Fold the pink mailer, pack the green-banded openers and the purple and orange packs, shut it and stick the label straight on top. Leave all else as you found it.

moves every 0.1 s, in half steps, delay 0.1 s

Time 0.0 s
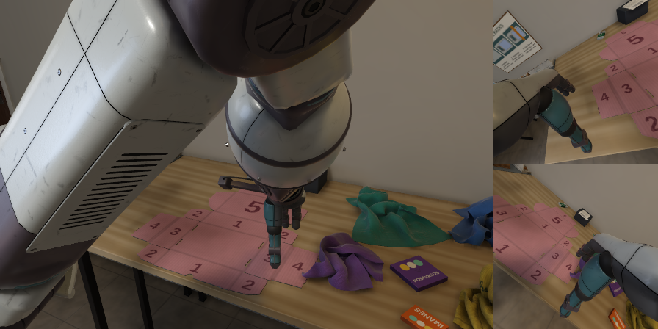C523 R513617420499600501530500596119t521486652i530630654m506630655e500490306 L396626491501600501471501404119t522514652i530370654m506370654e276597479

hold
Li499500500m500502500
Li497500500m500524498
Li495500500m500553482
Li494500499m502565454
Li495500499m503546449
Lm502519465
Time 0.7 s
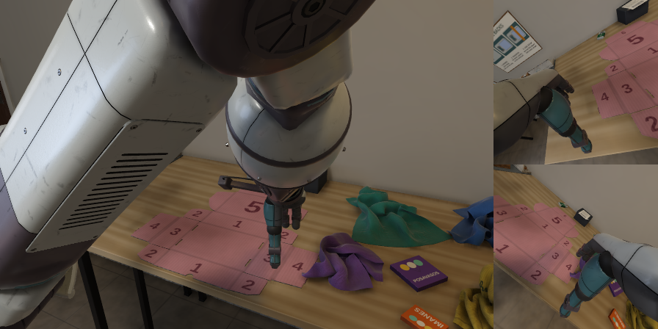C523 R513617420499600501530500596119t521486652i530630654m506630655e500490306 L396626491500600501471501404094t522514652i525372654m506426633e276597479

hold
Lm500502492
Lm500501494
hold
hold
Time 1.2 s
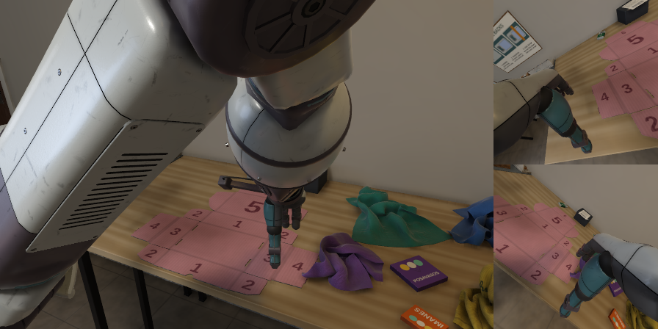C523 R513617420499600501530500596119t521486652i530630654m506630655e500490306 L396626491500600501471501404083t522514652i522376654m508446594e276597480

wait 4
Ri498500500m500490500
Ri496500500m500463493
Ri493500499m501436468
Ri494500499m502441450
Rm504467450
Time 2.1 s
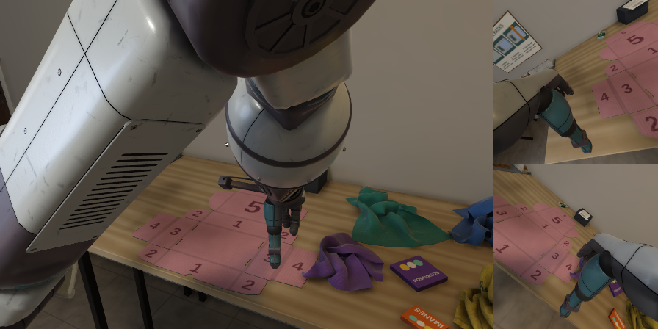C523 R513617420499600501530500596101t521486652i525629653m505587644e500490306 L397626491501600501471501404082t522514652i522376654m508446593e276597480

hold
hold
Rm500500497
hold
Rm500500499
hold
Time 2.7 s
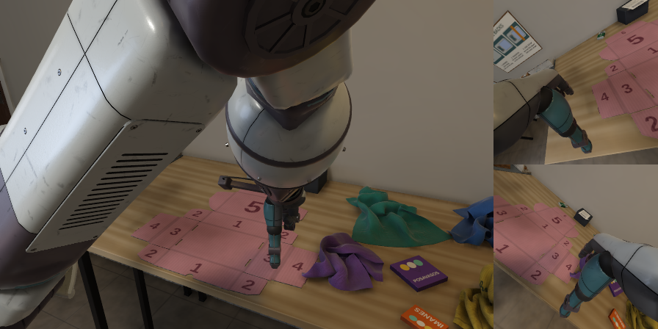C523 R513617420499600501530500596085t521486652i522629653m509555593e500490306 L396626491500600501471501404082t522514652i522376654m508446593e276597480

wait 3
R500498500e490494505 L500498500e502502502
Re477488511 Le502506504
Re467484518 Le504512506
Re461482522 Le506514506
R498500498e463490514 Le506514508
Re478510495 Le506512508
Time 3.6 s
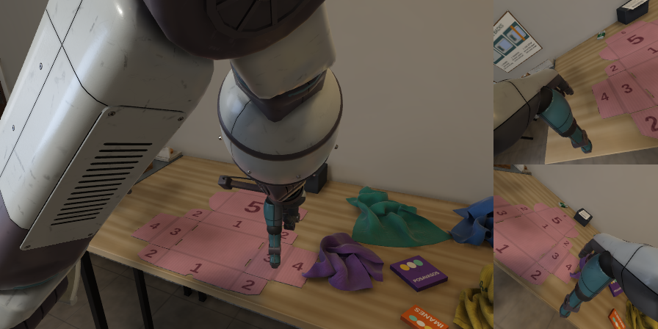C523 R513617420500600501529500596085t521486652i522629653m509555593e494487310 L396626491501600501471501404082t522514652i522376654m508446593e277599481

R500502498e495526478 Le506512508
Re503530476 L502500498e504510506
Le504508504
hold
hold
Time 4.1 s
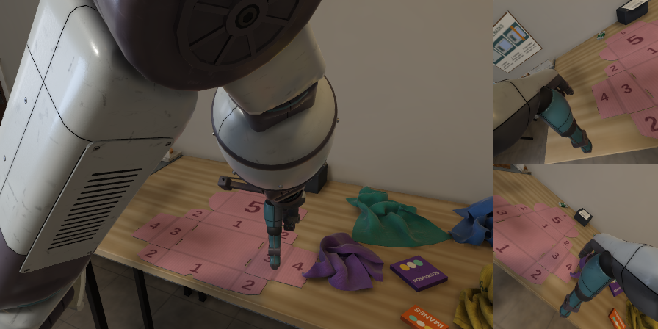C523 R513617420500600501530499595085t521486652i522629653m509555593e492492306 L397626491501600501471501404082t522514652i522376654m508446593e278602482

hold
hold
hold
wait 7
R502500502500498500500
R506500502
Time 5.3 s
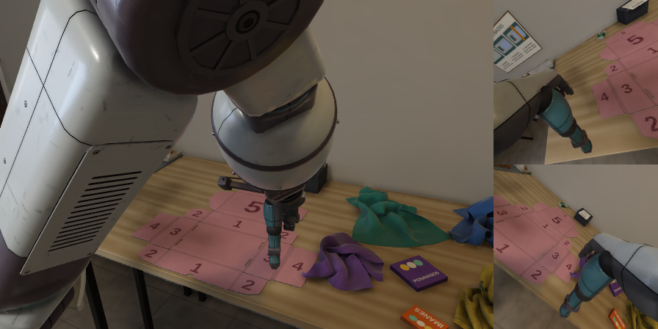C523 R513617420500600501530499596085t521486652i522629653m509555593e492492306 L397626491501600501471501404082t522514652i522376654m508446593e278602482

R510502503500496498500 L500500500
R512502503498494496500e517518489
R514502503498494496500e521524485
R518502505500492494500e523528483
R520502505500492494500e527532481
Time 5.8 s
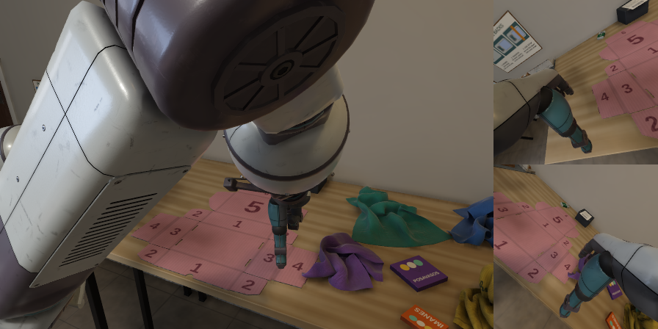C523 R516617421502600500525499597085t521486652i522629653m509555593e496497303 L396626491501600501471501404082t522514652i522376654m508446593e278602482

R522502507500490494500e529538479
R524504507500490494500e533542480
R524504509498488492500e535548480
R525504511499486490500e537552480
R525508511499486490500e539558482
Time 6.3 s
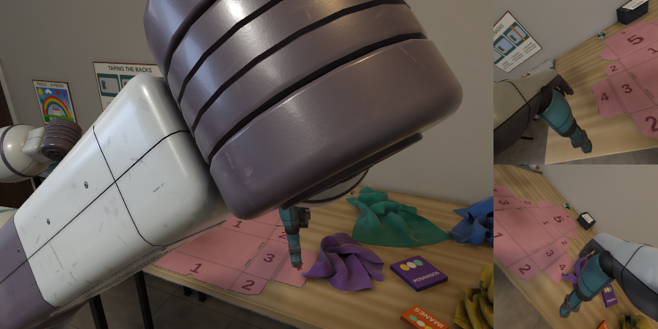C523 R522618423509600500515498599085t521486652i522629653m509555593e504507298 L396626491501600501471501404082t522514652i522376654m508446593e278602482

R527508513500486492500e539562484
R527508515498484492500e541566486
R527508517499482490500e543572490
R525510521499482490500e542576492
R525512523499480490500e542578498
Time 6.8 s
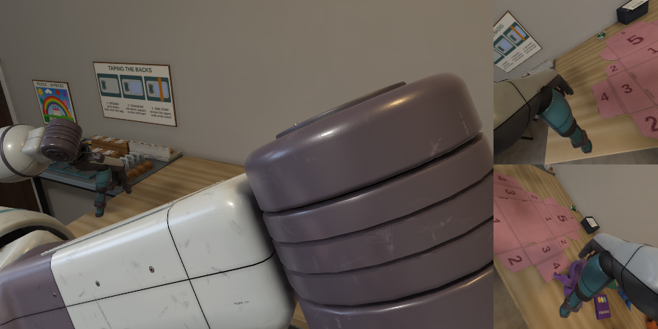C523 R530620427517599502500498600085t521486652i522629653m509555593e515524294 L396626491501600501471501404082t522514652i522376654m508446593e278602482

R523512525499478488500e542584506
R523510529499478488500e540584508
R518512531497478490500e539584516
R516512535497478490500e539588522
R514512537499476490500e535586526
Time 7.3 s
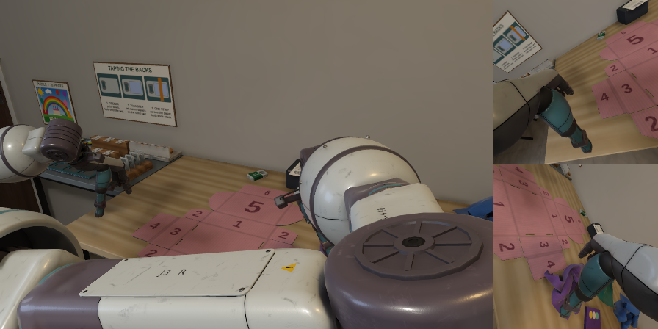C523 R536623434525597504480501598085t521486652i522629653m509555593e526546295 L396626491501600501471501404082t522514652i522376654m508446593e278602482

R510512541499474490500e532586530
R506512542497474490500e532586542
R502512544496476492500e528584544
R498512546496476496500e525584549
R492512546496474498500e521580555
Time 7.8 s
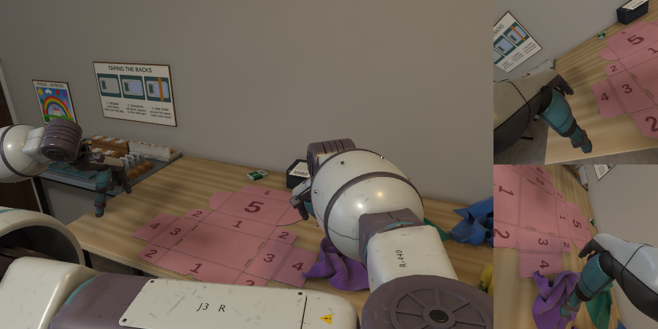C523 R538627445532595509459505591085t521486652i522629653m509555593e535569304 L396627491501600501471501404082t522514652i522376654m508446593e278602482

R486508547496474500500
R478512547494474502500
R473506549494474502500e512560571
R467506548494472504500e508556571
R463500548496472506500e504552572
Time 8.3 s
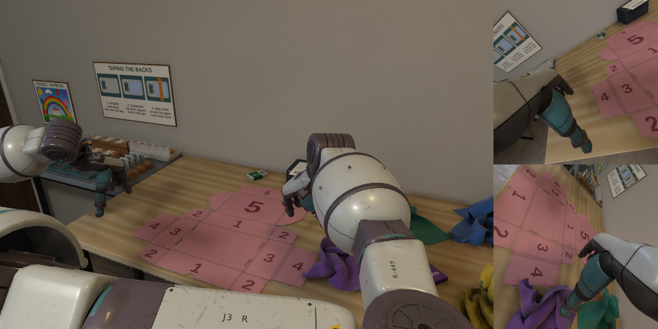C523 R533629458528595512438509578085t521486652i522629653m509555593e539589321 L397626491500600501471501404082t522514652i522376654m508446593e278602482

R458500544494472508500e502546576
R456494544493472510500e500536576
R450492541493472512500e498530576
R448488539493472512500e496522576
R446482533493474512500e494516574
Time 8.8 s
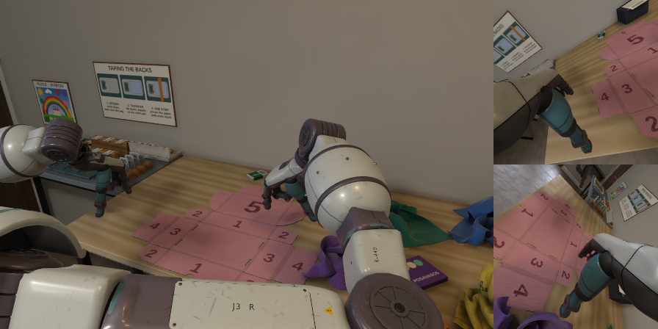C523 R521628469516598513419505559085t521486652i522629653m509555593e540599341 L397626491500600501471501404082t522514652i522376654m508446593e278602482

R446478529493476514500e492512570
R449478523491478514500e493504564
R453476520491480514500e493498556
R457476514493482512500e493496548
R463476510493484512500e494496542
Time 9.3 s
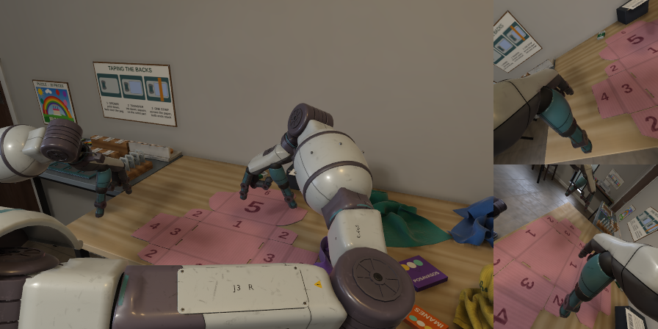C523 R507623476502600509408498540085t521486652i522629653m509555593e538602358 L396626491500600501471501404082t522514652i522376654m508446593e278602482

R468480508493486510500e494494538
R474480507494488508500e494494532
R478482505496490508500e495494526
R482486503496494506500e495498522
R488490501498496504500e497496514
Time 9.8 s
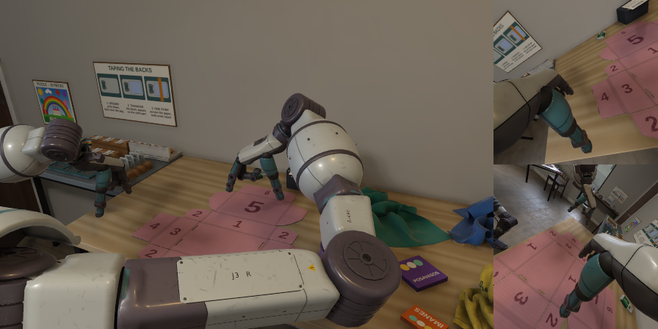C523 R499617477493600504405492530085t521486652i522629653m509555593e536600367 L396626491500600501471501404082t522514652i522376654m508446593e278602482

R492494502498496502500e500494506
Re500496502
hold
hold
hold
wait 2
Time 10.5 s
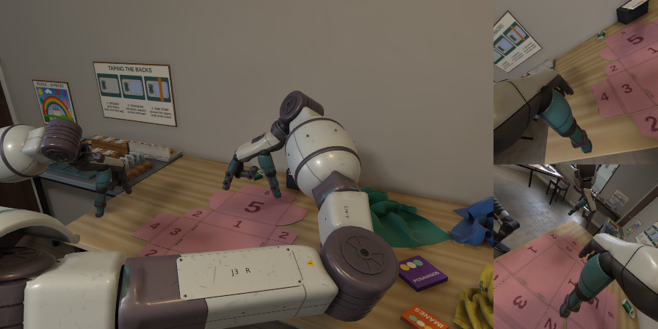C523 R497616478492600502404492528085t521486652i522629653m509555593e536599370 L396626491501600501471501404082t522514652i522376654m508446593e278602482

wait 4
R500502500t500502500i499491502 L492498508500516500500t500498500i499502500
R500504500t500505501i499488502 L483498517500532498500t500495501i499506500
R498506500t500508501i500487501 L477496521500538496500t500492501i500507500
Rt500509501i500489500 L477496521500538496500t500491501i500506499
R500506500t500510500i500490500 L479496519500538496500t500490500i500504498e441494471
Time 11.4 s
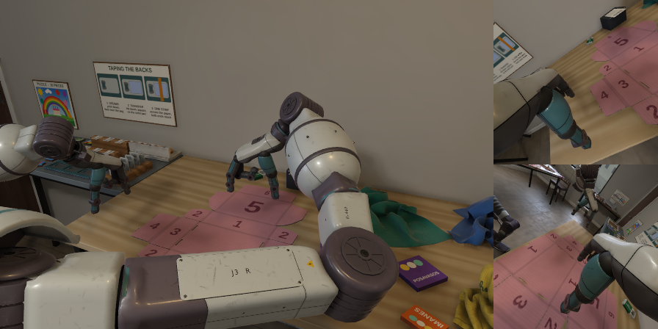C523 R497617478492600502404492528071t522493653i521615654m509555593e536600369 L393626494501600501451501413071t522507653i521385656m508446593e270602479

R500506500t500510500i500490498 L479498521500538496500t500490500i500505499e442494469
R500506500t500510500i501489493 L479496521502538496500t500490500i500507499e446496469
R500504502t500510500i502490487 L479496521500538496500t500490500i500509496
R500508500t500510497i503491484 L479496521500538496500t500490497i501510490
R500506500t501511490i501497492 L479496521500538496500t501489490i502509486
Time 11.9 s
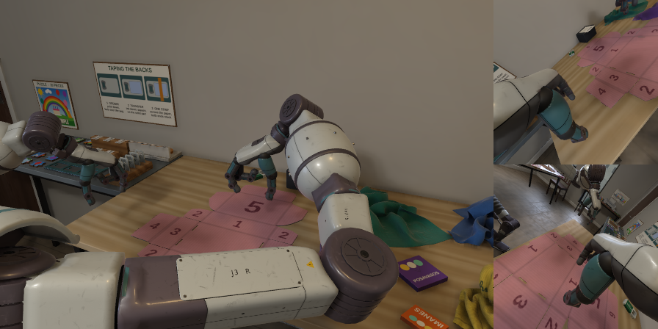C523 R497618478492600502404492528046t522509653i523596644m509555593e536600369 L388625499503600501424503435048t522491653i522398652m508446593e256601471

R500506500t502511483i501496494 L479496521500538496500t502489483i503508485
R500504500t502509484 L479498521500538498500t502492484i501503492
R500506500t501503491 L479498521500538498500i501503496
R500506500t500502497 L481496521500538498500t500499498i499500500
R500506500t499501502i500496499m500500499 L481496521500538496500t500496500i501504499m500500499
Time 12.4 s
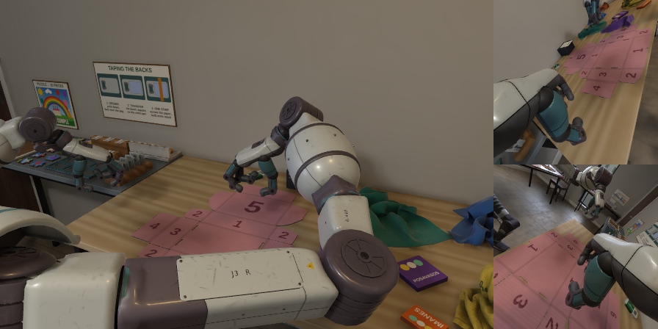C523 R497620478492600502404492528029t524523634i525591635m509555593e536600369 L383624504506600501406505466029t524477634i525408636m508446593e250601467

R500504500t500499500i500500501m499500500 L479498521500538498500t500500499i500500499m500500501e500500500
R500504500t500499500i500500501 L479498519500538498500t500500501i500500499m500500501e502500502
R500504500500500502500t501505497i501497499m500500498 L481496519502538498500t501494497i501506498m500500498
R500506500t500502498i500501500m501500500 L481496521502538498500t500500499i500501500m500499500
R500506500t500501499 L481498521500538498500t500498499i500501500
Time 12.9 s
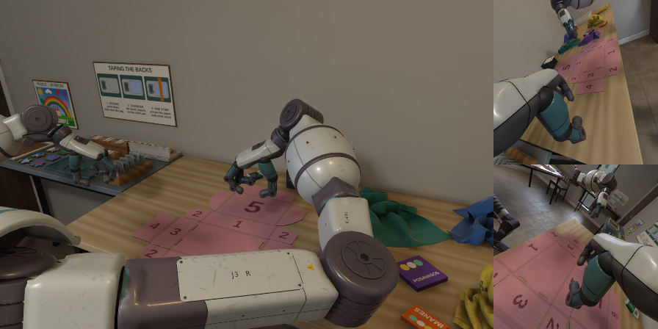C523 R497621478491600502404491528025t524526634i525588634m508555592e536601368 L377623510508600500400508500023t525472633i525412634m508446592e250602467

R500506500 L479498521500538498500t499502500i499497501m500500501
R500506500 L481496519500536500500t500501500
L489498511500522500500
Li500499500
hold
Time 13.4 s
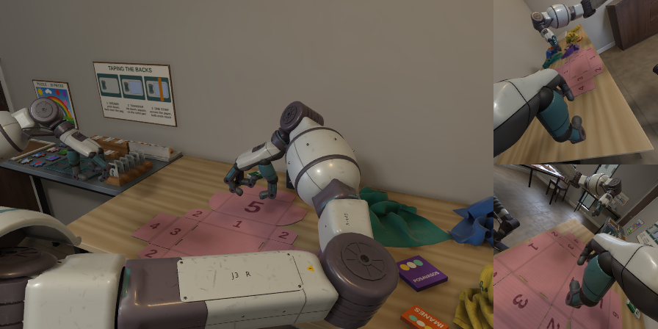C523 R497623478491600502404491528026t524526633i525591635m509554592e536602368 L373623514509600497404510528026t524474633i525410635m508446593e255605470

L500498500500500502500
L500500500
hold
hold
hold
B496498495
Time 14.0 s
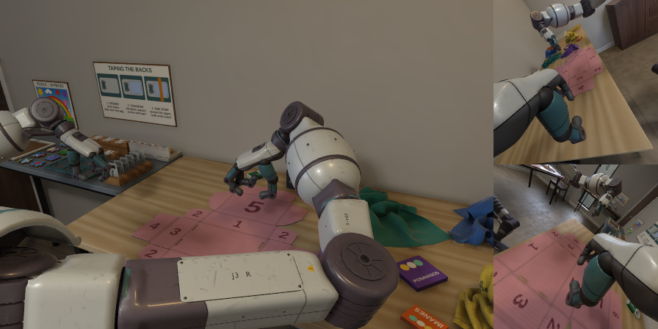C523 R497623478491600502404491528026t524526633i525591635m509554592e536602368 L373623514508600497404509528026t524474633i525409635m508446593e255604470

B486492481
B474485463
B464480450
B461479447
B467482455
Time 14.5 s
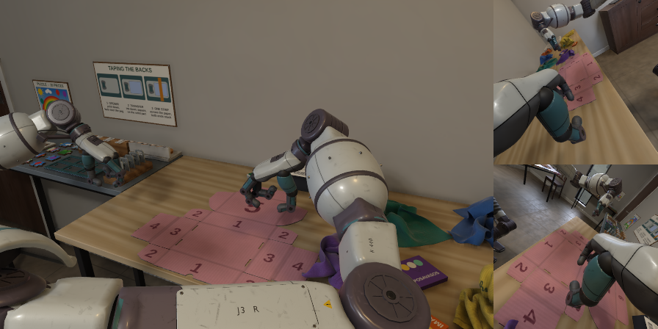C523 R512623455492600502407491536026t524526633i525591635m509555593e540602342 L392623502508600496407509536026t524474633i525409635m508446593e271605469

B480489472
hold
hold
L497506510
hold
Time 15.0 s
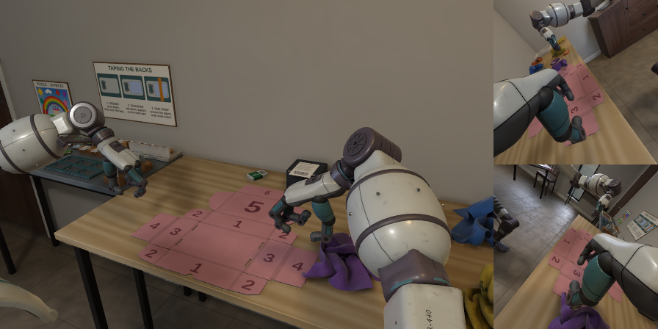C523 R524623430491600504411490545026t524526633i525591635m509555593e543602315 L409623488507600496411508544026t524474633i525409635m508446593e285604466

hold
hold
hold
hold
hold
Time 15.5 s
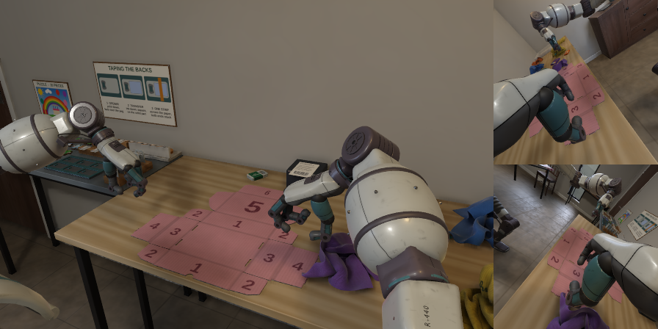C523 R524622430492600504411491545026t524526633i525591635m509555593e543602315 L409622488508600496411509544026t524474633i525409635m508446593e285604466

hold
R500536496 L502536498
R500572496 L504574498500502500500
R502592496500502500500 L504596500
R502588496e497520478 L504592500e493530490
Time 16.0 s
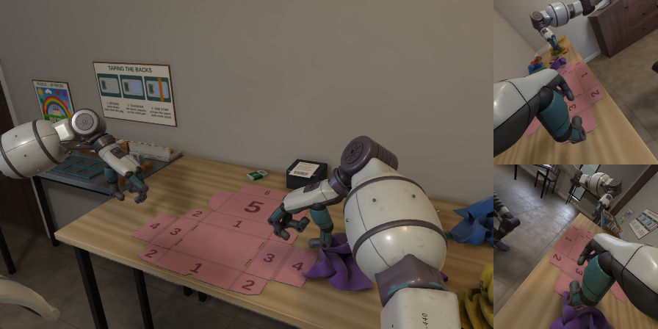C523 R524630429492600504411491545026t524526633i525591635m509555593e542604314 L409630488508600496411509545026t524474633i525409635m508446593e285608465

R500588496 L502590498e493528490
R498580498 L502580496e495528490
R500552500 L502552498
R500520500 L502520500
hold
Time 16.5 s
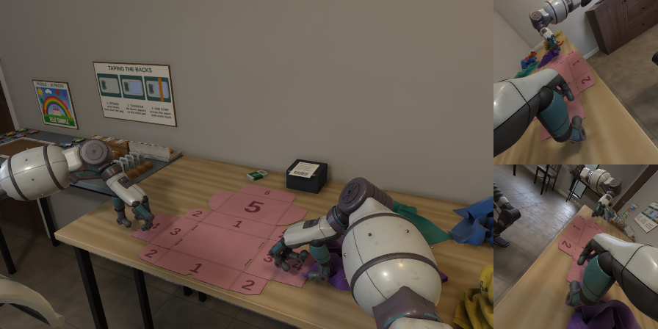C523 R524650429492600504411491545026t524526633i525591635m509555593e541610310 L410651488507600496411509545026t524474633i525409635m508446593e283615463

hold
hold
L500500500500502500500
R500504502 L500504500
R500510500 L500508500
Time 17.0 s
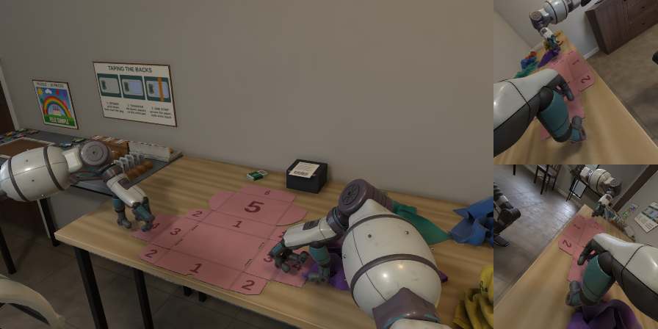C523 R524651429492600504411491545026t524526633i525591635m509555593e541610310 L410651487508600496411509546026t524474633i525409635m508446593e283615463

R498514500 L500514500
R498514500 L502516500
R498514502 L502516500
R498516502 L502514500
R498512500 L500510500
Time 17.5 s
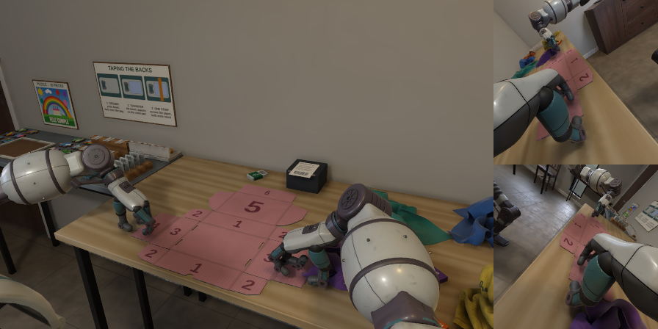C523 R524654429492600504411491546026t524526633i525591635m509555593e541611310 L410654487508600496412509546026t524474633i525409635m508446593e284617462

hold
hold
hold
hold
R500504500 L500506500
R500508500 L500510500
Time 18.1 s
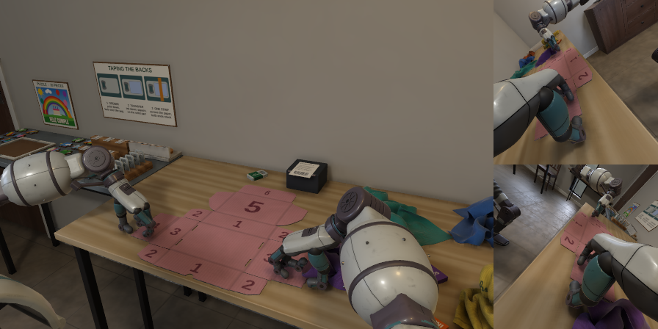C523 R524655429492600504411491546026t524526633i525591635m509555593e541612310 L410656487508600496412509546026t524474633i525409635m508446593e284617462

R500508500
hold
Lt500501501
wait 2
R500504502
R500508502 Lt500501502
hold
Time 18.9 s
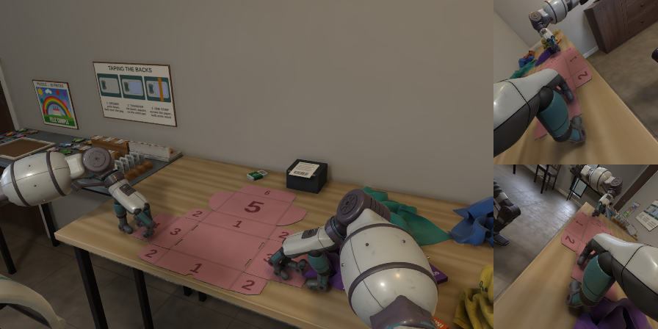C523 R524657429492600504411491546026t524526633i525591635m509555593e541612310 L410656487507600496412508546026t524474633i525409635m508446593e284618462

R500504500
hold
hold
R492502506 L510504495
R483500509 L518500491
R483500509 L518500491t500501501
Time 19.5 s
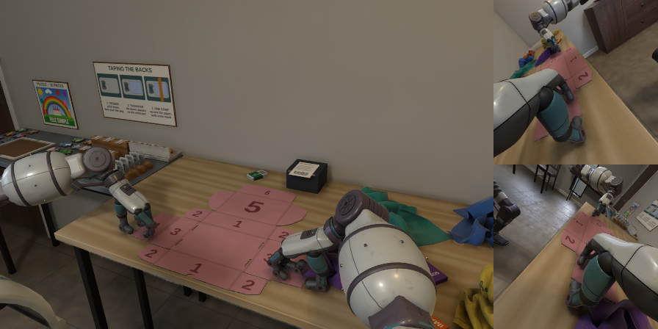C523 R522657430492600504411491546026t524526633i525591635m509555593e541613310 L411656487507600496412508546027t524475634i525409635m508446593e284618462

R490500505 L512500495
L508502494
R494502504t500502499 Lt499498499
Lt499497498
Rt500503498 Lt499496498
L506502496
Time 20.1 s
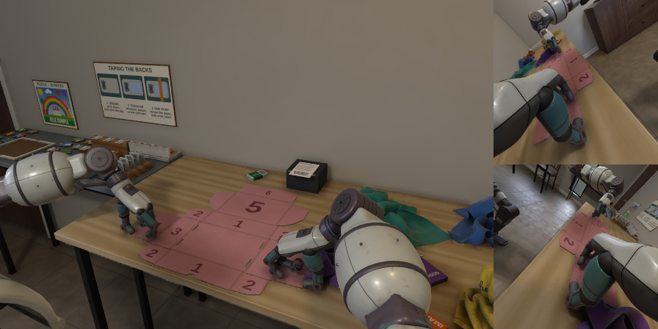C523 R521657430492600504411491546028t524524634i525591635m509555593e540613311 L413655486507600496412508546029t524477635i525409635m508446593e286618463

R494494504t500504498 L508494496t499495497
R494486504500502500500t499504498 L508488498
R490482503 L506482498t500494497
R484482503t499505497 L502482496
R472488505t499506497 L488486497t500494496e488488497
R460494506t499506496 L474494499t500493496e476486493
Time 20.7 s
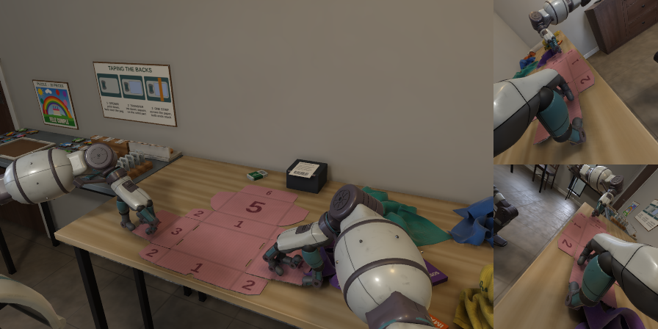C523 R520654430493600504412492547029t525523634i525591635m509555593e541612311 L413652486508600496412508546029t524477634i525409635m508446593e286617463

R452496507t499507496 L466498500
R452498507 L468500500500502500500
R466500506 L482500499
Rt499507497 Lt500495498
L506502496498500500500
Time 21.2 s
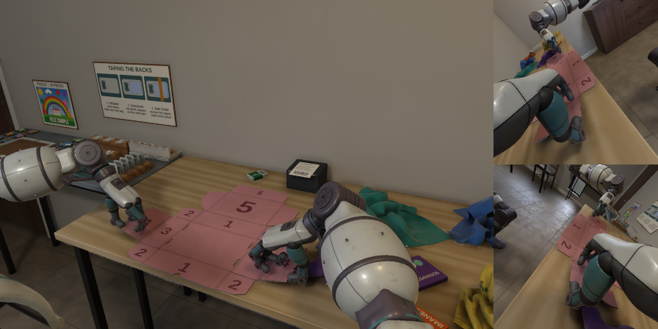C523 R512652431493600504412492547028t524524633i525591635m509555593e540612311 L405651487508600497412508547026t524474632i525409635m508446593e279615461

hold
Rt499507497 L508504496
R490502505 L506504496
R478500507t499508497 L496500498t500495499
R466498508 L486498499
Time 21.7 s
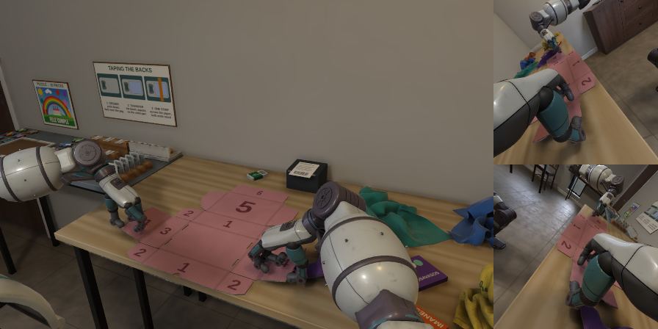C523 R512652431493600504412492547027t524525633i525591635m509555593e541612311 L404651487508600496412509546026t524474633i525409635m508446593e279615461

R458494508500500500500e502496504 L480496501500502500500
R458494506 L480496499
R460496506 L480496499t501494498
R460496508502500502500t500508497 L478496497498500500500
R460496508 L478498497
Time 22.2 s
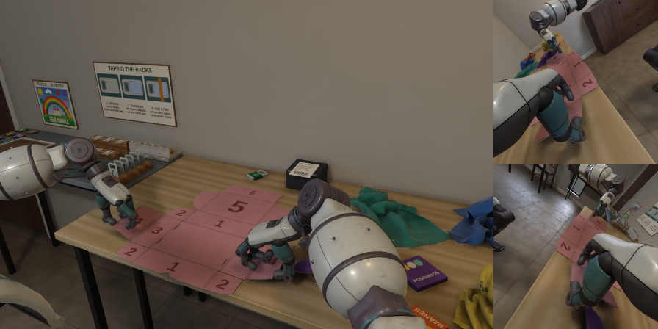C523 R503650432493600504412492547026t523526633i525591635m509555593e541611312 L398649489508600497412508547027t524475633i525409635m508446593e274613459

R460496508 L480498497
R472500507 L488498497
L498500498t501495499
Rt501505499
Rt501505500
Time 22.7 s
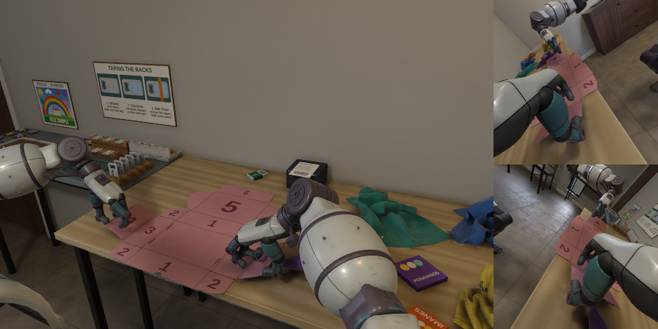C523 R498649432493600504412491547024t523528631i525591635m509555593e541612313 L393648489508600496412508547026t525474633i525409635m508446593e271612457

Rt501504500
hold
R492502504t501504500 Lt500495499
R490496505 L510496497t500495500
R490490507 L514490495t499495500
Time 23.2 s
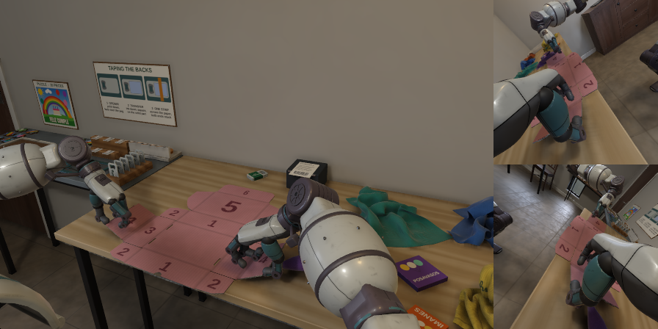C523 R498649433492600504412491547025t524527633i525591635m509555593e541612313 L393648489507600496412508547026t525474633i525409635m508446593e271612457

R494490506502500504500t500504500 L512488497498500496500
R500492502504500506500t500503500i500498500 L506492500496502492500e498496500
R516498495505500510500t499502500i500499500 L491500510495500490500
R531500488505498510500t500506499i501495499m500500499 L483500513495500490500
R544484494498492500500t500511497i501491497m500499496 L502490504500496502500
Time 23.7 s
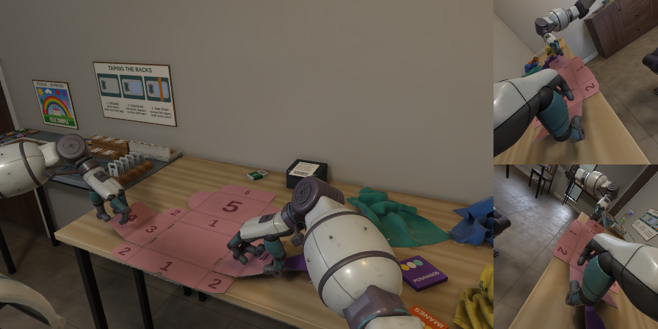C523 R499647432487599507413485547025t524527633i525589635m509555593e541612312 L393646490513599493413514547024t524472633i525409635m508446593e270611457

R556464507493484488500t501511497i502490497 L530476494507494516500t500499499
R565468519493482486500t500510497i501491497m500500496e501480556 L557482481509496517500t500501499
R573484526495482490500t500505499i500496499m500500496e499482558 L573496474506498508500
R577494530496482494500t499492502i499507503m499501505 L584508470t500501500
R575500530498484496500t499489503 L584512470t500501500
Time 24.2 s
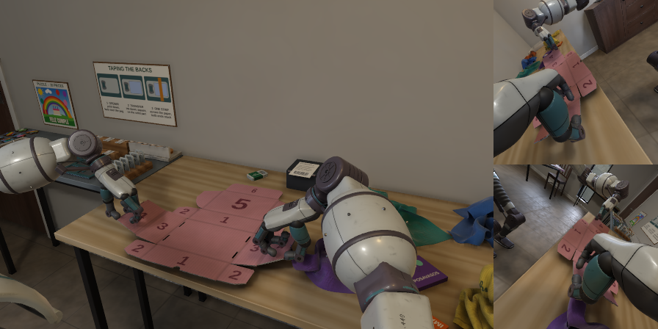C523 R516642435493600503406493535007t525539631i527578632m509554587e541609320 L405643486505600498411505544024t524472632i525409635m508446593e278611461

R559518525498488496500t499490503 L565522475500500500500t500502500
R539534518498492496500m500500501 L543528484t500501500
R520544509500494498500 L518532493t500501500e512510503
R504548504t500501499 L506534494e500508498
R498544502t500503498 L502532498
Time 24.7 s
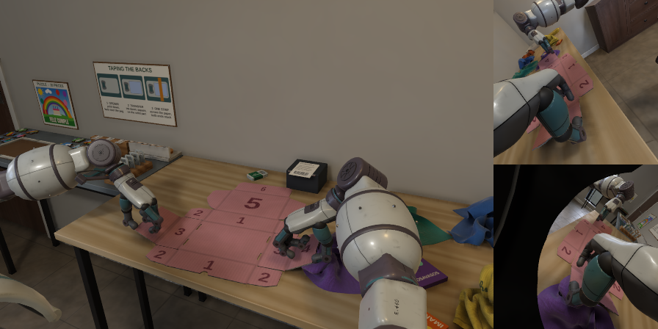C523 R528649440494600502404494526025t525525635i526585635m508554593e539611330 L417649482504600498410505544028t525476634i525409635m508446593e289615465

R494536504t499505497 L504528498
R490532505t499507497 L506524496t499496498
R488526505500500500500t498509496 L508522496t499494498
R488518505t498511495 L508514494t498493497
Rt498512494 L508506494t498492496
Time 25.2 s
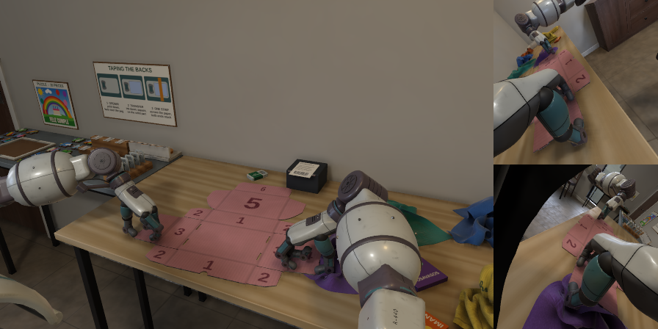C523 R529656439495600502404495527027t525523636i526585635m508554593e538614329 L416655482505600498410505544031t526479635i525409635m508446593e288617464

Rt498514494 Lt498491496
Rt498514494 Lt498490495
Rt497513495
Lt498489495
R486506507t497513496 Lt498489494
R486514507 L510508495t498488494
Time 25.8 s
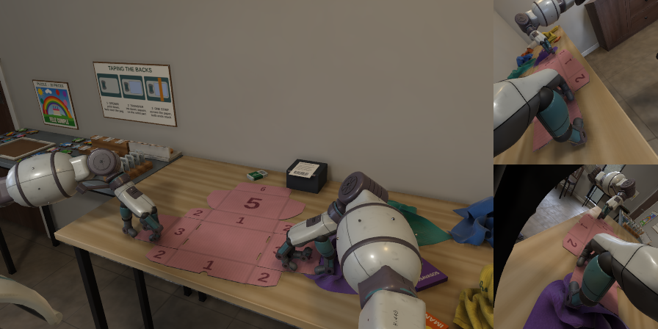C523 R529656439495600502404495527025t524524635i526585635m508554593e538614329 L416656482505600498410505544030t525478634i525409635m508446593e288617464

R488524507t497513496e498504504 L510512495t498493497i500501500
R496524506t497513497 L512512495t499494499i501504500m500500498
R504522506 Lt499495500m500500496
R512522505t500506498i500496499m500500499 L512512495
R518520503t500504499m500500497 Li500501500m500500497
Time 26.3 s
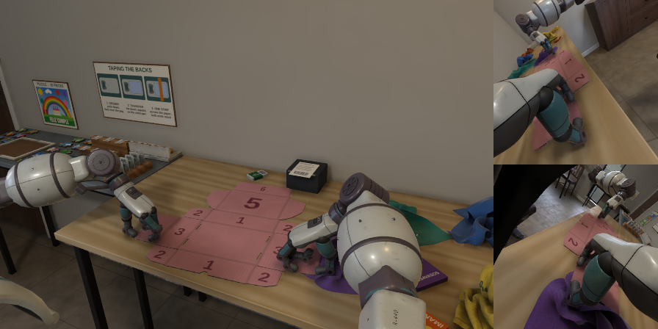C523 R530657439496600502404495527023t524527633i526586634m508554593e538614329 L416656482505600498410505544028t525477634i526412635m508445590e288618464

R522520503 Lm500500497
R526518501t500502500m500500497 Lm500500496
R530518500i500498501 Lt498497500i499500500m500500496
R532518498m500500498 Lt498499500i500499500
R534518498t500499501i500497502 Li500498500
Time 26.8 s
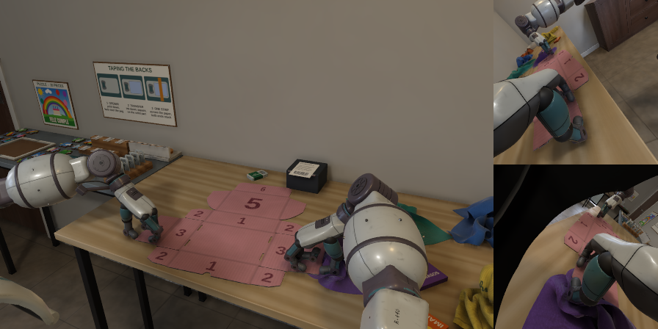C523 R535657439495600502404495527015t524533631i526583633m508555589e538614330 L417656481505600498410505544025t527475634i525413634m508445584e288618464

R532516498t500497503i499503503m500500505 Lt498501501i500498501m500500502
R532518496t500495503i499505503 Li499498501m500500503
R532518496t499494503i499505503 Lt497501501i499498501m500500503
Rt499493503 Lm500500503
R516520499 Lm500500503
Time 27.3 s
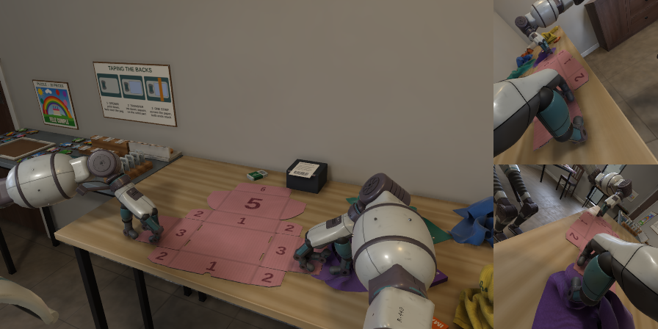C523 R541657438495600502404494526018t524533632i525589635m508554593e538613331 L417656481505600498410505544026t527475634i525412634m508446587e288618464

Rt500494502i500498502
Rt500494502i500497502 Lm500500502
Ri500496502 L504510506i500498501
R508518500t500495502i500495502 L498504508
R510514501t501491502i500500502 L491496510m500500501
R510498501t501490502i500501501 L487482511t498500499
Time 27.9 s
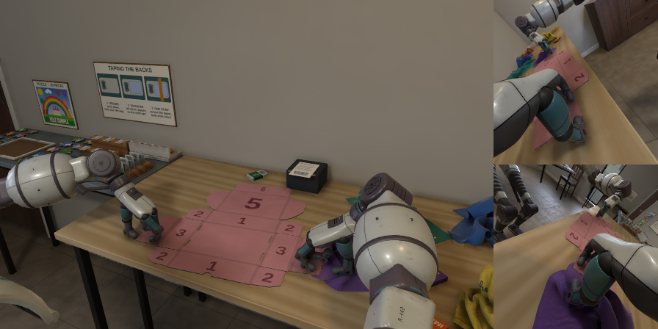C523 R541657437494600502404494526021t524529634i525587636m508555593e538613331 L416656481505600498410505544027t526475634i525410635m508446590e288618464

R504480498t500491501i499504501e506482498 L490466507t499499499m500500502
R498454498i499504500 L492454502
R488436493t500500499i500502499 L492450492
R465440482t500505499i500500499 L496452468e492476504
R439456473 L505458446
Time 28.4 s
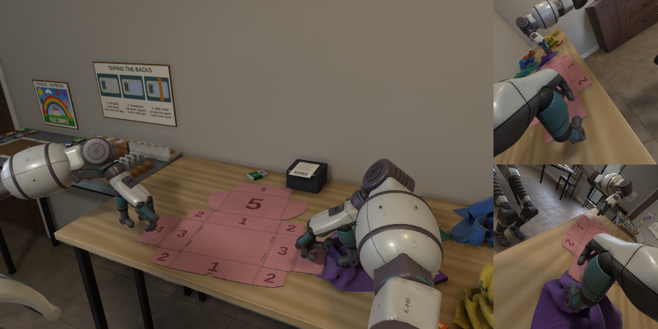C523 R541647437495600502404495527032t524521634i524591636m508555593e539609330 L414646481505600498410505544026t524474633i525410635m508446592e286615464

R423474476500502502500t500504499 L523472441500496500500
R418490490500506504500 L541488448498492498500
R413510507500510506500e501506482 L562508459496488496500
R415526520502510506500 L572524470496486496500
R437552519502508504500 L557550481498488496500
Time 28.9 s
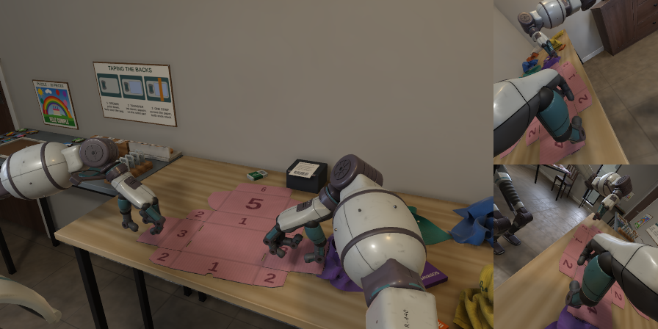C523 R520643434494600502405493531026t524526633i525591636m508555593e541609322 L424642468507600497408507538026t524474633i525410635m508446592e289613466

R463570512502504504500 L533566488e514530495
R484550505 L512550495e502518494
R494520502
hold
L500500500
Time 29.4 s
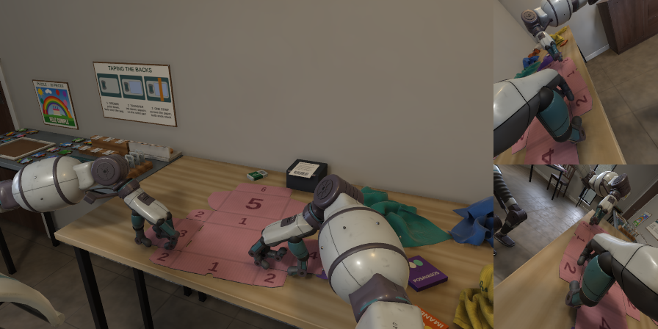C523 R512653436492600503406491534026t524526633i525591636m508555593e539614321 L431652466508600497407509534026t524474633i525410635m508446592e294619466

L502502500500498500500
R502506500 L502508500
R504512500 L504512498
R504516500 L504516496
R502516500 L504516496
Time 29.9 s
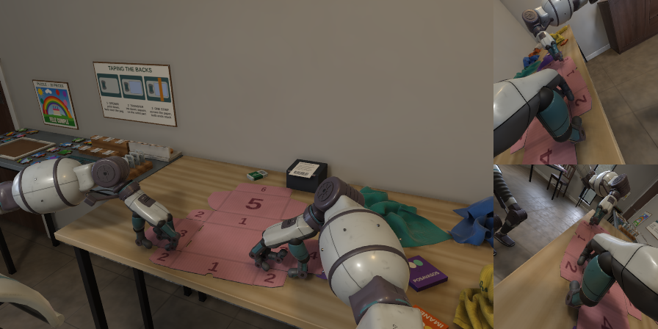C523 R513655436492600503406491534026t524526633i525591636m508555593e539614321 L431654465508600497406509534026t524474633i525410635m508446592e294619466

R502514500 L504516496
R502514500 L506514496
hold
hold
hold
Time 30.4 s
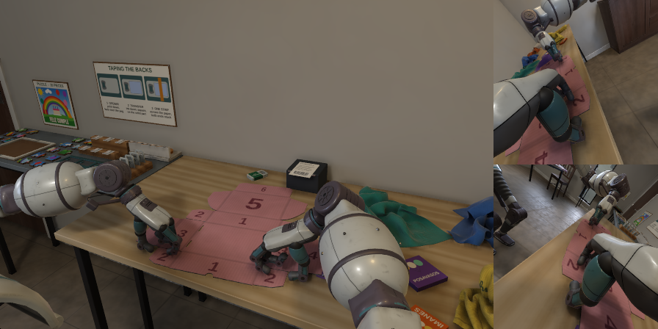C523 R513657436492600503406491534026t524526633i525590635m508555593e539615321 L432656465508600497406509534026t523474633i525410635m508446592e295621465

R494504502 L510504497t501500501
R486502505 L518500493
R484500505i500501500 L518500493
R488500503 L512502497
R490502503500498500500
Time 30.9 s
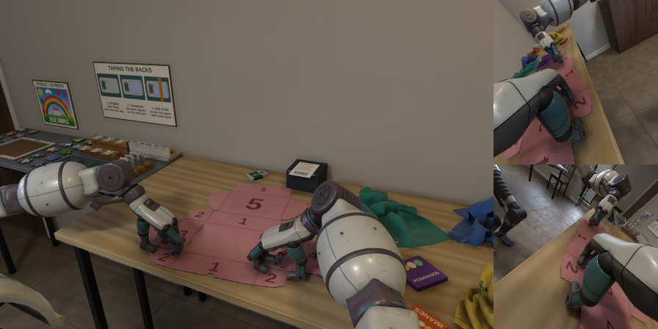C523 R511657437492600503406491534028t524524634i525590635m508555593e539616321 L435655464508600497406508534028t525476634i525410635m508446592e297621466

hold
Rt499503498 Lt499497498
Rt499504498
R490504501 L502504498
R476504499500502502500t499505498 L488504499t498496497
R458504498500504502500 L472504505500504500500
R446504495500506500500t499506498 L462502508500506498500t499495497
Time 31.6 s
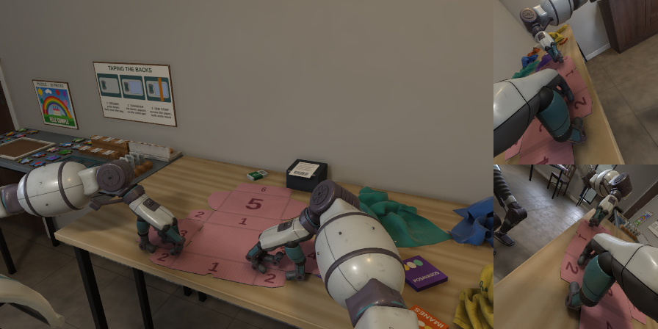C523 R510657437492600503406492534029t524523634i525591635m508555593e539616321 L434656464508600497406508534028t525476634i525410635m508446592e296621466

R442504495500506500500t500506497 L462500508498508498500t499496498e466490492
R442502495500506502500e501500490 L462500508498508500500t499496498
R442502497500506502500t500503499i500499500e500500492 L464500508500506500500t499496498
R442502497502506502500t500504499i500496499m500500498e500502494 L464500508500506500500
R440502495500504502500t500506499i501494498m500499496e500504494 L464500506498508500500
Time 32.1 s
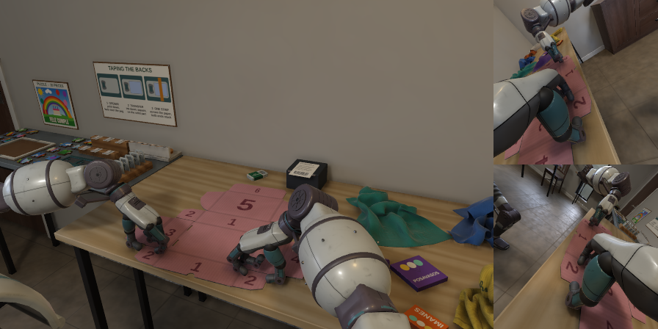C523 R498657435493600503408492540028t524524634i525591635m508555593e539616318 L423656467508600497408508539027t524475633i525410635m508446592e287619463

R442504495500504502500t501508498i501494498 L464500506498508500500t499495498
R442504497500506502500t500503499i499503501m500500502 L464502508500506500500
R442504495500506502500 L462502508500506500500
R442504495502506502500t500503498 L464500506500508500500
R450504495502506502500t500504498 L466500506
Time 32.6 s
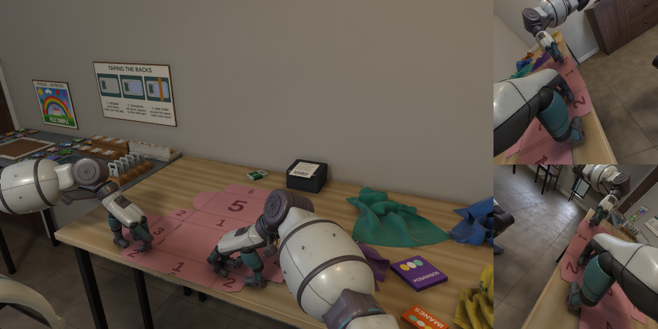C523 R485657434493600504411492544027t524523635i525589635m508554592e539616317 L412656469508600497411509544026t524475633i525410635m508446592e278617460

R460500494500504502500t500504497i500501500 L470496506498506500500
R480490493500502502500t500505497 L476486507
R502474492 L482472509
R521442487 L477442511
R529420483t500499501e511462487 L471420515t501501501e484460503
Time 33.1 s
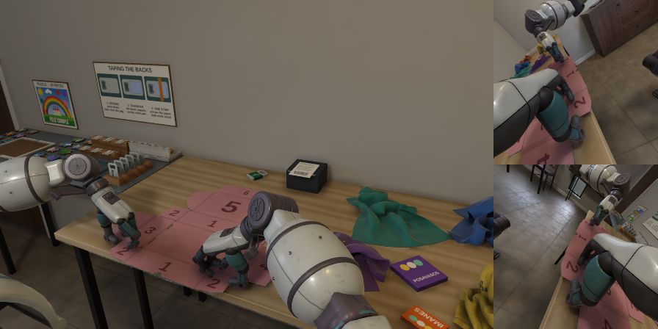C523 R478654432493600504412492547024t524528632i525591635m508554593e539616316 L404653472508600496412509547023t523471632i525410635m508446592e273615457

R519442487 L479440511t501503501
R506478496t500498501 L492478504t501504501
hold
Lt500501501
hold
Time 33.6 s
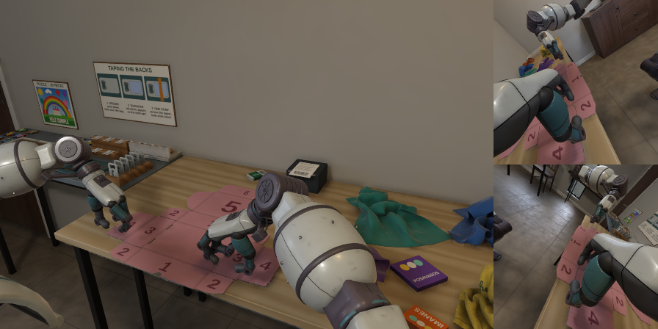C523 R482643430492600504412491547026t524526633i525591635m508554593e541611314 L400642474508600496412509547026t524474633i525410635m508446592e271610458

hold
R533502514 L494502536
R569504530 L490504576
R586506539 L487508593
R582508538 L489508592
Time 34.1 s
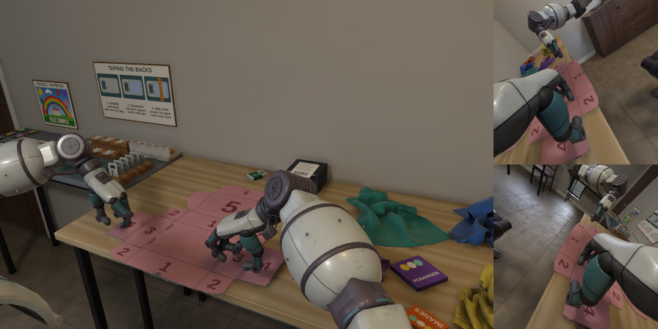C523 R489643432492600505412491547026t524526633i525591635m508554593e541612315 L399642481508600496412509547026t524474633i525410635m508446592e272610459

R578508536e499498528 L487508587e525498513
R572512534e499498526 L488512579e525498513
R551536523e495508516 L491536556e518508507
R525556513e494518506 L499558528e510518501
R508544504 L502546508
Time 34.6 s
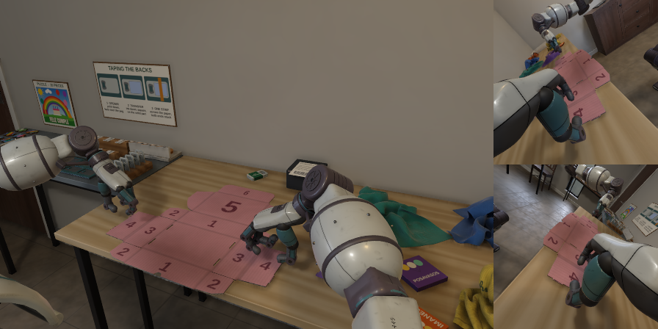C523 R508650441492600504412491547026t524526633i525591635m508554593e539614321 L396648502508600495412510547026t524474633i525410635m508446592e279613461

R502516500 L500516502
hold
L498498498502500500500
R500502500 L500502500
R500508502 L500508500
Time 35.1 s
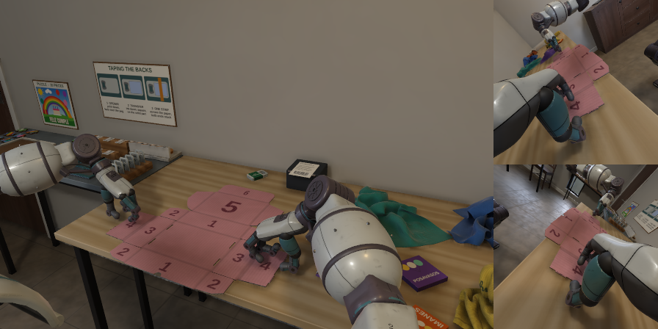C523 R509653442492600505412491547026t524526633i525591635m508554593e539614321 L396652503508600496412509547026t524474633i525410635m508446592e279613461

R498512502 L502512500
R498514502 L502514500
R498516500 L502514500
R498516500 L500516500
R498514500 L500514500
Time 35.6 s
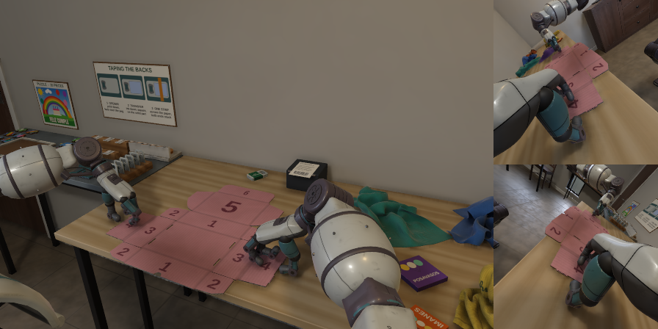C523 R509656442493600504412491547026t524526633i525591635m508554593e539616321 L396655503508600496412509547026t524474633i525410635m508446592e279615461

L500508500
R500508500t500499501
hold
Ri500501501
R498506502 L502508498t500501501
R490504505 L510504495
R483502509i500501502 L518500491i499500501
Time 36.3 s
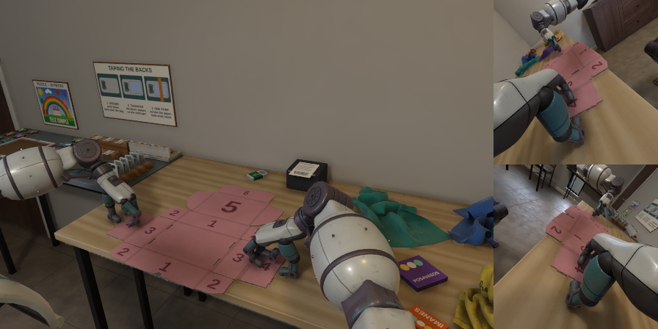C523 R508657442493600505412491547026t524526633i525590634m508554593e539616321 L396656503507600496412508547025t524474633i525410635m508446592e279615461

R483502511 L518500491i499500500
R488502507i499501501 L512502493
R490502503 L508502494
R492504504
R494504504500500502500
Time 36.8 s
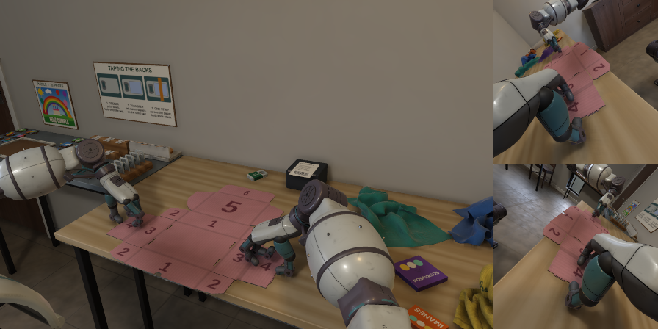C523 R506657443493600504412492547028t524524634i525591636m508554593e538617323 L399656502507600496412508547028t524476635i525410635m508446592e281615461

Rt499503499 Lt501498498
Ri500500499 Lt501497498
R492496504t499504498 L506496494
R490488503 L506486492
R490480503t499505497 L506480492t499496498
R488478503 L506478492t499495497
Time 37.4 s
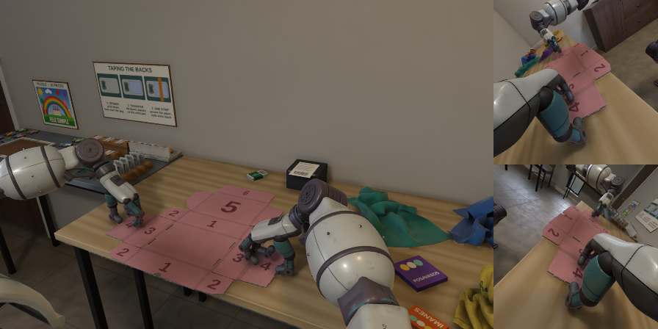C523 R506656444493600504413491548029t524523635i525591635m508554593e539616323 L399655501507600496412508547029t525477635i525410635m508446592e280615461

R488478505t499506497 L508478492
R488480507 L512478493t499494497
R486480507500498500500t500507496e501488510 L515480491t499494497
R484482507 L515484491
R483482509 L515486491t499494497
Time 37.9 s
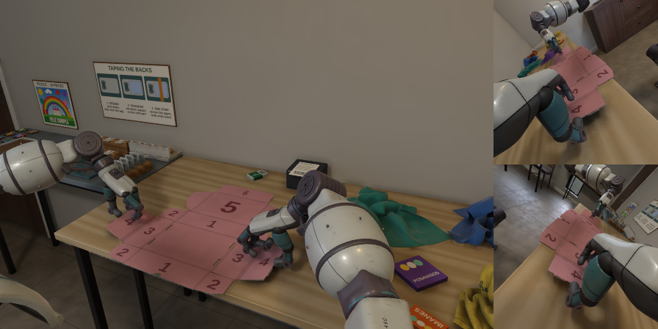C523 R505650444493600504413492548028t524524634i525591635m508554593e539614324 L399648501508600496412508547028t525476634i525410635m508446592e281613462

R484488507 L515490491t499494497
R494504502503500510500t499506498 L504504498494500492500e494502498
R514516493507500514500t500498502 L485516509493500486500t500500501
R523526489507500512500t500496503 L477524511493500488500t500504502
R517528491504500506500 L482528509496500494500t500504502
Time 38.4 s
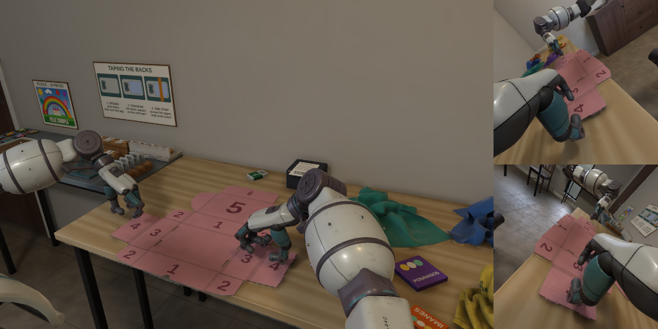C523 R504649444488599507413486547022t524530631i525591635m508554593e539615323 L400648500513599493413514547022t524470631i525410635m508446592e280614462

R512530495t500498501 L488530507
R508526496 L494528506
R498516500 L502516500
R490506503 L508504494
R490488505 L510488493
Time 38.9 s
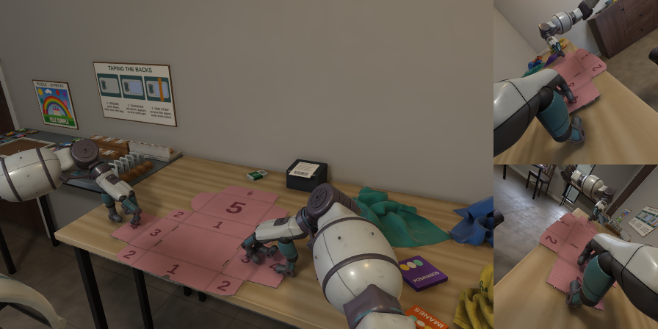C523 R506655443485598508413483547026t524526633i525591635m508554593e538618320 L398654502515598492413517547026t524474633i525410635m508446592e278617460

R492474506 L508474494
R492466506e504484508 L508466496
R488468505 L510466495
R486468507 L514468493
R482470509 L518470491
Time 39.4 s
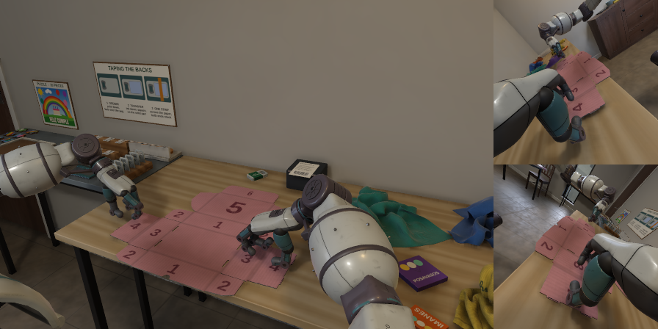C523 R503649445485599508413483547026t524526633i525591635m508554593e539616322 L400648500515599492413517547026t524474633i525410635m508446592e279615461

R479472511 L523472489e512488509
R477474513 L525476485e512488509
R475480515 L527480483
R473486515 L527484485
R479494511 L518492491
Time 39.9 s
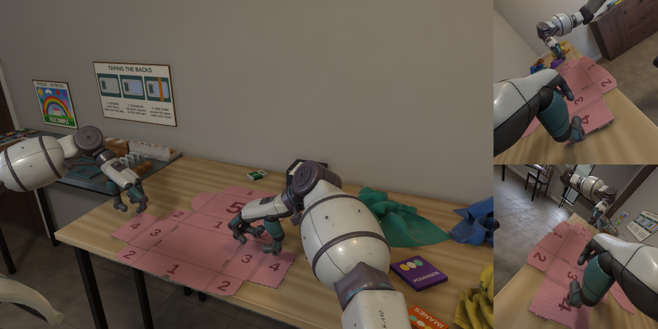C523 R498642448485599508413483547026t524526633i525591635m508554593e538614327 L406641497515599492413517547026t524474633i525410635m508446592e283613463

R492502504 L506504496
R517512491 L484514507
R537518480 L465518520
R547520474e506498468 L455518526
R543514476e507490472 L455514524
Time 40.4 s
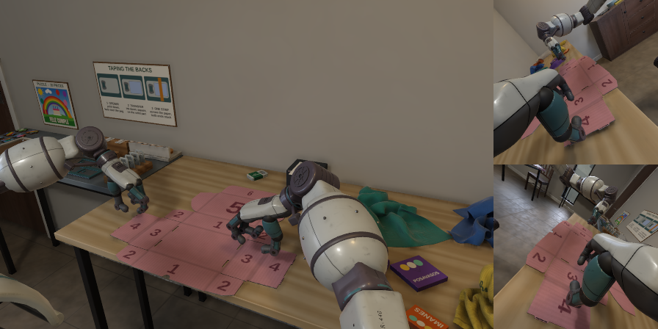C523 R500644446485599508413483547026t524526633i525591635m508554593e539615324 L404643498515598492413517547026t524474633i525410635m508446592e281614462

R533486484 L467486518
R517450491 L481450511e494474504
R502418498 L498416502e505464512
R492406504 L508408494e511464515
R492436504 L510438495
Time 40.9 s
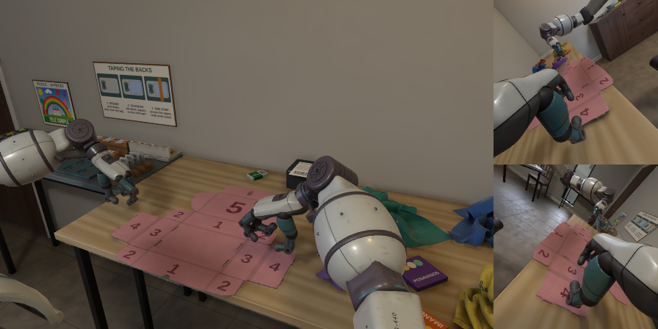C523 R506636443485598509413482547026t524526633i525591635m508554593e540611323 L398634501515598492413517547026t524474633i525410635m508446592e279609462

L504476498
hold
hold
R498500500
hold
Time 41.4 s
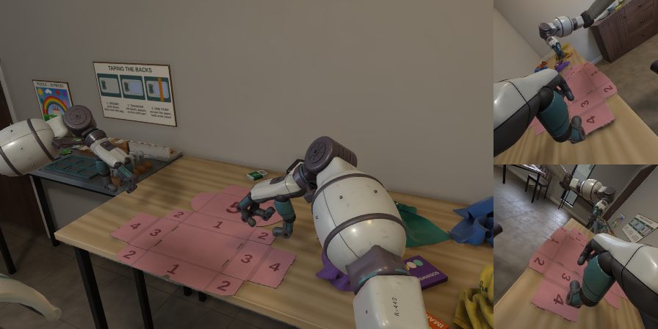C523 R505628444485598508413483547026t524526633i525591635m508554593e540608325 L399626501515599492413517547026t524474633i525410635m508446592e280607464

hold
R498500502
hold
hold
hold
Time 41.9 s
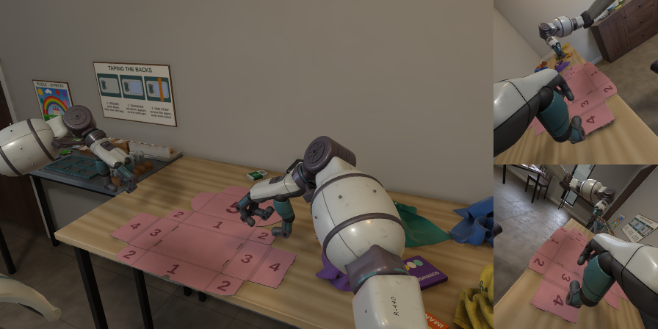C523 R504628444485598508413483547026t524526633i525591635m508554593e540608325 L399626500515599492413517547026t524474633i525410635m508446592e280607464

R518532495498498496500 L502532498502500504500
R537562490496498492500 L504564496504498508500
R545580488495498490500 L506580496505498510500
R543578490494498492500 L504578496506498508500e496516494
R526582491496498494500 L502582496504498506500e496518494
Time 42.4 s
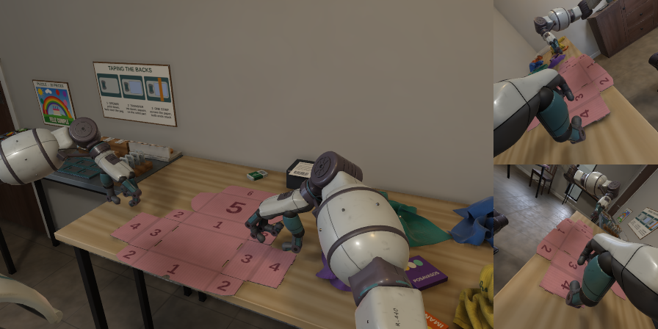C523 R511640442490599505412489546026t524526633i525591635m508554593e540610323 L400639500510599495412511546026t524474633i525410635m508446592e281610463

R512578497 L500580498e496524492
R504552500 L500554500
R502518500
hold
L500498498
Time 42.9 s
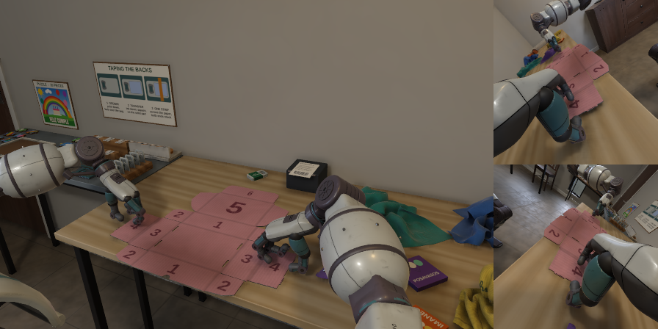C523 R514654441492600504411491545026t524526633i525591635m508554593e539615322 L400652500508600496411509546026t524474633i525410635m508446592e280614462

hold
hold
hold
R502500502
L500500500
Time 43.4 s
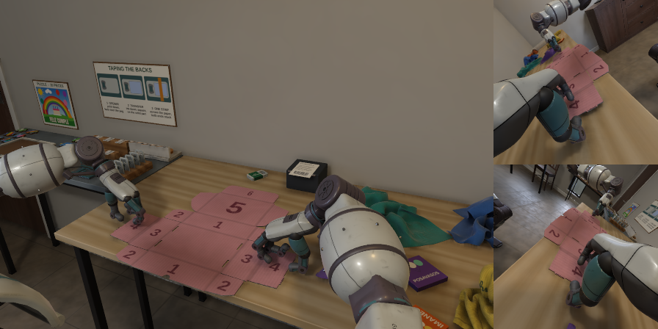C523 R514653441492600504411491545026t524526633i525591635m508554593e539615322 L400652500508600496411509546026t524474633i525410635m508446592e280614462

hold
hold
R500506500 L502506500
R498512500 L502512500
R498516500 L502516500
R498516502 L502516500
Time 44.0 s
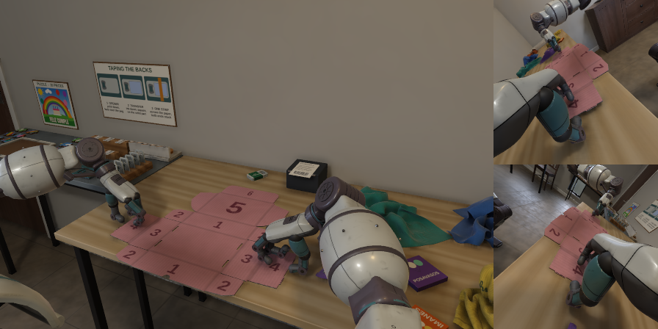C523 R514655441492600504411491545026t524526633i525591635m508554593e539615322 L400654500508600496411509546026t524474633i525410635m508446592e280615462

R500516502 L502514498
R500514500 L500514498
R500510500
Re502496498 Lt501501501
L502508500
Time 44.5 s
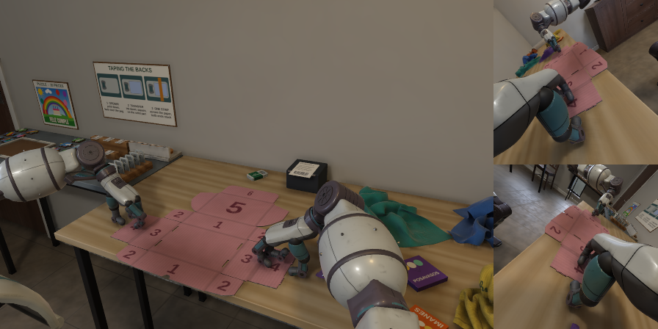C523 R514657442492600504411491546026t524526633i525591634m508554593e539616322 L400656500508600496411509546025t523474632i525410635m508446592e280616461

Rt501499501i500499501
R498508500 L502508498t501501502
R490504503 L510504495t501501502
R484502507 L518502491
R483500509 L518502491t501501501
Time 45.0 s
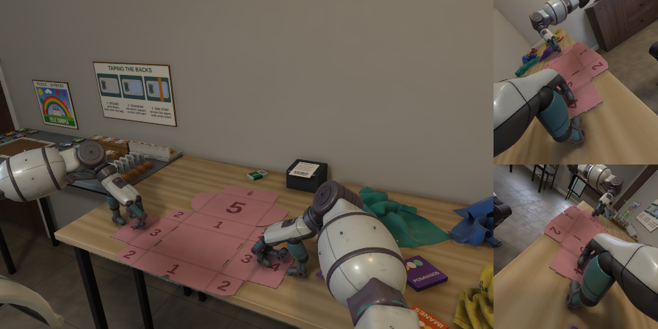C523 R513657442492600504411491546026t524526633i525589635m508554593e539616322 L402656499508600496411508546026t524474633i525410635m508446592e281616462

R488502507i500501501 L512504495
R490502505i500501500 L508504494
hold
Rt499502498 Lt500497499
Rt499503498
R490504503t499504498 L502506498t500496498
R474504507500502500500t499504498 L490506505t500495498
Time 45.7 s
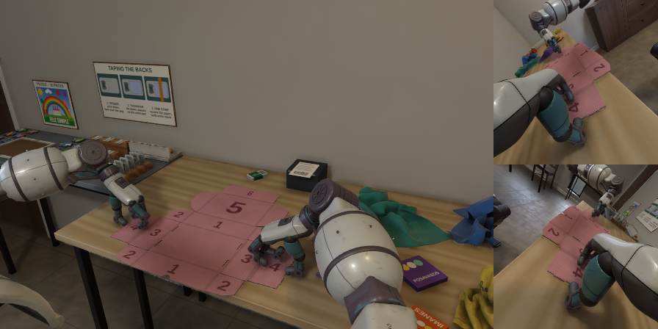C523 R512657443492600504412492546029t525523634i525591635m508554593e539616323 L403655498507600496411508546029t525477635i525410635m508446592e282616462

R455502510t499505498 L477504515500504500500t500495498e488492495
R457496510 L479498513t500495498
R472490507t499506497 L492490506498502498500
R484484505502502502500 L502484498t499494497
R490480503t499507496 L508478494t499493496
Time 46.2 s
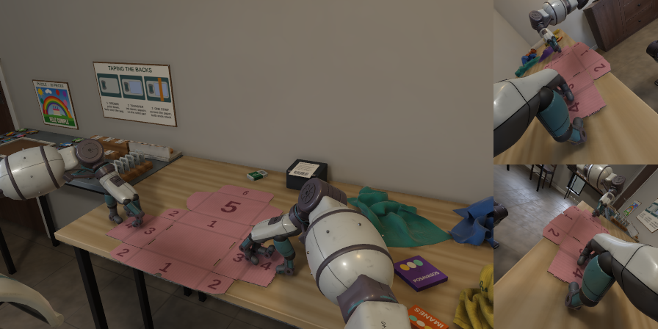C523 R506656444493600504412492547029t525523635i525591635m508554593e538616324 L398655501508600496412508547029t525477635i525410635m508446592e280615461

R490478503 L510478493
R486478505500498500500t499507496 L512480493t499492496
R484480507t499507496 L515482491
R483482509 L517482491t499493497
R482482509t500507497 L519480489
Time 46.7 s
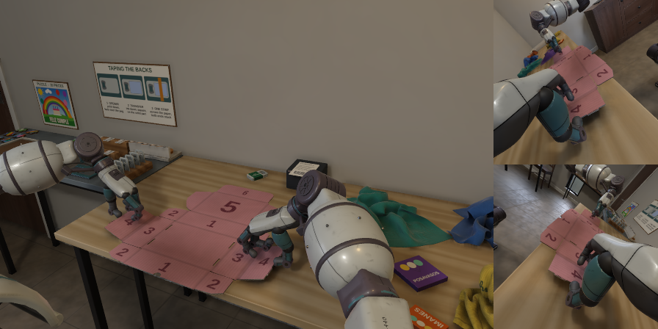C523 R505650444493600504412492548027t524525633i525591635m508554593e539614324 L399649501508600496412509547027t525475633i525410635m508446592e281613462

R479482511 L519480489t498494498
R479482511 L521482489
R479484511t500505500 L521484489
R477486513 L520486491t499497500
R479488511t500502501e499494516 L518488491t499498501
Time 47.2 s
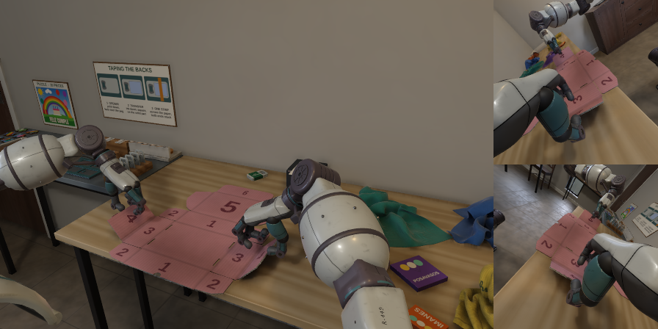C523 R501644446493600504412492547023t524529630i525591635m508554593e539613327 L403643499508600496412509547023t524471631i525410635m508446592e283612463

R486494507t500502502e502492506 L512492495t499499502
Rt500501502e500498504 Lt500500502e502492504
hold
Rt500501501 Lt500500501
R496504504500500502500t500501501 L504502498t500500501
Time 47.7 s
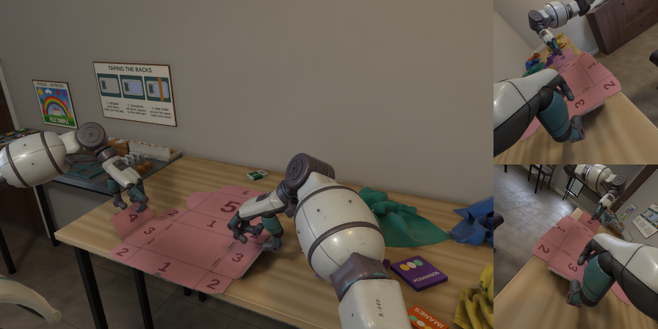C523 R499642447493600504412492547024t524528633i525591635m508554593e539612329 L405641498508600496412509547024t524472633i525410635m508446592e284610464

R490500507502500506500t500501501 L506500496496502496500
R485498509505500510500 L510496497495502490500t500500501
R481498511505500512500t500501500 L514496495495500488500t501500500
R479500511505500510500 L516496493494500492500
R477504513 L518500491496500496500
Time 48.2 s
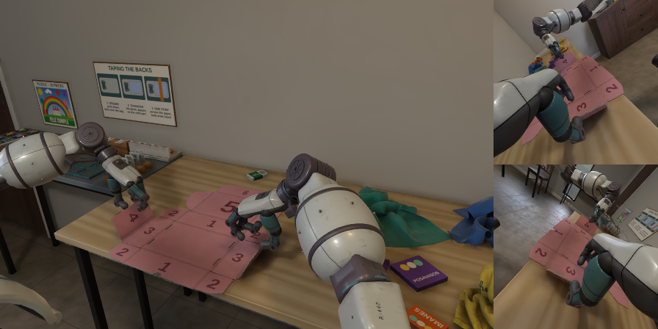C523 R497640448488599507413486548026t524526633i525591635m508554593e539613329 L407639497513599493413515547026t524474634i525410635m508446592e284612464

R481506513 L520500491
R485506509500498502500 L514502493
Rt500499502
hold
Lt500500499
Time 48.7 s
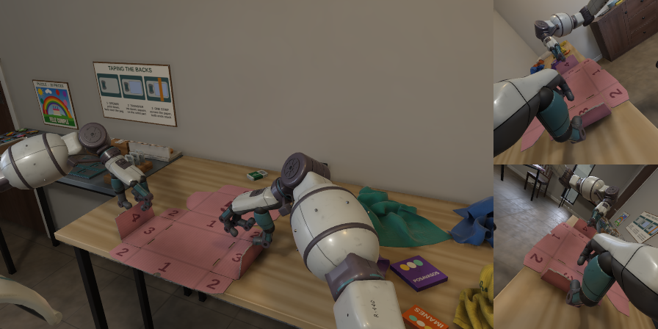C523 R493639450485599508413483547025t524527632i525591635m508554593e538614331 L410639495515599492413517547026t524474633i525410635m508446592e286613465

R502510500t500498503 L498504502
R516516493 L483508509
R533522484 L469514518
R539530480t500498503e504504470 L463522522t500500501
R537536482t500498502e503502472 L465526520
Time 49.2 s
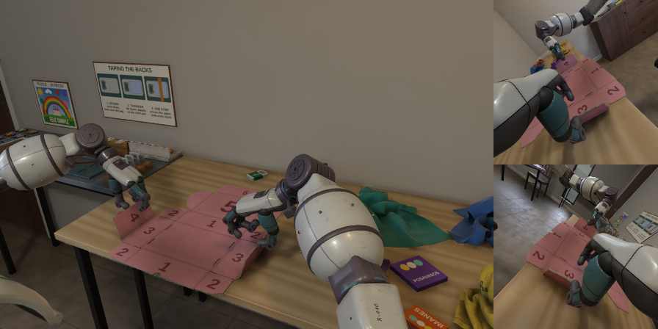C523 R496640449485599508413483547026t524526633i525591635m508554593e538614328 L407640497515599492413517547026t524474632i525410635m508446592e284613464

R531536486 L467530518
R529534485 L471532517
R529528483 L471526517
R529512483t500501499 L471512517
R517470491t500501498 L483470509e492482502
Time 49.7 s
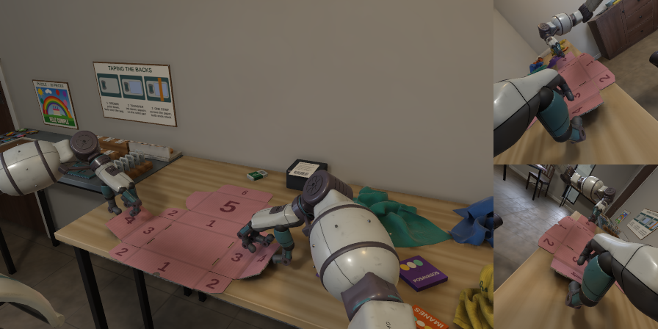C523 R505648444485599508413483547028t524524635i525591635m508554593e539616322 L398647501515599492413517547026t524474633i525410635m508446592e279615461

R502426500 L500424500e501468510
R492398504t500501499 L510396495500500500500e511460517
R488398505 L512400493e515464517
R492436504 L508436496
R498478502
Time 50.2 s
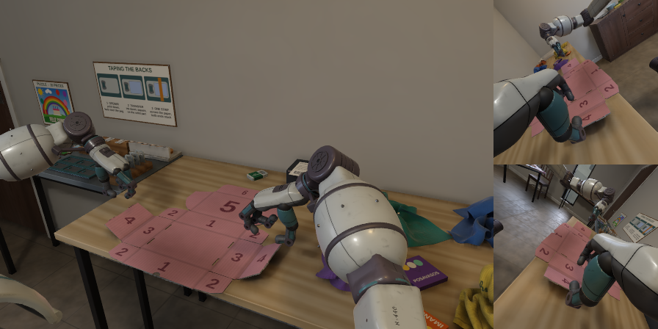C523 R506630444485598509413483547027t524525633i525591635m508554593e540609324 L397629502515599492413517547026t524474633i525410635m508446592e279607463

L500500502
hold
hold
hold
R498500500
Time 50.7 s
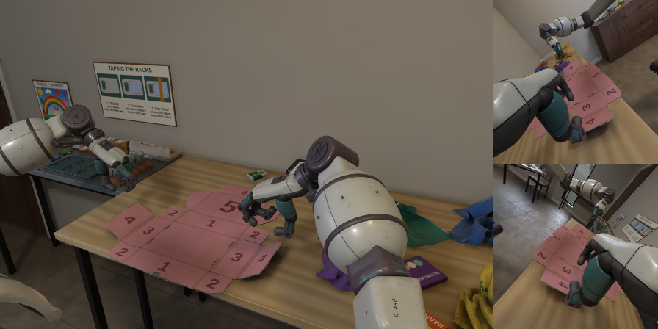C523 R505627444485598508413483547026t524526633i525591635m508554593e540609325 L398626502515598492413517547026t524474633i525410635m508446592e280606464

L500500498
hold
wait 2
Lt500502501i500497501m500500501
Lt500513511i499481506m500497513
Lt500534516i501457505m498468540
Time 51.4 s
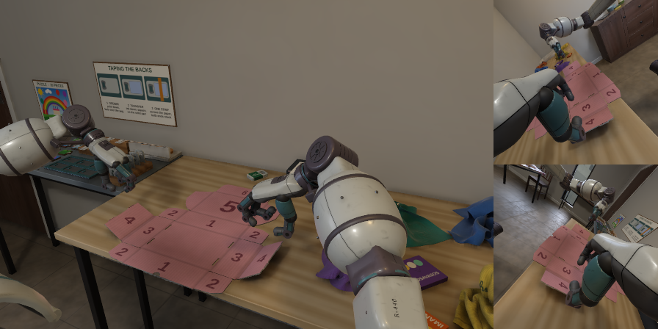C523 R505627444485598508413483546026t524526633i525591635m508554593e540609325 L398626501515598492413517547027t524474634i525409635m508446593e280606463

Lt498553506i504449498m497427542
Lt495552488i506454490m498406522
Lt496535482i505473490m500429499
Lt498518486i502488494
Lt501509491m500488495
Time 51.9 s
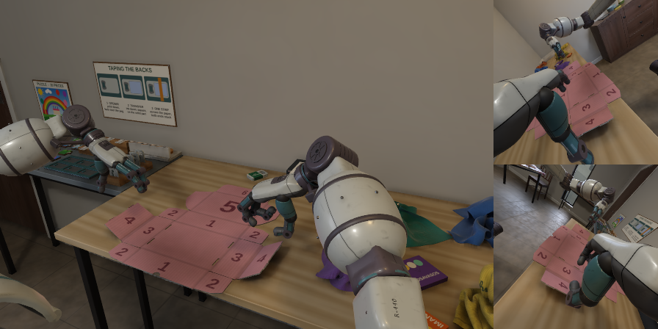C523 R505627444485598508413483546026t524526633i525591635m508554593e540609325 L398626501515598492413517547119t520535639i529344633m505352637e280606463

Lm500496497
hold
R481504489502508502500 L516500497502496502500t500496502i500503503m500504504
R447512471508522508500 L547502486504488508500t500493507i500507507m500508508
R422518458511530513500e507502400 L571500478505482512500t500490509i500510509m500510510
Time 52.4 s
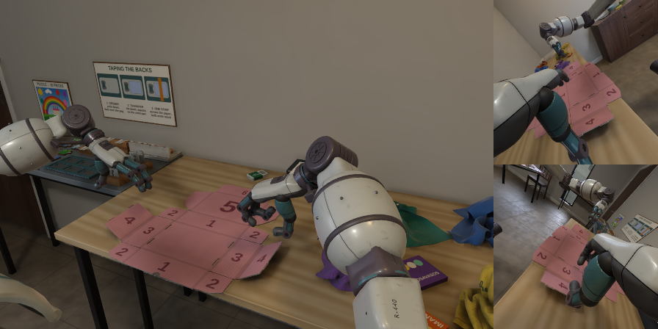C523 R504628443484598509414482548026t524526633i525591635m508554593e540609323 L399626501515599492413517546119t521544631i530341631m506341632e280606464

R412518451511534513500e506494394 L579498474505480512500t500489509i500511509m500511509
R410518453511536515500e501488398 L577500476505478512500t500488508i500511509m500511509
R410522459513536515500 L575506478505478512500i500511508m500511508
R414524467515532515500 L577508480505482510500t500495503i500511507m500511507
R415526478515530513500 L579514476506488508500t500497502i500511507m500511506e559492519
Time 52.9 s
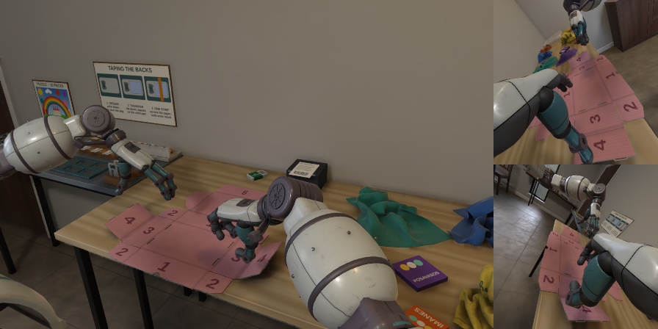C523 R482632433479595523435469569026t524526633i525591635m508554593e541607299 L418627496504600498404504529119t521527644i530358646m506358648e293604469

R420528490515528513500 L579518476504492504500t500498501i500511506m500511504e559496517
R426530500517524511500 L575522476t500496502i500511504m500511502e557506513
R430532506519522511500 L571526478t500494504i500511502m500511501e556516509
R433530511517520511500 L569524478t500491506i500509501m500510501e554514507
R435528511518518509500 L567526477t500490505i500508500m500510500e554512507
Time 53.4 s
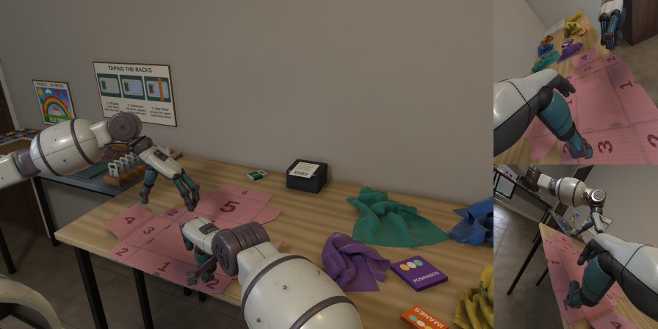C523 R462639432478589541456453577026t524526633i525591635m508554593e540610291 L438632490500600500403500523119t521521648i529376654m506376654e309605473

R445528511516516507500 L559528481t500488503i500509500m500510500
R457528510514514507500 L547532484t500489502i500510500m500510500
R476526505508510504500 L526534491t500489501i500510500m500510500
R488524501 L508536496t500491500i500510500m500511500
R496522500 L498536500t500493499i500510500m500505500
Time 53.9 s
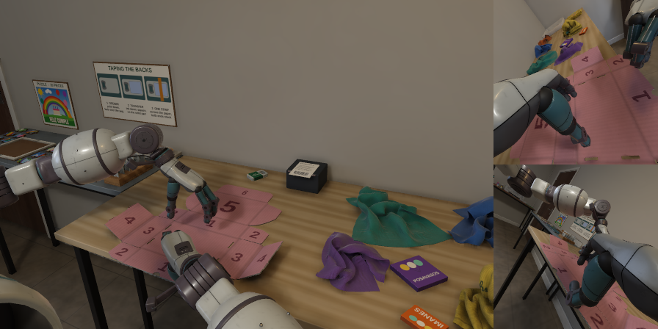C523 R449647435478582553470443576026t524526633i525591635m508554593e533630293 L452640485500600500403500523091t521503654i529391655m506392654e320609474

R498524500 L498534500t500492499i500505500m500505500
R500516500 L500522500t500490500i500504500m500504500
Lt500490500
Lt500495500i501500500m500501500
Lt500494500i500505500m500503500
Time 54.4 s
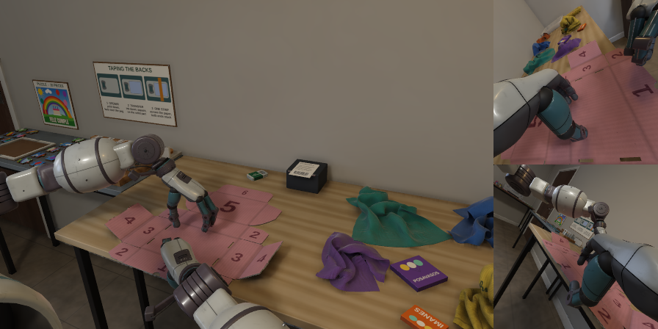C523 R449651435479582553470443576026t524526633i525591635m508554593e532633292 L452646485500600500403500523067t521489653i529401655m506401655e319612473

Lt500499500i500501500m499500500
R502502500 L500502500t500497500m500499500
R502510500 L500508500t500497500m500499500
R500520500 L500516500
R500526500 L500520500
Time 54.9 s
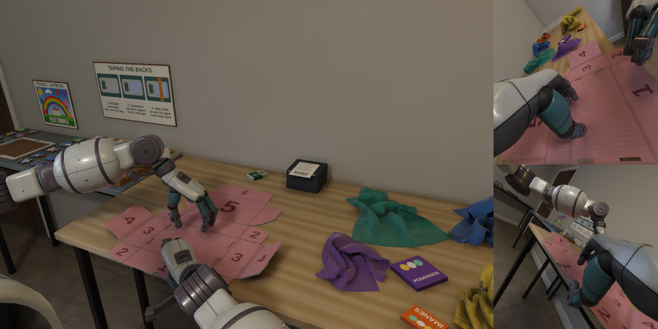C523 R449652435479582553470443576026t524526633i525591635m508554593e532633292 L452647485500600500403500523061t521484653i530402655m506402655e319613473

R500528500 L500520500e498502498
R500528500 L502520500
R500526500 L502518500
R502518500 L500518500
Lm500499500
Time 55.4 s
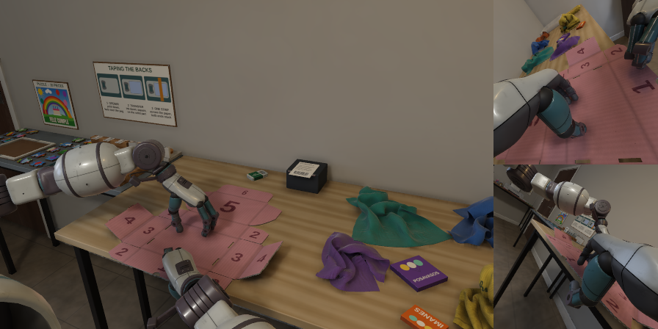C523 R449659434479582553470443576026t524526633i525591635m508554593e530636290 L452650485500600500403500523060t521483653i530403654m506402654e319614473

Li500499500
hold
Lt500498500
Li501499501
R502502504
Li501498501
R502502504 L500520500
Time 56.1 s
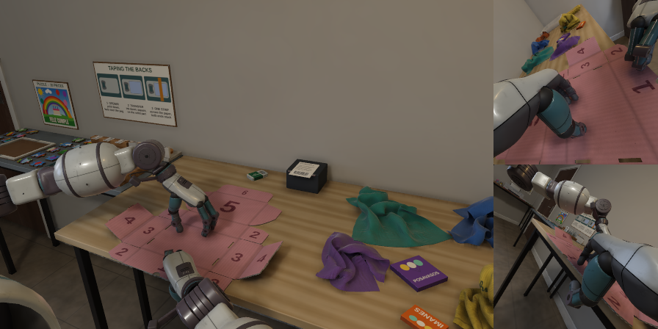C523 R449659434479582553470443576026t524526633i525591635m508554593e530636290 L452650485501600500403500523060t522483653i530403655m506402654e319614473

Lt499498500i500498500
hold
hold
R505500516500504500500 L500522500
R508500530500508500500 L500524500i500498500
R510498537500508500500 L500526500i500497500
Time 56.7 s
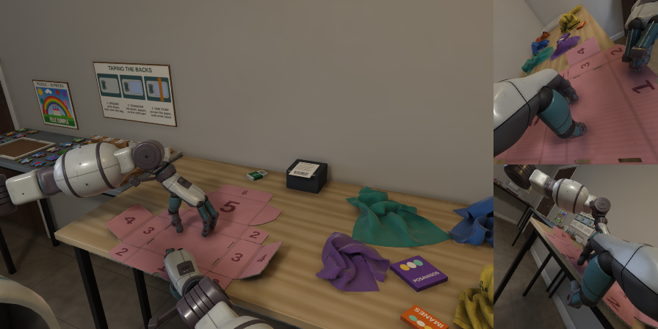C523 R450659436480582554471443577026t524526633i525591635m508554593e530637291 L452650485500600500403500523060t522483653i530402655m506401654e319614473

R510496535496508500500 L500528500t499497500
R505484526484508495500
R501470520472508491500
R501460520472516491500e514484585 Lm500501501
R505458522478524493500e502500582 Li501497501
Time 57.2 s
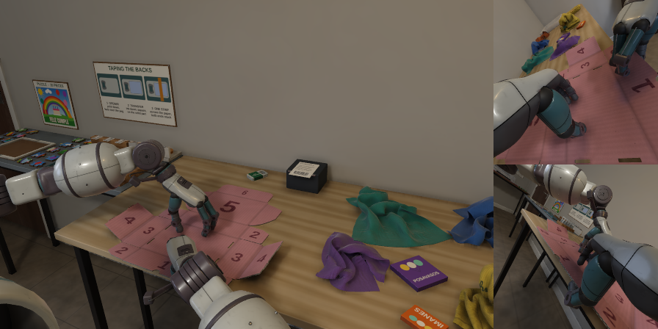C523 R451655442487589544475454585028t527524634i525591635m508554593e529640303 L452650485500600500403500523060t521483653i530402654m506401654e319614473

R511456525486530497500t496503499
R515458527492532498500t497500500i500498500
R516462531498534498500t499500500i500499500
R518466533502536500500t500505499i501495499m500500498
R520470533504538500500t501513497i502490497m500499496
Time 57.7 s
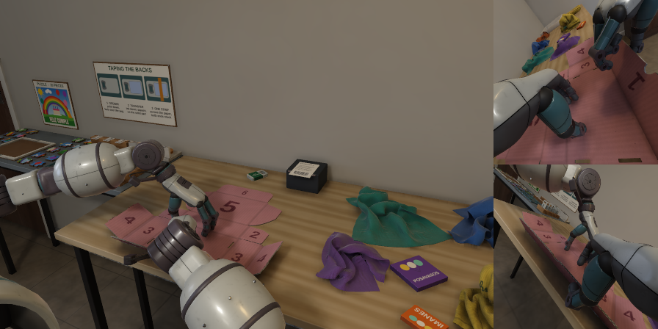C523 R454646448499592538499462592029t524522635i525589635m508554593e527643320 L452650485501600500403501522060t521483653i530403655m506402655e319614473

R522476535506540498500t501515496i502489496 Lt499496500
R522484539510536497500t501517495i501490496m500500496e469528558
R524492541512532495500t500512496i500495498m501500496e469526548 Li501496500
R526500541516528493500t500506498i500499500m501500496e470528530 Lm501500500
R524506539522522491500t499500500i499504502m500500496e471532513
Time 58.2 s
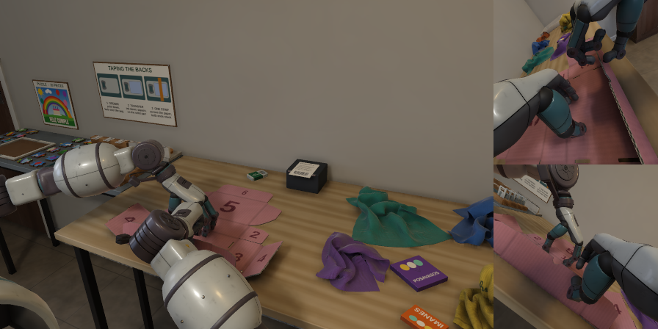C523 R460641457513589544527454585008t525536632i527576631m509554586e519651334 L452650485501600500403501522060t521483653i530402655m506402655e319614473

R522512537529516489500t499506498i500497501m500500496e477532489 Li500497500
R522514533531510488500t500508498i501495501e481530475 Lm500501500
R515514525525502489500t500502500i500499501m500500502 Li500498500
R509510515514496493500t500492502i498510502m500500507
R502496502496490500500t499485503i497516502m500500508 Li500498500
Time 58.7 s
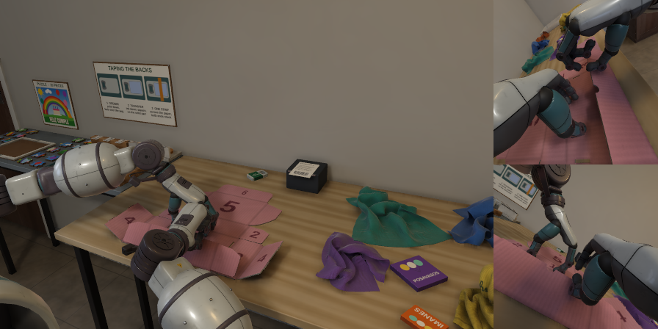C523 R465642465525575561529434570006t525539630i527578633m509554586e514658331 L452650485500600501403500522061t521482653i530401654m506401654e319614473

R497486488478484507500t499486503i498513502m500501507
R493482478469480510500t499488503
R490484469470478508500t500492502e544440500 Li500499500
R490492461476472507500e547438476 Li499499501
R492496454480468505500
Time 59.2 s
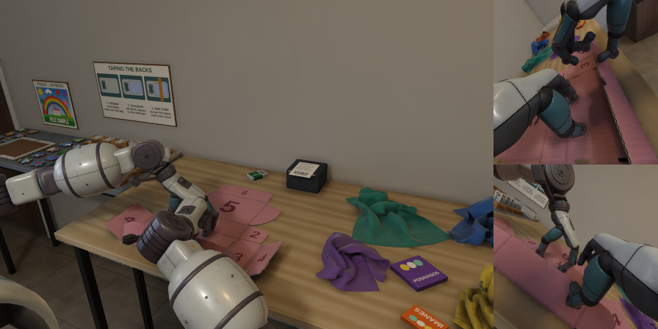C523 R462639459512587548520451585029t524523634i525590635m509555592e521649332 L452650485500600501403500523061t521482653i530401654m506402654e319614473

R499490450482472505500
R505478452484480503500t499501500 Lt499496500
R510466454486486503500t499502500 Li500499500
R512462457486490501500t500503499
R509474474t500503499
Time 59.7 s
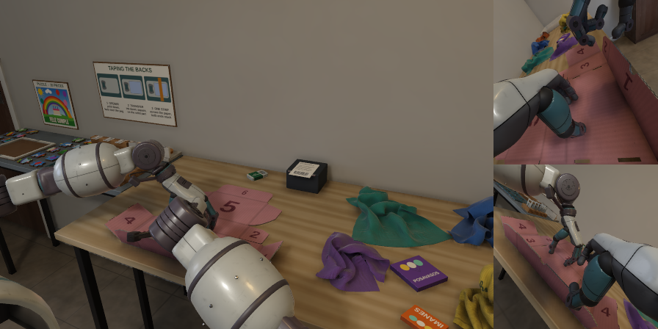C523 R462633445502593537504463593029t524523634i525590635m509555592e531635322 L452650485500600500403500523060t521482653i529401655m506402654e319614473

R504494492 Li501499500m500499500
R502504502498500502500
Lt500496500
R508500506498502502500 Li501500501
R531496528488512501500
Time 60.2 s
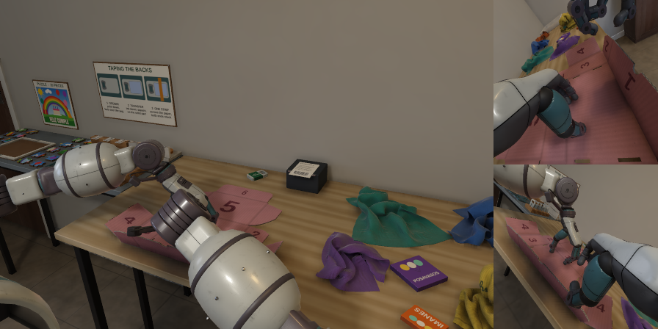C523 R463630443501594534504466594027t524525633i525590635m509555592e534631321 L452650485500600500403500523060t521482653i530401654m506402654e319614473

R555490551478522503500e498478568
R567488566472526505500e496472586
R569488568472528505500e491472590
R564490571474526505500e487476589
R560494581478522503500e481478587
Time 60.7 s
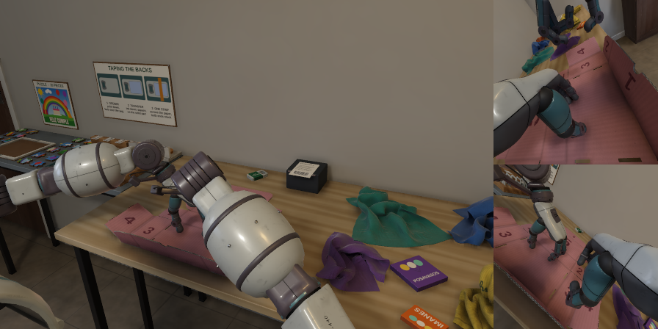C523 R477628455502599514524486596027t524525633i525590635m509555592e533626336 L452650485501600500403501522060t521482653i530402655m506402654e319614473

R551502591484516501500e478484581 Li500500499
R545510598492512502500e474488575
R541514604496510502500e472492573
R540516610496508502500e468490574
R538516612496508500500e464486578 Li500501501
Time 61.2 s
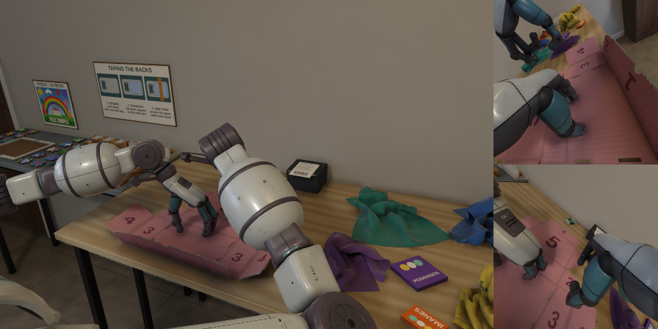C523 R489629479500600502536498593027t524525633i525590635m509555592e527622357 L452650485500600501403500522061t521483653i530401654m506402654e319614473

R538516612496508500500e460482578 Lm500500501
R538516612496508500500e456480578
R538516612496508500500e452474580
R536520612496508500500e448472579
R532522612498508502500e442468581 Li499501500
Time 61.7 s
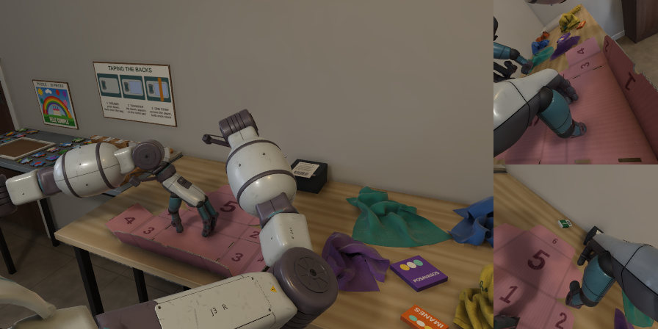C523 R500632510498600495543506590027t524525633i525590635m509555592e512614384 L452650485500600500403500523060t521483653i530402655m506402654e319614473

R524526611498508500500e434466581
R516532609
R502540608502502498500 Lt500495499
R494546606
R489550596 Li500501500
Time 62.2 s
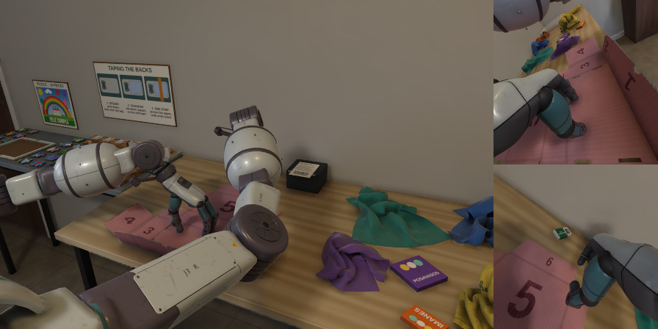C523 R503639535495600493547509588027t524525633i525590635m509555592e496606402 L452650485501600500403500523060t521483653i530402655m506402654e319614473

R490554582 Lt500494500
R495558552
R499558522 Lm500499500
R504546506
hold
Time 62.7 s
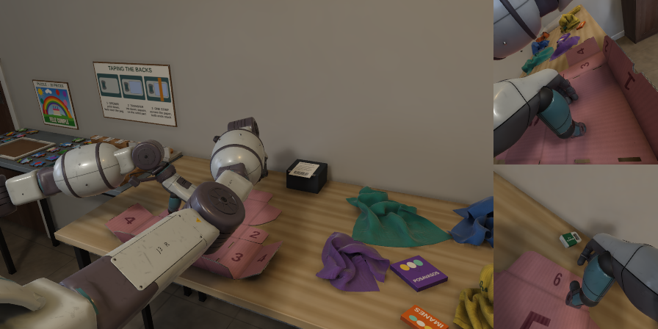C523 R501652548496600493547508588027t524525633i525590635m509555592e476600415 L452650485501600500403501523060t521482653i530401654m506402654e319614473

Lm500499501
hold
Lt500494500i500502501
hold
R504508504
R504510504
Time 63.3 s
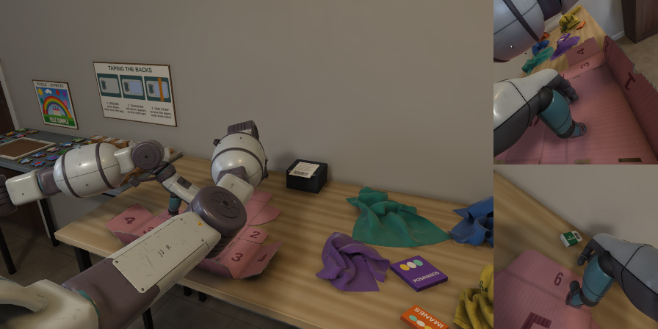C523 R501653548497600494547506588027t524525633i525590635m509555592e477602415 L452650485501600500403501523060t521483653i530402655m506402655e319614473

hold
hold
Lt500494500
Li500502499
R502508502
R502514502 Li501502499
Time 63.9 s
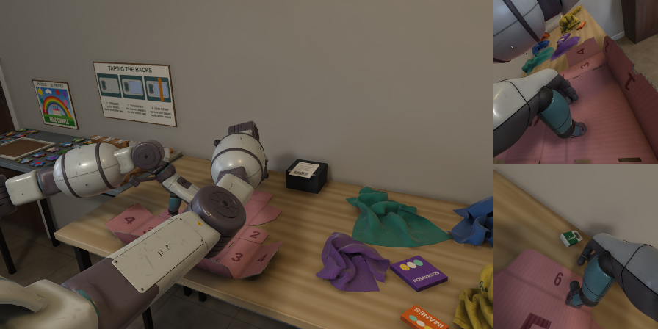C523 R501654548497600494547506588027t524525633i525590635m509555592e476602415 L452650485501600500403501523060t521482653i530402655m506402655e319614473

R500522502
R500526502
R500524500
Li500500501
R502508502 Lt500494500
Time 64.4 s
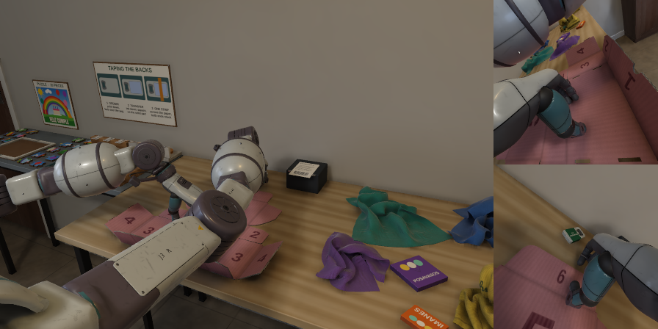C523 R501658548497600494547507588027t524525633i525590635m509555592e476604414 L452650485500600501403500523059t521482653i530403654m506401654e319614473

Li499499500
Li499498500
hold
R502508504
R502510504 Lt501494500
hold
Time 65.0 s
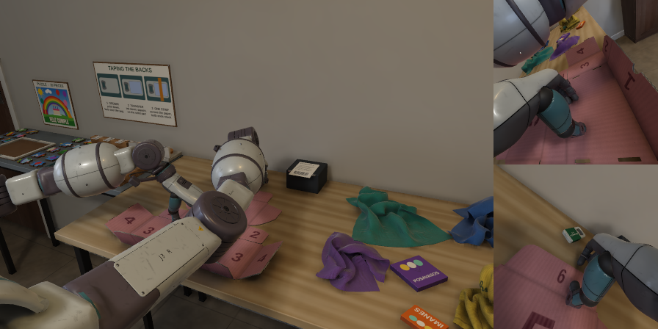C523 R501658548497600494547506588027t524525633i525590635m509555592e476604414 L452650485500600501403500523059t521482653i530403654m506401654e319614473

R502508502 Li500498501m500500501
hold
hold
R498508494 Li500497500m500501500
R493508486
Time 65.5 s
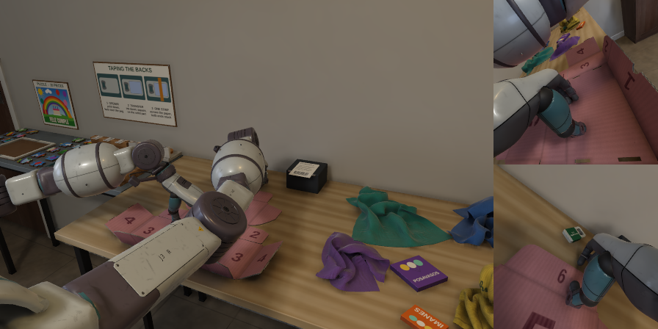C523 R501658548497600495547506588027t524525633i525590635m509555592e476605414 L451650485501600500403501523059t521482653i530403655m506401655e319614473

R495508486 Lt501495500
R497506490 Li500497500
Re510498495
Li499496500
R502508502
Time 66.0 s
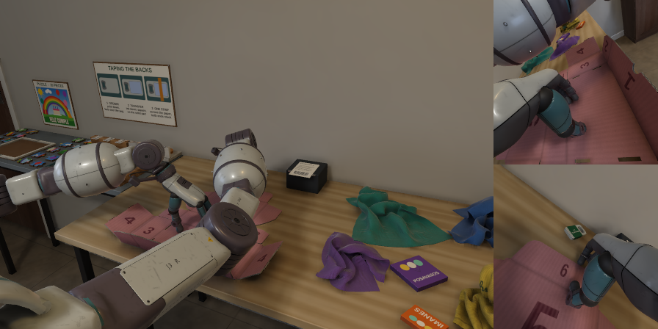C523 R499658544497600495547506588027t524525633i525591635m509555592e482609410 L452650485500600501403500523059t521482654i530403654m506401654e319614473

hold
Lt501495499
R500508500 Lm500502500
R498508498 Lt501496499
Li500497501
R500508500 Li501497501
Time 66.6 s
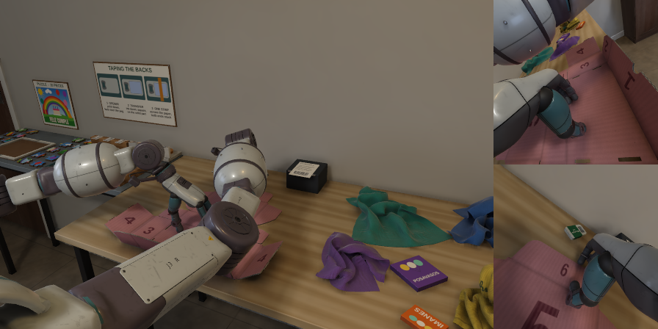C523 R499658544497600495547506588028t524525633i524592635m509555592e483609410 L452650485501600500403501523060t521482653i529402654m506401654e319614473

Ri500497499
Lt500495500
Ri501496499
R500508498i501495500
R498506496 Lm500499500
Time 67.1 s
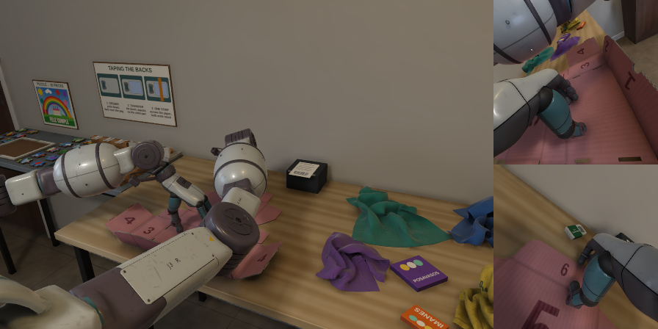C523 R499658544497600495547506588028t524525633i524593635m509555592e483609410 L451650486501600500403501523059t522482653i530402655m506403654e319614473

R498500498i501494499 Lt500495501
R500492498i501492498 Li500497500
R500482500
R498476498i501491497
R498472496i501490497 Lt499496500
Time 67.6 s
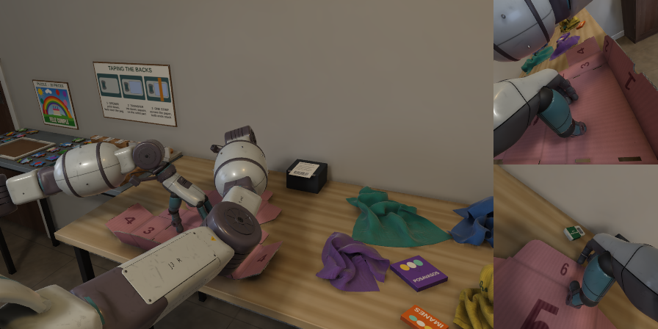C523 R499655543497600494547506588029t524525633i525594636m509555592e484608409 L452650485500600500403500523059t522482654i530401655m506402654e319614473

R498466496i501489497
R496462494i501488497
R494458492
R493456488i501487496 Lm500499501
R491456485i502487496 Lt499497500
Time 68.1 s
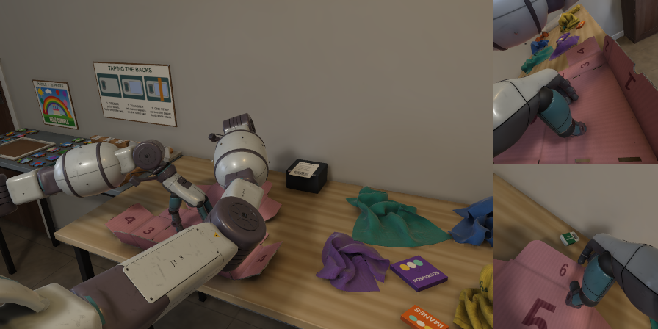C523 R498644542497600495547506588028t524525633i524594636m509555592e486605409 L452650485500600500403500523059t522482654i530402654m506402654e319614473

R489458483i502486496
R487460479i502486496e523490489 Li499498501
R485460477i502486496e525488487 Lt499497499
R485462475i502486496 Lm500498500
R485464473i502486496
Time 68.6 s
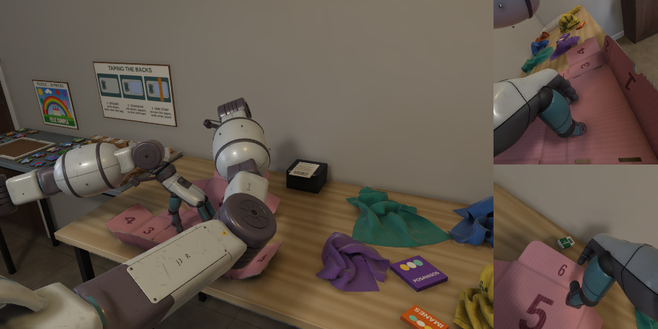C523 R496631537497600495547506588027t524525633i525591635m509555592e491602406 L452650485501600500403501523059t522482653i530402655m506403655e319614473

R485472475
R493496490 Li500497500
R502526508i501490498 Lt499496500m500501500
R509554524i501492499
R514570535i501493500
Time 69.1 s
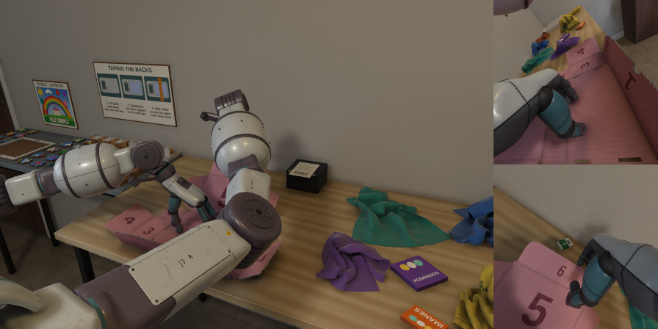C523 R495627535497600495547506588025t524525633i525587633m509555592e493601405 L452650485501600500403501523061t522483653i530402655m506401654e319614473

R516576539i500493500
R516570539i500493500
R520538547i500494499 Lt498496500
R525504551i500497499
R518490537i499505501 Lm500502500
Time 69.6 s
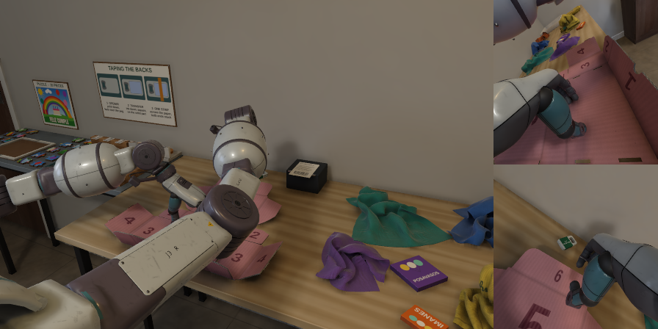C523 R500640546496600494547508588022t524525633i526582634m509555593e483600412 L452650485501600500403501523060t522483653i530402655m506401654e319614473

R507498516i499508501 Li499496500
hold
Lt498497501
Li499497500
Ri500501500
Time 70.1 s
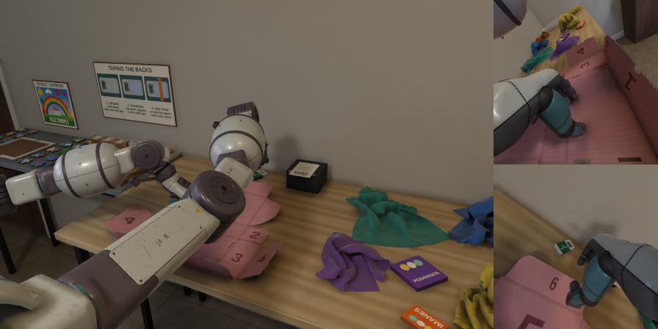C523 R501639548497600494547507588026t524525633i525590635m509555592e476594416 L452650485500600500403500523059t521482653i530401654m506403654e319614473

Lm500500501
R502504504 Li500498501
hold
Lt498497499
Lm500499500
R502506504 Li501498500
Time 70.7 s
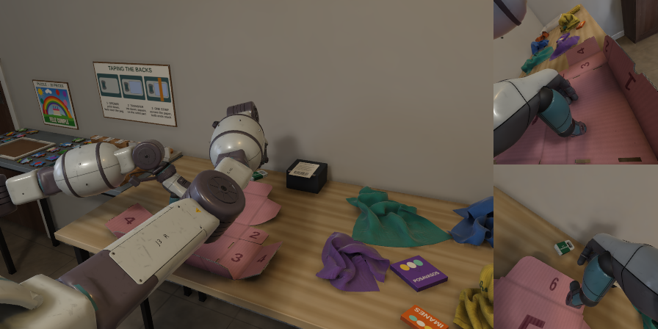C523 R501638549497600494547506588027t524525633i525591635m509555592e476594416 L452650485500600500403500523059t521482654i529401655m506403655e319614473

Rt505503501i499504502m500500502 Lm500498500
Rt532519504i499523509m499499519
Rt555543495i502556504m497536555 Li500499500
Rt555564477i506567491m497601551
Rt526573461i510551482m499623513
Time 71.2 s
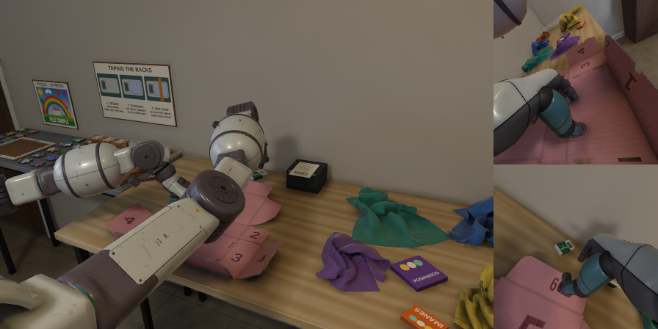C523 R501638549497600494547506588024t558544638i524619644m507558621e476593416 L452650485500600500403500522060t522482653i530401655m506402654e319614473

Rt495561462i511529480m501589480
Rt482537476 Lm499498501
Rt492514487i504503498m500508493 Li501500500
Rt496503499i500480513m500489507 Lt497497500
Rt503497503i497450518m500461516
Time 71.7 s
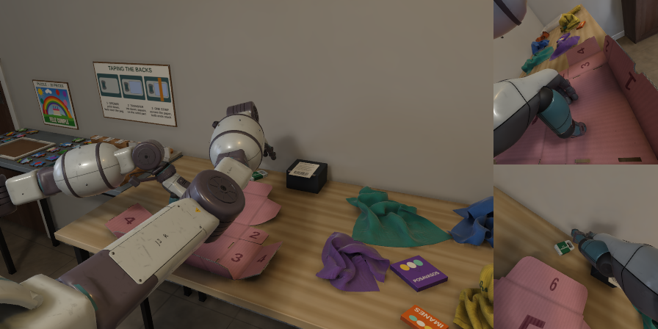C523 R501638549497600494547506588032t577626591i537675622m506683632e476593416 L452650485500600500403500523060t522482653i530401654m506402654e319614473

Rt502494506i497440506m500438509 Li500500501
Rt506493505i498453494m500441496
Rt505494504i499478493m500467492 Li500500501
R502506504i499491496
Ri500496498m500496497 Lm500498501
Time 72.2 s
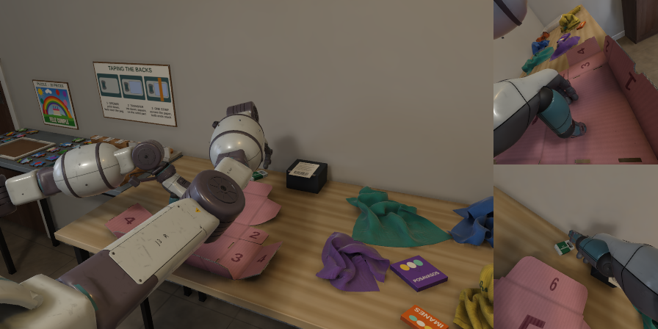C523 R501638549497600494547506588000t582619597i533604632m506610640e476593416 L452650485501600500403501522060t522482653i530402655m505402655e319614473

hold
R492508508498500496500 L490516507t499496500i500504500m500503500
R471514515497500490500 L471492517t500495500i500506500m500505500
R443522525497500484500 L448476531t500495500i500505499
R416526532495500476500e432486529 L432468540t501500500m500501500e446478497
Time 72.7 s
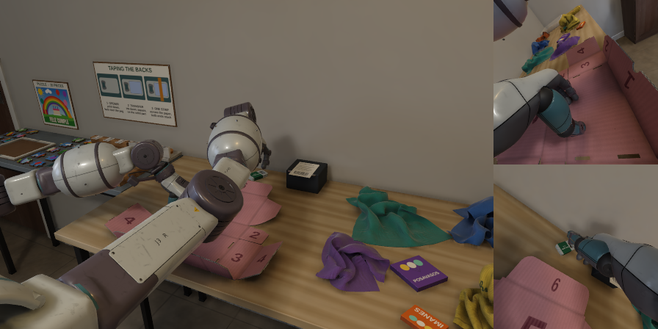C523 R499640550500600493547506588000t583618598i533600630m506605637e474593417 L450650486500600500403500523054t521479653i530404655m505404655e317614472

R408524533495498472500e416474534 L428476534498496500500t501492499i500505499m501502499e442482495
R426520528495498476500e412476531 L437482527496490498500t500500499i500501500m500502500e442488489
R455518516497500484500e435488521 L453490516492482496500t500498500i500504500m500506500
R484512507 L468492506488474495500t499496500i500506500m500508500
R498506502 L476496497486470493500t500492501i500509501m500510500
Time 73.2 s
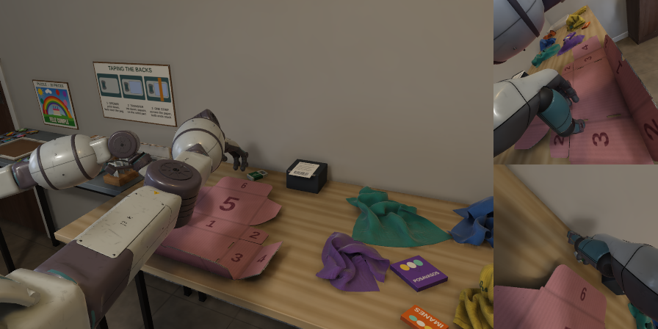C523 R481646557520597489547500588000t584618598i533600630m506605637e454589425 L433644494502600497401503516046t522475653i530409654m506409655e302610471

R502506498 L478496493484468493500t500490500i500510500m500510500
R498506500 L476496495484466491500t500490500i500511500m500510500
L476494495486466491500t500491500i500506500m500505500
R498506500 L476498493486468491500t500498500i500504500m500504500
R500506500 L476496495486468491500t500497500i500502500
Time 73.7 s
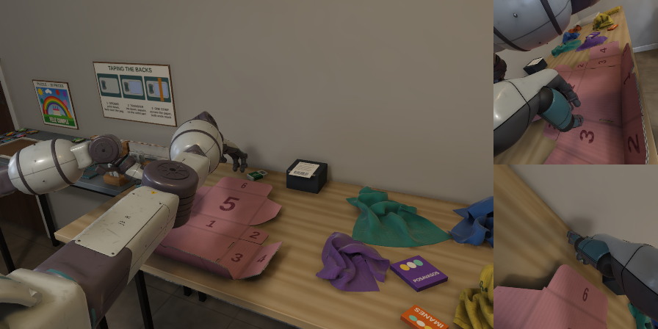C523 R481647557520597489547500588000t584618598i533600630m506605637e453590425 L427642493512598486402510485017t522462653i530424655m506424655e289612466

R502506498 L476496495484466493500t500493498i500507498m500503499
R500506500 L476496493484466493500t501483495i500512496m500506498
R500506500 L476496493486466491500t500500501i500499500m500499500e455492480
R498506500e506498498 L476498493486468491500t500500501i500499501m500501500e457490478
L476496493486468491500t499507502i500494502m500497501
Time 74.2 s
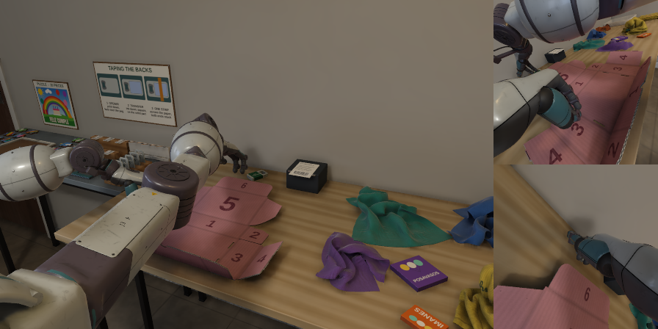C523 R481649557520597489547500588000t583618598i533600630m506605637e453591425 L422641490524595479412513455000t522451651i530432652m506429653e277611461

R502502500 L476496493484468493500i500497501
R498506500 L476496493484466493500
R498506500 L476496493486466491500
R500506500 L476496493486466491500
R500506498 L476496493486468493500
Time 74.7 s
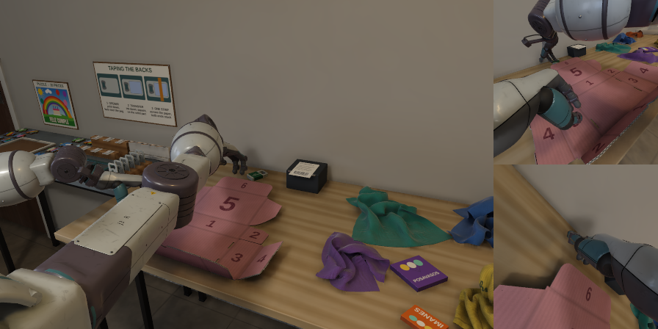C523 R480650557520597489547500588000t583618598i533600630m506605637e454590424 L416639489538589476431511429011t521457653i530426655m506426654e266610455

R500508498 L478498493486470493500
R500510498 L480506493488472493500
R498516498 L486518495490478495500
R498526496 L492530496
R500526496 L498530500
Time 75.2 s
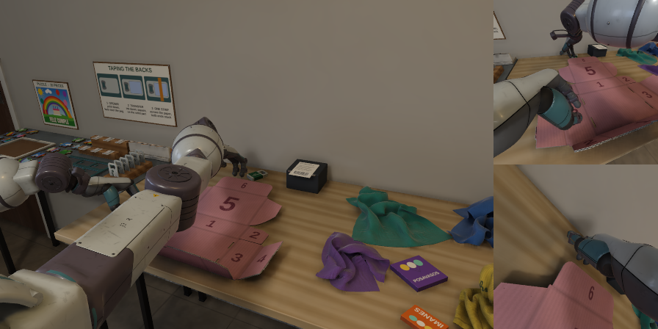C523 R480652556520597489547500588000t583618598i533600630m506605637e455592424 L411640487550584478452506412011t521458653i530426655m506426654e259610450

L500518500
hold
hold
hold
hold
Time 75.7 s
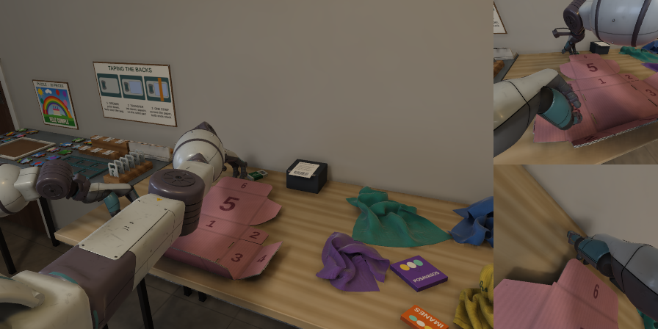C523 R480655556520597489547500588000t583618598i533600630m506605637e457594423 L411644487550584478453505412011t521458653i530426655m506426654e259612449

R500500500
R498498496
hold
hold
R500500500
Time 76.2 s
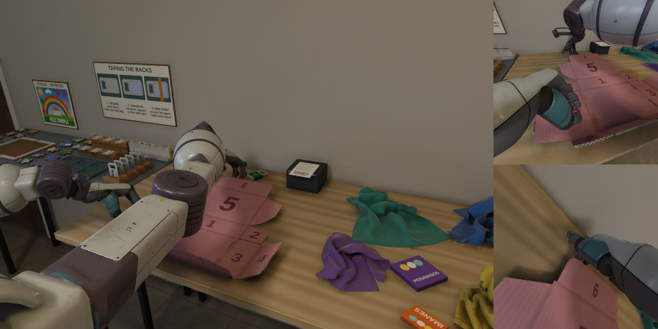C523 R480655555520597489547500588000t583618598i533600630m506605637e459594423 L411644487550584478453505412011t521458653i530426655m506426654e259612449

hold
L500502500
R500502498 L500510500e498496500
R500506498 L500518500
R500508498 L500524502
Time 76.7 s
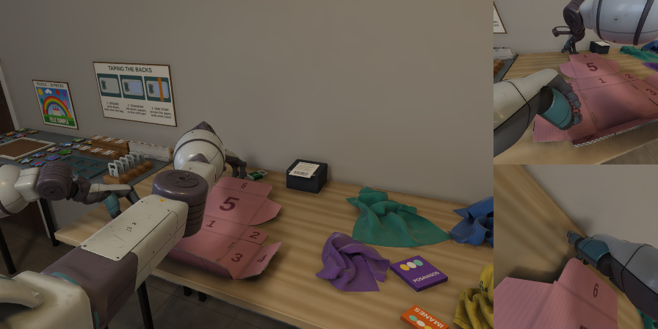C523 R480655555520597489547500588000t583618598i533600630m506605637e459594423 L411645487550584478453505412011t521458653i530426655m506426654e259611449

R498508498 L500526500
R498506498 L500524500
R498506498 L500522500
L498522498
R500504500 L498522498
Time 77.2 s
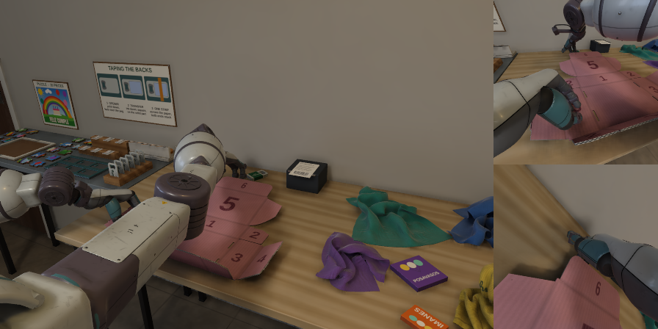C523 R479657554520597489547500588000t583618598i533600630m506605637e460596422 L411649487551584479453507412010t521458653i530426655m506427653e259613449

Lm499498502
Lm499498503
hold
Lm499497504
R498502504
R500504506
Lm499496504
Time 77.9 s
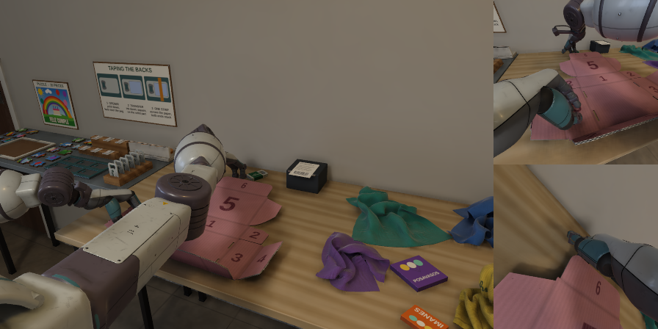C523 R479657554520597489547500588000t583618598i533600630m506605637e460596422 L411649487551584480453507412010t521458653i530426655m506427653e259613448

Lm498496504
R500502502 Lm498495504
hold
R496502496
R491502483 Lm499494504
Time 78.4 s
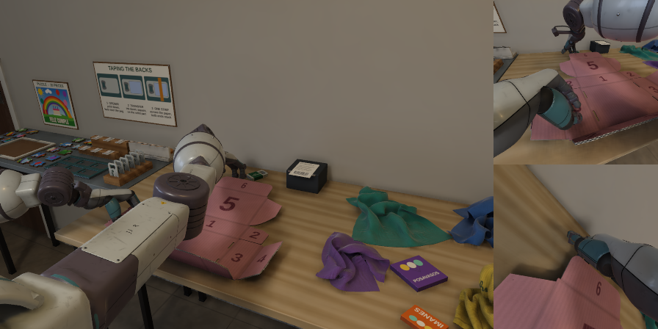C523 R479657554520597489547500588000t583618598i533600630m506605637e459596422 L411649487551584480453507412010t521458653i530426655m506427654e259613448

R487494475e563500475
R487480473e557488479
R489454477e545476484 Lm498493504
R489430483e533466486
R487418481e531460488
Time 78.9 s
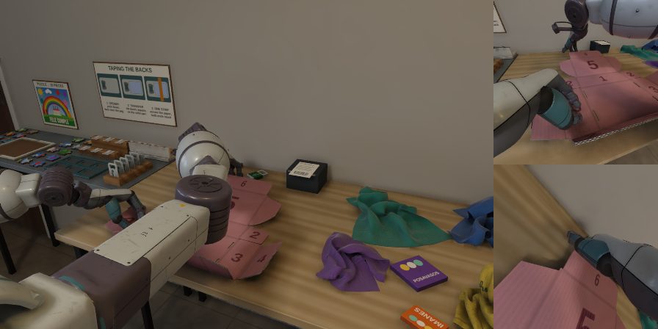C523 R476651549520597490547499588000t583618598i533600630m506605637e473595418 L411649487551584480453507412010t521458653i530426655m506427654e259613448

R485416473e535456486 Lm499492505
R480422463e541454480
R478424459i499500500e541456478
R474430455e539466476
R473432450i499500499e535468480 Lm499491504
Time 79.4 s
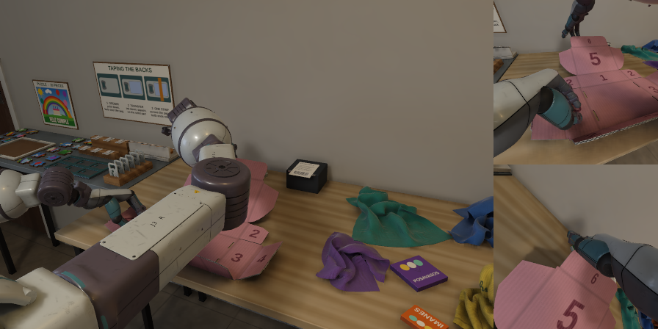C523 R471629540520597490547499588000t583618598i533601630m506605637e483584413 L411648487551584480453507412010t521458653i530426655m506427654e258613448

R473436447e535468478
R469440442i500499499e533470478
R467446440e529474479 Lm498491505
R467446438e527474479 Lm498491505
R465452436i501498500e527476477
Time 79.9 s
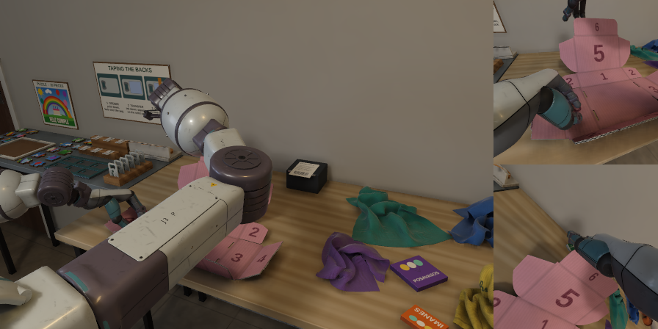C523 R463612525520597490547499588000t583618598i533602629m506605637e493576407 L411649487551584480453507412011t521458653i530426655m506426654e258613448

R462460432498502500500e523480481
R462468430e525482477 L500526500
R460472428498500500500 Lm498490505
R460478426
R458486426e521478479
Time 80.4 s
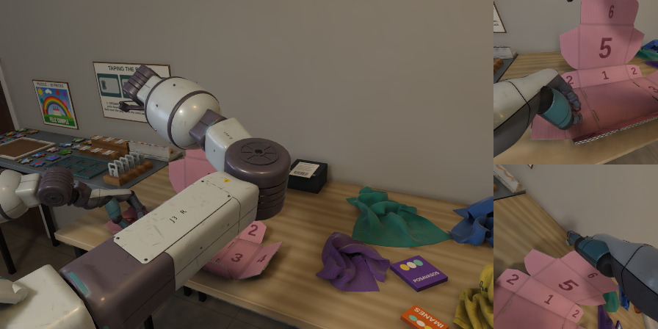C523 R453600506521597491547499588000t583618598i534601629m506606637e501571400 L411649487551584480453507412011t521458653i530426655m506427654e259613448

R458494426i499499500e524440469
R458502424e520424469 Lm498489506
R458506422e516428469 Le502506500
R458514424498500502500i500499501e512438471
R460520426e505446476 L500526500
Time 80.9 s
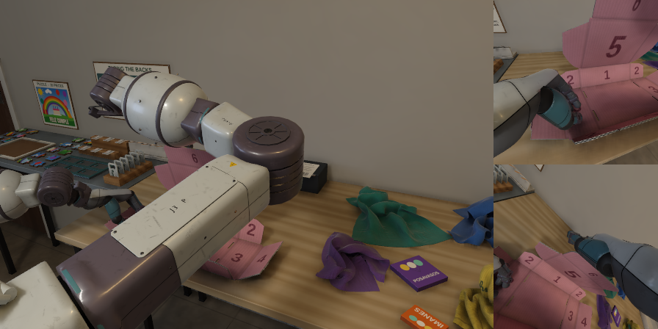C523 R442598484521597490547499588000t583618598i533601629m506606637e506558393 L411648487551584480453507412011t521458653i530426655m506426654e258613448

R462532428e501452480
R462538430i500499500e499458484
R462542432e498482494 Lm498489505
R463546434e500504502
R465556438e494494504
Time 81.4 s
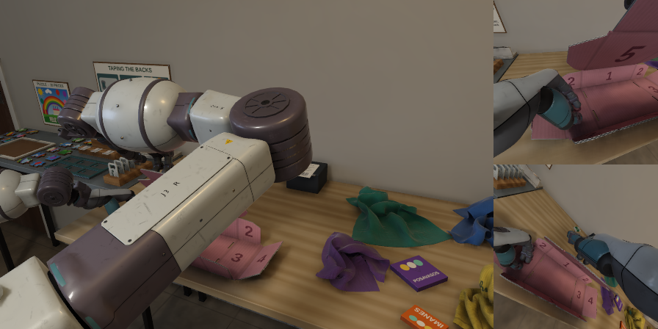C523 R430607462520597490547499588000t583618598i533600630m506606637e507547388 L411648487551584480453507412011t521458653i530426655m506426655e258613448

R469562444498500500500e490482503
R471566446e487492509 Lm499488505
R478566461
R493562488i501500499
R509558520i501501499
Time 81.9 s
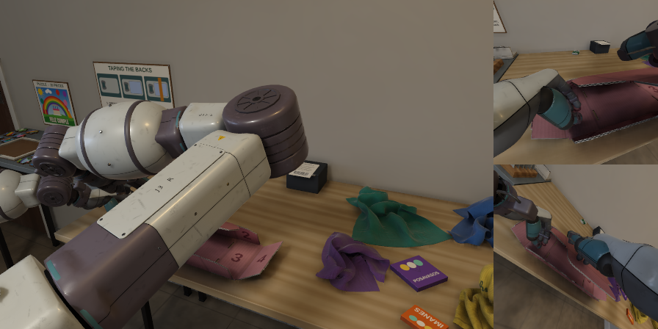C523 R422621448520597490547499588000t584618598i533599630m506606637e505546390 L410648487551584480453507412011t521458653i530426655m506425654e258613448

R523554549
R527554553e508530504
R520558537i500501501e504528506
R509548518 Lm498489506
R504526508i499501501
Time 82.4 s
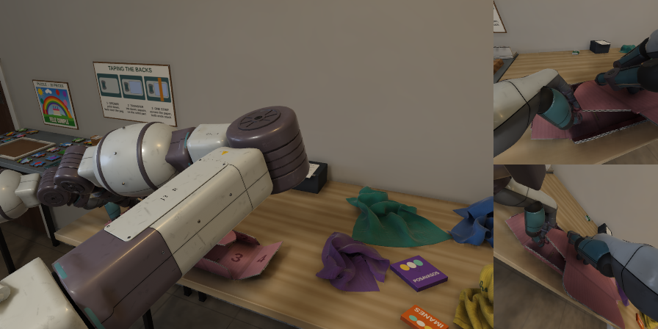C523 R427635456520597489547500588000t583618598i534600629m506606637e506555393 L411649487551584480453507412011t521458653i530426655m506426654e258613448

hold
hold
hold
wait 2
R504504504i500499500
Lm498488505
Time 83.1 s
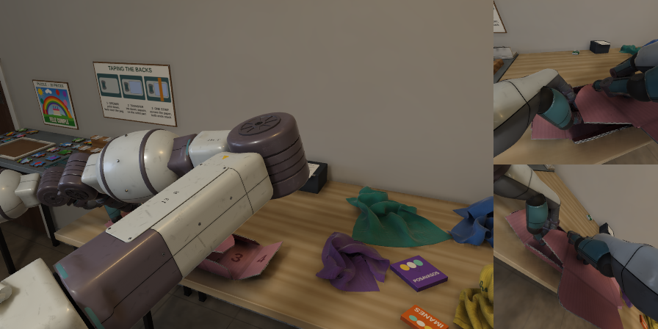C523 R427638457520597490547500588000t584618598i533601630m506605637e506557393 L411648487551584480453507412011t521458653i530426655m506426654e258612448

hold
hold
Lm498488506
R504484508
R507446514i501500501
R513416523e503452480
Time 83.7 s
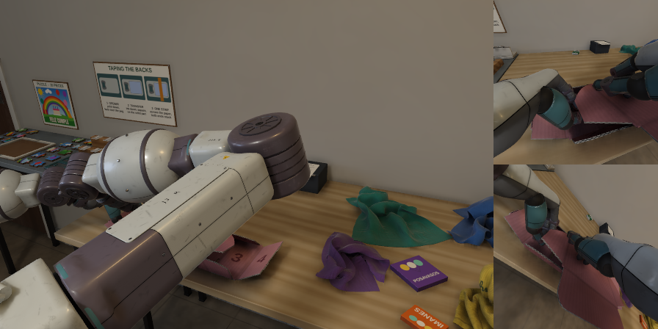C523 R428637457520597490547500588000t583618598i533600630m506605637e506557393 L411648487551584480453507412011t521458653i530426655m506426654e258612448

R518410531e503448478
R526416537e503456478
R532420546i500500499e505466480
R537428550e503470482
R541428552i499500499e503470482
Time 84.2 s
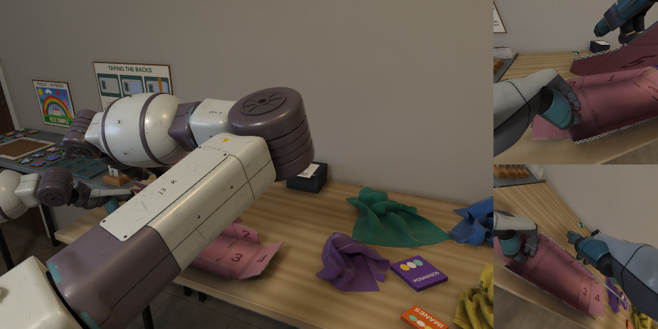C523 R433614465520597490547500588000t583618598i534601630m506605637e507546387 L411648487551584480453507412011t521458653i530426655m506426655e258613448

R545436554e501476486
R553446561
R559456565500500500500 Lm498487505
R563462567
R565472567500500500500e500496498
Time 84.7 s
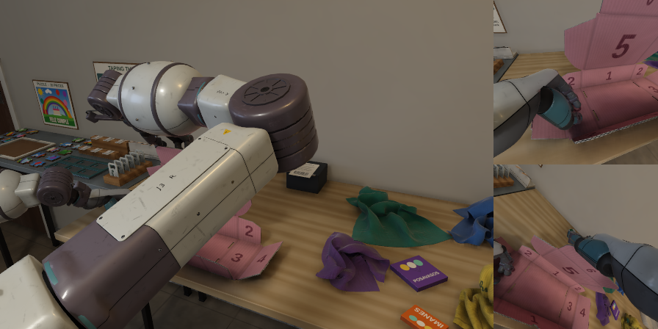C523 R446597479520597489547500588000t583618598i533601629m506605637e508541384 L411648487551584480453507412011t521458653i530426655m506426655e258613448

R569486568e502504500
R573494566e502508502
R575500560e504512502
R576490536e515506487
R578474498e530498466
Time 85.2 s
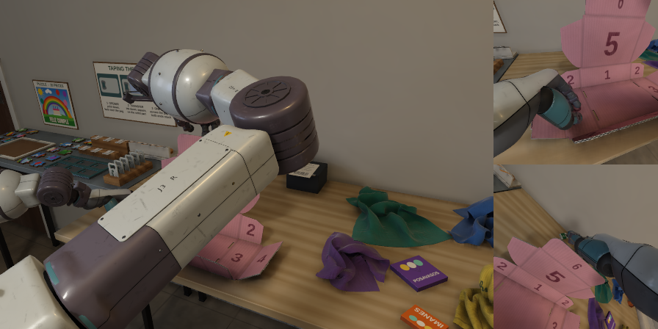C523 R464592496520597489547501588000t584618598i533601629m506605637e508542384 L411648487551584480453507412011t521458653i530426655m506426654e258613448

R576468468502498500500e545494442
R569474454502494502500e552498431
R559496445504486504500e562516419
R547518438508476506500e573532402
R540534432510468509500e576546392
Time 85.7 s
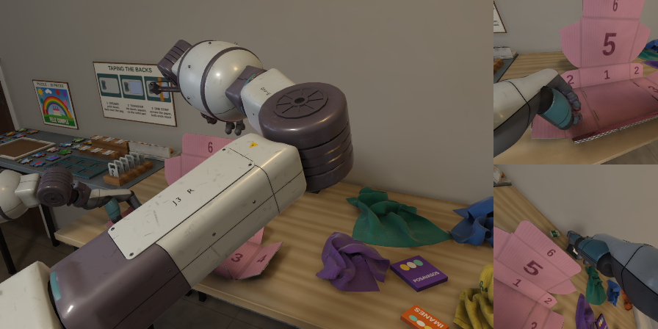C523 R482586488519598492542499591000t584618598i533601629m506605637e520543369 L411648487551584480453507412011t521458653i530426655m506425654e258613448

R534540428509464511500e570554388
R532542428509464511500e562556383 Lm498488506
R532544430509466511500
R532542430509466511500
R534542428509464513500
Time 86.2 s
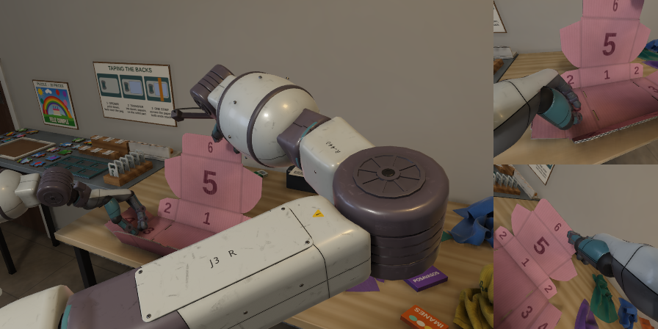C523 R491594469513599508513490599000t584618598i533601629m506605637e537556339 L411648487551584480453507412011t521458653i530426655m506425654e258612448

R534542428509464513500
R534542430509464513500
R532544430507464512500
R532544430507464512500e504538392
R525534445505472510500
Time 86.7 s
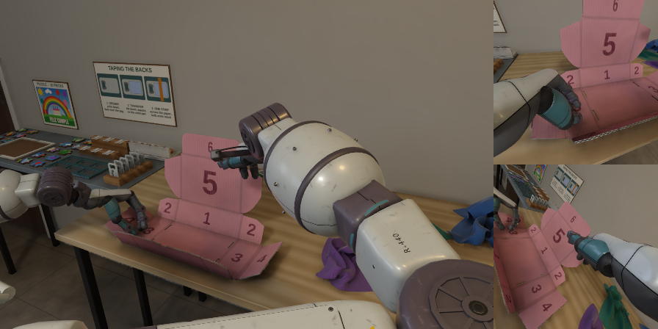C523 R499604449500598520483480596000t584618598i533601629m506605637e544571308 L411648487551584480453507412011t521458653i530426655m506426654e258612448

R513518477504486506500
R504508500
hold
hold
R500504504498500500500i500503503
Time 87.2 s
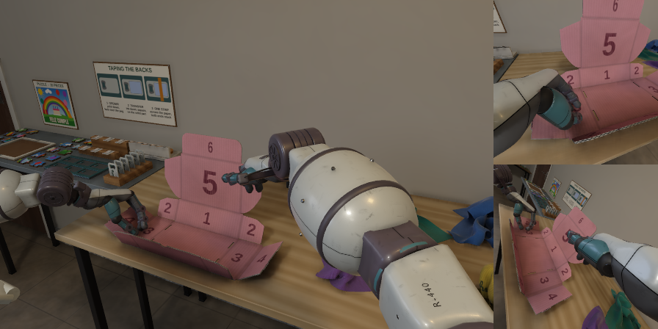C523 R502608442493597524472475593000t584618598i533601629m506605637e544575297 L411648487551584480453507412011t521458653i530426655m506426654e258613448

Rt498503498i501521509m500512506
Rt495506497i502545509m500539511
Rt495507495i504560494m500561503
Rt492506496i503545486m500561486
R502502504t492505497i502525484m500538481
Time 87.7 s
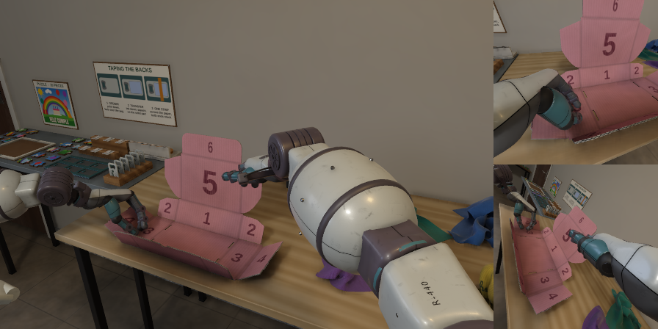C523 R502608441493597523472476593005t580623595i535649639m506647649e544575297 L411648487551584480453507412011t521458653i530426655m506426655e258613448

Ri501510491
Rt498500501i499500501m500503497 Lm499488505
Rt501490508i492473522m499473517
Rt497474515i488434535m499415521
Rt485458514i491403524m501382479
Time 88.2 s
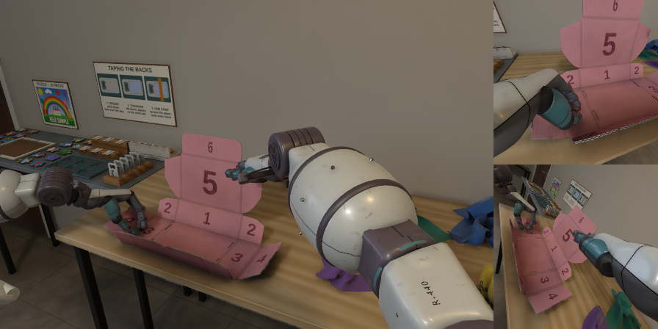C523 R502608442493597523472476593026t572625596i534665632m506677637e544575297 L411648487551584480453507412011t521458653i530426655m506426654e258613448

Rt468448503i497417507m503408445
Rt466454494i501453496m502460445
Rt477472493i501485497m501492474
Rt487486495i501495499
Rt493498495i501496499 Lm498487506
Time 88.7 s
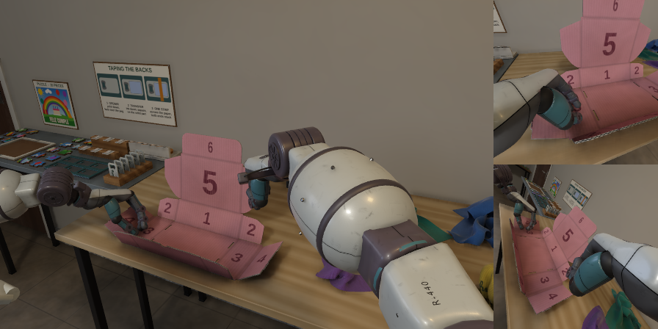C523 R502608441493597523472476593000t539558606i525565655m508554594e544575297 L411648487551584480453507412011t521458653i530426655m506426654e258613448

R488520493504496502500t498499498
R467552472514486507500t498500498i500497499
R452578455521480511500
R449586449523478513500t499501498
R448584451521478513500t499501498
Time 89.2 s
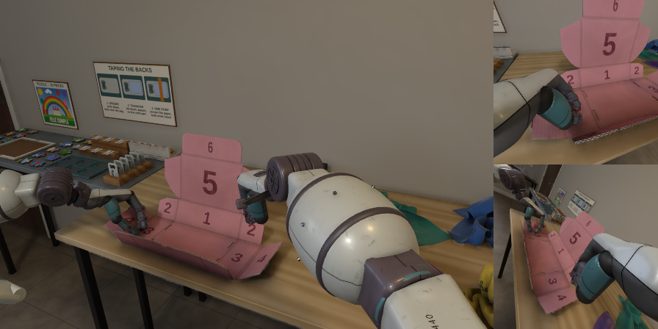C523 R496616436488594531466467588000t531554601i526561654m508554593e543580289 L411648487551584480453507412011t521458653i530426655m506426654e258613448

R450580455521478511500
R452576463519480511500
R457572478514486509500
R460568494508492506500e502514504 Lm498488506
R465562510504496504500
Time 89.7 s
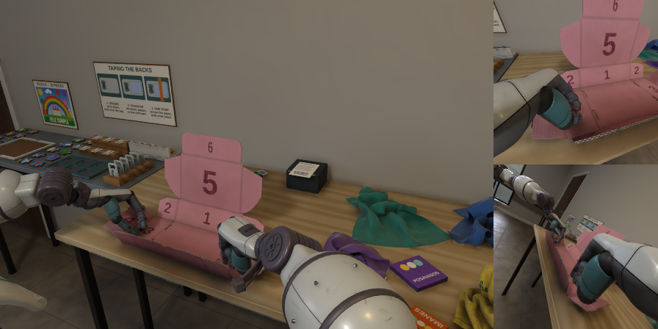C523 R483636426474586544456449574000t530555600i526560654m508554593e540588277 L411648487551584480453507412011t521458653i530426655m506425655e258613448

R479548527500496504500
R502524546494492508500
R521504559491490512500
R525494565491490514500 Lm498488505
R517492567493492512500
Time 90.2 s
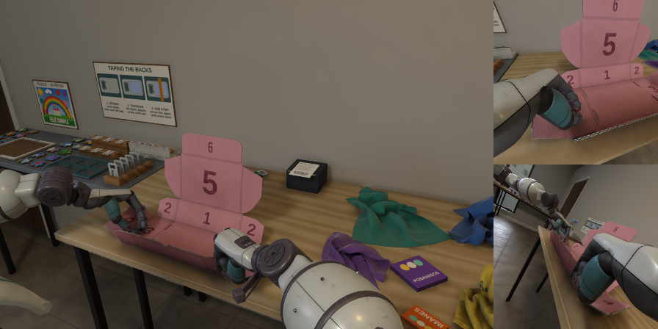C523 R480645433466585541455447572000t530555600i526560654m508554593e542593288 L411648487551584480453507412011t521458653i530426655m506426655e258613448

R501488566
R481490559i500501500
R462490546e503488554 Lm498487505
R448492533498502500500i500501500e504478546
R441498521494500500500i500501500e502478544
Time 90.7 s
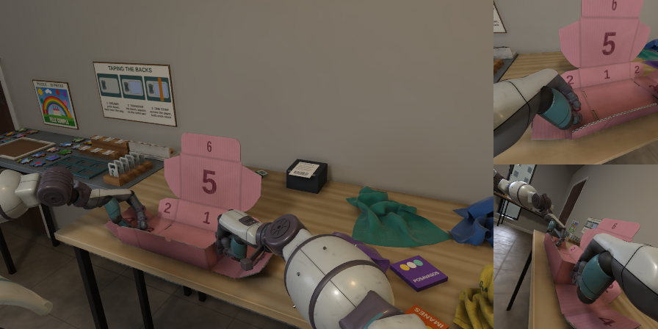C523 R477642448460584537455447572000t530555600i526557653m508554593e544595305 L411648487551584480453507412011t521458653i530426655m506426654e258613448

R439506509490498499500i500502501e502474540
R442514499482494503500e502468542
R462512496478494505500i499503501e500476536
R502492500488502503500i499500500
R540472506498512504500 Lm498488506
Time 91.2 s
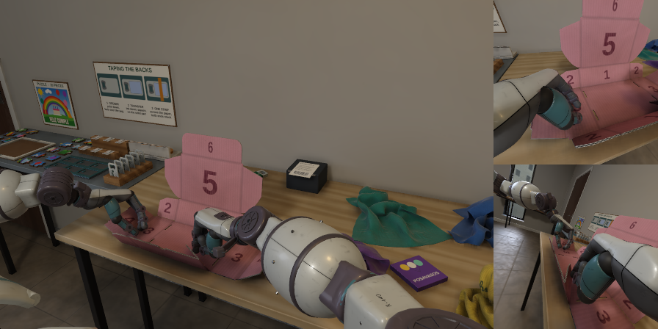C523 R462643449457587526454454576000t530555600i526559653m508554593e544588316 L411648487551584480453507412011t521458653i530426655m506425654e258613448

R560456511502514508500i500501500
R567452518497512512500i500499500
R573458524493510514500
R581470528493512514500e501496490
R589494531491514514500
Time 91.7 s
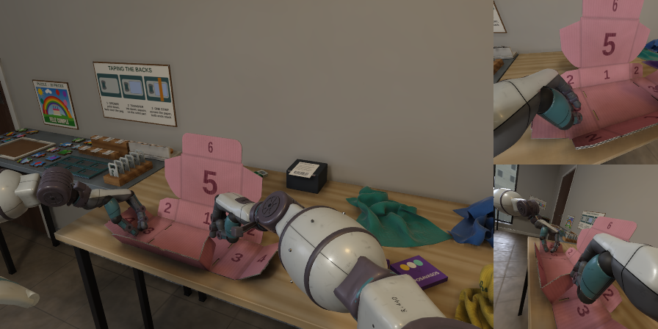C523 R477632452453584528465453581000t530555600i526560654m508554593e544587310 L411648487551584480453507412011t521458653i530426655m506425654e258613448

R594510533491514512500i500501500
R594520535491514512500i500501500
R594522537491516512500i500499500
R590526537489516509500e499506518
R578530542491516510500i500499500e499506528
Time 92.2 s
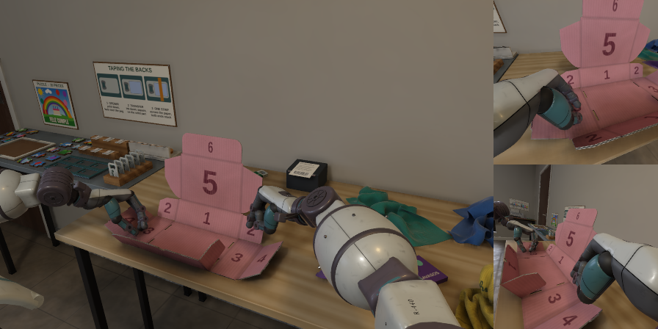C523 R501633459447580529482457588000t530555600i526560654m508554593e544590311 L411648487551584480453507412011t521458653i530426655m506426654e258613448

R553540555496514506500i500499500e496524540
R533552564498512504500i500501500e492544546
R518556569500510504500i500499500e489550554 Lm499488506
R513550561500510502500i500499500e488550543
R504532536i500500501e493532526
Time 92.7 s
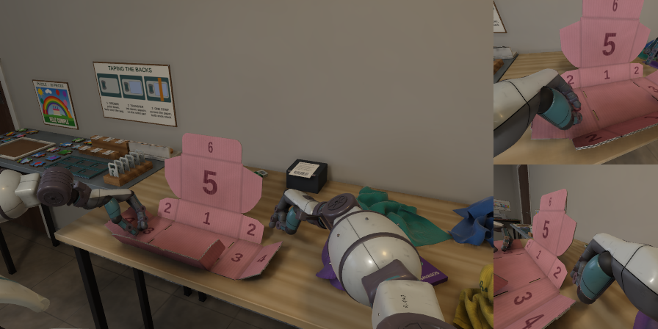C523 R515643473445578531495459591000t530555600i526560653m508554593e542598322 L411648487551584480453507412011t521458653i530426655m506426654e258613448

Re498510506
R500502504 Lm498487506
Ri500498500
Ri500497499
Ri500498500e496520498
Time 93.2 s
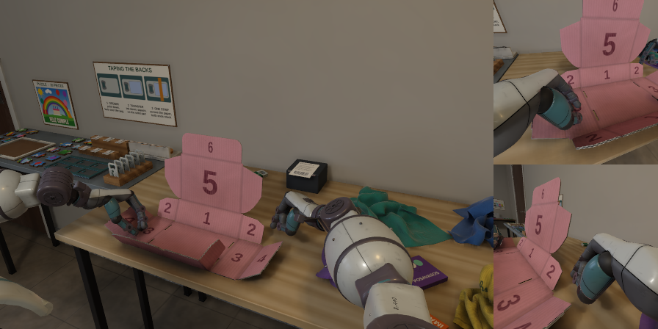C523 R515646477446578533497459591000t530555600i526560653m508554593e541602325 L410648487551584480453507412011t521458653i530426655m506426655e258613448

Ri500501501e494536498
Ri500501501e492544496
Ri500501500e490546497
Re488546497
Re488544501
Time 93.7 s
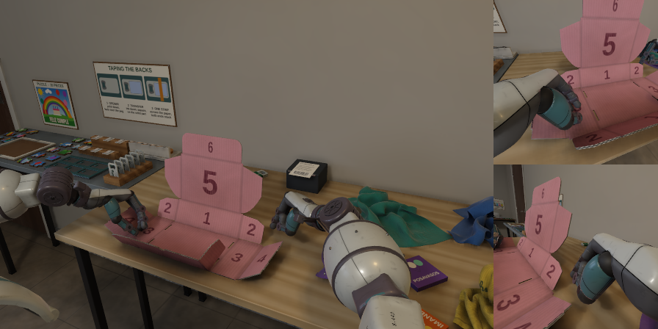C523 R515646477446578533497459591000t529555600i526559653m508554593e540611325 L411648487551584480453507412011t521458653i530426655m506426655e258613448

Re486548501
Re484550503 Lm498488505
R502504504e482550503
Re480550505
Re478552507
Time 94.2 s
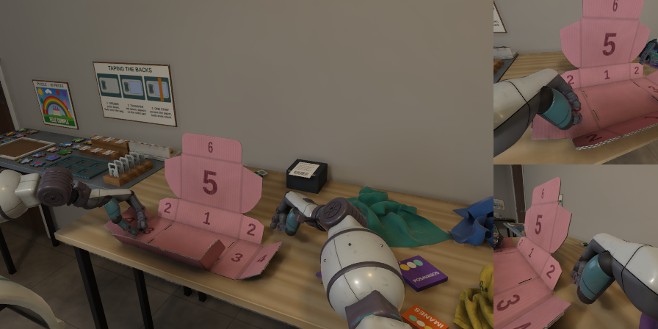C523 R515646477446578533497459591000t530555600i526560653m508554593e536623325 L411648487551584480453507412011t521458653i530426655m506426655e258613448

Re476554509 Lm497487505
Re473554511
Re471554515
R502504506500502500500e469554516 Lm498488505
R498504506e465554520
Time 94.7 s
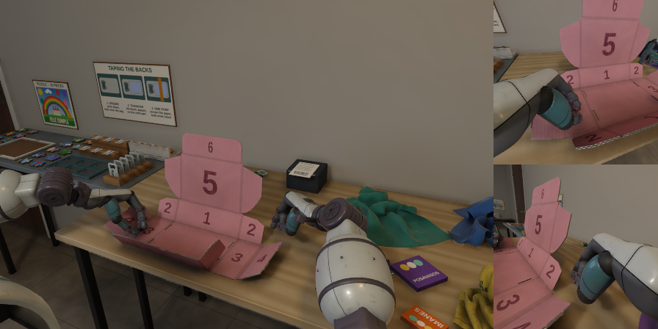C523 R515646477446577533497459591000t530555600i526560653m508554593e529637328 L411648487551584480453507412011t521458653i530426655m505425654e258613448

R477508515e463550524
R455514522e473536523
R447508515500502500500 Lm499488506
R454496498502506500500
R471494480508516498500
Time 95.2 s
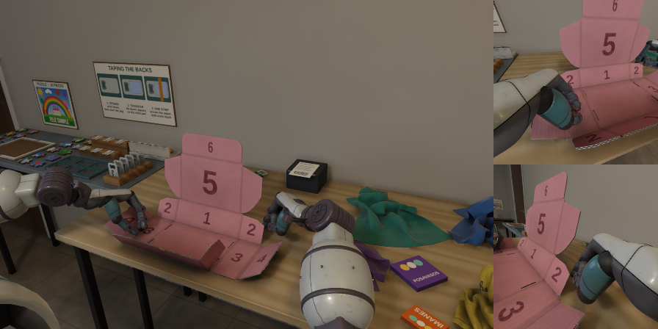C523 R508648479446577533498459591000t530555600i526560653m508554593e522648332 L411649487551584480453507412011t521458653i530426655m506426654e258613448

R483502473514526499500
R492504470518532499500i499503501
R490504469520532497500
R486500469521526489500
R479498471521520481500i500501500
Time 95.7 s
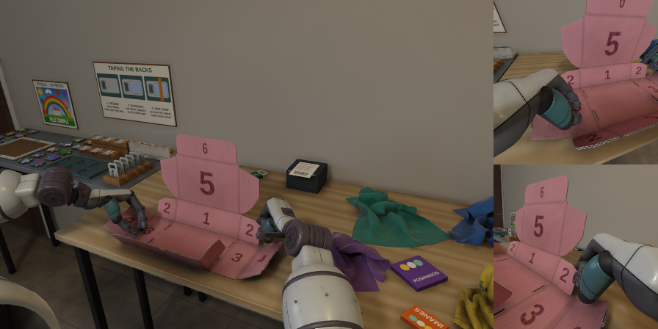C523 R503646473458573554516448584000t530555600i525563655m508554593e522652314 L411648487551584480453507412011t521458653i530426655m506426654e258613448

R470500468517514481500i500499500
R462500466511508487500i500498500
R453500474
R445502487502500498500i501494498
R443498511i501494498 Lm498488506
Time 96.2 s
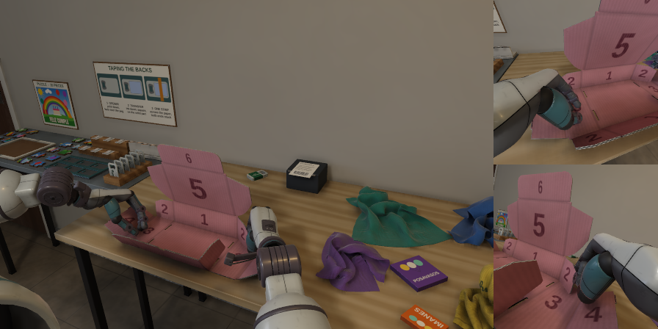C523 R495645464474570566518436575000t530555600i525564655m508554593e515661303 L411648487551584480453507412011t521458653i530426655m506425654e258613448

R448492533i501494498
R459490552
R467492560i501497499
R473496563i500498499
R475502559i500499499
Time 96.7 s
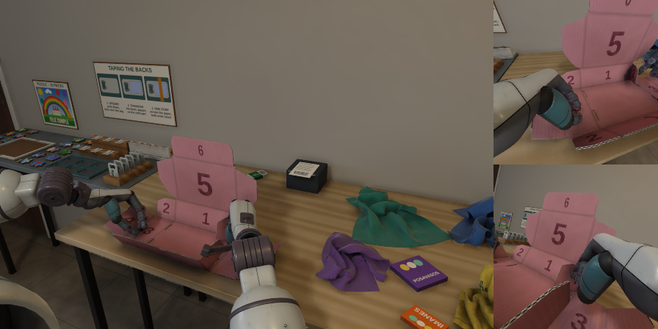C523 R482642472473570567517435574000t530555600i526557652m508554593e507669315 L411648487551584480453507412011t521458653i530426655m506426655e258613448

R490504542500498498500
R507500518498496498500i500502500
R526482495498492496500i499503501
R535468482496488496500i499503501
R539460474490482499500i499503501
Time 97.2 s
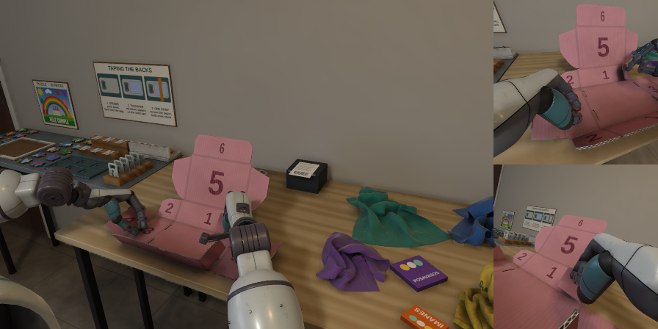C523 R481641480473571565514436576000t530555600i527556651m508554593e509667323 L411648487551584480453507412011t521458653i530426655m506426655e258613448

R540464470480474505500i500499500
R542466468474470507500i500501501 L500524502
R540468466474472507500i500501501 L498518502
R532474466476488509500i500502501 L496508502
R524484467475506511500 L492496504m498488505
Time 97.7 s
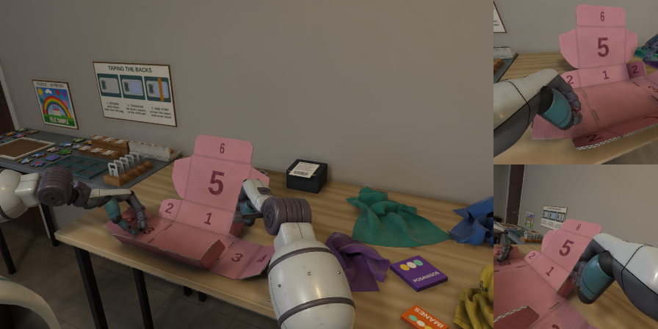C523 R491631471459579546498449586000t530555600i526559653m508554593e527644320 L410648487551584480453507412011t521458653i530426655m506425655e258612448

R516492467475520511500 L488480505
R514496465478528509500 L488464503m499494501
R510498462478530509500 L488454501m501506497
R510498462478530509500 L486450503m502511495
R510500464480530509500 L484452505
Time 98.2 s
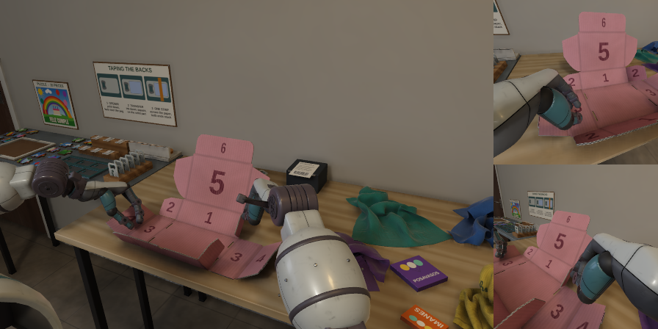C523 R495628461458583536517468593000t530555600i526559653m508554593e532636313 L408642487550584478453505412016t521458653i530426655m504416659e256609448

R512500465480530509500 L484454505m501505498e488472497
R512500465478530509500 L486452503m500502499
R510498466478530509500 L486454501
R505500478486520505500 L492472502
R502500492 L498490502
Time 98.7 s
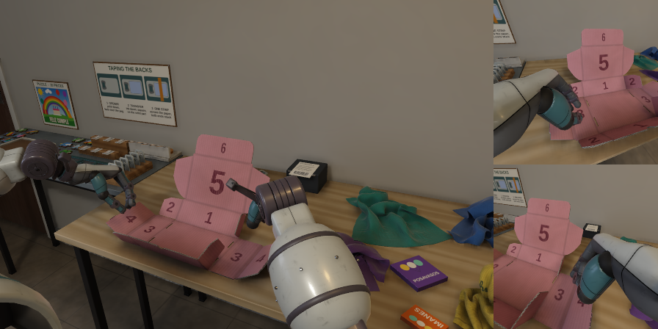C523 R498628451459586531545489589000t530555600i526559653m508554593e534631309 L404629488550584478453505412011t521458653i530426655m506426654e253603447

hold
hold
hold
hold
R498500498
R498498496 L500500500
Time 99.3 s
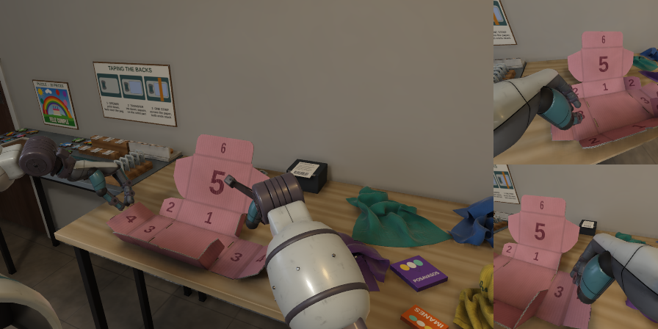C523 R498628450460586530547492588000t530555600i526559653m508554593e534631308 L403627488550584478453505412011t521458653i530426655m506426654e253602447

hold
hold
hold
hold
Rt499500512i498516504m500502506
Rt495484539i497550503m499515526
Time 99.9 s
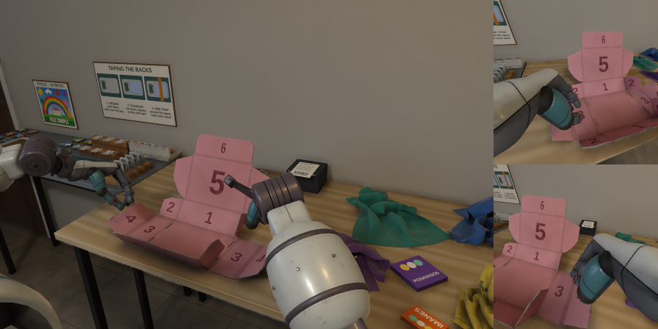C523 R498628450460586530547492588000t529555600i526560654m508554593e534630308 L403627488550584478453505412011t521458653i530426655m506426654e253602447

Rt494451550i501578490m497556546
Rt495416526i505578474m498587534
Rt496419492i506547477m499580510
Rt496451481i504518488
Rt499478485i502508494m500522493
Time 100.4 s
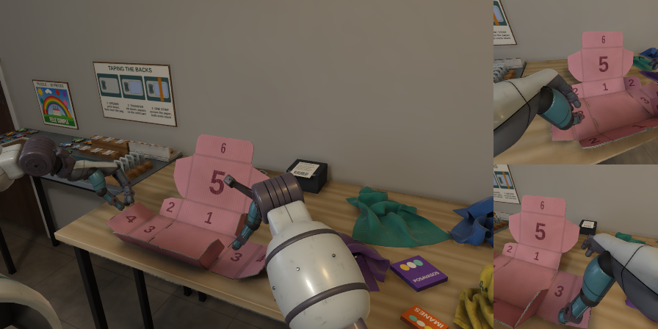C523 R498628450459586530547492588119t522473643i529654635m506645638e534630308 L403627488550584478453505412011t521458653i530426655m506426654e253602447

Rm500511495
Rt501497496
Rt500499498
hold
Lt501500500i500499500
Lt518494500i500488502m500493503
Lt547475490i503446498m499468507
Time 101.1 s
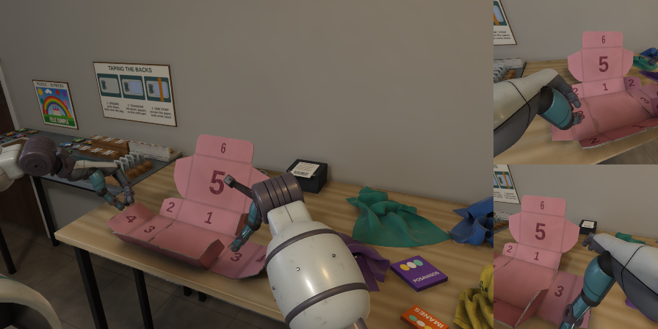C523 R498628450460586530547492588119t521455630i530660631m506660631e534630308 L403627488550584478453505412011t521458653i530426655m506426654e253602447

Lt558454472i505420482m499428499
Lt542439454i506423468m501404474
Lt504437447i505452469m502430472
Lt490460465i503478481
Lt491485487i501495495m500488489
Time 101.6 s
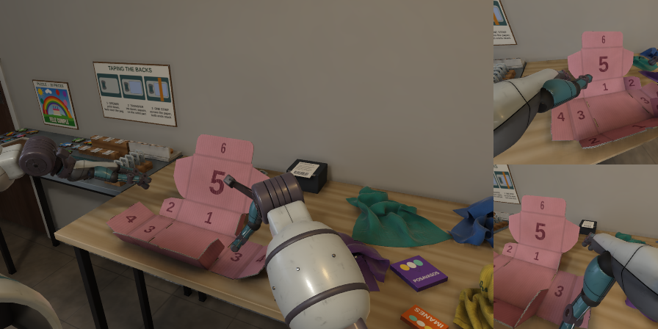C523 R498628450460586530547492588119t521455630i530660631m506660631e534630308 L403627488550584478453505412042t588391607i536332629m506325640e253602447

Lt500502502i496509509m499504502
Lt497518513i489546531m499554523
Lt485534516i488584533m500610504
Lt470548509i494594518m503612457
Lt460549494i500567501m503566444
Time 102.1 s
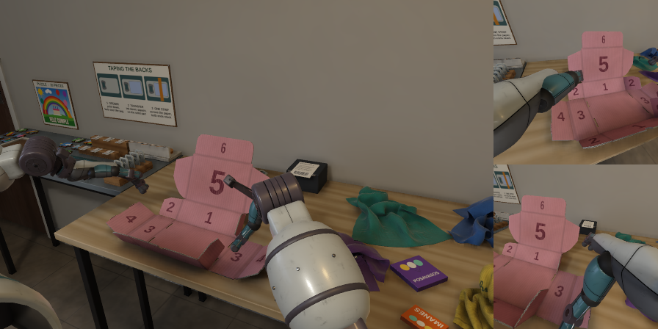C523 R498628450460586530547492588119t521455630i530660631m506660631e534630308 L403627488550584478453505412000t571393607i526372653m505380655e253602447

Lt471533492i501533495
Lt484517494i500510497m501503490
Lt491505495i501505498m500501493
R498502500t500502502i500497502m500498502 L498500500502502500500t497502497i501505499m500500494
R494510504t500506505i500494506m500495506 L494502498510514501500t498500498
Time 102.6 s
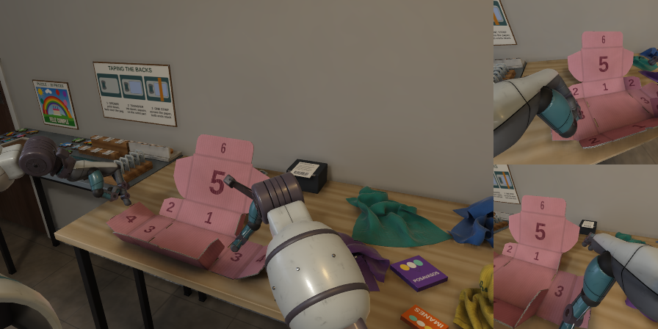C523 R498628450460586530547492588119t521455630i530660631m506660631e534630308 L403627488550584478453505412000t533445605i525437655m508446597e253602447

R490518505t500508508i500491508m500492508 L488502495518524501500t498499497i500501500
R488524507t500511509i500490509m500490509 L486502495522530501500i500502500
R488524507500502500500t500511508i500489509m500489509 L484502495522530501500t499499497
R487524509t500511507i500489508m500489508 L484502495522530501500i500501500
R485524509i500489508m500489508 L484502495522530501500i500501500
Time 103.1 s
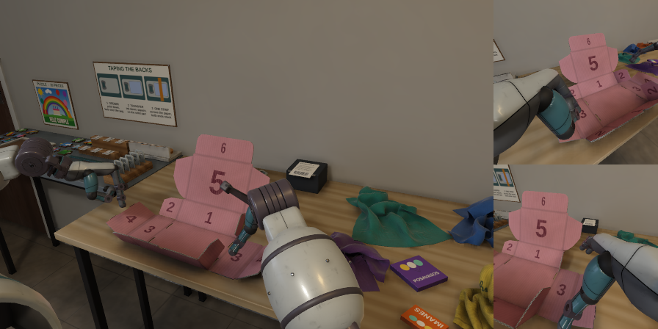C523 R495632451460586530548492588119t521467640i530647642m506648643e533633309 L400628487545588482436517425000t530446601i526441653m508446593e250601444

R488524507t500504503i500489507m500489507 L486504495524532501500i500501500
R488524505t500503502i500489507m500489507 L486504493524532501500i500501500
R490522505500502500500t500502501i500489505m500489504 L487504489522530501500
R490522505t500505503i500489503m500489502 L489508483522530499500
R492524506t500507504i500489501m500489500 L491516476522530493500
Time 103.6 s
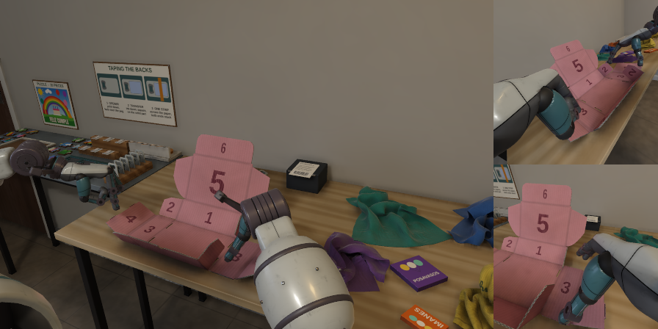C523 R492639453460586530548492587119t521477646i530630653m506631654e531637310 L396629486539592490418529451000t530445600i526440654m508446593e247599441

R492524506t500509505i500493500m500495500e496506500 L494522470523528489500
R494524504t500510504i500501498m500495500 L496524464521526485500
R496522504t500511503i500501499 L498526462521526483500
R494522504t500511502i500499500 L498528460523528483500
R494522504 L498526462521526485500e485504483
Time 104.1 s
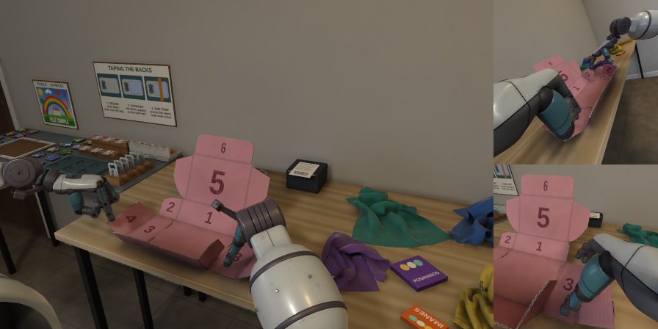C523 R490645454460586530549492587109t521490653i530620654m506619654e530639310 L395634478546589498413545480000t530446600i526440654m508446593e242600436

R496524502t500501500m500499500 L497520474515518491500
R498526500t500504501i500496500m500497500 L499510486508510494500
R500526500t500499500i500499500m500500501
R500526500t500501500m500500501
R498524500t499507501i500497501m500498500
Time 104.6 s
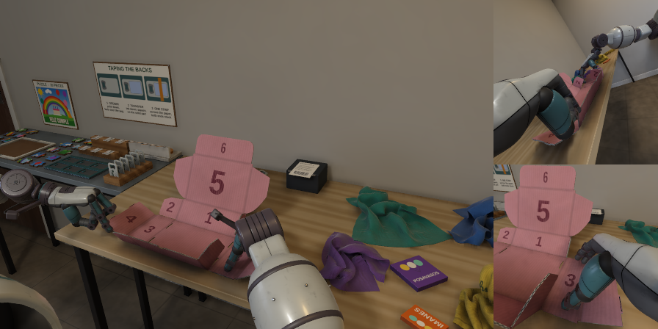C523 R490650454460586530549492587099t522497654i530616655m506617655e528642309 L395638472553585501415553499000t530446600i526440654m508446593e239600433

Rt498513501i500492501m500495499
Rt498516501i500490501m499493500
L502502502
Rt498510501i500499500m499497501 L504506502
R500522506t497506500i500504499m499498500 L512528497
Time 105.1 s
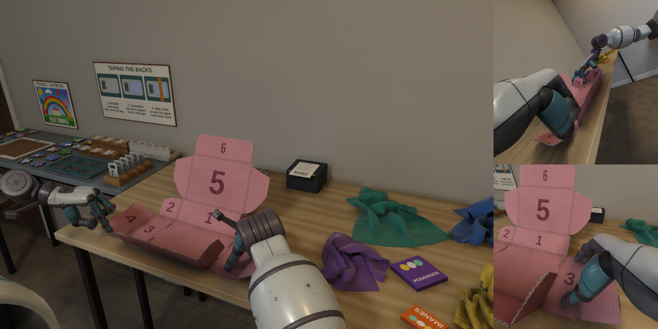C523 R490651454459586529548493587091t525501654i530607656m506617654e529642309 L395638471553585501415553499000t530446600i526440654m508446593e240601433

R500524506t497503500i500506499m499499500 L522548495498502500500
Rt497501499i500506499 L531538512494504500500
Ri500504500m500500501 L540518536488508501500i499496501
Rt496499500i500503500 L541498554484510501500i500499500
Rt496499500i500502500m500501501 L541488558484510499500e562538545
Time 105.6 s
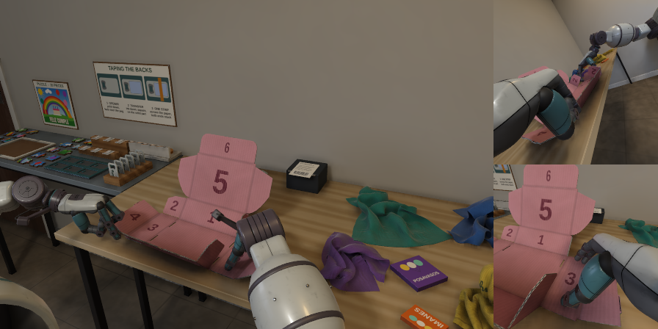C523 R490651454460586530549493587094t525501654i530614655m506616654e529642309 L401645473553585496415553499000t529446600i526441653m508446593e246609438

Ri500502500 L549486551490506499500i500498501
Rt496499500 L558486535
L564488509
L563488485
Rt496498499 L556492465498500502500
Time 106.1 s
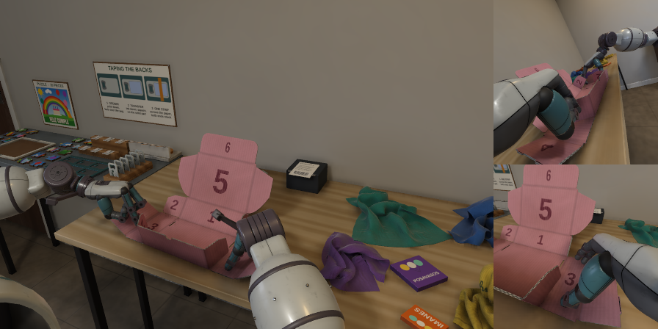C523 R490651454460586530549493587095t525500654i530617655m507615654e528642309 L414641483553584487415553499000t530446600i526441654m508446593e261617449

Rm499503500 L549498452496502504500e531494524
L539510448491506512500i499499500
L526514453487506515500
Rt496498500 L507498484487500509500
L489478523492492502500
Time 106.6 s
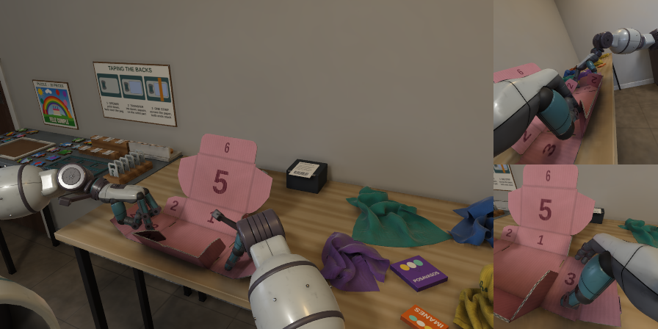C523 R490651454459586530549493587096t525500653i530617655m507616654e528642309 L425641471546586480412547499000t530446600i526440654m508446593e269616455

L477460551492488498500i499499500
L475452565490486495500
L476454575486488497500i500499500e492482500
L478464585484488499500e504486506
L477486595484486499500e508496506
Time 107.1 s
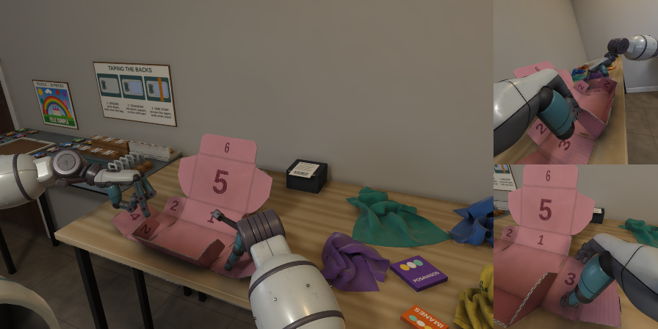C523 R490651454459586530549493587095t525501654i530617655m506616654e528642309 L420631483549584477413547486000t530446600i526440654m508446593e267612454

L475510601484484501500e510506505
L474520605484484501500e514508507
L477522603486484501500e518508509
L481528599488484501500e521508511
L491532592490484501500
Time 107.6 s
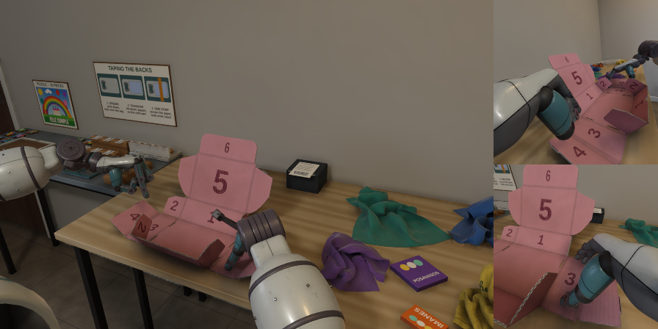C523 R490651454459586530549493587096t525501654i530617655m506616654e529642309 L413631508552580471416543468000t529446600i526440654m508446593e270613456

L514546577492486502500
L535558562496488500500
L547566553498490500500
L546562548498490500500e553528515
L530540532e534514510
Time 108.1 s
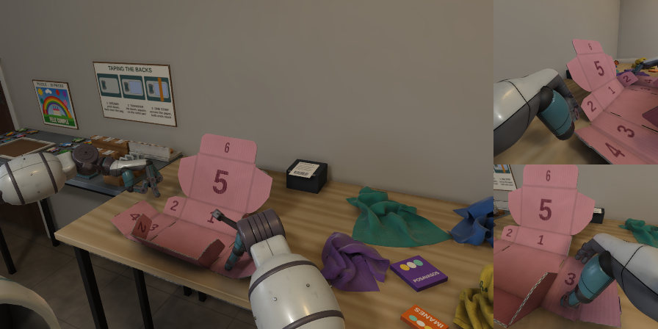C523 R490651454459586530549493587096t525501654i530617655m506616654e529642309 L417643527556578471420541456000t529446600i526440654m508446593e281619460

L513516513e512504503
Le500500500
hold
L502504500500500500500
hold
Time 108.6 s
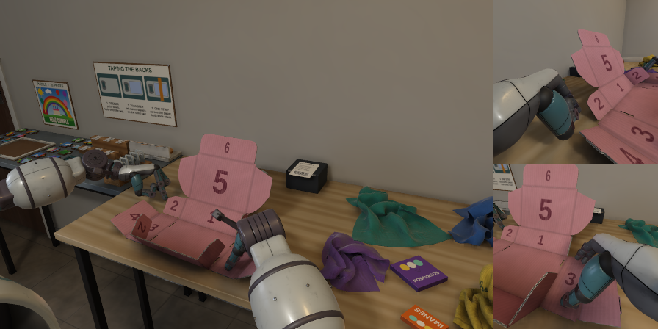C523 R490651454459586530549493587096t525501654i530617655m506616654e528642309 L421648531557578472421541453000t529446600i526440654m508446593e286621462

L516506499
L540510492500504500500
L555508481e533504512
L547500474500504500500e520496509
L524490471502496496500
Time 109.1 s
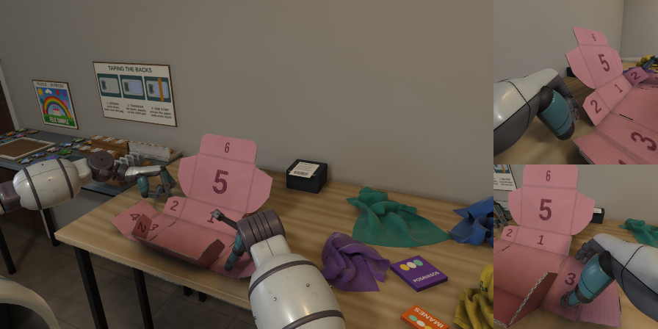C523 R490651454459586530549493587096t525500654i530617655m506616654e528642309 L428649529556577471421541455000t529446600i526440654m508446593e290623463

L497492472506480492500
L479492473509470488500
L471494472511466485500
L477496477511472487500
L485496481512482493500
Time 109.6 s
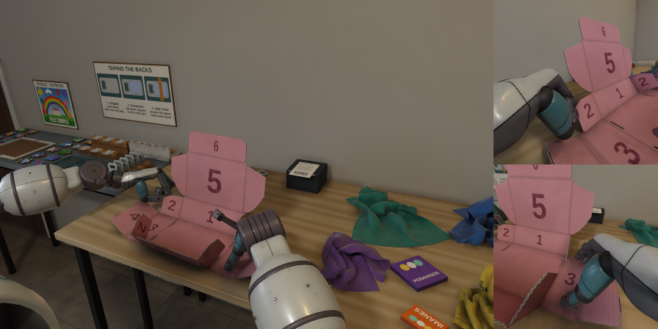C523 R490651454459586530549493587096t525500654i530617655m506616654e528642309 L428646522566574487433549445000t529446600i526440654m508446593e277619459

L493498482512490497500
L495500480512494497500i499498501e479504487
L495500482512494497500e485548475
L491502476514494497500e482568463
L490498465514494499500i499500500e480566459
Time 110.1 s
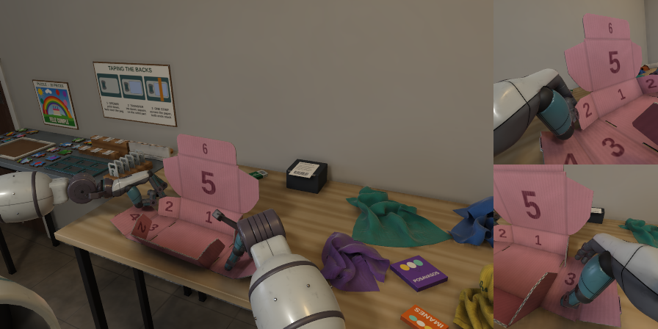C523 R490651454459586530549493587096t525501654i530617655m506616654e529642309 L425644517570571502442559444000t530446600i526439654m508446593e269617455

L492500454512494499500i500501500e480568457
L499502446e488562461
L515502447e500556470
L536494456i500502499e525550487
L556492471500500500500e544544504
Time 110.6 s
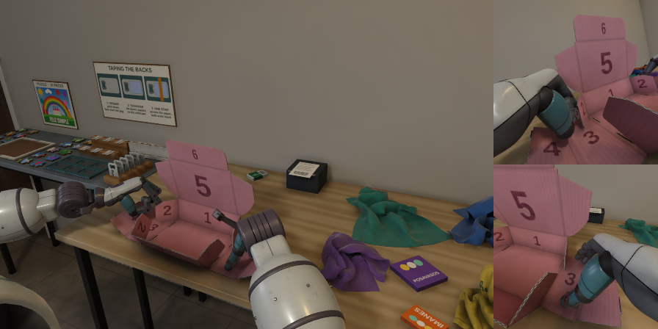C523 R490651454459586530548493587096t525501654i530617655m506616654e529642309 L424643505571570511445564447000t530445600i526439654m508446593e266633445

L565490489
L568492504i500498501
L570494510
L560498511i500499500
L539506512502502500500i500502499
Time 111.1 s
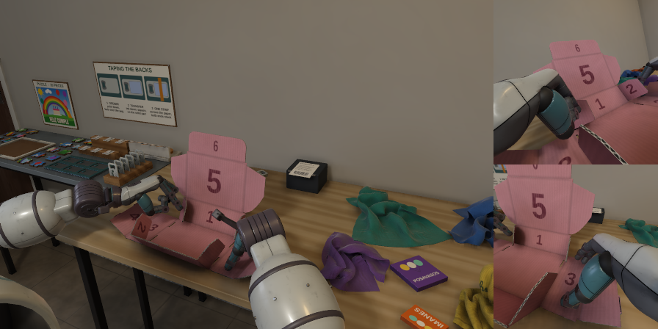C523 R490651454459586530548493587096t525501654i530617655m506616654e529642309 L440640502571570511445564447000t530445600i526439654m508446593e280642448

L511502517502504502500i500503499
L481482519502508502500i499498501
L465466520502512504500i500499500
L461466518496516508500i500501500e456388534
L465472518491516510500i500503499e466394530
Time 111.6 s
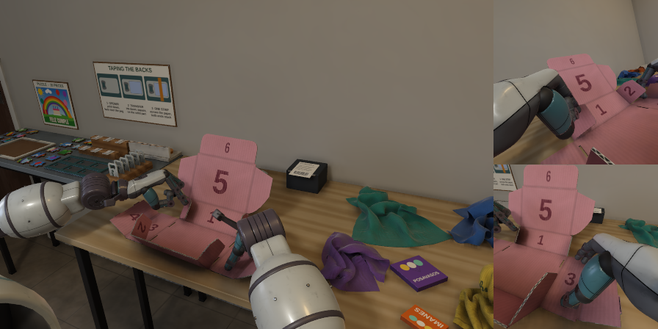C523 R490651454459586530549493587096t525500654i530617655m506616654e529642309 L441637505570571509441564451000t530445600i526440654m508446593e280633454

L465476518489518511500i500501500e477420519
L465476516487520513500e489454511
L465474514485522513500i500499500
L465480512479518513500
L463486512473512511500
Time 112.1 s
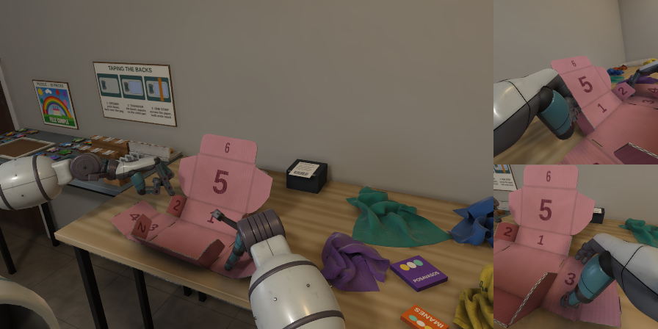C523 R490651454459586530548493587096t525501654i530617655m506616654e529642309 L431630508562578491427553457000t530445600i526440654m508446593e275616459

L463500510470504508500i500499500
L465512510466498506500
L468522508462494506500e488492495
L470524506462492506500
L470524508462490506500
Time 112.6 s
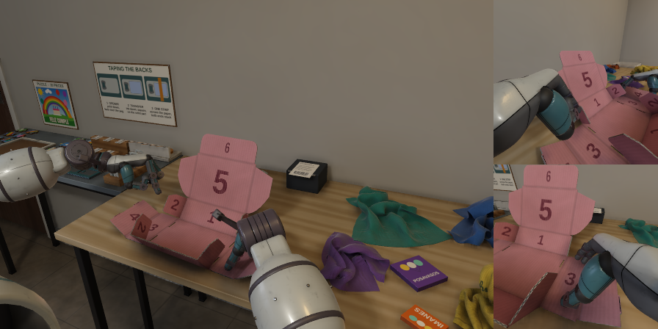C523 R490651454459586530548493587096t525500654i530617655m506616654e529642309 L421630509556576467423534447000t529446600i526440654m508446593e273614458

L470524506462490506500
L468524508464490506500
L468526508464492506500
L470526506464492506500
L470526504462492506500
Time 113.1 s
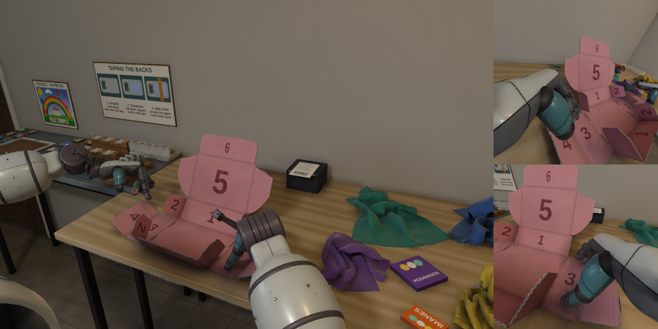C523 R490651454459586530548493587096t525501654i530617655m506616654e529642309 L412635509557563447427509432000t529446600i526440654m508446593e270614456

L468524506462490506500e486494493
L468526506464490506500e486494493
L476520505474494505500e492496496
hold
hold
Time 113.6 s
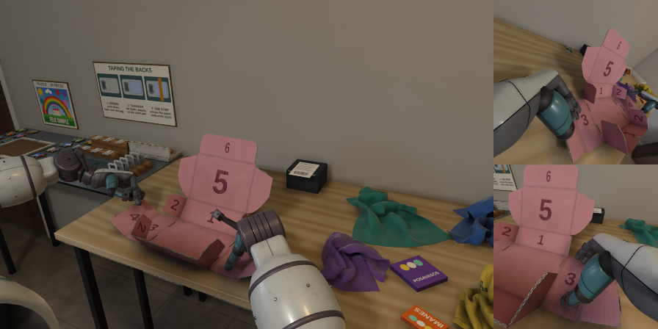C523 R490651454459586530548493587096t525501654i530617655m506616654e529642309 L404640509559547434433484428000t529446600i526440654m508446593e267613454

L502504502500500500500
hold
hold
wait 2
L504504504
hold
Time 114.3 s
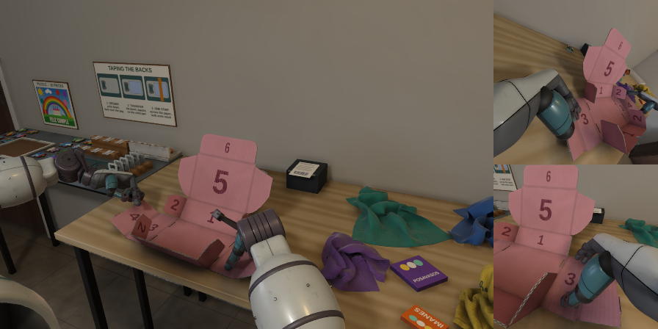C523 R490651454459586530548493587096t525500654i530617655m506616654e528642309 L404640509559546434433483428000t529446600i526440654m508446593e267613454

L502504504
hold
hold
Li499498501
Lt499500511i498483504m500498505
Lt495515538i496451503m499485526
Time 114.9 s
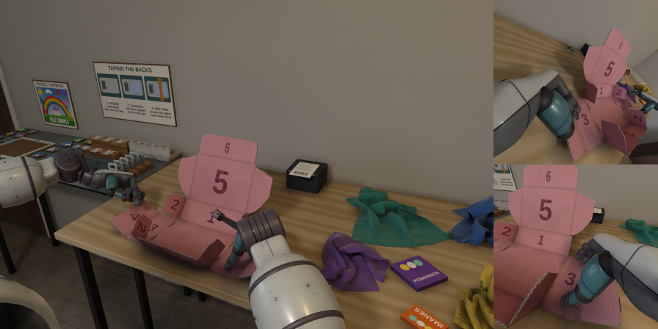C523 R490651454459586530548493587096t525500654i530617655m506616654e528642309 L404641510559546434433483428000t529446600i526440654m508446593e267614454

Lt496548550i498423490m497444546
Lt495582527i505421475m498412534
Lt496580495i506449474m499413508
Lt496549482i505478484
Lt498521486i503492493m500480492
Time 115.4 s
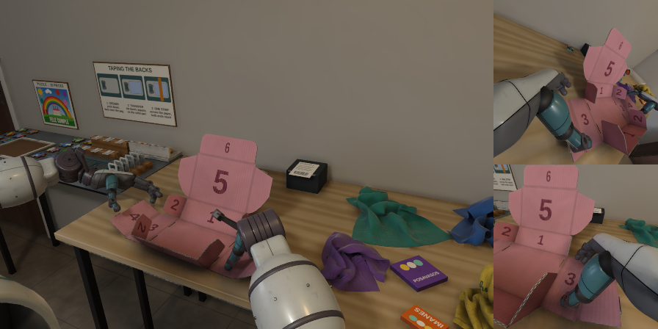C523 R490651454459586530548493587096t525500654i530617655m506616654e528642309 L404641510559546434433483428119t523523646i527348637m506360640e267614454

Lt500509492
hold
Lt500501497
Lt500501498
L508504502
R496526502 L538510504498502500500
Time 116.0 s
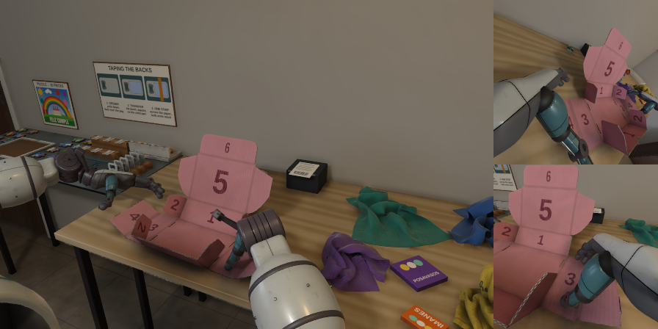C523 R490651454459586530548493587096t525500654i530617655m506616654e528642309 L404641510559546434433483428119t521544630i530341630m506340632e267614454

R496530502 L570516506
R496532504 L588520507498504500500
R496534504 L586518504e567518530
R496536504 L576516494498502498500e553514521
L565514483496500496500e535514512
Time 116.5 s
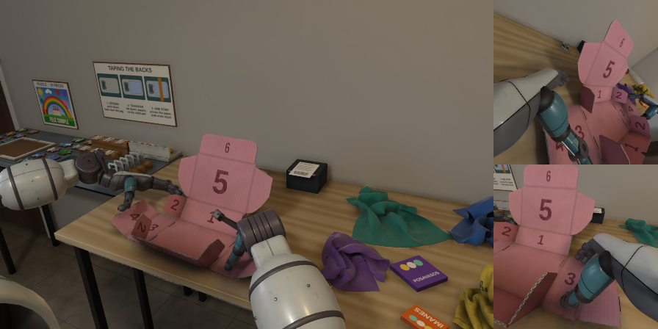C523 R490651454459586530548493587096t526501654i530617655m507616653e528642309 L421644510557545432431482430119t521545630i530341630m506340632e281618460

L555512473496498496500
L546512466496498496500
L524506461498500496500
R494536504 L502502458
L484500457504502496500
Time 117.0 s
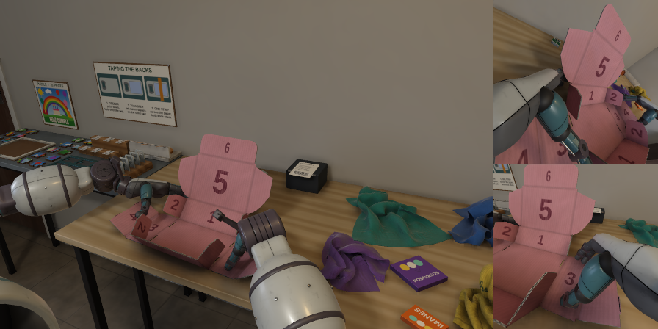C523 R490651454459586530548493587096t526500654i530617655m507616653e529642309 L433646502559541430430483431119t521545630i530340630m506340632e286622462

L478502459510504495500e457498480
L480512467517502489500e459506476
L483520475523500485500
L487524481527496487500
L491522485524490491500
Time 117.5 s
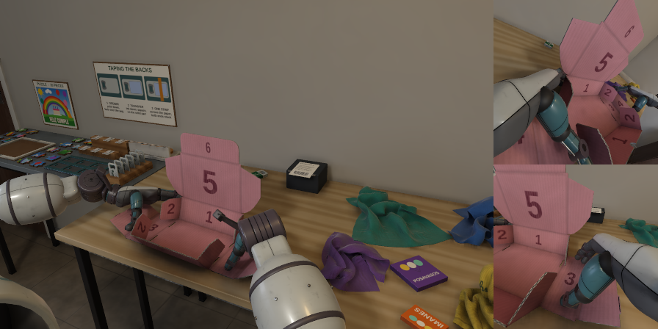C523 R490651454459586530548493587096t526501654i530617655m507616653e528642309 L429647492561545435428497430119t522545630i530340630m506340632e276623456

L499516488516486497500
L502512492506484498500
L506508494502482498500
L504508494502484498500
L504504496502490498500i500501501
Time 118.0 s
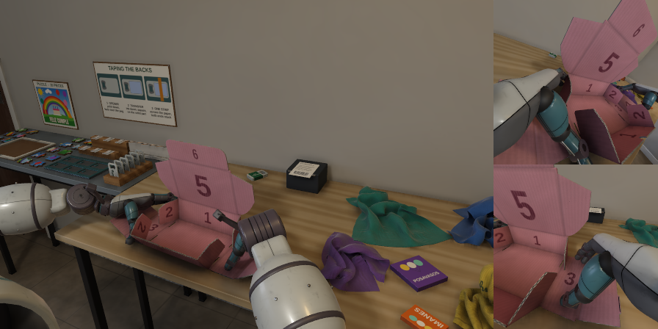C523 R490651454459586530548493587096t526501654i530617655m507616653e528642309 L428650489571550450438510422119t522545630i530340630m506340632e269621453

hold
hold
hold
hold
Lt500498502m500502502
L502504500t500494504m500505505
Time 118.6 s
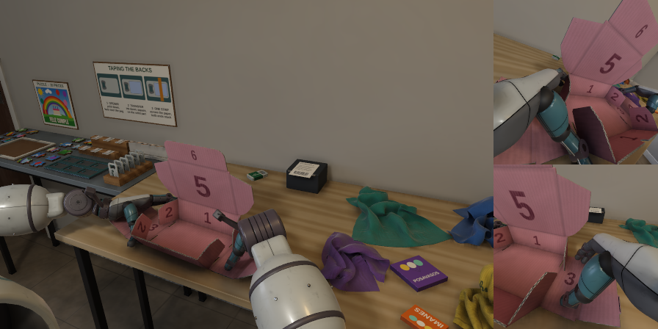C523 R490651454459586529548493587096t526501654i530617655m507616653e528642309 L428650488573550454442511420119t521544630i530340630m506340632e268619453

L500504500500498500500t500492508m500508508
L500504500t500490509m500510509
L502504500500498500500t500489509m500511509
Lt500490507m500500499
L504504502500498500500t501493505i500504502m500503499
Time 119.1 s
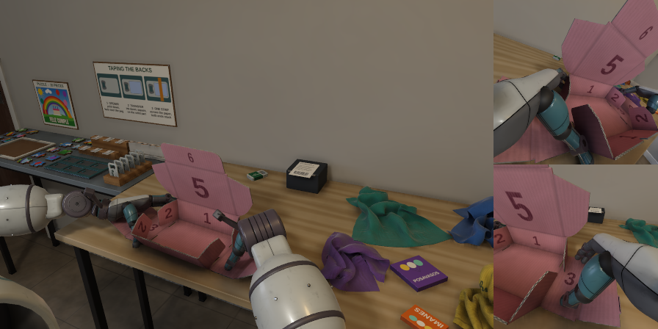C523 R490651454459586529548493587096t526500654i530617655m507616653e528642309 L428650488574550455443511419119t521534640i530341631m506349642e267618453

L506504502t501492502i500509505m500507500
L508504506t501486505i499512507m500511503
L508504508500496500500
Li500505503
L508506506t502490506m500507503e502488506
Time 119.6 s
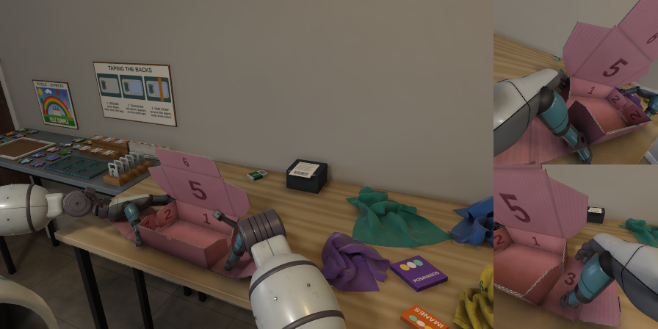C523 R490651454459586529548493587096t526500654i530617655m507616653e528642309 L429650489574550455443511418119t520527642i529350636m505353641e267618453

L508508506500494500500
L508508508i500503502m501507503
L508506506t502489505
Lt502487506i499503502m500507503
Lt502485506i500504503m500508504
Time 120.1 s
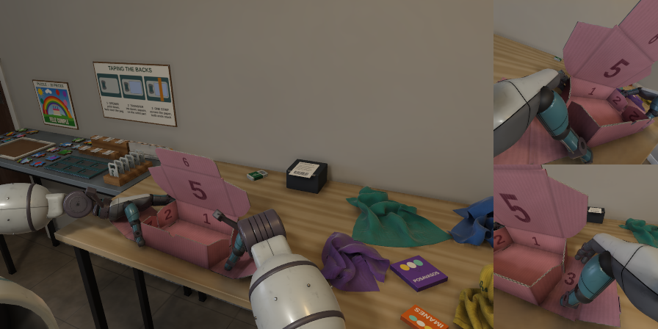C523 R490651454459586529548493587096t526501654i530617655m507617653e528642309 L429650489575550457444511418119t521527644i530352638m506355643e268616454

Lt502484506m500509504
Li500504503
R496528504 Lt502483506i499505503m499510504
R496518504
R496510504 Lm499511504
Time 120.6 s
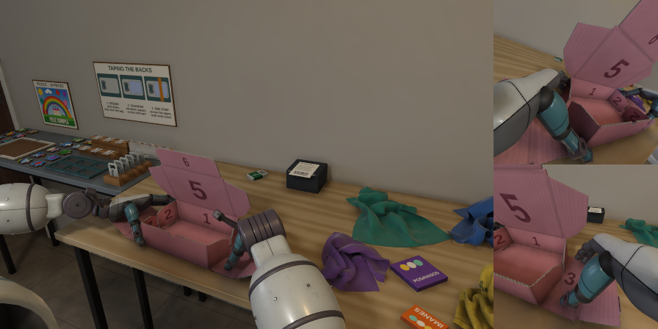C523 R490651454459586529548493587096t526501654i530617655m507617653e528642309 L429650489575550457445512417119t521526644i530352639m506356645e267615454

R496496502t496501500i500495500m499495501 Lt502482506
R498466492t497511500i500489500m500492500
R499436482502498498500t499523500i500483500m500488500
R495434484503488490500t501531498i500480499m500488499e520462501 Lt500482506i500506503m499512503
R488454491503480482500t499494499i500503499m500500501e518466507
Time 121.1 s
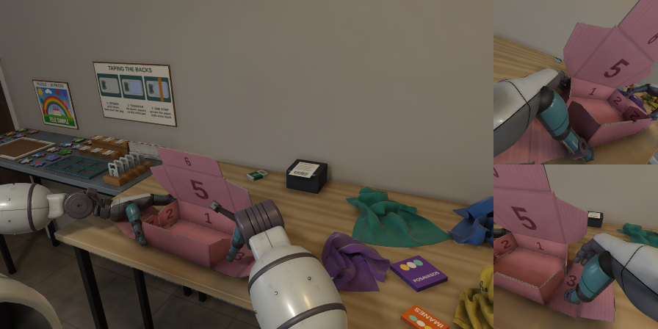C523 R489642452460587530547492588067t522517654i530602655m506607654e530639309 L430650490575550458445513417119t523525644i530352639m506355646e268615454

R490476499503484486500t499487500i500506500m500500501
Rt499489500i500503500m500498501
R500502500t500503500i500493500m500492500
R500500500500500500500t500509500i500490500m500490500 L500500500500500500500
Rt500511500i500490500m500489500
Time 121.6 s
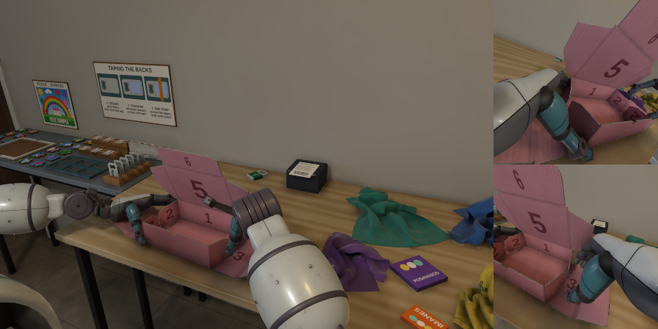C523 R488638451465589528539487591065t521514654i530599655m506600655e532635310 L430650490576550458445513417119t523525644i530352639m506355646e268615454

Rt500510500i500495500m500494500 Lt499482506i500505503m500513504
Rt500503500i500496500m500495500
Rt500503500
Rt500508498i500492499m500495499
R496496502500492494500t500500499i500499500m500500499 L500504500
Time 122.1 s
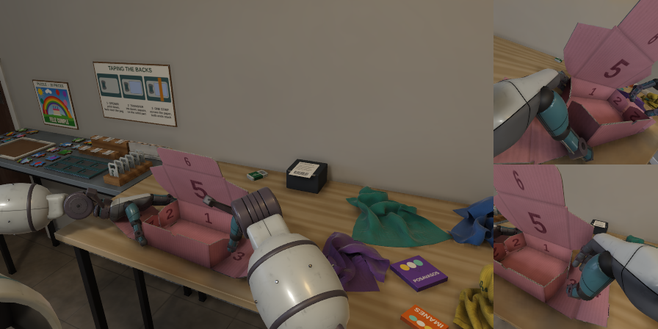C523 R488637451465589528538487591045t521525654i530590655m506590655e532635311 L430650490576550458446513417119t522525644i530351640m506355646e267615454

R488486503503482484500t500499500m500501500 L500506500496502502500
R482478503503474476500
R480474501503472474500
R480474501503472476500
R480474501503472476500
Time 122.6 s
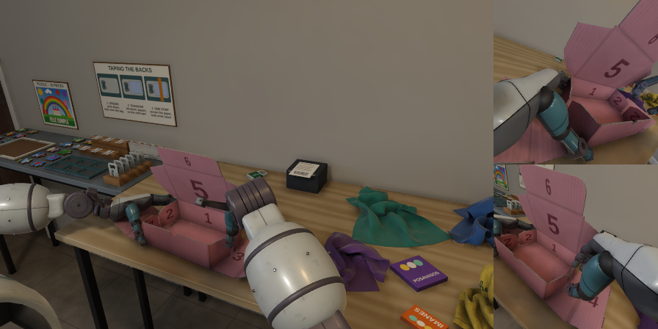C523 R484633451476594525518479596044t521525653i530590655m506590655e533632314 L430650490575550457445512417119t522525644i530351640m507355646e268616454

R480474501503470476500
R478474501503470476500 Lt499482506i499505502m499514503
R478474501505472476500
R478474501505472476500
R474478505503472476500
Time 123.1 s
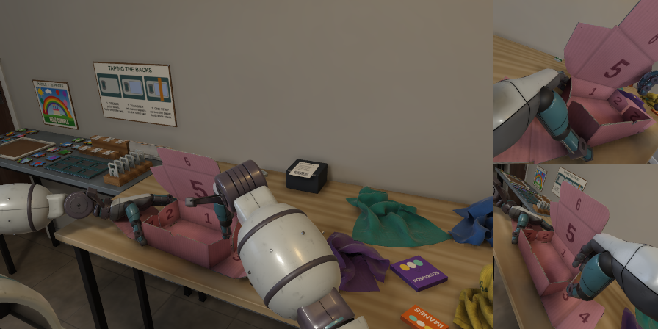C523 R479626452491597524487475596044t521525653i530590655m506590655e535627320 L430650490575550457445512417119t522525644i530351639m507355646e268616454

R467480514503472476500
R452486530505474474500 Li500504502
R439490547509474474500
R429496558511476475500
R422500566513476475500e471504591
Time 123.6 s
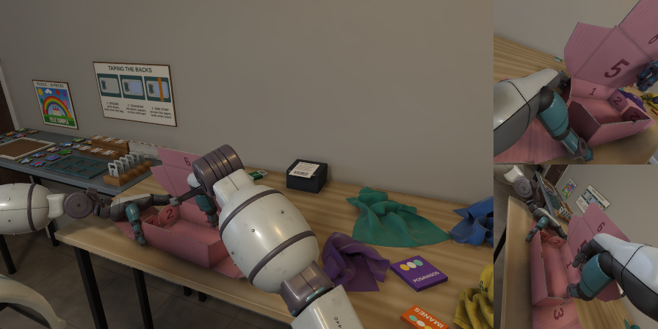C523 R468622459507595530458475587044t521525653i530590655m506590655e534625334 L430650490575550457445512417119t522525644i531351639m507355646e268616454

R418500570513476475500
R418500570513474477500
R428498566511478479500
R447496561511482481500 Lt499481506i499503501m499515504
R477490555507488488500
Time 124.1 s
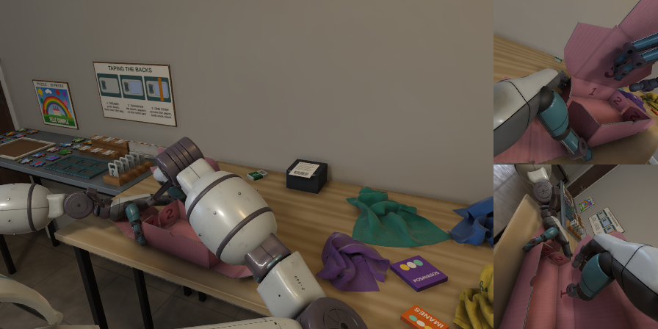C523 R449621478520588543436479574044t521525653i530590655m506590655e524626358 L430650490575550457445512417119t522525644i531351639m507355646e268616454

R508486546
R526478543
R528480542
R526480543
R526480543
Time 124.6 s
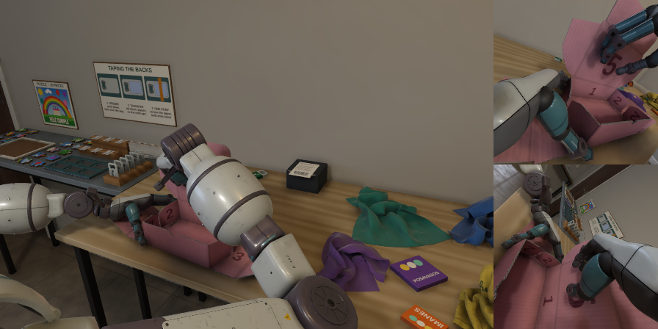C523 R451617490521587545432480571044t521525653i530590655m506590654e521622367 L430650490575550457445512417119t523525644i530351639m506355646e268616454

R518496501
R509518442e529510447
R507532404e540518418
R511532398t500501500i500499500m500499500
R533532414494492506500t500504500i500496500m500496500
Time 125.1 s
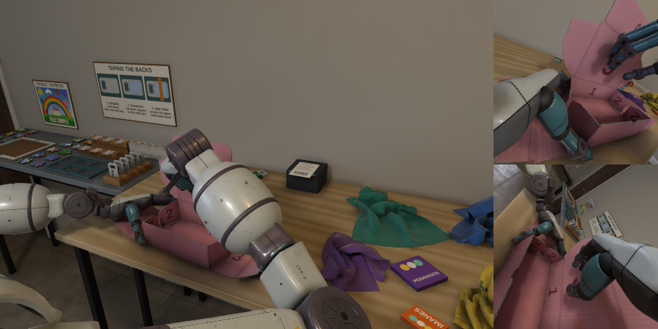C523 R455619480521586546433479571044t521526653i530590655m506590655e525622361 L430650490575550457445512417119t522525644i530351639m506355646e268616454

R562530431485482515500t500508500i500492500m500492500 L502506500496500500500
R585528442481476523500t500510500i500490500m500490500
R597530447481474525500t500511500i500489500m500489500
R601528451481474525500t500509500i500494500m500495500
R601526453479474525500t500503500i500496500m500495500
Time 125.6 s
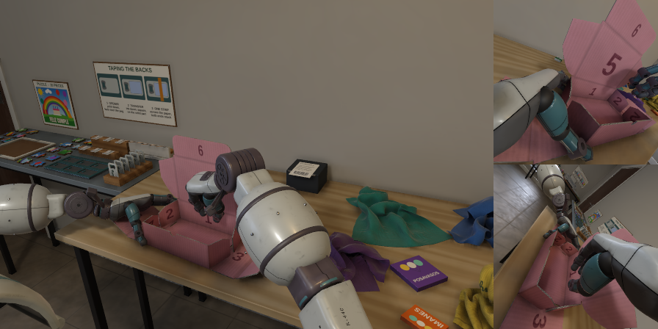C523 R472627462501593537424476561019t522538653i530577655m506577655e534623335 L430650490576550457445512417119t522525644i530351639m507355646e268616454

R594528457479474525500m500499500
R586534460481474523500t500505499i500494499m500497499
R559550475485482515500t500501500i500499500m500499500
R524564495492492504500t500503499i500498499m500498499
R493568512494498498500t500499500i500502500m500500501e491516510 Lt500481507m498516504
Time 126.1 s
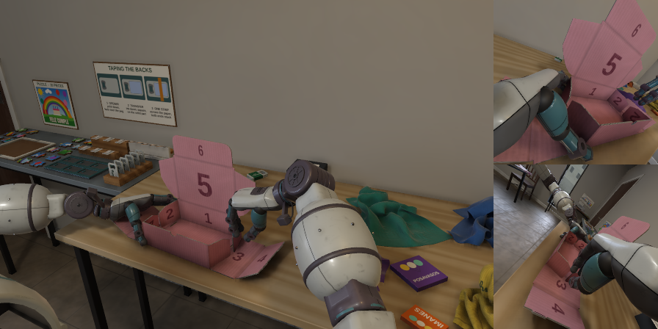C523 R492636452478595522419469550011t522542653i530572654m506574654e535625325 L430650490576550457445512417119t522525644i530351639m507355646e268616454

R477558521494500496500
R462540528496500494500
R446524535m500502500
R434512541498500496500m500504501
R434508541496500496500t500499501i500503501m500506501 L502506498
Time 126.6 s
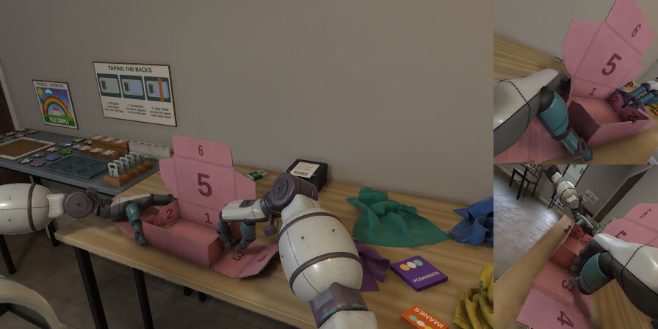C523 R483647458481596520418473550010t522542653i530573654m506572654e532629331 L430650490575550457445512417119t521525645i530351639m506355646e268616454

R465484520498500496500t500495501i500507501m500508501e498488530
R507456488t500492500i500511500m499511500
R540434464t500490500i500513500m499514499
R552428455t500489500i500511500m500511499
R550436461498506500500t500492500m500506500
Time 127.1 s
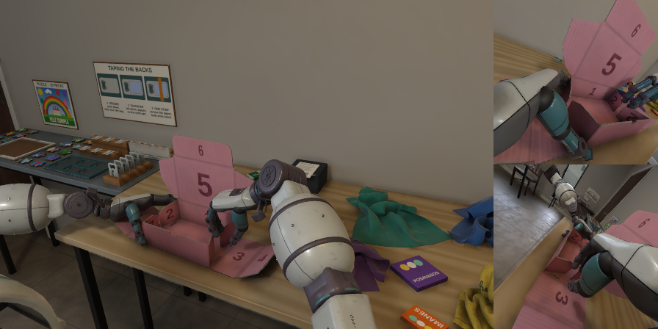C523 R481638457483597519417476550034t521532653i530586655m505588654e533626335 L430650490575550457445512417119t522525645i530351639m506355646e268616454

R542452466496514502500t500495500m500501501
R533472474496524504500
R527490481494532504500m500499500
R523498485494536504500e513480451
R521498487494538504500e513478451
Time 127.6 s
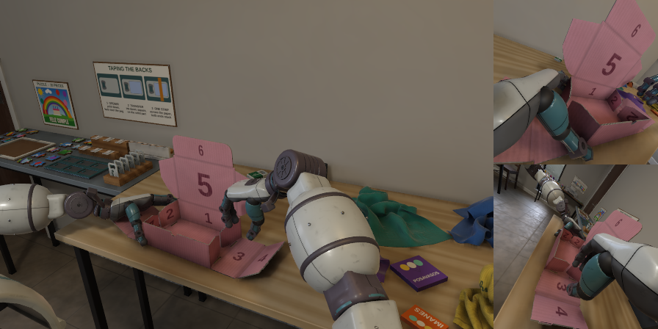C523 R491629450485597518429476566044t521526653i530591655m505591655e537620324 L430650490576549457445512417119t522525645i530351639m506355646e268616454

R523500487494538504500e510480452
R523502487494536504500e508482454
R523500487496536504500
R521500485496538504500
R523502485494538504500
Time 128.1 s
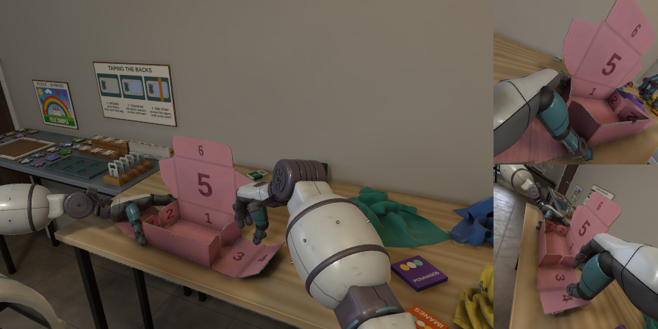C523 R497628446487598517456479587044t521526653i530591655m505590655e540614312 L430650490576549457445512417119t522525645i530351639m506355646e268616454

R525504487494536504500
R529508485494536506500
R529510485495536510500
R531514484495534514500
R533518484495532518500
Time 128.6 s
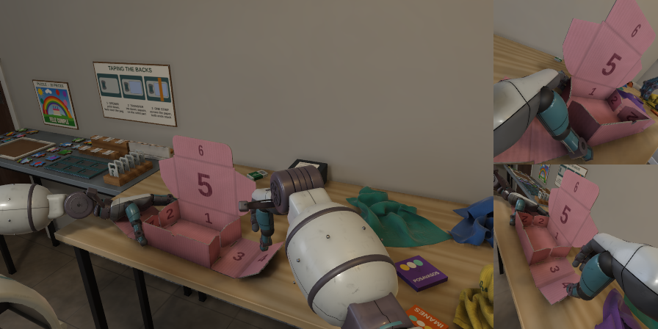C523 R504630442486598516489482598044t521526653i530591655m505590655e541611302 L430650490576549457445512417119t522525645i530351639m506355646e268616454

R537522482497530520500
R539526482497530520500e498486456
R539526480497530522500e498482456
R539526480497530522500
R539528480497530522500
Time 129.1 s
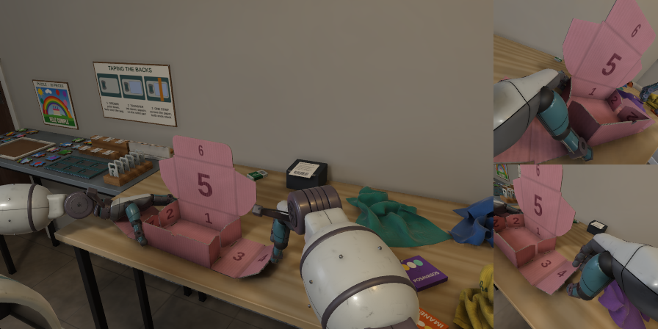C523 R513636437472594518519487597044t521526653i530591655m505590655e540608291 L430650490576549457445512417119t522525645i530351639m506355646e268616454

R539530482497530522500
R529520487497522514500
R512508495498510506500
hold
hold
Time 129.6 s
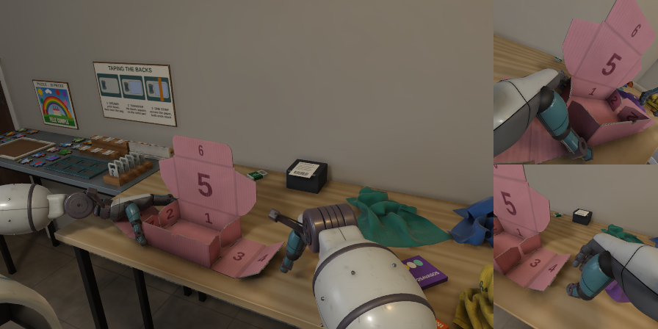C523 R519640433463590522538493592044t521526653i530591655m505590655e539605284 L430650490576549457445512417119t522525645i530351639m506355646e268616454

R496524506
R489546509
R485556513
R483546515502502500500 Lt498481506m499517504
R479530517504502504500
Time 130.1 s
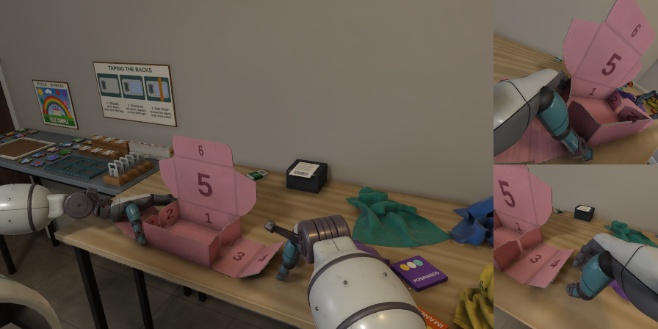C523 R517649436464591522538493592044t521526653i530591655m505590655e539609285 L430650490576549457445512417119t522524645i530351639m506355646e268616454

R473512519506500508500
R473502517511496517500
R475500513519492525500
R479496513525488527500e495506486
R481492515527484523500i500499500
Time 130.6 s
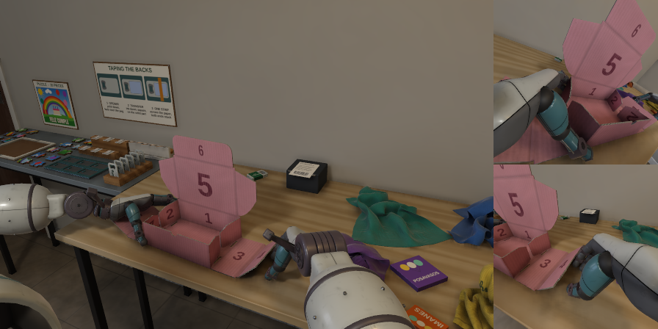C523 R509650440449580531535486593044t521526653i530591655m505590654e538613285 L430650490576549457445512417119t521524645i530351639m506355646e268616454

R485492515529480514500
R487498513530476506500
R491498514530474504500
R491500514530474502500
R489500513530474500500
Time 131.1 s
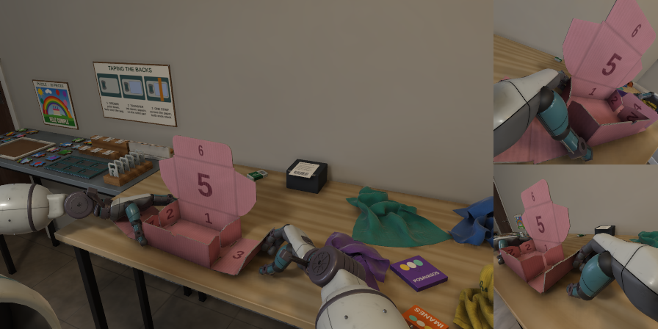C523 R507648444438568539520466592043t521526653i530589655m505590654e535621286 L430650490576549457445512417119t521524644i530351639m506355646e268616454

R487498515530474498500
R487496515530474494500i501501500
R485494517528474491500
R485492517529474489500i501502500
R483490519529476489500 Lt501481506
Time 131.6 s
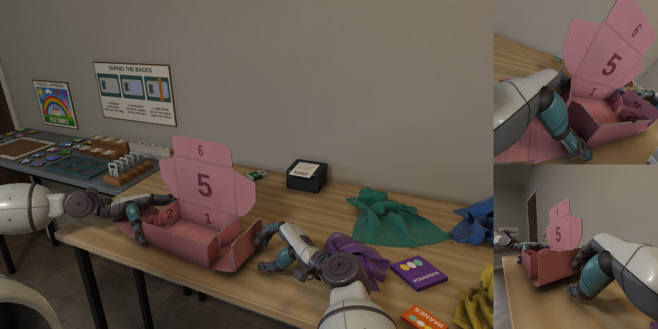C523 R504647447433561542498442581043t521526653i530589654m505590654e527643294 L430650490575550457445512418119t521524644i530351639m506355646e268616454

R483488521529476487500i501503500
R483486523527476485500
R485486521525480479500
R485488517523486473500i500502500
R487488517524490471500
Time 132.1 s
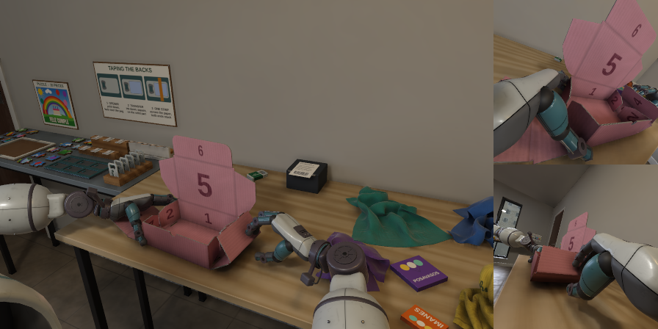C523 R501643452433560545475426562044t521526653i531590654m505590654e520654308 L430650490575550457445512418119t521524644i530351639m506355646e268616454

R487488517524490471500i499502501e501500528
R487488517524490471500e501498526
R483488517523492473500i499501501e497502526
R475486523523498475500e493508522
R467486526521502479500e491510516
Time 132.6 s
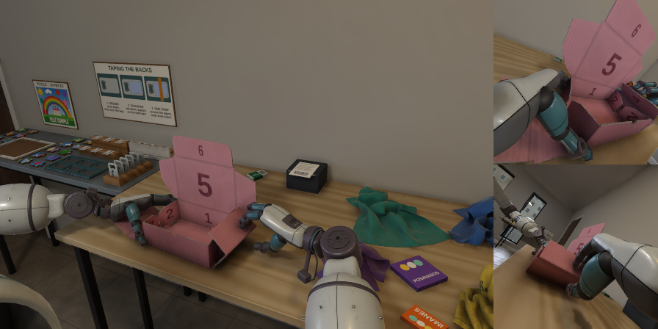C523 R498639457445563554453423542044t521526653i530591655m505590654e520655315 L430650490576549457445512417119t522524644i530351639m506355646e268616454

R460488530519508481500e492510506
R456490530517514481500i500499500
R456494528515520479500
R461496526515522479500
R465502520515522475500i501499500
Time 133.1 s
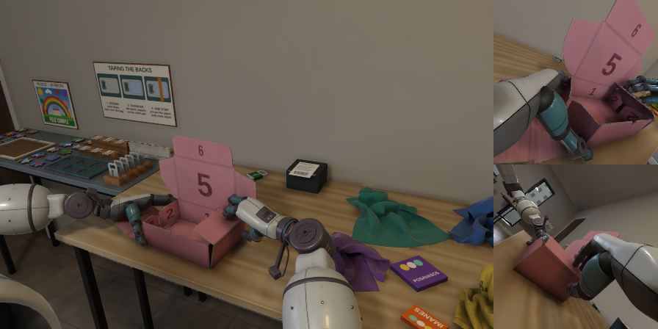C523 R488636465464562570443427536044t521526653i529591655m505590654e518657317 L430650490576549457445512417119t522524644i530351639m506355646e268616454

R469510516513522473500i501499500
R473512515512524471500
R475514517512522471500t500501500i500497499m500499500
R483516515508518468500
R489520513504516466500t501501500i500498500m500498500
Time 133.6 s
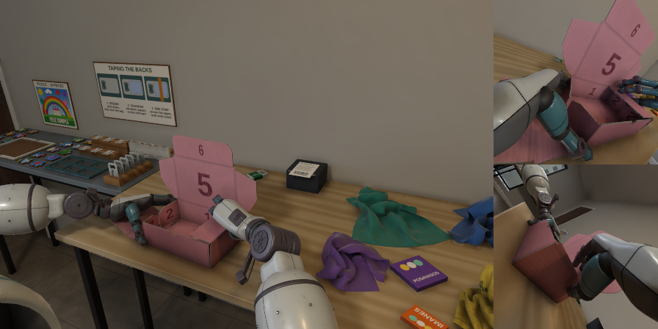C523 R482638469495559580433439541045t520524653i530590654m505590654e520655312 L430650490576549457446512417119t522524644i530351639m506355646e268616454

R495520514502514464500t502506499i500498500
R499520514502512464500t502508499i500497500
R503522514498510464500
R503524514496508464500t502507499i500496499
R507526514492506464500t502507499i500495499m500498499
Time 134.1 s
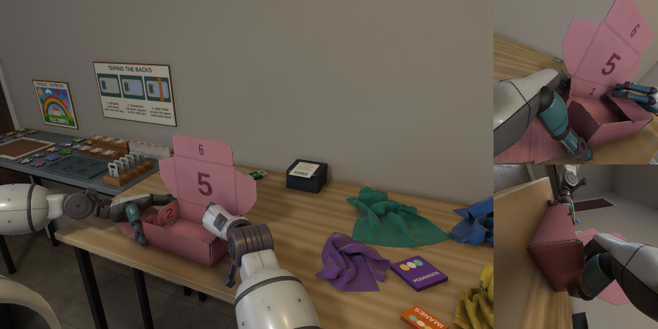C523 R482642472522555580421462548040t520528653i530588654m506588654e519655314 L430650490576549458446512417119t522524644i530350638m506355646e267616454

R511526511488504467500t501507499i500494499m500497499 Lt499480507i501503502
R510518507489502481500t501507499
R506510504t500506499i500494499m500497499
Rt500506499i500494499m500497500
Rt501506499i500493499m500497500
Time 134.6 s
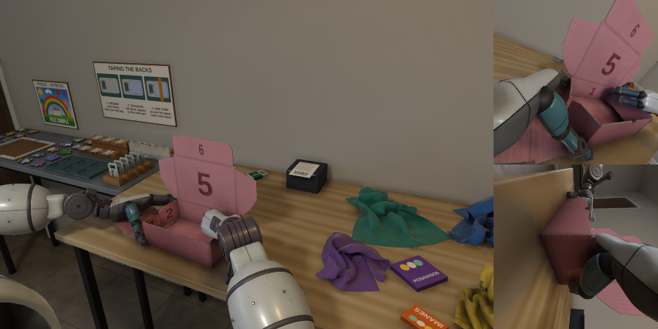C523 R483645473534555577416480551029t521535652i530583653m506584653e520654319 L429650490576549458446512417119t522524645i530350638m506354646e267616454

Rt501507499i500493499
Rt502508499i500493499m500497500
Rt502509499i500492499m500497500
R502502502500500500500t502510498i500491498m500496499
R502502502t502512497i500490497m500496499 Lt498481506
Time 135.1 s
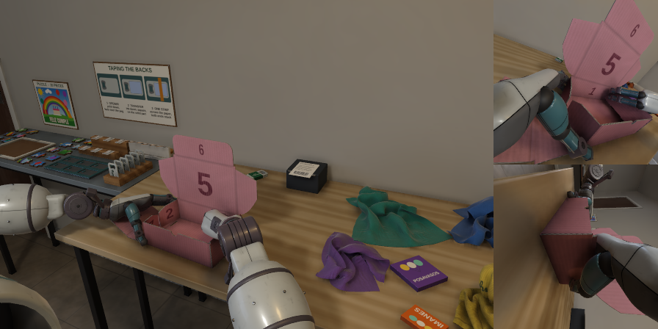C523 R484646473534555576416481551022t520538652i530580654m506580653e520654319 L430650490576549458446512417119t522524645i530350638m506354646e267616454

R504504500496500496500t502514497i499489497m500496499 Lt498482506m499517504
R506508496494500492500i499489497 Lt497483506m499516504
R508508494495500490500t503514497i499487497m500498500
R508510494494500492500t503514496i500484496m500497500 Lt498488504i500502501m499512503
R506508496494500494500t503511497i500486497 Lt500496501i500501500m500504501
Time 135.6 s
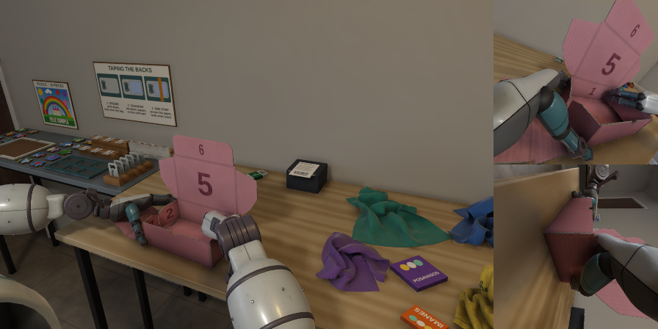C523 R484646472537555575415487551016t520542652i529581654m506577653e521653319 L430650490576549458446512417119t522524645i530350638m506354646e267616454

Rt503507498i500489497 Lt501500500i500499500m500500499
R504508500t503502500i500493498m501500500 Lt500501500i500499500m499500500
Rt503500500i500495498m500501500 Lt499501500i500499499m499500500
Rt503498501i500496499 Lt499501499m500500499
Rt502497501i500497500m500501501 Lt499503498i500497496m500498497
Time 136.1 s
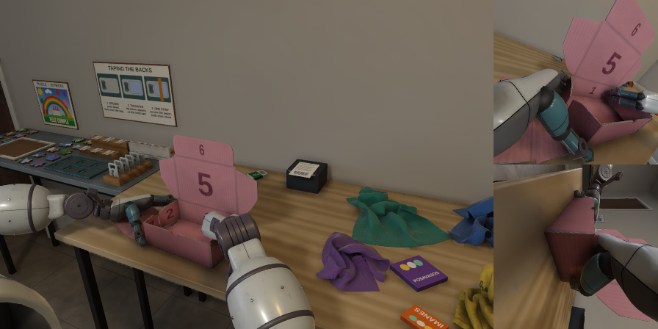C523 R485646472538555574415489552017t520541652i530580654m506577653e521652320 L430651490575549457445511417119t522526644i531348637m506352645e268616454

R504506500m500502501 Lt500507495i500494495m500493493
Rt500501500i500495499m500501501 Lt500509494m500493493
Rt501509497i500491497m500498499 Lt501508494i499498499m500496496
Rt501516495i500487496m500495498
Rt501517495i500487496 Lt501502497i500502502
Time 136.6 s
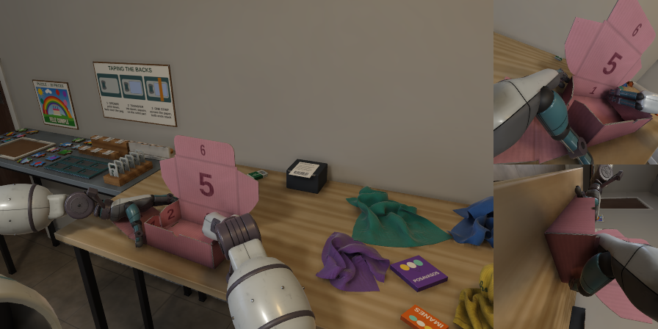C523 R485647472538555574415489552017t521539652i530578654m506577653e521652320 L430651490575549456445511417119t521537637i530342633m506345637e268616454

Ri500487496m500496499 Li500502502
Rt502516496i500487496 Li500502502
R500502500 Li500502502
Ri499486496m501496499
R500504502
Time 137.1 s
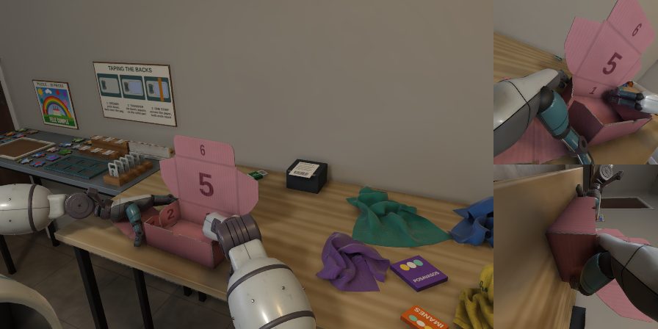C523 R485647472538555574415489552013t520542652i530577654m506574653e521652319 L430651490575549456445511417119t521538635i530345636m506345637e268616454

R500508502
R502514504
R504520504
R504524506
R504530508
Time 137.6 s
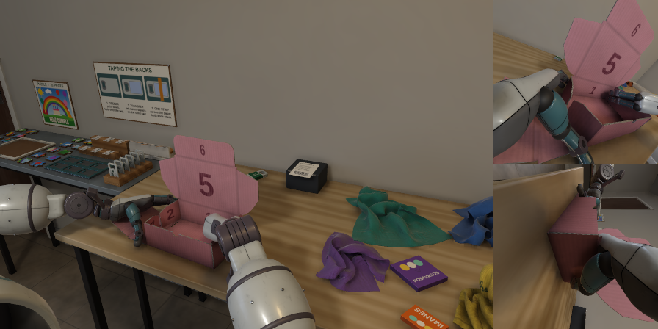C523 R485648472538555574415489552011t518543652i529574654m506574653e521652319 L430650489575549456445511417119t521538635i530346636m506345637e268616454

R504534508t505516495i500490497
R505540510
R505542512 L502504504
R505542512
hold
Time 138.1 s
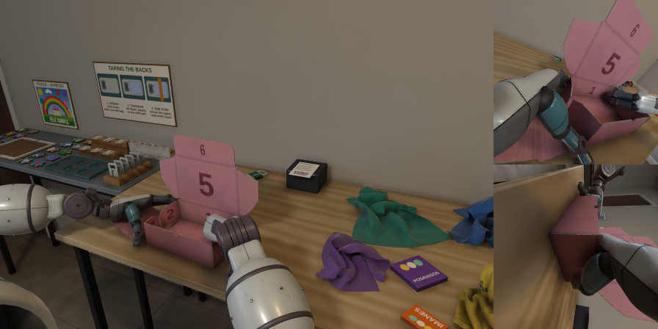C523 R485649472539558572416490553006t516545651i529570653m506572652e521653320 L429650489575549457445511417119t521538635i530346636m506345637e268616454

Rt507515495i500493497m500496499
hold
hold
hold
L504506506
hold
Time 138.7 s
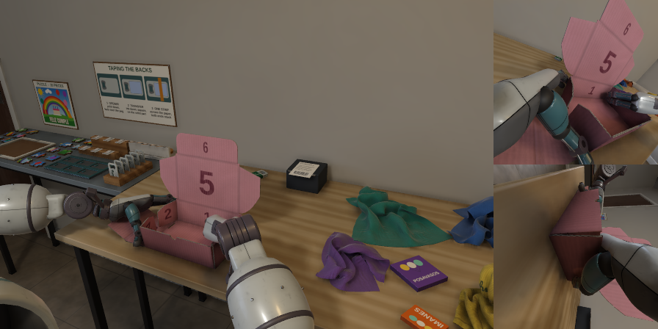C523 R485650472538559571416490553004t516545651i529569652m506572653e521653321 L429650489575549456445511417119t521538635i530346636m506345637e268616454

hold
hold
hold
L502504506t500503498i500498498m500498498
R507530510 L500504506
R507528510 L500506506
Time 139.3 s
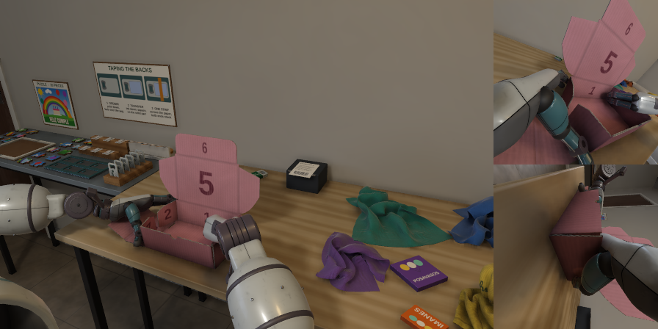C523 R485650472538559571416490553004t516545651i529569652m506572653e521653321 L429650489575549456445511417119t521538635i530346636m506345637e268616454

L496504508
R505526510 L479494517
L458482528t500497504i500502502m500502502
L448472531t500493507i500505505m500505505
L446468533t500490508i500508508m500508508
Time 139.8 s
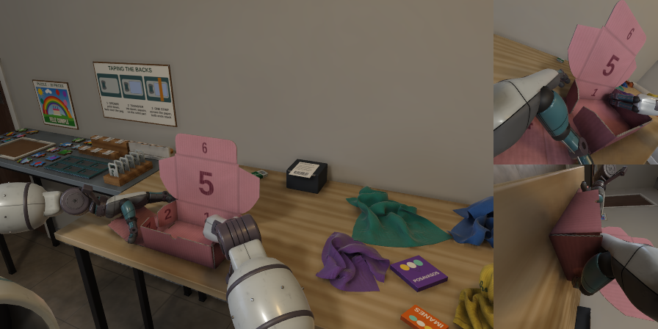C523 R485650472538559572416490553004t516545651i529569652m506572653e521653321 L424648492575549457445511417119t521540634i530344635m506344636e265616452

L448462533t500489507i500510508m500510508e467478482
L450458531t500491505i500511508m500511508
L459458526502498504500i500511507m500511507
L469464520503496510500t500497502i500511507m500511507
L487468511507494520500t500498501i500511506m500511506
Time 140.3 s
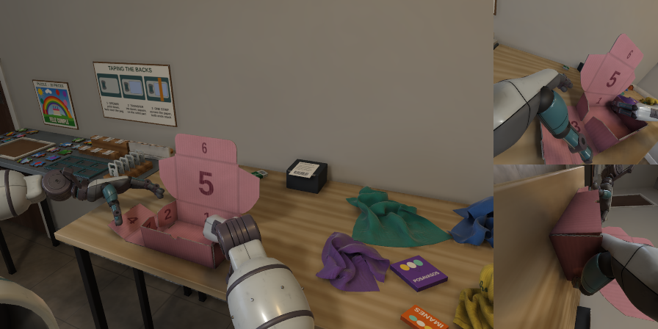C523 R485650472538559572416490553004t516545651i529569652m506572653e521653321 L410637499575550457445511417119t521525645i530359647m506359648e256611447

L500474504510492531500t500497502i500511505m500511504
L508478500514490535500t500495503i500511503m500511502
L510478499516490535500t500492505i500509502m500510501
L512478499514490535500t500490505i500507501m500510501
L512480501514488535500t500489504i500507500m500510500
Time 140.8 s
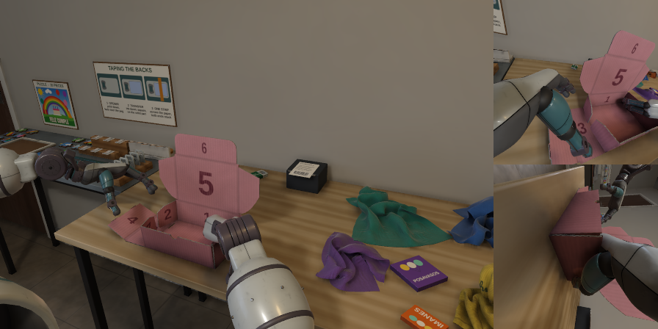C523 R485650472538558572416490553004t516545651i529569652m506572653e521653321 L409630500563571469450507414119t521519649i530377654m506377654e256599450

L508488502511492523500t501489502i500509500m500510500
Lt500491501i500510500m500511500
L502504504500500502500t500491500i500510500m500511500
Lt500491500i500510500m500511500
Lt500490500i500511500m500510500
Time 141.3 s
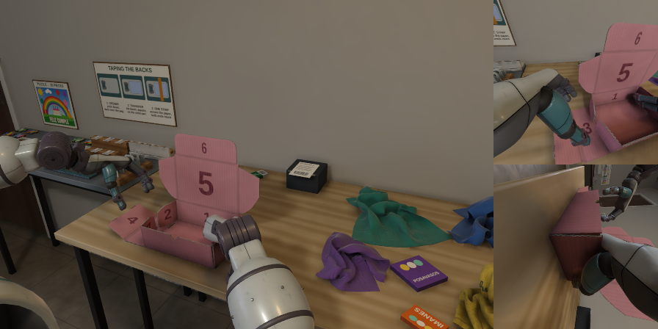C523 R485650472538558572416490553004t516545651i529569652m506572653e521653321 L409627500552582478454505411089t521502653i530391655m506394655e260596453

Lt500490500i500511500m500510500
Lt500489500i500511500m500511500
Lt500490500i500511500m500511500
Lt500490500i500511500m500511500
Lt500490500i500510500m500511500
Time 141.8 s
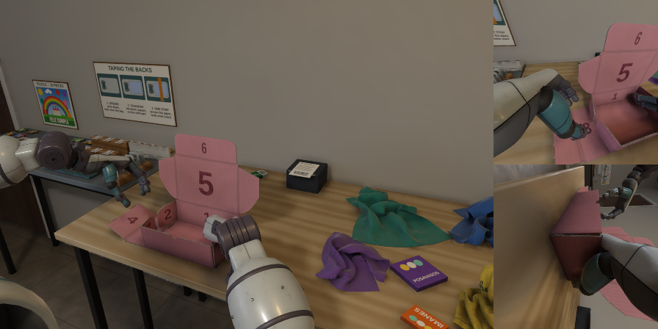C523 R485650472538559572416490553004t516545651i529569652m506572653e521653321 L409627500552583478454505411056t521486654i530409655m506411655e260596453

Lt500489500i500510500
Lt500489500i500505500m500506500
Lt500489500i500505500m500504500
Lt500489500i500504500
Lt500496500i500501500
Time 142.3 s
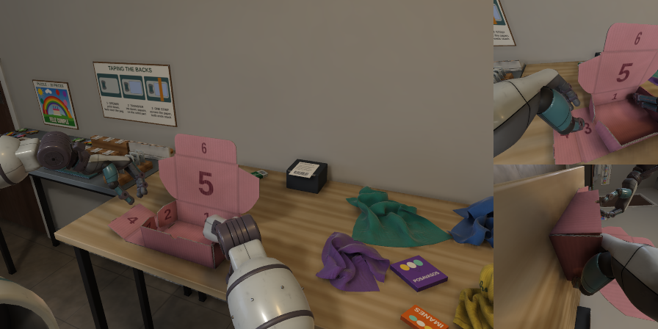C523 R485650472538559572416490553004t516545651i529569652m506572653e521653321 L409627500552583478454505411027t521470654i530421655m506423655e260596453

Lt500495499i500505499m500502499
L504506504t500498500i500501500m499500500
L526524491502500506500t500495500
L553546477505500514500t500493498i500503499m500502499
L561562473509500520500t500498500i500499500m500499500
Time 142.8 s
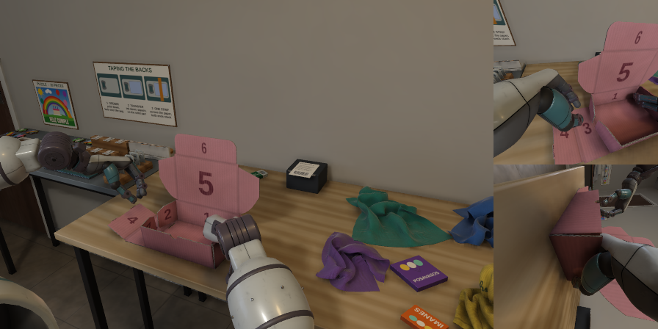C523 R485650472538558572416490553004t516545651i529569652m506572653e521653321 L411629499551583479454505411016t522462653i530425655m505425655e261597454

L549564479513498523500i500499500m500499500e558516533
L545548480509498517500t500501501
L551524477504500508500
L557510475
L559506475t500501500i500499500m500499500
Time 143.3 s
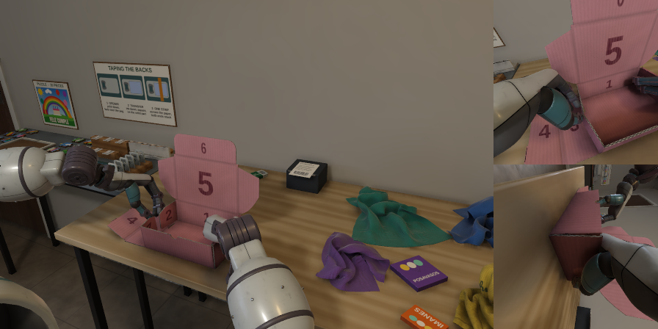C523 R485650472538558572416490553004t516545651i529569652m506572653e521652321 L424641492539591485454505411014t522459653i530425654m506424654e276602463

L553506479t500505500i500495500m500496500e547506520
L541506484t500510500i501490500m500492500
L524504491t500514499i501486500m500490500
Lt500516499i501484500m500489500
Lt500517499i500483500m500490500
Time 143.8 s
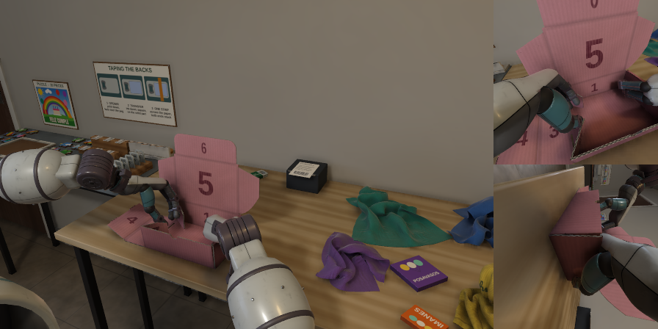C523 R485650472538559572416490553004t516545651i529569652m506572653e521653321 L435641487538591485454505411031t521468653i530416654m506417654e287604467

Lt501518499i500482499m500490500
Lt501518499i499483499m500489500
L504504504t501517499i499484499m500487500
L504504504t500516499i499485499m500484500
L504504504t500515499i500486498m501482499
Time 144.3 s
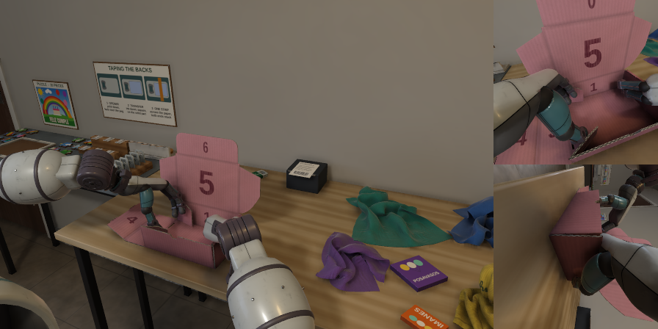C523 R485650472538559572416490553004t516545651i529569652m506572653e521653321 L435641486538591485454505411078t522494652i530390653m505400654e287604467

Lt500513499i500487499m501480499
Lt500514498i500490499m500480498
L504492506t500510499i500505503m500492500
L502478508t500499501i500513503m500498500
L499458510t500492501i500518503m499501500
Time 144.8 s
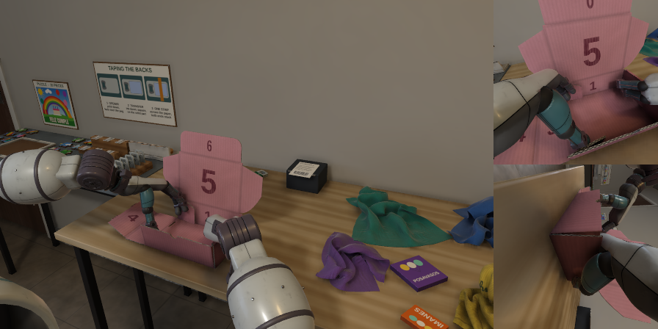C523 R485650472538559572416490553004t516545651i529569652m506572653e521653321 L435641486538591485454504411102t521505652i530377654m506387655e287604467

L493442510t500489502i500525499m500517499
L469442522496500494500t501488504i500520498m500518499e466468490
L438454537493502488500t501488503i500515497m500518498
L424468542497506488500t501486500i500511497m500513498
L432480536502514494500t500517497i500499501m500499501
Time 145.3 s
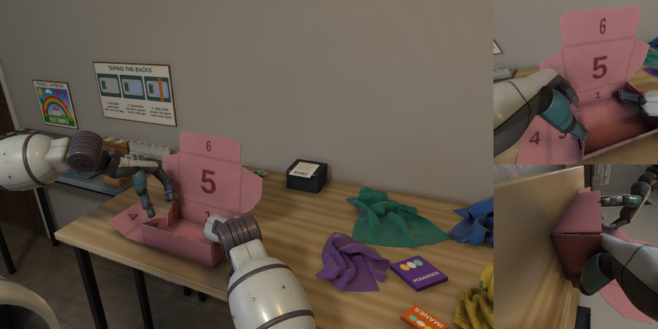C523 R485650472538559572416490553004t516545651i529569652m506572653e521653321 L429627490542589483454505411063t522491657i530409654m506406654e280598465

Rt507516496 L461494524504514498500t499519497i500497502m500498502
Lt499512497m500499501
R506526506 L502506504t500497498m500502500
Rt507516495 Lt500492499
Lt500491499
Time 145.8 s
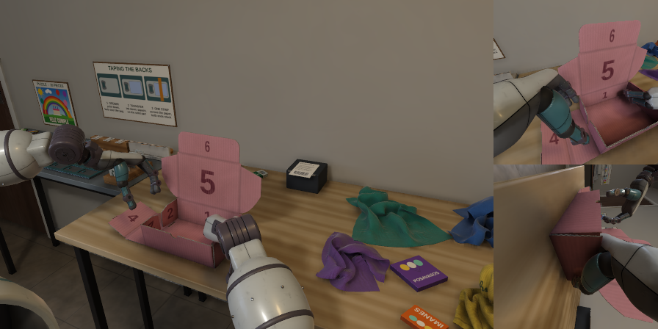C523 R485650472538559571416490553004t516546651i529569652m506572653e521653321 L419624494543588482447508415070t521500654i530410655m506409654e270596460

R502504504500500500500 Lt500490500
Lt500490500
Lt500489500
Lt500489500
Lt500494500
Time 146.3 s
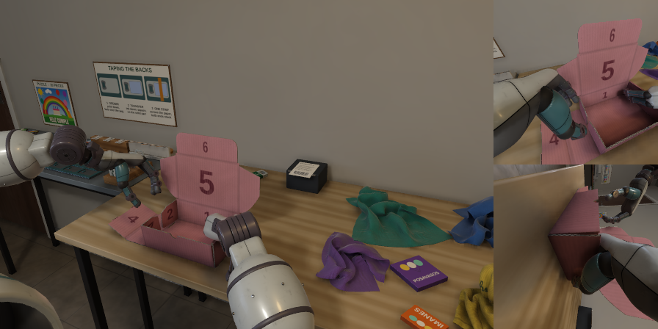C523 R485650473538560571416490554004t517546651i529570652m506573653e521652322 L419625495543588482448508415055t522485653i530410655m506409654e270597460

Lt500495500
R502506500 L498502502502502500500t500495500
R504516500506498498500 L486500503508512504500t500494500i500504499m500502500
R506526502510496497500 L472500507516524509500t501487498i500509498m500505499
R506528502 L465502510520530509500t499500500i500499500m499500500
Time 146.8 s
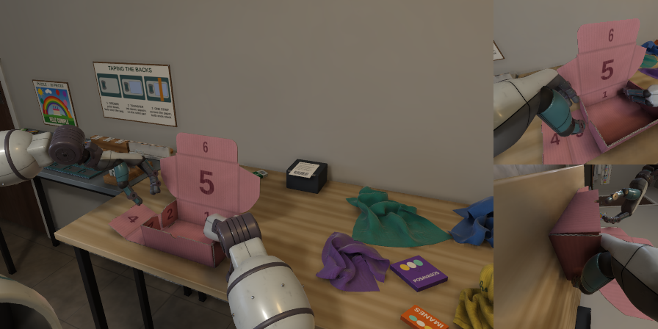C523 R486650473538559572416490553004t517546651i529570652m506573653e521653321 L418625495542589482445509417044t522475653i530411655m506410654e269596459

R504528502508498496500 L467506512520532509500t499503500m500498500
L467508512519532511500
L469506512519532511500
L469508512519532511500
L467510514519532511500
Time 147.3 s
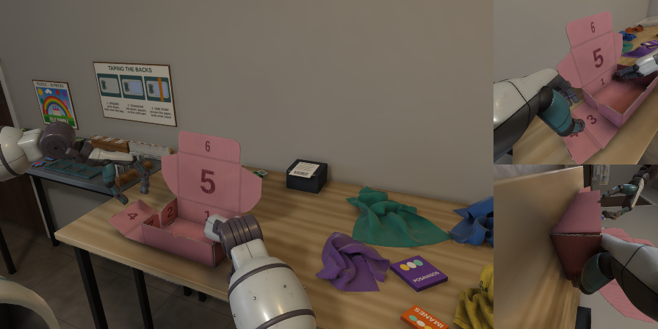C523 R486650473537559572416489553004t516546651i529570652m506573653e521652321 L408625497529595490423517439044t521474653i530410655m506410654e263594456

L467514514518528509500
L467516516512520507500e481492487
L465520520498500502500
L463522524484480495500
L465526524478470493500
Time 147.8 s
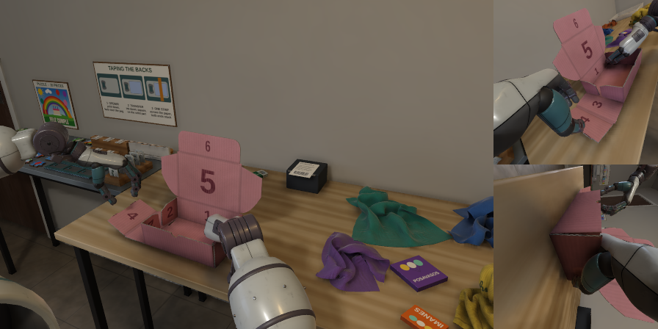C523 R486650473537559572416489553004t516546651i529570652m506573653e521652321 L398628501521598496412518456044t521474653i530410655m506410654e258593452

L463528526476466493500
L465530526478466493500
L462532528478468491500
L463532526478468491500
L465530526480470493500
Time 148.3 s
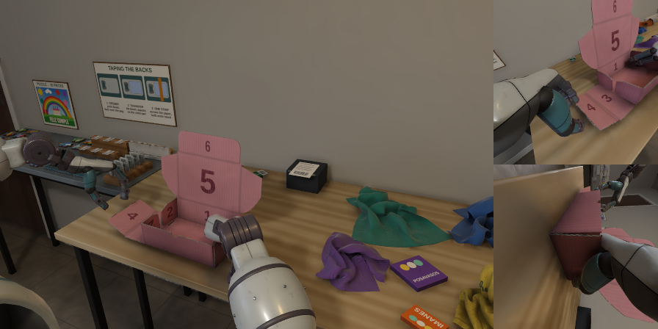C523 R486650473537559572416489553004t516546651i529570652m506573653e521652321 L388635506532594485430512430044t521474653i530410655m506410654e250593446

L479520515488482495500
hold
hold
L504502502500500502500
hold
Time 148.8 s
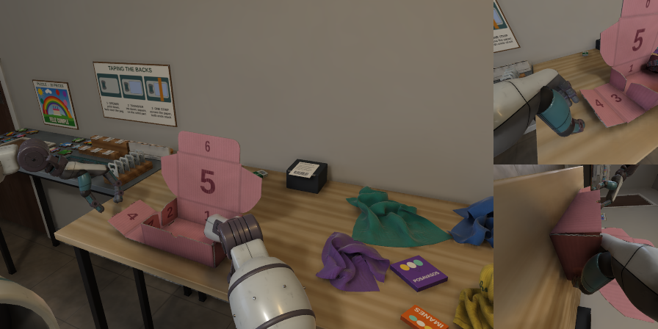C523 R486650473537559572416489553004t516546651i529570652m506573653e521652321 L383639509538590481441508420044t521474653i530410655m506410654e247593443

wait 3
L504502502
hold
hold
L502502502
hold
hold
L506526502
L508550502
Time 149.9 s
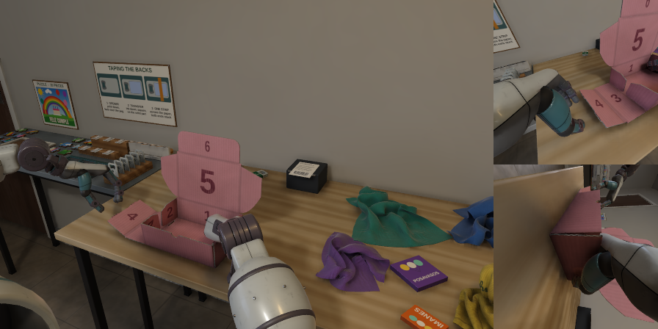C523 R486650473537559572416489553004t516546651i529570652m506573653e521652321 L383638509538591481441508420044t521474653i530410655m506410654e247593443

L510560501e506508504
L512552499
L524532491498498496500
L537514486495500490500
L541500484491502482500
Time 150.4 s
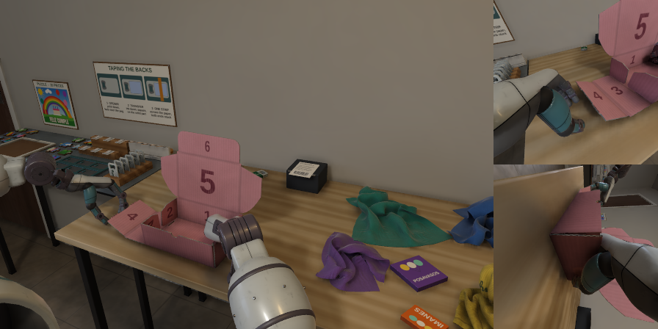C523 R486650473537559572416489553004t516546651i529570652m506573653e521652321 L386650508539590480441508420044t521474653i530410655m506410654e249596444

L539496486489506471500
L531494490490510467500
L524492493494514466500
L522494499502518468500
L520502501509522472500
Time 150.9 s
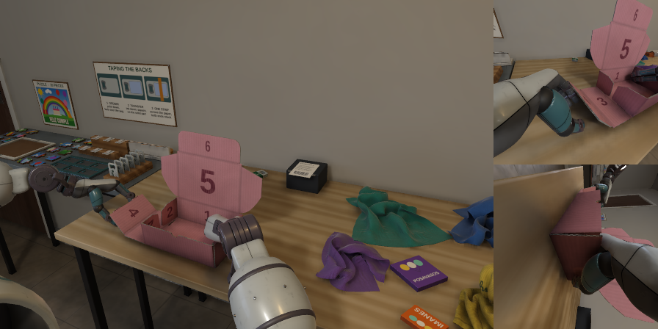C523 R486650473537559572416489553004t516546651i529570652m506573653e521652321 L396647503557577471438517423044t521474653i530410655m506410654e250601444

L520504503513524473500
L518504503515524473500
L518502501517524475500i501499500
L520500501519526477500e530568500
L522498499519526477500e538570502
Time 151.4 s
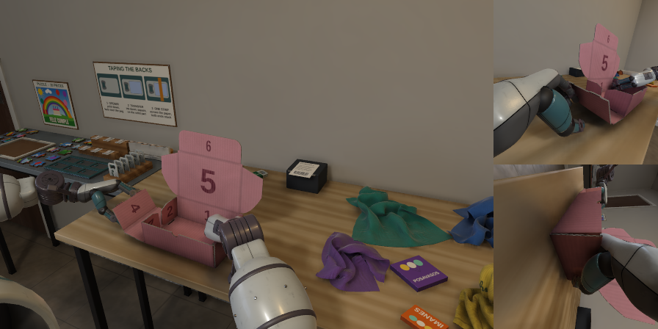C523 R486650473537559572415489552004t516546651i529570652m506572653e521652320 L400646503567566467430541441044t521474653i530410655m506410654e254616443

L524498497521526479500e544580498
L526498497523524481500e550578501
L528494497525524481500e558574503
L530492498525526483500e564570505
L532492498525524485500e563554511
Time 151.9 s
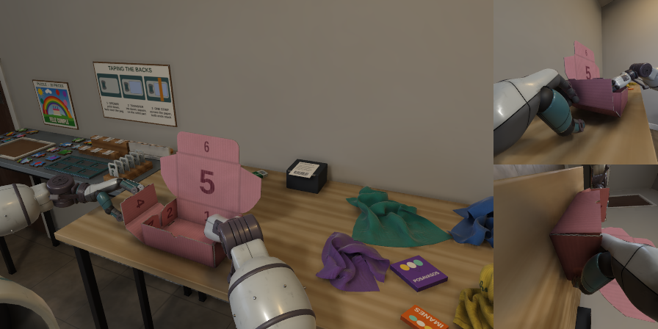C523 R486650473537559572416489553004t516546651i529570652m506573653e521652321 L405644503572560465431564468044t521475653i530411654m506410654e265635443

L530490498529520489500i500498500e549530515
L526488497534514492500e535514514
L524490497536512494500e527508511
L524492499538510494500e525506511
L526490499538510494500
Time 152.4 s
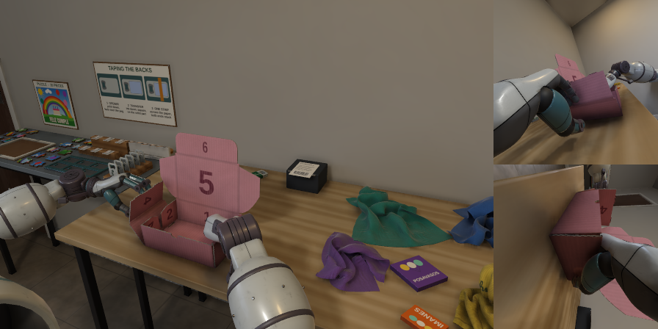C523 R485650473538559571416490553004t516546651i529570652m506573653e521653321 L411640503573561470435576498044t521475653i530410654m506410654e276643446

L526490497536508494500
L534488492530502494500
L543488486526496493500i500499501
L547490482526492495500e504504498
L549492481526486497500
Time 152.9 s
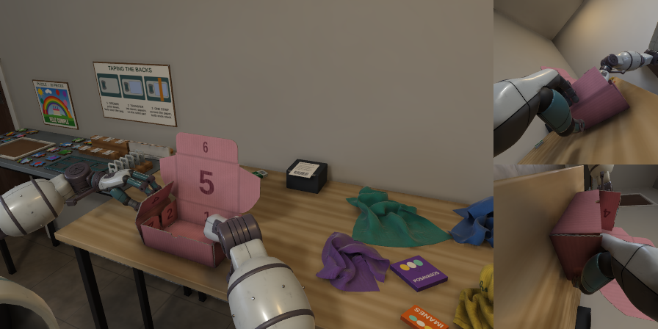C523 R486650473538559571416489553004t516546651i529570652m506573653e521653321 L418636501577563487441577524044t521475653i530409654m506410654e282646447

L547494478526482497500
L545500478526480499500
L539506482528478501500i500499500
L533512486530476504500
L529516487530476506500e472468507
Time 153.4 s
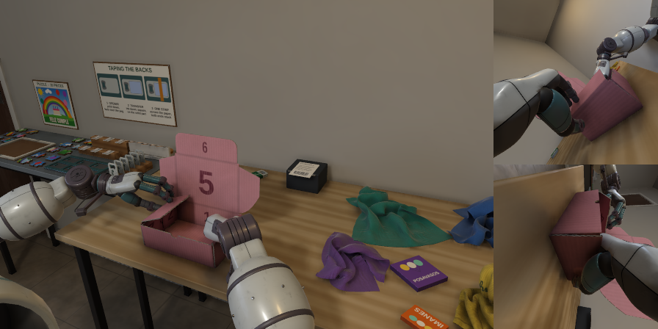C523 R485650473538559571416490553004t516546651i529570652m506573653e521653321 L429634497578561515438571533045t521475653i530409655m506410654e280646446

L529518487530478508500t500499501i500501500m500501501
L524516493531482512500t500497500i500503499m500500501
L518518497531486514500t501494499i500505499m500501500
L516520501531488518500t502493499
L516524505531490520500
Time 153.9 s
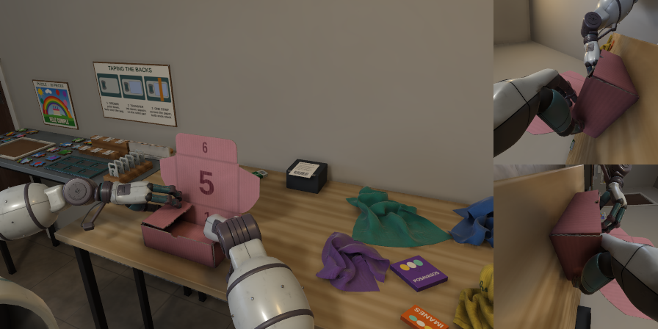C523 R486650473538559571416490554004t516546651i529570652m506573653e521653321 L434637496567558545426556538044t520475653i530411654m506410655e273634449

L516526509529492520500
L515528511529492522500t502494499
L511528513525494525500t503493499i500502500
L509530517521496529500t503493499i500503500m500501499
L507524514513498521500t502492499i500505499m500503499
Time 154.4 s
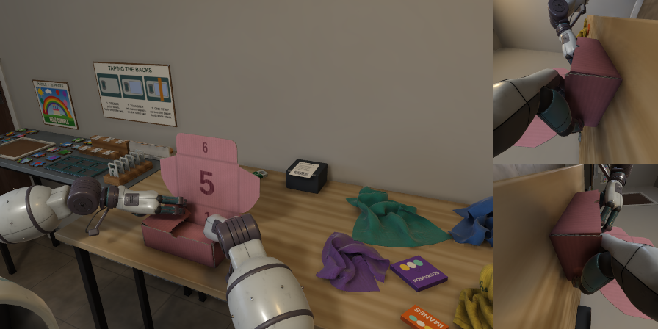C523 R486650473539559571416490554004t516546651i529570652m506573653e521653321 L436641497553554566415529544039t520472652i530412654m506411654e278637451

Lt502492499i500505499
Lt501492499i500505499m500503500
Lt502491499i500505500m500503500
L504508504t502490499i500506500
Lt502489498i500506499m500503500
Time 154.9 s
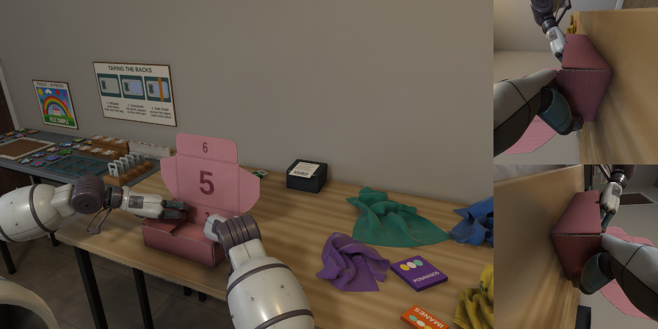C523 R486650473539559571416490554004t516546651i529570652m506573653e521653321 L436643499548554569413519545032t521468652i530416654m506415654e280636452

Lt502487497i500507498m500504499
Lt502486497i500507498m500504499
Lt503485497i500507499
Lt503484497i500506499m500502500
Lt504483496i500506499m500503500
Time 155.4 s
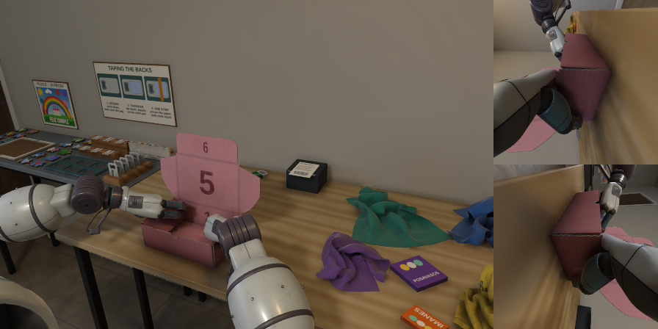C523 R486650473538559571416490554004t516546651i529569652m506573653e521653321 L436643499547554570413519545023t520465652i530422653m506420653e280636452

Lt504482495i500506498
L506508502498502502500t504482495i500507498
L504510504500502504500t504482495
L504514504500500506500
L504514504500500508500i500507498
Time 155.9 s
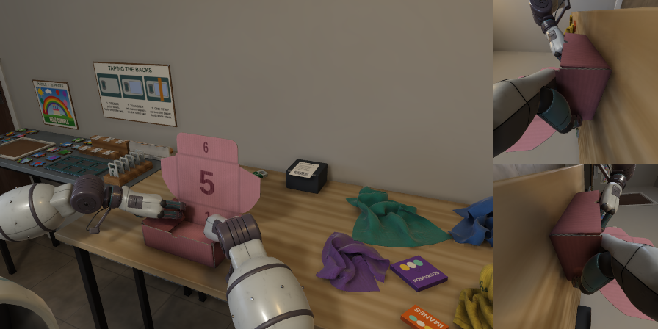C523 R486650473538559571416490554004t516546651i529569652m506572653e521653321 L435644499547554570413518545019t520463652i530422653m506423653e280635452

L502514504500500508500
L502516506500500506500i500508498
L502518506500500506500t505483495i500510497m500503499
L500520506500500508500i500511497
L502524506500500508500
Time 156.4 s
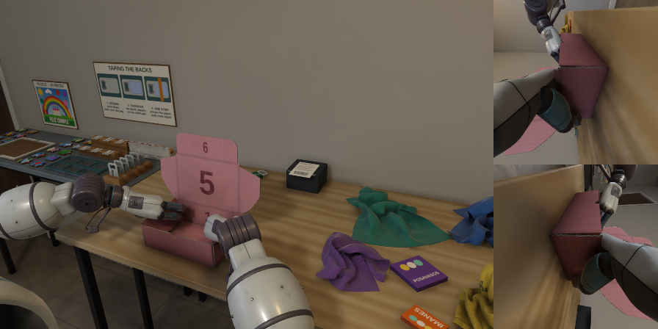C523 R486650473539559571416490554004t516546651i529569652m506572653e521653321 L435644500545555571412513546016t519459651i530422653m506423652e280634453

L504528506t506485496
L504532508
L506536508t508486497m500502500
L506538508t505486496i500509497
L507542510m500501500
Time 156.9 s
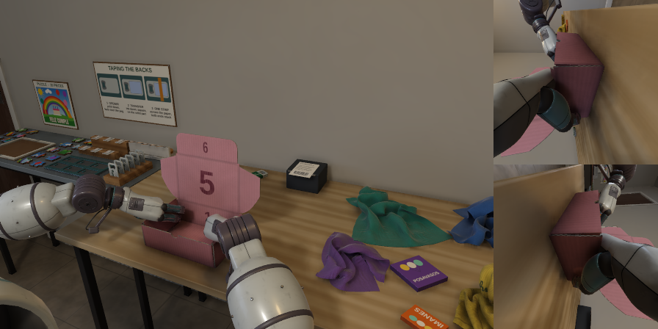C523 R486650472539559571416490554004t516546651i529569652m506573653e521653321 L434646500543556571412511545010t518457651i530426653m506426652e281635453

L507546512
L507550512i500506498
L507550514
L507548514
Lt507485496i500504499m500502500
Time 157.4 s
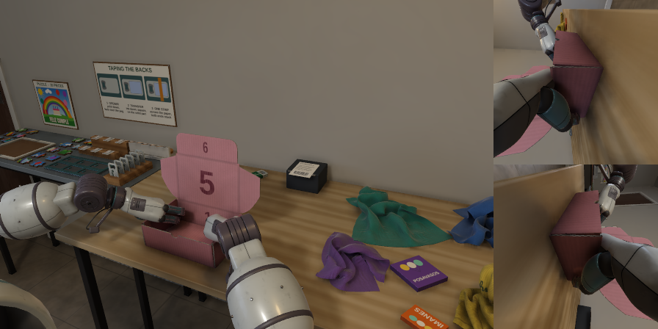C523 R486650472539559571416490554004t516546651i529569652m506573653e520653321 L434648500540559569411510544007t516456651i530432651m506426652e282635454

hold
hold
R496520508508496496500 L499530516504504496500
R483510515504498498500 L483516521500502500500
R465506526504498500500t507516495i501492498m500495499 L466510530500502500500t507485496i499505499m500502500
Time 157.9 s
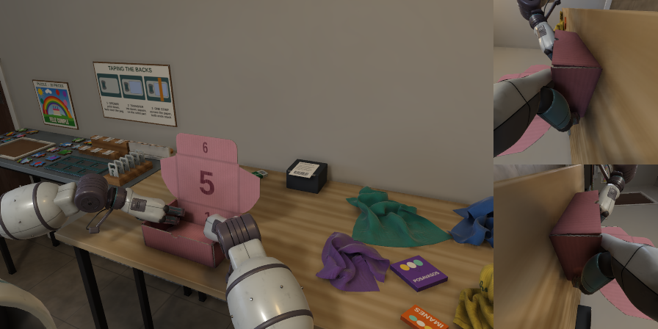C523 R486650473539559571417490554004t516546651i529569652m506572653e520653322 L434649500539561569410509543005t516455651i530432651m506428652e282635454

R448506537 L450510539i499507498
R440506539504498498500 L442510543m500504499
R440506541 L442510545500502498500t506485496i500508498
R444506541m500496498 L444510545
R444506541502500500500 L444510545
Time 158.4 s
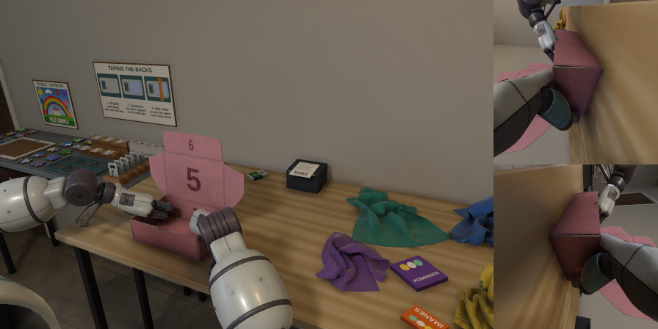C523 R474650481539559571417490554004t517545652i530569653m506572654e514658334 L422649509539561569410509543004t517454651i529431652m506427653e272627452

R454506532 L456510536t506484495i500509497m500505499
R475506517 L477510521
hold
hold
R500502502500500500500 L500502502
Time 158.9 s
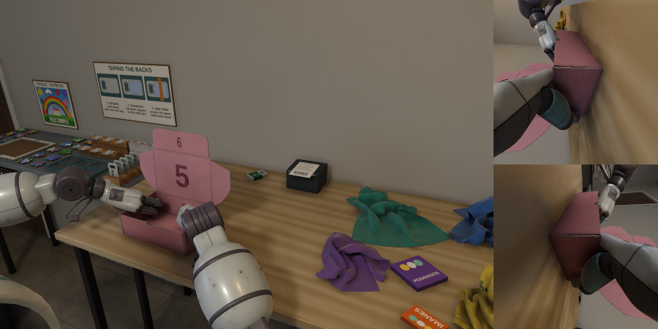C523 R465650487539559570417490555004t517545651i530569653m506572654e508661342 L414648515539561569410509543004t517454651i530431653m506428653e266623450

L500502502
hold
hold
hold
R500500500500500500500 L500500500
hold
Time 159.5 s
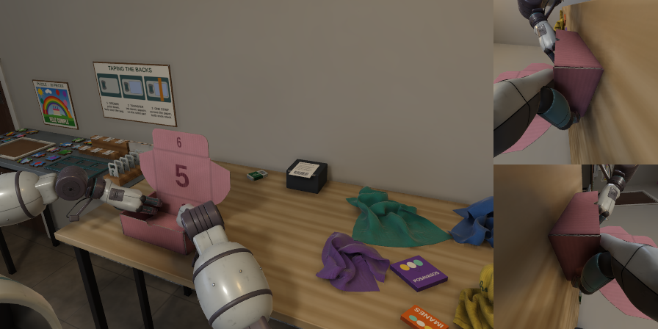C523 R465650487539559570417490555004t517546651i530569653m506572654e508661342 L414648515539561569410509543004t517454652i530431653m506428654e266623450

hold
hold
R500502500t503511497i499495498m500497499 L500502500t503489497i500506498m500503499
R500504500502498500500t501503500i500499500m500499500 L500508502t501497500i500501500m500501500
R500504500504498500500t500499500i500501500m500501500 L500510504t500501500i500499500m500499500
L500510504
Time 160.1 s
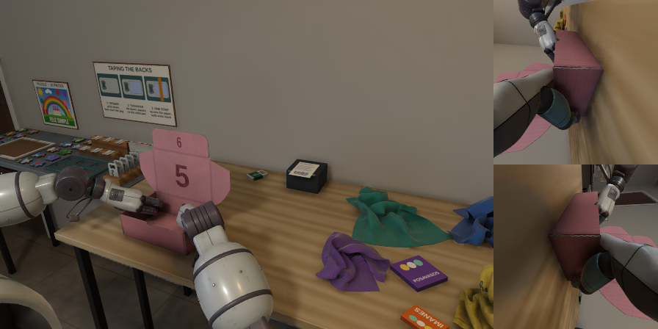C523 R465650486539559571417490555006t517545652i530570653m506573654e508661342 L414648515540561569410510543006t517455652i530430653m506428654e266623450

Rt501499500i500501500m500501500 Lt501501500i500499500m500499500
Rt501499500i500501500m500501500 Lt501501500i500499500m500499500
Rt501497500i500504500m500504500 Lt501504500i500496500m500496500
R502504502502498498500t502491500i500509500m500508500 Lt502509500i500491500m500492500
Rt503488501i500513501m500511500 Lt503512501i500487501m500489500
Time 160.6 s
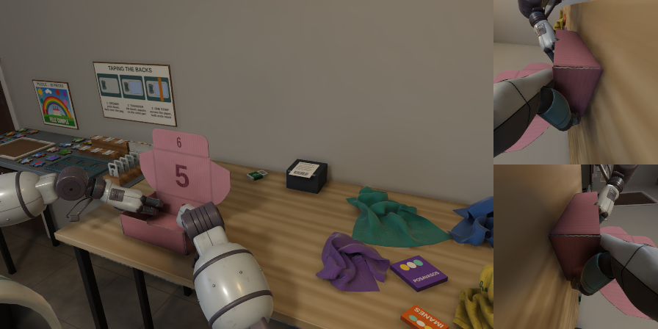C523 R465650487539559571417490555013t518541652i530573653m506576654e508662342 L414649515539562568410509543013t518459652i530427653m506424654e266623450

Rt503487501i500514501m500512500 Lt503513501i500486501m500489500
Rt502489501i500512501m500510501 Lt502511501i500488501m500490501
hold
Lm500496500
Lt500502500
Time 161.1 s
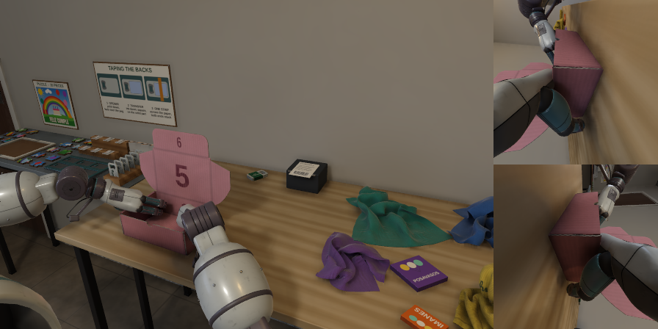C523 R465650487539559571417490554046t521525653i530591655m506591655e508661342 L414649515539562568410509543046t521475653i530408654m506408654e266623450

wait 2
Rm499501500
hold
Rm499502500
L500504502
R502502502
hold
R500494502m500501500 L500496502
R500472500 L500474502
R502448500m501501500 L500450502
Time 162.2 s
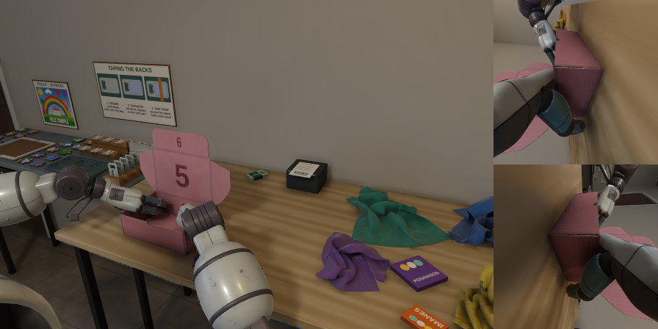C523 R465649487539559571417490554047t521524653i530591655m505593654e508661342 L414648515539562568410509543048t521476653i530408654m506408654e266623450

R504434496m501500500 L496436498
R513436487498502502500t500498500i500503500m500501500 L486436493498500500500t501502500i500497500m500498500
R532452468494506508500t500494500i500506500m500505500 L471446488492496500500t501506500i500494500m500494500
R551470449487510513500t500491500i499509500m500508500 L455460482488492501500
R565484435485510515500t501489500i499510500m500510500 L443474475484488503500t500504500
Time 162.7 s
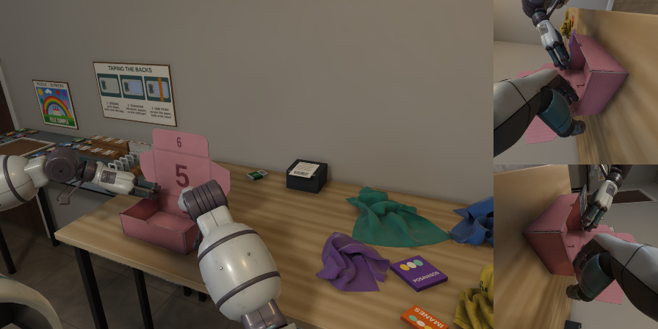C523 R470635482539562568418489557055t521521653i530596655m506596654e513655345 L409633513538564567409511541055t522480653i530404654m506404654e263617451

R572490428483512515500t501489500i500511500m500510500 L435478471482488503500
R576496426481514517500t500489500i500511500m500511500 L431482470480488501500
R576496426481514517500t500489500i500511500m500511500 L431482472480490501500
R576496426481512517500t500489500i500510500m500511500 L431484470480490503500
R576496426481512517500t500489500i500510500m500511500 L431484470480488503500
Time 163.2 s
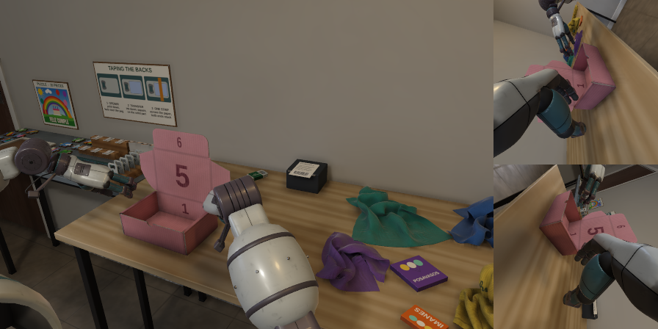C523 R488633462535577554427486567090t521503653i530614655m506613655e523647328 L392628505530575559406515529059t521482653i530403654m506402654e250607443

R576498426481514517500t500489500i500510500m500510500 L431482470482488503500
R576498426481514517500 L429482472482488503500
R578496426481514517500e522466429 L429484472480488503500
R578496426481514517500 L431484472480488503500
R578498426481512515500 L431484472480490503500
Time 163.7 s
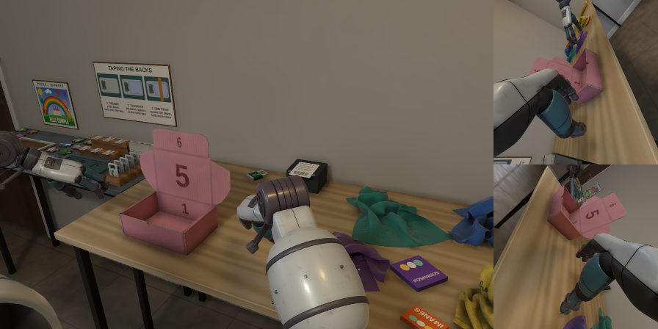C523 R508632442527589537437487577114t521490653i530626655m506625655e531638309 L373624497523584549403517516059t521482653i530403654m506402654e236592430

R576498424481512515500 L431484472480490501500
R576498424481514517500 L431484472480488501500
R576496426481514517500 L431484472480488503500
R578496426481514517500 L429484472480488503500e473446441
R578498426481512517500 L429484474480488503500
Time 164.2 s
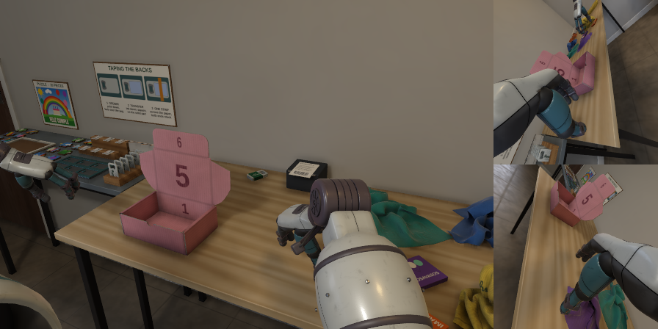C523 R528631421516597520448491585114t521490653i530626655m506625655e534626290 L355620488517592535402517503059t521482653i530403654m506402654e225575415

R576498426481512517500 L429482474482490503500
R576498426481512515500 L431484472482490503500
R578498426481514515500 L431484472480488503500
R567498435483512515500 L439486475482490503500
R538498462 L465492486490494501500
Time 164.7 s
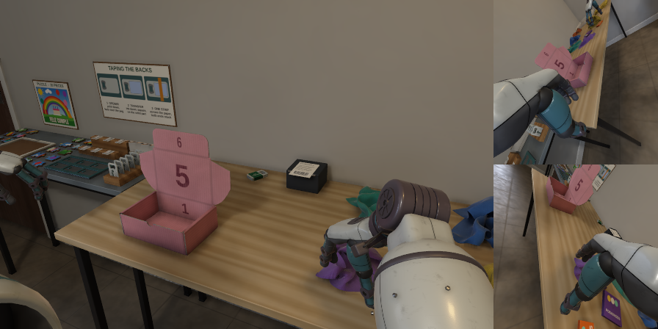C523 R547630401503600504459498591114t521490653i530626655m506625655e535614276 L336616480512597521402515490059t521482653i530403654m506402654e219562397

hold
R500502502
hold
L500500500
hold
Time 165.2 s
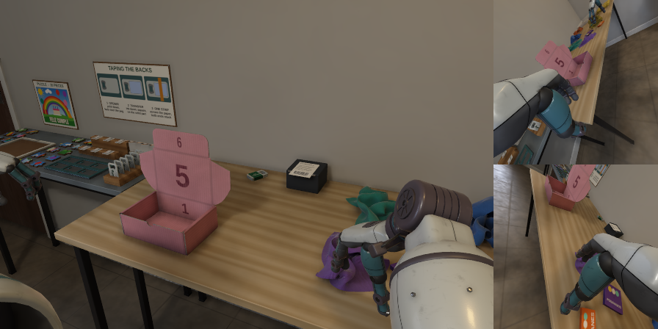C523 R550630398501600501460499592114t521490653i530626655m506625655e535612273 L333615479512598518402514488059t521482653i530403654m506402654e219559393

L498498498
L496498498
L496498498
hold
hold
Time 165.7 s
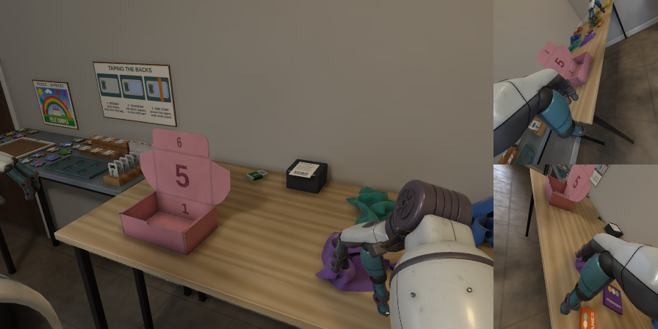C523 R550630398501600501460499592114t521490653i530626655m506625655e535612273 L333615478512598518402514488059t521482653i530403654m506402654e218559393

hold
B504499500
B513495500
B525489499
B537483499
B548479499
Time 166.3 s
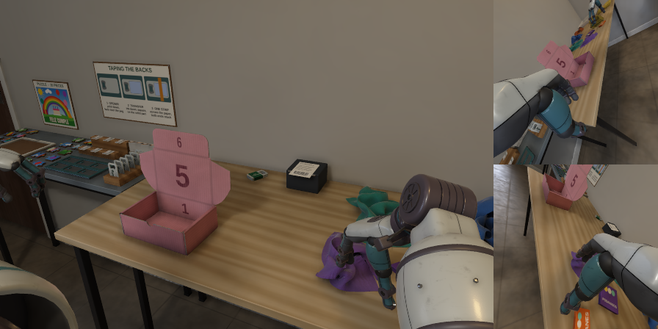C523 R555629402501600502461499592114t521490653i530626655m506625655e539612277 L338614483512597518402515488059t521482653i530403654m506402654e223559396

R506506504 B555476498
B558475498
B558475498
B556476499
B550478499
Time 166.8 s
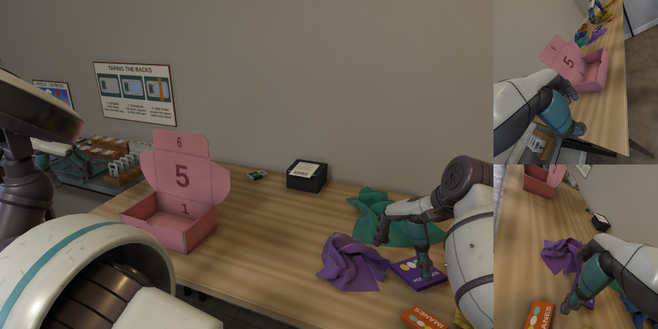C523 R582630422501600501461499592114t521490653i530626655m506625655e563612295 L365615504512598518402514488059t521482653i530403654m506402654e247559416

B542482499
L498498498500500500500 B531487499
B519492499
L494498496
hold
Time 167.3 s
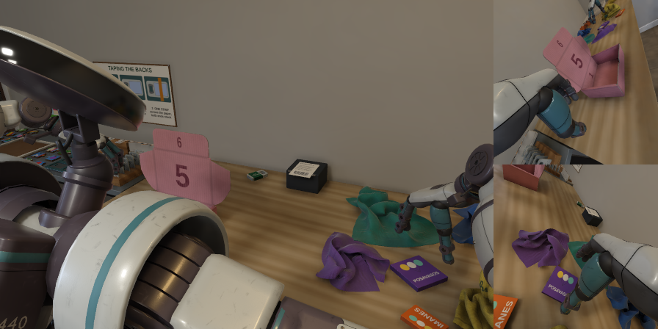C523 R597631433500600501461499592114t521490653i530626655m506625655e580612308 L381615516511598517402513489059t521482653i530403654m506402654e265559431

hold
hold
hold
hold
hold
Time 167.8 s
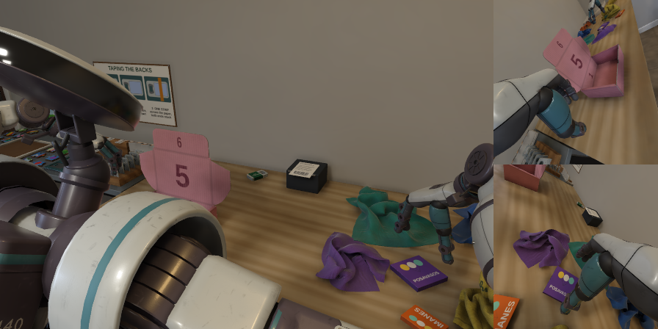C523 R596630432501600501461499592114t521490653i530626655m506625655e580612308 L380615515512598518402514489059t521482653i530403654m506402654e265559431

hold
R498532502
R500564506
R500582506498500502500
R500572506
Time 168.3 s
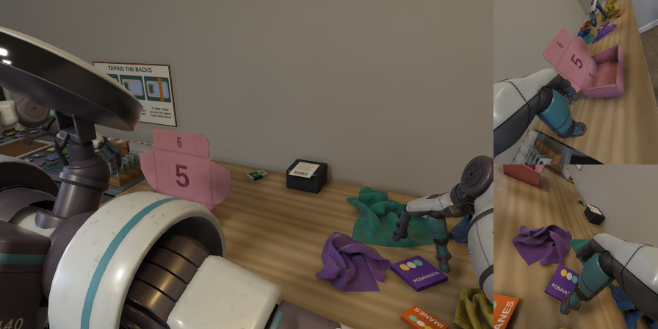C523 R596639433500600501461499592114t521490653i530626655m506625655e579614307 L380615515512598518402514489059t521482653i530403654m506402654e265559431

R498546504
hold
hold
hold
R500502500
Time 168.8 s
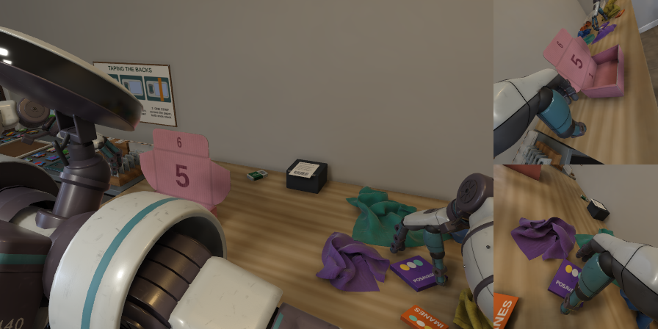C523 R596646434500600500462500592114t521490653i530626655m506625655e578618307 L380615515512598518402514489059t521482653i530403654m506402654e265559431

R502506500
R502508498500502500500
R502510498500504500500
R504510498500504500500
R502512500500504500500
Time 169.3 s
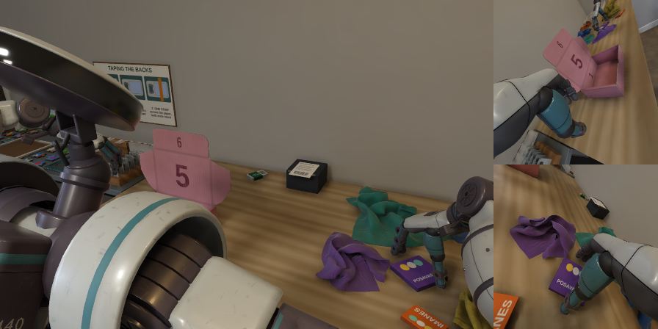C523 R596648433500600500463500593114t521490653i530626655m506625655e578618307 L380615515512598518402514489059t521482653i530403654m506402654e265559431

R500512500
R500512500
R500510500
R500512500
R500512500
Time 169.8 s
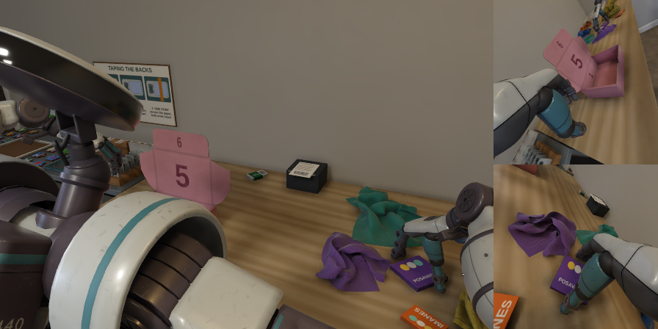C523 R597651433500600500465500594114t521490653i530626655m506625655e577619306 L380615515512598518402514489059t521482653i530403654m506402654e265559431

R500512500
R500500500
hold
hold
hold
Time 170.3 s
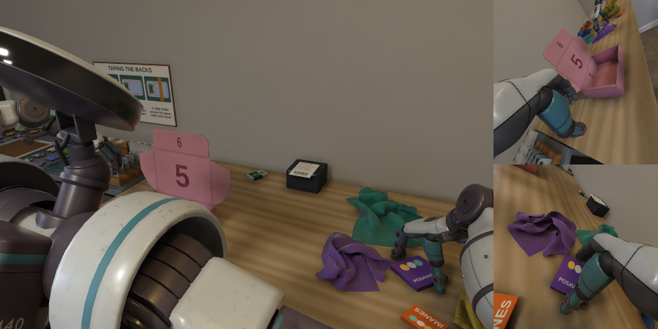C523 R597652434500600501465499594114t521490653i530626655m506625654e577619306 L380615515512598518402514489059t521482653i530403654m506402654e265559431

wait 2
R500500500t500504500i500499500m500497500
Rt500507500i500496500m500493500
R500498500t500510500i500493500m500490500
Rt500510500i500491499m500489500
Rt500510500i500490499m500489500
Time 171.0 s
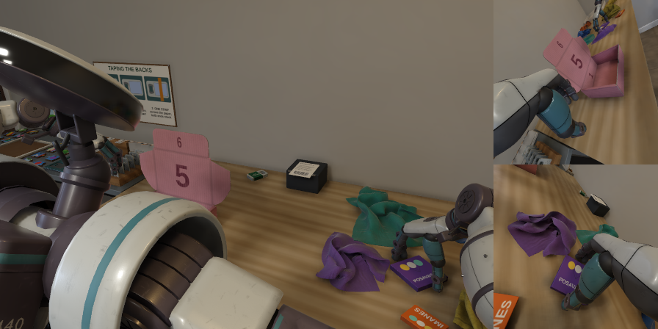C523 R597652433500600500465500593101t522498653i530620655m506619654e577619306 L380615515512598518402514489059t521482653i530403654m506402654e265559431

Rt500505500i500491500m500495500
Rt500501500i500501500m500499500
Rt499506501i500500501
Rt500510501i500498501m500498500
Ri500495501m500497500
Ri500495500m500496500
hold
Rt500508500
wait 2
Re504486498
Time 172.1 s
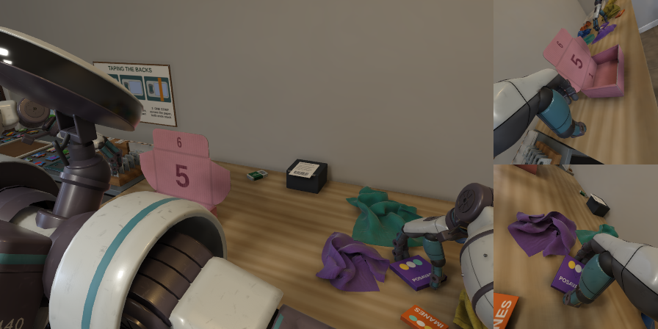C523 R597651433500600500465500593087t522505654i530613655m506613655e577619306 L380615515512598518402514489059t521482653i530403654m506402654e265559431

Re509460488
Re511442483
Re511438485
Re510444493
R500500500e508450494
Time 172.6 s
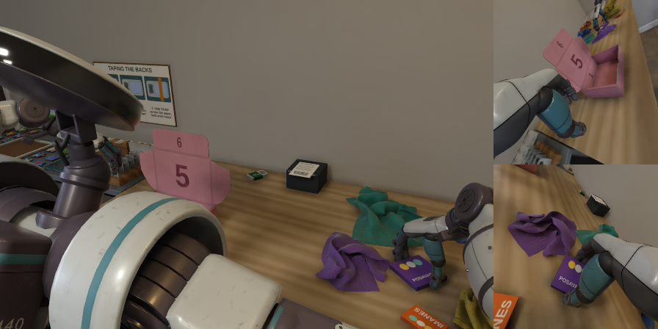C523 R597651434500600500465500594087t522505654i530613655m506613655e579609304 L380615515512598518402514489059t521482653i530403654m506402654e265559431

Re506456494
Re504458492
Re504466496
R500500500500498500500e504470500
R500500500e502478498
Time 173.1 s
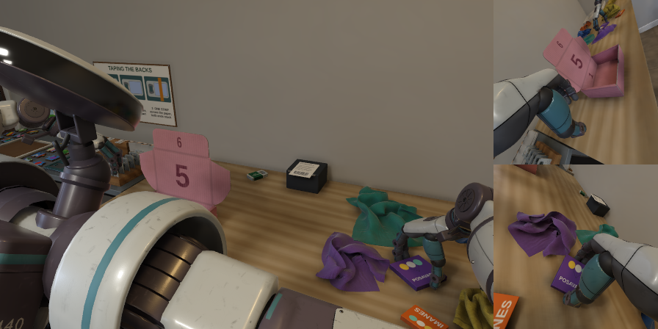C523 R597651433500600500465500594087t522505654i530613655m506613655e581596302 L380615515512598518402514489059t521482653i530403654m506402654e265559431

Re502480500
hold
Re502482500
hold
Re502486502
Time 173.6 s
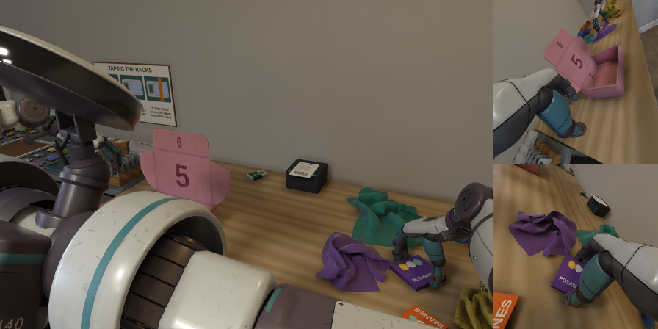C523 R597651433500600500464500593087t522505653i530612655m506613655e582593302 L380615515512598518402514489059t521482653i530403654m506402654e265559431

hold
Re502488502
hold
hold
hold
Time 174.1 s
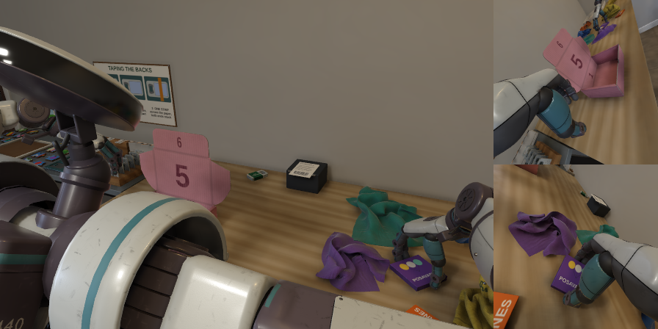C523 R597651433500600500464500593087t522505653i530612655m506613655e582590302 L380615515512598518402514489059t521482653i530403654m506402654e265559431

hold
R500456500
R498414500
R486400503
R470418506500498500500e504488506
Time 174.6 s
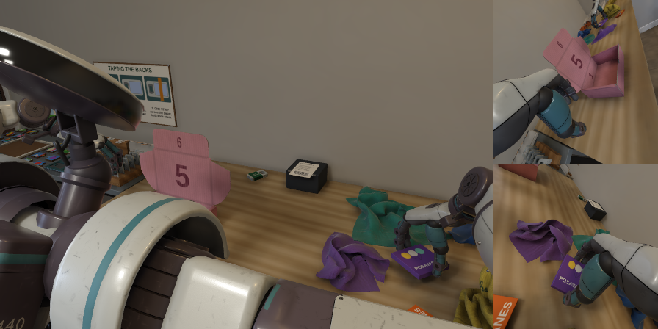C523 R597640433500600500464500593087t522505653i530612655m506613655e582588302 L380615515512598518402514489059t521482653i530403654m506402654e265559431

R445446513500494500500e504492508
R425468520500492500500
R407488523498490500500
R401492525500488500500
R396496527500488500500
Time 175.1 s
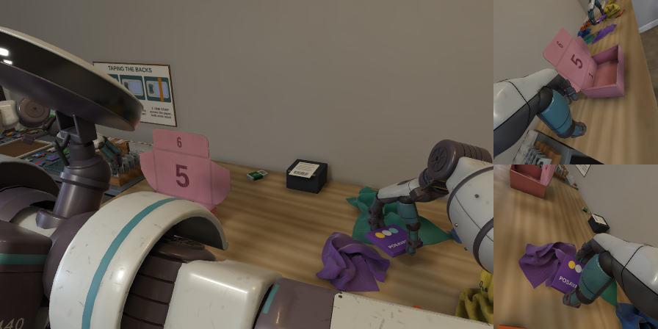C523 R578630438501600500458500591087t522505653i530612655m506613655e583588305 L380615515512598518402514489059t521482653i530403654m506402654e265559431

R397496525500488502500
R395496525500488502500
R397496525502490500500
R396496527502490500500e509522553
R396496527500488502500e511522561
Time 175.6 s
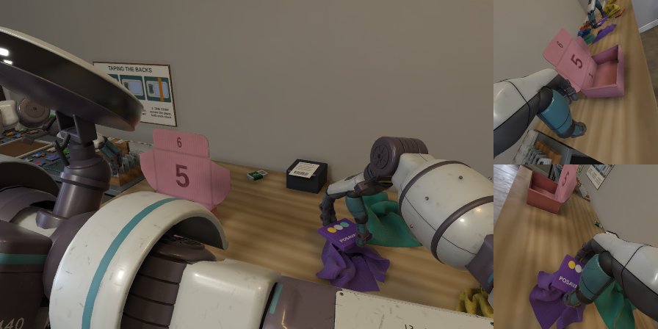C523 R550629445501600500449500586087t522505653i530612655m506613655e585594314 L380615515512598518402514489059t521482653i530403654m506402654e265559431

R396496527500488502500
R396496527500488500500
R397494525500488500500
R395496525500490502500
R394496527502490502500e499526588
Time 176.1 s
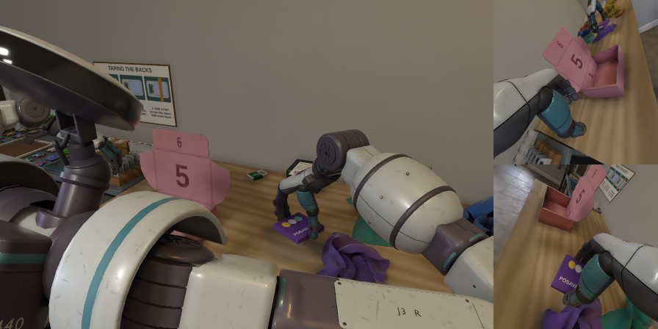C523 R523628452501600500440501580087t522505653i530612655m506613655e588602333 L380615515512598518402514489059t521482653i530403654m506402654e265559431

R396496527502488500500e497522594
R397496525500488500500e493522600
R397496525500488502500e484526605
R396496527502488502500e478520607
R396496529502490500500
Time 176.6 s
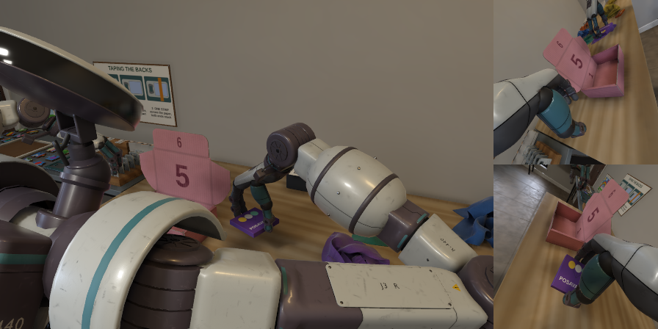C523 R495627459500600500432500573087t522505653i530612655m506613655e586608359 L380615515511598518402514489059t521482653i530403654m506402654e265559431

R398496531502490500500
R400498535500488500500
R402498541500488502500
R403498547500488502500e450506612
R405500551502490500500e446500607
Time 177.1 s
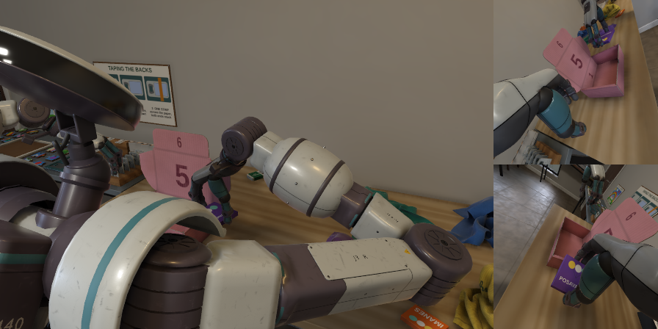C523 R468626468500600500425500566087t522505653i530612655m506613655e577613390 L380615515511598518402514489059t521482653i530403654m506402654e265559431

R407500553502490500500
R407500553502488502500
R407500555502488502500
R407500555502488500500
R415500552502490500500
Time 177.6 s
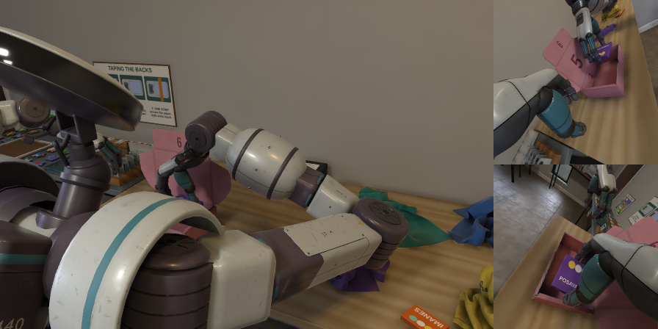C523 R443627482500600500418500558087t522505653i530612655m506613655e560613417 L380615515511598518402514489059t521482653i530403654m506402654e265559431

R446500531
R481500511
hold
hold
hold
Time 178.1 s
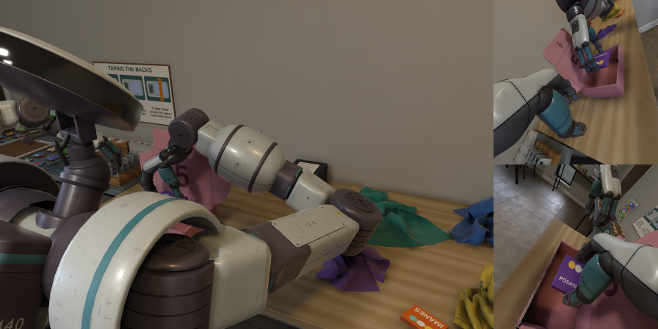C523 R434627488500600500416500555087t522505653i530612655m506613655e550613428 L380615515512598518402514489059t521482653i530403654m506402654e265559431

hold
R500530500e502510492
R500562500
R500578500
R500574500
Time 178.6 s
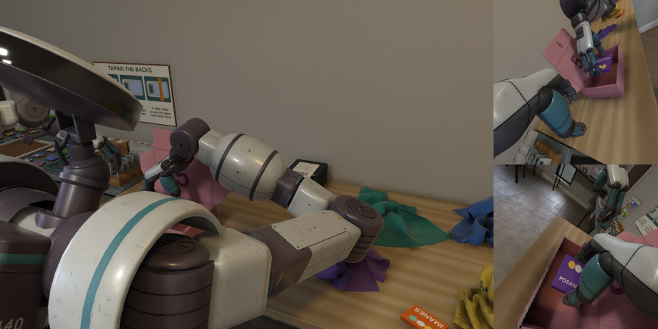C523 R434635488500600500416500555087t522505653i530612655m506613655e551616426 L380615515512598518402514489059t521482653i530403654m506402654e265559431

R500564500
R500550500
R500532500
R500522500
R500514500
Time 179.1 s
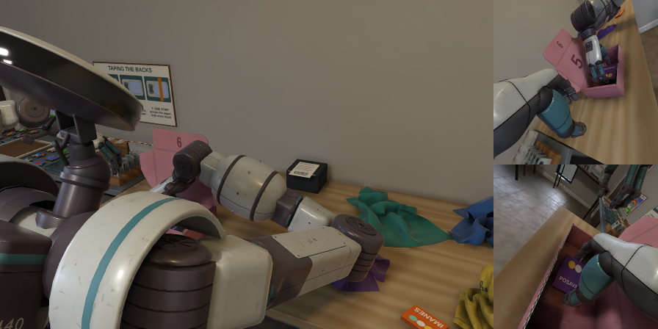C523 R434649488500600500416500555087t522505653i530612655m506613655e551626422 L380615515512598518402514489059t521482653i530403654m506402654e265559431

R500512500
R500508500
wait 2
Rt499506500i500497500
Rt500502500i500499500m500499500
R500500500t500499500i500501500m500501500
hold
Rt500499500i500501500m500501500
Ri500501500m500501500
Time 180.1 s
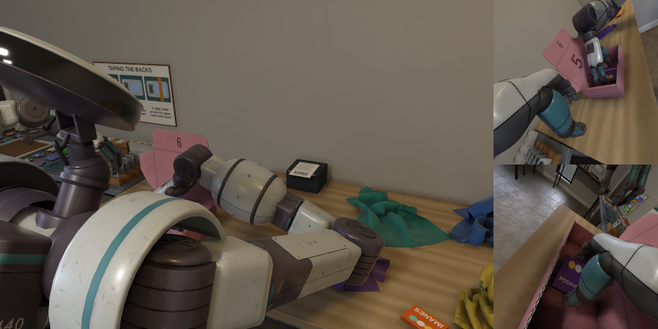C523 R434651488500600501417500555091t521503653i530614655m506614655e551627421 L380615515512598518402514489059t521482653i530403654m506402654e265559431

Rt500497500i500503500m500503500
Rt500493500i500506500m500506500
Ri500505500m500505500
Ri500502500
hold
R500498500
R500490500
R500454500e503468514
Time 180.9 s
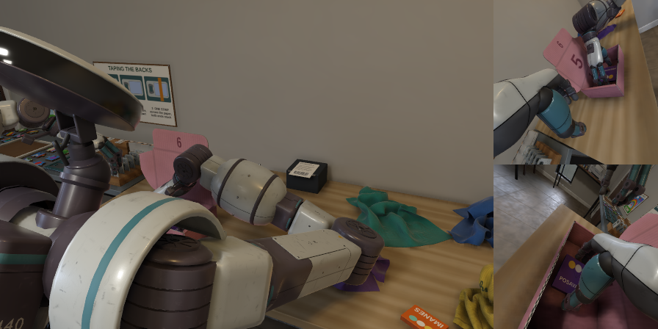C523 R434651488500600500417500555104t521496653i530620655m506620655e551627421 L380615515512598518402514489059t521482653i530403654m506402654e265559431

R500416500
R502396498
R508404492t500502500i500499500m500498500
R531430482498502500500t500503500m500499500
R556460467498504500500t500506501i500496501m500498500
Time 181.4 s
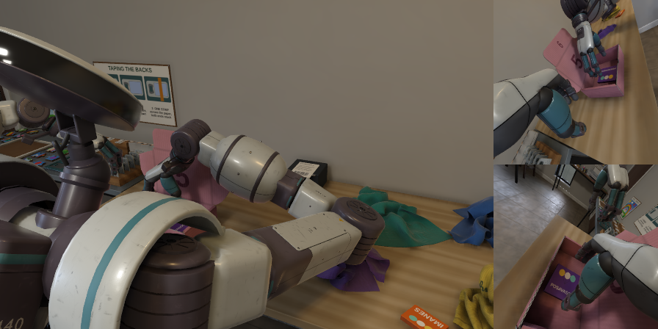C523 R434631487500600501416499555103t521496653i530619655m506620655e551616426 L380615515512598518402514489059t521482653i530403654m506402654e265559431

R579484454500506500500t500501500i501500500m500499500
R589496447500506500500t500499500i500500499e571496416
R593504443498506500500i500501499e571496406
R593504443498506500500
R593504445498506500500
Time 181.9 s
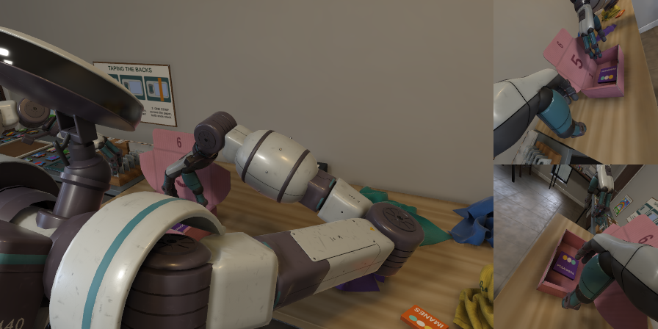C523 R454626475500600501419499559099t521499654i530618654m506618655e567613408 L380615515512598518402514489059t521482653i530403654m506402654e265559431

R593504445498506500500
R593504443498508498500
R591506443498508498500e546484380
R591504443498506500500
R593504443498506500500
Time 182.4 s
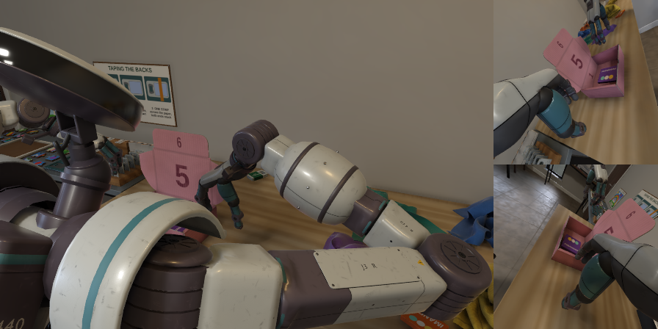C523 R478627460500600501423499564099t521498654i530618654m506618655e581612378 L380615515512598518402514489059t521482653i530403654m506402654e265559431

R593504445498506500500
R591504445498506500500
R591504443498508500500
R591504443498508500500e505454368
R593504443498506500500e497448372
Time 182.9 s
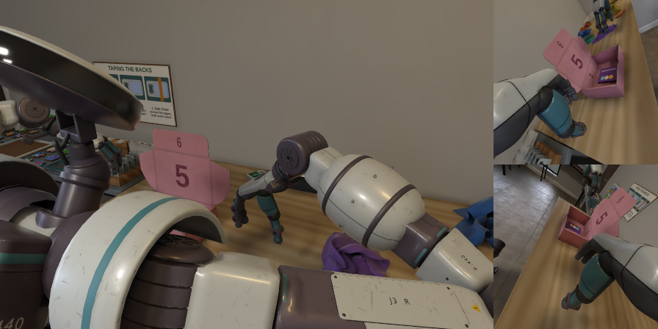C523 R503628445499600501427499569099t521498654i530618654m506618655e587606342 L380615515512598518402514489059t521482653i530403654m506402654e265559431

R593504445498506500500e491446373
R591504445498506500500e482444381
R589504443498506500500e476438387
R591504443498506500500
R591504445498508500500
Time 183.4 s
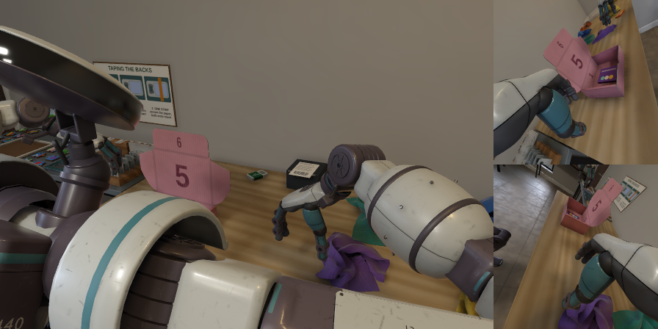C523 R527628430499600500431499573099t521498654i530618654m506618655e584591309 L380615515512598518402514489059t521482653i530403654m506402654e265559431

R591504445498508500500
R591504443500506500500
R591504443500506500500e460444428
R591502443498506500500
R591502445498506500500
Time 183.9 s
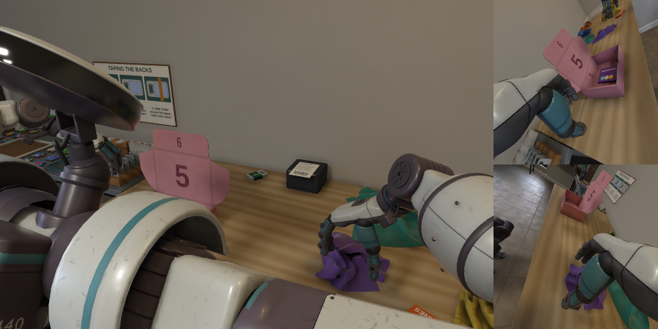C523 R552629415499600501436499577099t521498654i530618654m506618655e574573285 L380615515512598518402514489059t521482653i530403654m506402654e265559431

R591504445498508500500
R591506445498508498500
R589508447500506498500
R575522454500504500500
R556542467498504500500
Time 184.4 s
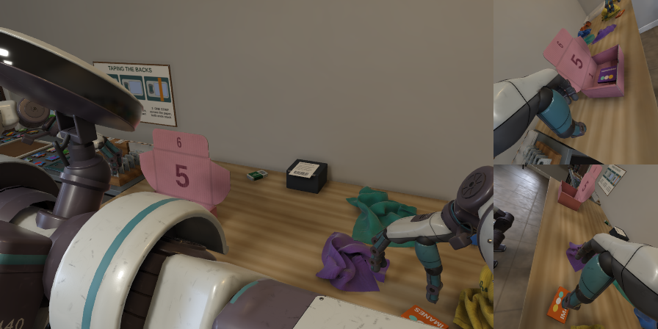C523 R576631400500600501441499581099t521498654i530618654m506618655e566564275 L380615515512598518402514489059t521482653i530403654m506402654e265559431

R531572484e504512500
R512588495
R500562500
hold
hold
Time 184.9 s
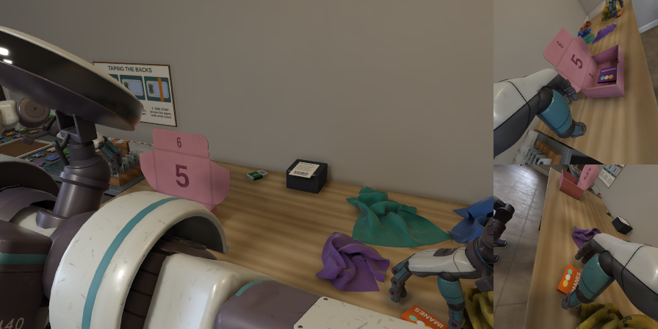C523 R584647395499600500443500582099t521498654i530618654m506618655e566565275 L380615515512598518402514489059t521482653i530403654m506402654e265559431

hold
R500500500
hold
R502500500
R502500502
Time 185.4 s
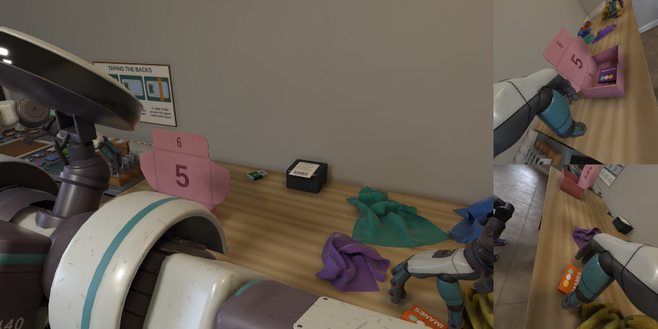C523 R584647395500600500443500582099t521498654i530618654m506618655e566565275 L380615515512598518402514489059t521482653i530403654m506402654e265559431

hold
hold
hold
R500502500
R502506498500502500500
R504510498500504500500
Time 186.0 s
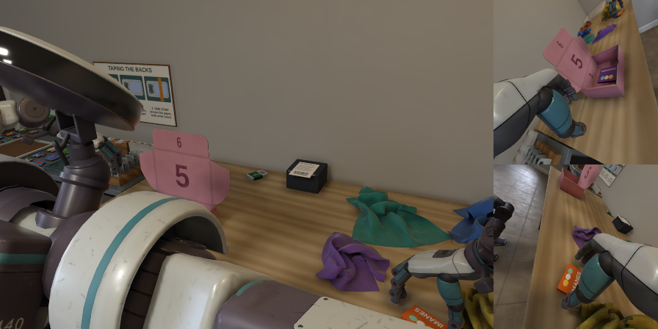C523 R584647396500600500443500582099t521498654i530618654m506618655e566565275 L380615515512598518402514489059t521482653i530403654m506402654e265559431

R504512500
R504512500502502500500
R502512500
R500512500
R500512500
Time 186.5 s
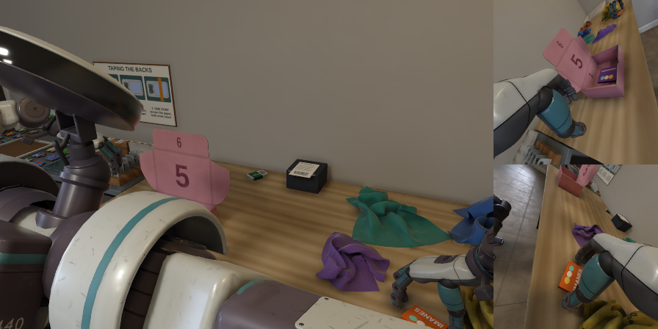C523 R585650396500600501444500583099t521498654i530618654m506618655e566565275 L380615515512598518402514489059t521482653i530403654m506402654e265559431

R500512500
R500512500
R500500500
hold
hold
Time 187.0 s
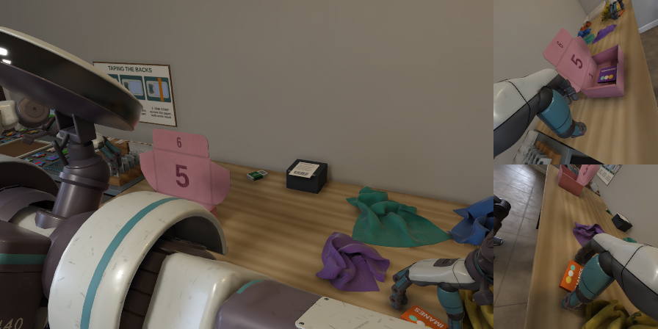C523 R585651395500600501445499583099t521498654i530618654m506618654e567566275 L380615515512598518402514489059t521482653i530403654m506402654e265559431

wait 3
Ri500497500m500499500
R500500500t500503500i500494500m500495500
Rt500507500i500491500m500492500
R500498500t500510500i500490500m500490500
Rt500510499i500490500m500490500
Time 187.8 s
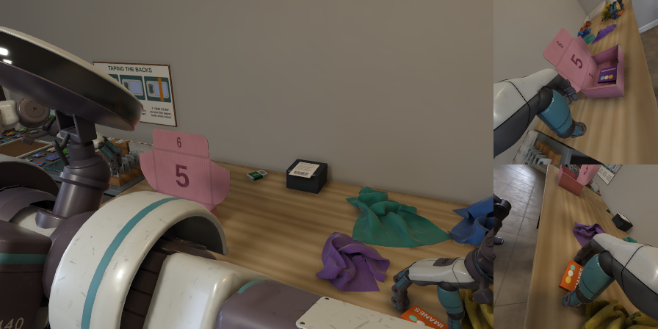C523 R585651396500600501444500583087t522503654i530610654m506612654e567566276 L380615515512598518402514489059t521482653i530403654m506402654e265559431

Rt500510499m500489500
Rt500509500i500494500m500495500
Rt500500501i500499500m500501500
Rt500503500i500497500m500500499
Rt500507500i500495500m500498500
Rt500510500i500493500m500497500
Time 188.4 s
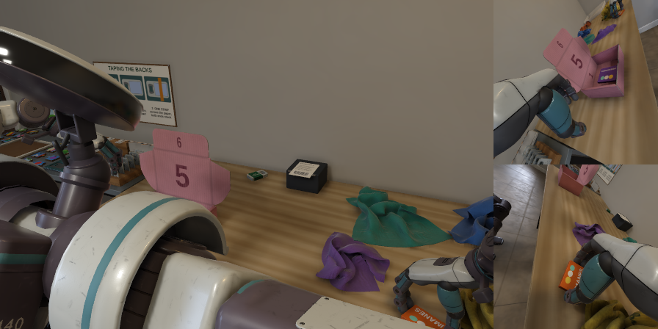C523 R585651396500600500444500583071t522511653i530603654m506604654e567565276 L380615515512598518402514489059t521482653i530403654m506402654e265559431

Rm500497500
Rt500510500i500493500m500496500
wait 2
R500460500m500497499
R500418500
R490404503
R475420513498500500500
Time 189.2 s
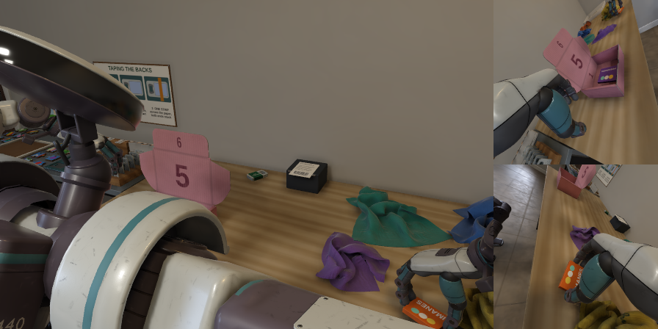C523 R585643396500600501444499583070t521512654i530602655m506602654e565564274 L380615515512598518402514489059t521482653i530403654m506402654e265559431

R457446526498498500500
R440470539500494500500
R425486548500492500500
R417494552500494500500
R411498553500494500500
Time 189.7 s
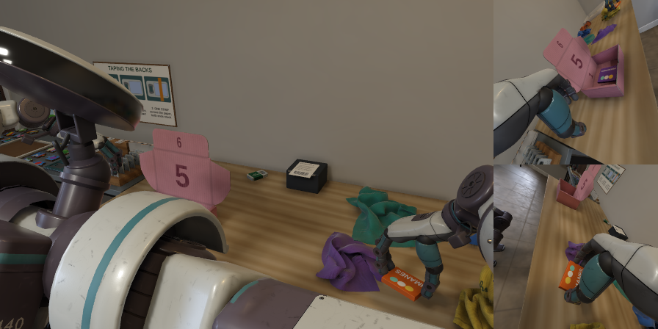C523 R572630403501600500442500581070t521512654i530602655m506602654e567565276 L380615515512598518402514489059t521482653i530403654m506402654e265559431

R411498553500494500500
R413498554502494502500
R413498554502494502500
R413498556502492500500
R413496556500492500500
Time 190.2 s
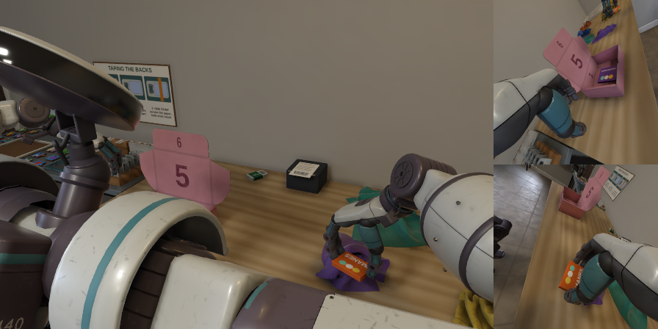C523 R549629418500600500437500578070t521512654i530602655m506602654e576575288 L380615515512598518402514489059t521482653i530403654m506402654e265559431

R411496555500494500500t502510500
R411498553502494500500e531564592
R413498554502494500500e527560600
R411496555502494500500e524560607
R411498555502492500500e518558617
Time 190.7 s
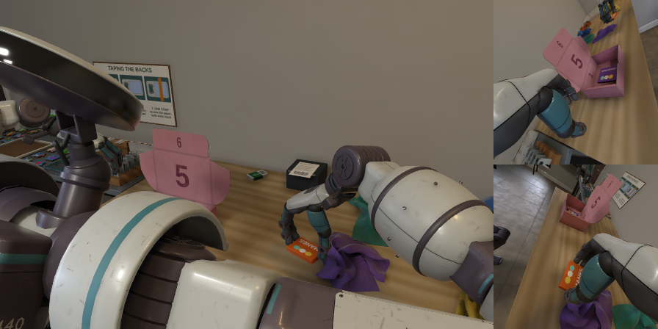C523 R525629432500600500432500574070t522512654i530602655m506602654e585593312 L380615515512598518402514489059t521482653i530403654m506402654e265559431

R411498555502492500500
R413496556502494502500
R411498553500494502500
R411498553500494500500t500510499
R411498553502494500500e481526629
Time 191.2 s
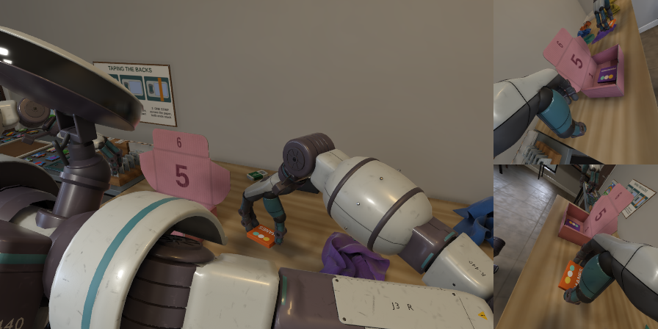C523 R499628448500600499427500569070t522512654i530602655m506602654e586610353 L380615515511598518402514489059t521482653i530403654m506402654e265559431

R411496553502492500500
R411496553502492500500
R411498553502494500500
R413498556502494500500
R413498554500492500500e454506612
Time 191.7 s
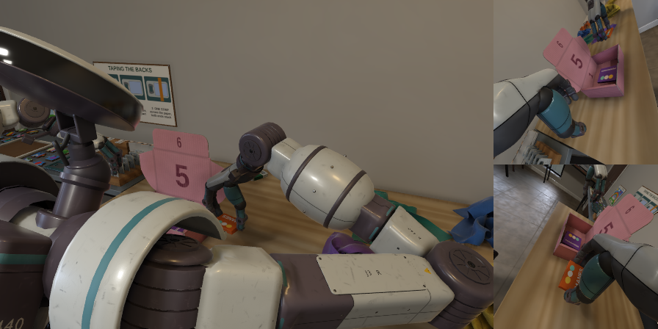C523 R478628461500600500424500565070t522512653i530602655m506602654e580614380 L380615515511598518402514489059t521482653i530403654m506402654e265559431

R411496553e450500608
R411496553502494502500
R411498553502492502500
R411498553502492500500
R411498553502494500500
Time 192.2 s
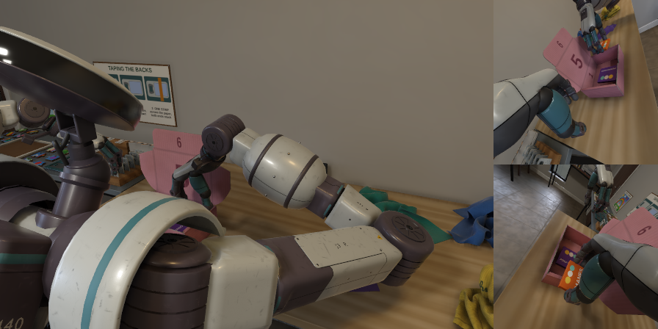C523 R454627475500600499420500559070t522512653i530602655m506602654e566615408 L380615515511598518402514489059t521482653i530403654m506402654e265559431

R411496553502494500500
R417498550502494500500e436490573
R448498531
hold
R504500500502500502500
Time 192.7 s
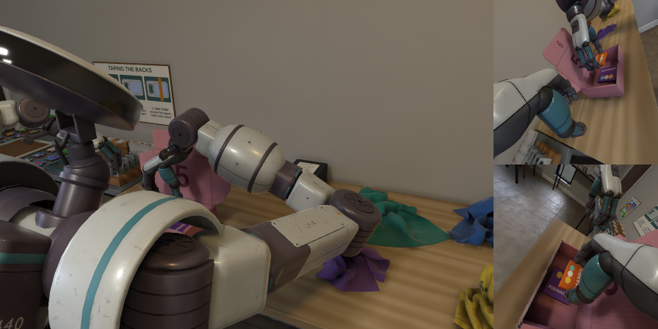C523 R433627488501600499417501555070t522512653i530602655m506602654e549613429 L380615516512598518402514489059t521482653i530403654m506402654e265559431

hold
R502506500
R498534500
R498566500
R500580500
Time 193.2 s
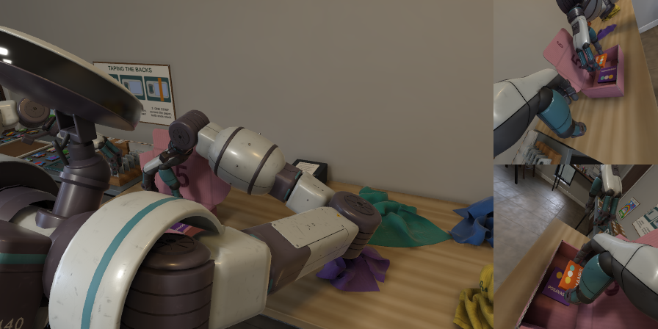C523 R434630488500600500417500555070t522512653i530602655m506602654e550616427 L380615515512598518402514489059t521482653i530403654m506402654e265559431

R502576500
R500552500
R498530500
R498516500t499510499
R500514500
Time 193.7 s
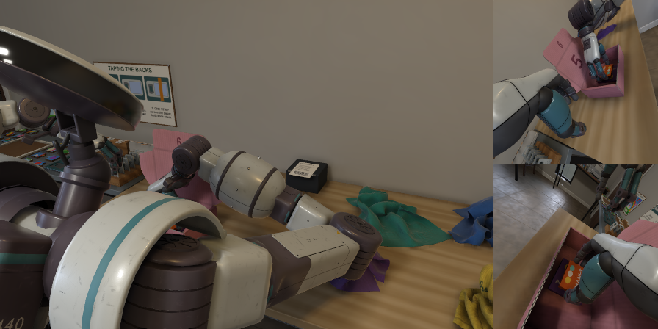C523 R433646488500600500417500555070t522512653i530602655m506602654e550625423 L380615515512598518402514489059t521482653i530403654m506402654e265559431

R502510500
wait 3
R500500500t500505500i500497500m500499500
Rt500501500i500500501m500500501
Rt500499500i500501500m500501500
hold
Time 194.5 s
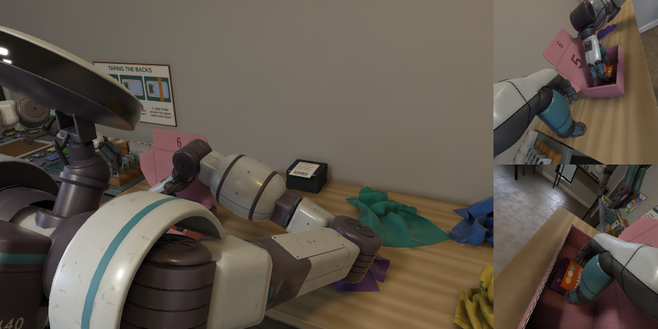C523 R434648488500600500417500555072t521511653i530603655m506604655e550627422 L380615515512598518402514489059t521482653i530403654m506402654e265559431

Rt500499500i500501499m500501499
Rt500499500i500501500m500501500
Rt500495500i500505500m500505500
Rt500493500i500508500m500508500
hold
Rt500498500
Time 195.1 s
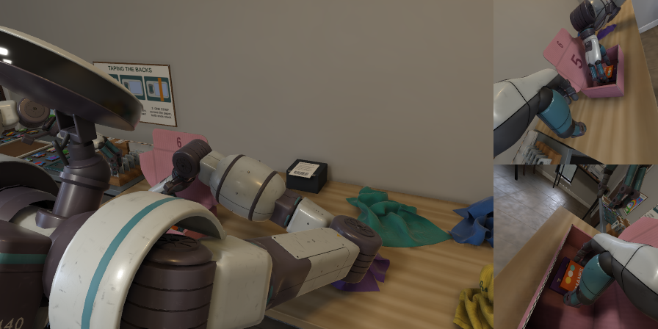C523 R434648488500600500417500555085t521505653i530610655m506611654e550627422 L380615515512598518402514489059t521482653i530403654m506402654e265559431

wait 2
R500498500
hold
R500474500
R500434500e501456522
R504406496t501505500i500496500m500496500
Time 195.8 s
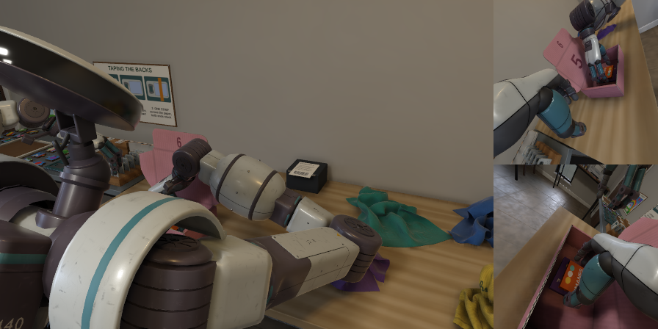C523 R434646488500600500417500555088t521504653i530612654m506612654e550626423 L380615515512598518402514489059t521482653i530403654m506402654e265559431

R510406493t501506500i500494500m500495500
R531430482498502500500t500506500m500495500
R560460469498504500500t500505500i500495500m500495500
R584484456500506500500t500502500i500499500m500499500
R595498449500506500500t500505500i500496500m500499500
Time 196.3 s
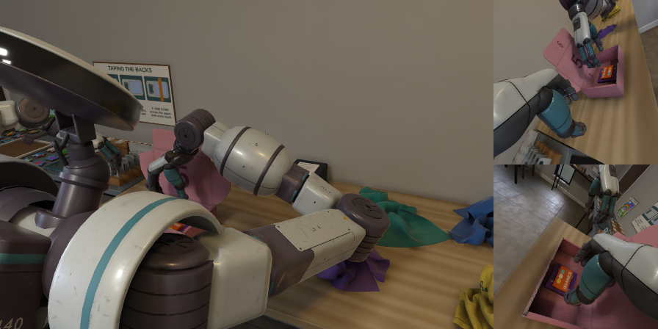C523 R440626485500600500417500556075t521511653i530606654m506606654e555614423 L380615515512598518402514489059t521482653i530403654m506402654e265559431

R595502449498508500500t500501500i500498500m500498500e571498406
R595502449498508500500t500503500i500498500m500499500
R595502449498506500500t500499500m500498500
R595502449498506500500
R597504451498506500500
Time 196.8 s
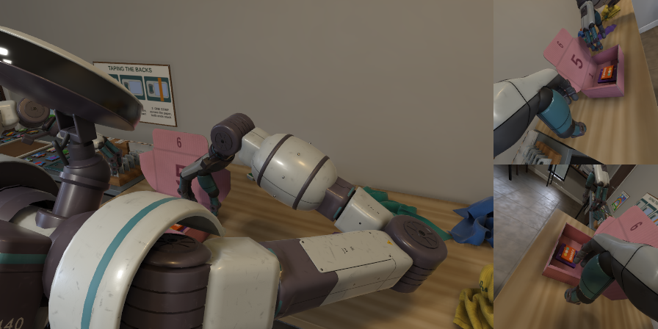C523 R465626471500600500421499561069t522514653i530603654m506605654e573614397 L380615515512598518402514489059t521482653i530403654m506402654e265559431

R595502453498506498500
R592502465498506498500e537482398
R589502483498506500500e529480413
R586502508498506500500
R580502532498506500500i500501500
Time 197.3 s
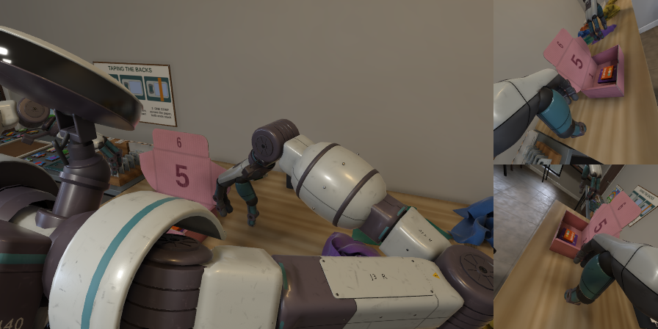C523 R490626461500600500425500566070t521513653i530603654m506604654e583612369 L380615515512598518402514489059t521482653i530403654m506402654e265559431

R577500554498508500500
R574500570500508498500
R564500579500506498500
R552500585500506498500e490498548
R537502590500508498500e485496559
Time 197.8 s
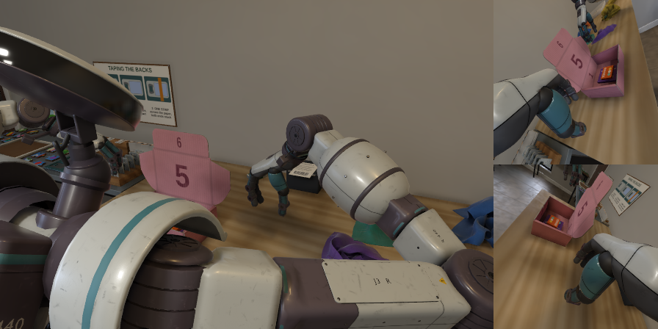C523 R510626475499600500429500570070t521513653i530603654m506604654e584611369 L380615515512598518402514489059t521482653i530403654m506402654e265559431

R521502597500508498500e480498571
R505502602502506498500e474500583
R490504606502506498500e467500588
R482502607502508498500e463498590
R478502609502508498500e459496590
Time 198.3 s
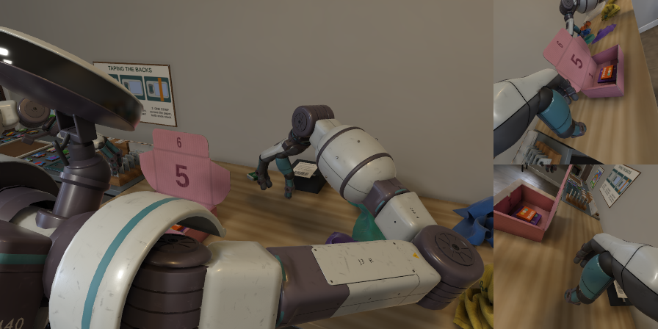C523 R515627500499600499433501575070t521513653i530603654m506604654e578611388 L380615515512598518402514489059t521482653i530403654m506402654e265559431

R480504609502506498500e455494588
R480502609502506498500e451490586
R480504609502508500500e450488583
R478504609504508498500
R478504607504506498500
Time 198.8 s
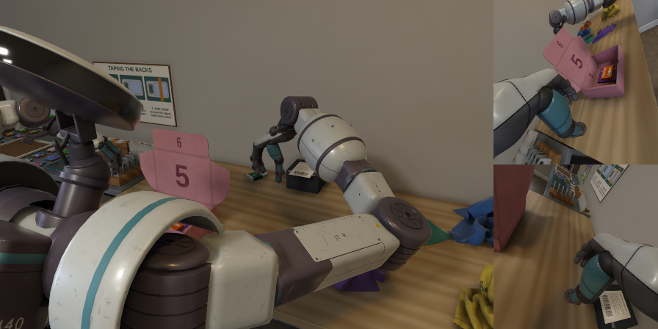C523 R511628529499600498438501579070t521513653i530603654m506604654e565609412 L380615515511598518402514489059t521482653i530403654m506402654e265559431

R478502607502506498500
R480504609502508498500
R480502609504508498500
R480502609504506498500e420466576
R478502609502506498500e408458579
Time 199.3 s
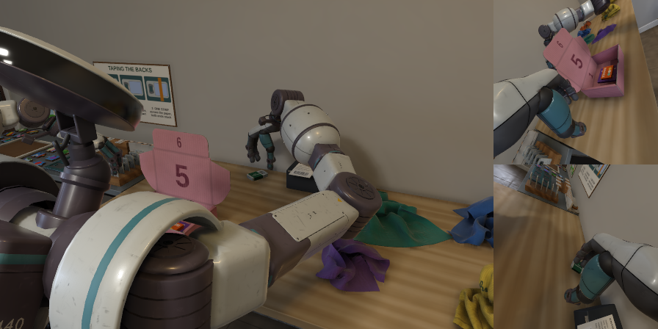C523 R507630557499600498443501582070t521513653i530603654m506604654e548604433 L380615515511598518402514489059t521482653i530403654m506402654e265559431

R479512599502506498500e408464569
R482532579502506498500
R489556554
R495582528504502498500
R497580510
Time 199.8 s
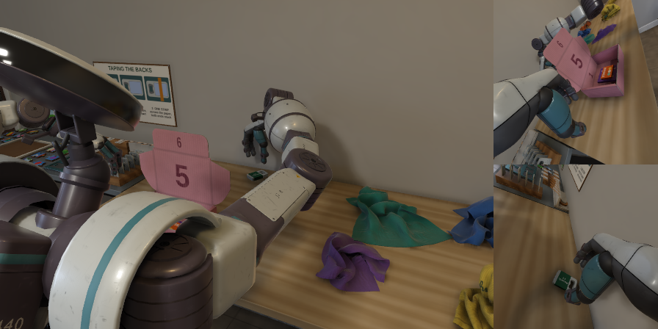C523 R503636579499600498447501585070t521513653i530603654m506604654e526597450 L380615515512598518402514489059t521482653i530403654m506402654e265559431

R500544502
hold
hold
hold
hold
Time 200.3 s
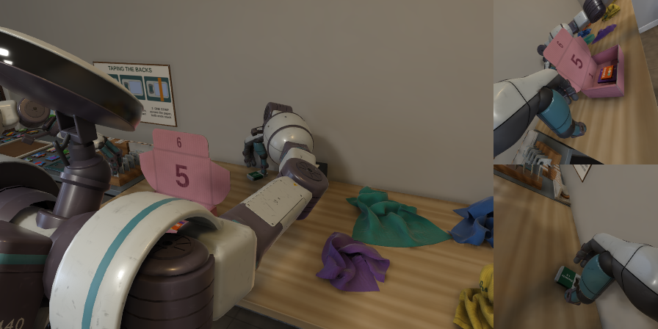C523 R503647580500600500448500585070t521513653i530603654m506604654e525603449 L380615515512598518402514489059t521482653i530403654m506402654e265559431

hold
R500506500
R502508498
R502512498
R504512498
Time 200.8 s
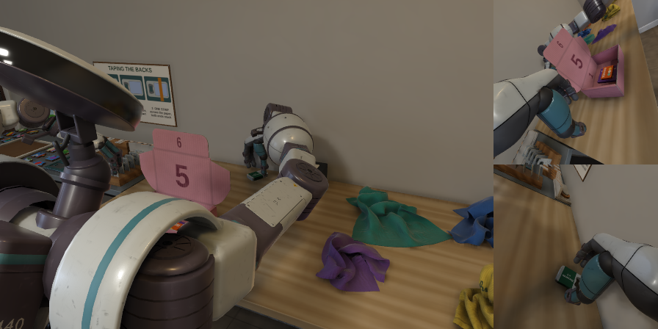C523 R503648580500600500448500585070t521513653i530603654m506604654e525603449 L380615515512598518402514489059t521482653i530403654m506402654e265559431

R502512500
R500510500
R498510500
R500512500
R500512500
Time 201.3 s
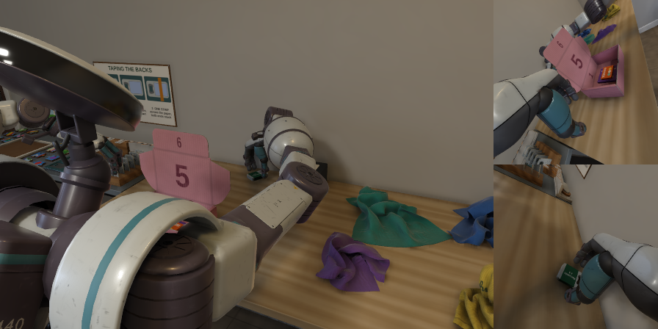C523 R503651580500600500448500585070t521513653i530603654m506604654e525605449 L380615515512598518402514489059t521482653i530403654m506402654e265559431

R500512500
R500512500
R500512500
R500500500
hold
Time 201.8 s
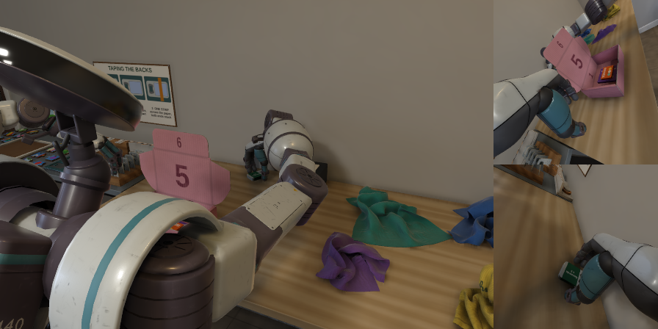C523 R503653580500600500448500585070t521513653i530603654m506604654e524606448 L380615515512598518402514489059t521482653i530403654m506402654e265559431

hold
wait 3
Rt500502500i500499500m500499500
Rt500505500i500495500m500496500
R500498500t500508500i500492500m500492500
Rt500510500i500489500m500490500
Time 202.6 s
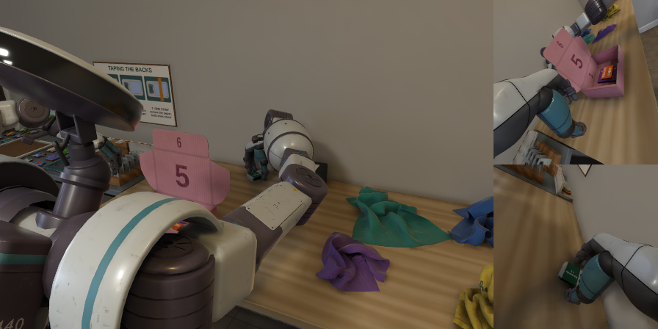C523 R503653580500600500448500585067t522515653i530602654m506602654e524606449 L380615515512598518402514489059t521482653i530403654m506402654e265559431

Rt500511500i500489500m500489500
Rt500510500i500489500m500489500
Rt500508500i500495500m500495500
Rt500498500i500500499m500501500
Rt500502499i500498499m500500499
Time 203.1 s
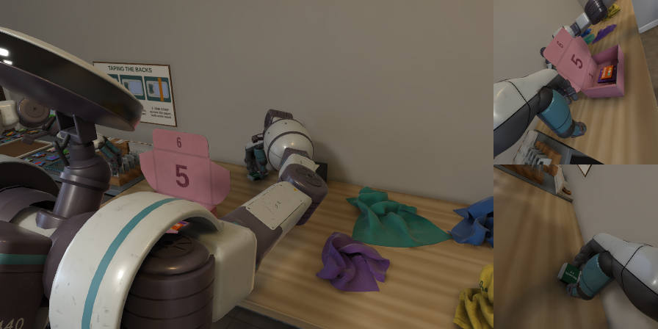C523 R503653580500600500448500585042t522526653i530588655m506588655e524606449 L380615515512598518402514489059t521482653i530403654m506402654e265559431

Rt500506498i500496499m500498499
Rt500508498i500495499
Rt500508499i500494500m500496500
hold
Rt501508499m500496499
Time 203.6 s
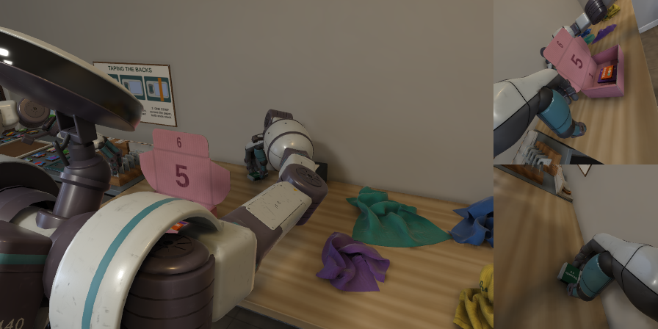C523 R503653580500600500448500585041t521526653i530588655m506588655e524606449 L380615515512598518402514489059t521482653i530403654m506402654e265559431

Rt501509499
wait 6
R500458500
R500416498
R501400486
R502420470
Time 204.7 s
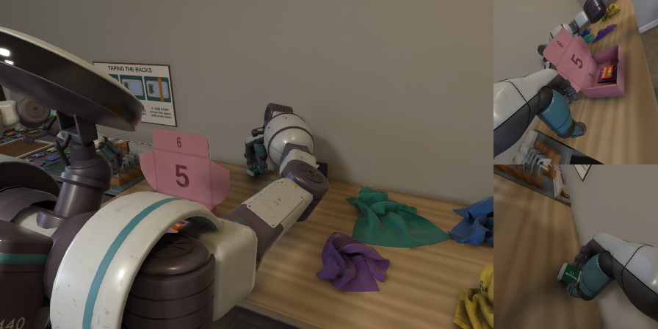C523 R504644580500600500448500585041t522526653i530587655m506588654e525602449 L380615516512598518402514489059t521482653i530403654m506402654e265559431

R505444448500496500500e560494465
R508468426498494500500
R511486406498494502500
R509492398500494502500
R510496394498492502500
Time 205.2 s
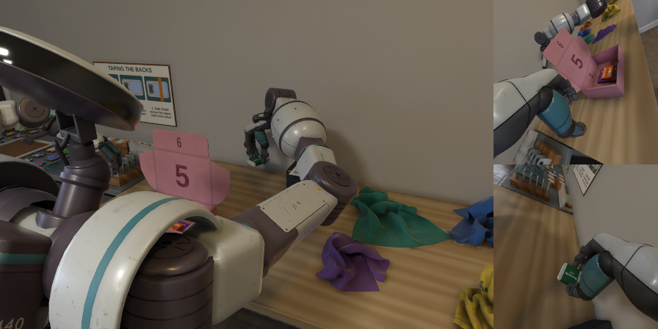C523 R505631565501600500445500583041t522526653i530587655m506588654e541603439 L380615515512598518402514489059t521482653i530403654m506402654e265559431

R510496392498492502500e572524426
R510498394498492502500e568520425
R510496394498492502500e562516425
R510498394496492502500e554518427
R510494394496494502500
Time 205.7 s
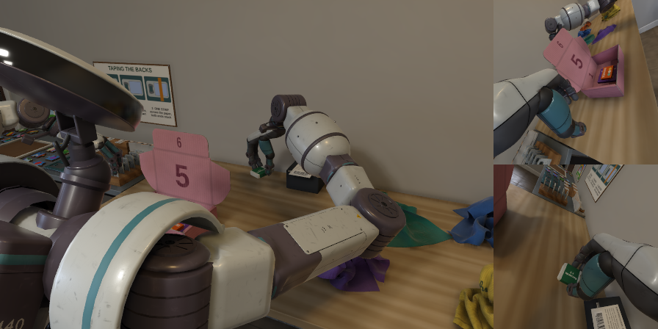C523 R507629537501600501439499579041t522526653i530587655m506588654e560610418 L380615515512598518402514489059t521482653i530403654m506402654e265559431

R510496394498494502500
R510496394498492502500
R510496394498492502500
R509496396496492502500e540502420
R503496396496492502500
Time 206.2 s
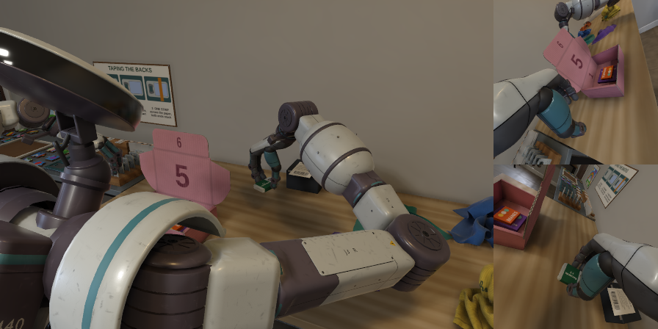C523 R509627509500600501435499576041t522526653i530587655m506588654e573614397 L380615515512598518402514489059t521482653i530403654m506402654e265559431

R497496400498492500500
R483498403498492500500
R469500408498494502500
R454500416498494502500e514498455
R442500419498492502500e510496468
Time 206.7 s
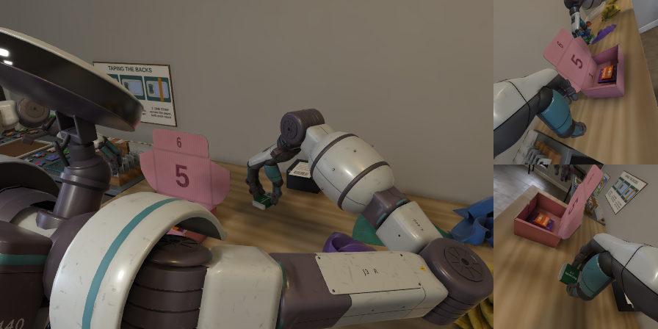C523 R506626483500600501430500571041t522526653i530587655m506588654e580614378 L380615515512598518402514489059t521482653i530403654m506402654e265559431

R432500426498492502500e503502484
R427502436498492502500e498504498
R422502454498492500500
R419500476498492500500
R416500502498494502500
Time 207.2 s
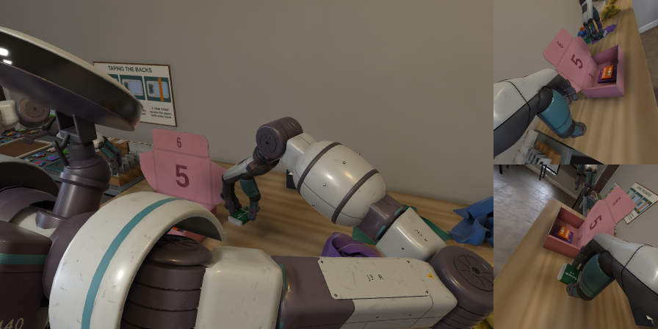C523 R488626465500600500425500566041t522526653i530587655m506588654e581614375 L380615515512598518402514489059t521482653i530403654m506402654e265559431

R411500521500494502500
R408502537500492502500
R408500545500492500500
R407500549500494500500e447500601
R407500551502494500500e443496595
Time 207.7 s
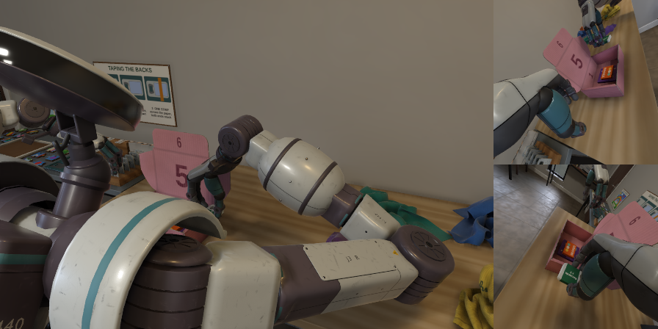C523 R465626471500600499421500561041t522526653i530587655m506588654e571617399 L380615515511598518402514489059t521482653i530403654m506402654e265559431

R407500549502492502500i499494499
R407500549502492502500
R409500549502494500500
R415500548502494500500
R444500529
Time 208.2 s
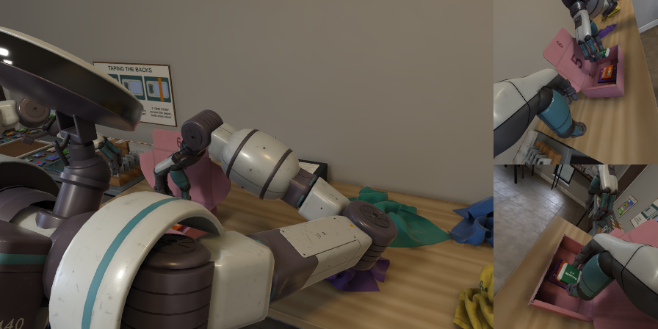C523 R440627484500600499417500556041t522526653i529587655m506588654e554617423 L380615515511598518402514489059t521482653i530403654m506402654e265559431

hold
hold
hold
hold
hold
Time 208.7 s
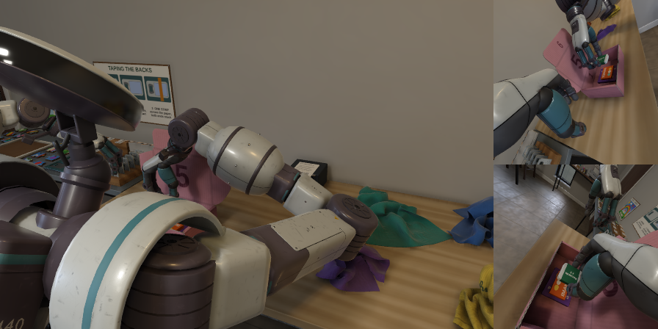C523 R434627488500600500416500555041t522526653i529587655m506588654e548617428 L380615515512598518402514489059t521482653i530403654m506402654e265559431

R500536500
R500572500
R502582500e505542476
R502564500
R500542500
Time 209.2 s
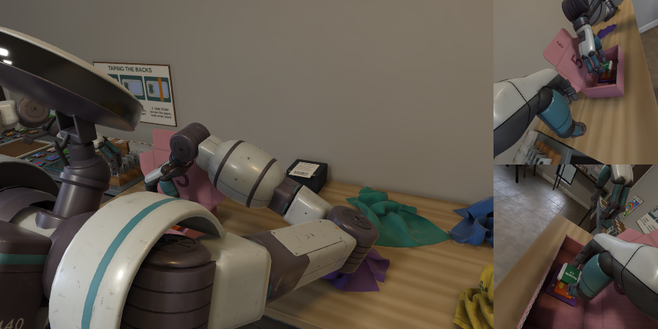C523 R433638488500600500416500555041t522526653i529587655m506588654e549623425 L380615515512598518402514489059t521482653i530403654m506402654e265559431

R498524498
R500510500
hold
hold
hold
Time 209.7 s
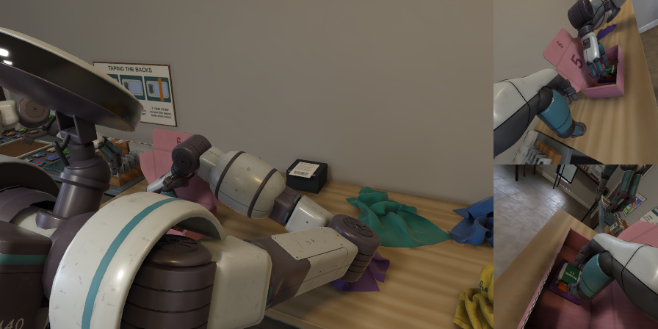C523 R433645488500600500416500555041t522526653i529587655m506588654e549627423 L380615515512598518402514489059t521482653i530403654m506402654e265559431

Rt500504499i500497499m500499500
Rt499500500i500499500m500499500
Rt500499500i500501500m500501500
hold
Rt500499500i500501500m500501500
Ri500501500m500502500
Rt500495500i500505500m500505500
Rt500492500i500509500m500508500
Rt500494500
Rt500498500
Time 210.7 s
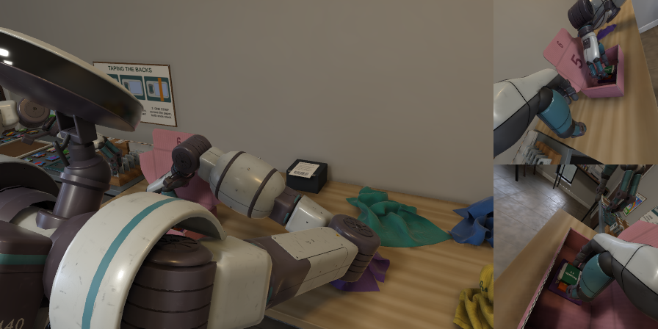C523 R433645488500600500416500555054t521520653i529594655m505594655e549627423 L380615515512598518402514489059t521482653i530403654m506402654e265559431

hold
hold
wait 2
R500474500t500502500i500498500m500499500
R500430500
R498396500
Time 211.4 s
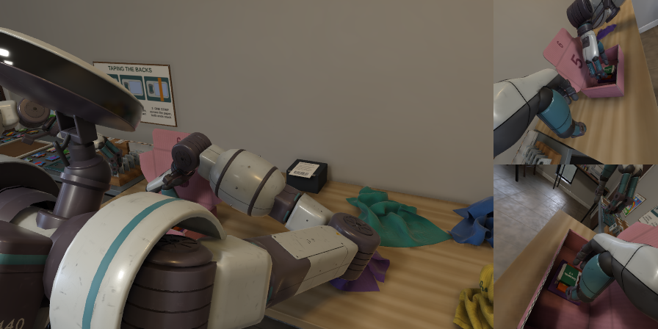C523 R433641488500600500416500555058t521519653i529597655m505597655e549626423 L380615515512598518402514489059t521482653i530403654m506402654e265559431

R498386498
R500412500
R500456500
hold
hold
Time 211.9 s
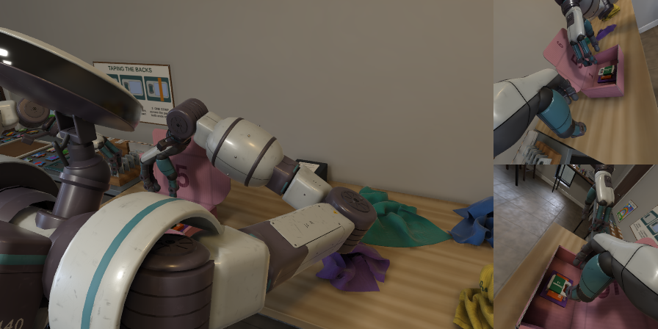C523 R433620488500600500416500555056t521520653i529596655m505597655e548613430 L380615515512598518402514489059t521482653i530403654m506402654e265559431

hold
B498501500
B493505500
B485511500
B477517500
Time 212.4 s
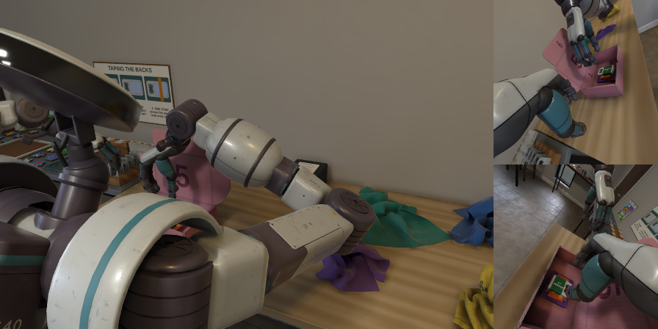C523 R432621487499600500416500555056t521520653i529596655m505597655e547613430 L379615515511598518402513489059t521482653i530403654m506402654e264559430

B470522500
B463526500
B458530500
B454533500
B451535501
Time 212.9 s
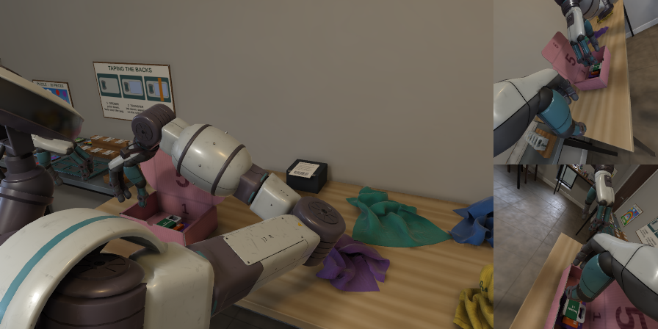C523 R411621477499600500416500555056t521520653i529596655m505597655e528613421 L358615505511598518402514489059t521482653i530403654m506402654e245559421

B448537501
B448537500
B449537500
B451535500
B453533500
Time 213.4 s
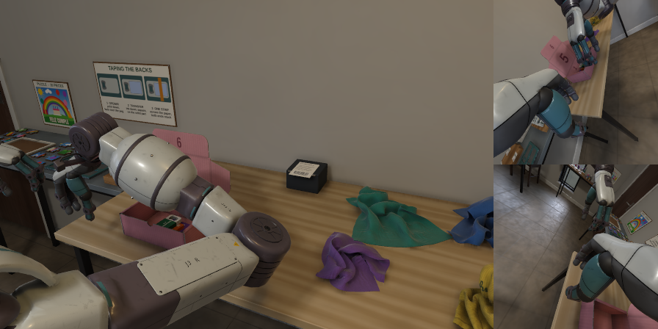C523 R381620462500600500416500555056t521520653i529596655m505597655e498613406 L327615490512598518402514489059t521482653i530403654m506402654e215559406

B458530500
B463526501
B470522501
B477517500
B485511500
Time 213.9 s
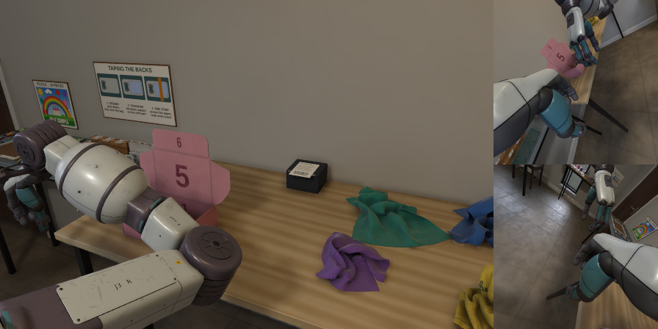C523 R358620451500600500416500555056t521520653i529596655m505597655e475613395 L305615478512598518402514488059t521482653i530403654m506402654e192559394

B493505500
hold
hold
hold
hold
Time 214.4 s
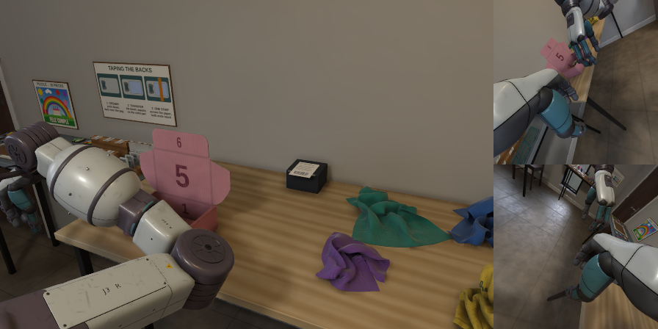C523 R356621450500600500416500555056t521520653i529596655m505597655e470613393 L303615477512598518402514489059t521482653i530403654m506402654e187559392

hold
hold
hold
R531486512504516500500i500498500m500499500 L538506508504504498500t500498500
R561470523506530502500t500504500i500495500m500496500 L573512516510510495500t500495500i500504500m500504500
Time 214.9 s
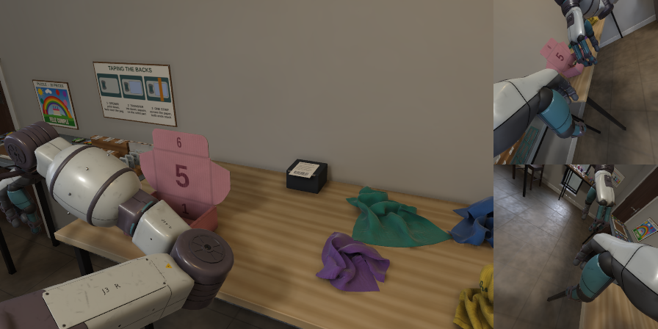C523 R356620450500600500417500555056t521520653i529596655m505597655e470613393 L303615478512598518402514489059t521482653i530403654m506402654e187559392

R577464530508536502500t500505500i500494500m500495500 L591516519512512493500t500494500i500507500m500507500
R575466530508536502500m500495500 L591516521512512493500t500495500i500505500m500510500
R573464530508538502500t500501500m500499500 L589514521514512493500t500496500i500505500m500504500
R571464530508538502500t500504499i500496499m500498499 L587514519514512493500t500496500i500505500m500504500
R573466528508538500500t500502500i501500500m500499500 L589514519514512493500
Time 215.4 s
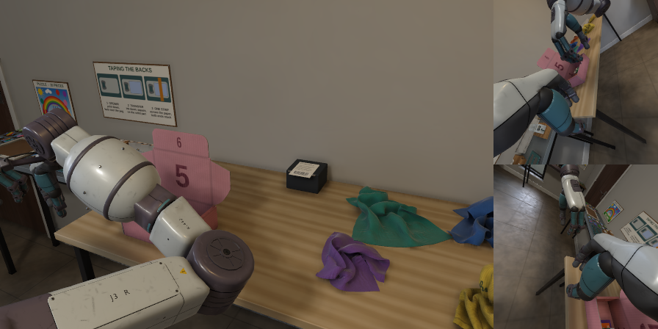C523 R376611458499600507440494580046t521524653i529590655m505591654e480609385 L326618483520594527402521501044t522475653i530410654m506410654e193573412

R573466528508536500500t500501500 L591514519514512493500i500501500m500501500
R573466530508536500500i500502500 L591514519512512493500t500490498i499506499m500503499
R573466530510536501500e523474477 L589514519512512493500t500498500i499500500m500501500
R573464528510536501500e521472479 L587514519514512493500t500495499i500503499m500502500
R573464528508538500500e519476483 L587514519514512493500t500504501i500497501m500499501
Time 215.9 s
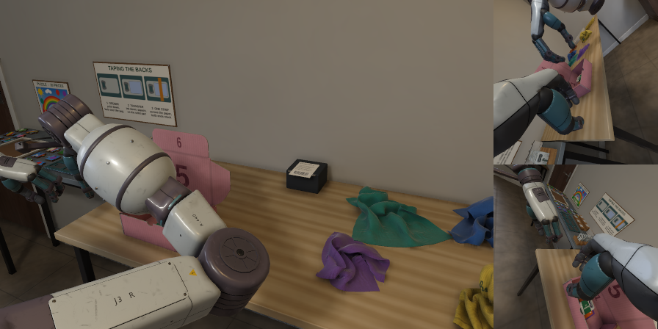C523 R395602466501599514469487594044t522526653i530590655m505590654e487604378 L350622489529589535404526515034t522468653i529415654m506414654e206593431

R571464528508538502500e513478487 L589514519514512493500e565556557
R571464530508536502500 L589516521512510493500
R573466530508536500500 L589514519514510493500t500501500
R573466528508538500500 L589516519514512493500
R571464528510538501500 L589514519514512493500
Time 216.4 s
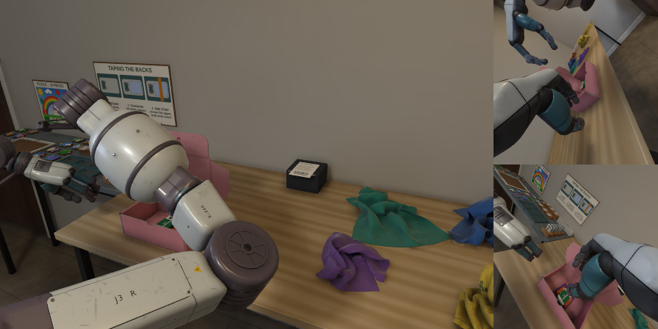C523 R415593474505598519503481598044t522526653i530590654m505590654e490598375 L374626494539582542408529528038t522471653i529413655m506413655e224609446

R571466530510536501500 L587514521512512493500
R571466530508536500500 L587514521512512493500e572538534
R571466530508536500500 L587516521514512493500e573534530
R569464530508536500500 L587516519515512491500e575534528
R565468527508534498500e498472508 L583514516512510493500
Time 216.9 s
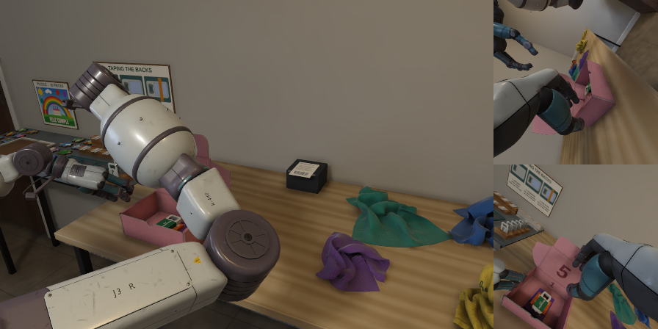C523 R434583482510597523535475590044t522526653i530590654m505590654e491593375 L398629500549574546414530542038t522471653i529413655m506413655e245621456

R539480518504522498500 L552508511508506494500
R514492507 L518502505
L498498500
hold
hold
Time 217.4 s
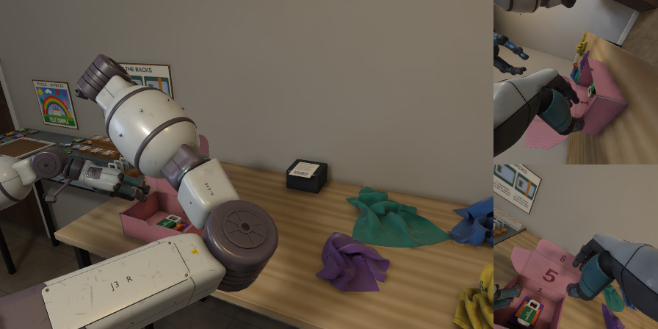C523 R441580485513596524547473584044t522526653i530590654m505590654e491589376 L407630502553571547417531546038t522471653i529413655m506413655e254625459

hold
L500502502
R500502500 L500502502
hold
hold
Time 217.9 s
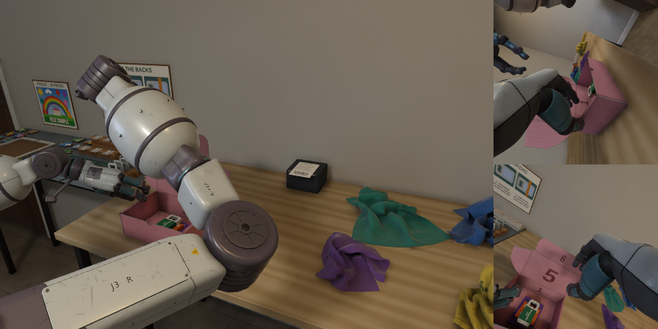C523 R441580485513596524547473584044t522526653i530590654m505590654e491589376 L408631502553571547417531546038t522471653i529413655m506413655e254625459

hold
R504492538502502500500 L500514500
R508486575 L500526500
R511486593502500498500 L500534502
R511488589e468480540 L500530504
R510498573504500498500e474488531 L500526500
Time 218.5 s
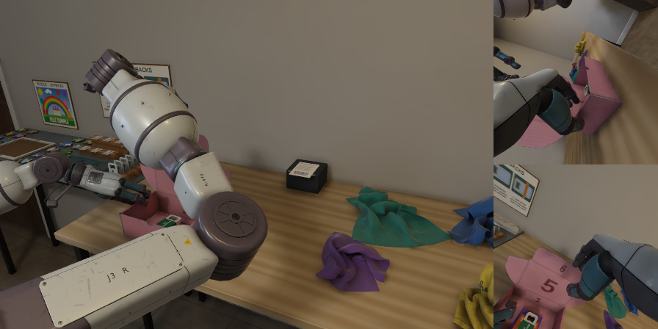C523 R443578500514596524547472584044t522526653i530590654m505590654e484586385 L408636503553571547417531546038t522471653i529413655m506413655e254628458

R509510553e483500519 L500524498
R506532530 L500522500
R505542514t500501500i500499500m500498500 L500518502t500498500i500503500m500502500
R504536504504500498500t500504500i500495500m500495500 L500514500t500495500i500507500m500505500
R502522500508500496500m500495500 Lm500505500
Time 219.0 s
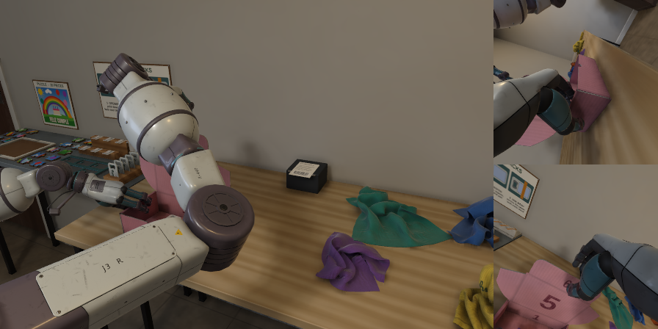C523 R445583510514596526547471583043t522526653i530590654m506590654e482588387 L408641503553571547417531546037t522471653i529413655m506413655e254630457

R498508498510500495500t500504500i500495500m500495500 L500502498t500496500i500507500m500505500
R498502496510500495500t500503500i500495500m500495500 L500500500t500496500i500507500m500505500
R498502496510500495500t500503500i500495500m500495500 Li500507500m500505500
R498504496510500495500t500503500i500495500m500495500 Lt499496500i500507500m500505500
R498502498510500495500t500504500i500495500m500495500 Lt499496500i500507500m500506500
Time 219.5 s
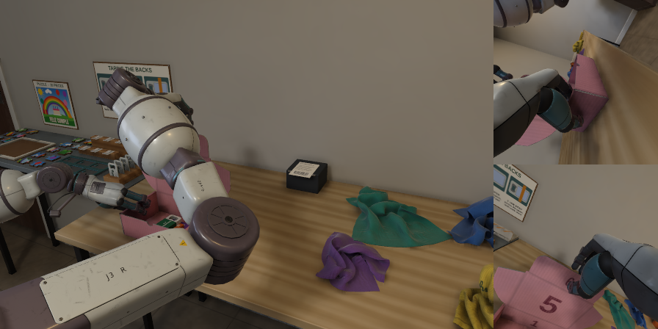C523 R445586510518592533546462580029t522532653i530582655m506581655e484592384 L408642502553571547417531546020t522464653i529425655m506422655e254630457

R496500496510500493500t500504500i500495500m500495500 Lt500496500i500507499m500506500
R496502494515500491500t499504500i500495500m500495500 L500502500t501500500i500507499m500506500
R495504490523500487500t499504500i500495500m500495500e517518475 L500504500t500501500m500506500
R495508486529500485500t500504500i500495500m500495500 L500506500t500494499i500503499m500502499
R491508483533500482500t500504500i500495500m500495500 L500508500t502482495i500509496m500504497
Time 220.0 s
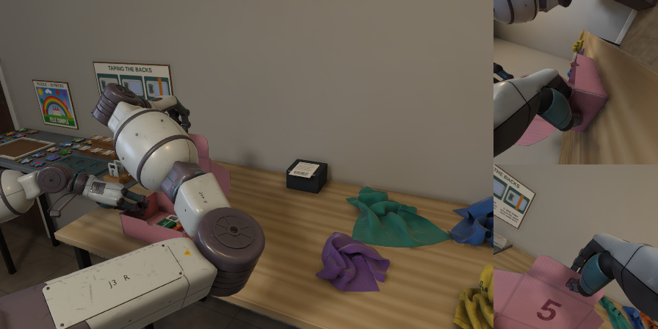C523 R444586509526585545542448574016t521537653i530574655m506573655e486596380 L408642502553570547417531546010t521462653i529434655m506429655e254630457

R491508483533500482500t500504500i500495500m500494500 L500510500t503471490i500515493m501507495
R489510483533498482500t500504500i500494500m500494500 L500510500t504470489i499517492m501510495
R491510483535500482500t500501500i500498500m500499500e512542471 Li499518492m501511495
R491514483535500480500t501511497i500492497m501497498e507540474 L502510498
R491518483535500480500t502523492i500485493m501493495e505544474 L502510500t506472489
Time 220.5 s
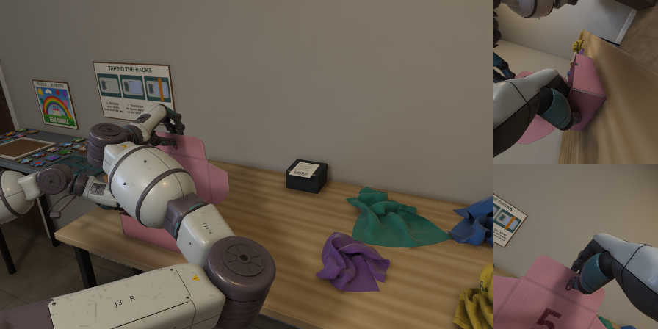C523 R442586505538563568531422555007t521541654i530569656m505568656e490606373 L407643503553570548417531546005t520457652i530435654m506429654e254631456

R491518483535500482500t504530488i499480490m501489493e501546476
R491520483535500482500e499546480
R491520485535500480500m500490495e497546480
R491522485535500480500t504527489e495546482
R493524486537500480500e493544484
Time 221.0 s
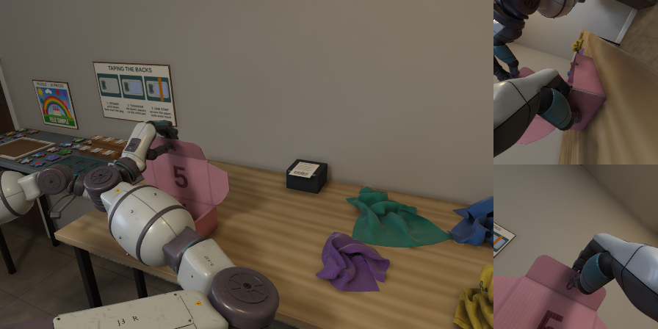C523 R440589500546533583516405528003t521544652i528567654m506567654e490617367 L407643503553570548417531546004t520457652i534436654m506429654e254631456

R491530483537500480500e491544485 Lt507473490i495519491
R491534483537500480500e489542489
R491542483531502482500e488538491
R491550485525502487500e488534493
R494554492514500493500t505523491i501483493
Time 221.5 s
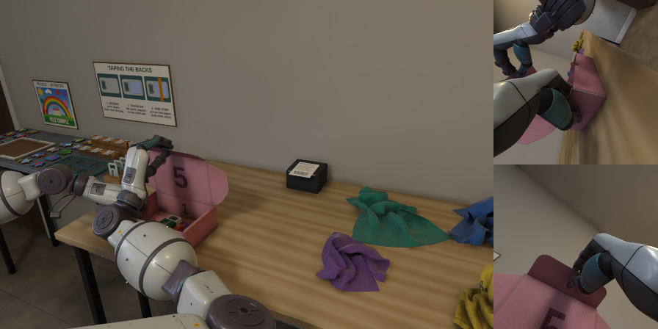C523 R437595495549499587499400499000t520546651i528566653m505567654e488628363 L408643503553570548417531546004t521457652i536436654m507429654e254631457

R498554498t503517494i501487495m501493497 Lt507472489i493519490
R500542500490500505500t501505499i500496499m500498500
R498530500477502513500t499500500i499501500m500501501
R498520496469502516500t500500499i499502500m500502500e506494492 Lt513472490i502518492
R498522496465500518500t500501500i500499500m500499500e510488493
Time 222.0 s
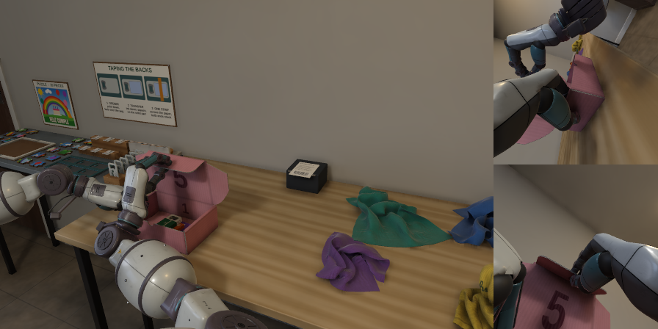C523 R435605493549500587500400500000t521546652i528566653m505567654e487634360 L407644502553571548417531546004t516457652i525435654m506430654e254631456

R502526500465500520500i500498499m500499499e508490496
R504532504467500518500t500500499i500500499m500500499e504496498
R504524504477500513500t500498498i500503499m500501498e500498500 Li499519491
Rt501493499i501510500m501506497e500498500
Rt501489501i502513501m501510498
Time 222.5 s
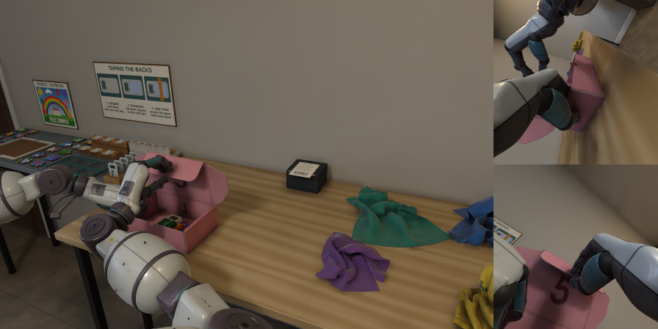C523 R435612492547529583514404526009t520543652i527570653m504575656e489631359 L407644503553570548417531546004t518457652i528435654m507430654e254631456

Rt501493501i501510501m501509498 Lt515472489i504518493
Rt500498501i502506501m501505499
Rm501501500
Rm500498501 Li498520490
Ri501498500m500496502
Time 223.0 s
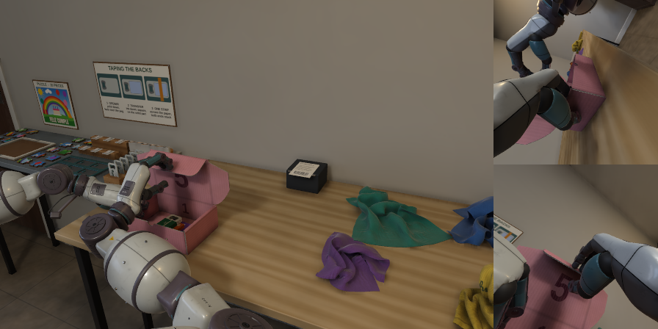C523 R435612492547531583515405527032t521534653i530585655m506586653e489631359 L408644503553570548417531546004t519457652i532435654m507430654e254631457

R498502498t500496501i500502500m500500501
R489494479t500492500i500507499m500505500 Lt515472489i502518492
R476482455i499506499m500506499e505500490 L502504500
R467476432e509498484 L502502500
R466478418i499500500e511500479 L502500498t511479493i500514494m500508496
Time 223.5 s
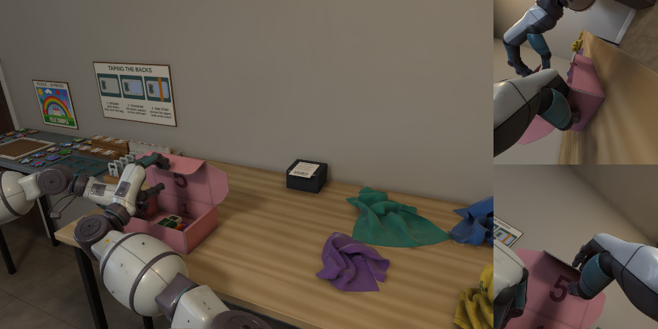C523 R432610487546531583515405527043t521527653i530591654m506591655e489632358 L408644503553570548417531547004t519457652i529435654m507430654e254631457

R472482414496498502500e514500471 L502498498t503493498i499505498m500503499
R484484421492496504500m500499500e520494465 L502494498t499500500i499500500m500499500
R503490442484488505500e535474448 Lt499500500i499499500
R522494463476480507500m500499500e550452432 L500496500t500500499m500499500
R533494474472476509500e556436419 Lt501500500i499499500
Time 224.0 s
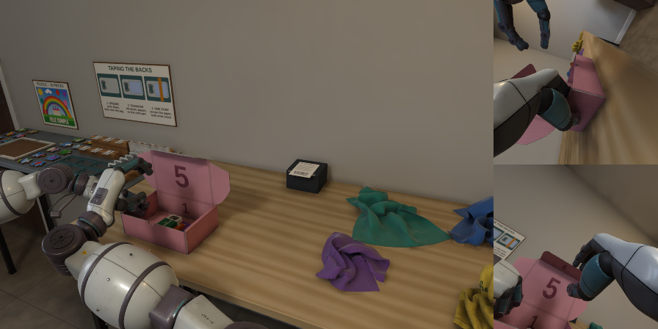C523 R426606467542537583516407533044t521526653i529591654m506591654e494629349 L408643502553571547417531546008t518459653i529433655m507428655e254630457

R535498476471474511500e553430413 L500498500t501502499i499497499m500497499
R537496480471474511500 L500494500t501506500i500491499m500493499
R539496482470474508500 L500496500t502502500i501493500m500498500
R541494486470474506500 L498494500t502503501i501492501m500497501
R543494488470474502500 L498492502t502505501i501492501m499495501
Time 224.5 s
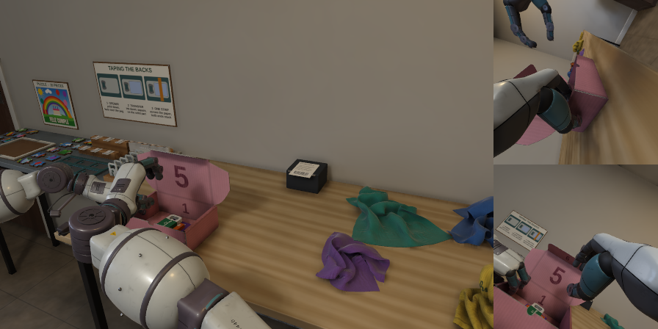C523 R434606461520560577512420559044t521526653i529591654m506591654e507612328 L408642502553571547417531546019t519464652i529426654m507423654e254630457

R544492492472472495500 L498488502t501508501i501490500m499491500
R544492494472472491500 L500486502t501510500i500490500m500490499
R546492496473472489500e513420449 L500484500t500508500i500492500m500491500
R548490499473470489500 L498484500t500504500i500495500
R548488499473470489500 L496482502t500501500
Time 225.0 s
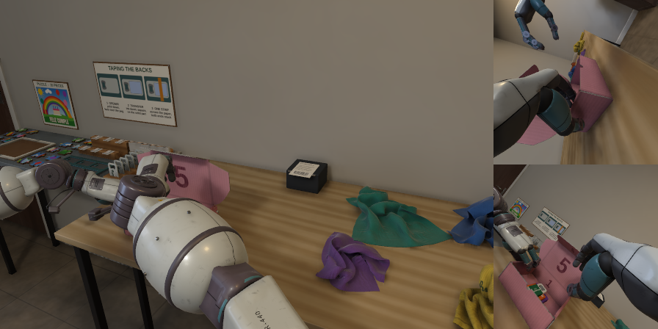C523 R445605458506577563492437578044t521526653i529591654m506591654e512592311 L408639503553570547417531546041t521474653i529412655m506412654e254629457

R548488499473470489500 L498482502t500499500
R548490501475472489500 L498482502
R546490500475472489500 L498484502
R542492500473472489500 L494484502
R538492500475472489500 L492484502
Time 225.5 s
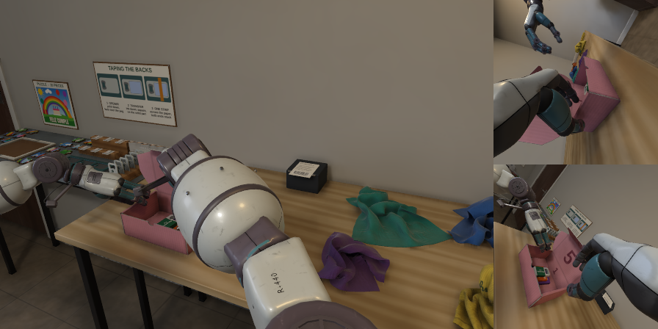C523 R457602457501589546465458584044t521526653i529591654m506591654e512577307 L407634503553570547417531546044t521474653i530410654m506410655e254627458

R532494502481470489500 L492484506498502504500
R528496501489468487500 L492482506498506508500
R526502501497466486500 L492480508495510512500
R522504501503464484500 L490482507493512516500
R520508503507464484500 L488482507493512518500
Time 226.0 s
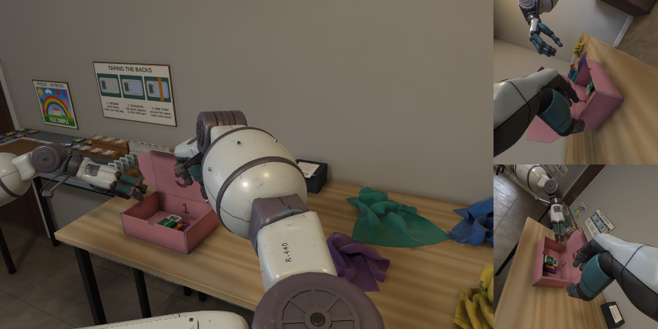C523 R466601456501594534439474575044t521526653i529591654m506591654e512576314 L404630504551574544417528549044t521474653i530410654m506410655e255624460

R518506505509464486500e499510514 L486482507493512518500e519468519
R518508505509464486500 L483482509493512518500e521466519
R518506505509464484500 L483482509493512518500
R516508505509464484500 L483484509493512518500
R516510505507464486500 L485484509493512518500
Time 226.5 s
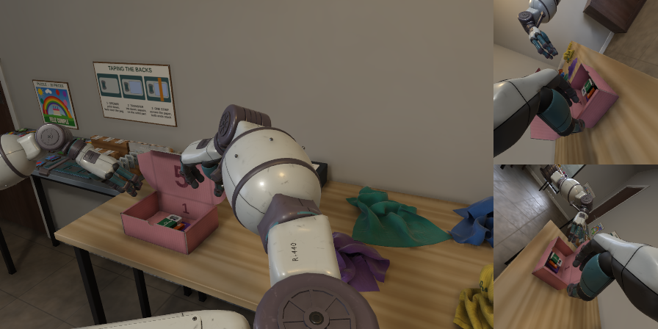C523 R471603458502591542415479548044t521526653i529591654m506591654e512579318 L400625506543584534420518557044t521474653i530410654m506410655e260616465

R518508505507466486500 L485484509493512518500
R518508505509466486500 L483484509493510518500
R518506505509464484500 L483484509493510518500
R518508505507464484500e497500526 L483482509493512518500
R518506505507464484500 L485484509493512518500e531470516
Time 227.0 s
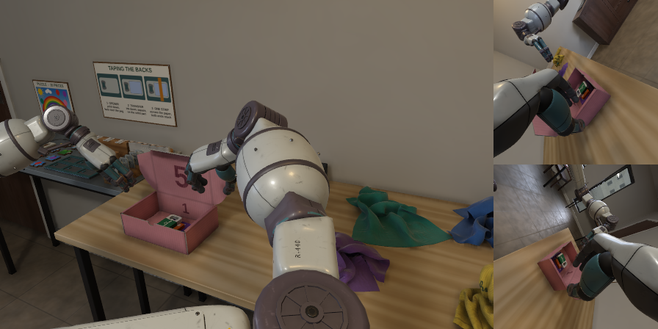C523 R475605459499587550402489517044t521526653i529591654m506591654e511583324 L395622508533591524424510564044t521474653i530410654m506410655e267610469

R518506505507466484500 L483486509493512518500
R518504505509466486500 L485480509493512518500
R518510505509464486500 L484486507493512518500
R520508505509464484500 L485484509493512518500
R518506507507468484500 L485486509493512518500
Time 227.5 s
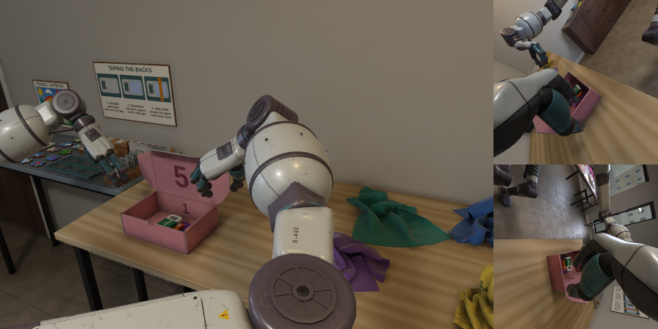C523 R480606461492582556401502484044t521526653i529591654m506591654e510583332 L390618509521597515431503572044t521474653i530410654m506410655e275603472

R512502505503480490500 L490492507
R504500502500492496500 L496496502500502504500
hold
hold
hold
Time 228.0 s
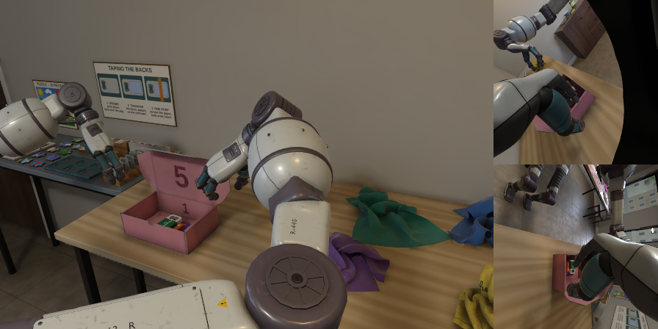C523 R482607462489581557406510468044t521526653i529591654m506591654e509583336 L388616510514598511435500576044t521474653i530410654m506410655e279600473

hold
R513500515t500496500i501504500m500504500 L501494522506512492500t500503500i500497500m500497500
R526500529498500502500t500492500i501507500m500507500 L504486544511524485500t500507500i500493500m500494500
R534502538496500502500t501489500i500510500m500510500e488490547 L503482556513530479500t500510500i500491500m500491500
R534504538494500502500m500508500 L505484558515530479500t500509500i500491500m500491500
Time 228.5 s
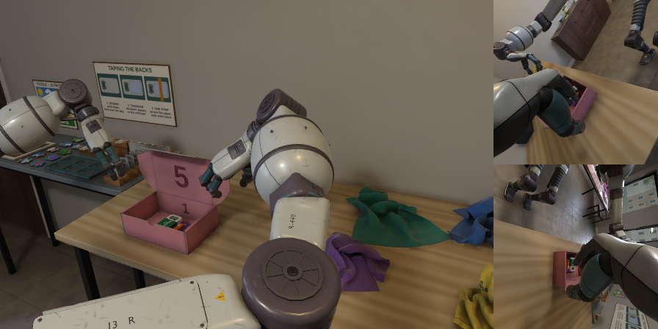C523 R485607465488582557406509468055t521521653i530596654m506596654e508583340 L389614516522596514444501583053t521479653i530405655m506405655e281600474

R534502536496500502500t500495500 L503482556515530479500e528484505
R532502536496500502500 L503480554515530479500
R532502536496500500500 L505482552515530479500
R524504537496500500500 L509488549515528481500
R500506540 L529494528513520487500
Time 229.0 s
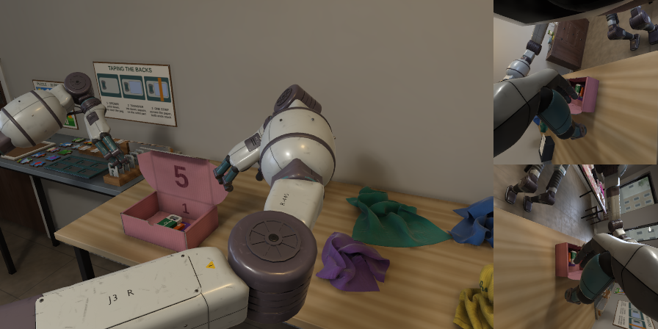C523 R494608475486584553406505467067t521514653i530601654m506602654e503581353 L391609531546587516469498595067t521486653i530398655m506398655e290597475

R472508541498500500500 L546500500508512492500
R446510539e484498529 L563508477
R436512537t500504500i500498500m500498500e487502523 L566510465t500496500i500502500m500502500
R438510533t500507500i500495500m500495500e489502519 L562512463t500493500i500505500m500505500
R446508529 L552508471i500505500m500505500
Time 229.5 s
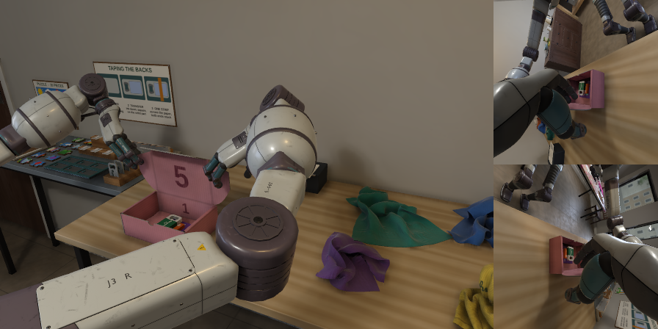C523 R484611485486584552406505467064t521516653i530600654m506601654e498581363 L405610528551584517477495597064t521484653i530399655m506399655e300597476

R459506524t500504500i500495500m500495500 L541508478t500496500i500505500m500506500e522502501
R471504519t500503500i500496500m500495500 L533502486t500497500i500505500m500506500e516494501
R483502509502502500500t500503500i500496500m500495500 L518500491t500497500i500505500m500506500
Rt500503500i500496500m500495500 L506500494500500498500t500497500i500505500m500506500
R498500498502502500500t500503500i500496500m500495500 L498500498t500496500i500505500m500506500
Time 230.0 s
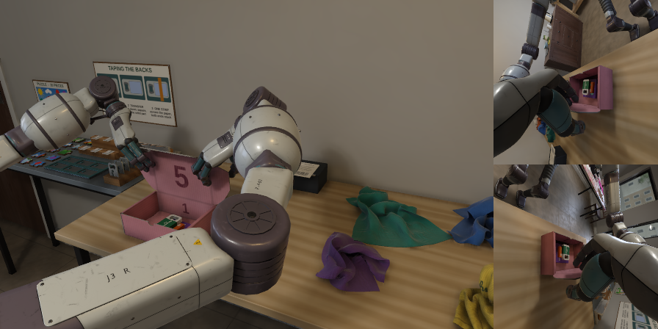C523 R476612490487584552405505468050t521522653i529593654m506593654e496582367 L413611524551584517477495597049t521477653i530407655m506408655e305597475

Rt500504500i500496500m500495500 L498500498500498498500t500496500i500505500m500506500
R498502498502502500500i500496500m500495500 L498502498502498498500t500496500i500505500m500506500
Rt500504500i500496500m500495500 L498502498502498498500t500496500i500505500m500506499
R500500496502502500500t500504500i500496500m500495500 Lt500496500i500505500m500506499
Rt500504500i500496500m500495500 L498500498500498498500t500496500i500505500m500506500
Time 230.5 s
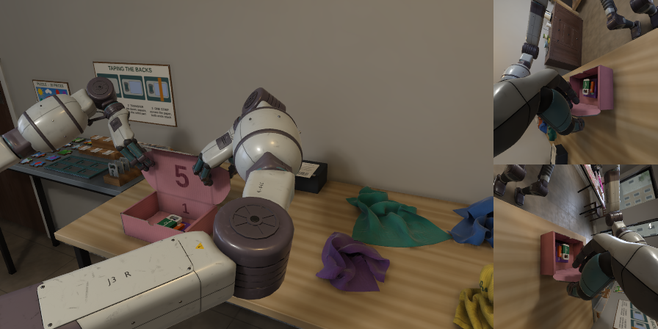C523 R475612490487583554405505469038t522527653i529587654m506585654e497582366 L413611524552583519475494597035t521472653i530415655m506417655e303599475

R500502498502502500500t500504500i500496500m500495500 Lt500495500i500505500m500499500
R498502498t500504500i500496500m500495500 L498502498500498498500t500495500i500505500m500499500
R498502498502502500500t500499500i500496500m500495500 Lt500501500i500505500
R498500498i500496500m500495500 L500500498500498498500i500505500
R498500498502500500500i500496500m500495500 L500500498i500505500
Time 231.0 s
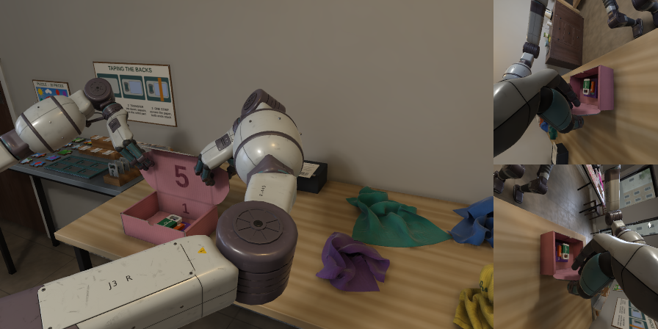C523 R475612489488583555404506471028t521530653i529580654m506577654e498583364 L413611523553583519474494596027t521468653i530423655m506418655e301600475

Rt500499500i500496500m500501500 Li500505500
Ri500496500 Li500506500
Ri500496500 Li500506500
Ri500496500 Li500506500
Ri501496500 Lt500495499i500502499m500502499
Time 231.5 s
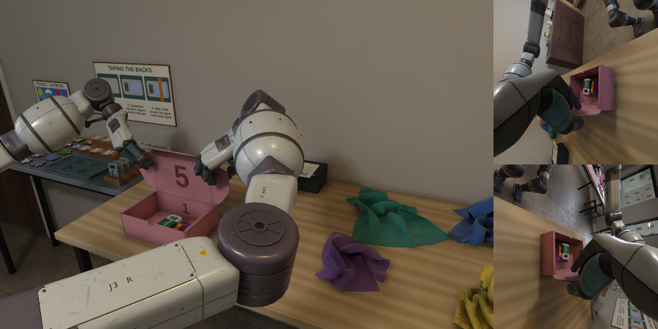C523 R475612489488582556405506471027t521528653i529574654m506577655e499583363 L413611523553582520473494596024t521470653i530432655m506418655e300600475

R498498500i501496500 L500498500t501489498i500504498m500504499
Ri500496500 Lt501485497i500506497m500506498
Ri500496500 Lt501487497i500507497
Ri500495500 Lt501491498m500505498
Rt500504500i499500500m500499500 Li500505498m500505499
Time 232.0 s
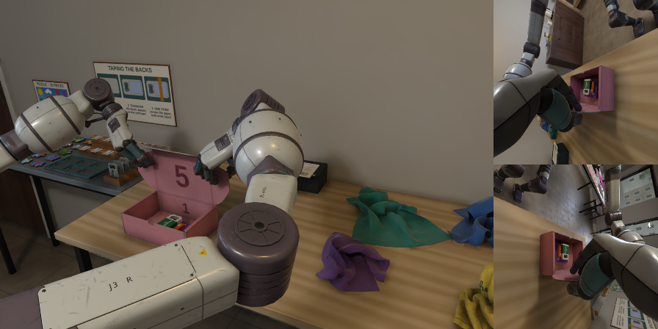C523 R475612489488582556405506471024t521528653i530568655m506577655e499583363 L413611523553582519473494596008t522458651i530437653m506421654e300600475

Rt501509499i500498499m500498499 L500498500502500500500i500505498
Rt501514498i500496498m500496499 Li499506498
Rt501514497i500493497m500496498 Lt500493499m500504499
Rt500505499i500498499m500497499 Lt500492498i500506498
Ri500499499m500496498 Li500507498
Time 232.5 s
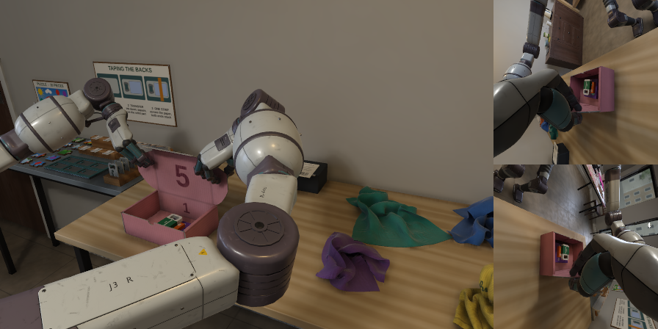C523 R475612489488582556405506471008t522540652i530562652m506576654e499583363 L413611523553582520474494596006t522458652i529438653m506424654e300600475

Rt500502499i500499499m500495498 Lt501491498m500503499
Rt500504499i500498499 Lm500504499
Lt501493498i500506498m500503499
Rt500507499i500496500m500494499 Lt501495499i500505499m500502500
Lt501493498i500506498
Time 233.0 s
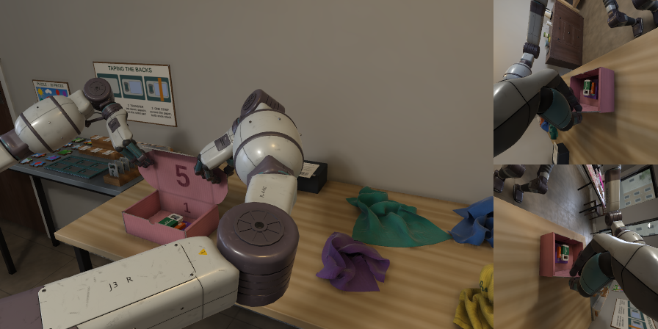C523 R475612489488582556405506471007t522540652i530561652m506575654e499583363 L413611523554582520474494596005t522458652i530439654m506425654e300600475

Rt500507499i499495499m501493498 Lt501494499i499505498m500501500
Rt501508498i499495498m501492497
Rt501509498i500494499
Lt501492498i500506498m500502500
Rt501510498i500494498m500494498
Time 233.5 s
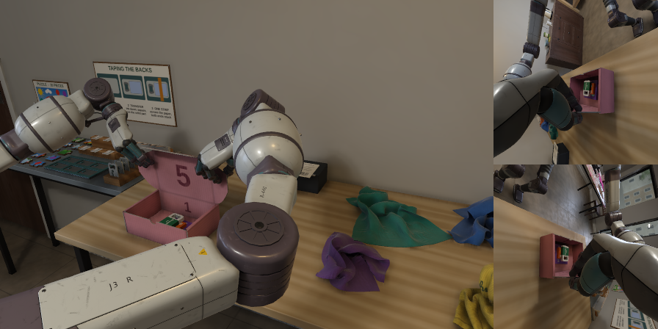C523 R475612489488582556405506470004t521540652i530558653m506571654e499583363 L413611523553582520474494596005t522458653i529439654m506426654e300600475

R494502492508508500500t501511497m500494498 L494504492504492494500
R485508479518518501500 L489508477509482484500
R479510471524526501500 L488510467511474481500t501491498i500506498m500502499
R477510475524530501500e537518406 L490510467511472481500t502490497i500507497m500503498
R479508483524530503500t502511497i499494498m500494498 L495510472509470480500t502488497i499508497
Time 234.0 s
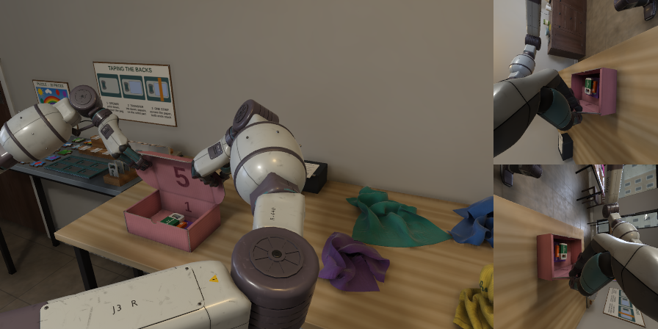C523 R472613485496575566402509485003t521540652i530558653m506570654e504587352 L411612519557575533460491591005t521458653i530440654m506426655e289606474

R479508487522532503500 L499510476509468480500t502487496m500503499
R479506489520532503500 L503508476509468480500
R478506491520532503500 L503508476507468482500t503487496e441522479
R480506493520532503500 L505508476507468482500m500503499e449516481
R478506493520532503500t502513497i500493497m500498499 L507508476507468482500
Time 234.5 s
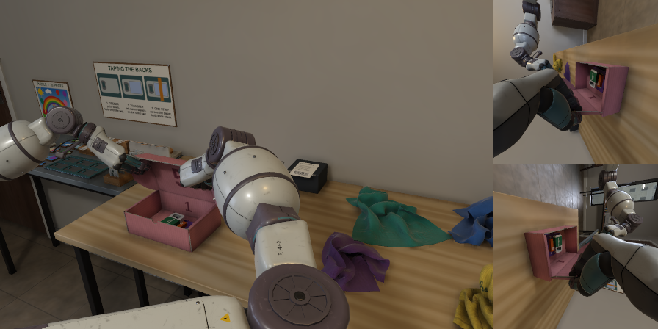C523 R468614483517563576402507516002t521540653i529557653m506567653e509589334 L411613514555563555434493575003t521458652i529441654m506429653e271615469

R478508495516534503500 L509510476505468484500
R480506499514534503500 L511510479505468488500
R478506501514534503500m500500501e500496498 L513510481505466490500
R478506503514534503500m500499499 L515510481505466488500
R478504505514534503500 L517510481503466488500
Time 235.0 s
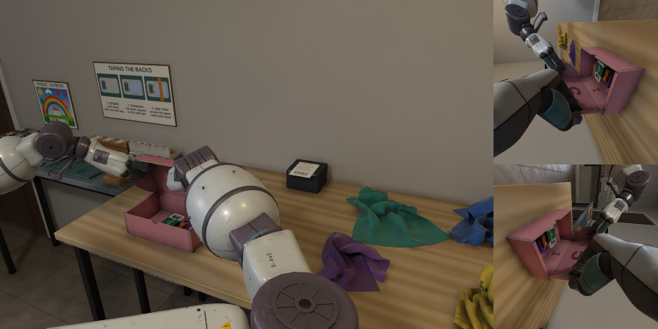C523 R463615481540553574412500548002t521539653i530557653m506566653e511588328 L413614509541553574413500549002t520459652i529441653m506431653e265620465

R478504507512534505500 L517510483503466488500t504487496i500506497
R478504507514536505500 L519510483503466488500
R482506507516536503500 L519512485505466488500
R484510501520530499500 L513518483511470487500
R484518491526520491500t501512497e488566503 L503526480521480483500
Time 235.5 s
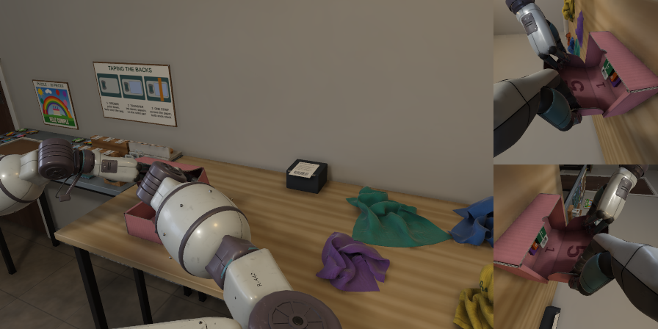C523 R458617482558548566428491569001t522540653i530558653m506565652e508600334 L415615506525548584403508524002t520458652i529440653m506431653e272630463

R485528481533510486500 L493536478529492481500t504488497
R487532477533500482500 L487542477531500482500
R493538476531494480500 L485546479531506484500
R495540476527490479500 L485550483531510488500
R497544478525490481500 L485554485528512491500
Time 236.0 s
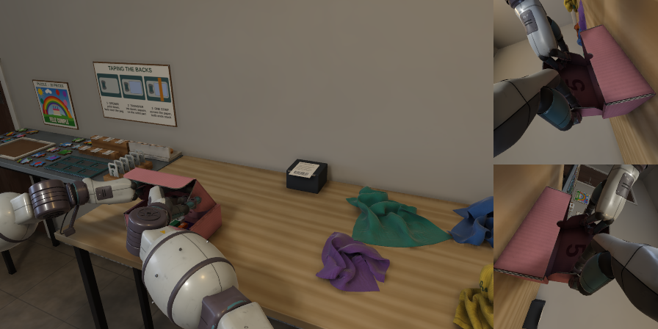C523 R455624477563521574428482567001t522540653i530558653m506565652e505618328 L412621500529521593405518525001t520457652i529440654m506431653e267648452

R497544480521490483500 L485554489524512491500
R499538486515490487500 L488548491518508495500
R500520492508494492500 L494530498510504499500
Ri499491496 L500514502
R500500502 Lt506489497i500509497
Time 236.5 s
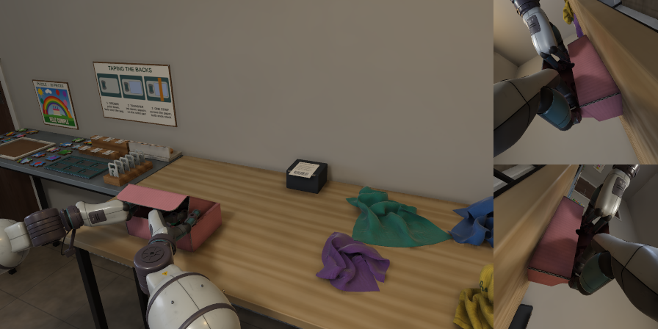C523 R454631473559504581421481558001t522540653i530558653m506565652e502630317 L410629497537504593408518536001t520457652i529440654m506431653e258658440

hold
hold
hold
L500508504t503494498i499505498
L496508506t500499500i500501500e494494504
L494508508t500501500i500499500m500499500e494492504
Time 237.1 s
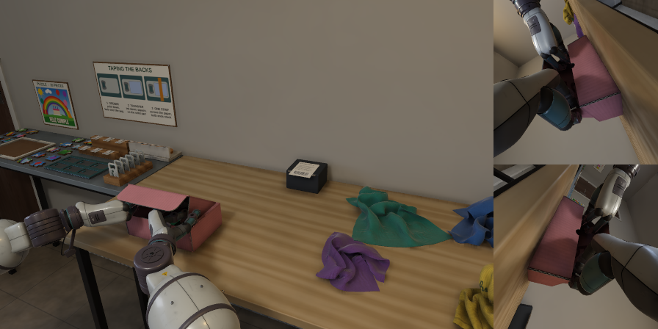C523 R454631473559504581421482559001t522540653i529558653m506565652e502631317 L410629497537504593408518536001t520457652i530440654m506431653e258659440

L494506506
L490504495t501500500i500498501m500498500
Rt501512497i500489496m500498501 L485504479t501500500m500498500
L480500459t501503499i501491501m500495500
L473498449t502508500i500484501m500491501
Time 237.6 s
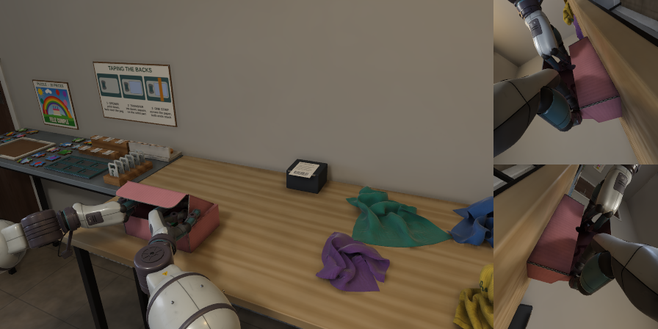C523 R454631473559504581421482558001t521541653i529558653m506565652e502631317 L408630495537504593408518535005t520460653i530440654m506429653e255658439

L458498460t502510500i500483500m500491501
L441500485t501506501i499486500
L423502516t500501501m500498501
L414504538498500500500t500500501i500496500m500498501
L430496540488500503500t500503500i500494500m500495501
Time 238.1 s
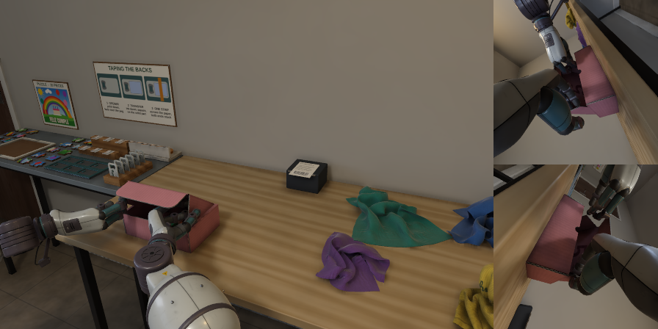C523 R454631473559504581421481558000t521540653i530557653m506564653e502631317 L395630489537504593408518535029t521469653i530420655m506419654e241655432

L458486534478500509500t500507500i500492500m500492500
L482476529469500512500t500510500i500490500m500490500e479406553
L495474526465502514500t500511500i500489500m500489500e493412554
L499474522463502514500t500511500i500489500m500489500e503412554
L501472522463502516500t500511500i500489500m500489500
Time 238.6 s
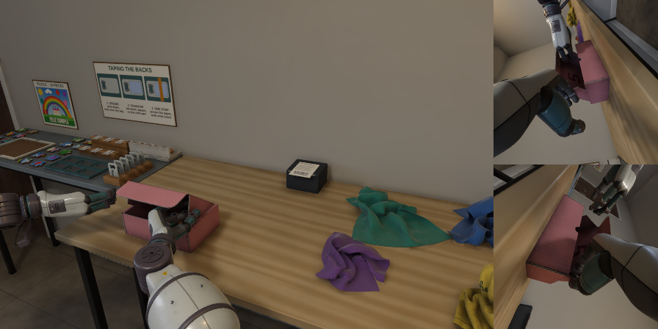C523 R454631473559504581421481558000t521540653i530556653m506564653e502631317 L384627497536526590407518533051t521479653i530407655m506407655e230634440

L501472522461502516500t500511500i500490500m500490500
L503472524461502516500t500511500i500490500m500490500
Rt502513496 L505474526461502514500t500511500i500489500m500489500
L510476531463502514500t500511500i500489500m500489500
L520482535465500518500i500492500m500492500
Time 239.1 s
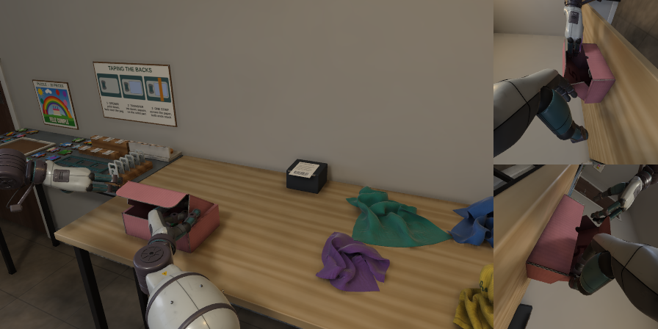C523 R454631473559504581421482559000t521540653i530556653m506564653e502631317 L384621503531558575405515528086t521496654i530390655m506390655e234615452

L532484542469496524500t500503500
L544490548472494529500t500499500
L551492553474492529500
L553494557476492531500
L555494559476490531500
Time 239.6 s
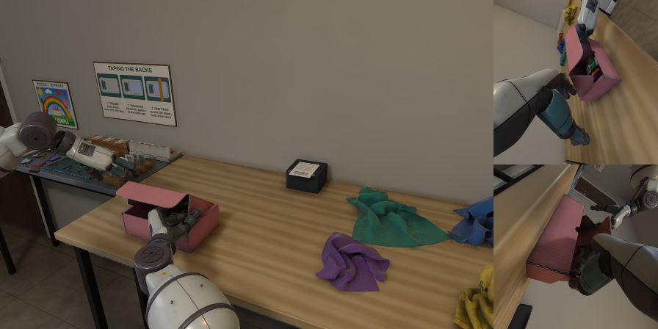C523 R454631473559504581421482559000t521540653i530556653m506564653e502631317 L392619514514582556402502522100t521502654i530382655m506382655e257609466

L557496553476490531500
L558496545478490531500e627452531
L556498531484488531500e623448522
L557500519490486534500e620452512
L560504505496486536500e620454504
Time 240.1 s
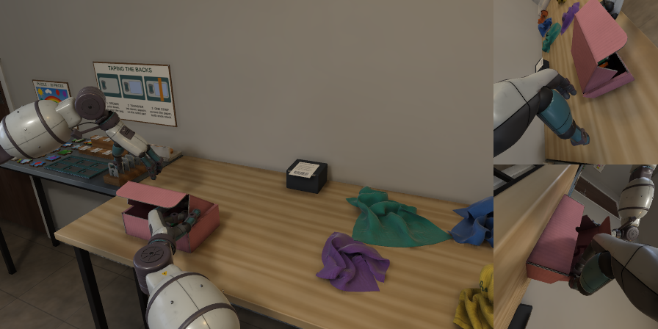C523 R454631473559504581421482559000t521540653i530556653m506564653e502631317 L405618525485592537404478516099t521502654i530382655m506382655e291597475

L560506497500486536500e620452498
Rt503513497 L561506491500484536500e619446490
L561506489500484536500e625448483
L561506487500484536500e634454473
L561510485500486536500
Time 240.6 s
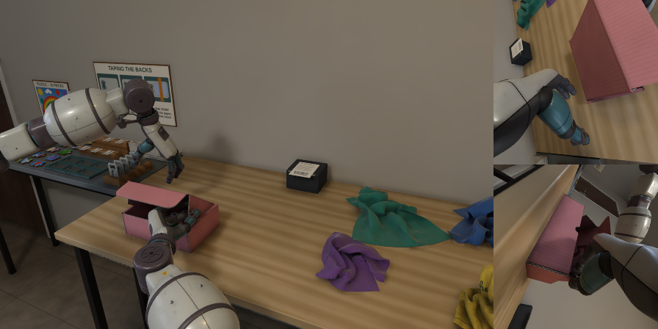C523 R454631473559504581421482559000t521540653i530556653m506564653e502631317 L419619524452583529414448505099t521502654i530382655m506382655e323584474

L559512485500486536500
L555518483500484532500
L549526479501484514500
L541536476502486492500
L527542477503486480500
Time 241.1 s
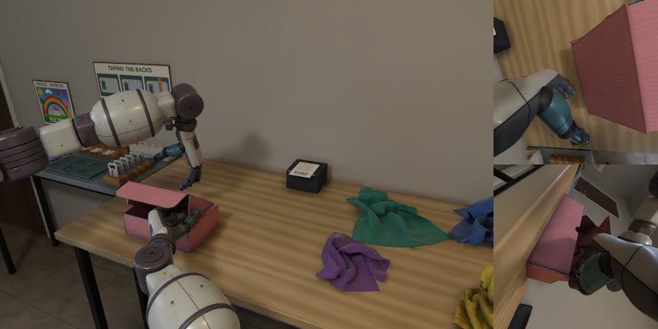C523 R454631473559504581421481559000t521540653i530557653m506564653e502631317 L433622519428567519432427496099t521502654i530382655m506382655e357578462

L517542477503486476500
L505536476505486472500
L495526478505486472500
L491514487501492480500
hold
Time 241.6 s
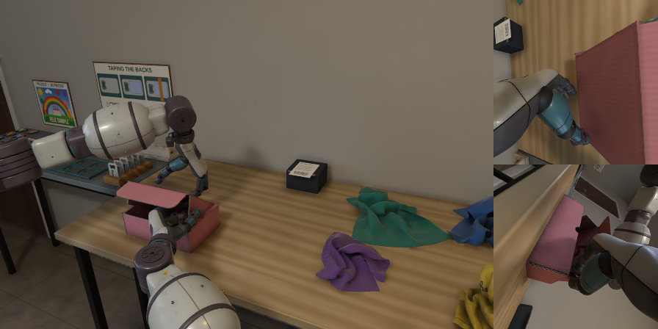C523 R454631473559504581421482558000t521540653i530556653m506564653e502631317 L438631512441580514419443483099t521502654i530382655m506382655e344587467

hold
hold
hold
hold
hold
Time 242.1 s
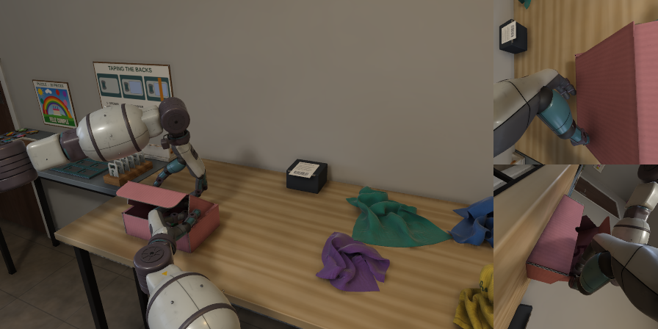C523 R454631473559504581421482558000t521540653i530556653m506564653e502631317 L437632512444582513417446483099t521502654i530382655m506382655e342589469

L500502502
hold
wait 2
R502500498t502507498i499496498
R506500498t499500500i500501500
R506500496t500499500m500501500
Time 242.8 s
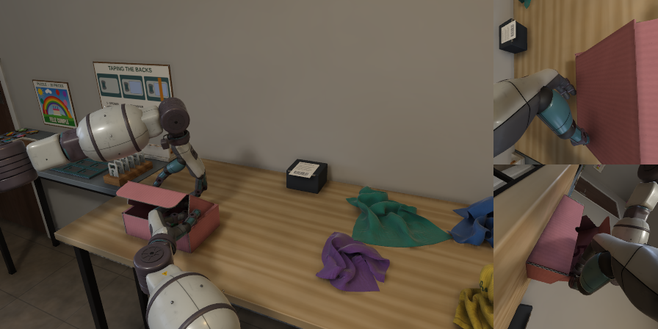C523 R454631473559504581421482558001t521539653i530556653m506564653e502631317 L437632512444582513417446483099t521502654i530382655m506382655e342589468

R506500496
R501500488t501500500i500502501m500502500
R491500480t501500500i500503501m500502500e505492488
R478498463t501496499i501507501m500506500e505492482 Le498492500
R465496450t500501500i501512503m500504501e503496476
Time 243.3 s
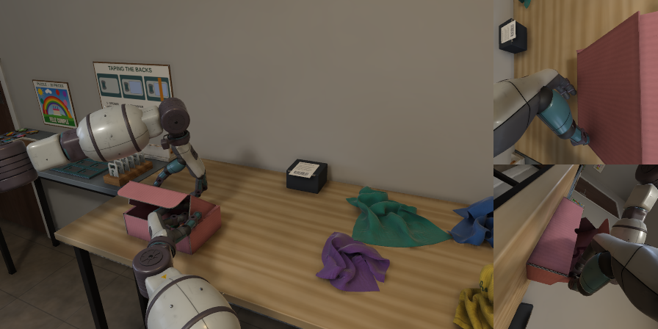C523 R454631470559504581421482559005t521536654i530557653m506566653e503630314 L437632512444582513417446483099t521502654i530382655m506382655e342589469

R457498438t500498499i501510501m500506501e500500470
R458498432t500500499i500513501m500505501e500498466
R458496428498500500500t500501500i500513501e502494462 Lt501501500
R460490432496498502500t500503500i499509500m500503500e504486468
R470478458485494509500e515462487
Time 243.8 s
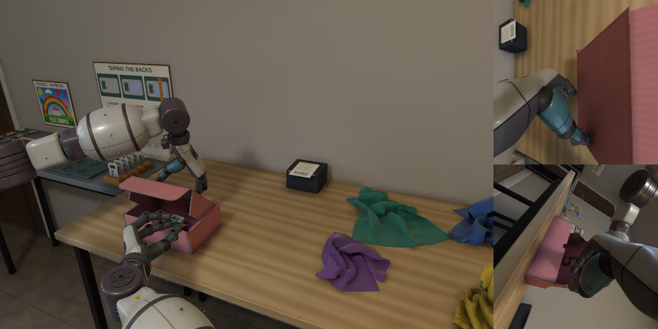C523 R443630452559505581421482558018t521536653i530573655m506574654e503628306 L437632512444582513417446483100t521502654i530382655m506382655e341588469

R481468489475490515500t500503500m500501500e523436511
R489462509469488516500t500503500
R491462516467488516500t500503500
R491460516467486518500
R491460514465486518500
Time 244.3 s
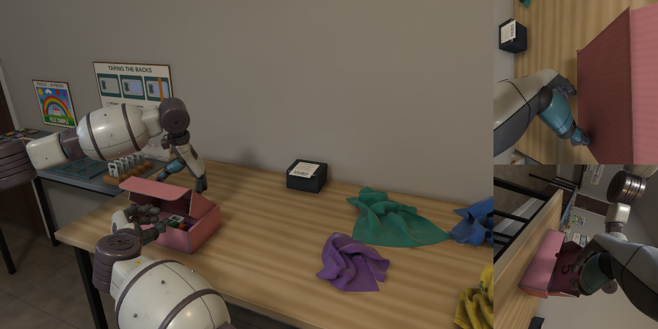C523 R438622451549531582418485555014t521540653i529575654m506575654e509613308 L437632512444582513418446483100t521503653i530382655m506382655e341588469

R491460514465486518500 Lt501499499
R489462513467486518500
R491462516467488518500
R491462518467488518500e502426536 Lt501500500
R484466529471488517500
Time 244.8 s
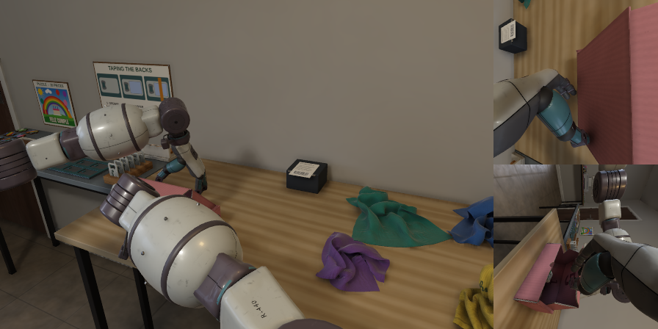C523 R435613454532560573414486549014t521541653i529575654m506575654e512593315 L437632512444582513418446483100t521502652i530382655m506382655e341588469

R478470545477490513500
R468478568
R464482582 Lt501500501
R473490559
hold
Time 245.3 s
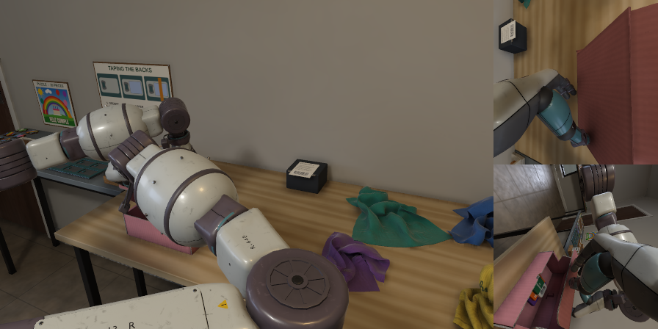C523 R427606470523571566412486546014t521541653i529575654m506575654e509584335 L437632512444582513418446483100t521503653i530382655m506382655e341588469

hold
L500498496t501499500
hold
hold
R500502502
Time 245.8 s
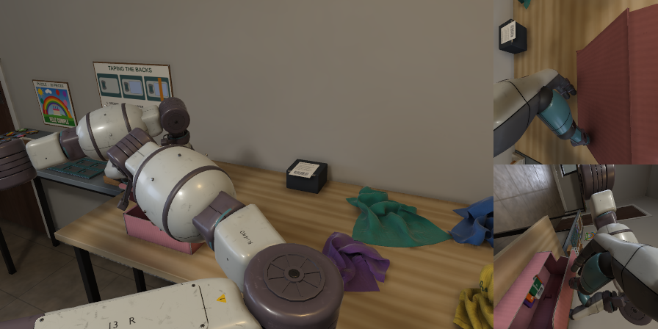C523 R427606470524571566412486546014t521541653i529575654m506575654e508584338 L437632512444582513418446483100t521502653i530382655m506382655e341588469

R500502502
hold
hold
R506516502e502500494 L502500494500502502500
R512530505504502498500 L505498490500504504500
R510536505506502496500
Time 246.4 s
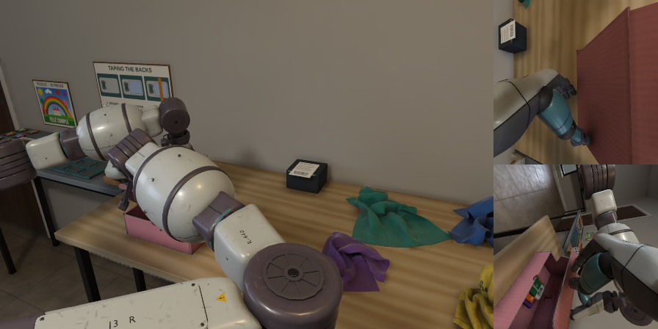C523 R427607471524571567412486546014t521541653i529575654m506575654e508584338 L437632512443581513418446484100t521502653i530382655m506382655e342588468

R504536502508502496500 L504500498
R500536500512502493500 L500502500500498498500
R498538500518502491500
R498538500525504489500 L500500500500498498500t499500500
R498538500527504487500t501499501
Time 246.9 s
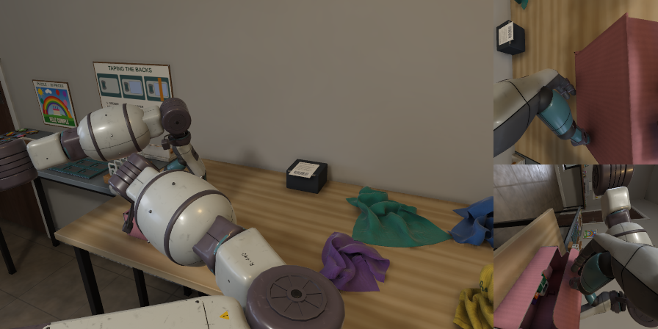C523 R429616472529563572413486547013t521541653i529575654m506575654e509592335 L437632511443581513418445484100t522502653i530382655m506382655e342588468

R502536504531504484500 L500502500502498498500
R502534508533504482500t502499501 L498502500
R503534512533506484500 L498502500500498498500
R505534514533506484500 L498502500500496496500t501500500
R507536514533504486500t502499500 L498504498500494494500
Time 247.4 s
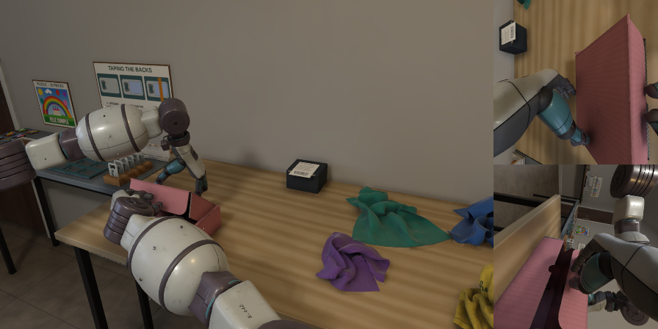C523 R429624473539537584413486547014t521541654i529575654m506575654e506613331 L437632510444582513417447482100t520502653i530382655m506382655e341588469

R507534514529504487500 L496504498500494492500
R504522508517502491500 L498504498500496494500
R502508504 Lt503500500
Rt499500500m500501501
Ri501501501 Lt504500501
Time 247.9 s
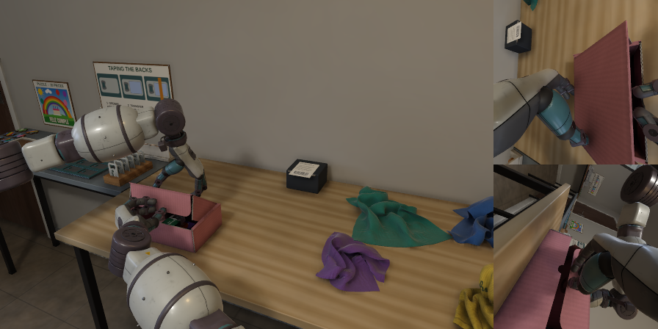C523 R430630475544518588412486546014t523540654i529574654m506575654e501629328 L437632510447584512416450479100t519503653i530382655m506382655e338590470

L498502500502496498500t505499501
R506506502500496500500t499501500 L494506500505488490500
R508510498500490500500 L490510501505480480500t506500500
R503512490i500501500 L488516499507480474500t507499500
R495510486 L490520495509486472500t508496501
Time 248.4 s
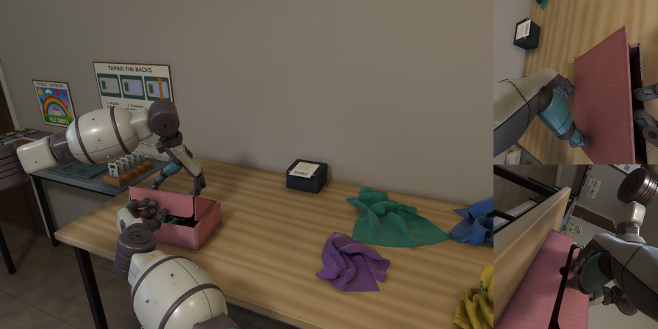C523 R431631474540517590410486542013t521541654i530575655m506574654e502629326 L436633510453588510414458470103t518506652i530382655m506382655e334591471

R497506490i499502500m499502501 L494518496507492480500t507495502
R502502498500500500500 Lt507494502
Lt508494501
Rm500502501
R504500506500498500500 L498510500502496494500t509493501
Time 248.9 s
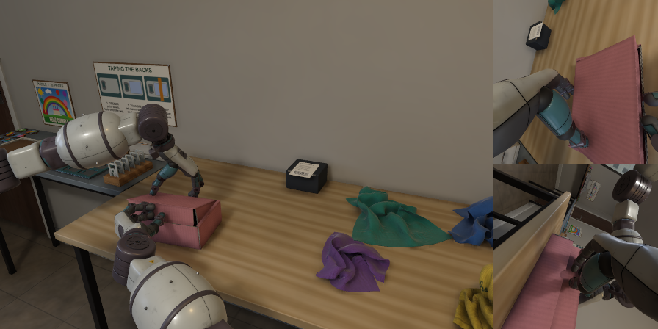C523 R430633472539517590410486541013t521541654i530575654m505575654e502629323 L436634510461592511412467465103t518506652i530382655m506382655e326595473

R512502507500488500500 L492512502505486490500t509492502
R522502507500480498500 L486514501505476488500t510491502
R520500505500484500500m500503502 L488514501503482490500t510492502
L496514500502492494500t511494502i500501500
R504498506500500500500m500501500 Lt512495501
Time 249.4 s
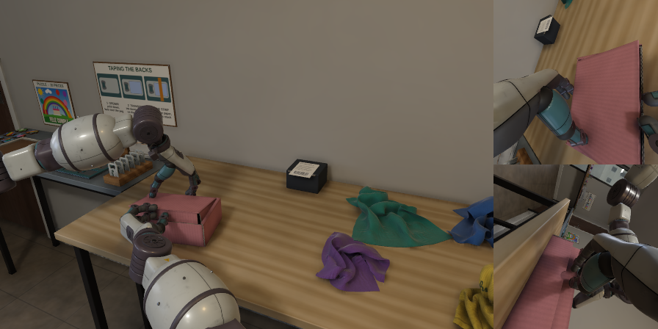C523 R432633472529517594406486532014t521541654i530575654m506577655e504625319 L434634510465593508415472455099t519501653i530381655m506382655e322597473

Rm500499499 L500512498i500502500
Ri501502501 Lt512496501
R504496504500500500500 Lt513496501
R513490489500496500500 L498512498502494494500
R522482471500494500500i500503501m500499500 L498514500505490490500t513496501
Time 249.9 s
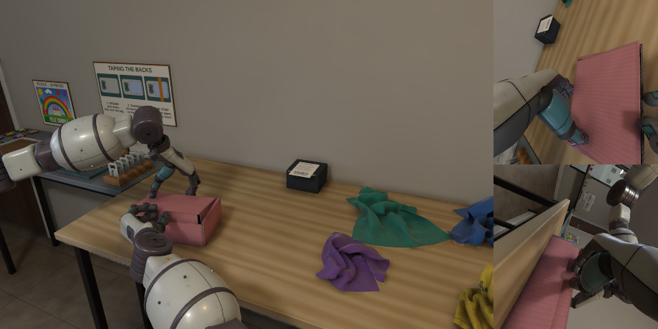C523 R432632472529517594406486531014t521541654i530575655m506576655e504624319 L434634510465593509415472455099t521501653i530382654m506382655e322597473

R524480459500492500500 L498512502507488488500
R522478459500490500500i499499500 L498506500507488488500t504498500
R517486473 L498510498509492486500t502498500i500499500e470508504
R511494487 L498516498511494485500t502498500e464514504
R502500498500498500500 Lt501498500e474516501
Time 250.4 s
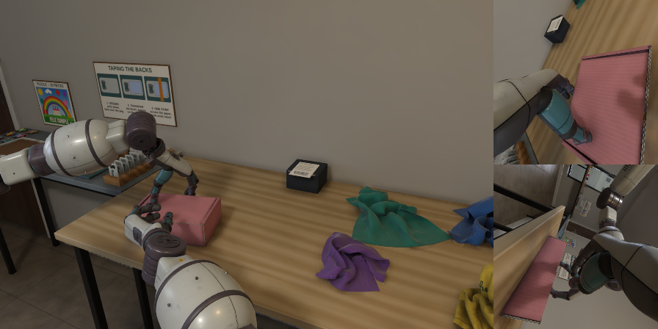C523 R437628463523517596404486525014t521541654i530576655m506575655e508615308 L434636510473596511417483447099t527501653i530382655m506382655e317599474

R502500502 L498516500504500494500t501498501
L500518502502500496500t501498501
Lt500498501
hold
Re504484502 Lt500497500
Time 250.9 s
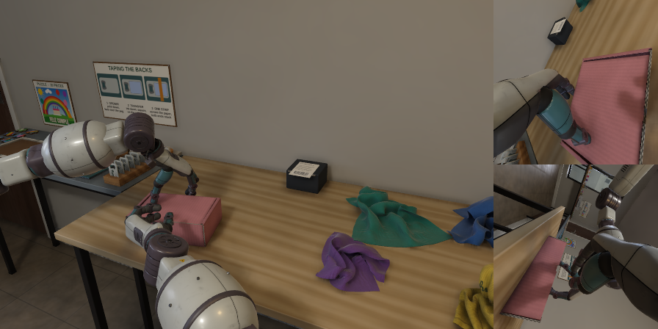C523 R438628463522517596404486524014t521541654i530576655m506575655e508615307 L434636510474596512417485446100t524502654i530382655m506382655e316600474

R500500502e508474502
Re508472504
Re508472504 Lt499497501
R500500502e506472506
Re506470506
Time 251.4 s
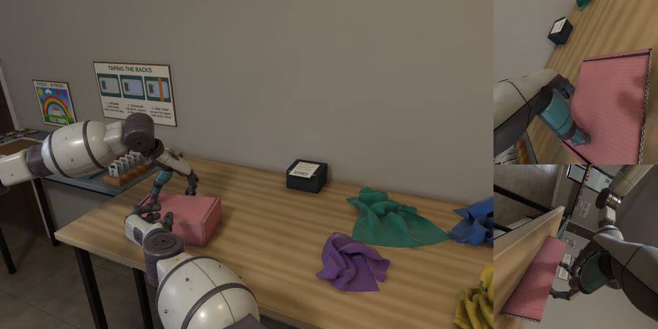C523 R437628463522517596404486524014t521541654i530576655m506575655e510609308 L434636510474596512418485445100t523502653i530382655m506382655e316600474

R500500502500500502500e506470506 Lt499497500
Re506468508
R500500502500500500500e506466508 Lt498498500
Re506464508
Re506462508
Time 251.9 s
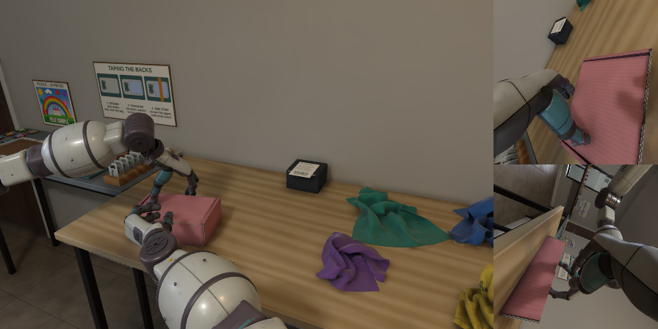C523 R437627462522517596404486525014t521541654i530576655m506575655e511602310 L434636510474596511418485445100t522502653i530382655m506382655e316600474

Re505458510
Re503458514
R498500502e503456514
R498500502500498500500e503452512 Lt498497500
Re501458512
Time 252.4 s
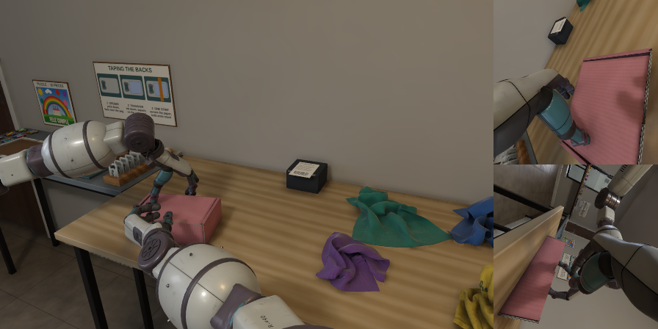C523 R437627462522517596404486525014t521541654i530576655m506575655e512591313 L434636510474596512418485445100t522503653i530382655m506382655e316600474

hold
hold
hold
R514490499t500498500i500502500m500502500 L487490511t498499501i500497500m500497500
R532476494t500494500i500505500m500506500 L479466515t498501501i500496500m500496500
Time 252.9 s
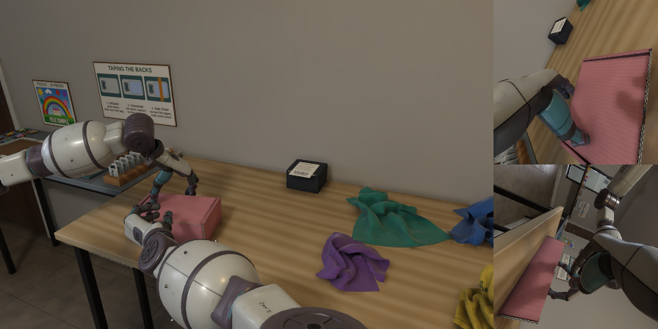C523 R437627462522517596404486524014t521541654i530576655m506575655e512586315 L434636510474596512418485445100t521503653i530382655m506382655e316600474

R555454487t500491500i500508500m500509500 L467442514t499503501
R571440484500500502500t500489500i500510500m500510500 L462436506t501499500i500502500m500502500
R577442490502502506500m500507500 L458444500500504498500t502494500i500507500m500507500e460476506
R574458502501506512500 L460458500498506498500t501492499i500509500m500510500e458478506
R565482521501512520500 L462474498496510498500t501492499i500510500m500510500e458490504
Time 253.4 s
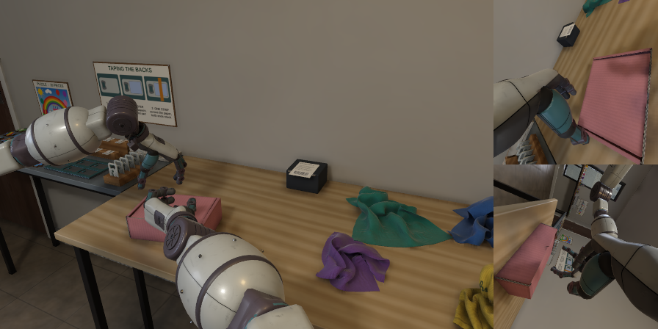C523 R454615460522518596405483525038t521529654i530587655m506587655e512588301 L425622512477596514416488447095t521499654i530383655m506384655e308596475

R558500537503516528500 L464488494494514498500t500491500i500510500m500510500
R554508545504518534500e499526526 L464494490494518496500t500490500i500511500m500510500
R554512545504520534500 L465496488494518496500t500489500i500510500m500511500
R552510545504520534500 L465494488494516496500t500491500i500510500m500511500
R554512545504520534500 L467494488492516496500t500491500i500511500m500511500
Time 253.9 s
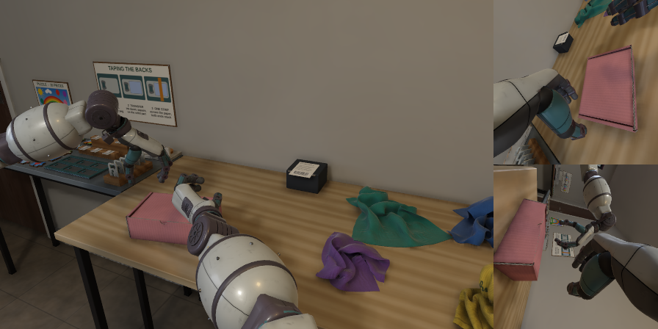C523 R470615469531524592418458538039t521528654i530588655m506588655e512595303 L415619510482598513409489460064t521485653i530400655m506400655e296596476

R556510545504520534500 L466496490492518496500t500491500i500511500m500511500
R554510545502520534500e498512536 L466498490494518496500t500491500i500511500m500511500
R552508545502520532500e498508538 L467496488494516496500t500490500i500511500m500511500
R554508545504520532500e496510540 L465494488494516496500t500490500i500511500m500511500
R554510545504520534500 L467496488492518496500t500489500i500511500m500506500
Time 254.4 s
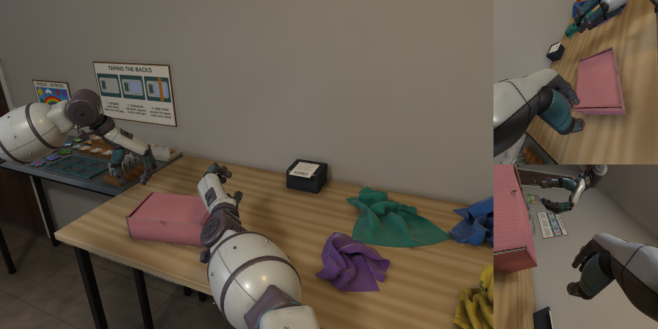C523 R485618481538532587442435550039t521528654i530588655m506588655e511600312 L407618506488599510404491475032t521471654i530418655m506418655e285598475

R556510545502520534500 L466496490492518496500t500489500i500506500m500506500
R554512545502520534500 L466498490492516496500t500499499i500502499m500502499
R556510545502520532500e494510544 L464494490494516496500t501495498i500506498m500505498
R554510545502520532500e494506546 L467496488494518498500t500497500i500501500m500502500
R554508545502520532500e492506548 L467496488494518498500t500498500m500500501
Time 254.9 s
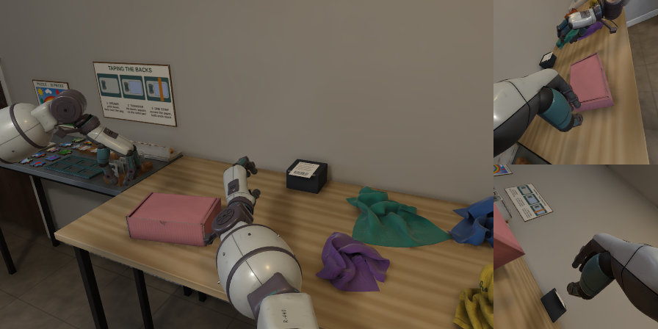C523 R500621493541543580475421555039t521528654i530588655m506588655e510604322 L398616503493600507401494491012t522460652i530428654m506427654e275600473

R556510545502520534500e490506548 L467494488494518496500t500494499i500502500m500501500
R556508545502520534500e487508551 L467494488492516496500t499500500i500499500m500501500
R554508545502520532500e487504551 L466496490492516496500t499500500i500501500
R554510547502520532500e485506553 L468498490494516496500t500496499i500503499m500502499
R553514553502518530500e483506559 L472498493494516496500t500501500i500499500m500499500
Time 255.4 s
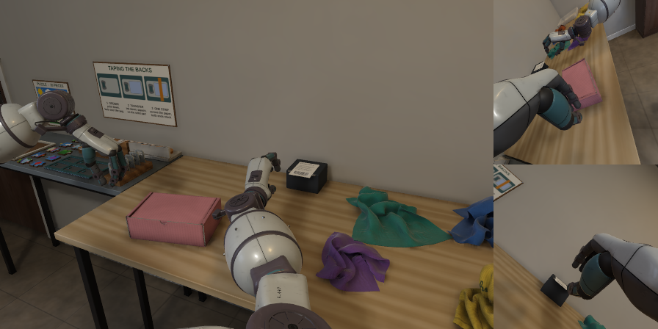C523 R514624504539554575510417555039t521528654i530588655m506588655e507606335 L389615500498600503400498507009t521457653i530428654m506427654e268602470

R553522559503516526500e478508567 L478496493494514498500t500501501
R550532571501510514500e470516575 L484498497
R548538581e462524584 L492500498498502500500
R543542588e451528594 L496502500
R540542584e445530593 L498502500
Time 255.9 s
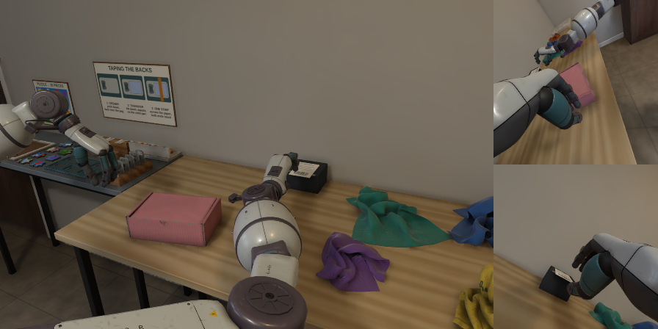C523 R528632522537559572528419552039t521528654i530588655m506588655e500609353 L385615498500600500401500515010t521457653i530427654m506427654e264603469

R523528555e461520562
R507512520
hold
hold
hold
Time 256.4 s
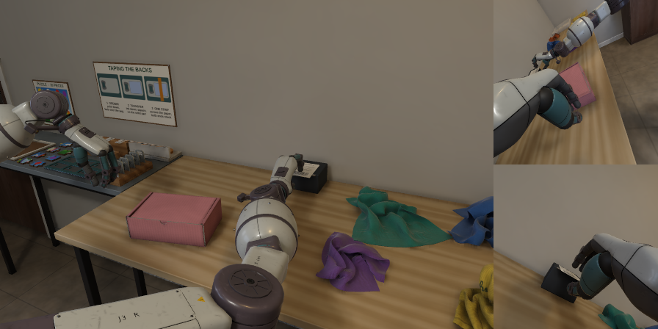C523 R533637531537559572528419552039t521528654i530588655m506588655e493613366 L385615498500600500401500515010t521457653i530427654m506427654e264603469

R500502502
hold
L502500500
hold
hold
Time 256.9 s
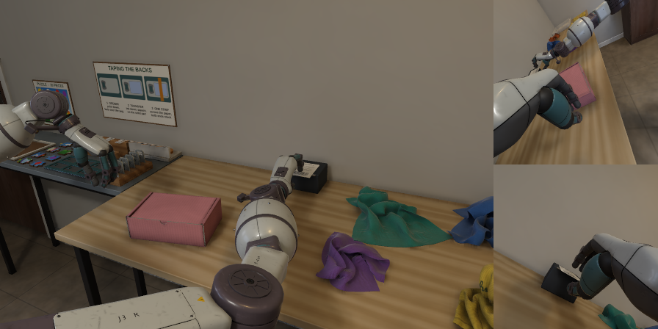C523 R533637531538559572527419552039t521528654i530588655m506588655e492613366 L385615498500600500401500515010t521457653i530427654m506427654e264603469

hold
R509500518
R518502535
R520502545
R522504543t500504500i500496500m500497500
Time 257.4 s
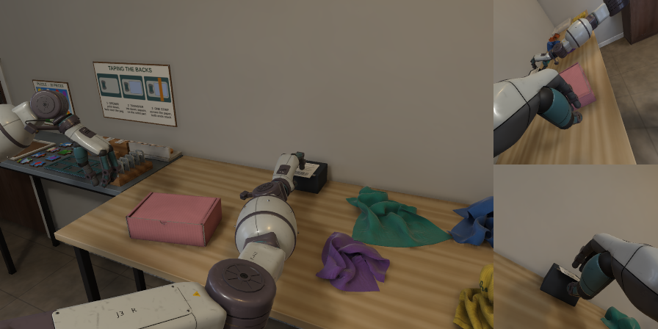C523 R535637535537559572527419552039t521528654i530588655m506588655e490614370 L385615498500600500401500515010t521457653i530427654m506427654e264603469

R520500539t500507500i500493500m500494500
R517502529t500507500i500493500
R507500516t500506500i500493500m500494500
Rt500505500i500493500m500494500
Rt500505500i500493500m500494500 L500500500
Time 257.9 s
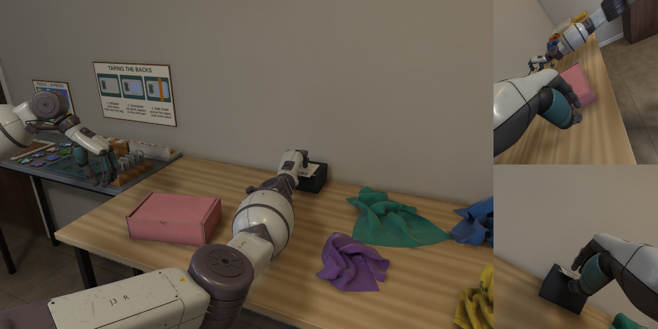C523 R539638543537559572528419552023t521536654i530578655m506580655e480615382 L385615498500600500401500515010t521457653i530427654m506427654e264603469

Rt500505499i500492499m500494499
Rt500505499i500492499m500494499
Rt500505500i500493500m500495500
Ri500495500m500495500
Rt500503500i500496500m500495500
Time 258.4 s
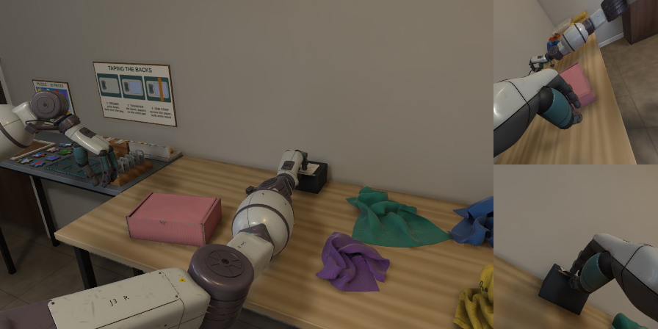C523 R539638543538559572528419552005t521544653i530567655m506571654e480615382 L385615498500600500401500515010t521457653i530427654m506427654e264603469

R502500500t500499500m500495500
Rt500502499m501500500
Rt500506498i500496498m500500499
Rt501509498i500495498
Ri500495498m500499499
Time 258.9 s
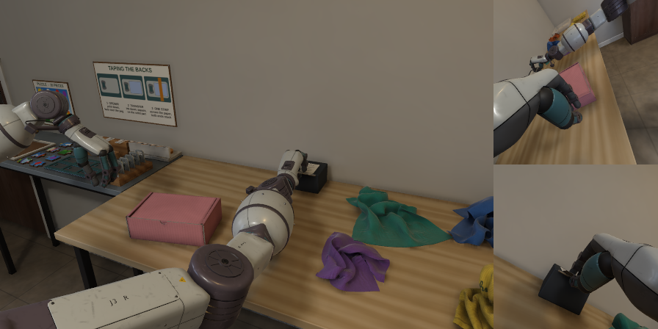C523 R539638543538559572528419552000t521545653i530564655m506567654e480615382 L385615498500600500401500515010t521457653i530427654m506427654e264603469

Rt501508498i500494498
R500498500
R496494494
R493488488
R489482481e530482470
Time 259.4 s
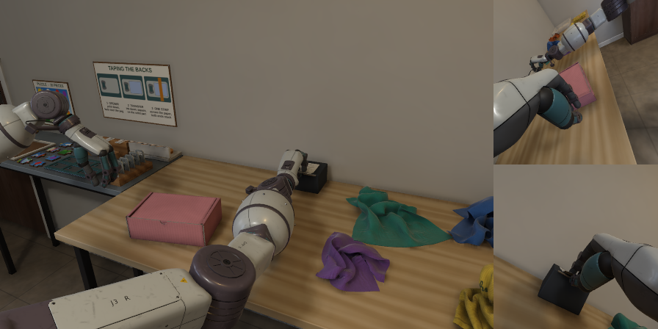C523 R539637542538559572528419552000t522548653i530564655m506567653e481615381 L385615499500600500401500515010t521457653i530427654m506427654e264603469

R487478475t500507498i499493497m500498499e536476466
R485474471
R484470467t501508497i499492497m500497499
R484460465
R482452463
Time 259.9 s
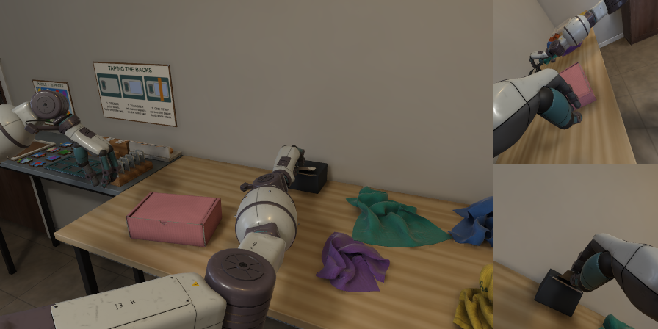C523 R535630535538558572527419552000t521548652i529563654m506567653e490610371 L385615498500600500401500515010t521457653i530427654m506427654e264603469

R478438461t501507498i500494498e539452452
R476428459t501506499i500495498m500499500
R470432458t501508498i500494498
R458446460t502509497m500498499
R442464463498496500500i500493497e522470459
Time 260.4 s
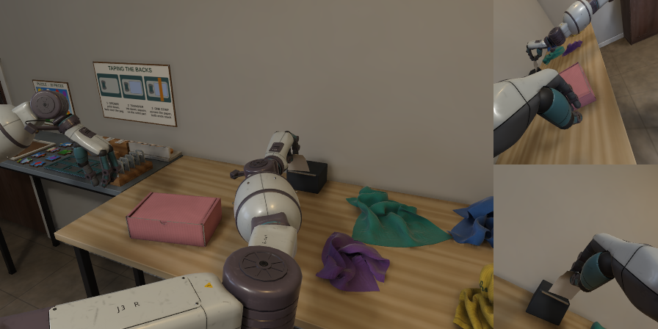C523 R528613525538558572527419551000t521548653i530563655m506567654e499599359 L385615498500600500401500515010t521457653i530427654m506427654e264603469

R428484466498494500500t502510497i499492497m500497498e518480463
R418496468500492502500m500497499e514492469
R409504469500492502500e512500471
R409506469500492500500e509502476
R407506471500492500500
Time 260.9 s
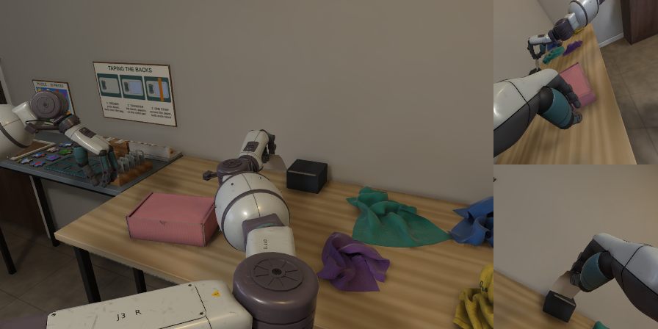C523 R507610515534559574525419553000t521548653i529563655m506566653e504595349 L385615498500600500401500515010t521457653i530427654m506427654e264603469

R407504469500492500500
R407504469500492500500e503504490
R409504469500492500500e502500492
R407504471500492500500e500502498
R407506469498492500500e500506498
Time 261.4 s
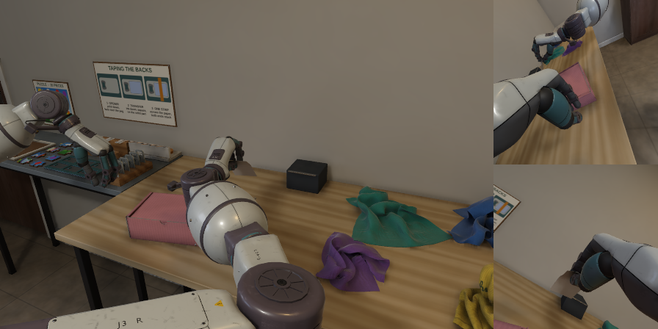C523 R483610507529558576521419554000t521548653i529563655m506566653e505597345 L385615498500600500401500515010t521457653i530427654m506427654e264603469

R409504469500492502500e500506498
R409504469500492502500e498506504
R409504469500492500500e495504510
R407504469500492500500t501508498i500493498e495506512
R409504469500492500500t501506498i500494498e493508516
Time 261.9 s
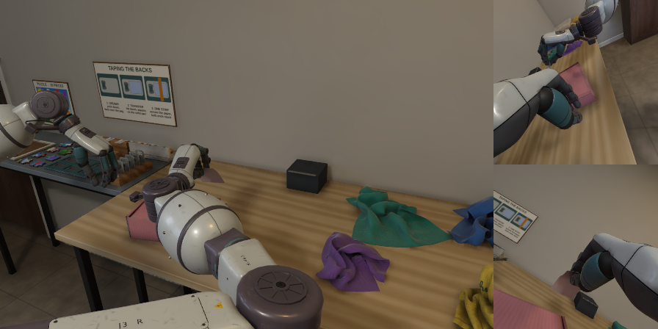C523 R458611499524558578517419556000t521548653i529563655m506566653e505598346 L385615498500600500401500515010t521457653i530427654m506427654e264603469

R409506469498492500500t501508498i500493497e491510518
R415504472498494500500t501507498i500495498e491508520
R447502481500496500500m501499499e493502516
R480502493e498502506
Rm500498499
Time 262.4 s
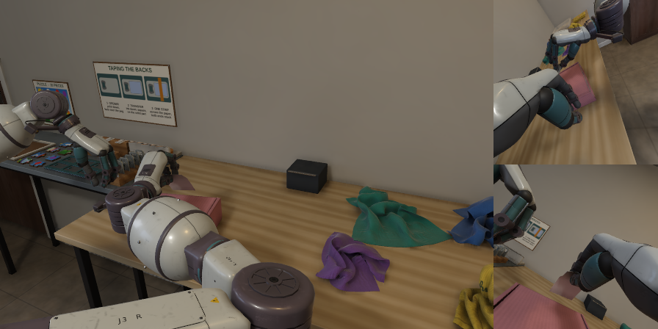C523 R438612492520559579514419557000t521547653i530563655m506566653e503600350 L385615498500600500401500515010t521457653i530427654m506427654e264603469

hold
hold
hold
hold
R502498500
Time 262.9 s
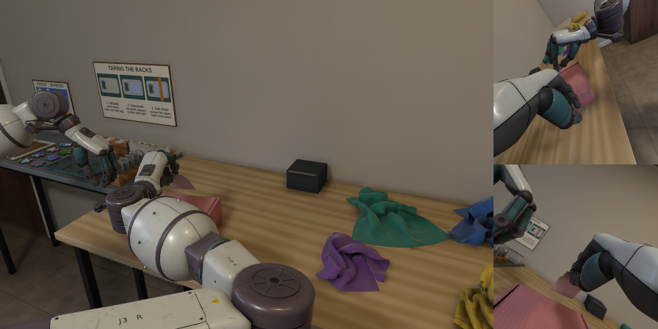C523 R439612493520559579514419557000t521547653i530563655m506565653e503600350 L385615498500600500401500515010t521457653i530427654m506427654e264603469

hold
hold
hold
R498504500 L526504509
R498508502500500502500 L551508521
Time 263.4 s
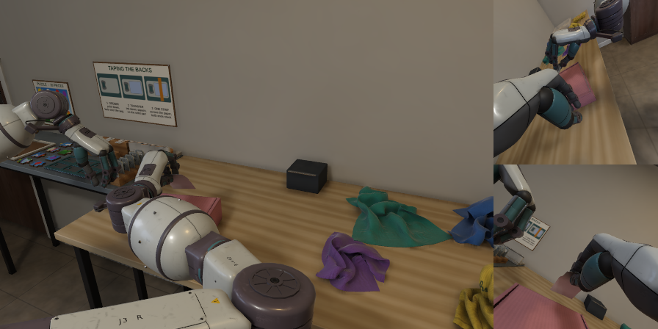C523 R439612493520559579514419557000t521547653i530563655m506565653e503600350 L385615499500600500401500515010t521457653i530427654m506427654e264603469

R500510504 L565512525
R500510504500500502500 L565512525502502500500e561494515
R496508502502500502500 L563510525
R496508500502500502500 L561506525
R498508500500500502500 L561510523
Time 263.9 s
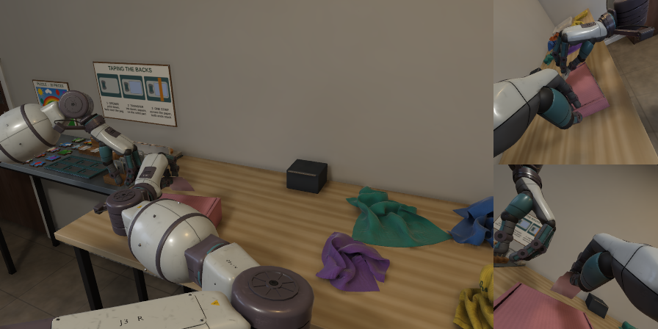C523 R438614493519559579516419556000t521547653i530563655m506565653e503602350 L402617505500600499401500516010t521457653i530427654m506427654e279603473

R498508502500500502500 L563510523
R498508502 L563510525
R498508502502500502500 L559508525
R498510500 L541506516
R496514498500500502500 L522504507
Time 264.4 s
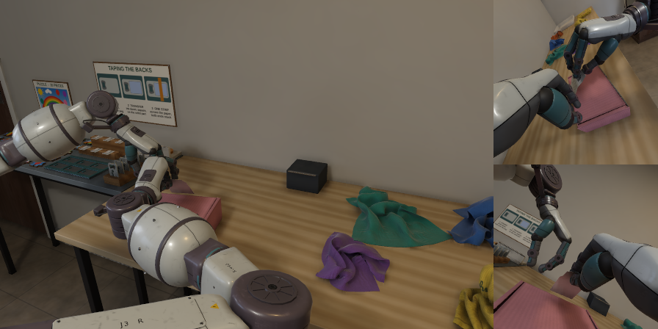C523 R438616494518558579517419556000t521547653i530563655m506565653e502604351 L417620512500600499401500516010t521457653i530427654m506427654e296603475

R496516498e500504500 L508502502
R496514498e500502500 L504500500
R498514494 L512504497
R500514492 L524508493e516496501
R501514490 L533514490
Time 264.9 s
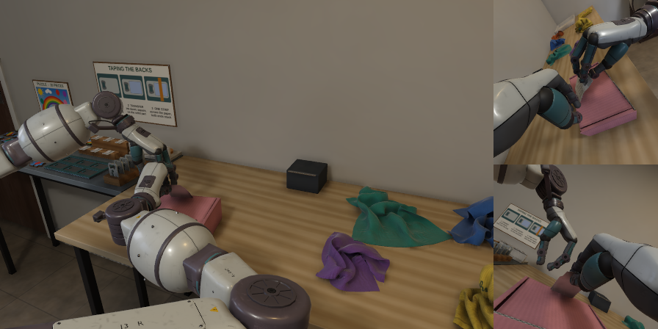C523 R437620492517559579517419556000t521547653i530563655m506565653e502606350 L421621512500600500401500516010t521457653i530427654m506427654e300603475

R499514490t502506499 L533512490
R497514490 L531512490
R498514492 L531512488
R498514492 L533514488
R498516492 L535516490
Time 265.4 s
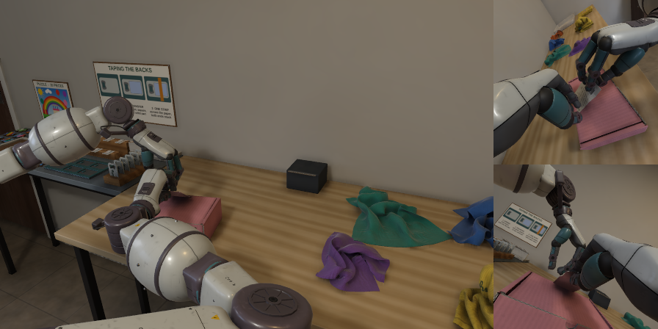C523 R436624490517559579517419556000t521547653i530563655m506566653e502608349 L429624509500600500401500516010t521457653i530427654m506427654e306603474

R498516492 L537516490
R498516492e500504496 L537516488
R498516492e500502496 L535516488
R498514492 L533516490
R498514494 L524518493
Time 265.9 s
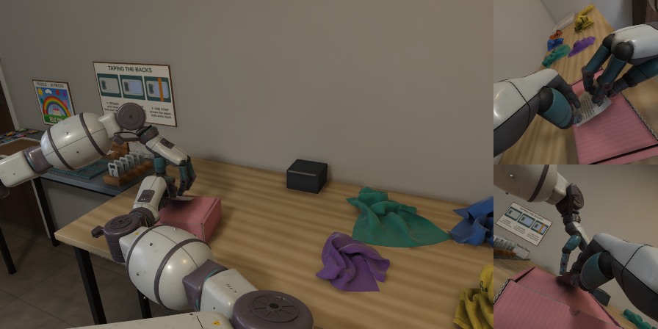C523 R436628488518559579518419556000t521547653i530563655m506566653e502610347 L439628506500600500401500516010t521457653i530427654m506427654e314605473

R498508498 L516518495
R498504500 L508520496
L500520498
L498520498e494502502
L500524500e492506500
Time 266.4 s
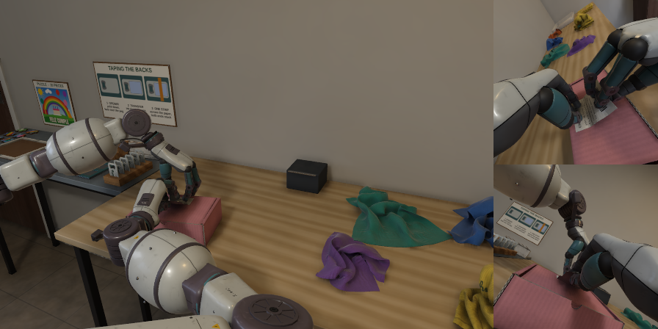C523 R436630487518559579517419556000t521547653i530563655m506565653e502612346 L442632505500600500401500516009t521457653i530427654m506427654e317607473

hold
Rt502508497i499493497m501498499 L500524502t501501500
Rt502510497i499492497m501497499
Lt502501501
Rt502510497
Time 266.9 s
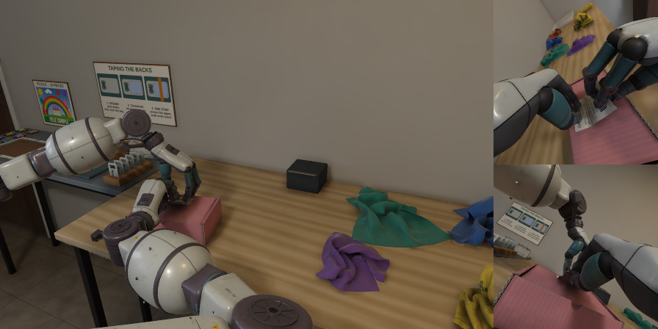C523 R436630487518559579517419556000t521547653i529563655m507565653e502612347 L442632505500600500401500516009t520457653i530427654m506427654e317606473

Lt501497500i500502500m500501500
Rt502508498i500494498m500498499 Lt502493498i500504499m500502499
R502498502t501503499i500498499m500499499 Lt501494498
R502496504t500499500i500501500m500501500 L502524500t501496499i500501500m500501500
R502494506 Lt500503501i500497501m500499501
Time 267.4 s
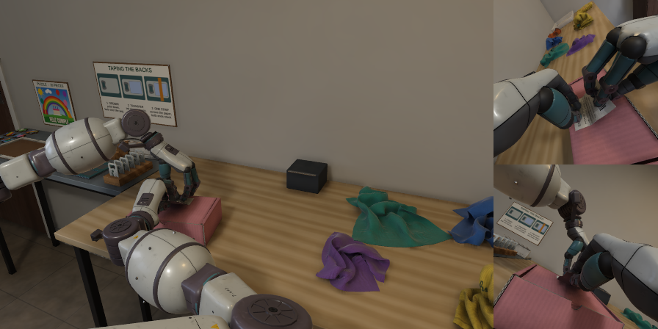C523 R435629487518559579517419556000t521547653i529563655m507565653e502612347 L441633505499600500401499516004t521454652i530430653m506428653e316606473

R502494506t500499500i500501500m500501500 Lt501504501i500496501m500498501
R504496504t501499500i500502500m500502500 Lt501504501
Rt501498500i500504500m500504500 Lt502503501i500496501m500498501
Rt501494499i500509500m500507500 Lm500498501
R502502502t500490499i500514501m500510501 L502504502500500500500t502503502m500497502
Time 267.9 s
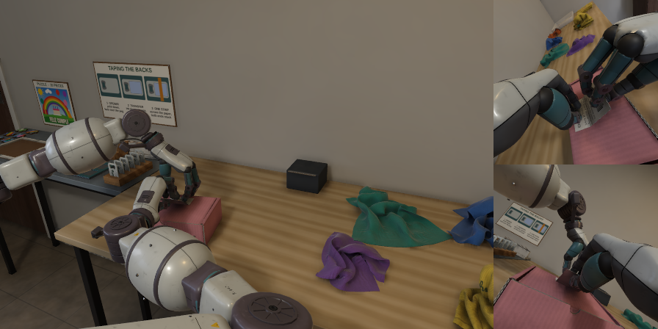C523 R436628488517559579517419556004t521543654i529566655m507569653e502611347 L442633505500600500401500516008t520456652i530428654m506428654e317606473

Rt501487498i500514500m500512501
Rt501485499i500512500m499512501 L502504502i501497501
Rt500487499i500508500m499509501 Li500501500
Rt500491500
R500502500m500502500
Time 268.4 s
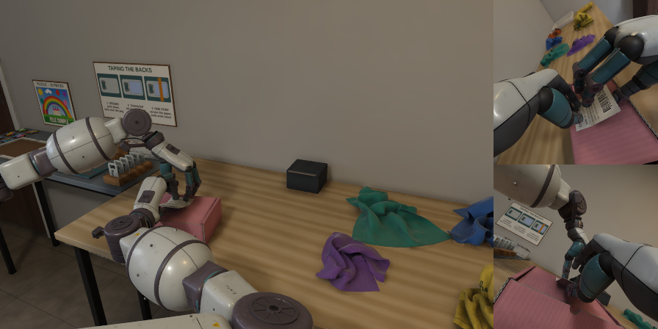C523 R436628488517559579517419556041t522523652i529585655m506585655e502611347 L442632505499600500401499516013t522459654i530426655m506426655e317606473

Rt500499500 Lm500499500
Rt500502501 Lt500500499
Rt500504501 Lt499499499
Rt500504501
Rt500504500
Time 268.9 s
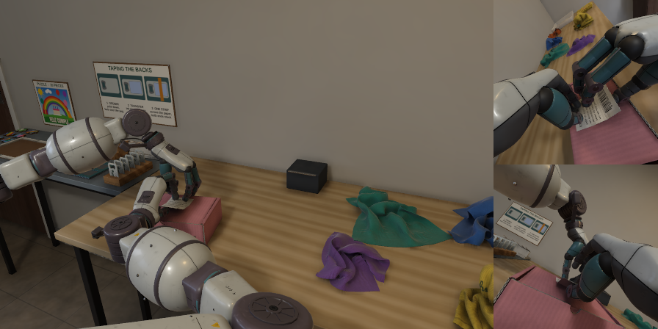C523 R436628488517559579517419556042t522523653i529586655m506586654e502611347 L442632505500600500401500516012t522459654i530427655m506426655e317606473

Rt500504500 L500508500t499498500
R500498502t500504500 L498516500
R500496504 L496524498498500498500t499498499m499500500
R500496506t500502500 Lm500501500
R502498508 L500526500
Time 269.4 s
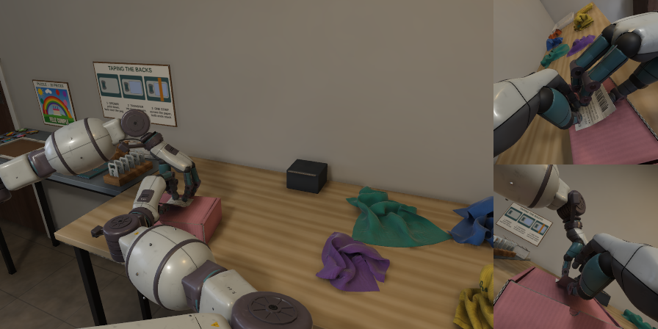C523 R436627488518559579517419556037t521528653i529586655m506586654e502611347 L441632505501600500401501516010t520457653i530427655m505426654e316607473

R504498508 Lt501499500
R504498506
R502498502
R502502500t502500500 Lt502498501
R500504498 Li501500500
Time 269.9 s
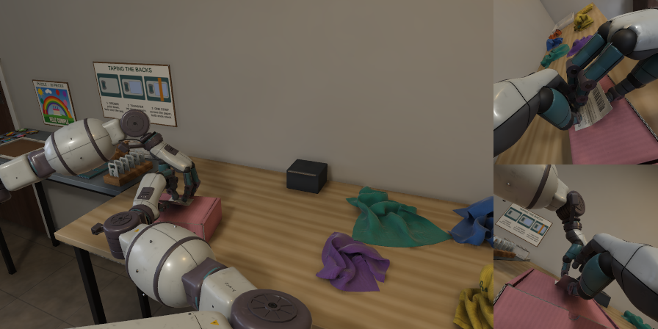C523 R436626489517559579517419556037t521529653i529586655m506586654e502610348 L441632505501600500401501516010t520457653i530427655m506427654e316607473

R500504496t502499500
R500502496
R498500494t501500500 Lt503500500
R498500494 Li499500500
R498498494
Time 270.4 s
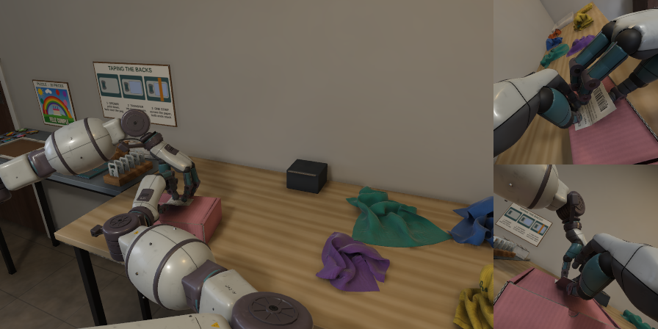C523 R436627488518558579517419556039t522527654i529586655m506586654e502611347 L441632505500600500401500516009t520456653i530427655m506427654e316607473

R498498492 Lt503500500
R496498492t500502499
hold
Rt499503499 Lt502500501
Lt502501501
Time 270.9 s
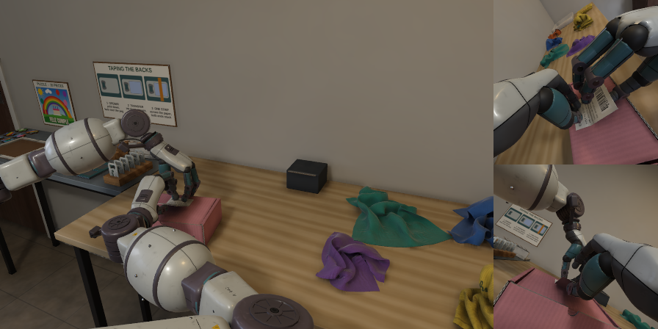C523 R435627486518558579517419556038t522527653i529586655m506586654e502611346 L441632504500600500401500516009t522457653i530427654m506427654e316607473

Li501499500m500499501
R502502500t500501500 Lt501501500
Lt501502500
R504506504
R504508506 Li499500500m500498501
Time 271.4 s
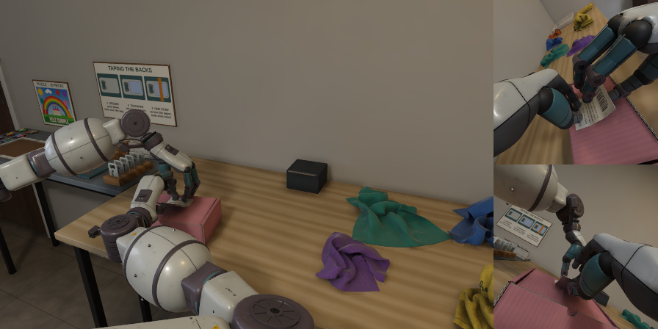C523 R435626486518559579517419556036t521529653i529586655m506586654e502611346 L441632504500600500401500516009t522457653i530427654m506428654e316607473

Lt501501501
hold
hold
hold
R505504488e507492488 Lt500502501m499498501
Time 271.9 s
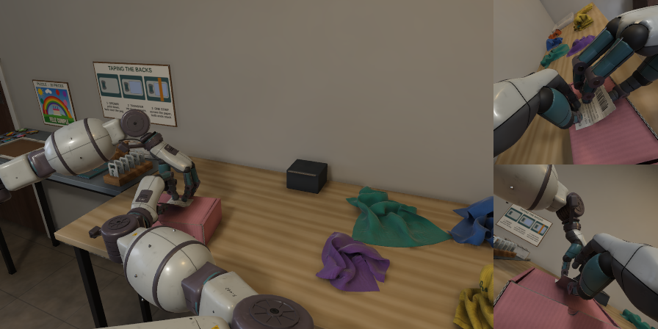C523 R435627486517559579517419556036t521529653i529586655m506586654e502611346 L441632504500600500401500516009t522456653i529426654m506427654e316607473

R505504472
R514500467 Lt500503501m500497501
R528498467
R552490471e521478441
R574486472e526466427
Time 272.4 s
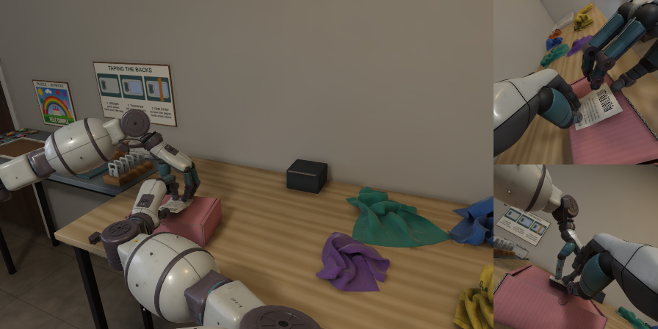C523 R439626478518559579517419556036t521529653i529586655m506586654e505610339 L441632504500600500401500516009t522456653i529426654m506427654e316607473

R586482472e524466421 Lt500504501
R586482472e520472419
R584482472e516472421
R577484474e512474427
R551492485
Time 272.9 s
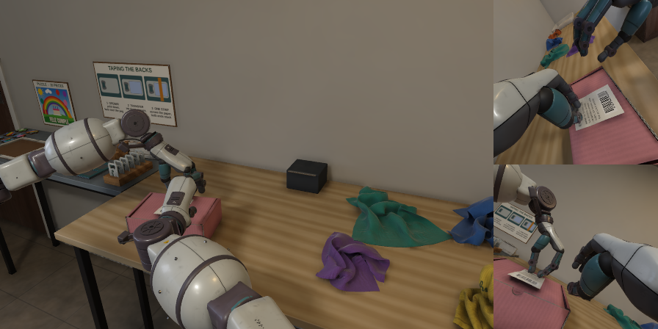C523 R460620470518559579517419556036t521529653i529586655m506586654e510602319 L441632504500600500401500516010t522457653i529426654m506426654e316607473

hold
Lt500504501
Lm500499501
hold
hold
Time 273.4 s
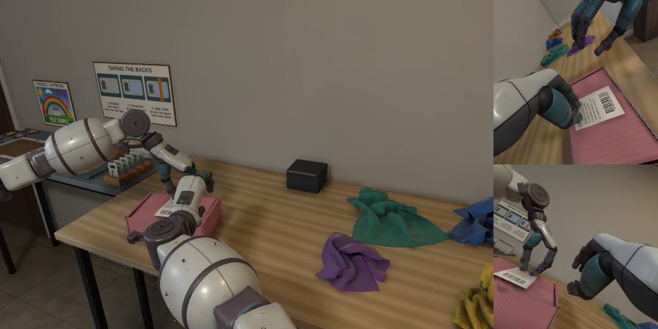C523 R464619469517559579518419556036t521529653i529586655m506586654e511600313 L441632504500600500401500516010t521457653i529426654m506426655e316607473

Lm499499501
L500518502t500507501i500498500m499496501
L500502500500502500500
L497494486t501508501m500495501
L490492461
L487494451t500499499m501500499
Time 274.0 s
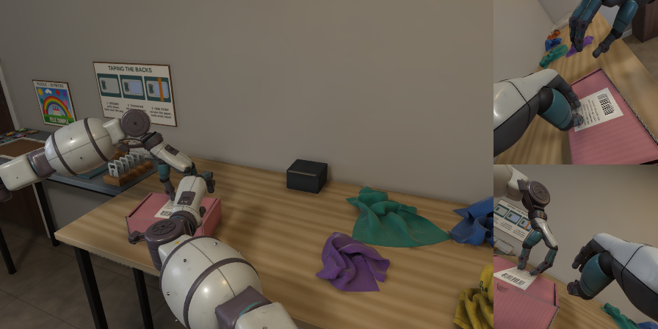C523 R465620469517559579518419556036t521529653i529586655m506586654e511600313 L441632502500600500401500517020t522464654i529425654m505422655e316607473

L488502459t500496499m500502499
L493514478498500500500t500496499m500502499e484506501
R502502502 L499520490m500501500
L500516498
Lt500498500i500501500
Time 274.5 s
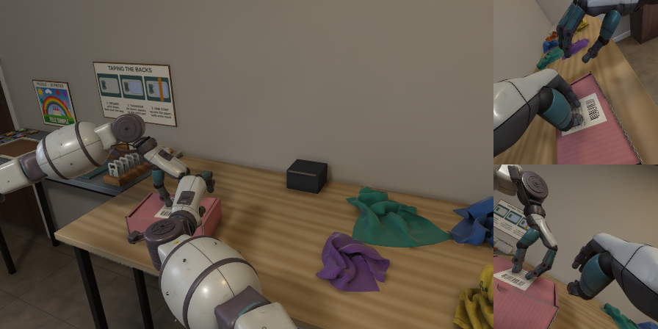C523 R465620469517559579518419556036t521529653i529586655m506586654e511600313 L439633495500600500401500517016t521461653i529425654m506424654e310609473

L500506498
L500494494t501500500i500499500m500499500
L497488480t501501500i500497500m500498500
L490488459t500502500m500498500
L486498455
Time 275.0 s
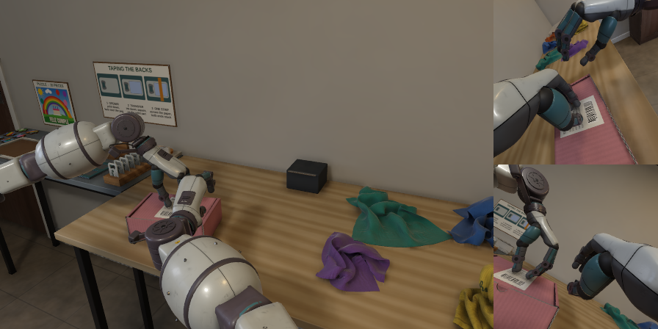C523 R465620469517559579518419556036t521529653i529586655m506586654e511600313 L439631492500600500401500517017t521461653i530423654m506423654e310608473

L490508467m500499500
L497516484
L500518494
L500514498
hold
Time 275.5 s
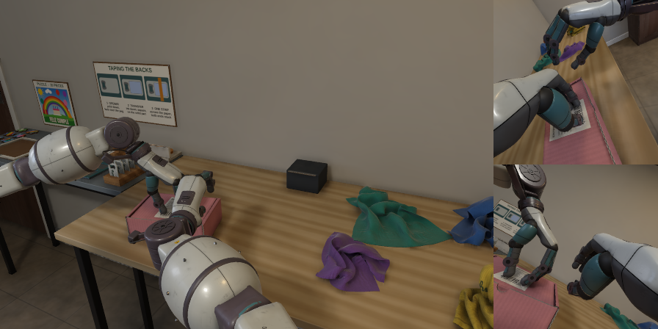C523 R465620469517559579518419556036t521529653i529586655m506586654e511600313 L437633486501600500401500517019t521462653i530422654m506422654e306611473

L500512500
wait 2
R502502500 L490484501t501505501i500495500m500495501
L480462501t502508501i501493500m500493501e484476505
Re498512496 L484462501t501506500i500495500m500495500
Re496530492 Lt500502499m500499499
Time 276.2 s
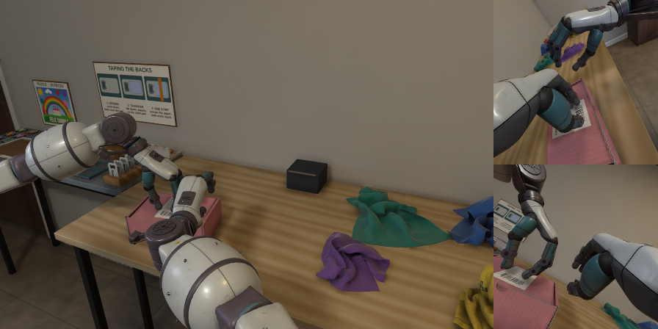C523 R465620469517559579518419556036t521529653i529586655m506586654e511600313 L434628486500600500401500517030t522467654i530417654m506416655e305609473

Re494540492 Lt499499500m500501500
Re492540494 Li500501500
Re492540494
R500500500500500500500e490542495
Re490542495
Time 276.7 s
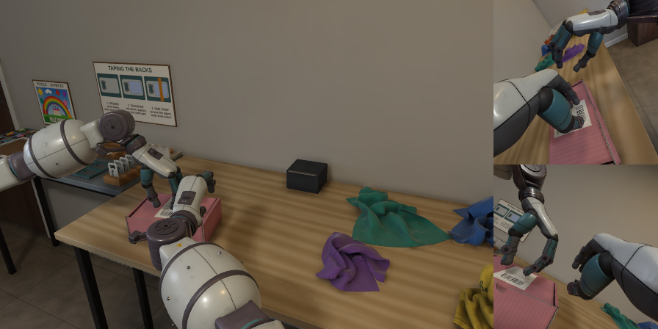C523 R465620469517559579518419556036t521529653i529586655m506586654e510609312 L434628486500600500401500517030t521467654i530417654m506417655e304608474

Re488542495
Re486542499 L500500500
Re486544497
Re484546499
Re482546501
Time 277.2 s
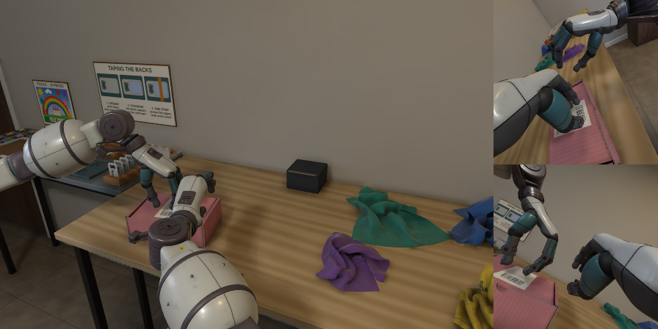C523 R465620469517559579517419556036t521529653i529586655m506586654e507620310 L434627485500600500401500517030t521467654i530417654m506417655e304608474

Re482546499
Re482546499
Re480548501
Re478548501
Re476548503
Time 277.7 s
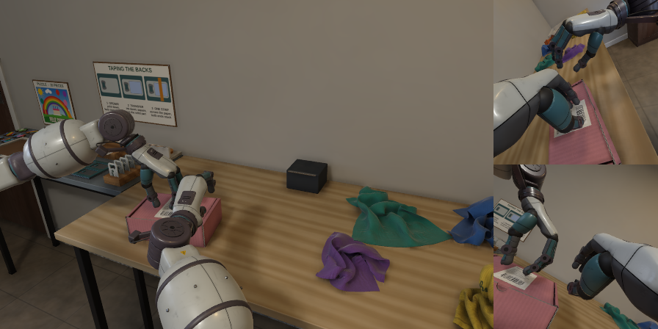C523 R465620469517559579517419556036t521529653i529586655m506586654e502632310 L434627485500600500401500517030t521467654i530417654m506417655e304608474

Re474550503
R500502500e472550505
R500502500498502500500e472550505
Re470550506
R500500500500500500500e466552506
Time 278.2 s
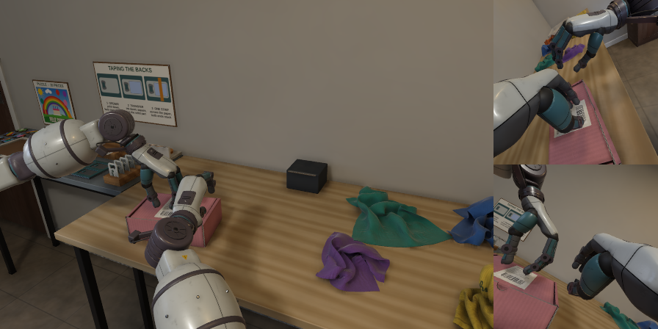C523 R465620469517559579518420557036t521529653i529586655m506586654e495644311 L434627485500600500401500517030t521467654i530417654m506417655e304608474

Re464552506
Re464550508
Re461550512
Re459550512
Rt500499500i501501499m500501500e459546514
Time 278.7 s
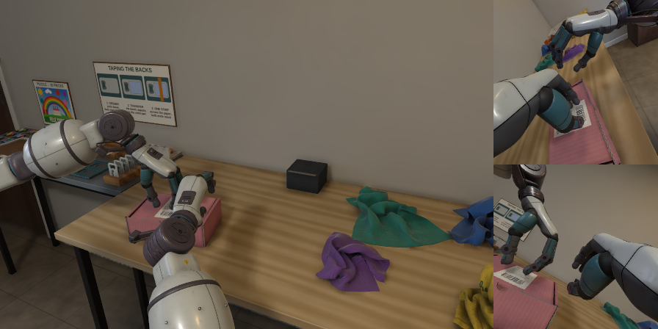C523 R465620469517559579517419557036t521529653i529586655m506586654e486657313 L434627485500600500401500517030t521467654i530417654m506417655e304608474

R506500496494494498500t500496500i501505499m500504500e498502500 L482492499500492496500t500504500i500496500m500496500
R514496493484484497500t500492500i500508500m500508500 L456480498502480492500t500507500i500493500m500493500
R521490487478476497500t500490500i500510500m500510500 L436476497503474488500t500510499i500490500m500490499
R523490483476472497500i500508500m500508500 L430478492503472486500t500511499i500490500m500490499
R525492483476472497500 L428484492503470486500t500509500i500492500m500492500
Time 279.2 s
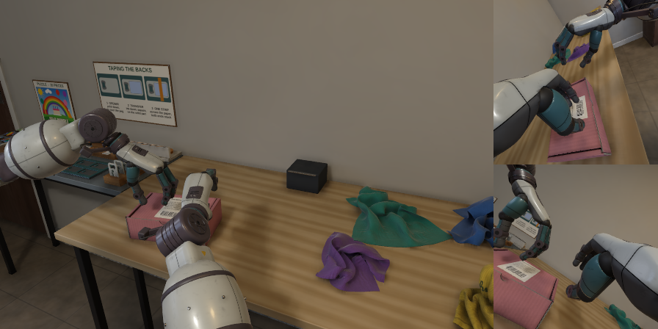C523 R468619467509567574508426567054t521521653i530595654m506596654e491651311 L425624485507600502400507503047t521475653i530408655m506408654e293608473

R529492483474472497500 L428484492503470486500
R527494483474472497500 L430484494503470486500
R527492483474472497500 L428484494503470488500
R529492483474472497500 L428484492503470488500e411494475
R529490483474472497500 L430484494503470486500e411492471
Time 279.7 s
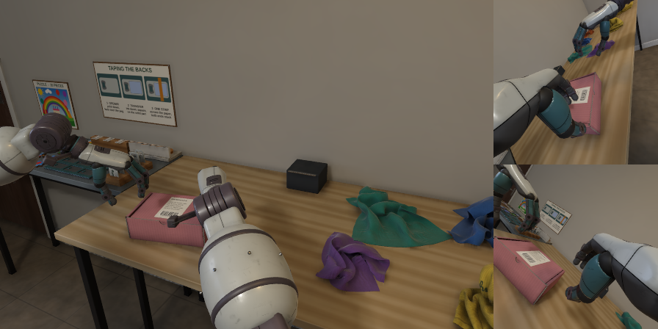C523 R475617462495583556485444581059t521518653i530598654m506598654e508616304 L404618483519598510406521473060t521483653i530402654m506402655e263610467

R527490483474472497500 L430484494501470486500
R525492485474472499500 L430486492501470488500
R525492487474472499500 L430486492503470488500
R525492487476472497500 L432486492503470488500
R517494489482480497500 L450488495503478490500
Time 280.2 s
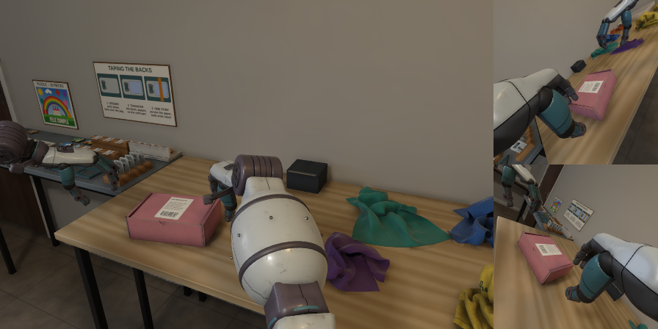C523 R481616458487592537465461585060t521518653i530598654m506598654e510609309 L388615482527595517419532451060t521483653i530402654m506402655e245609460

R506498494
L498502500
hold
hold
hold
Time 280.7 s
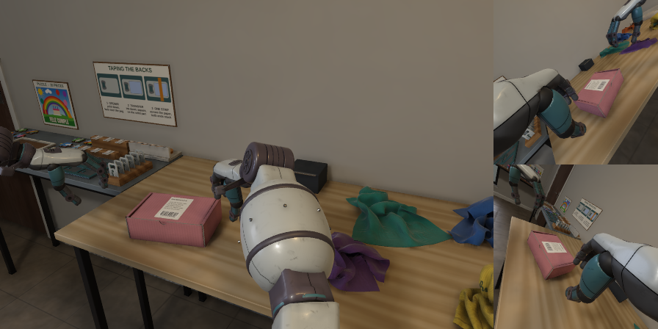C523 R482615456485594531460466585060t521518653i530598654m506598654e510608313 L384614481529594520423535446060t521483653i530402654m506402655e239609457

R498498500
R498496498 L500498500
R498496498
hold
hold
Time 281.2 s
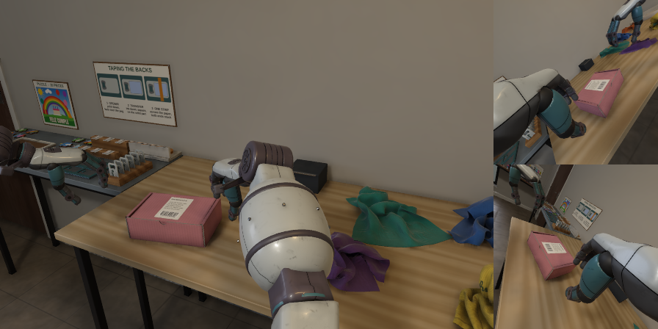C523 R482614456485594531460466585060t521518653i530598654m506598654e510608313 L384613481528594520423535446060t521483653i530402654m506402655e239609457

hold
hold
hold
hold
hold
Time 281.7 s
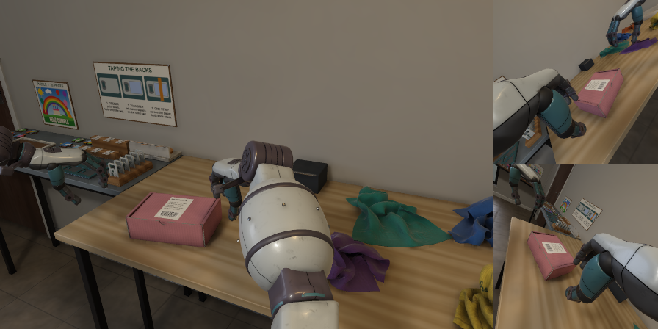C523 R482614456485594531460466585060t521518653i530598654m506598654e510608313 L384613481528594520423535446060t521483653i530402654m506402655e239609457

hold
hold
hold
hold
hold
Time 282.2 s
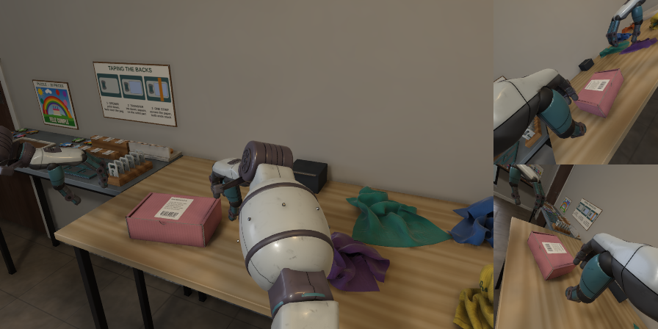C523 R482614456485594531460466585060t521518653i530598654m506598654e510608313 L384613481528594520423535446060t521483653i530402654m506402655e239609457

done
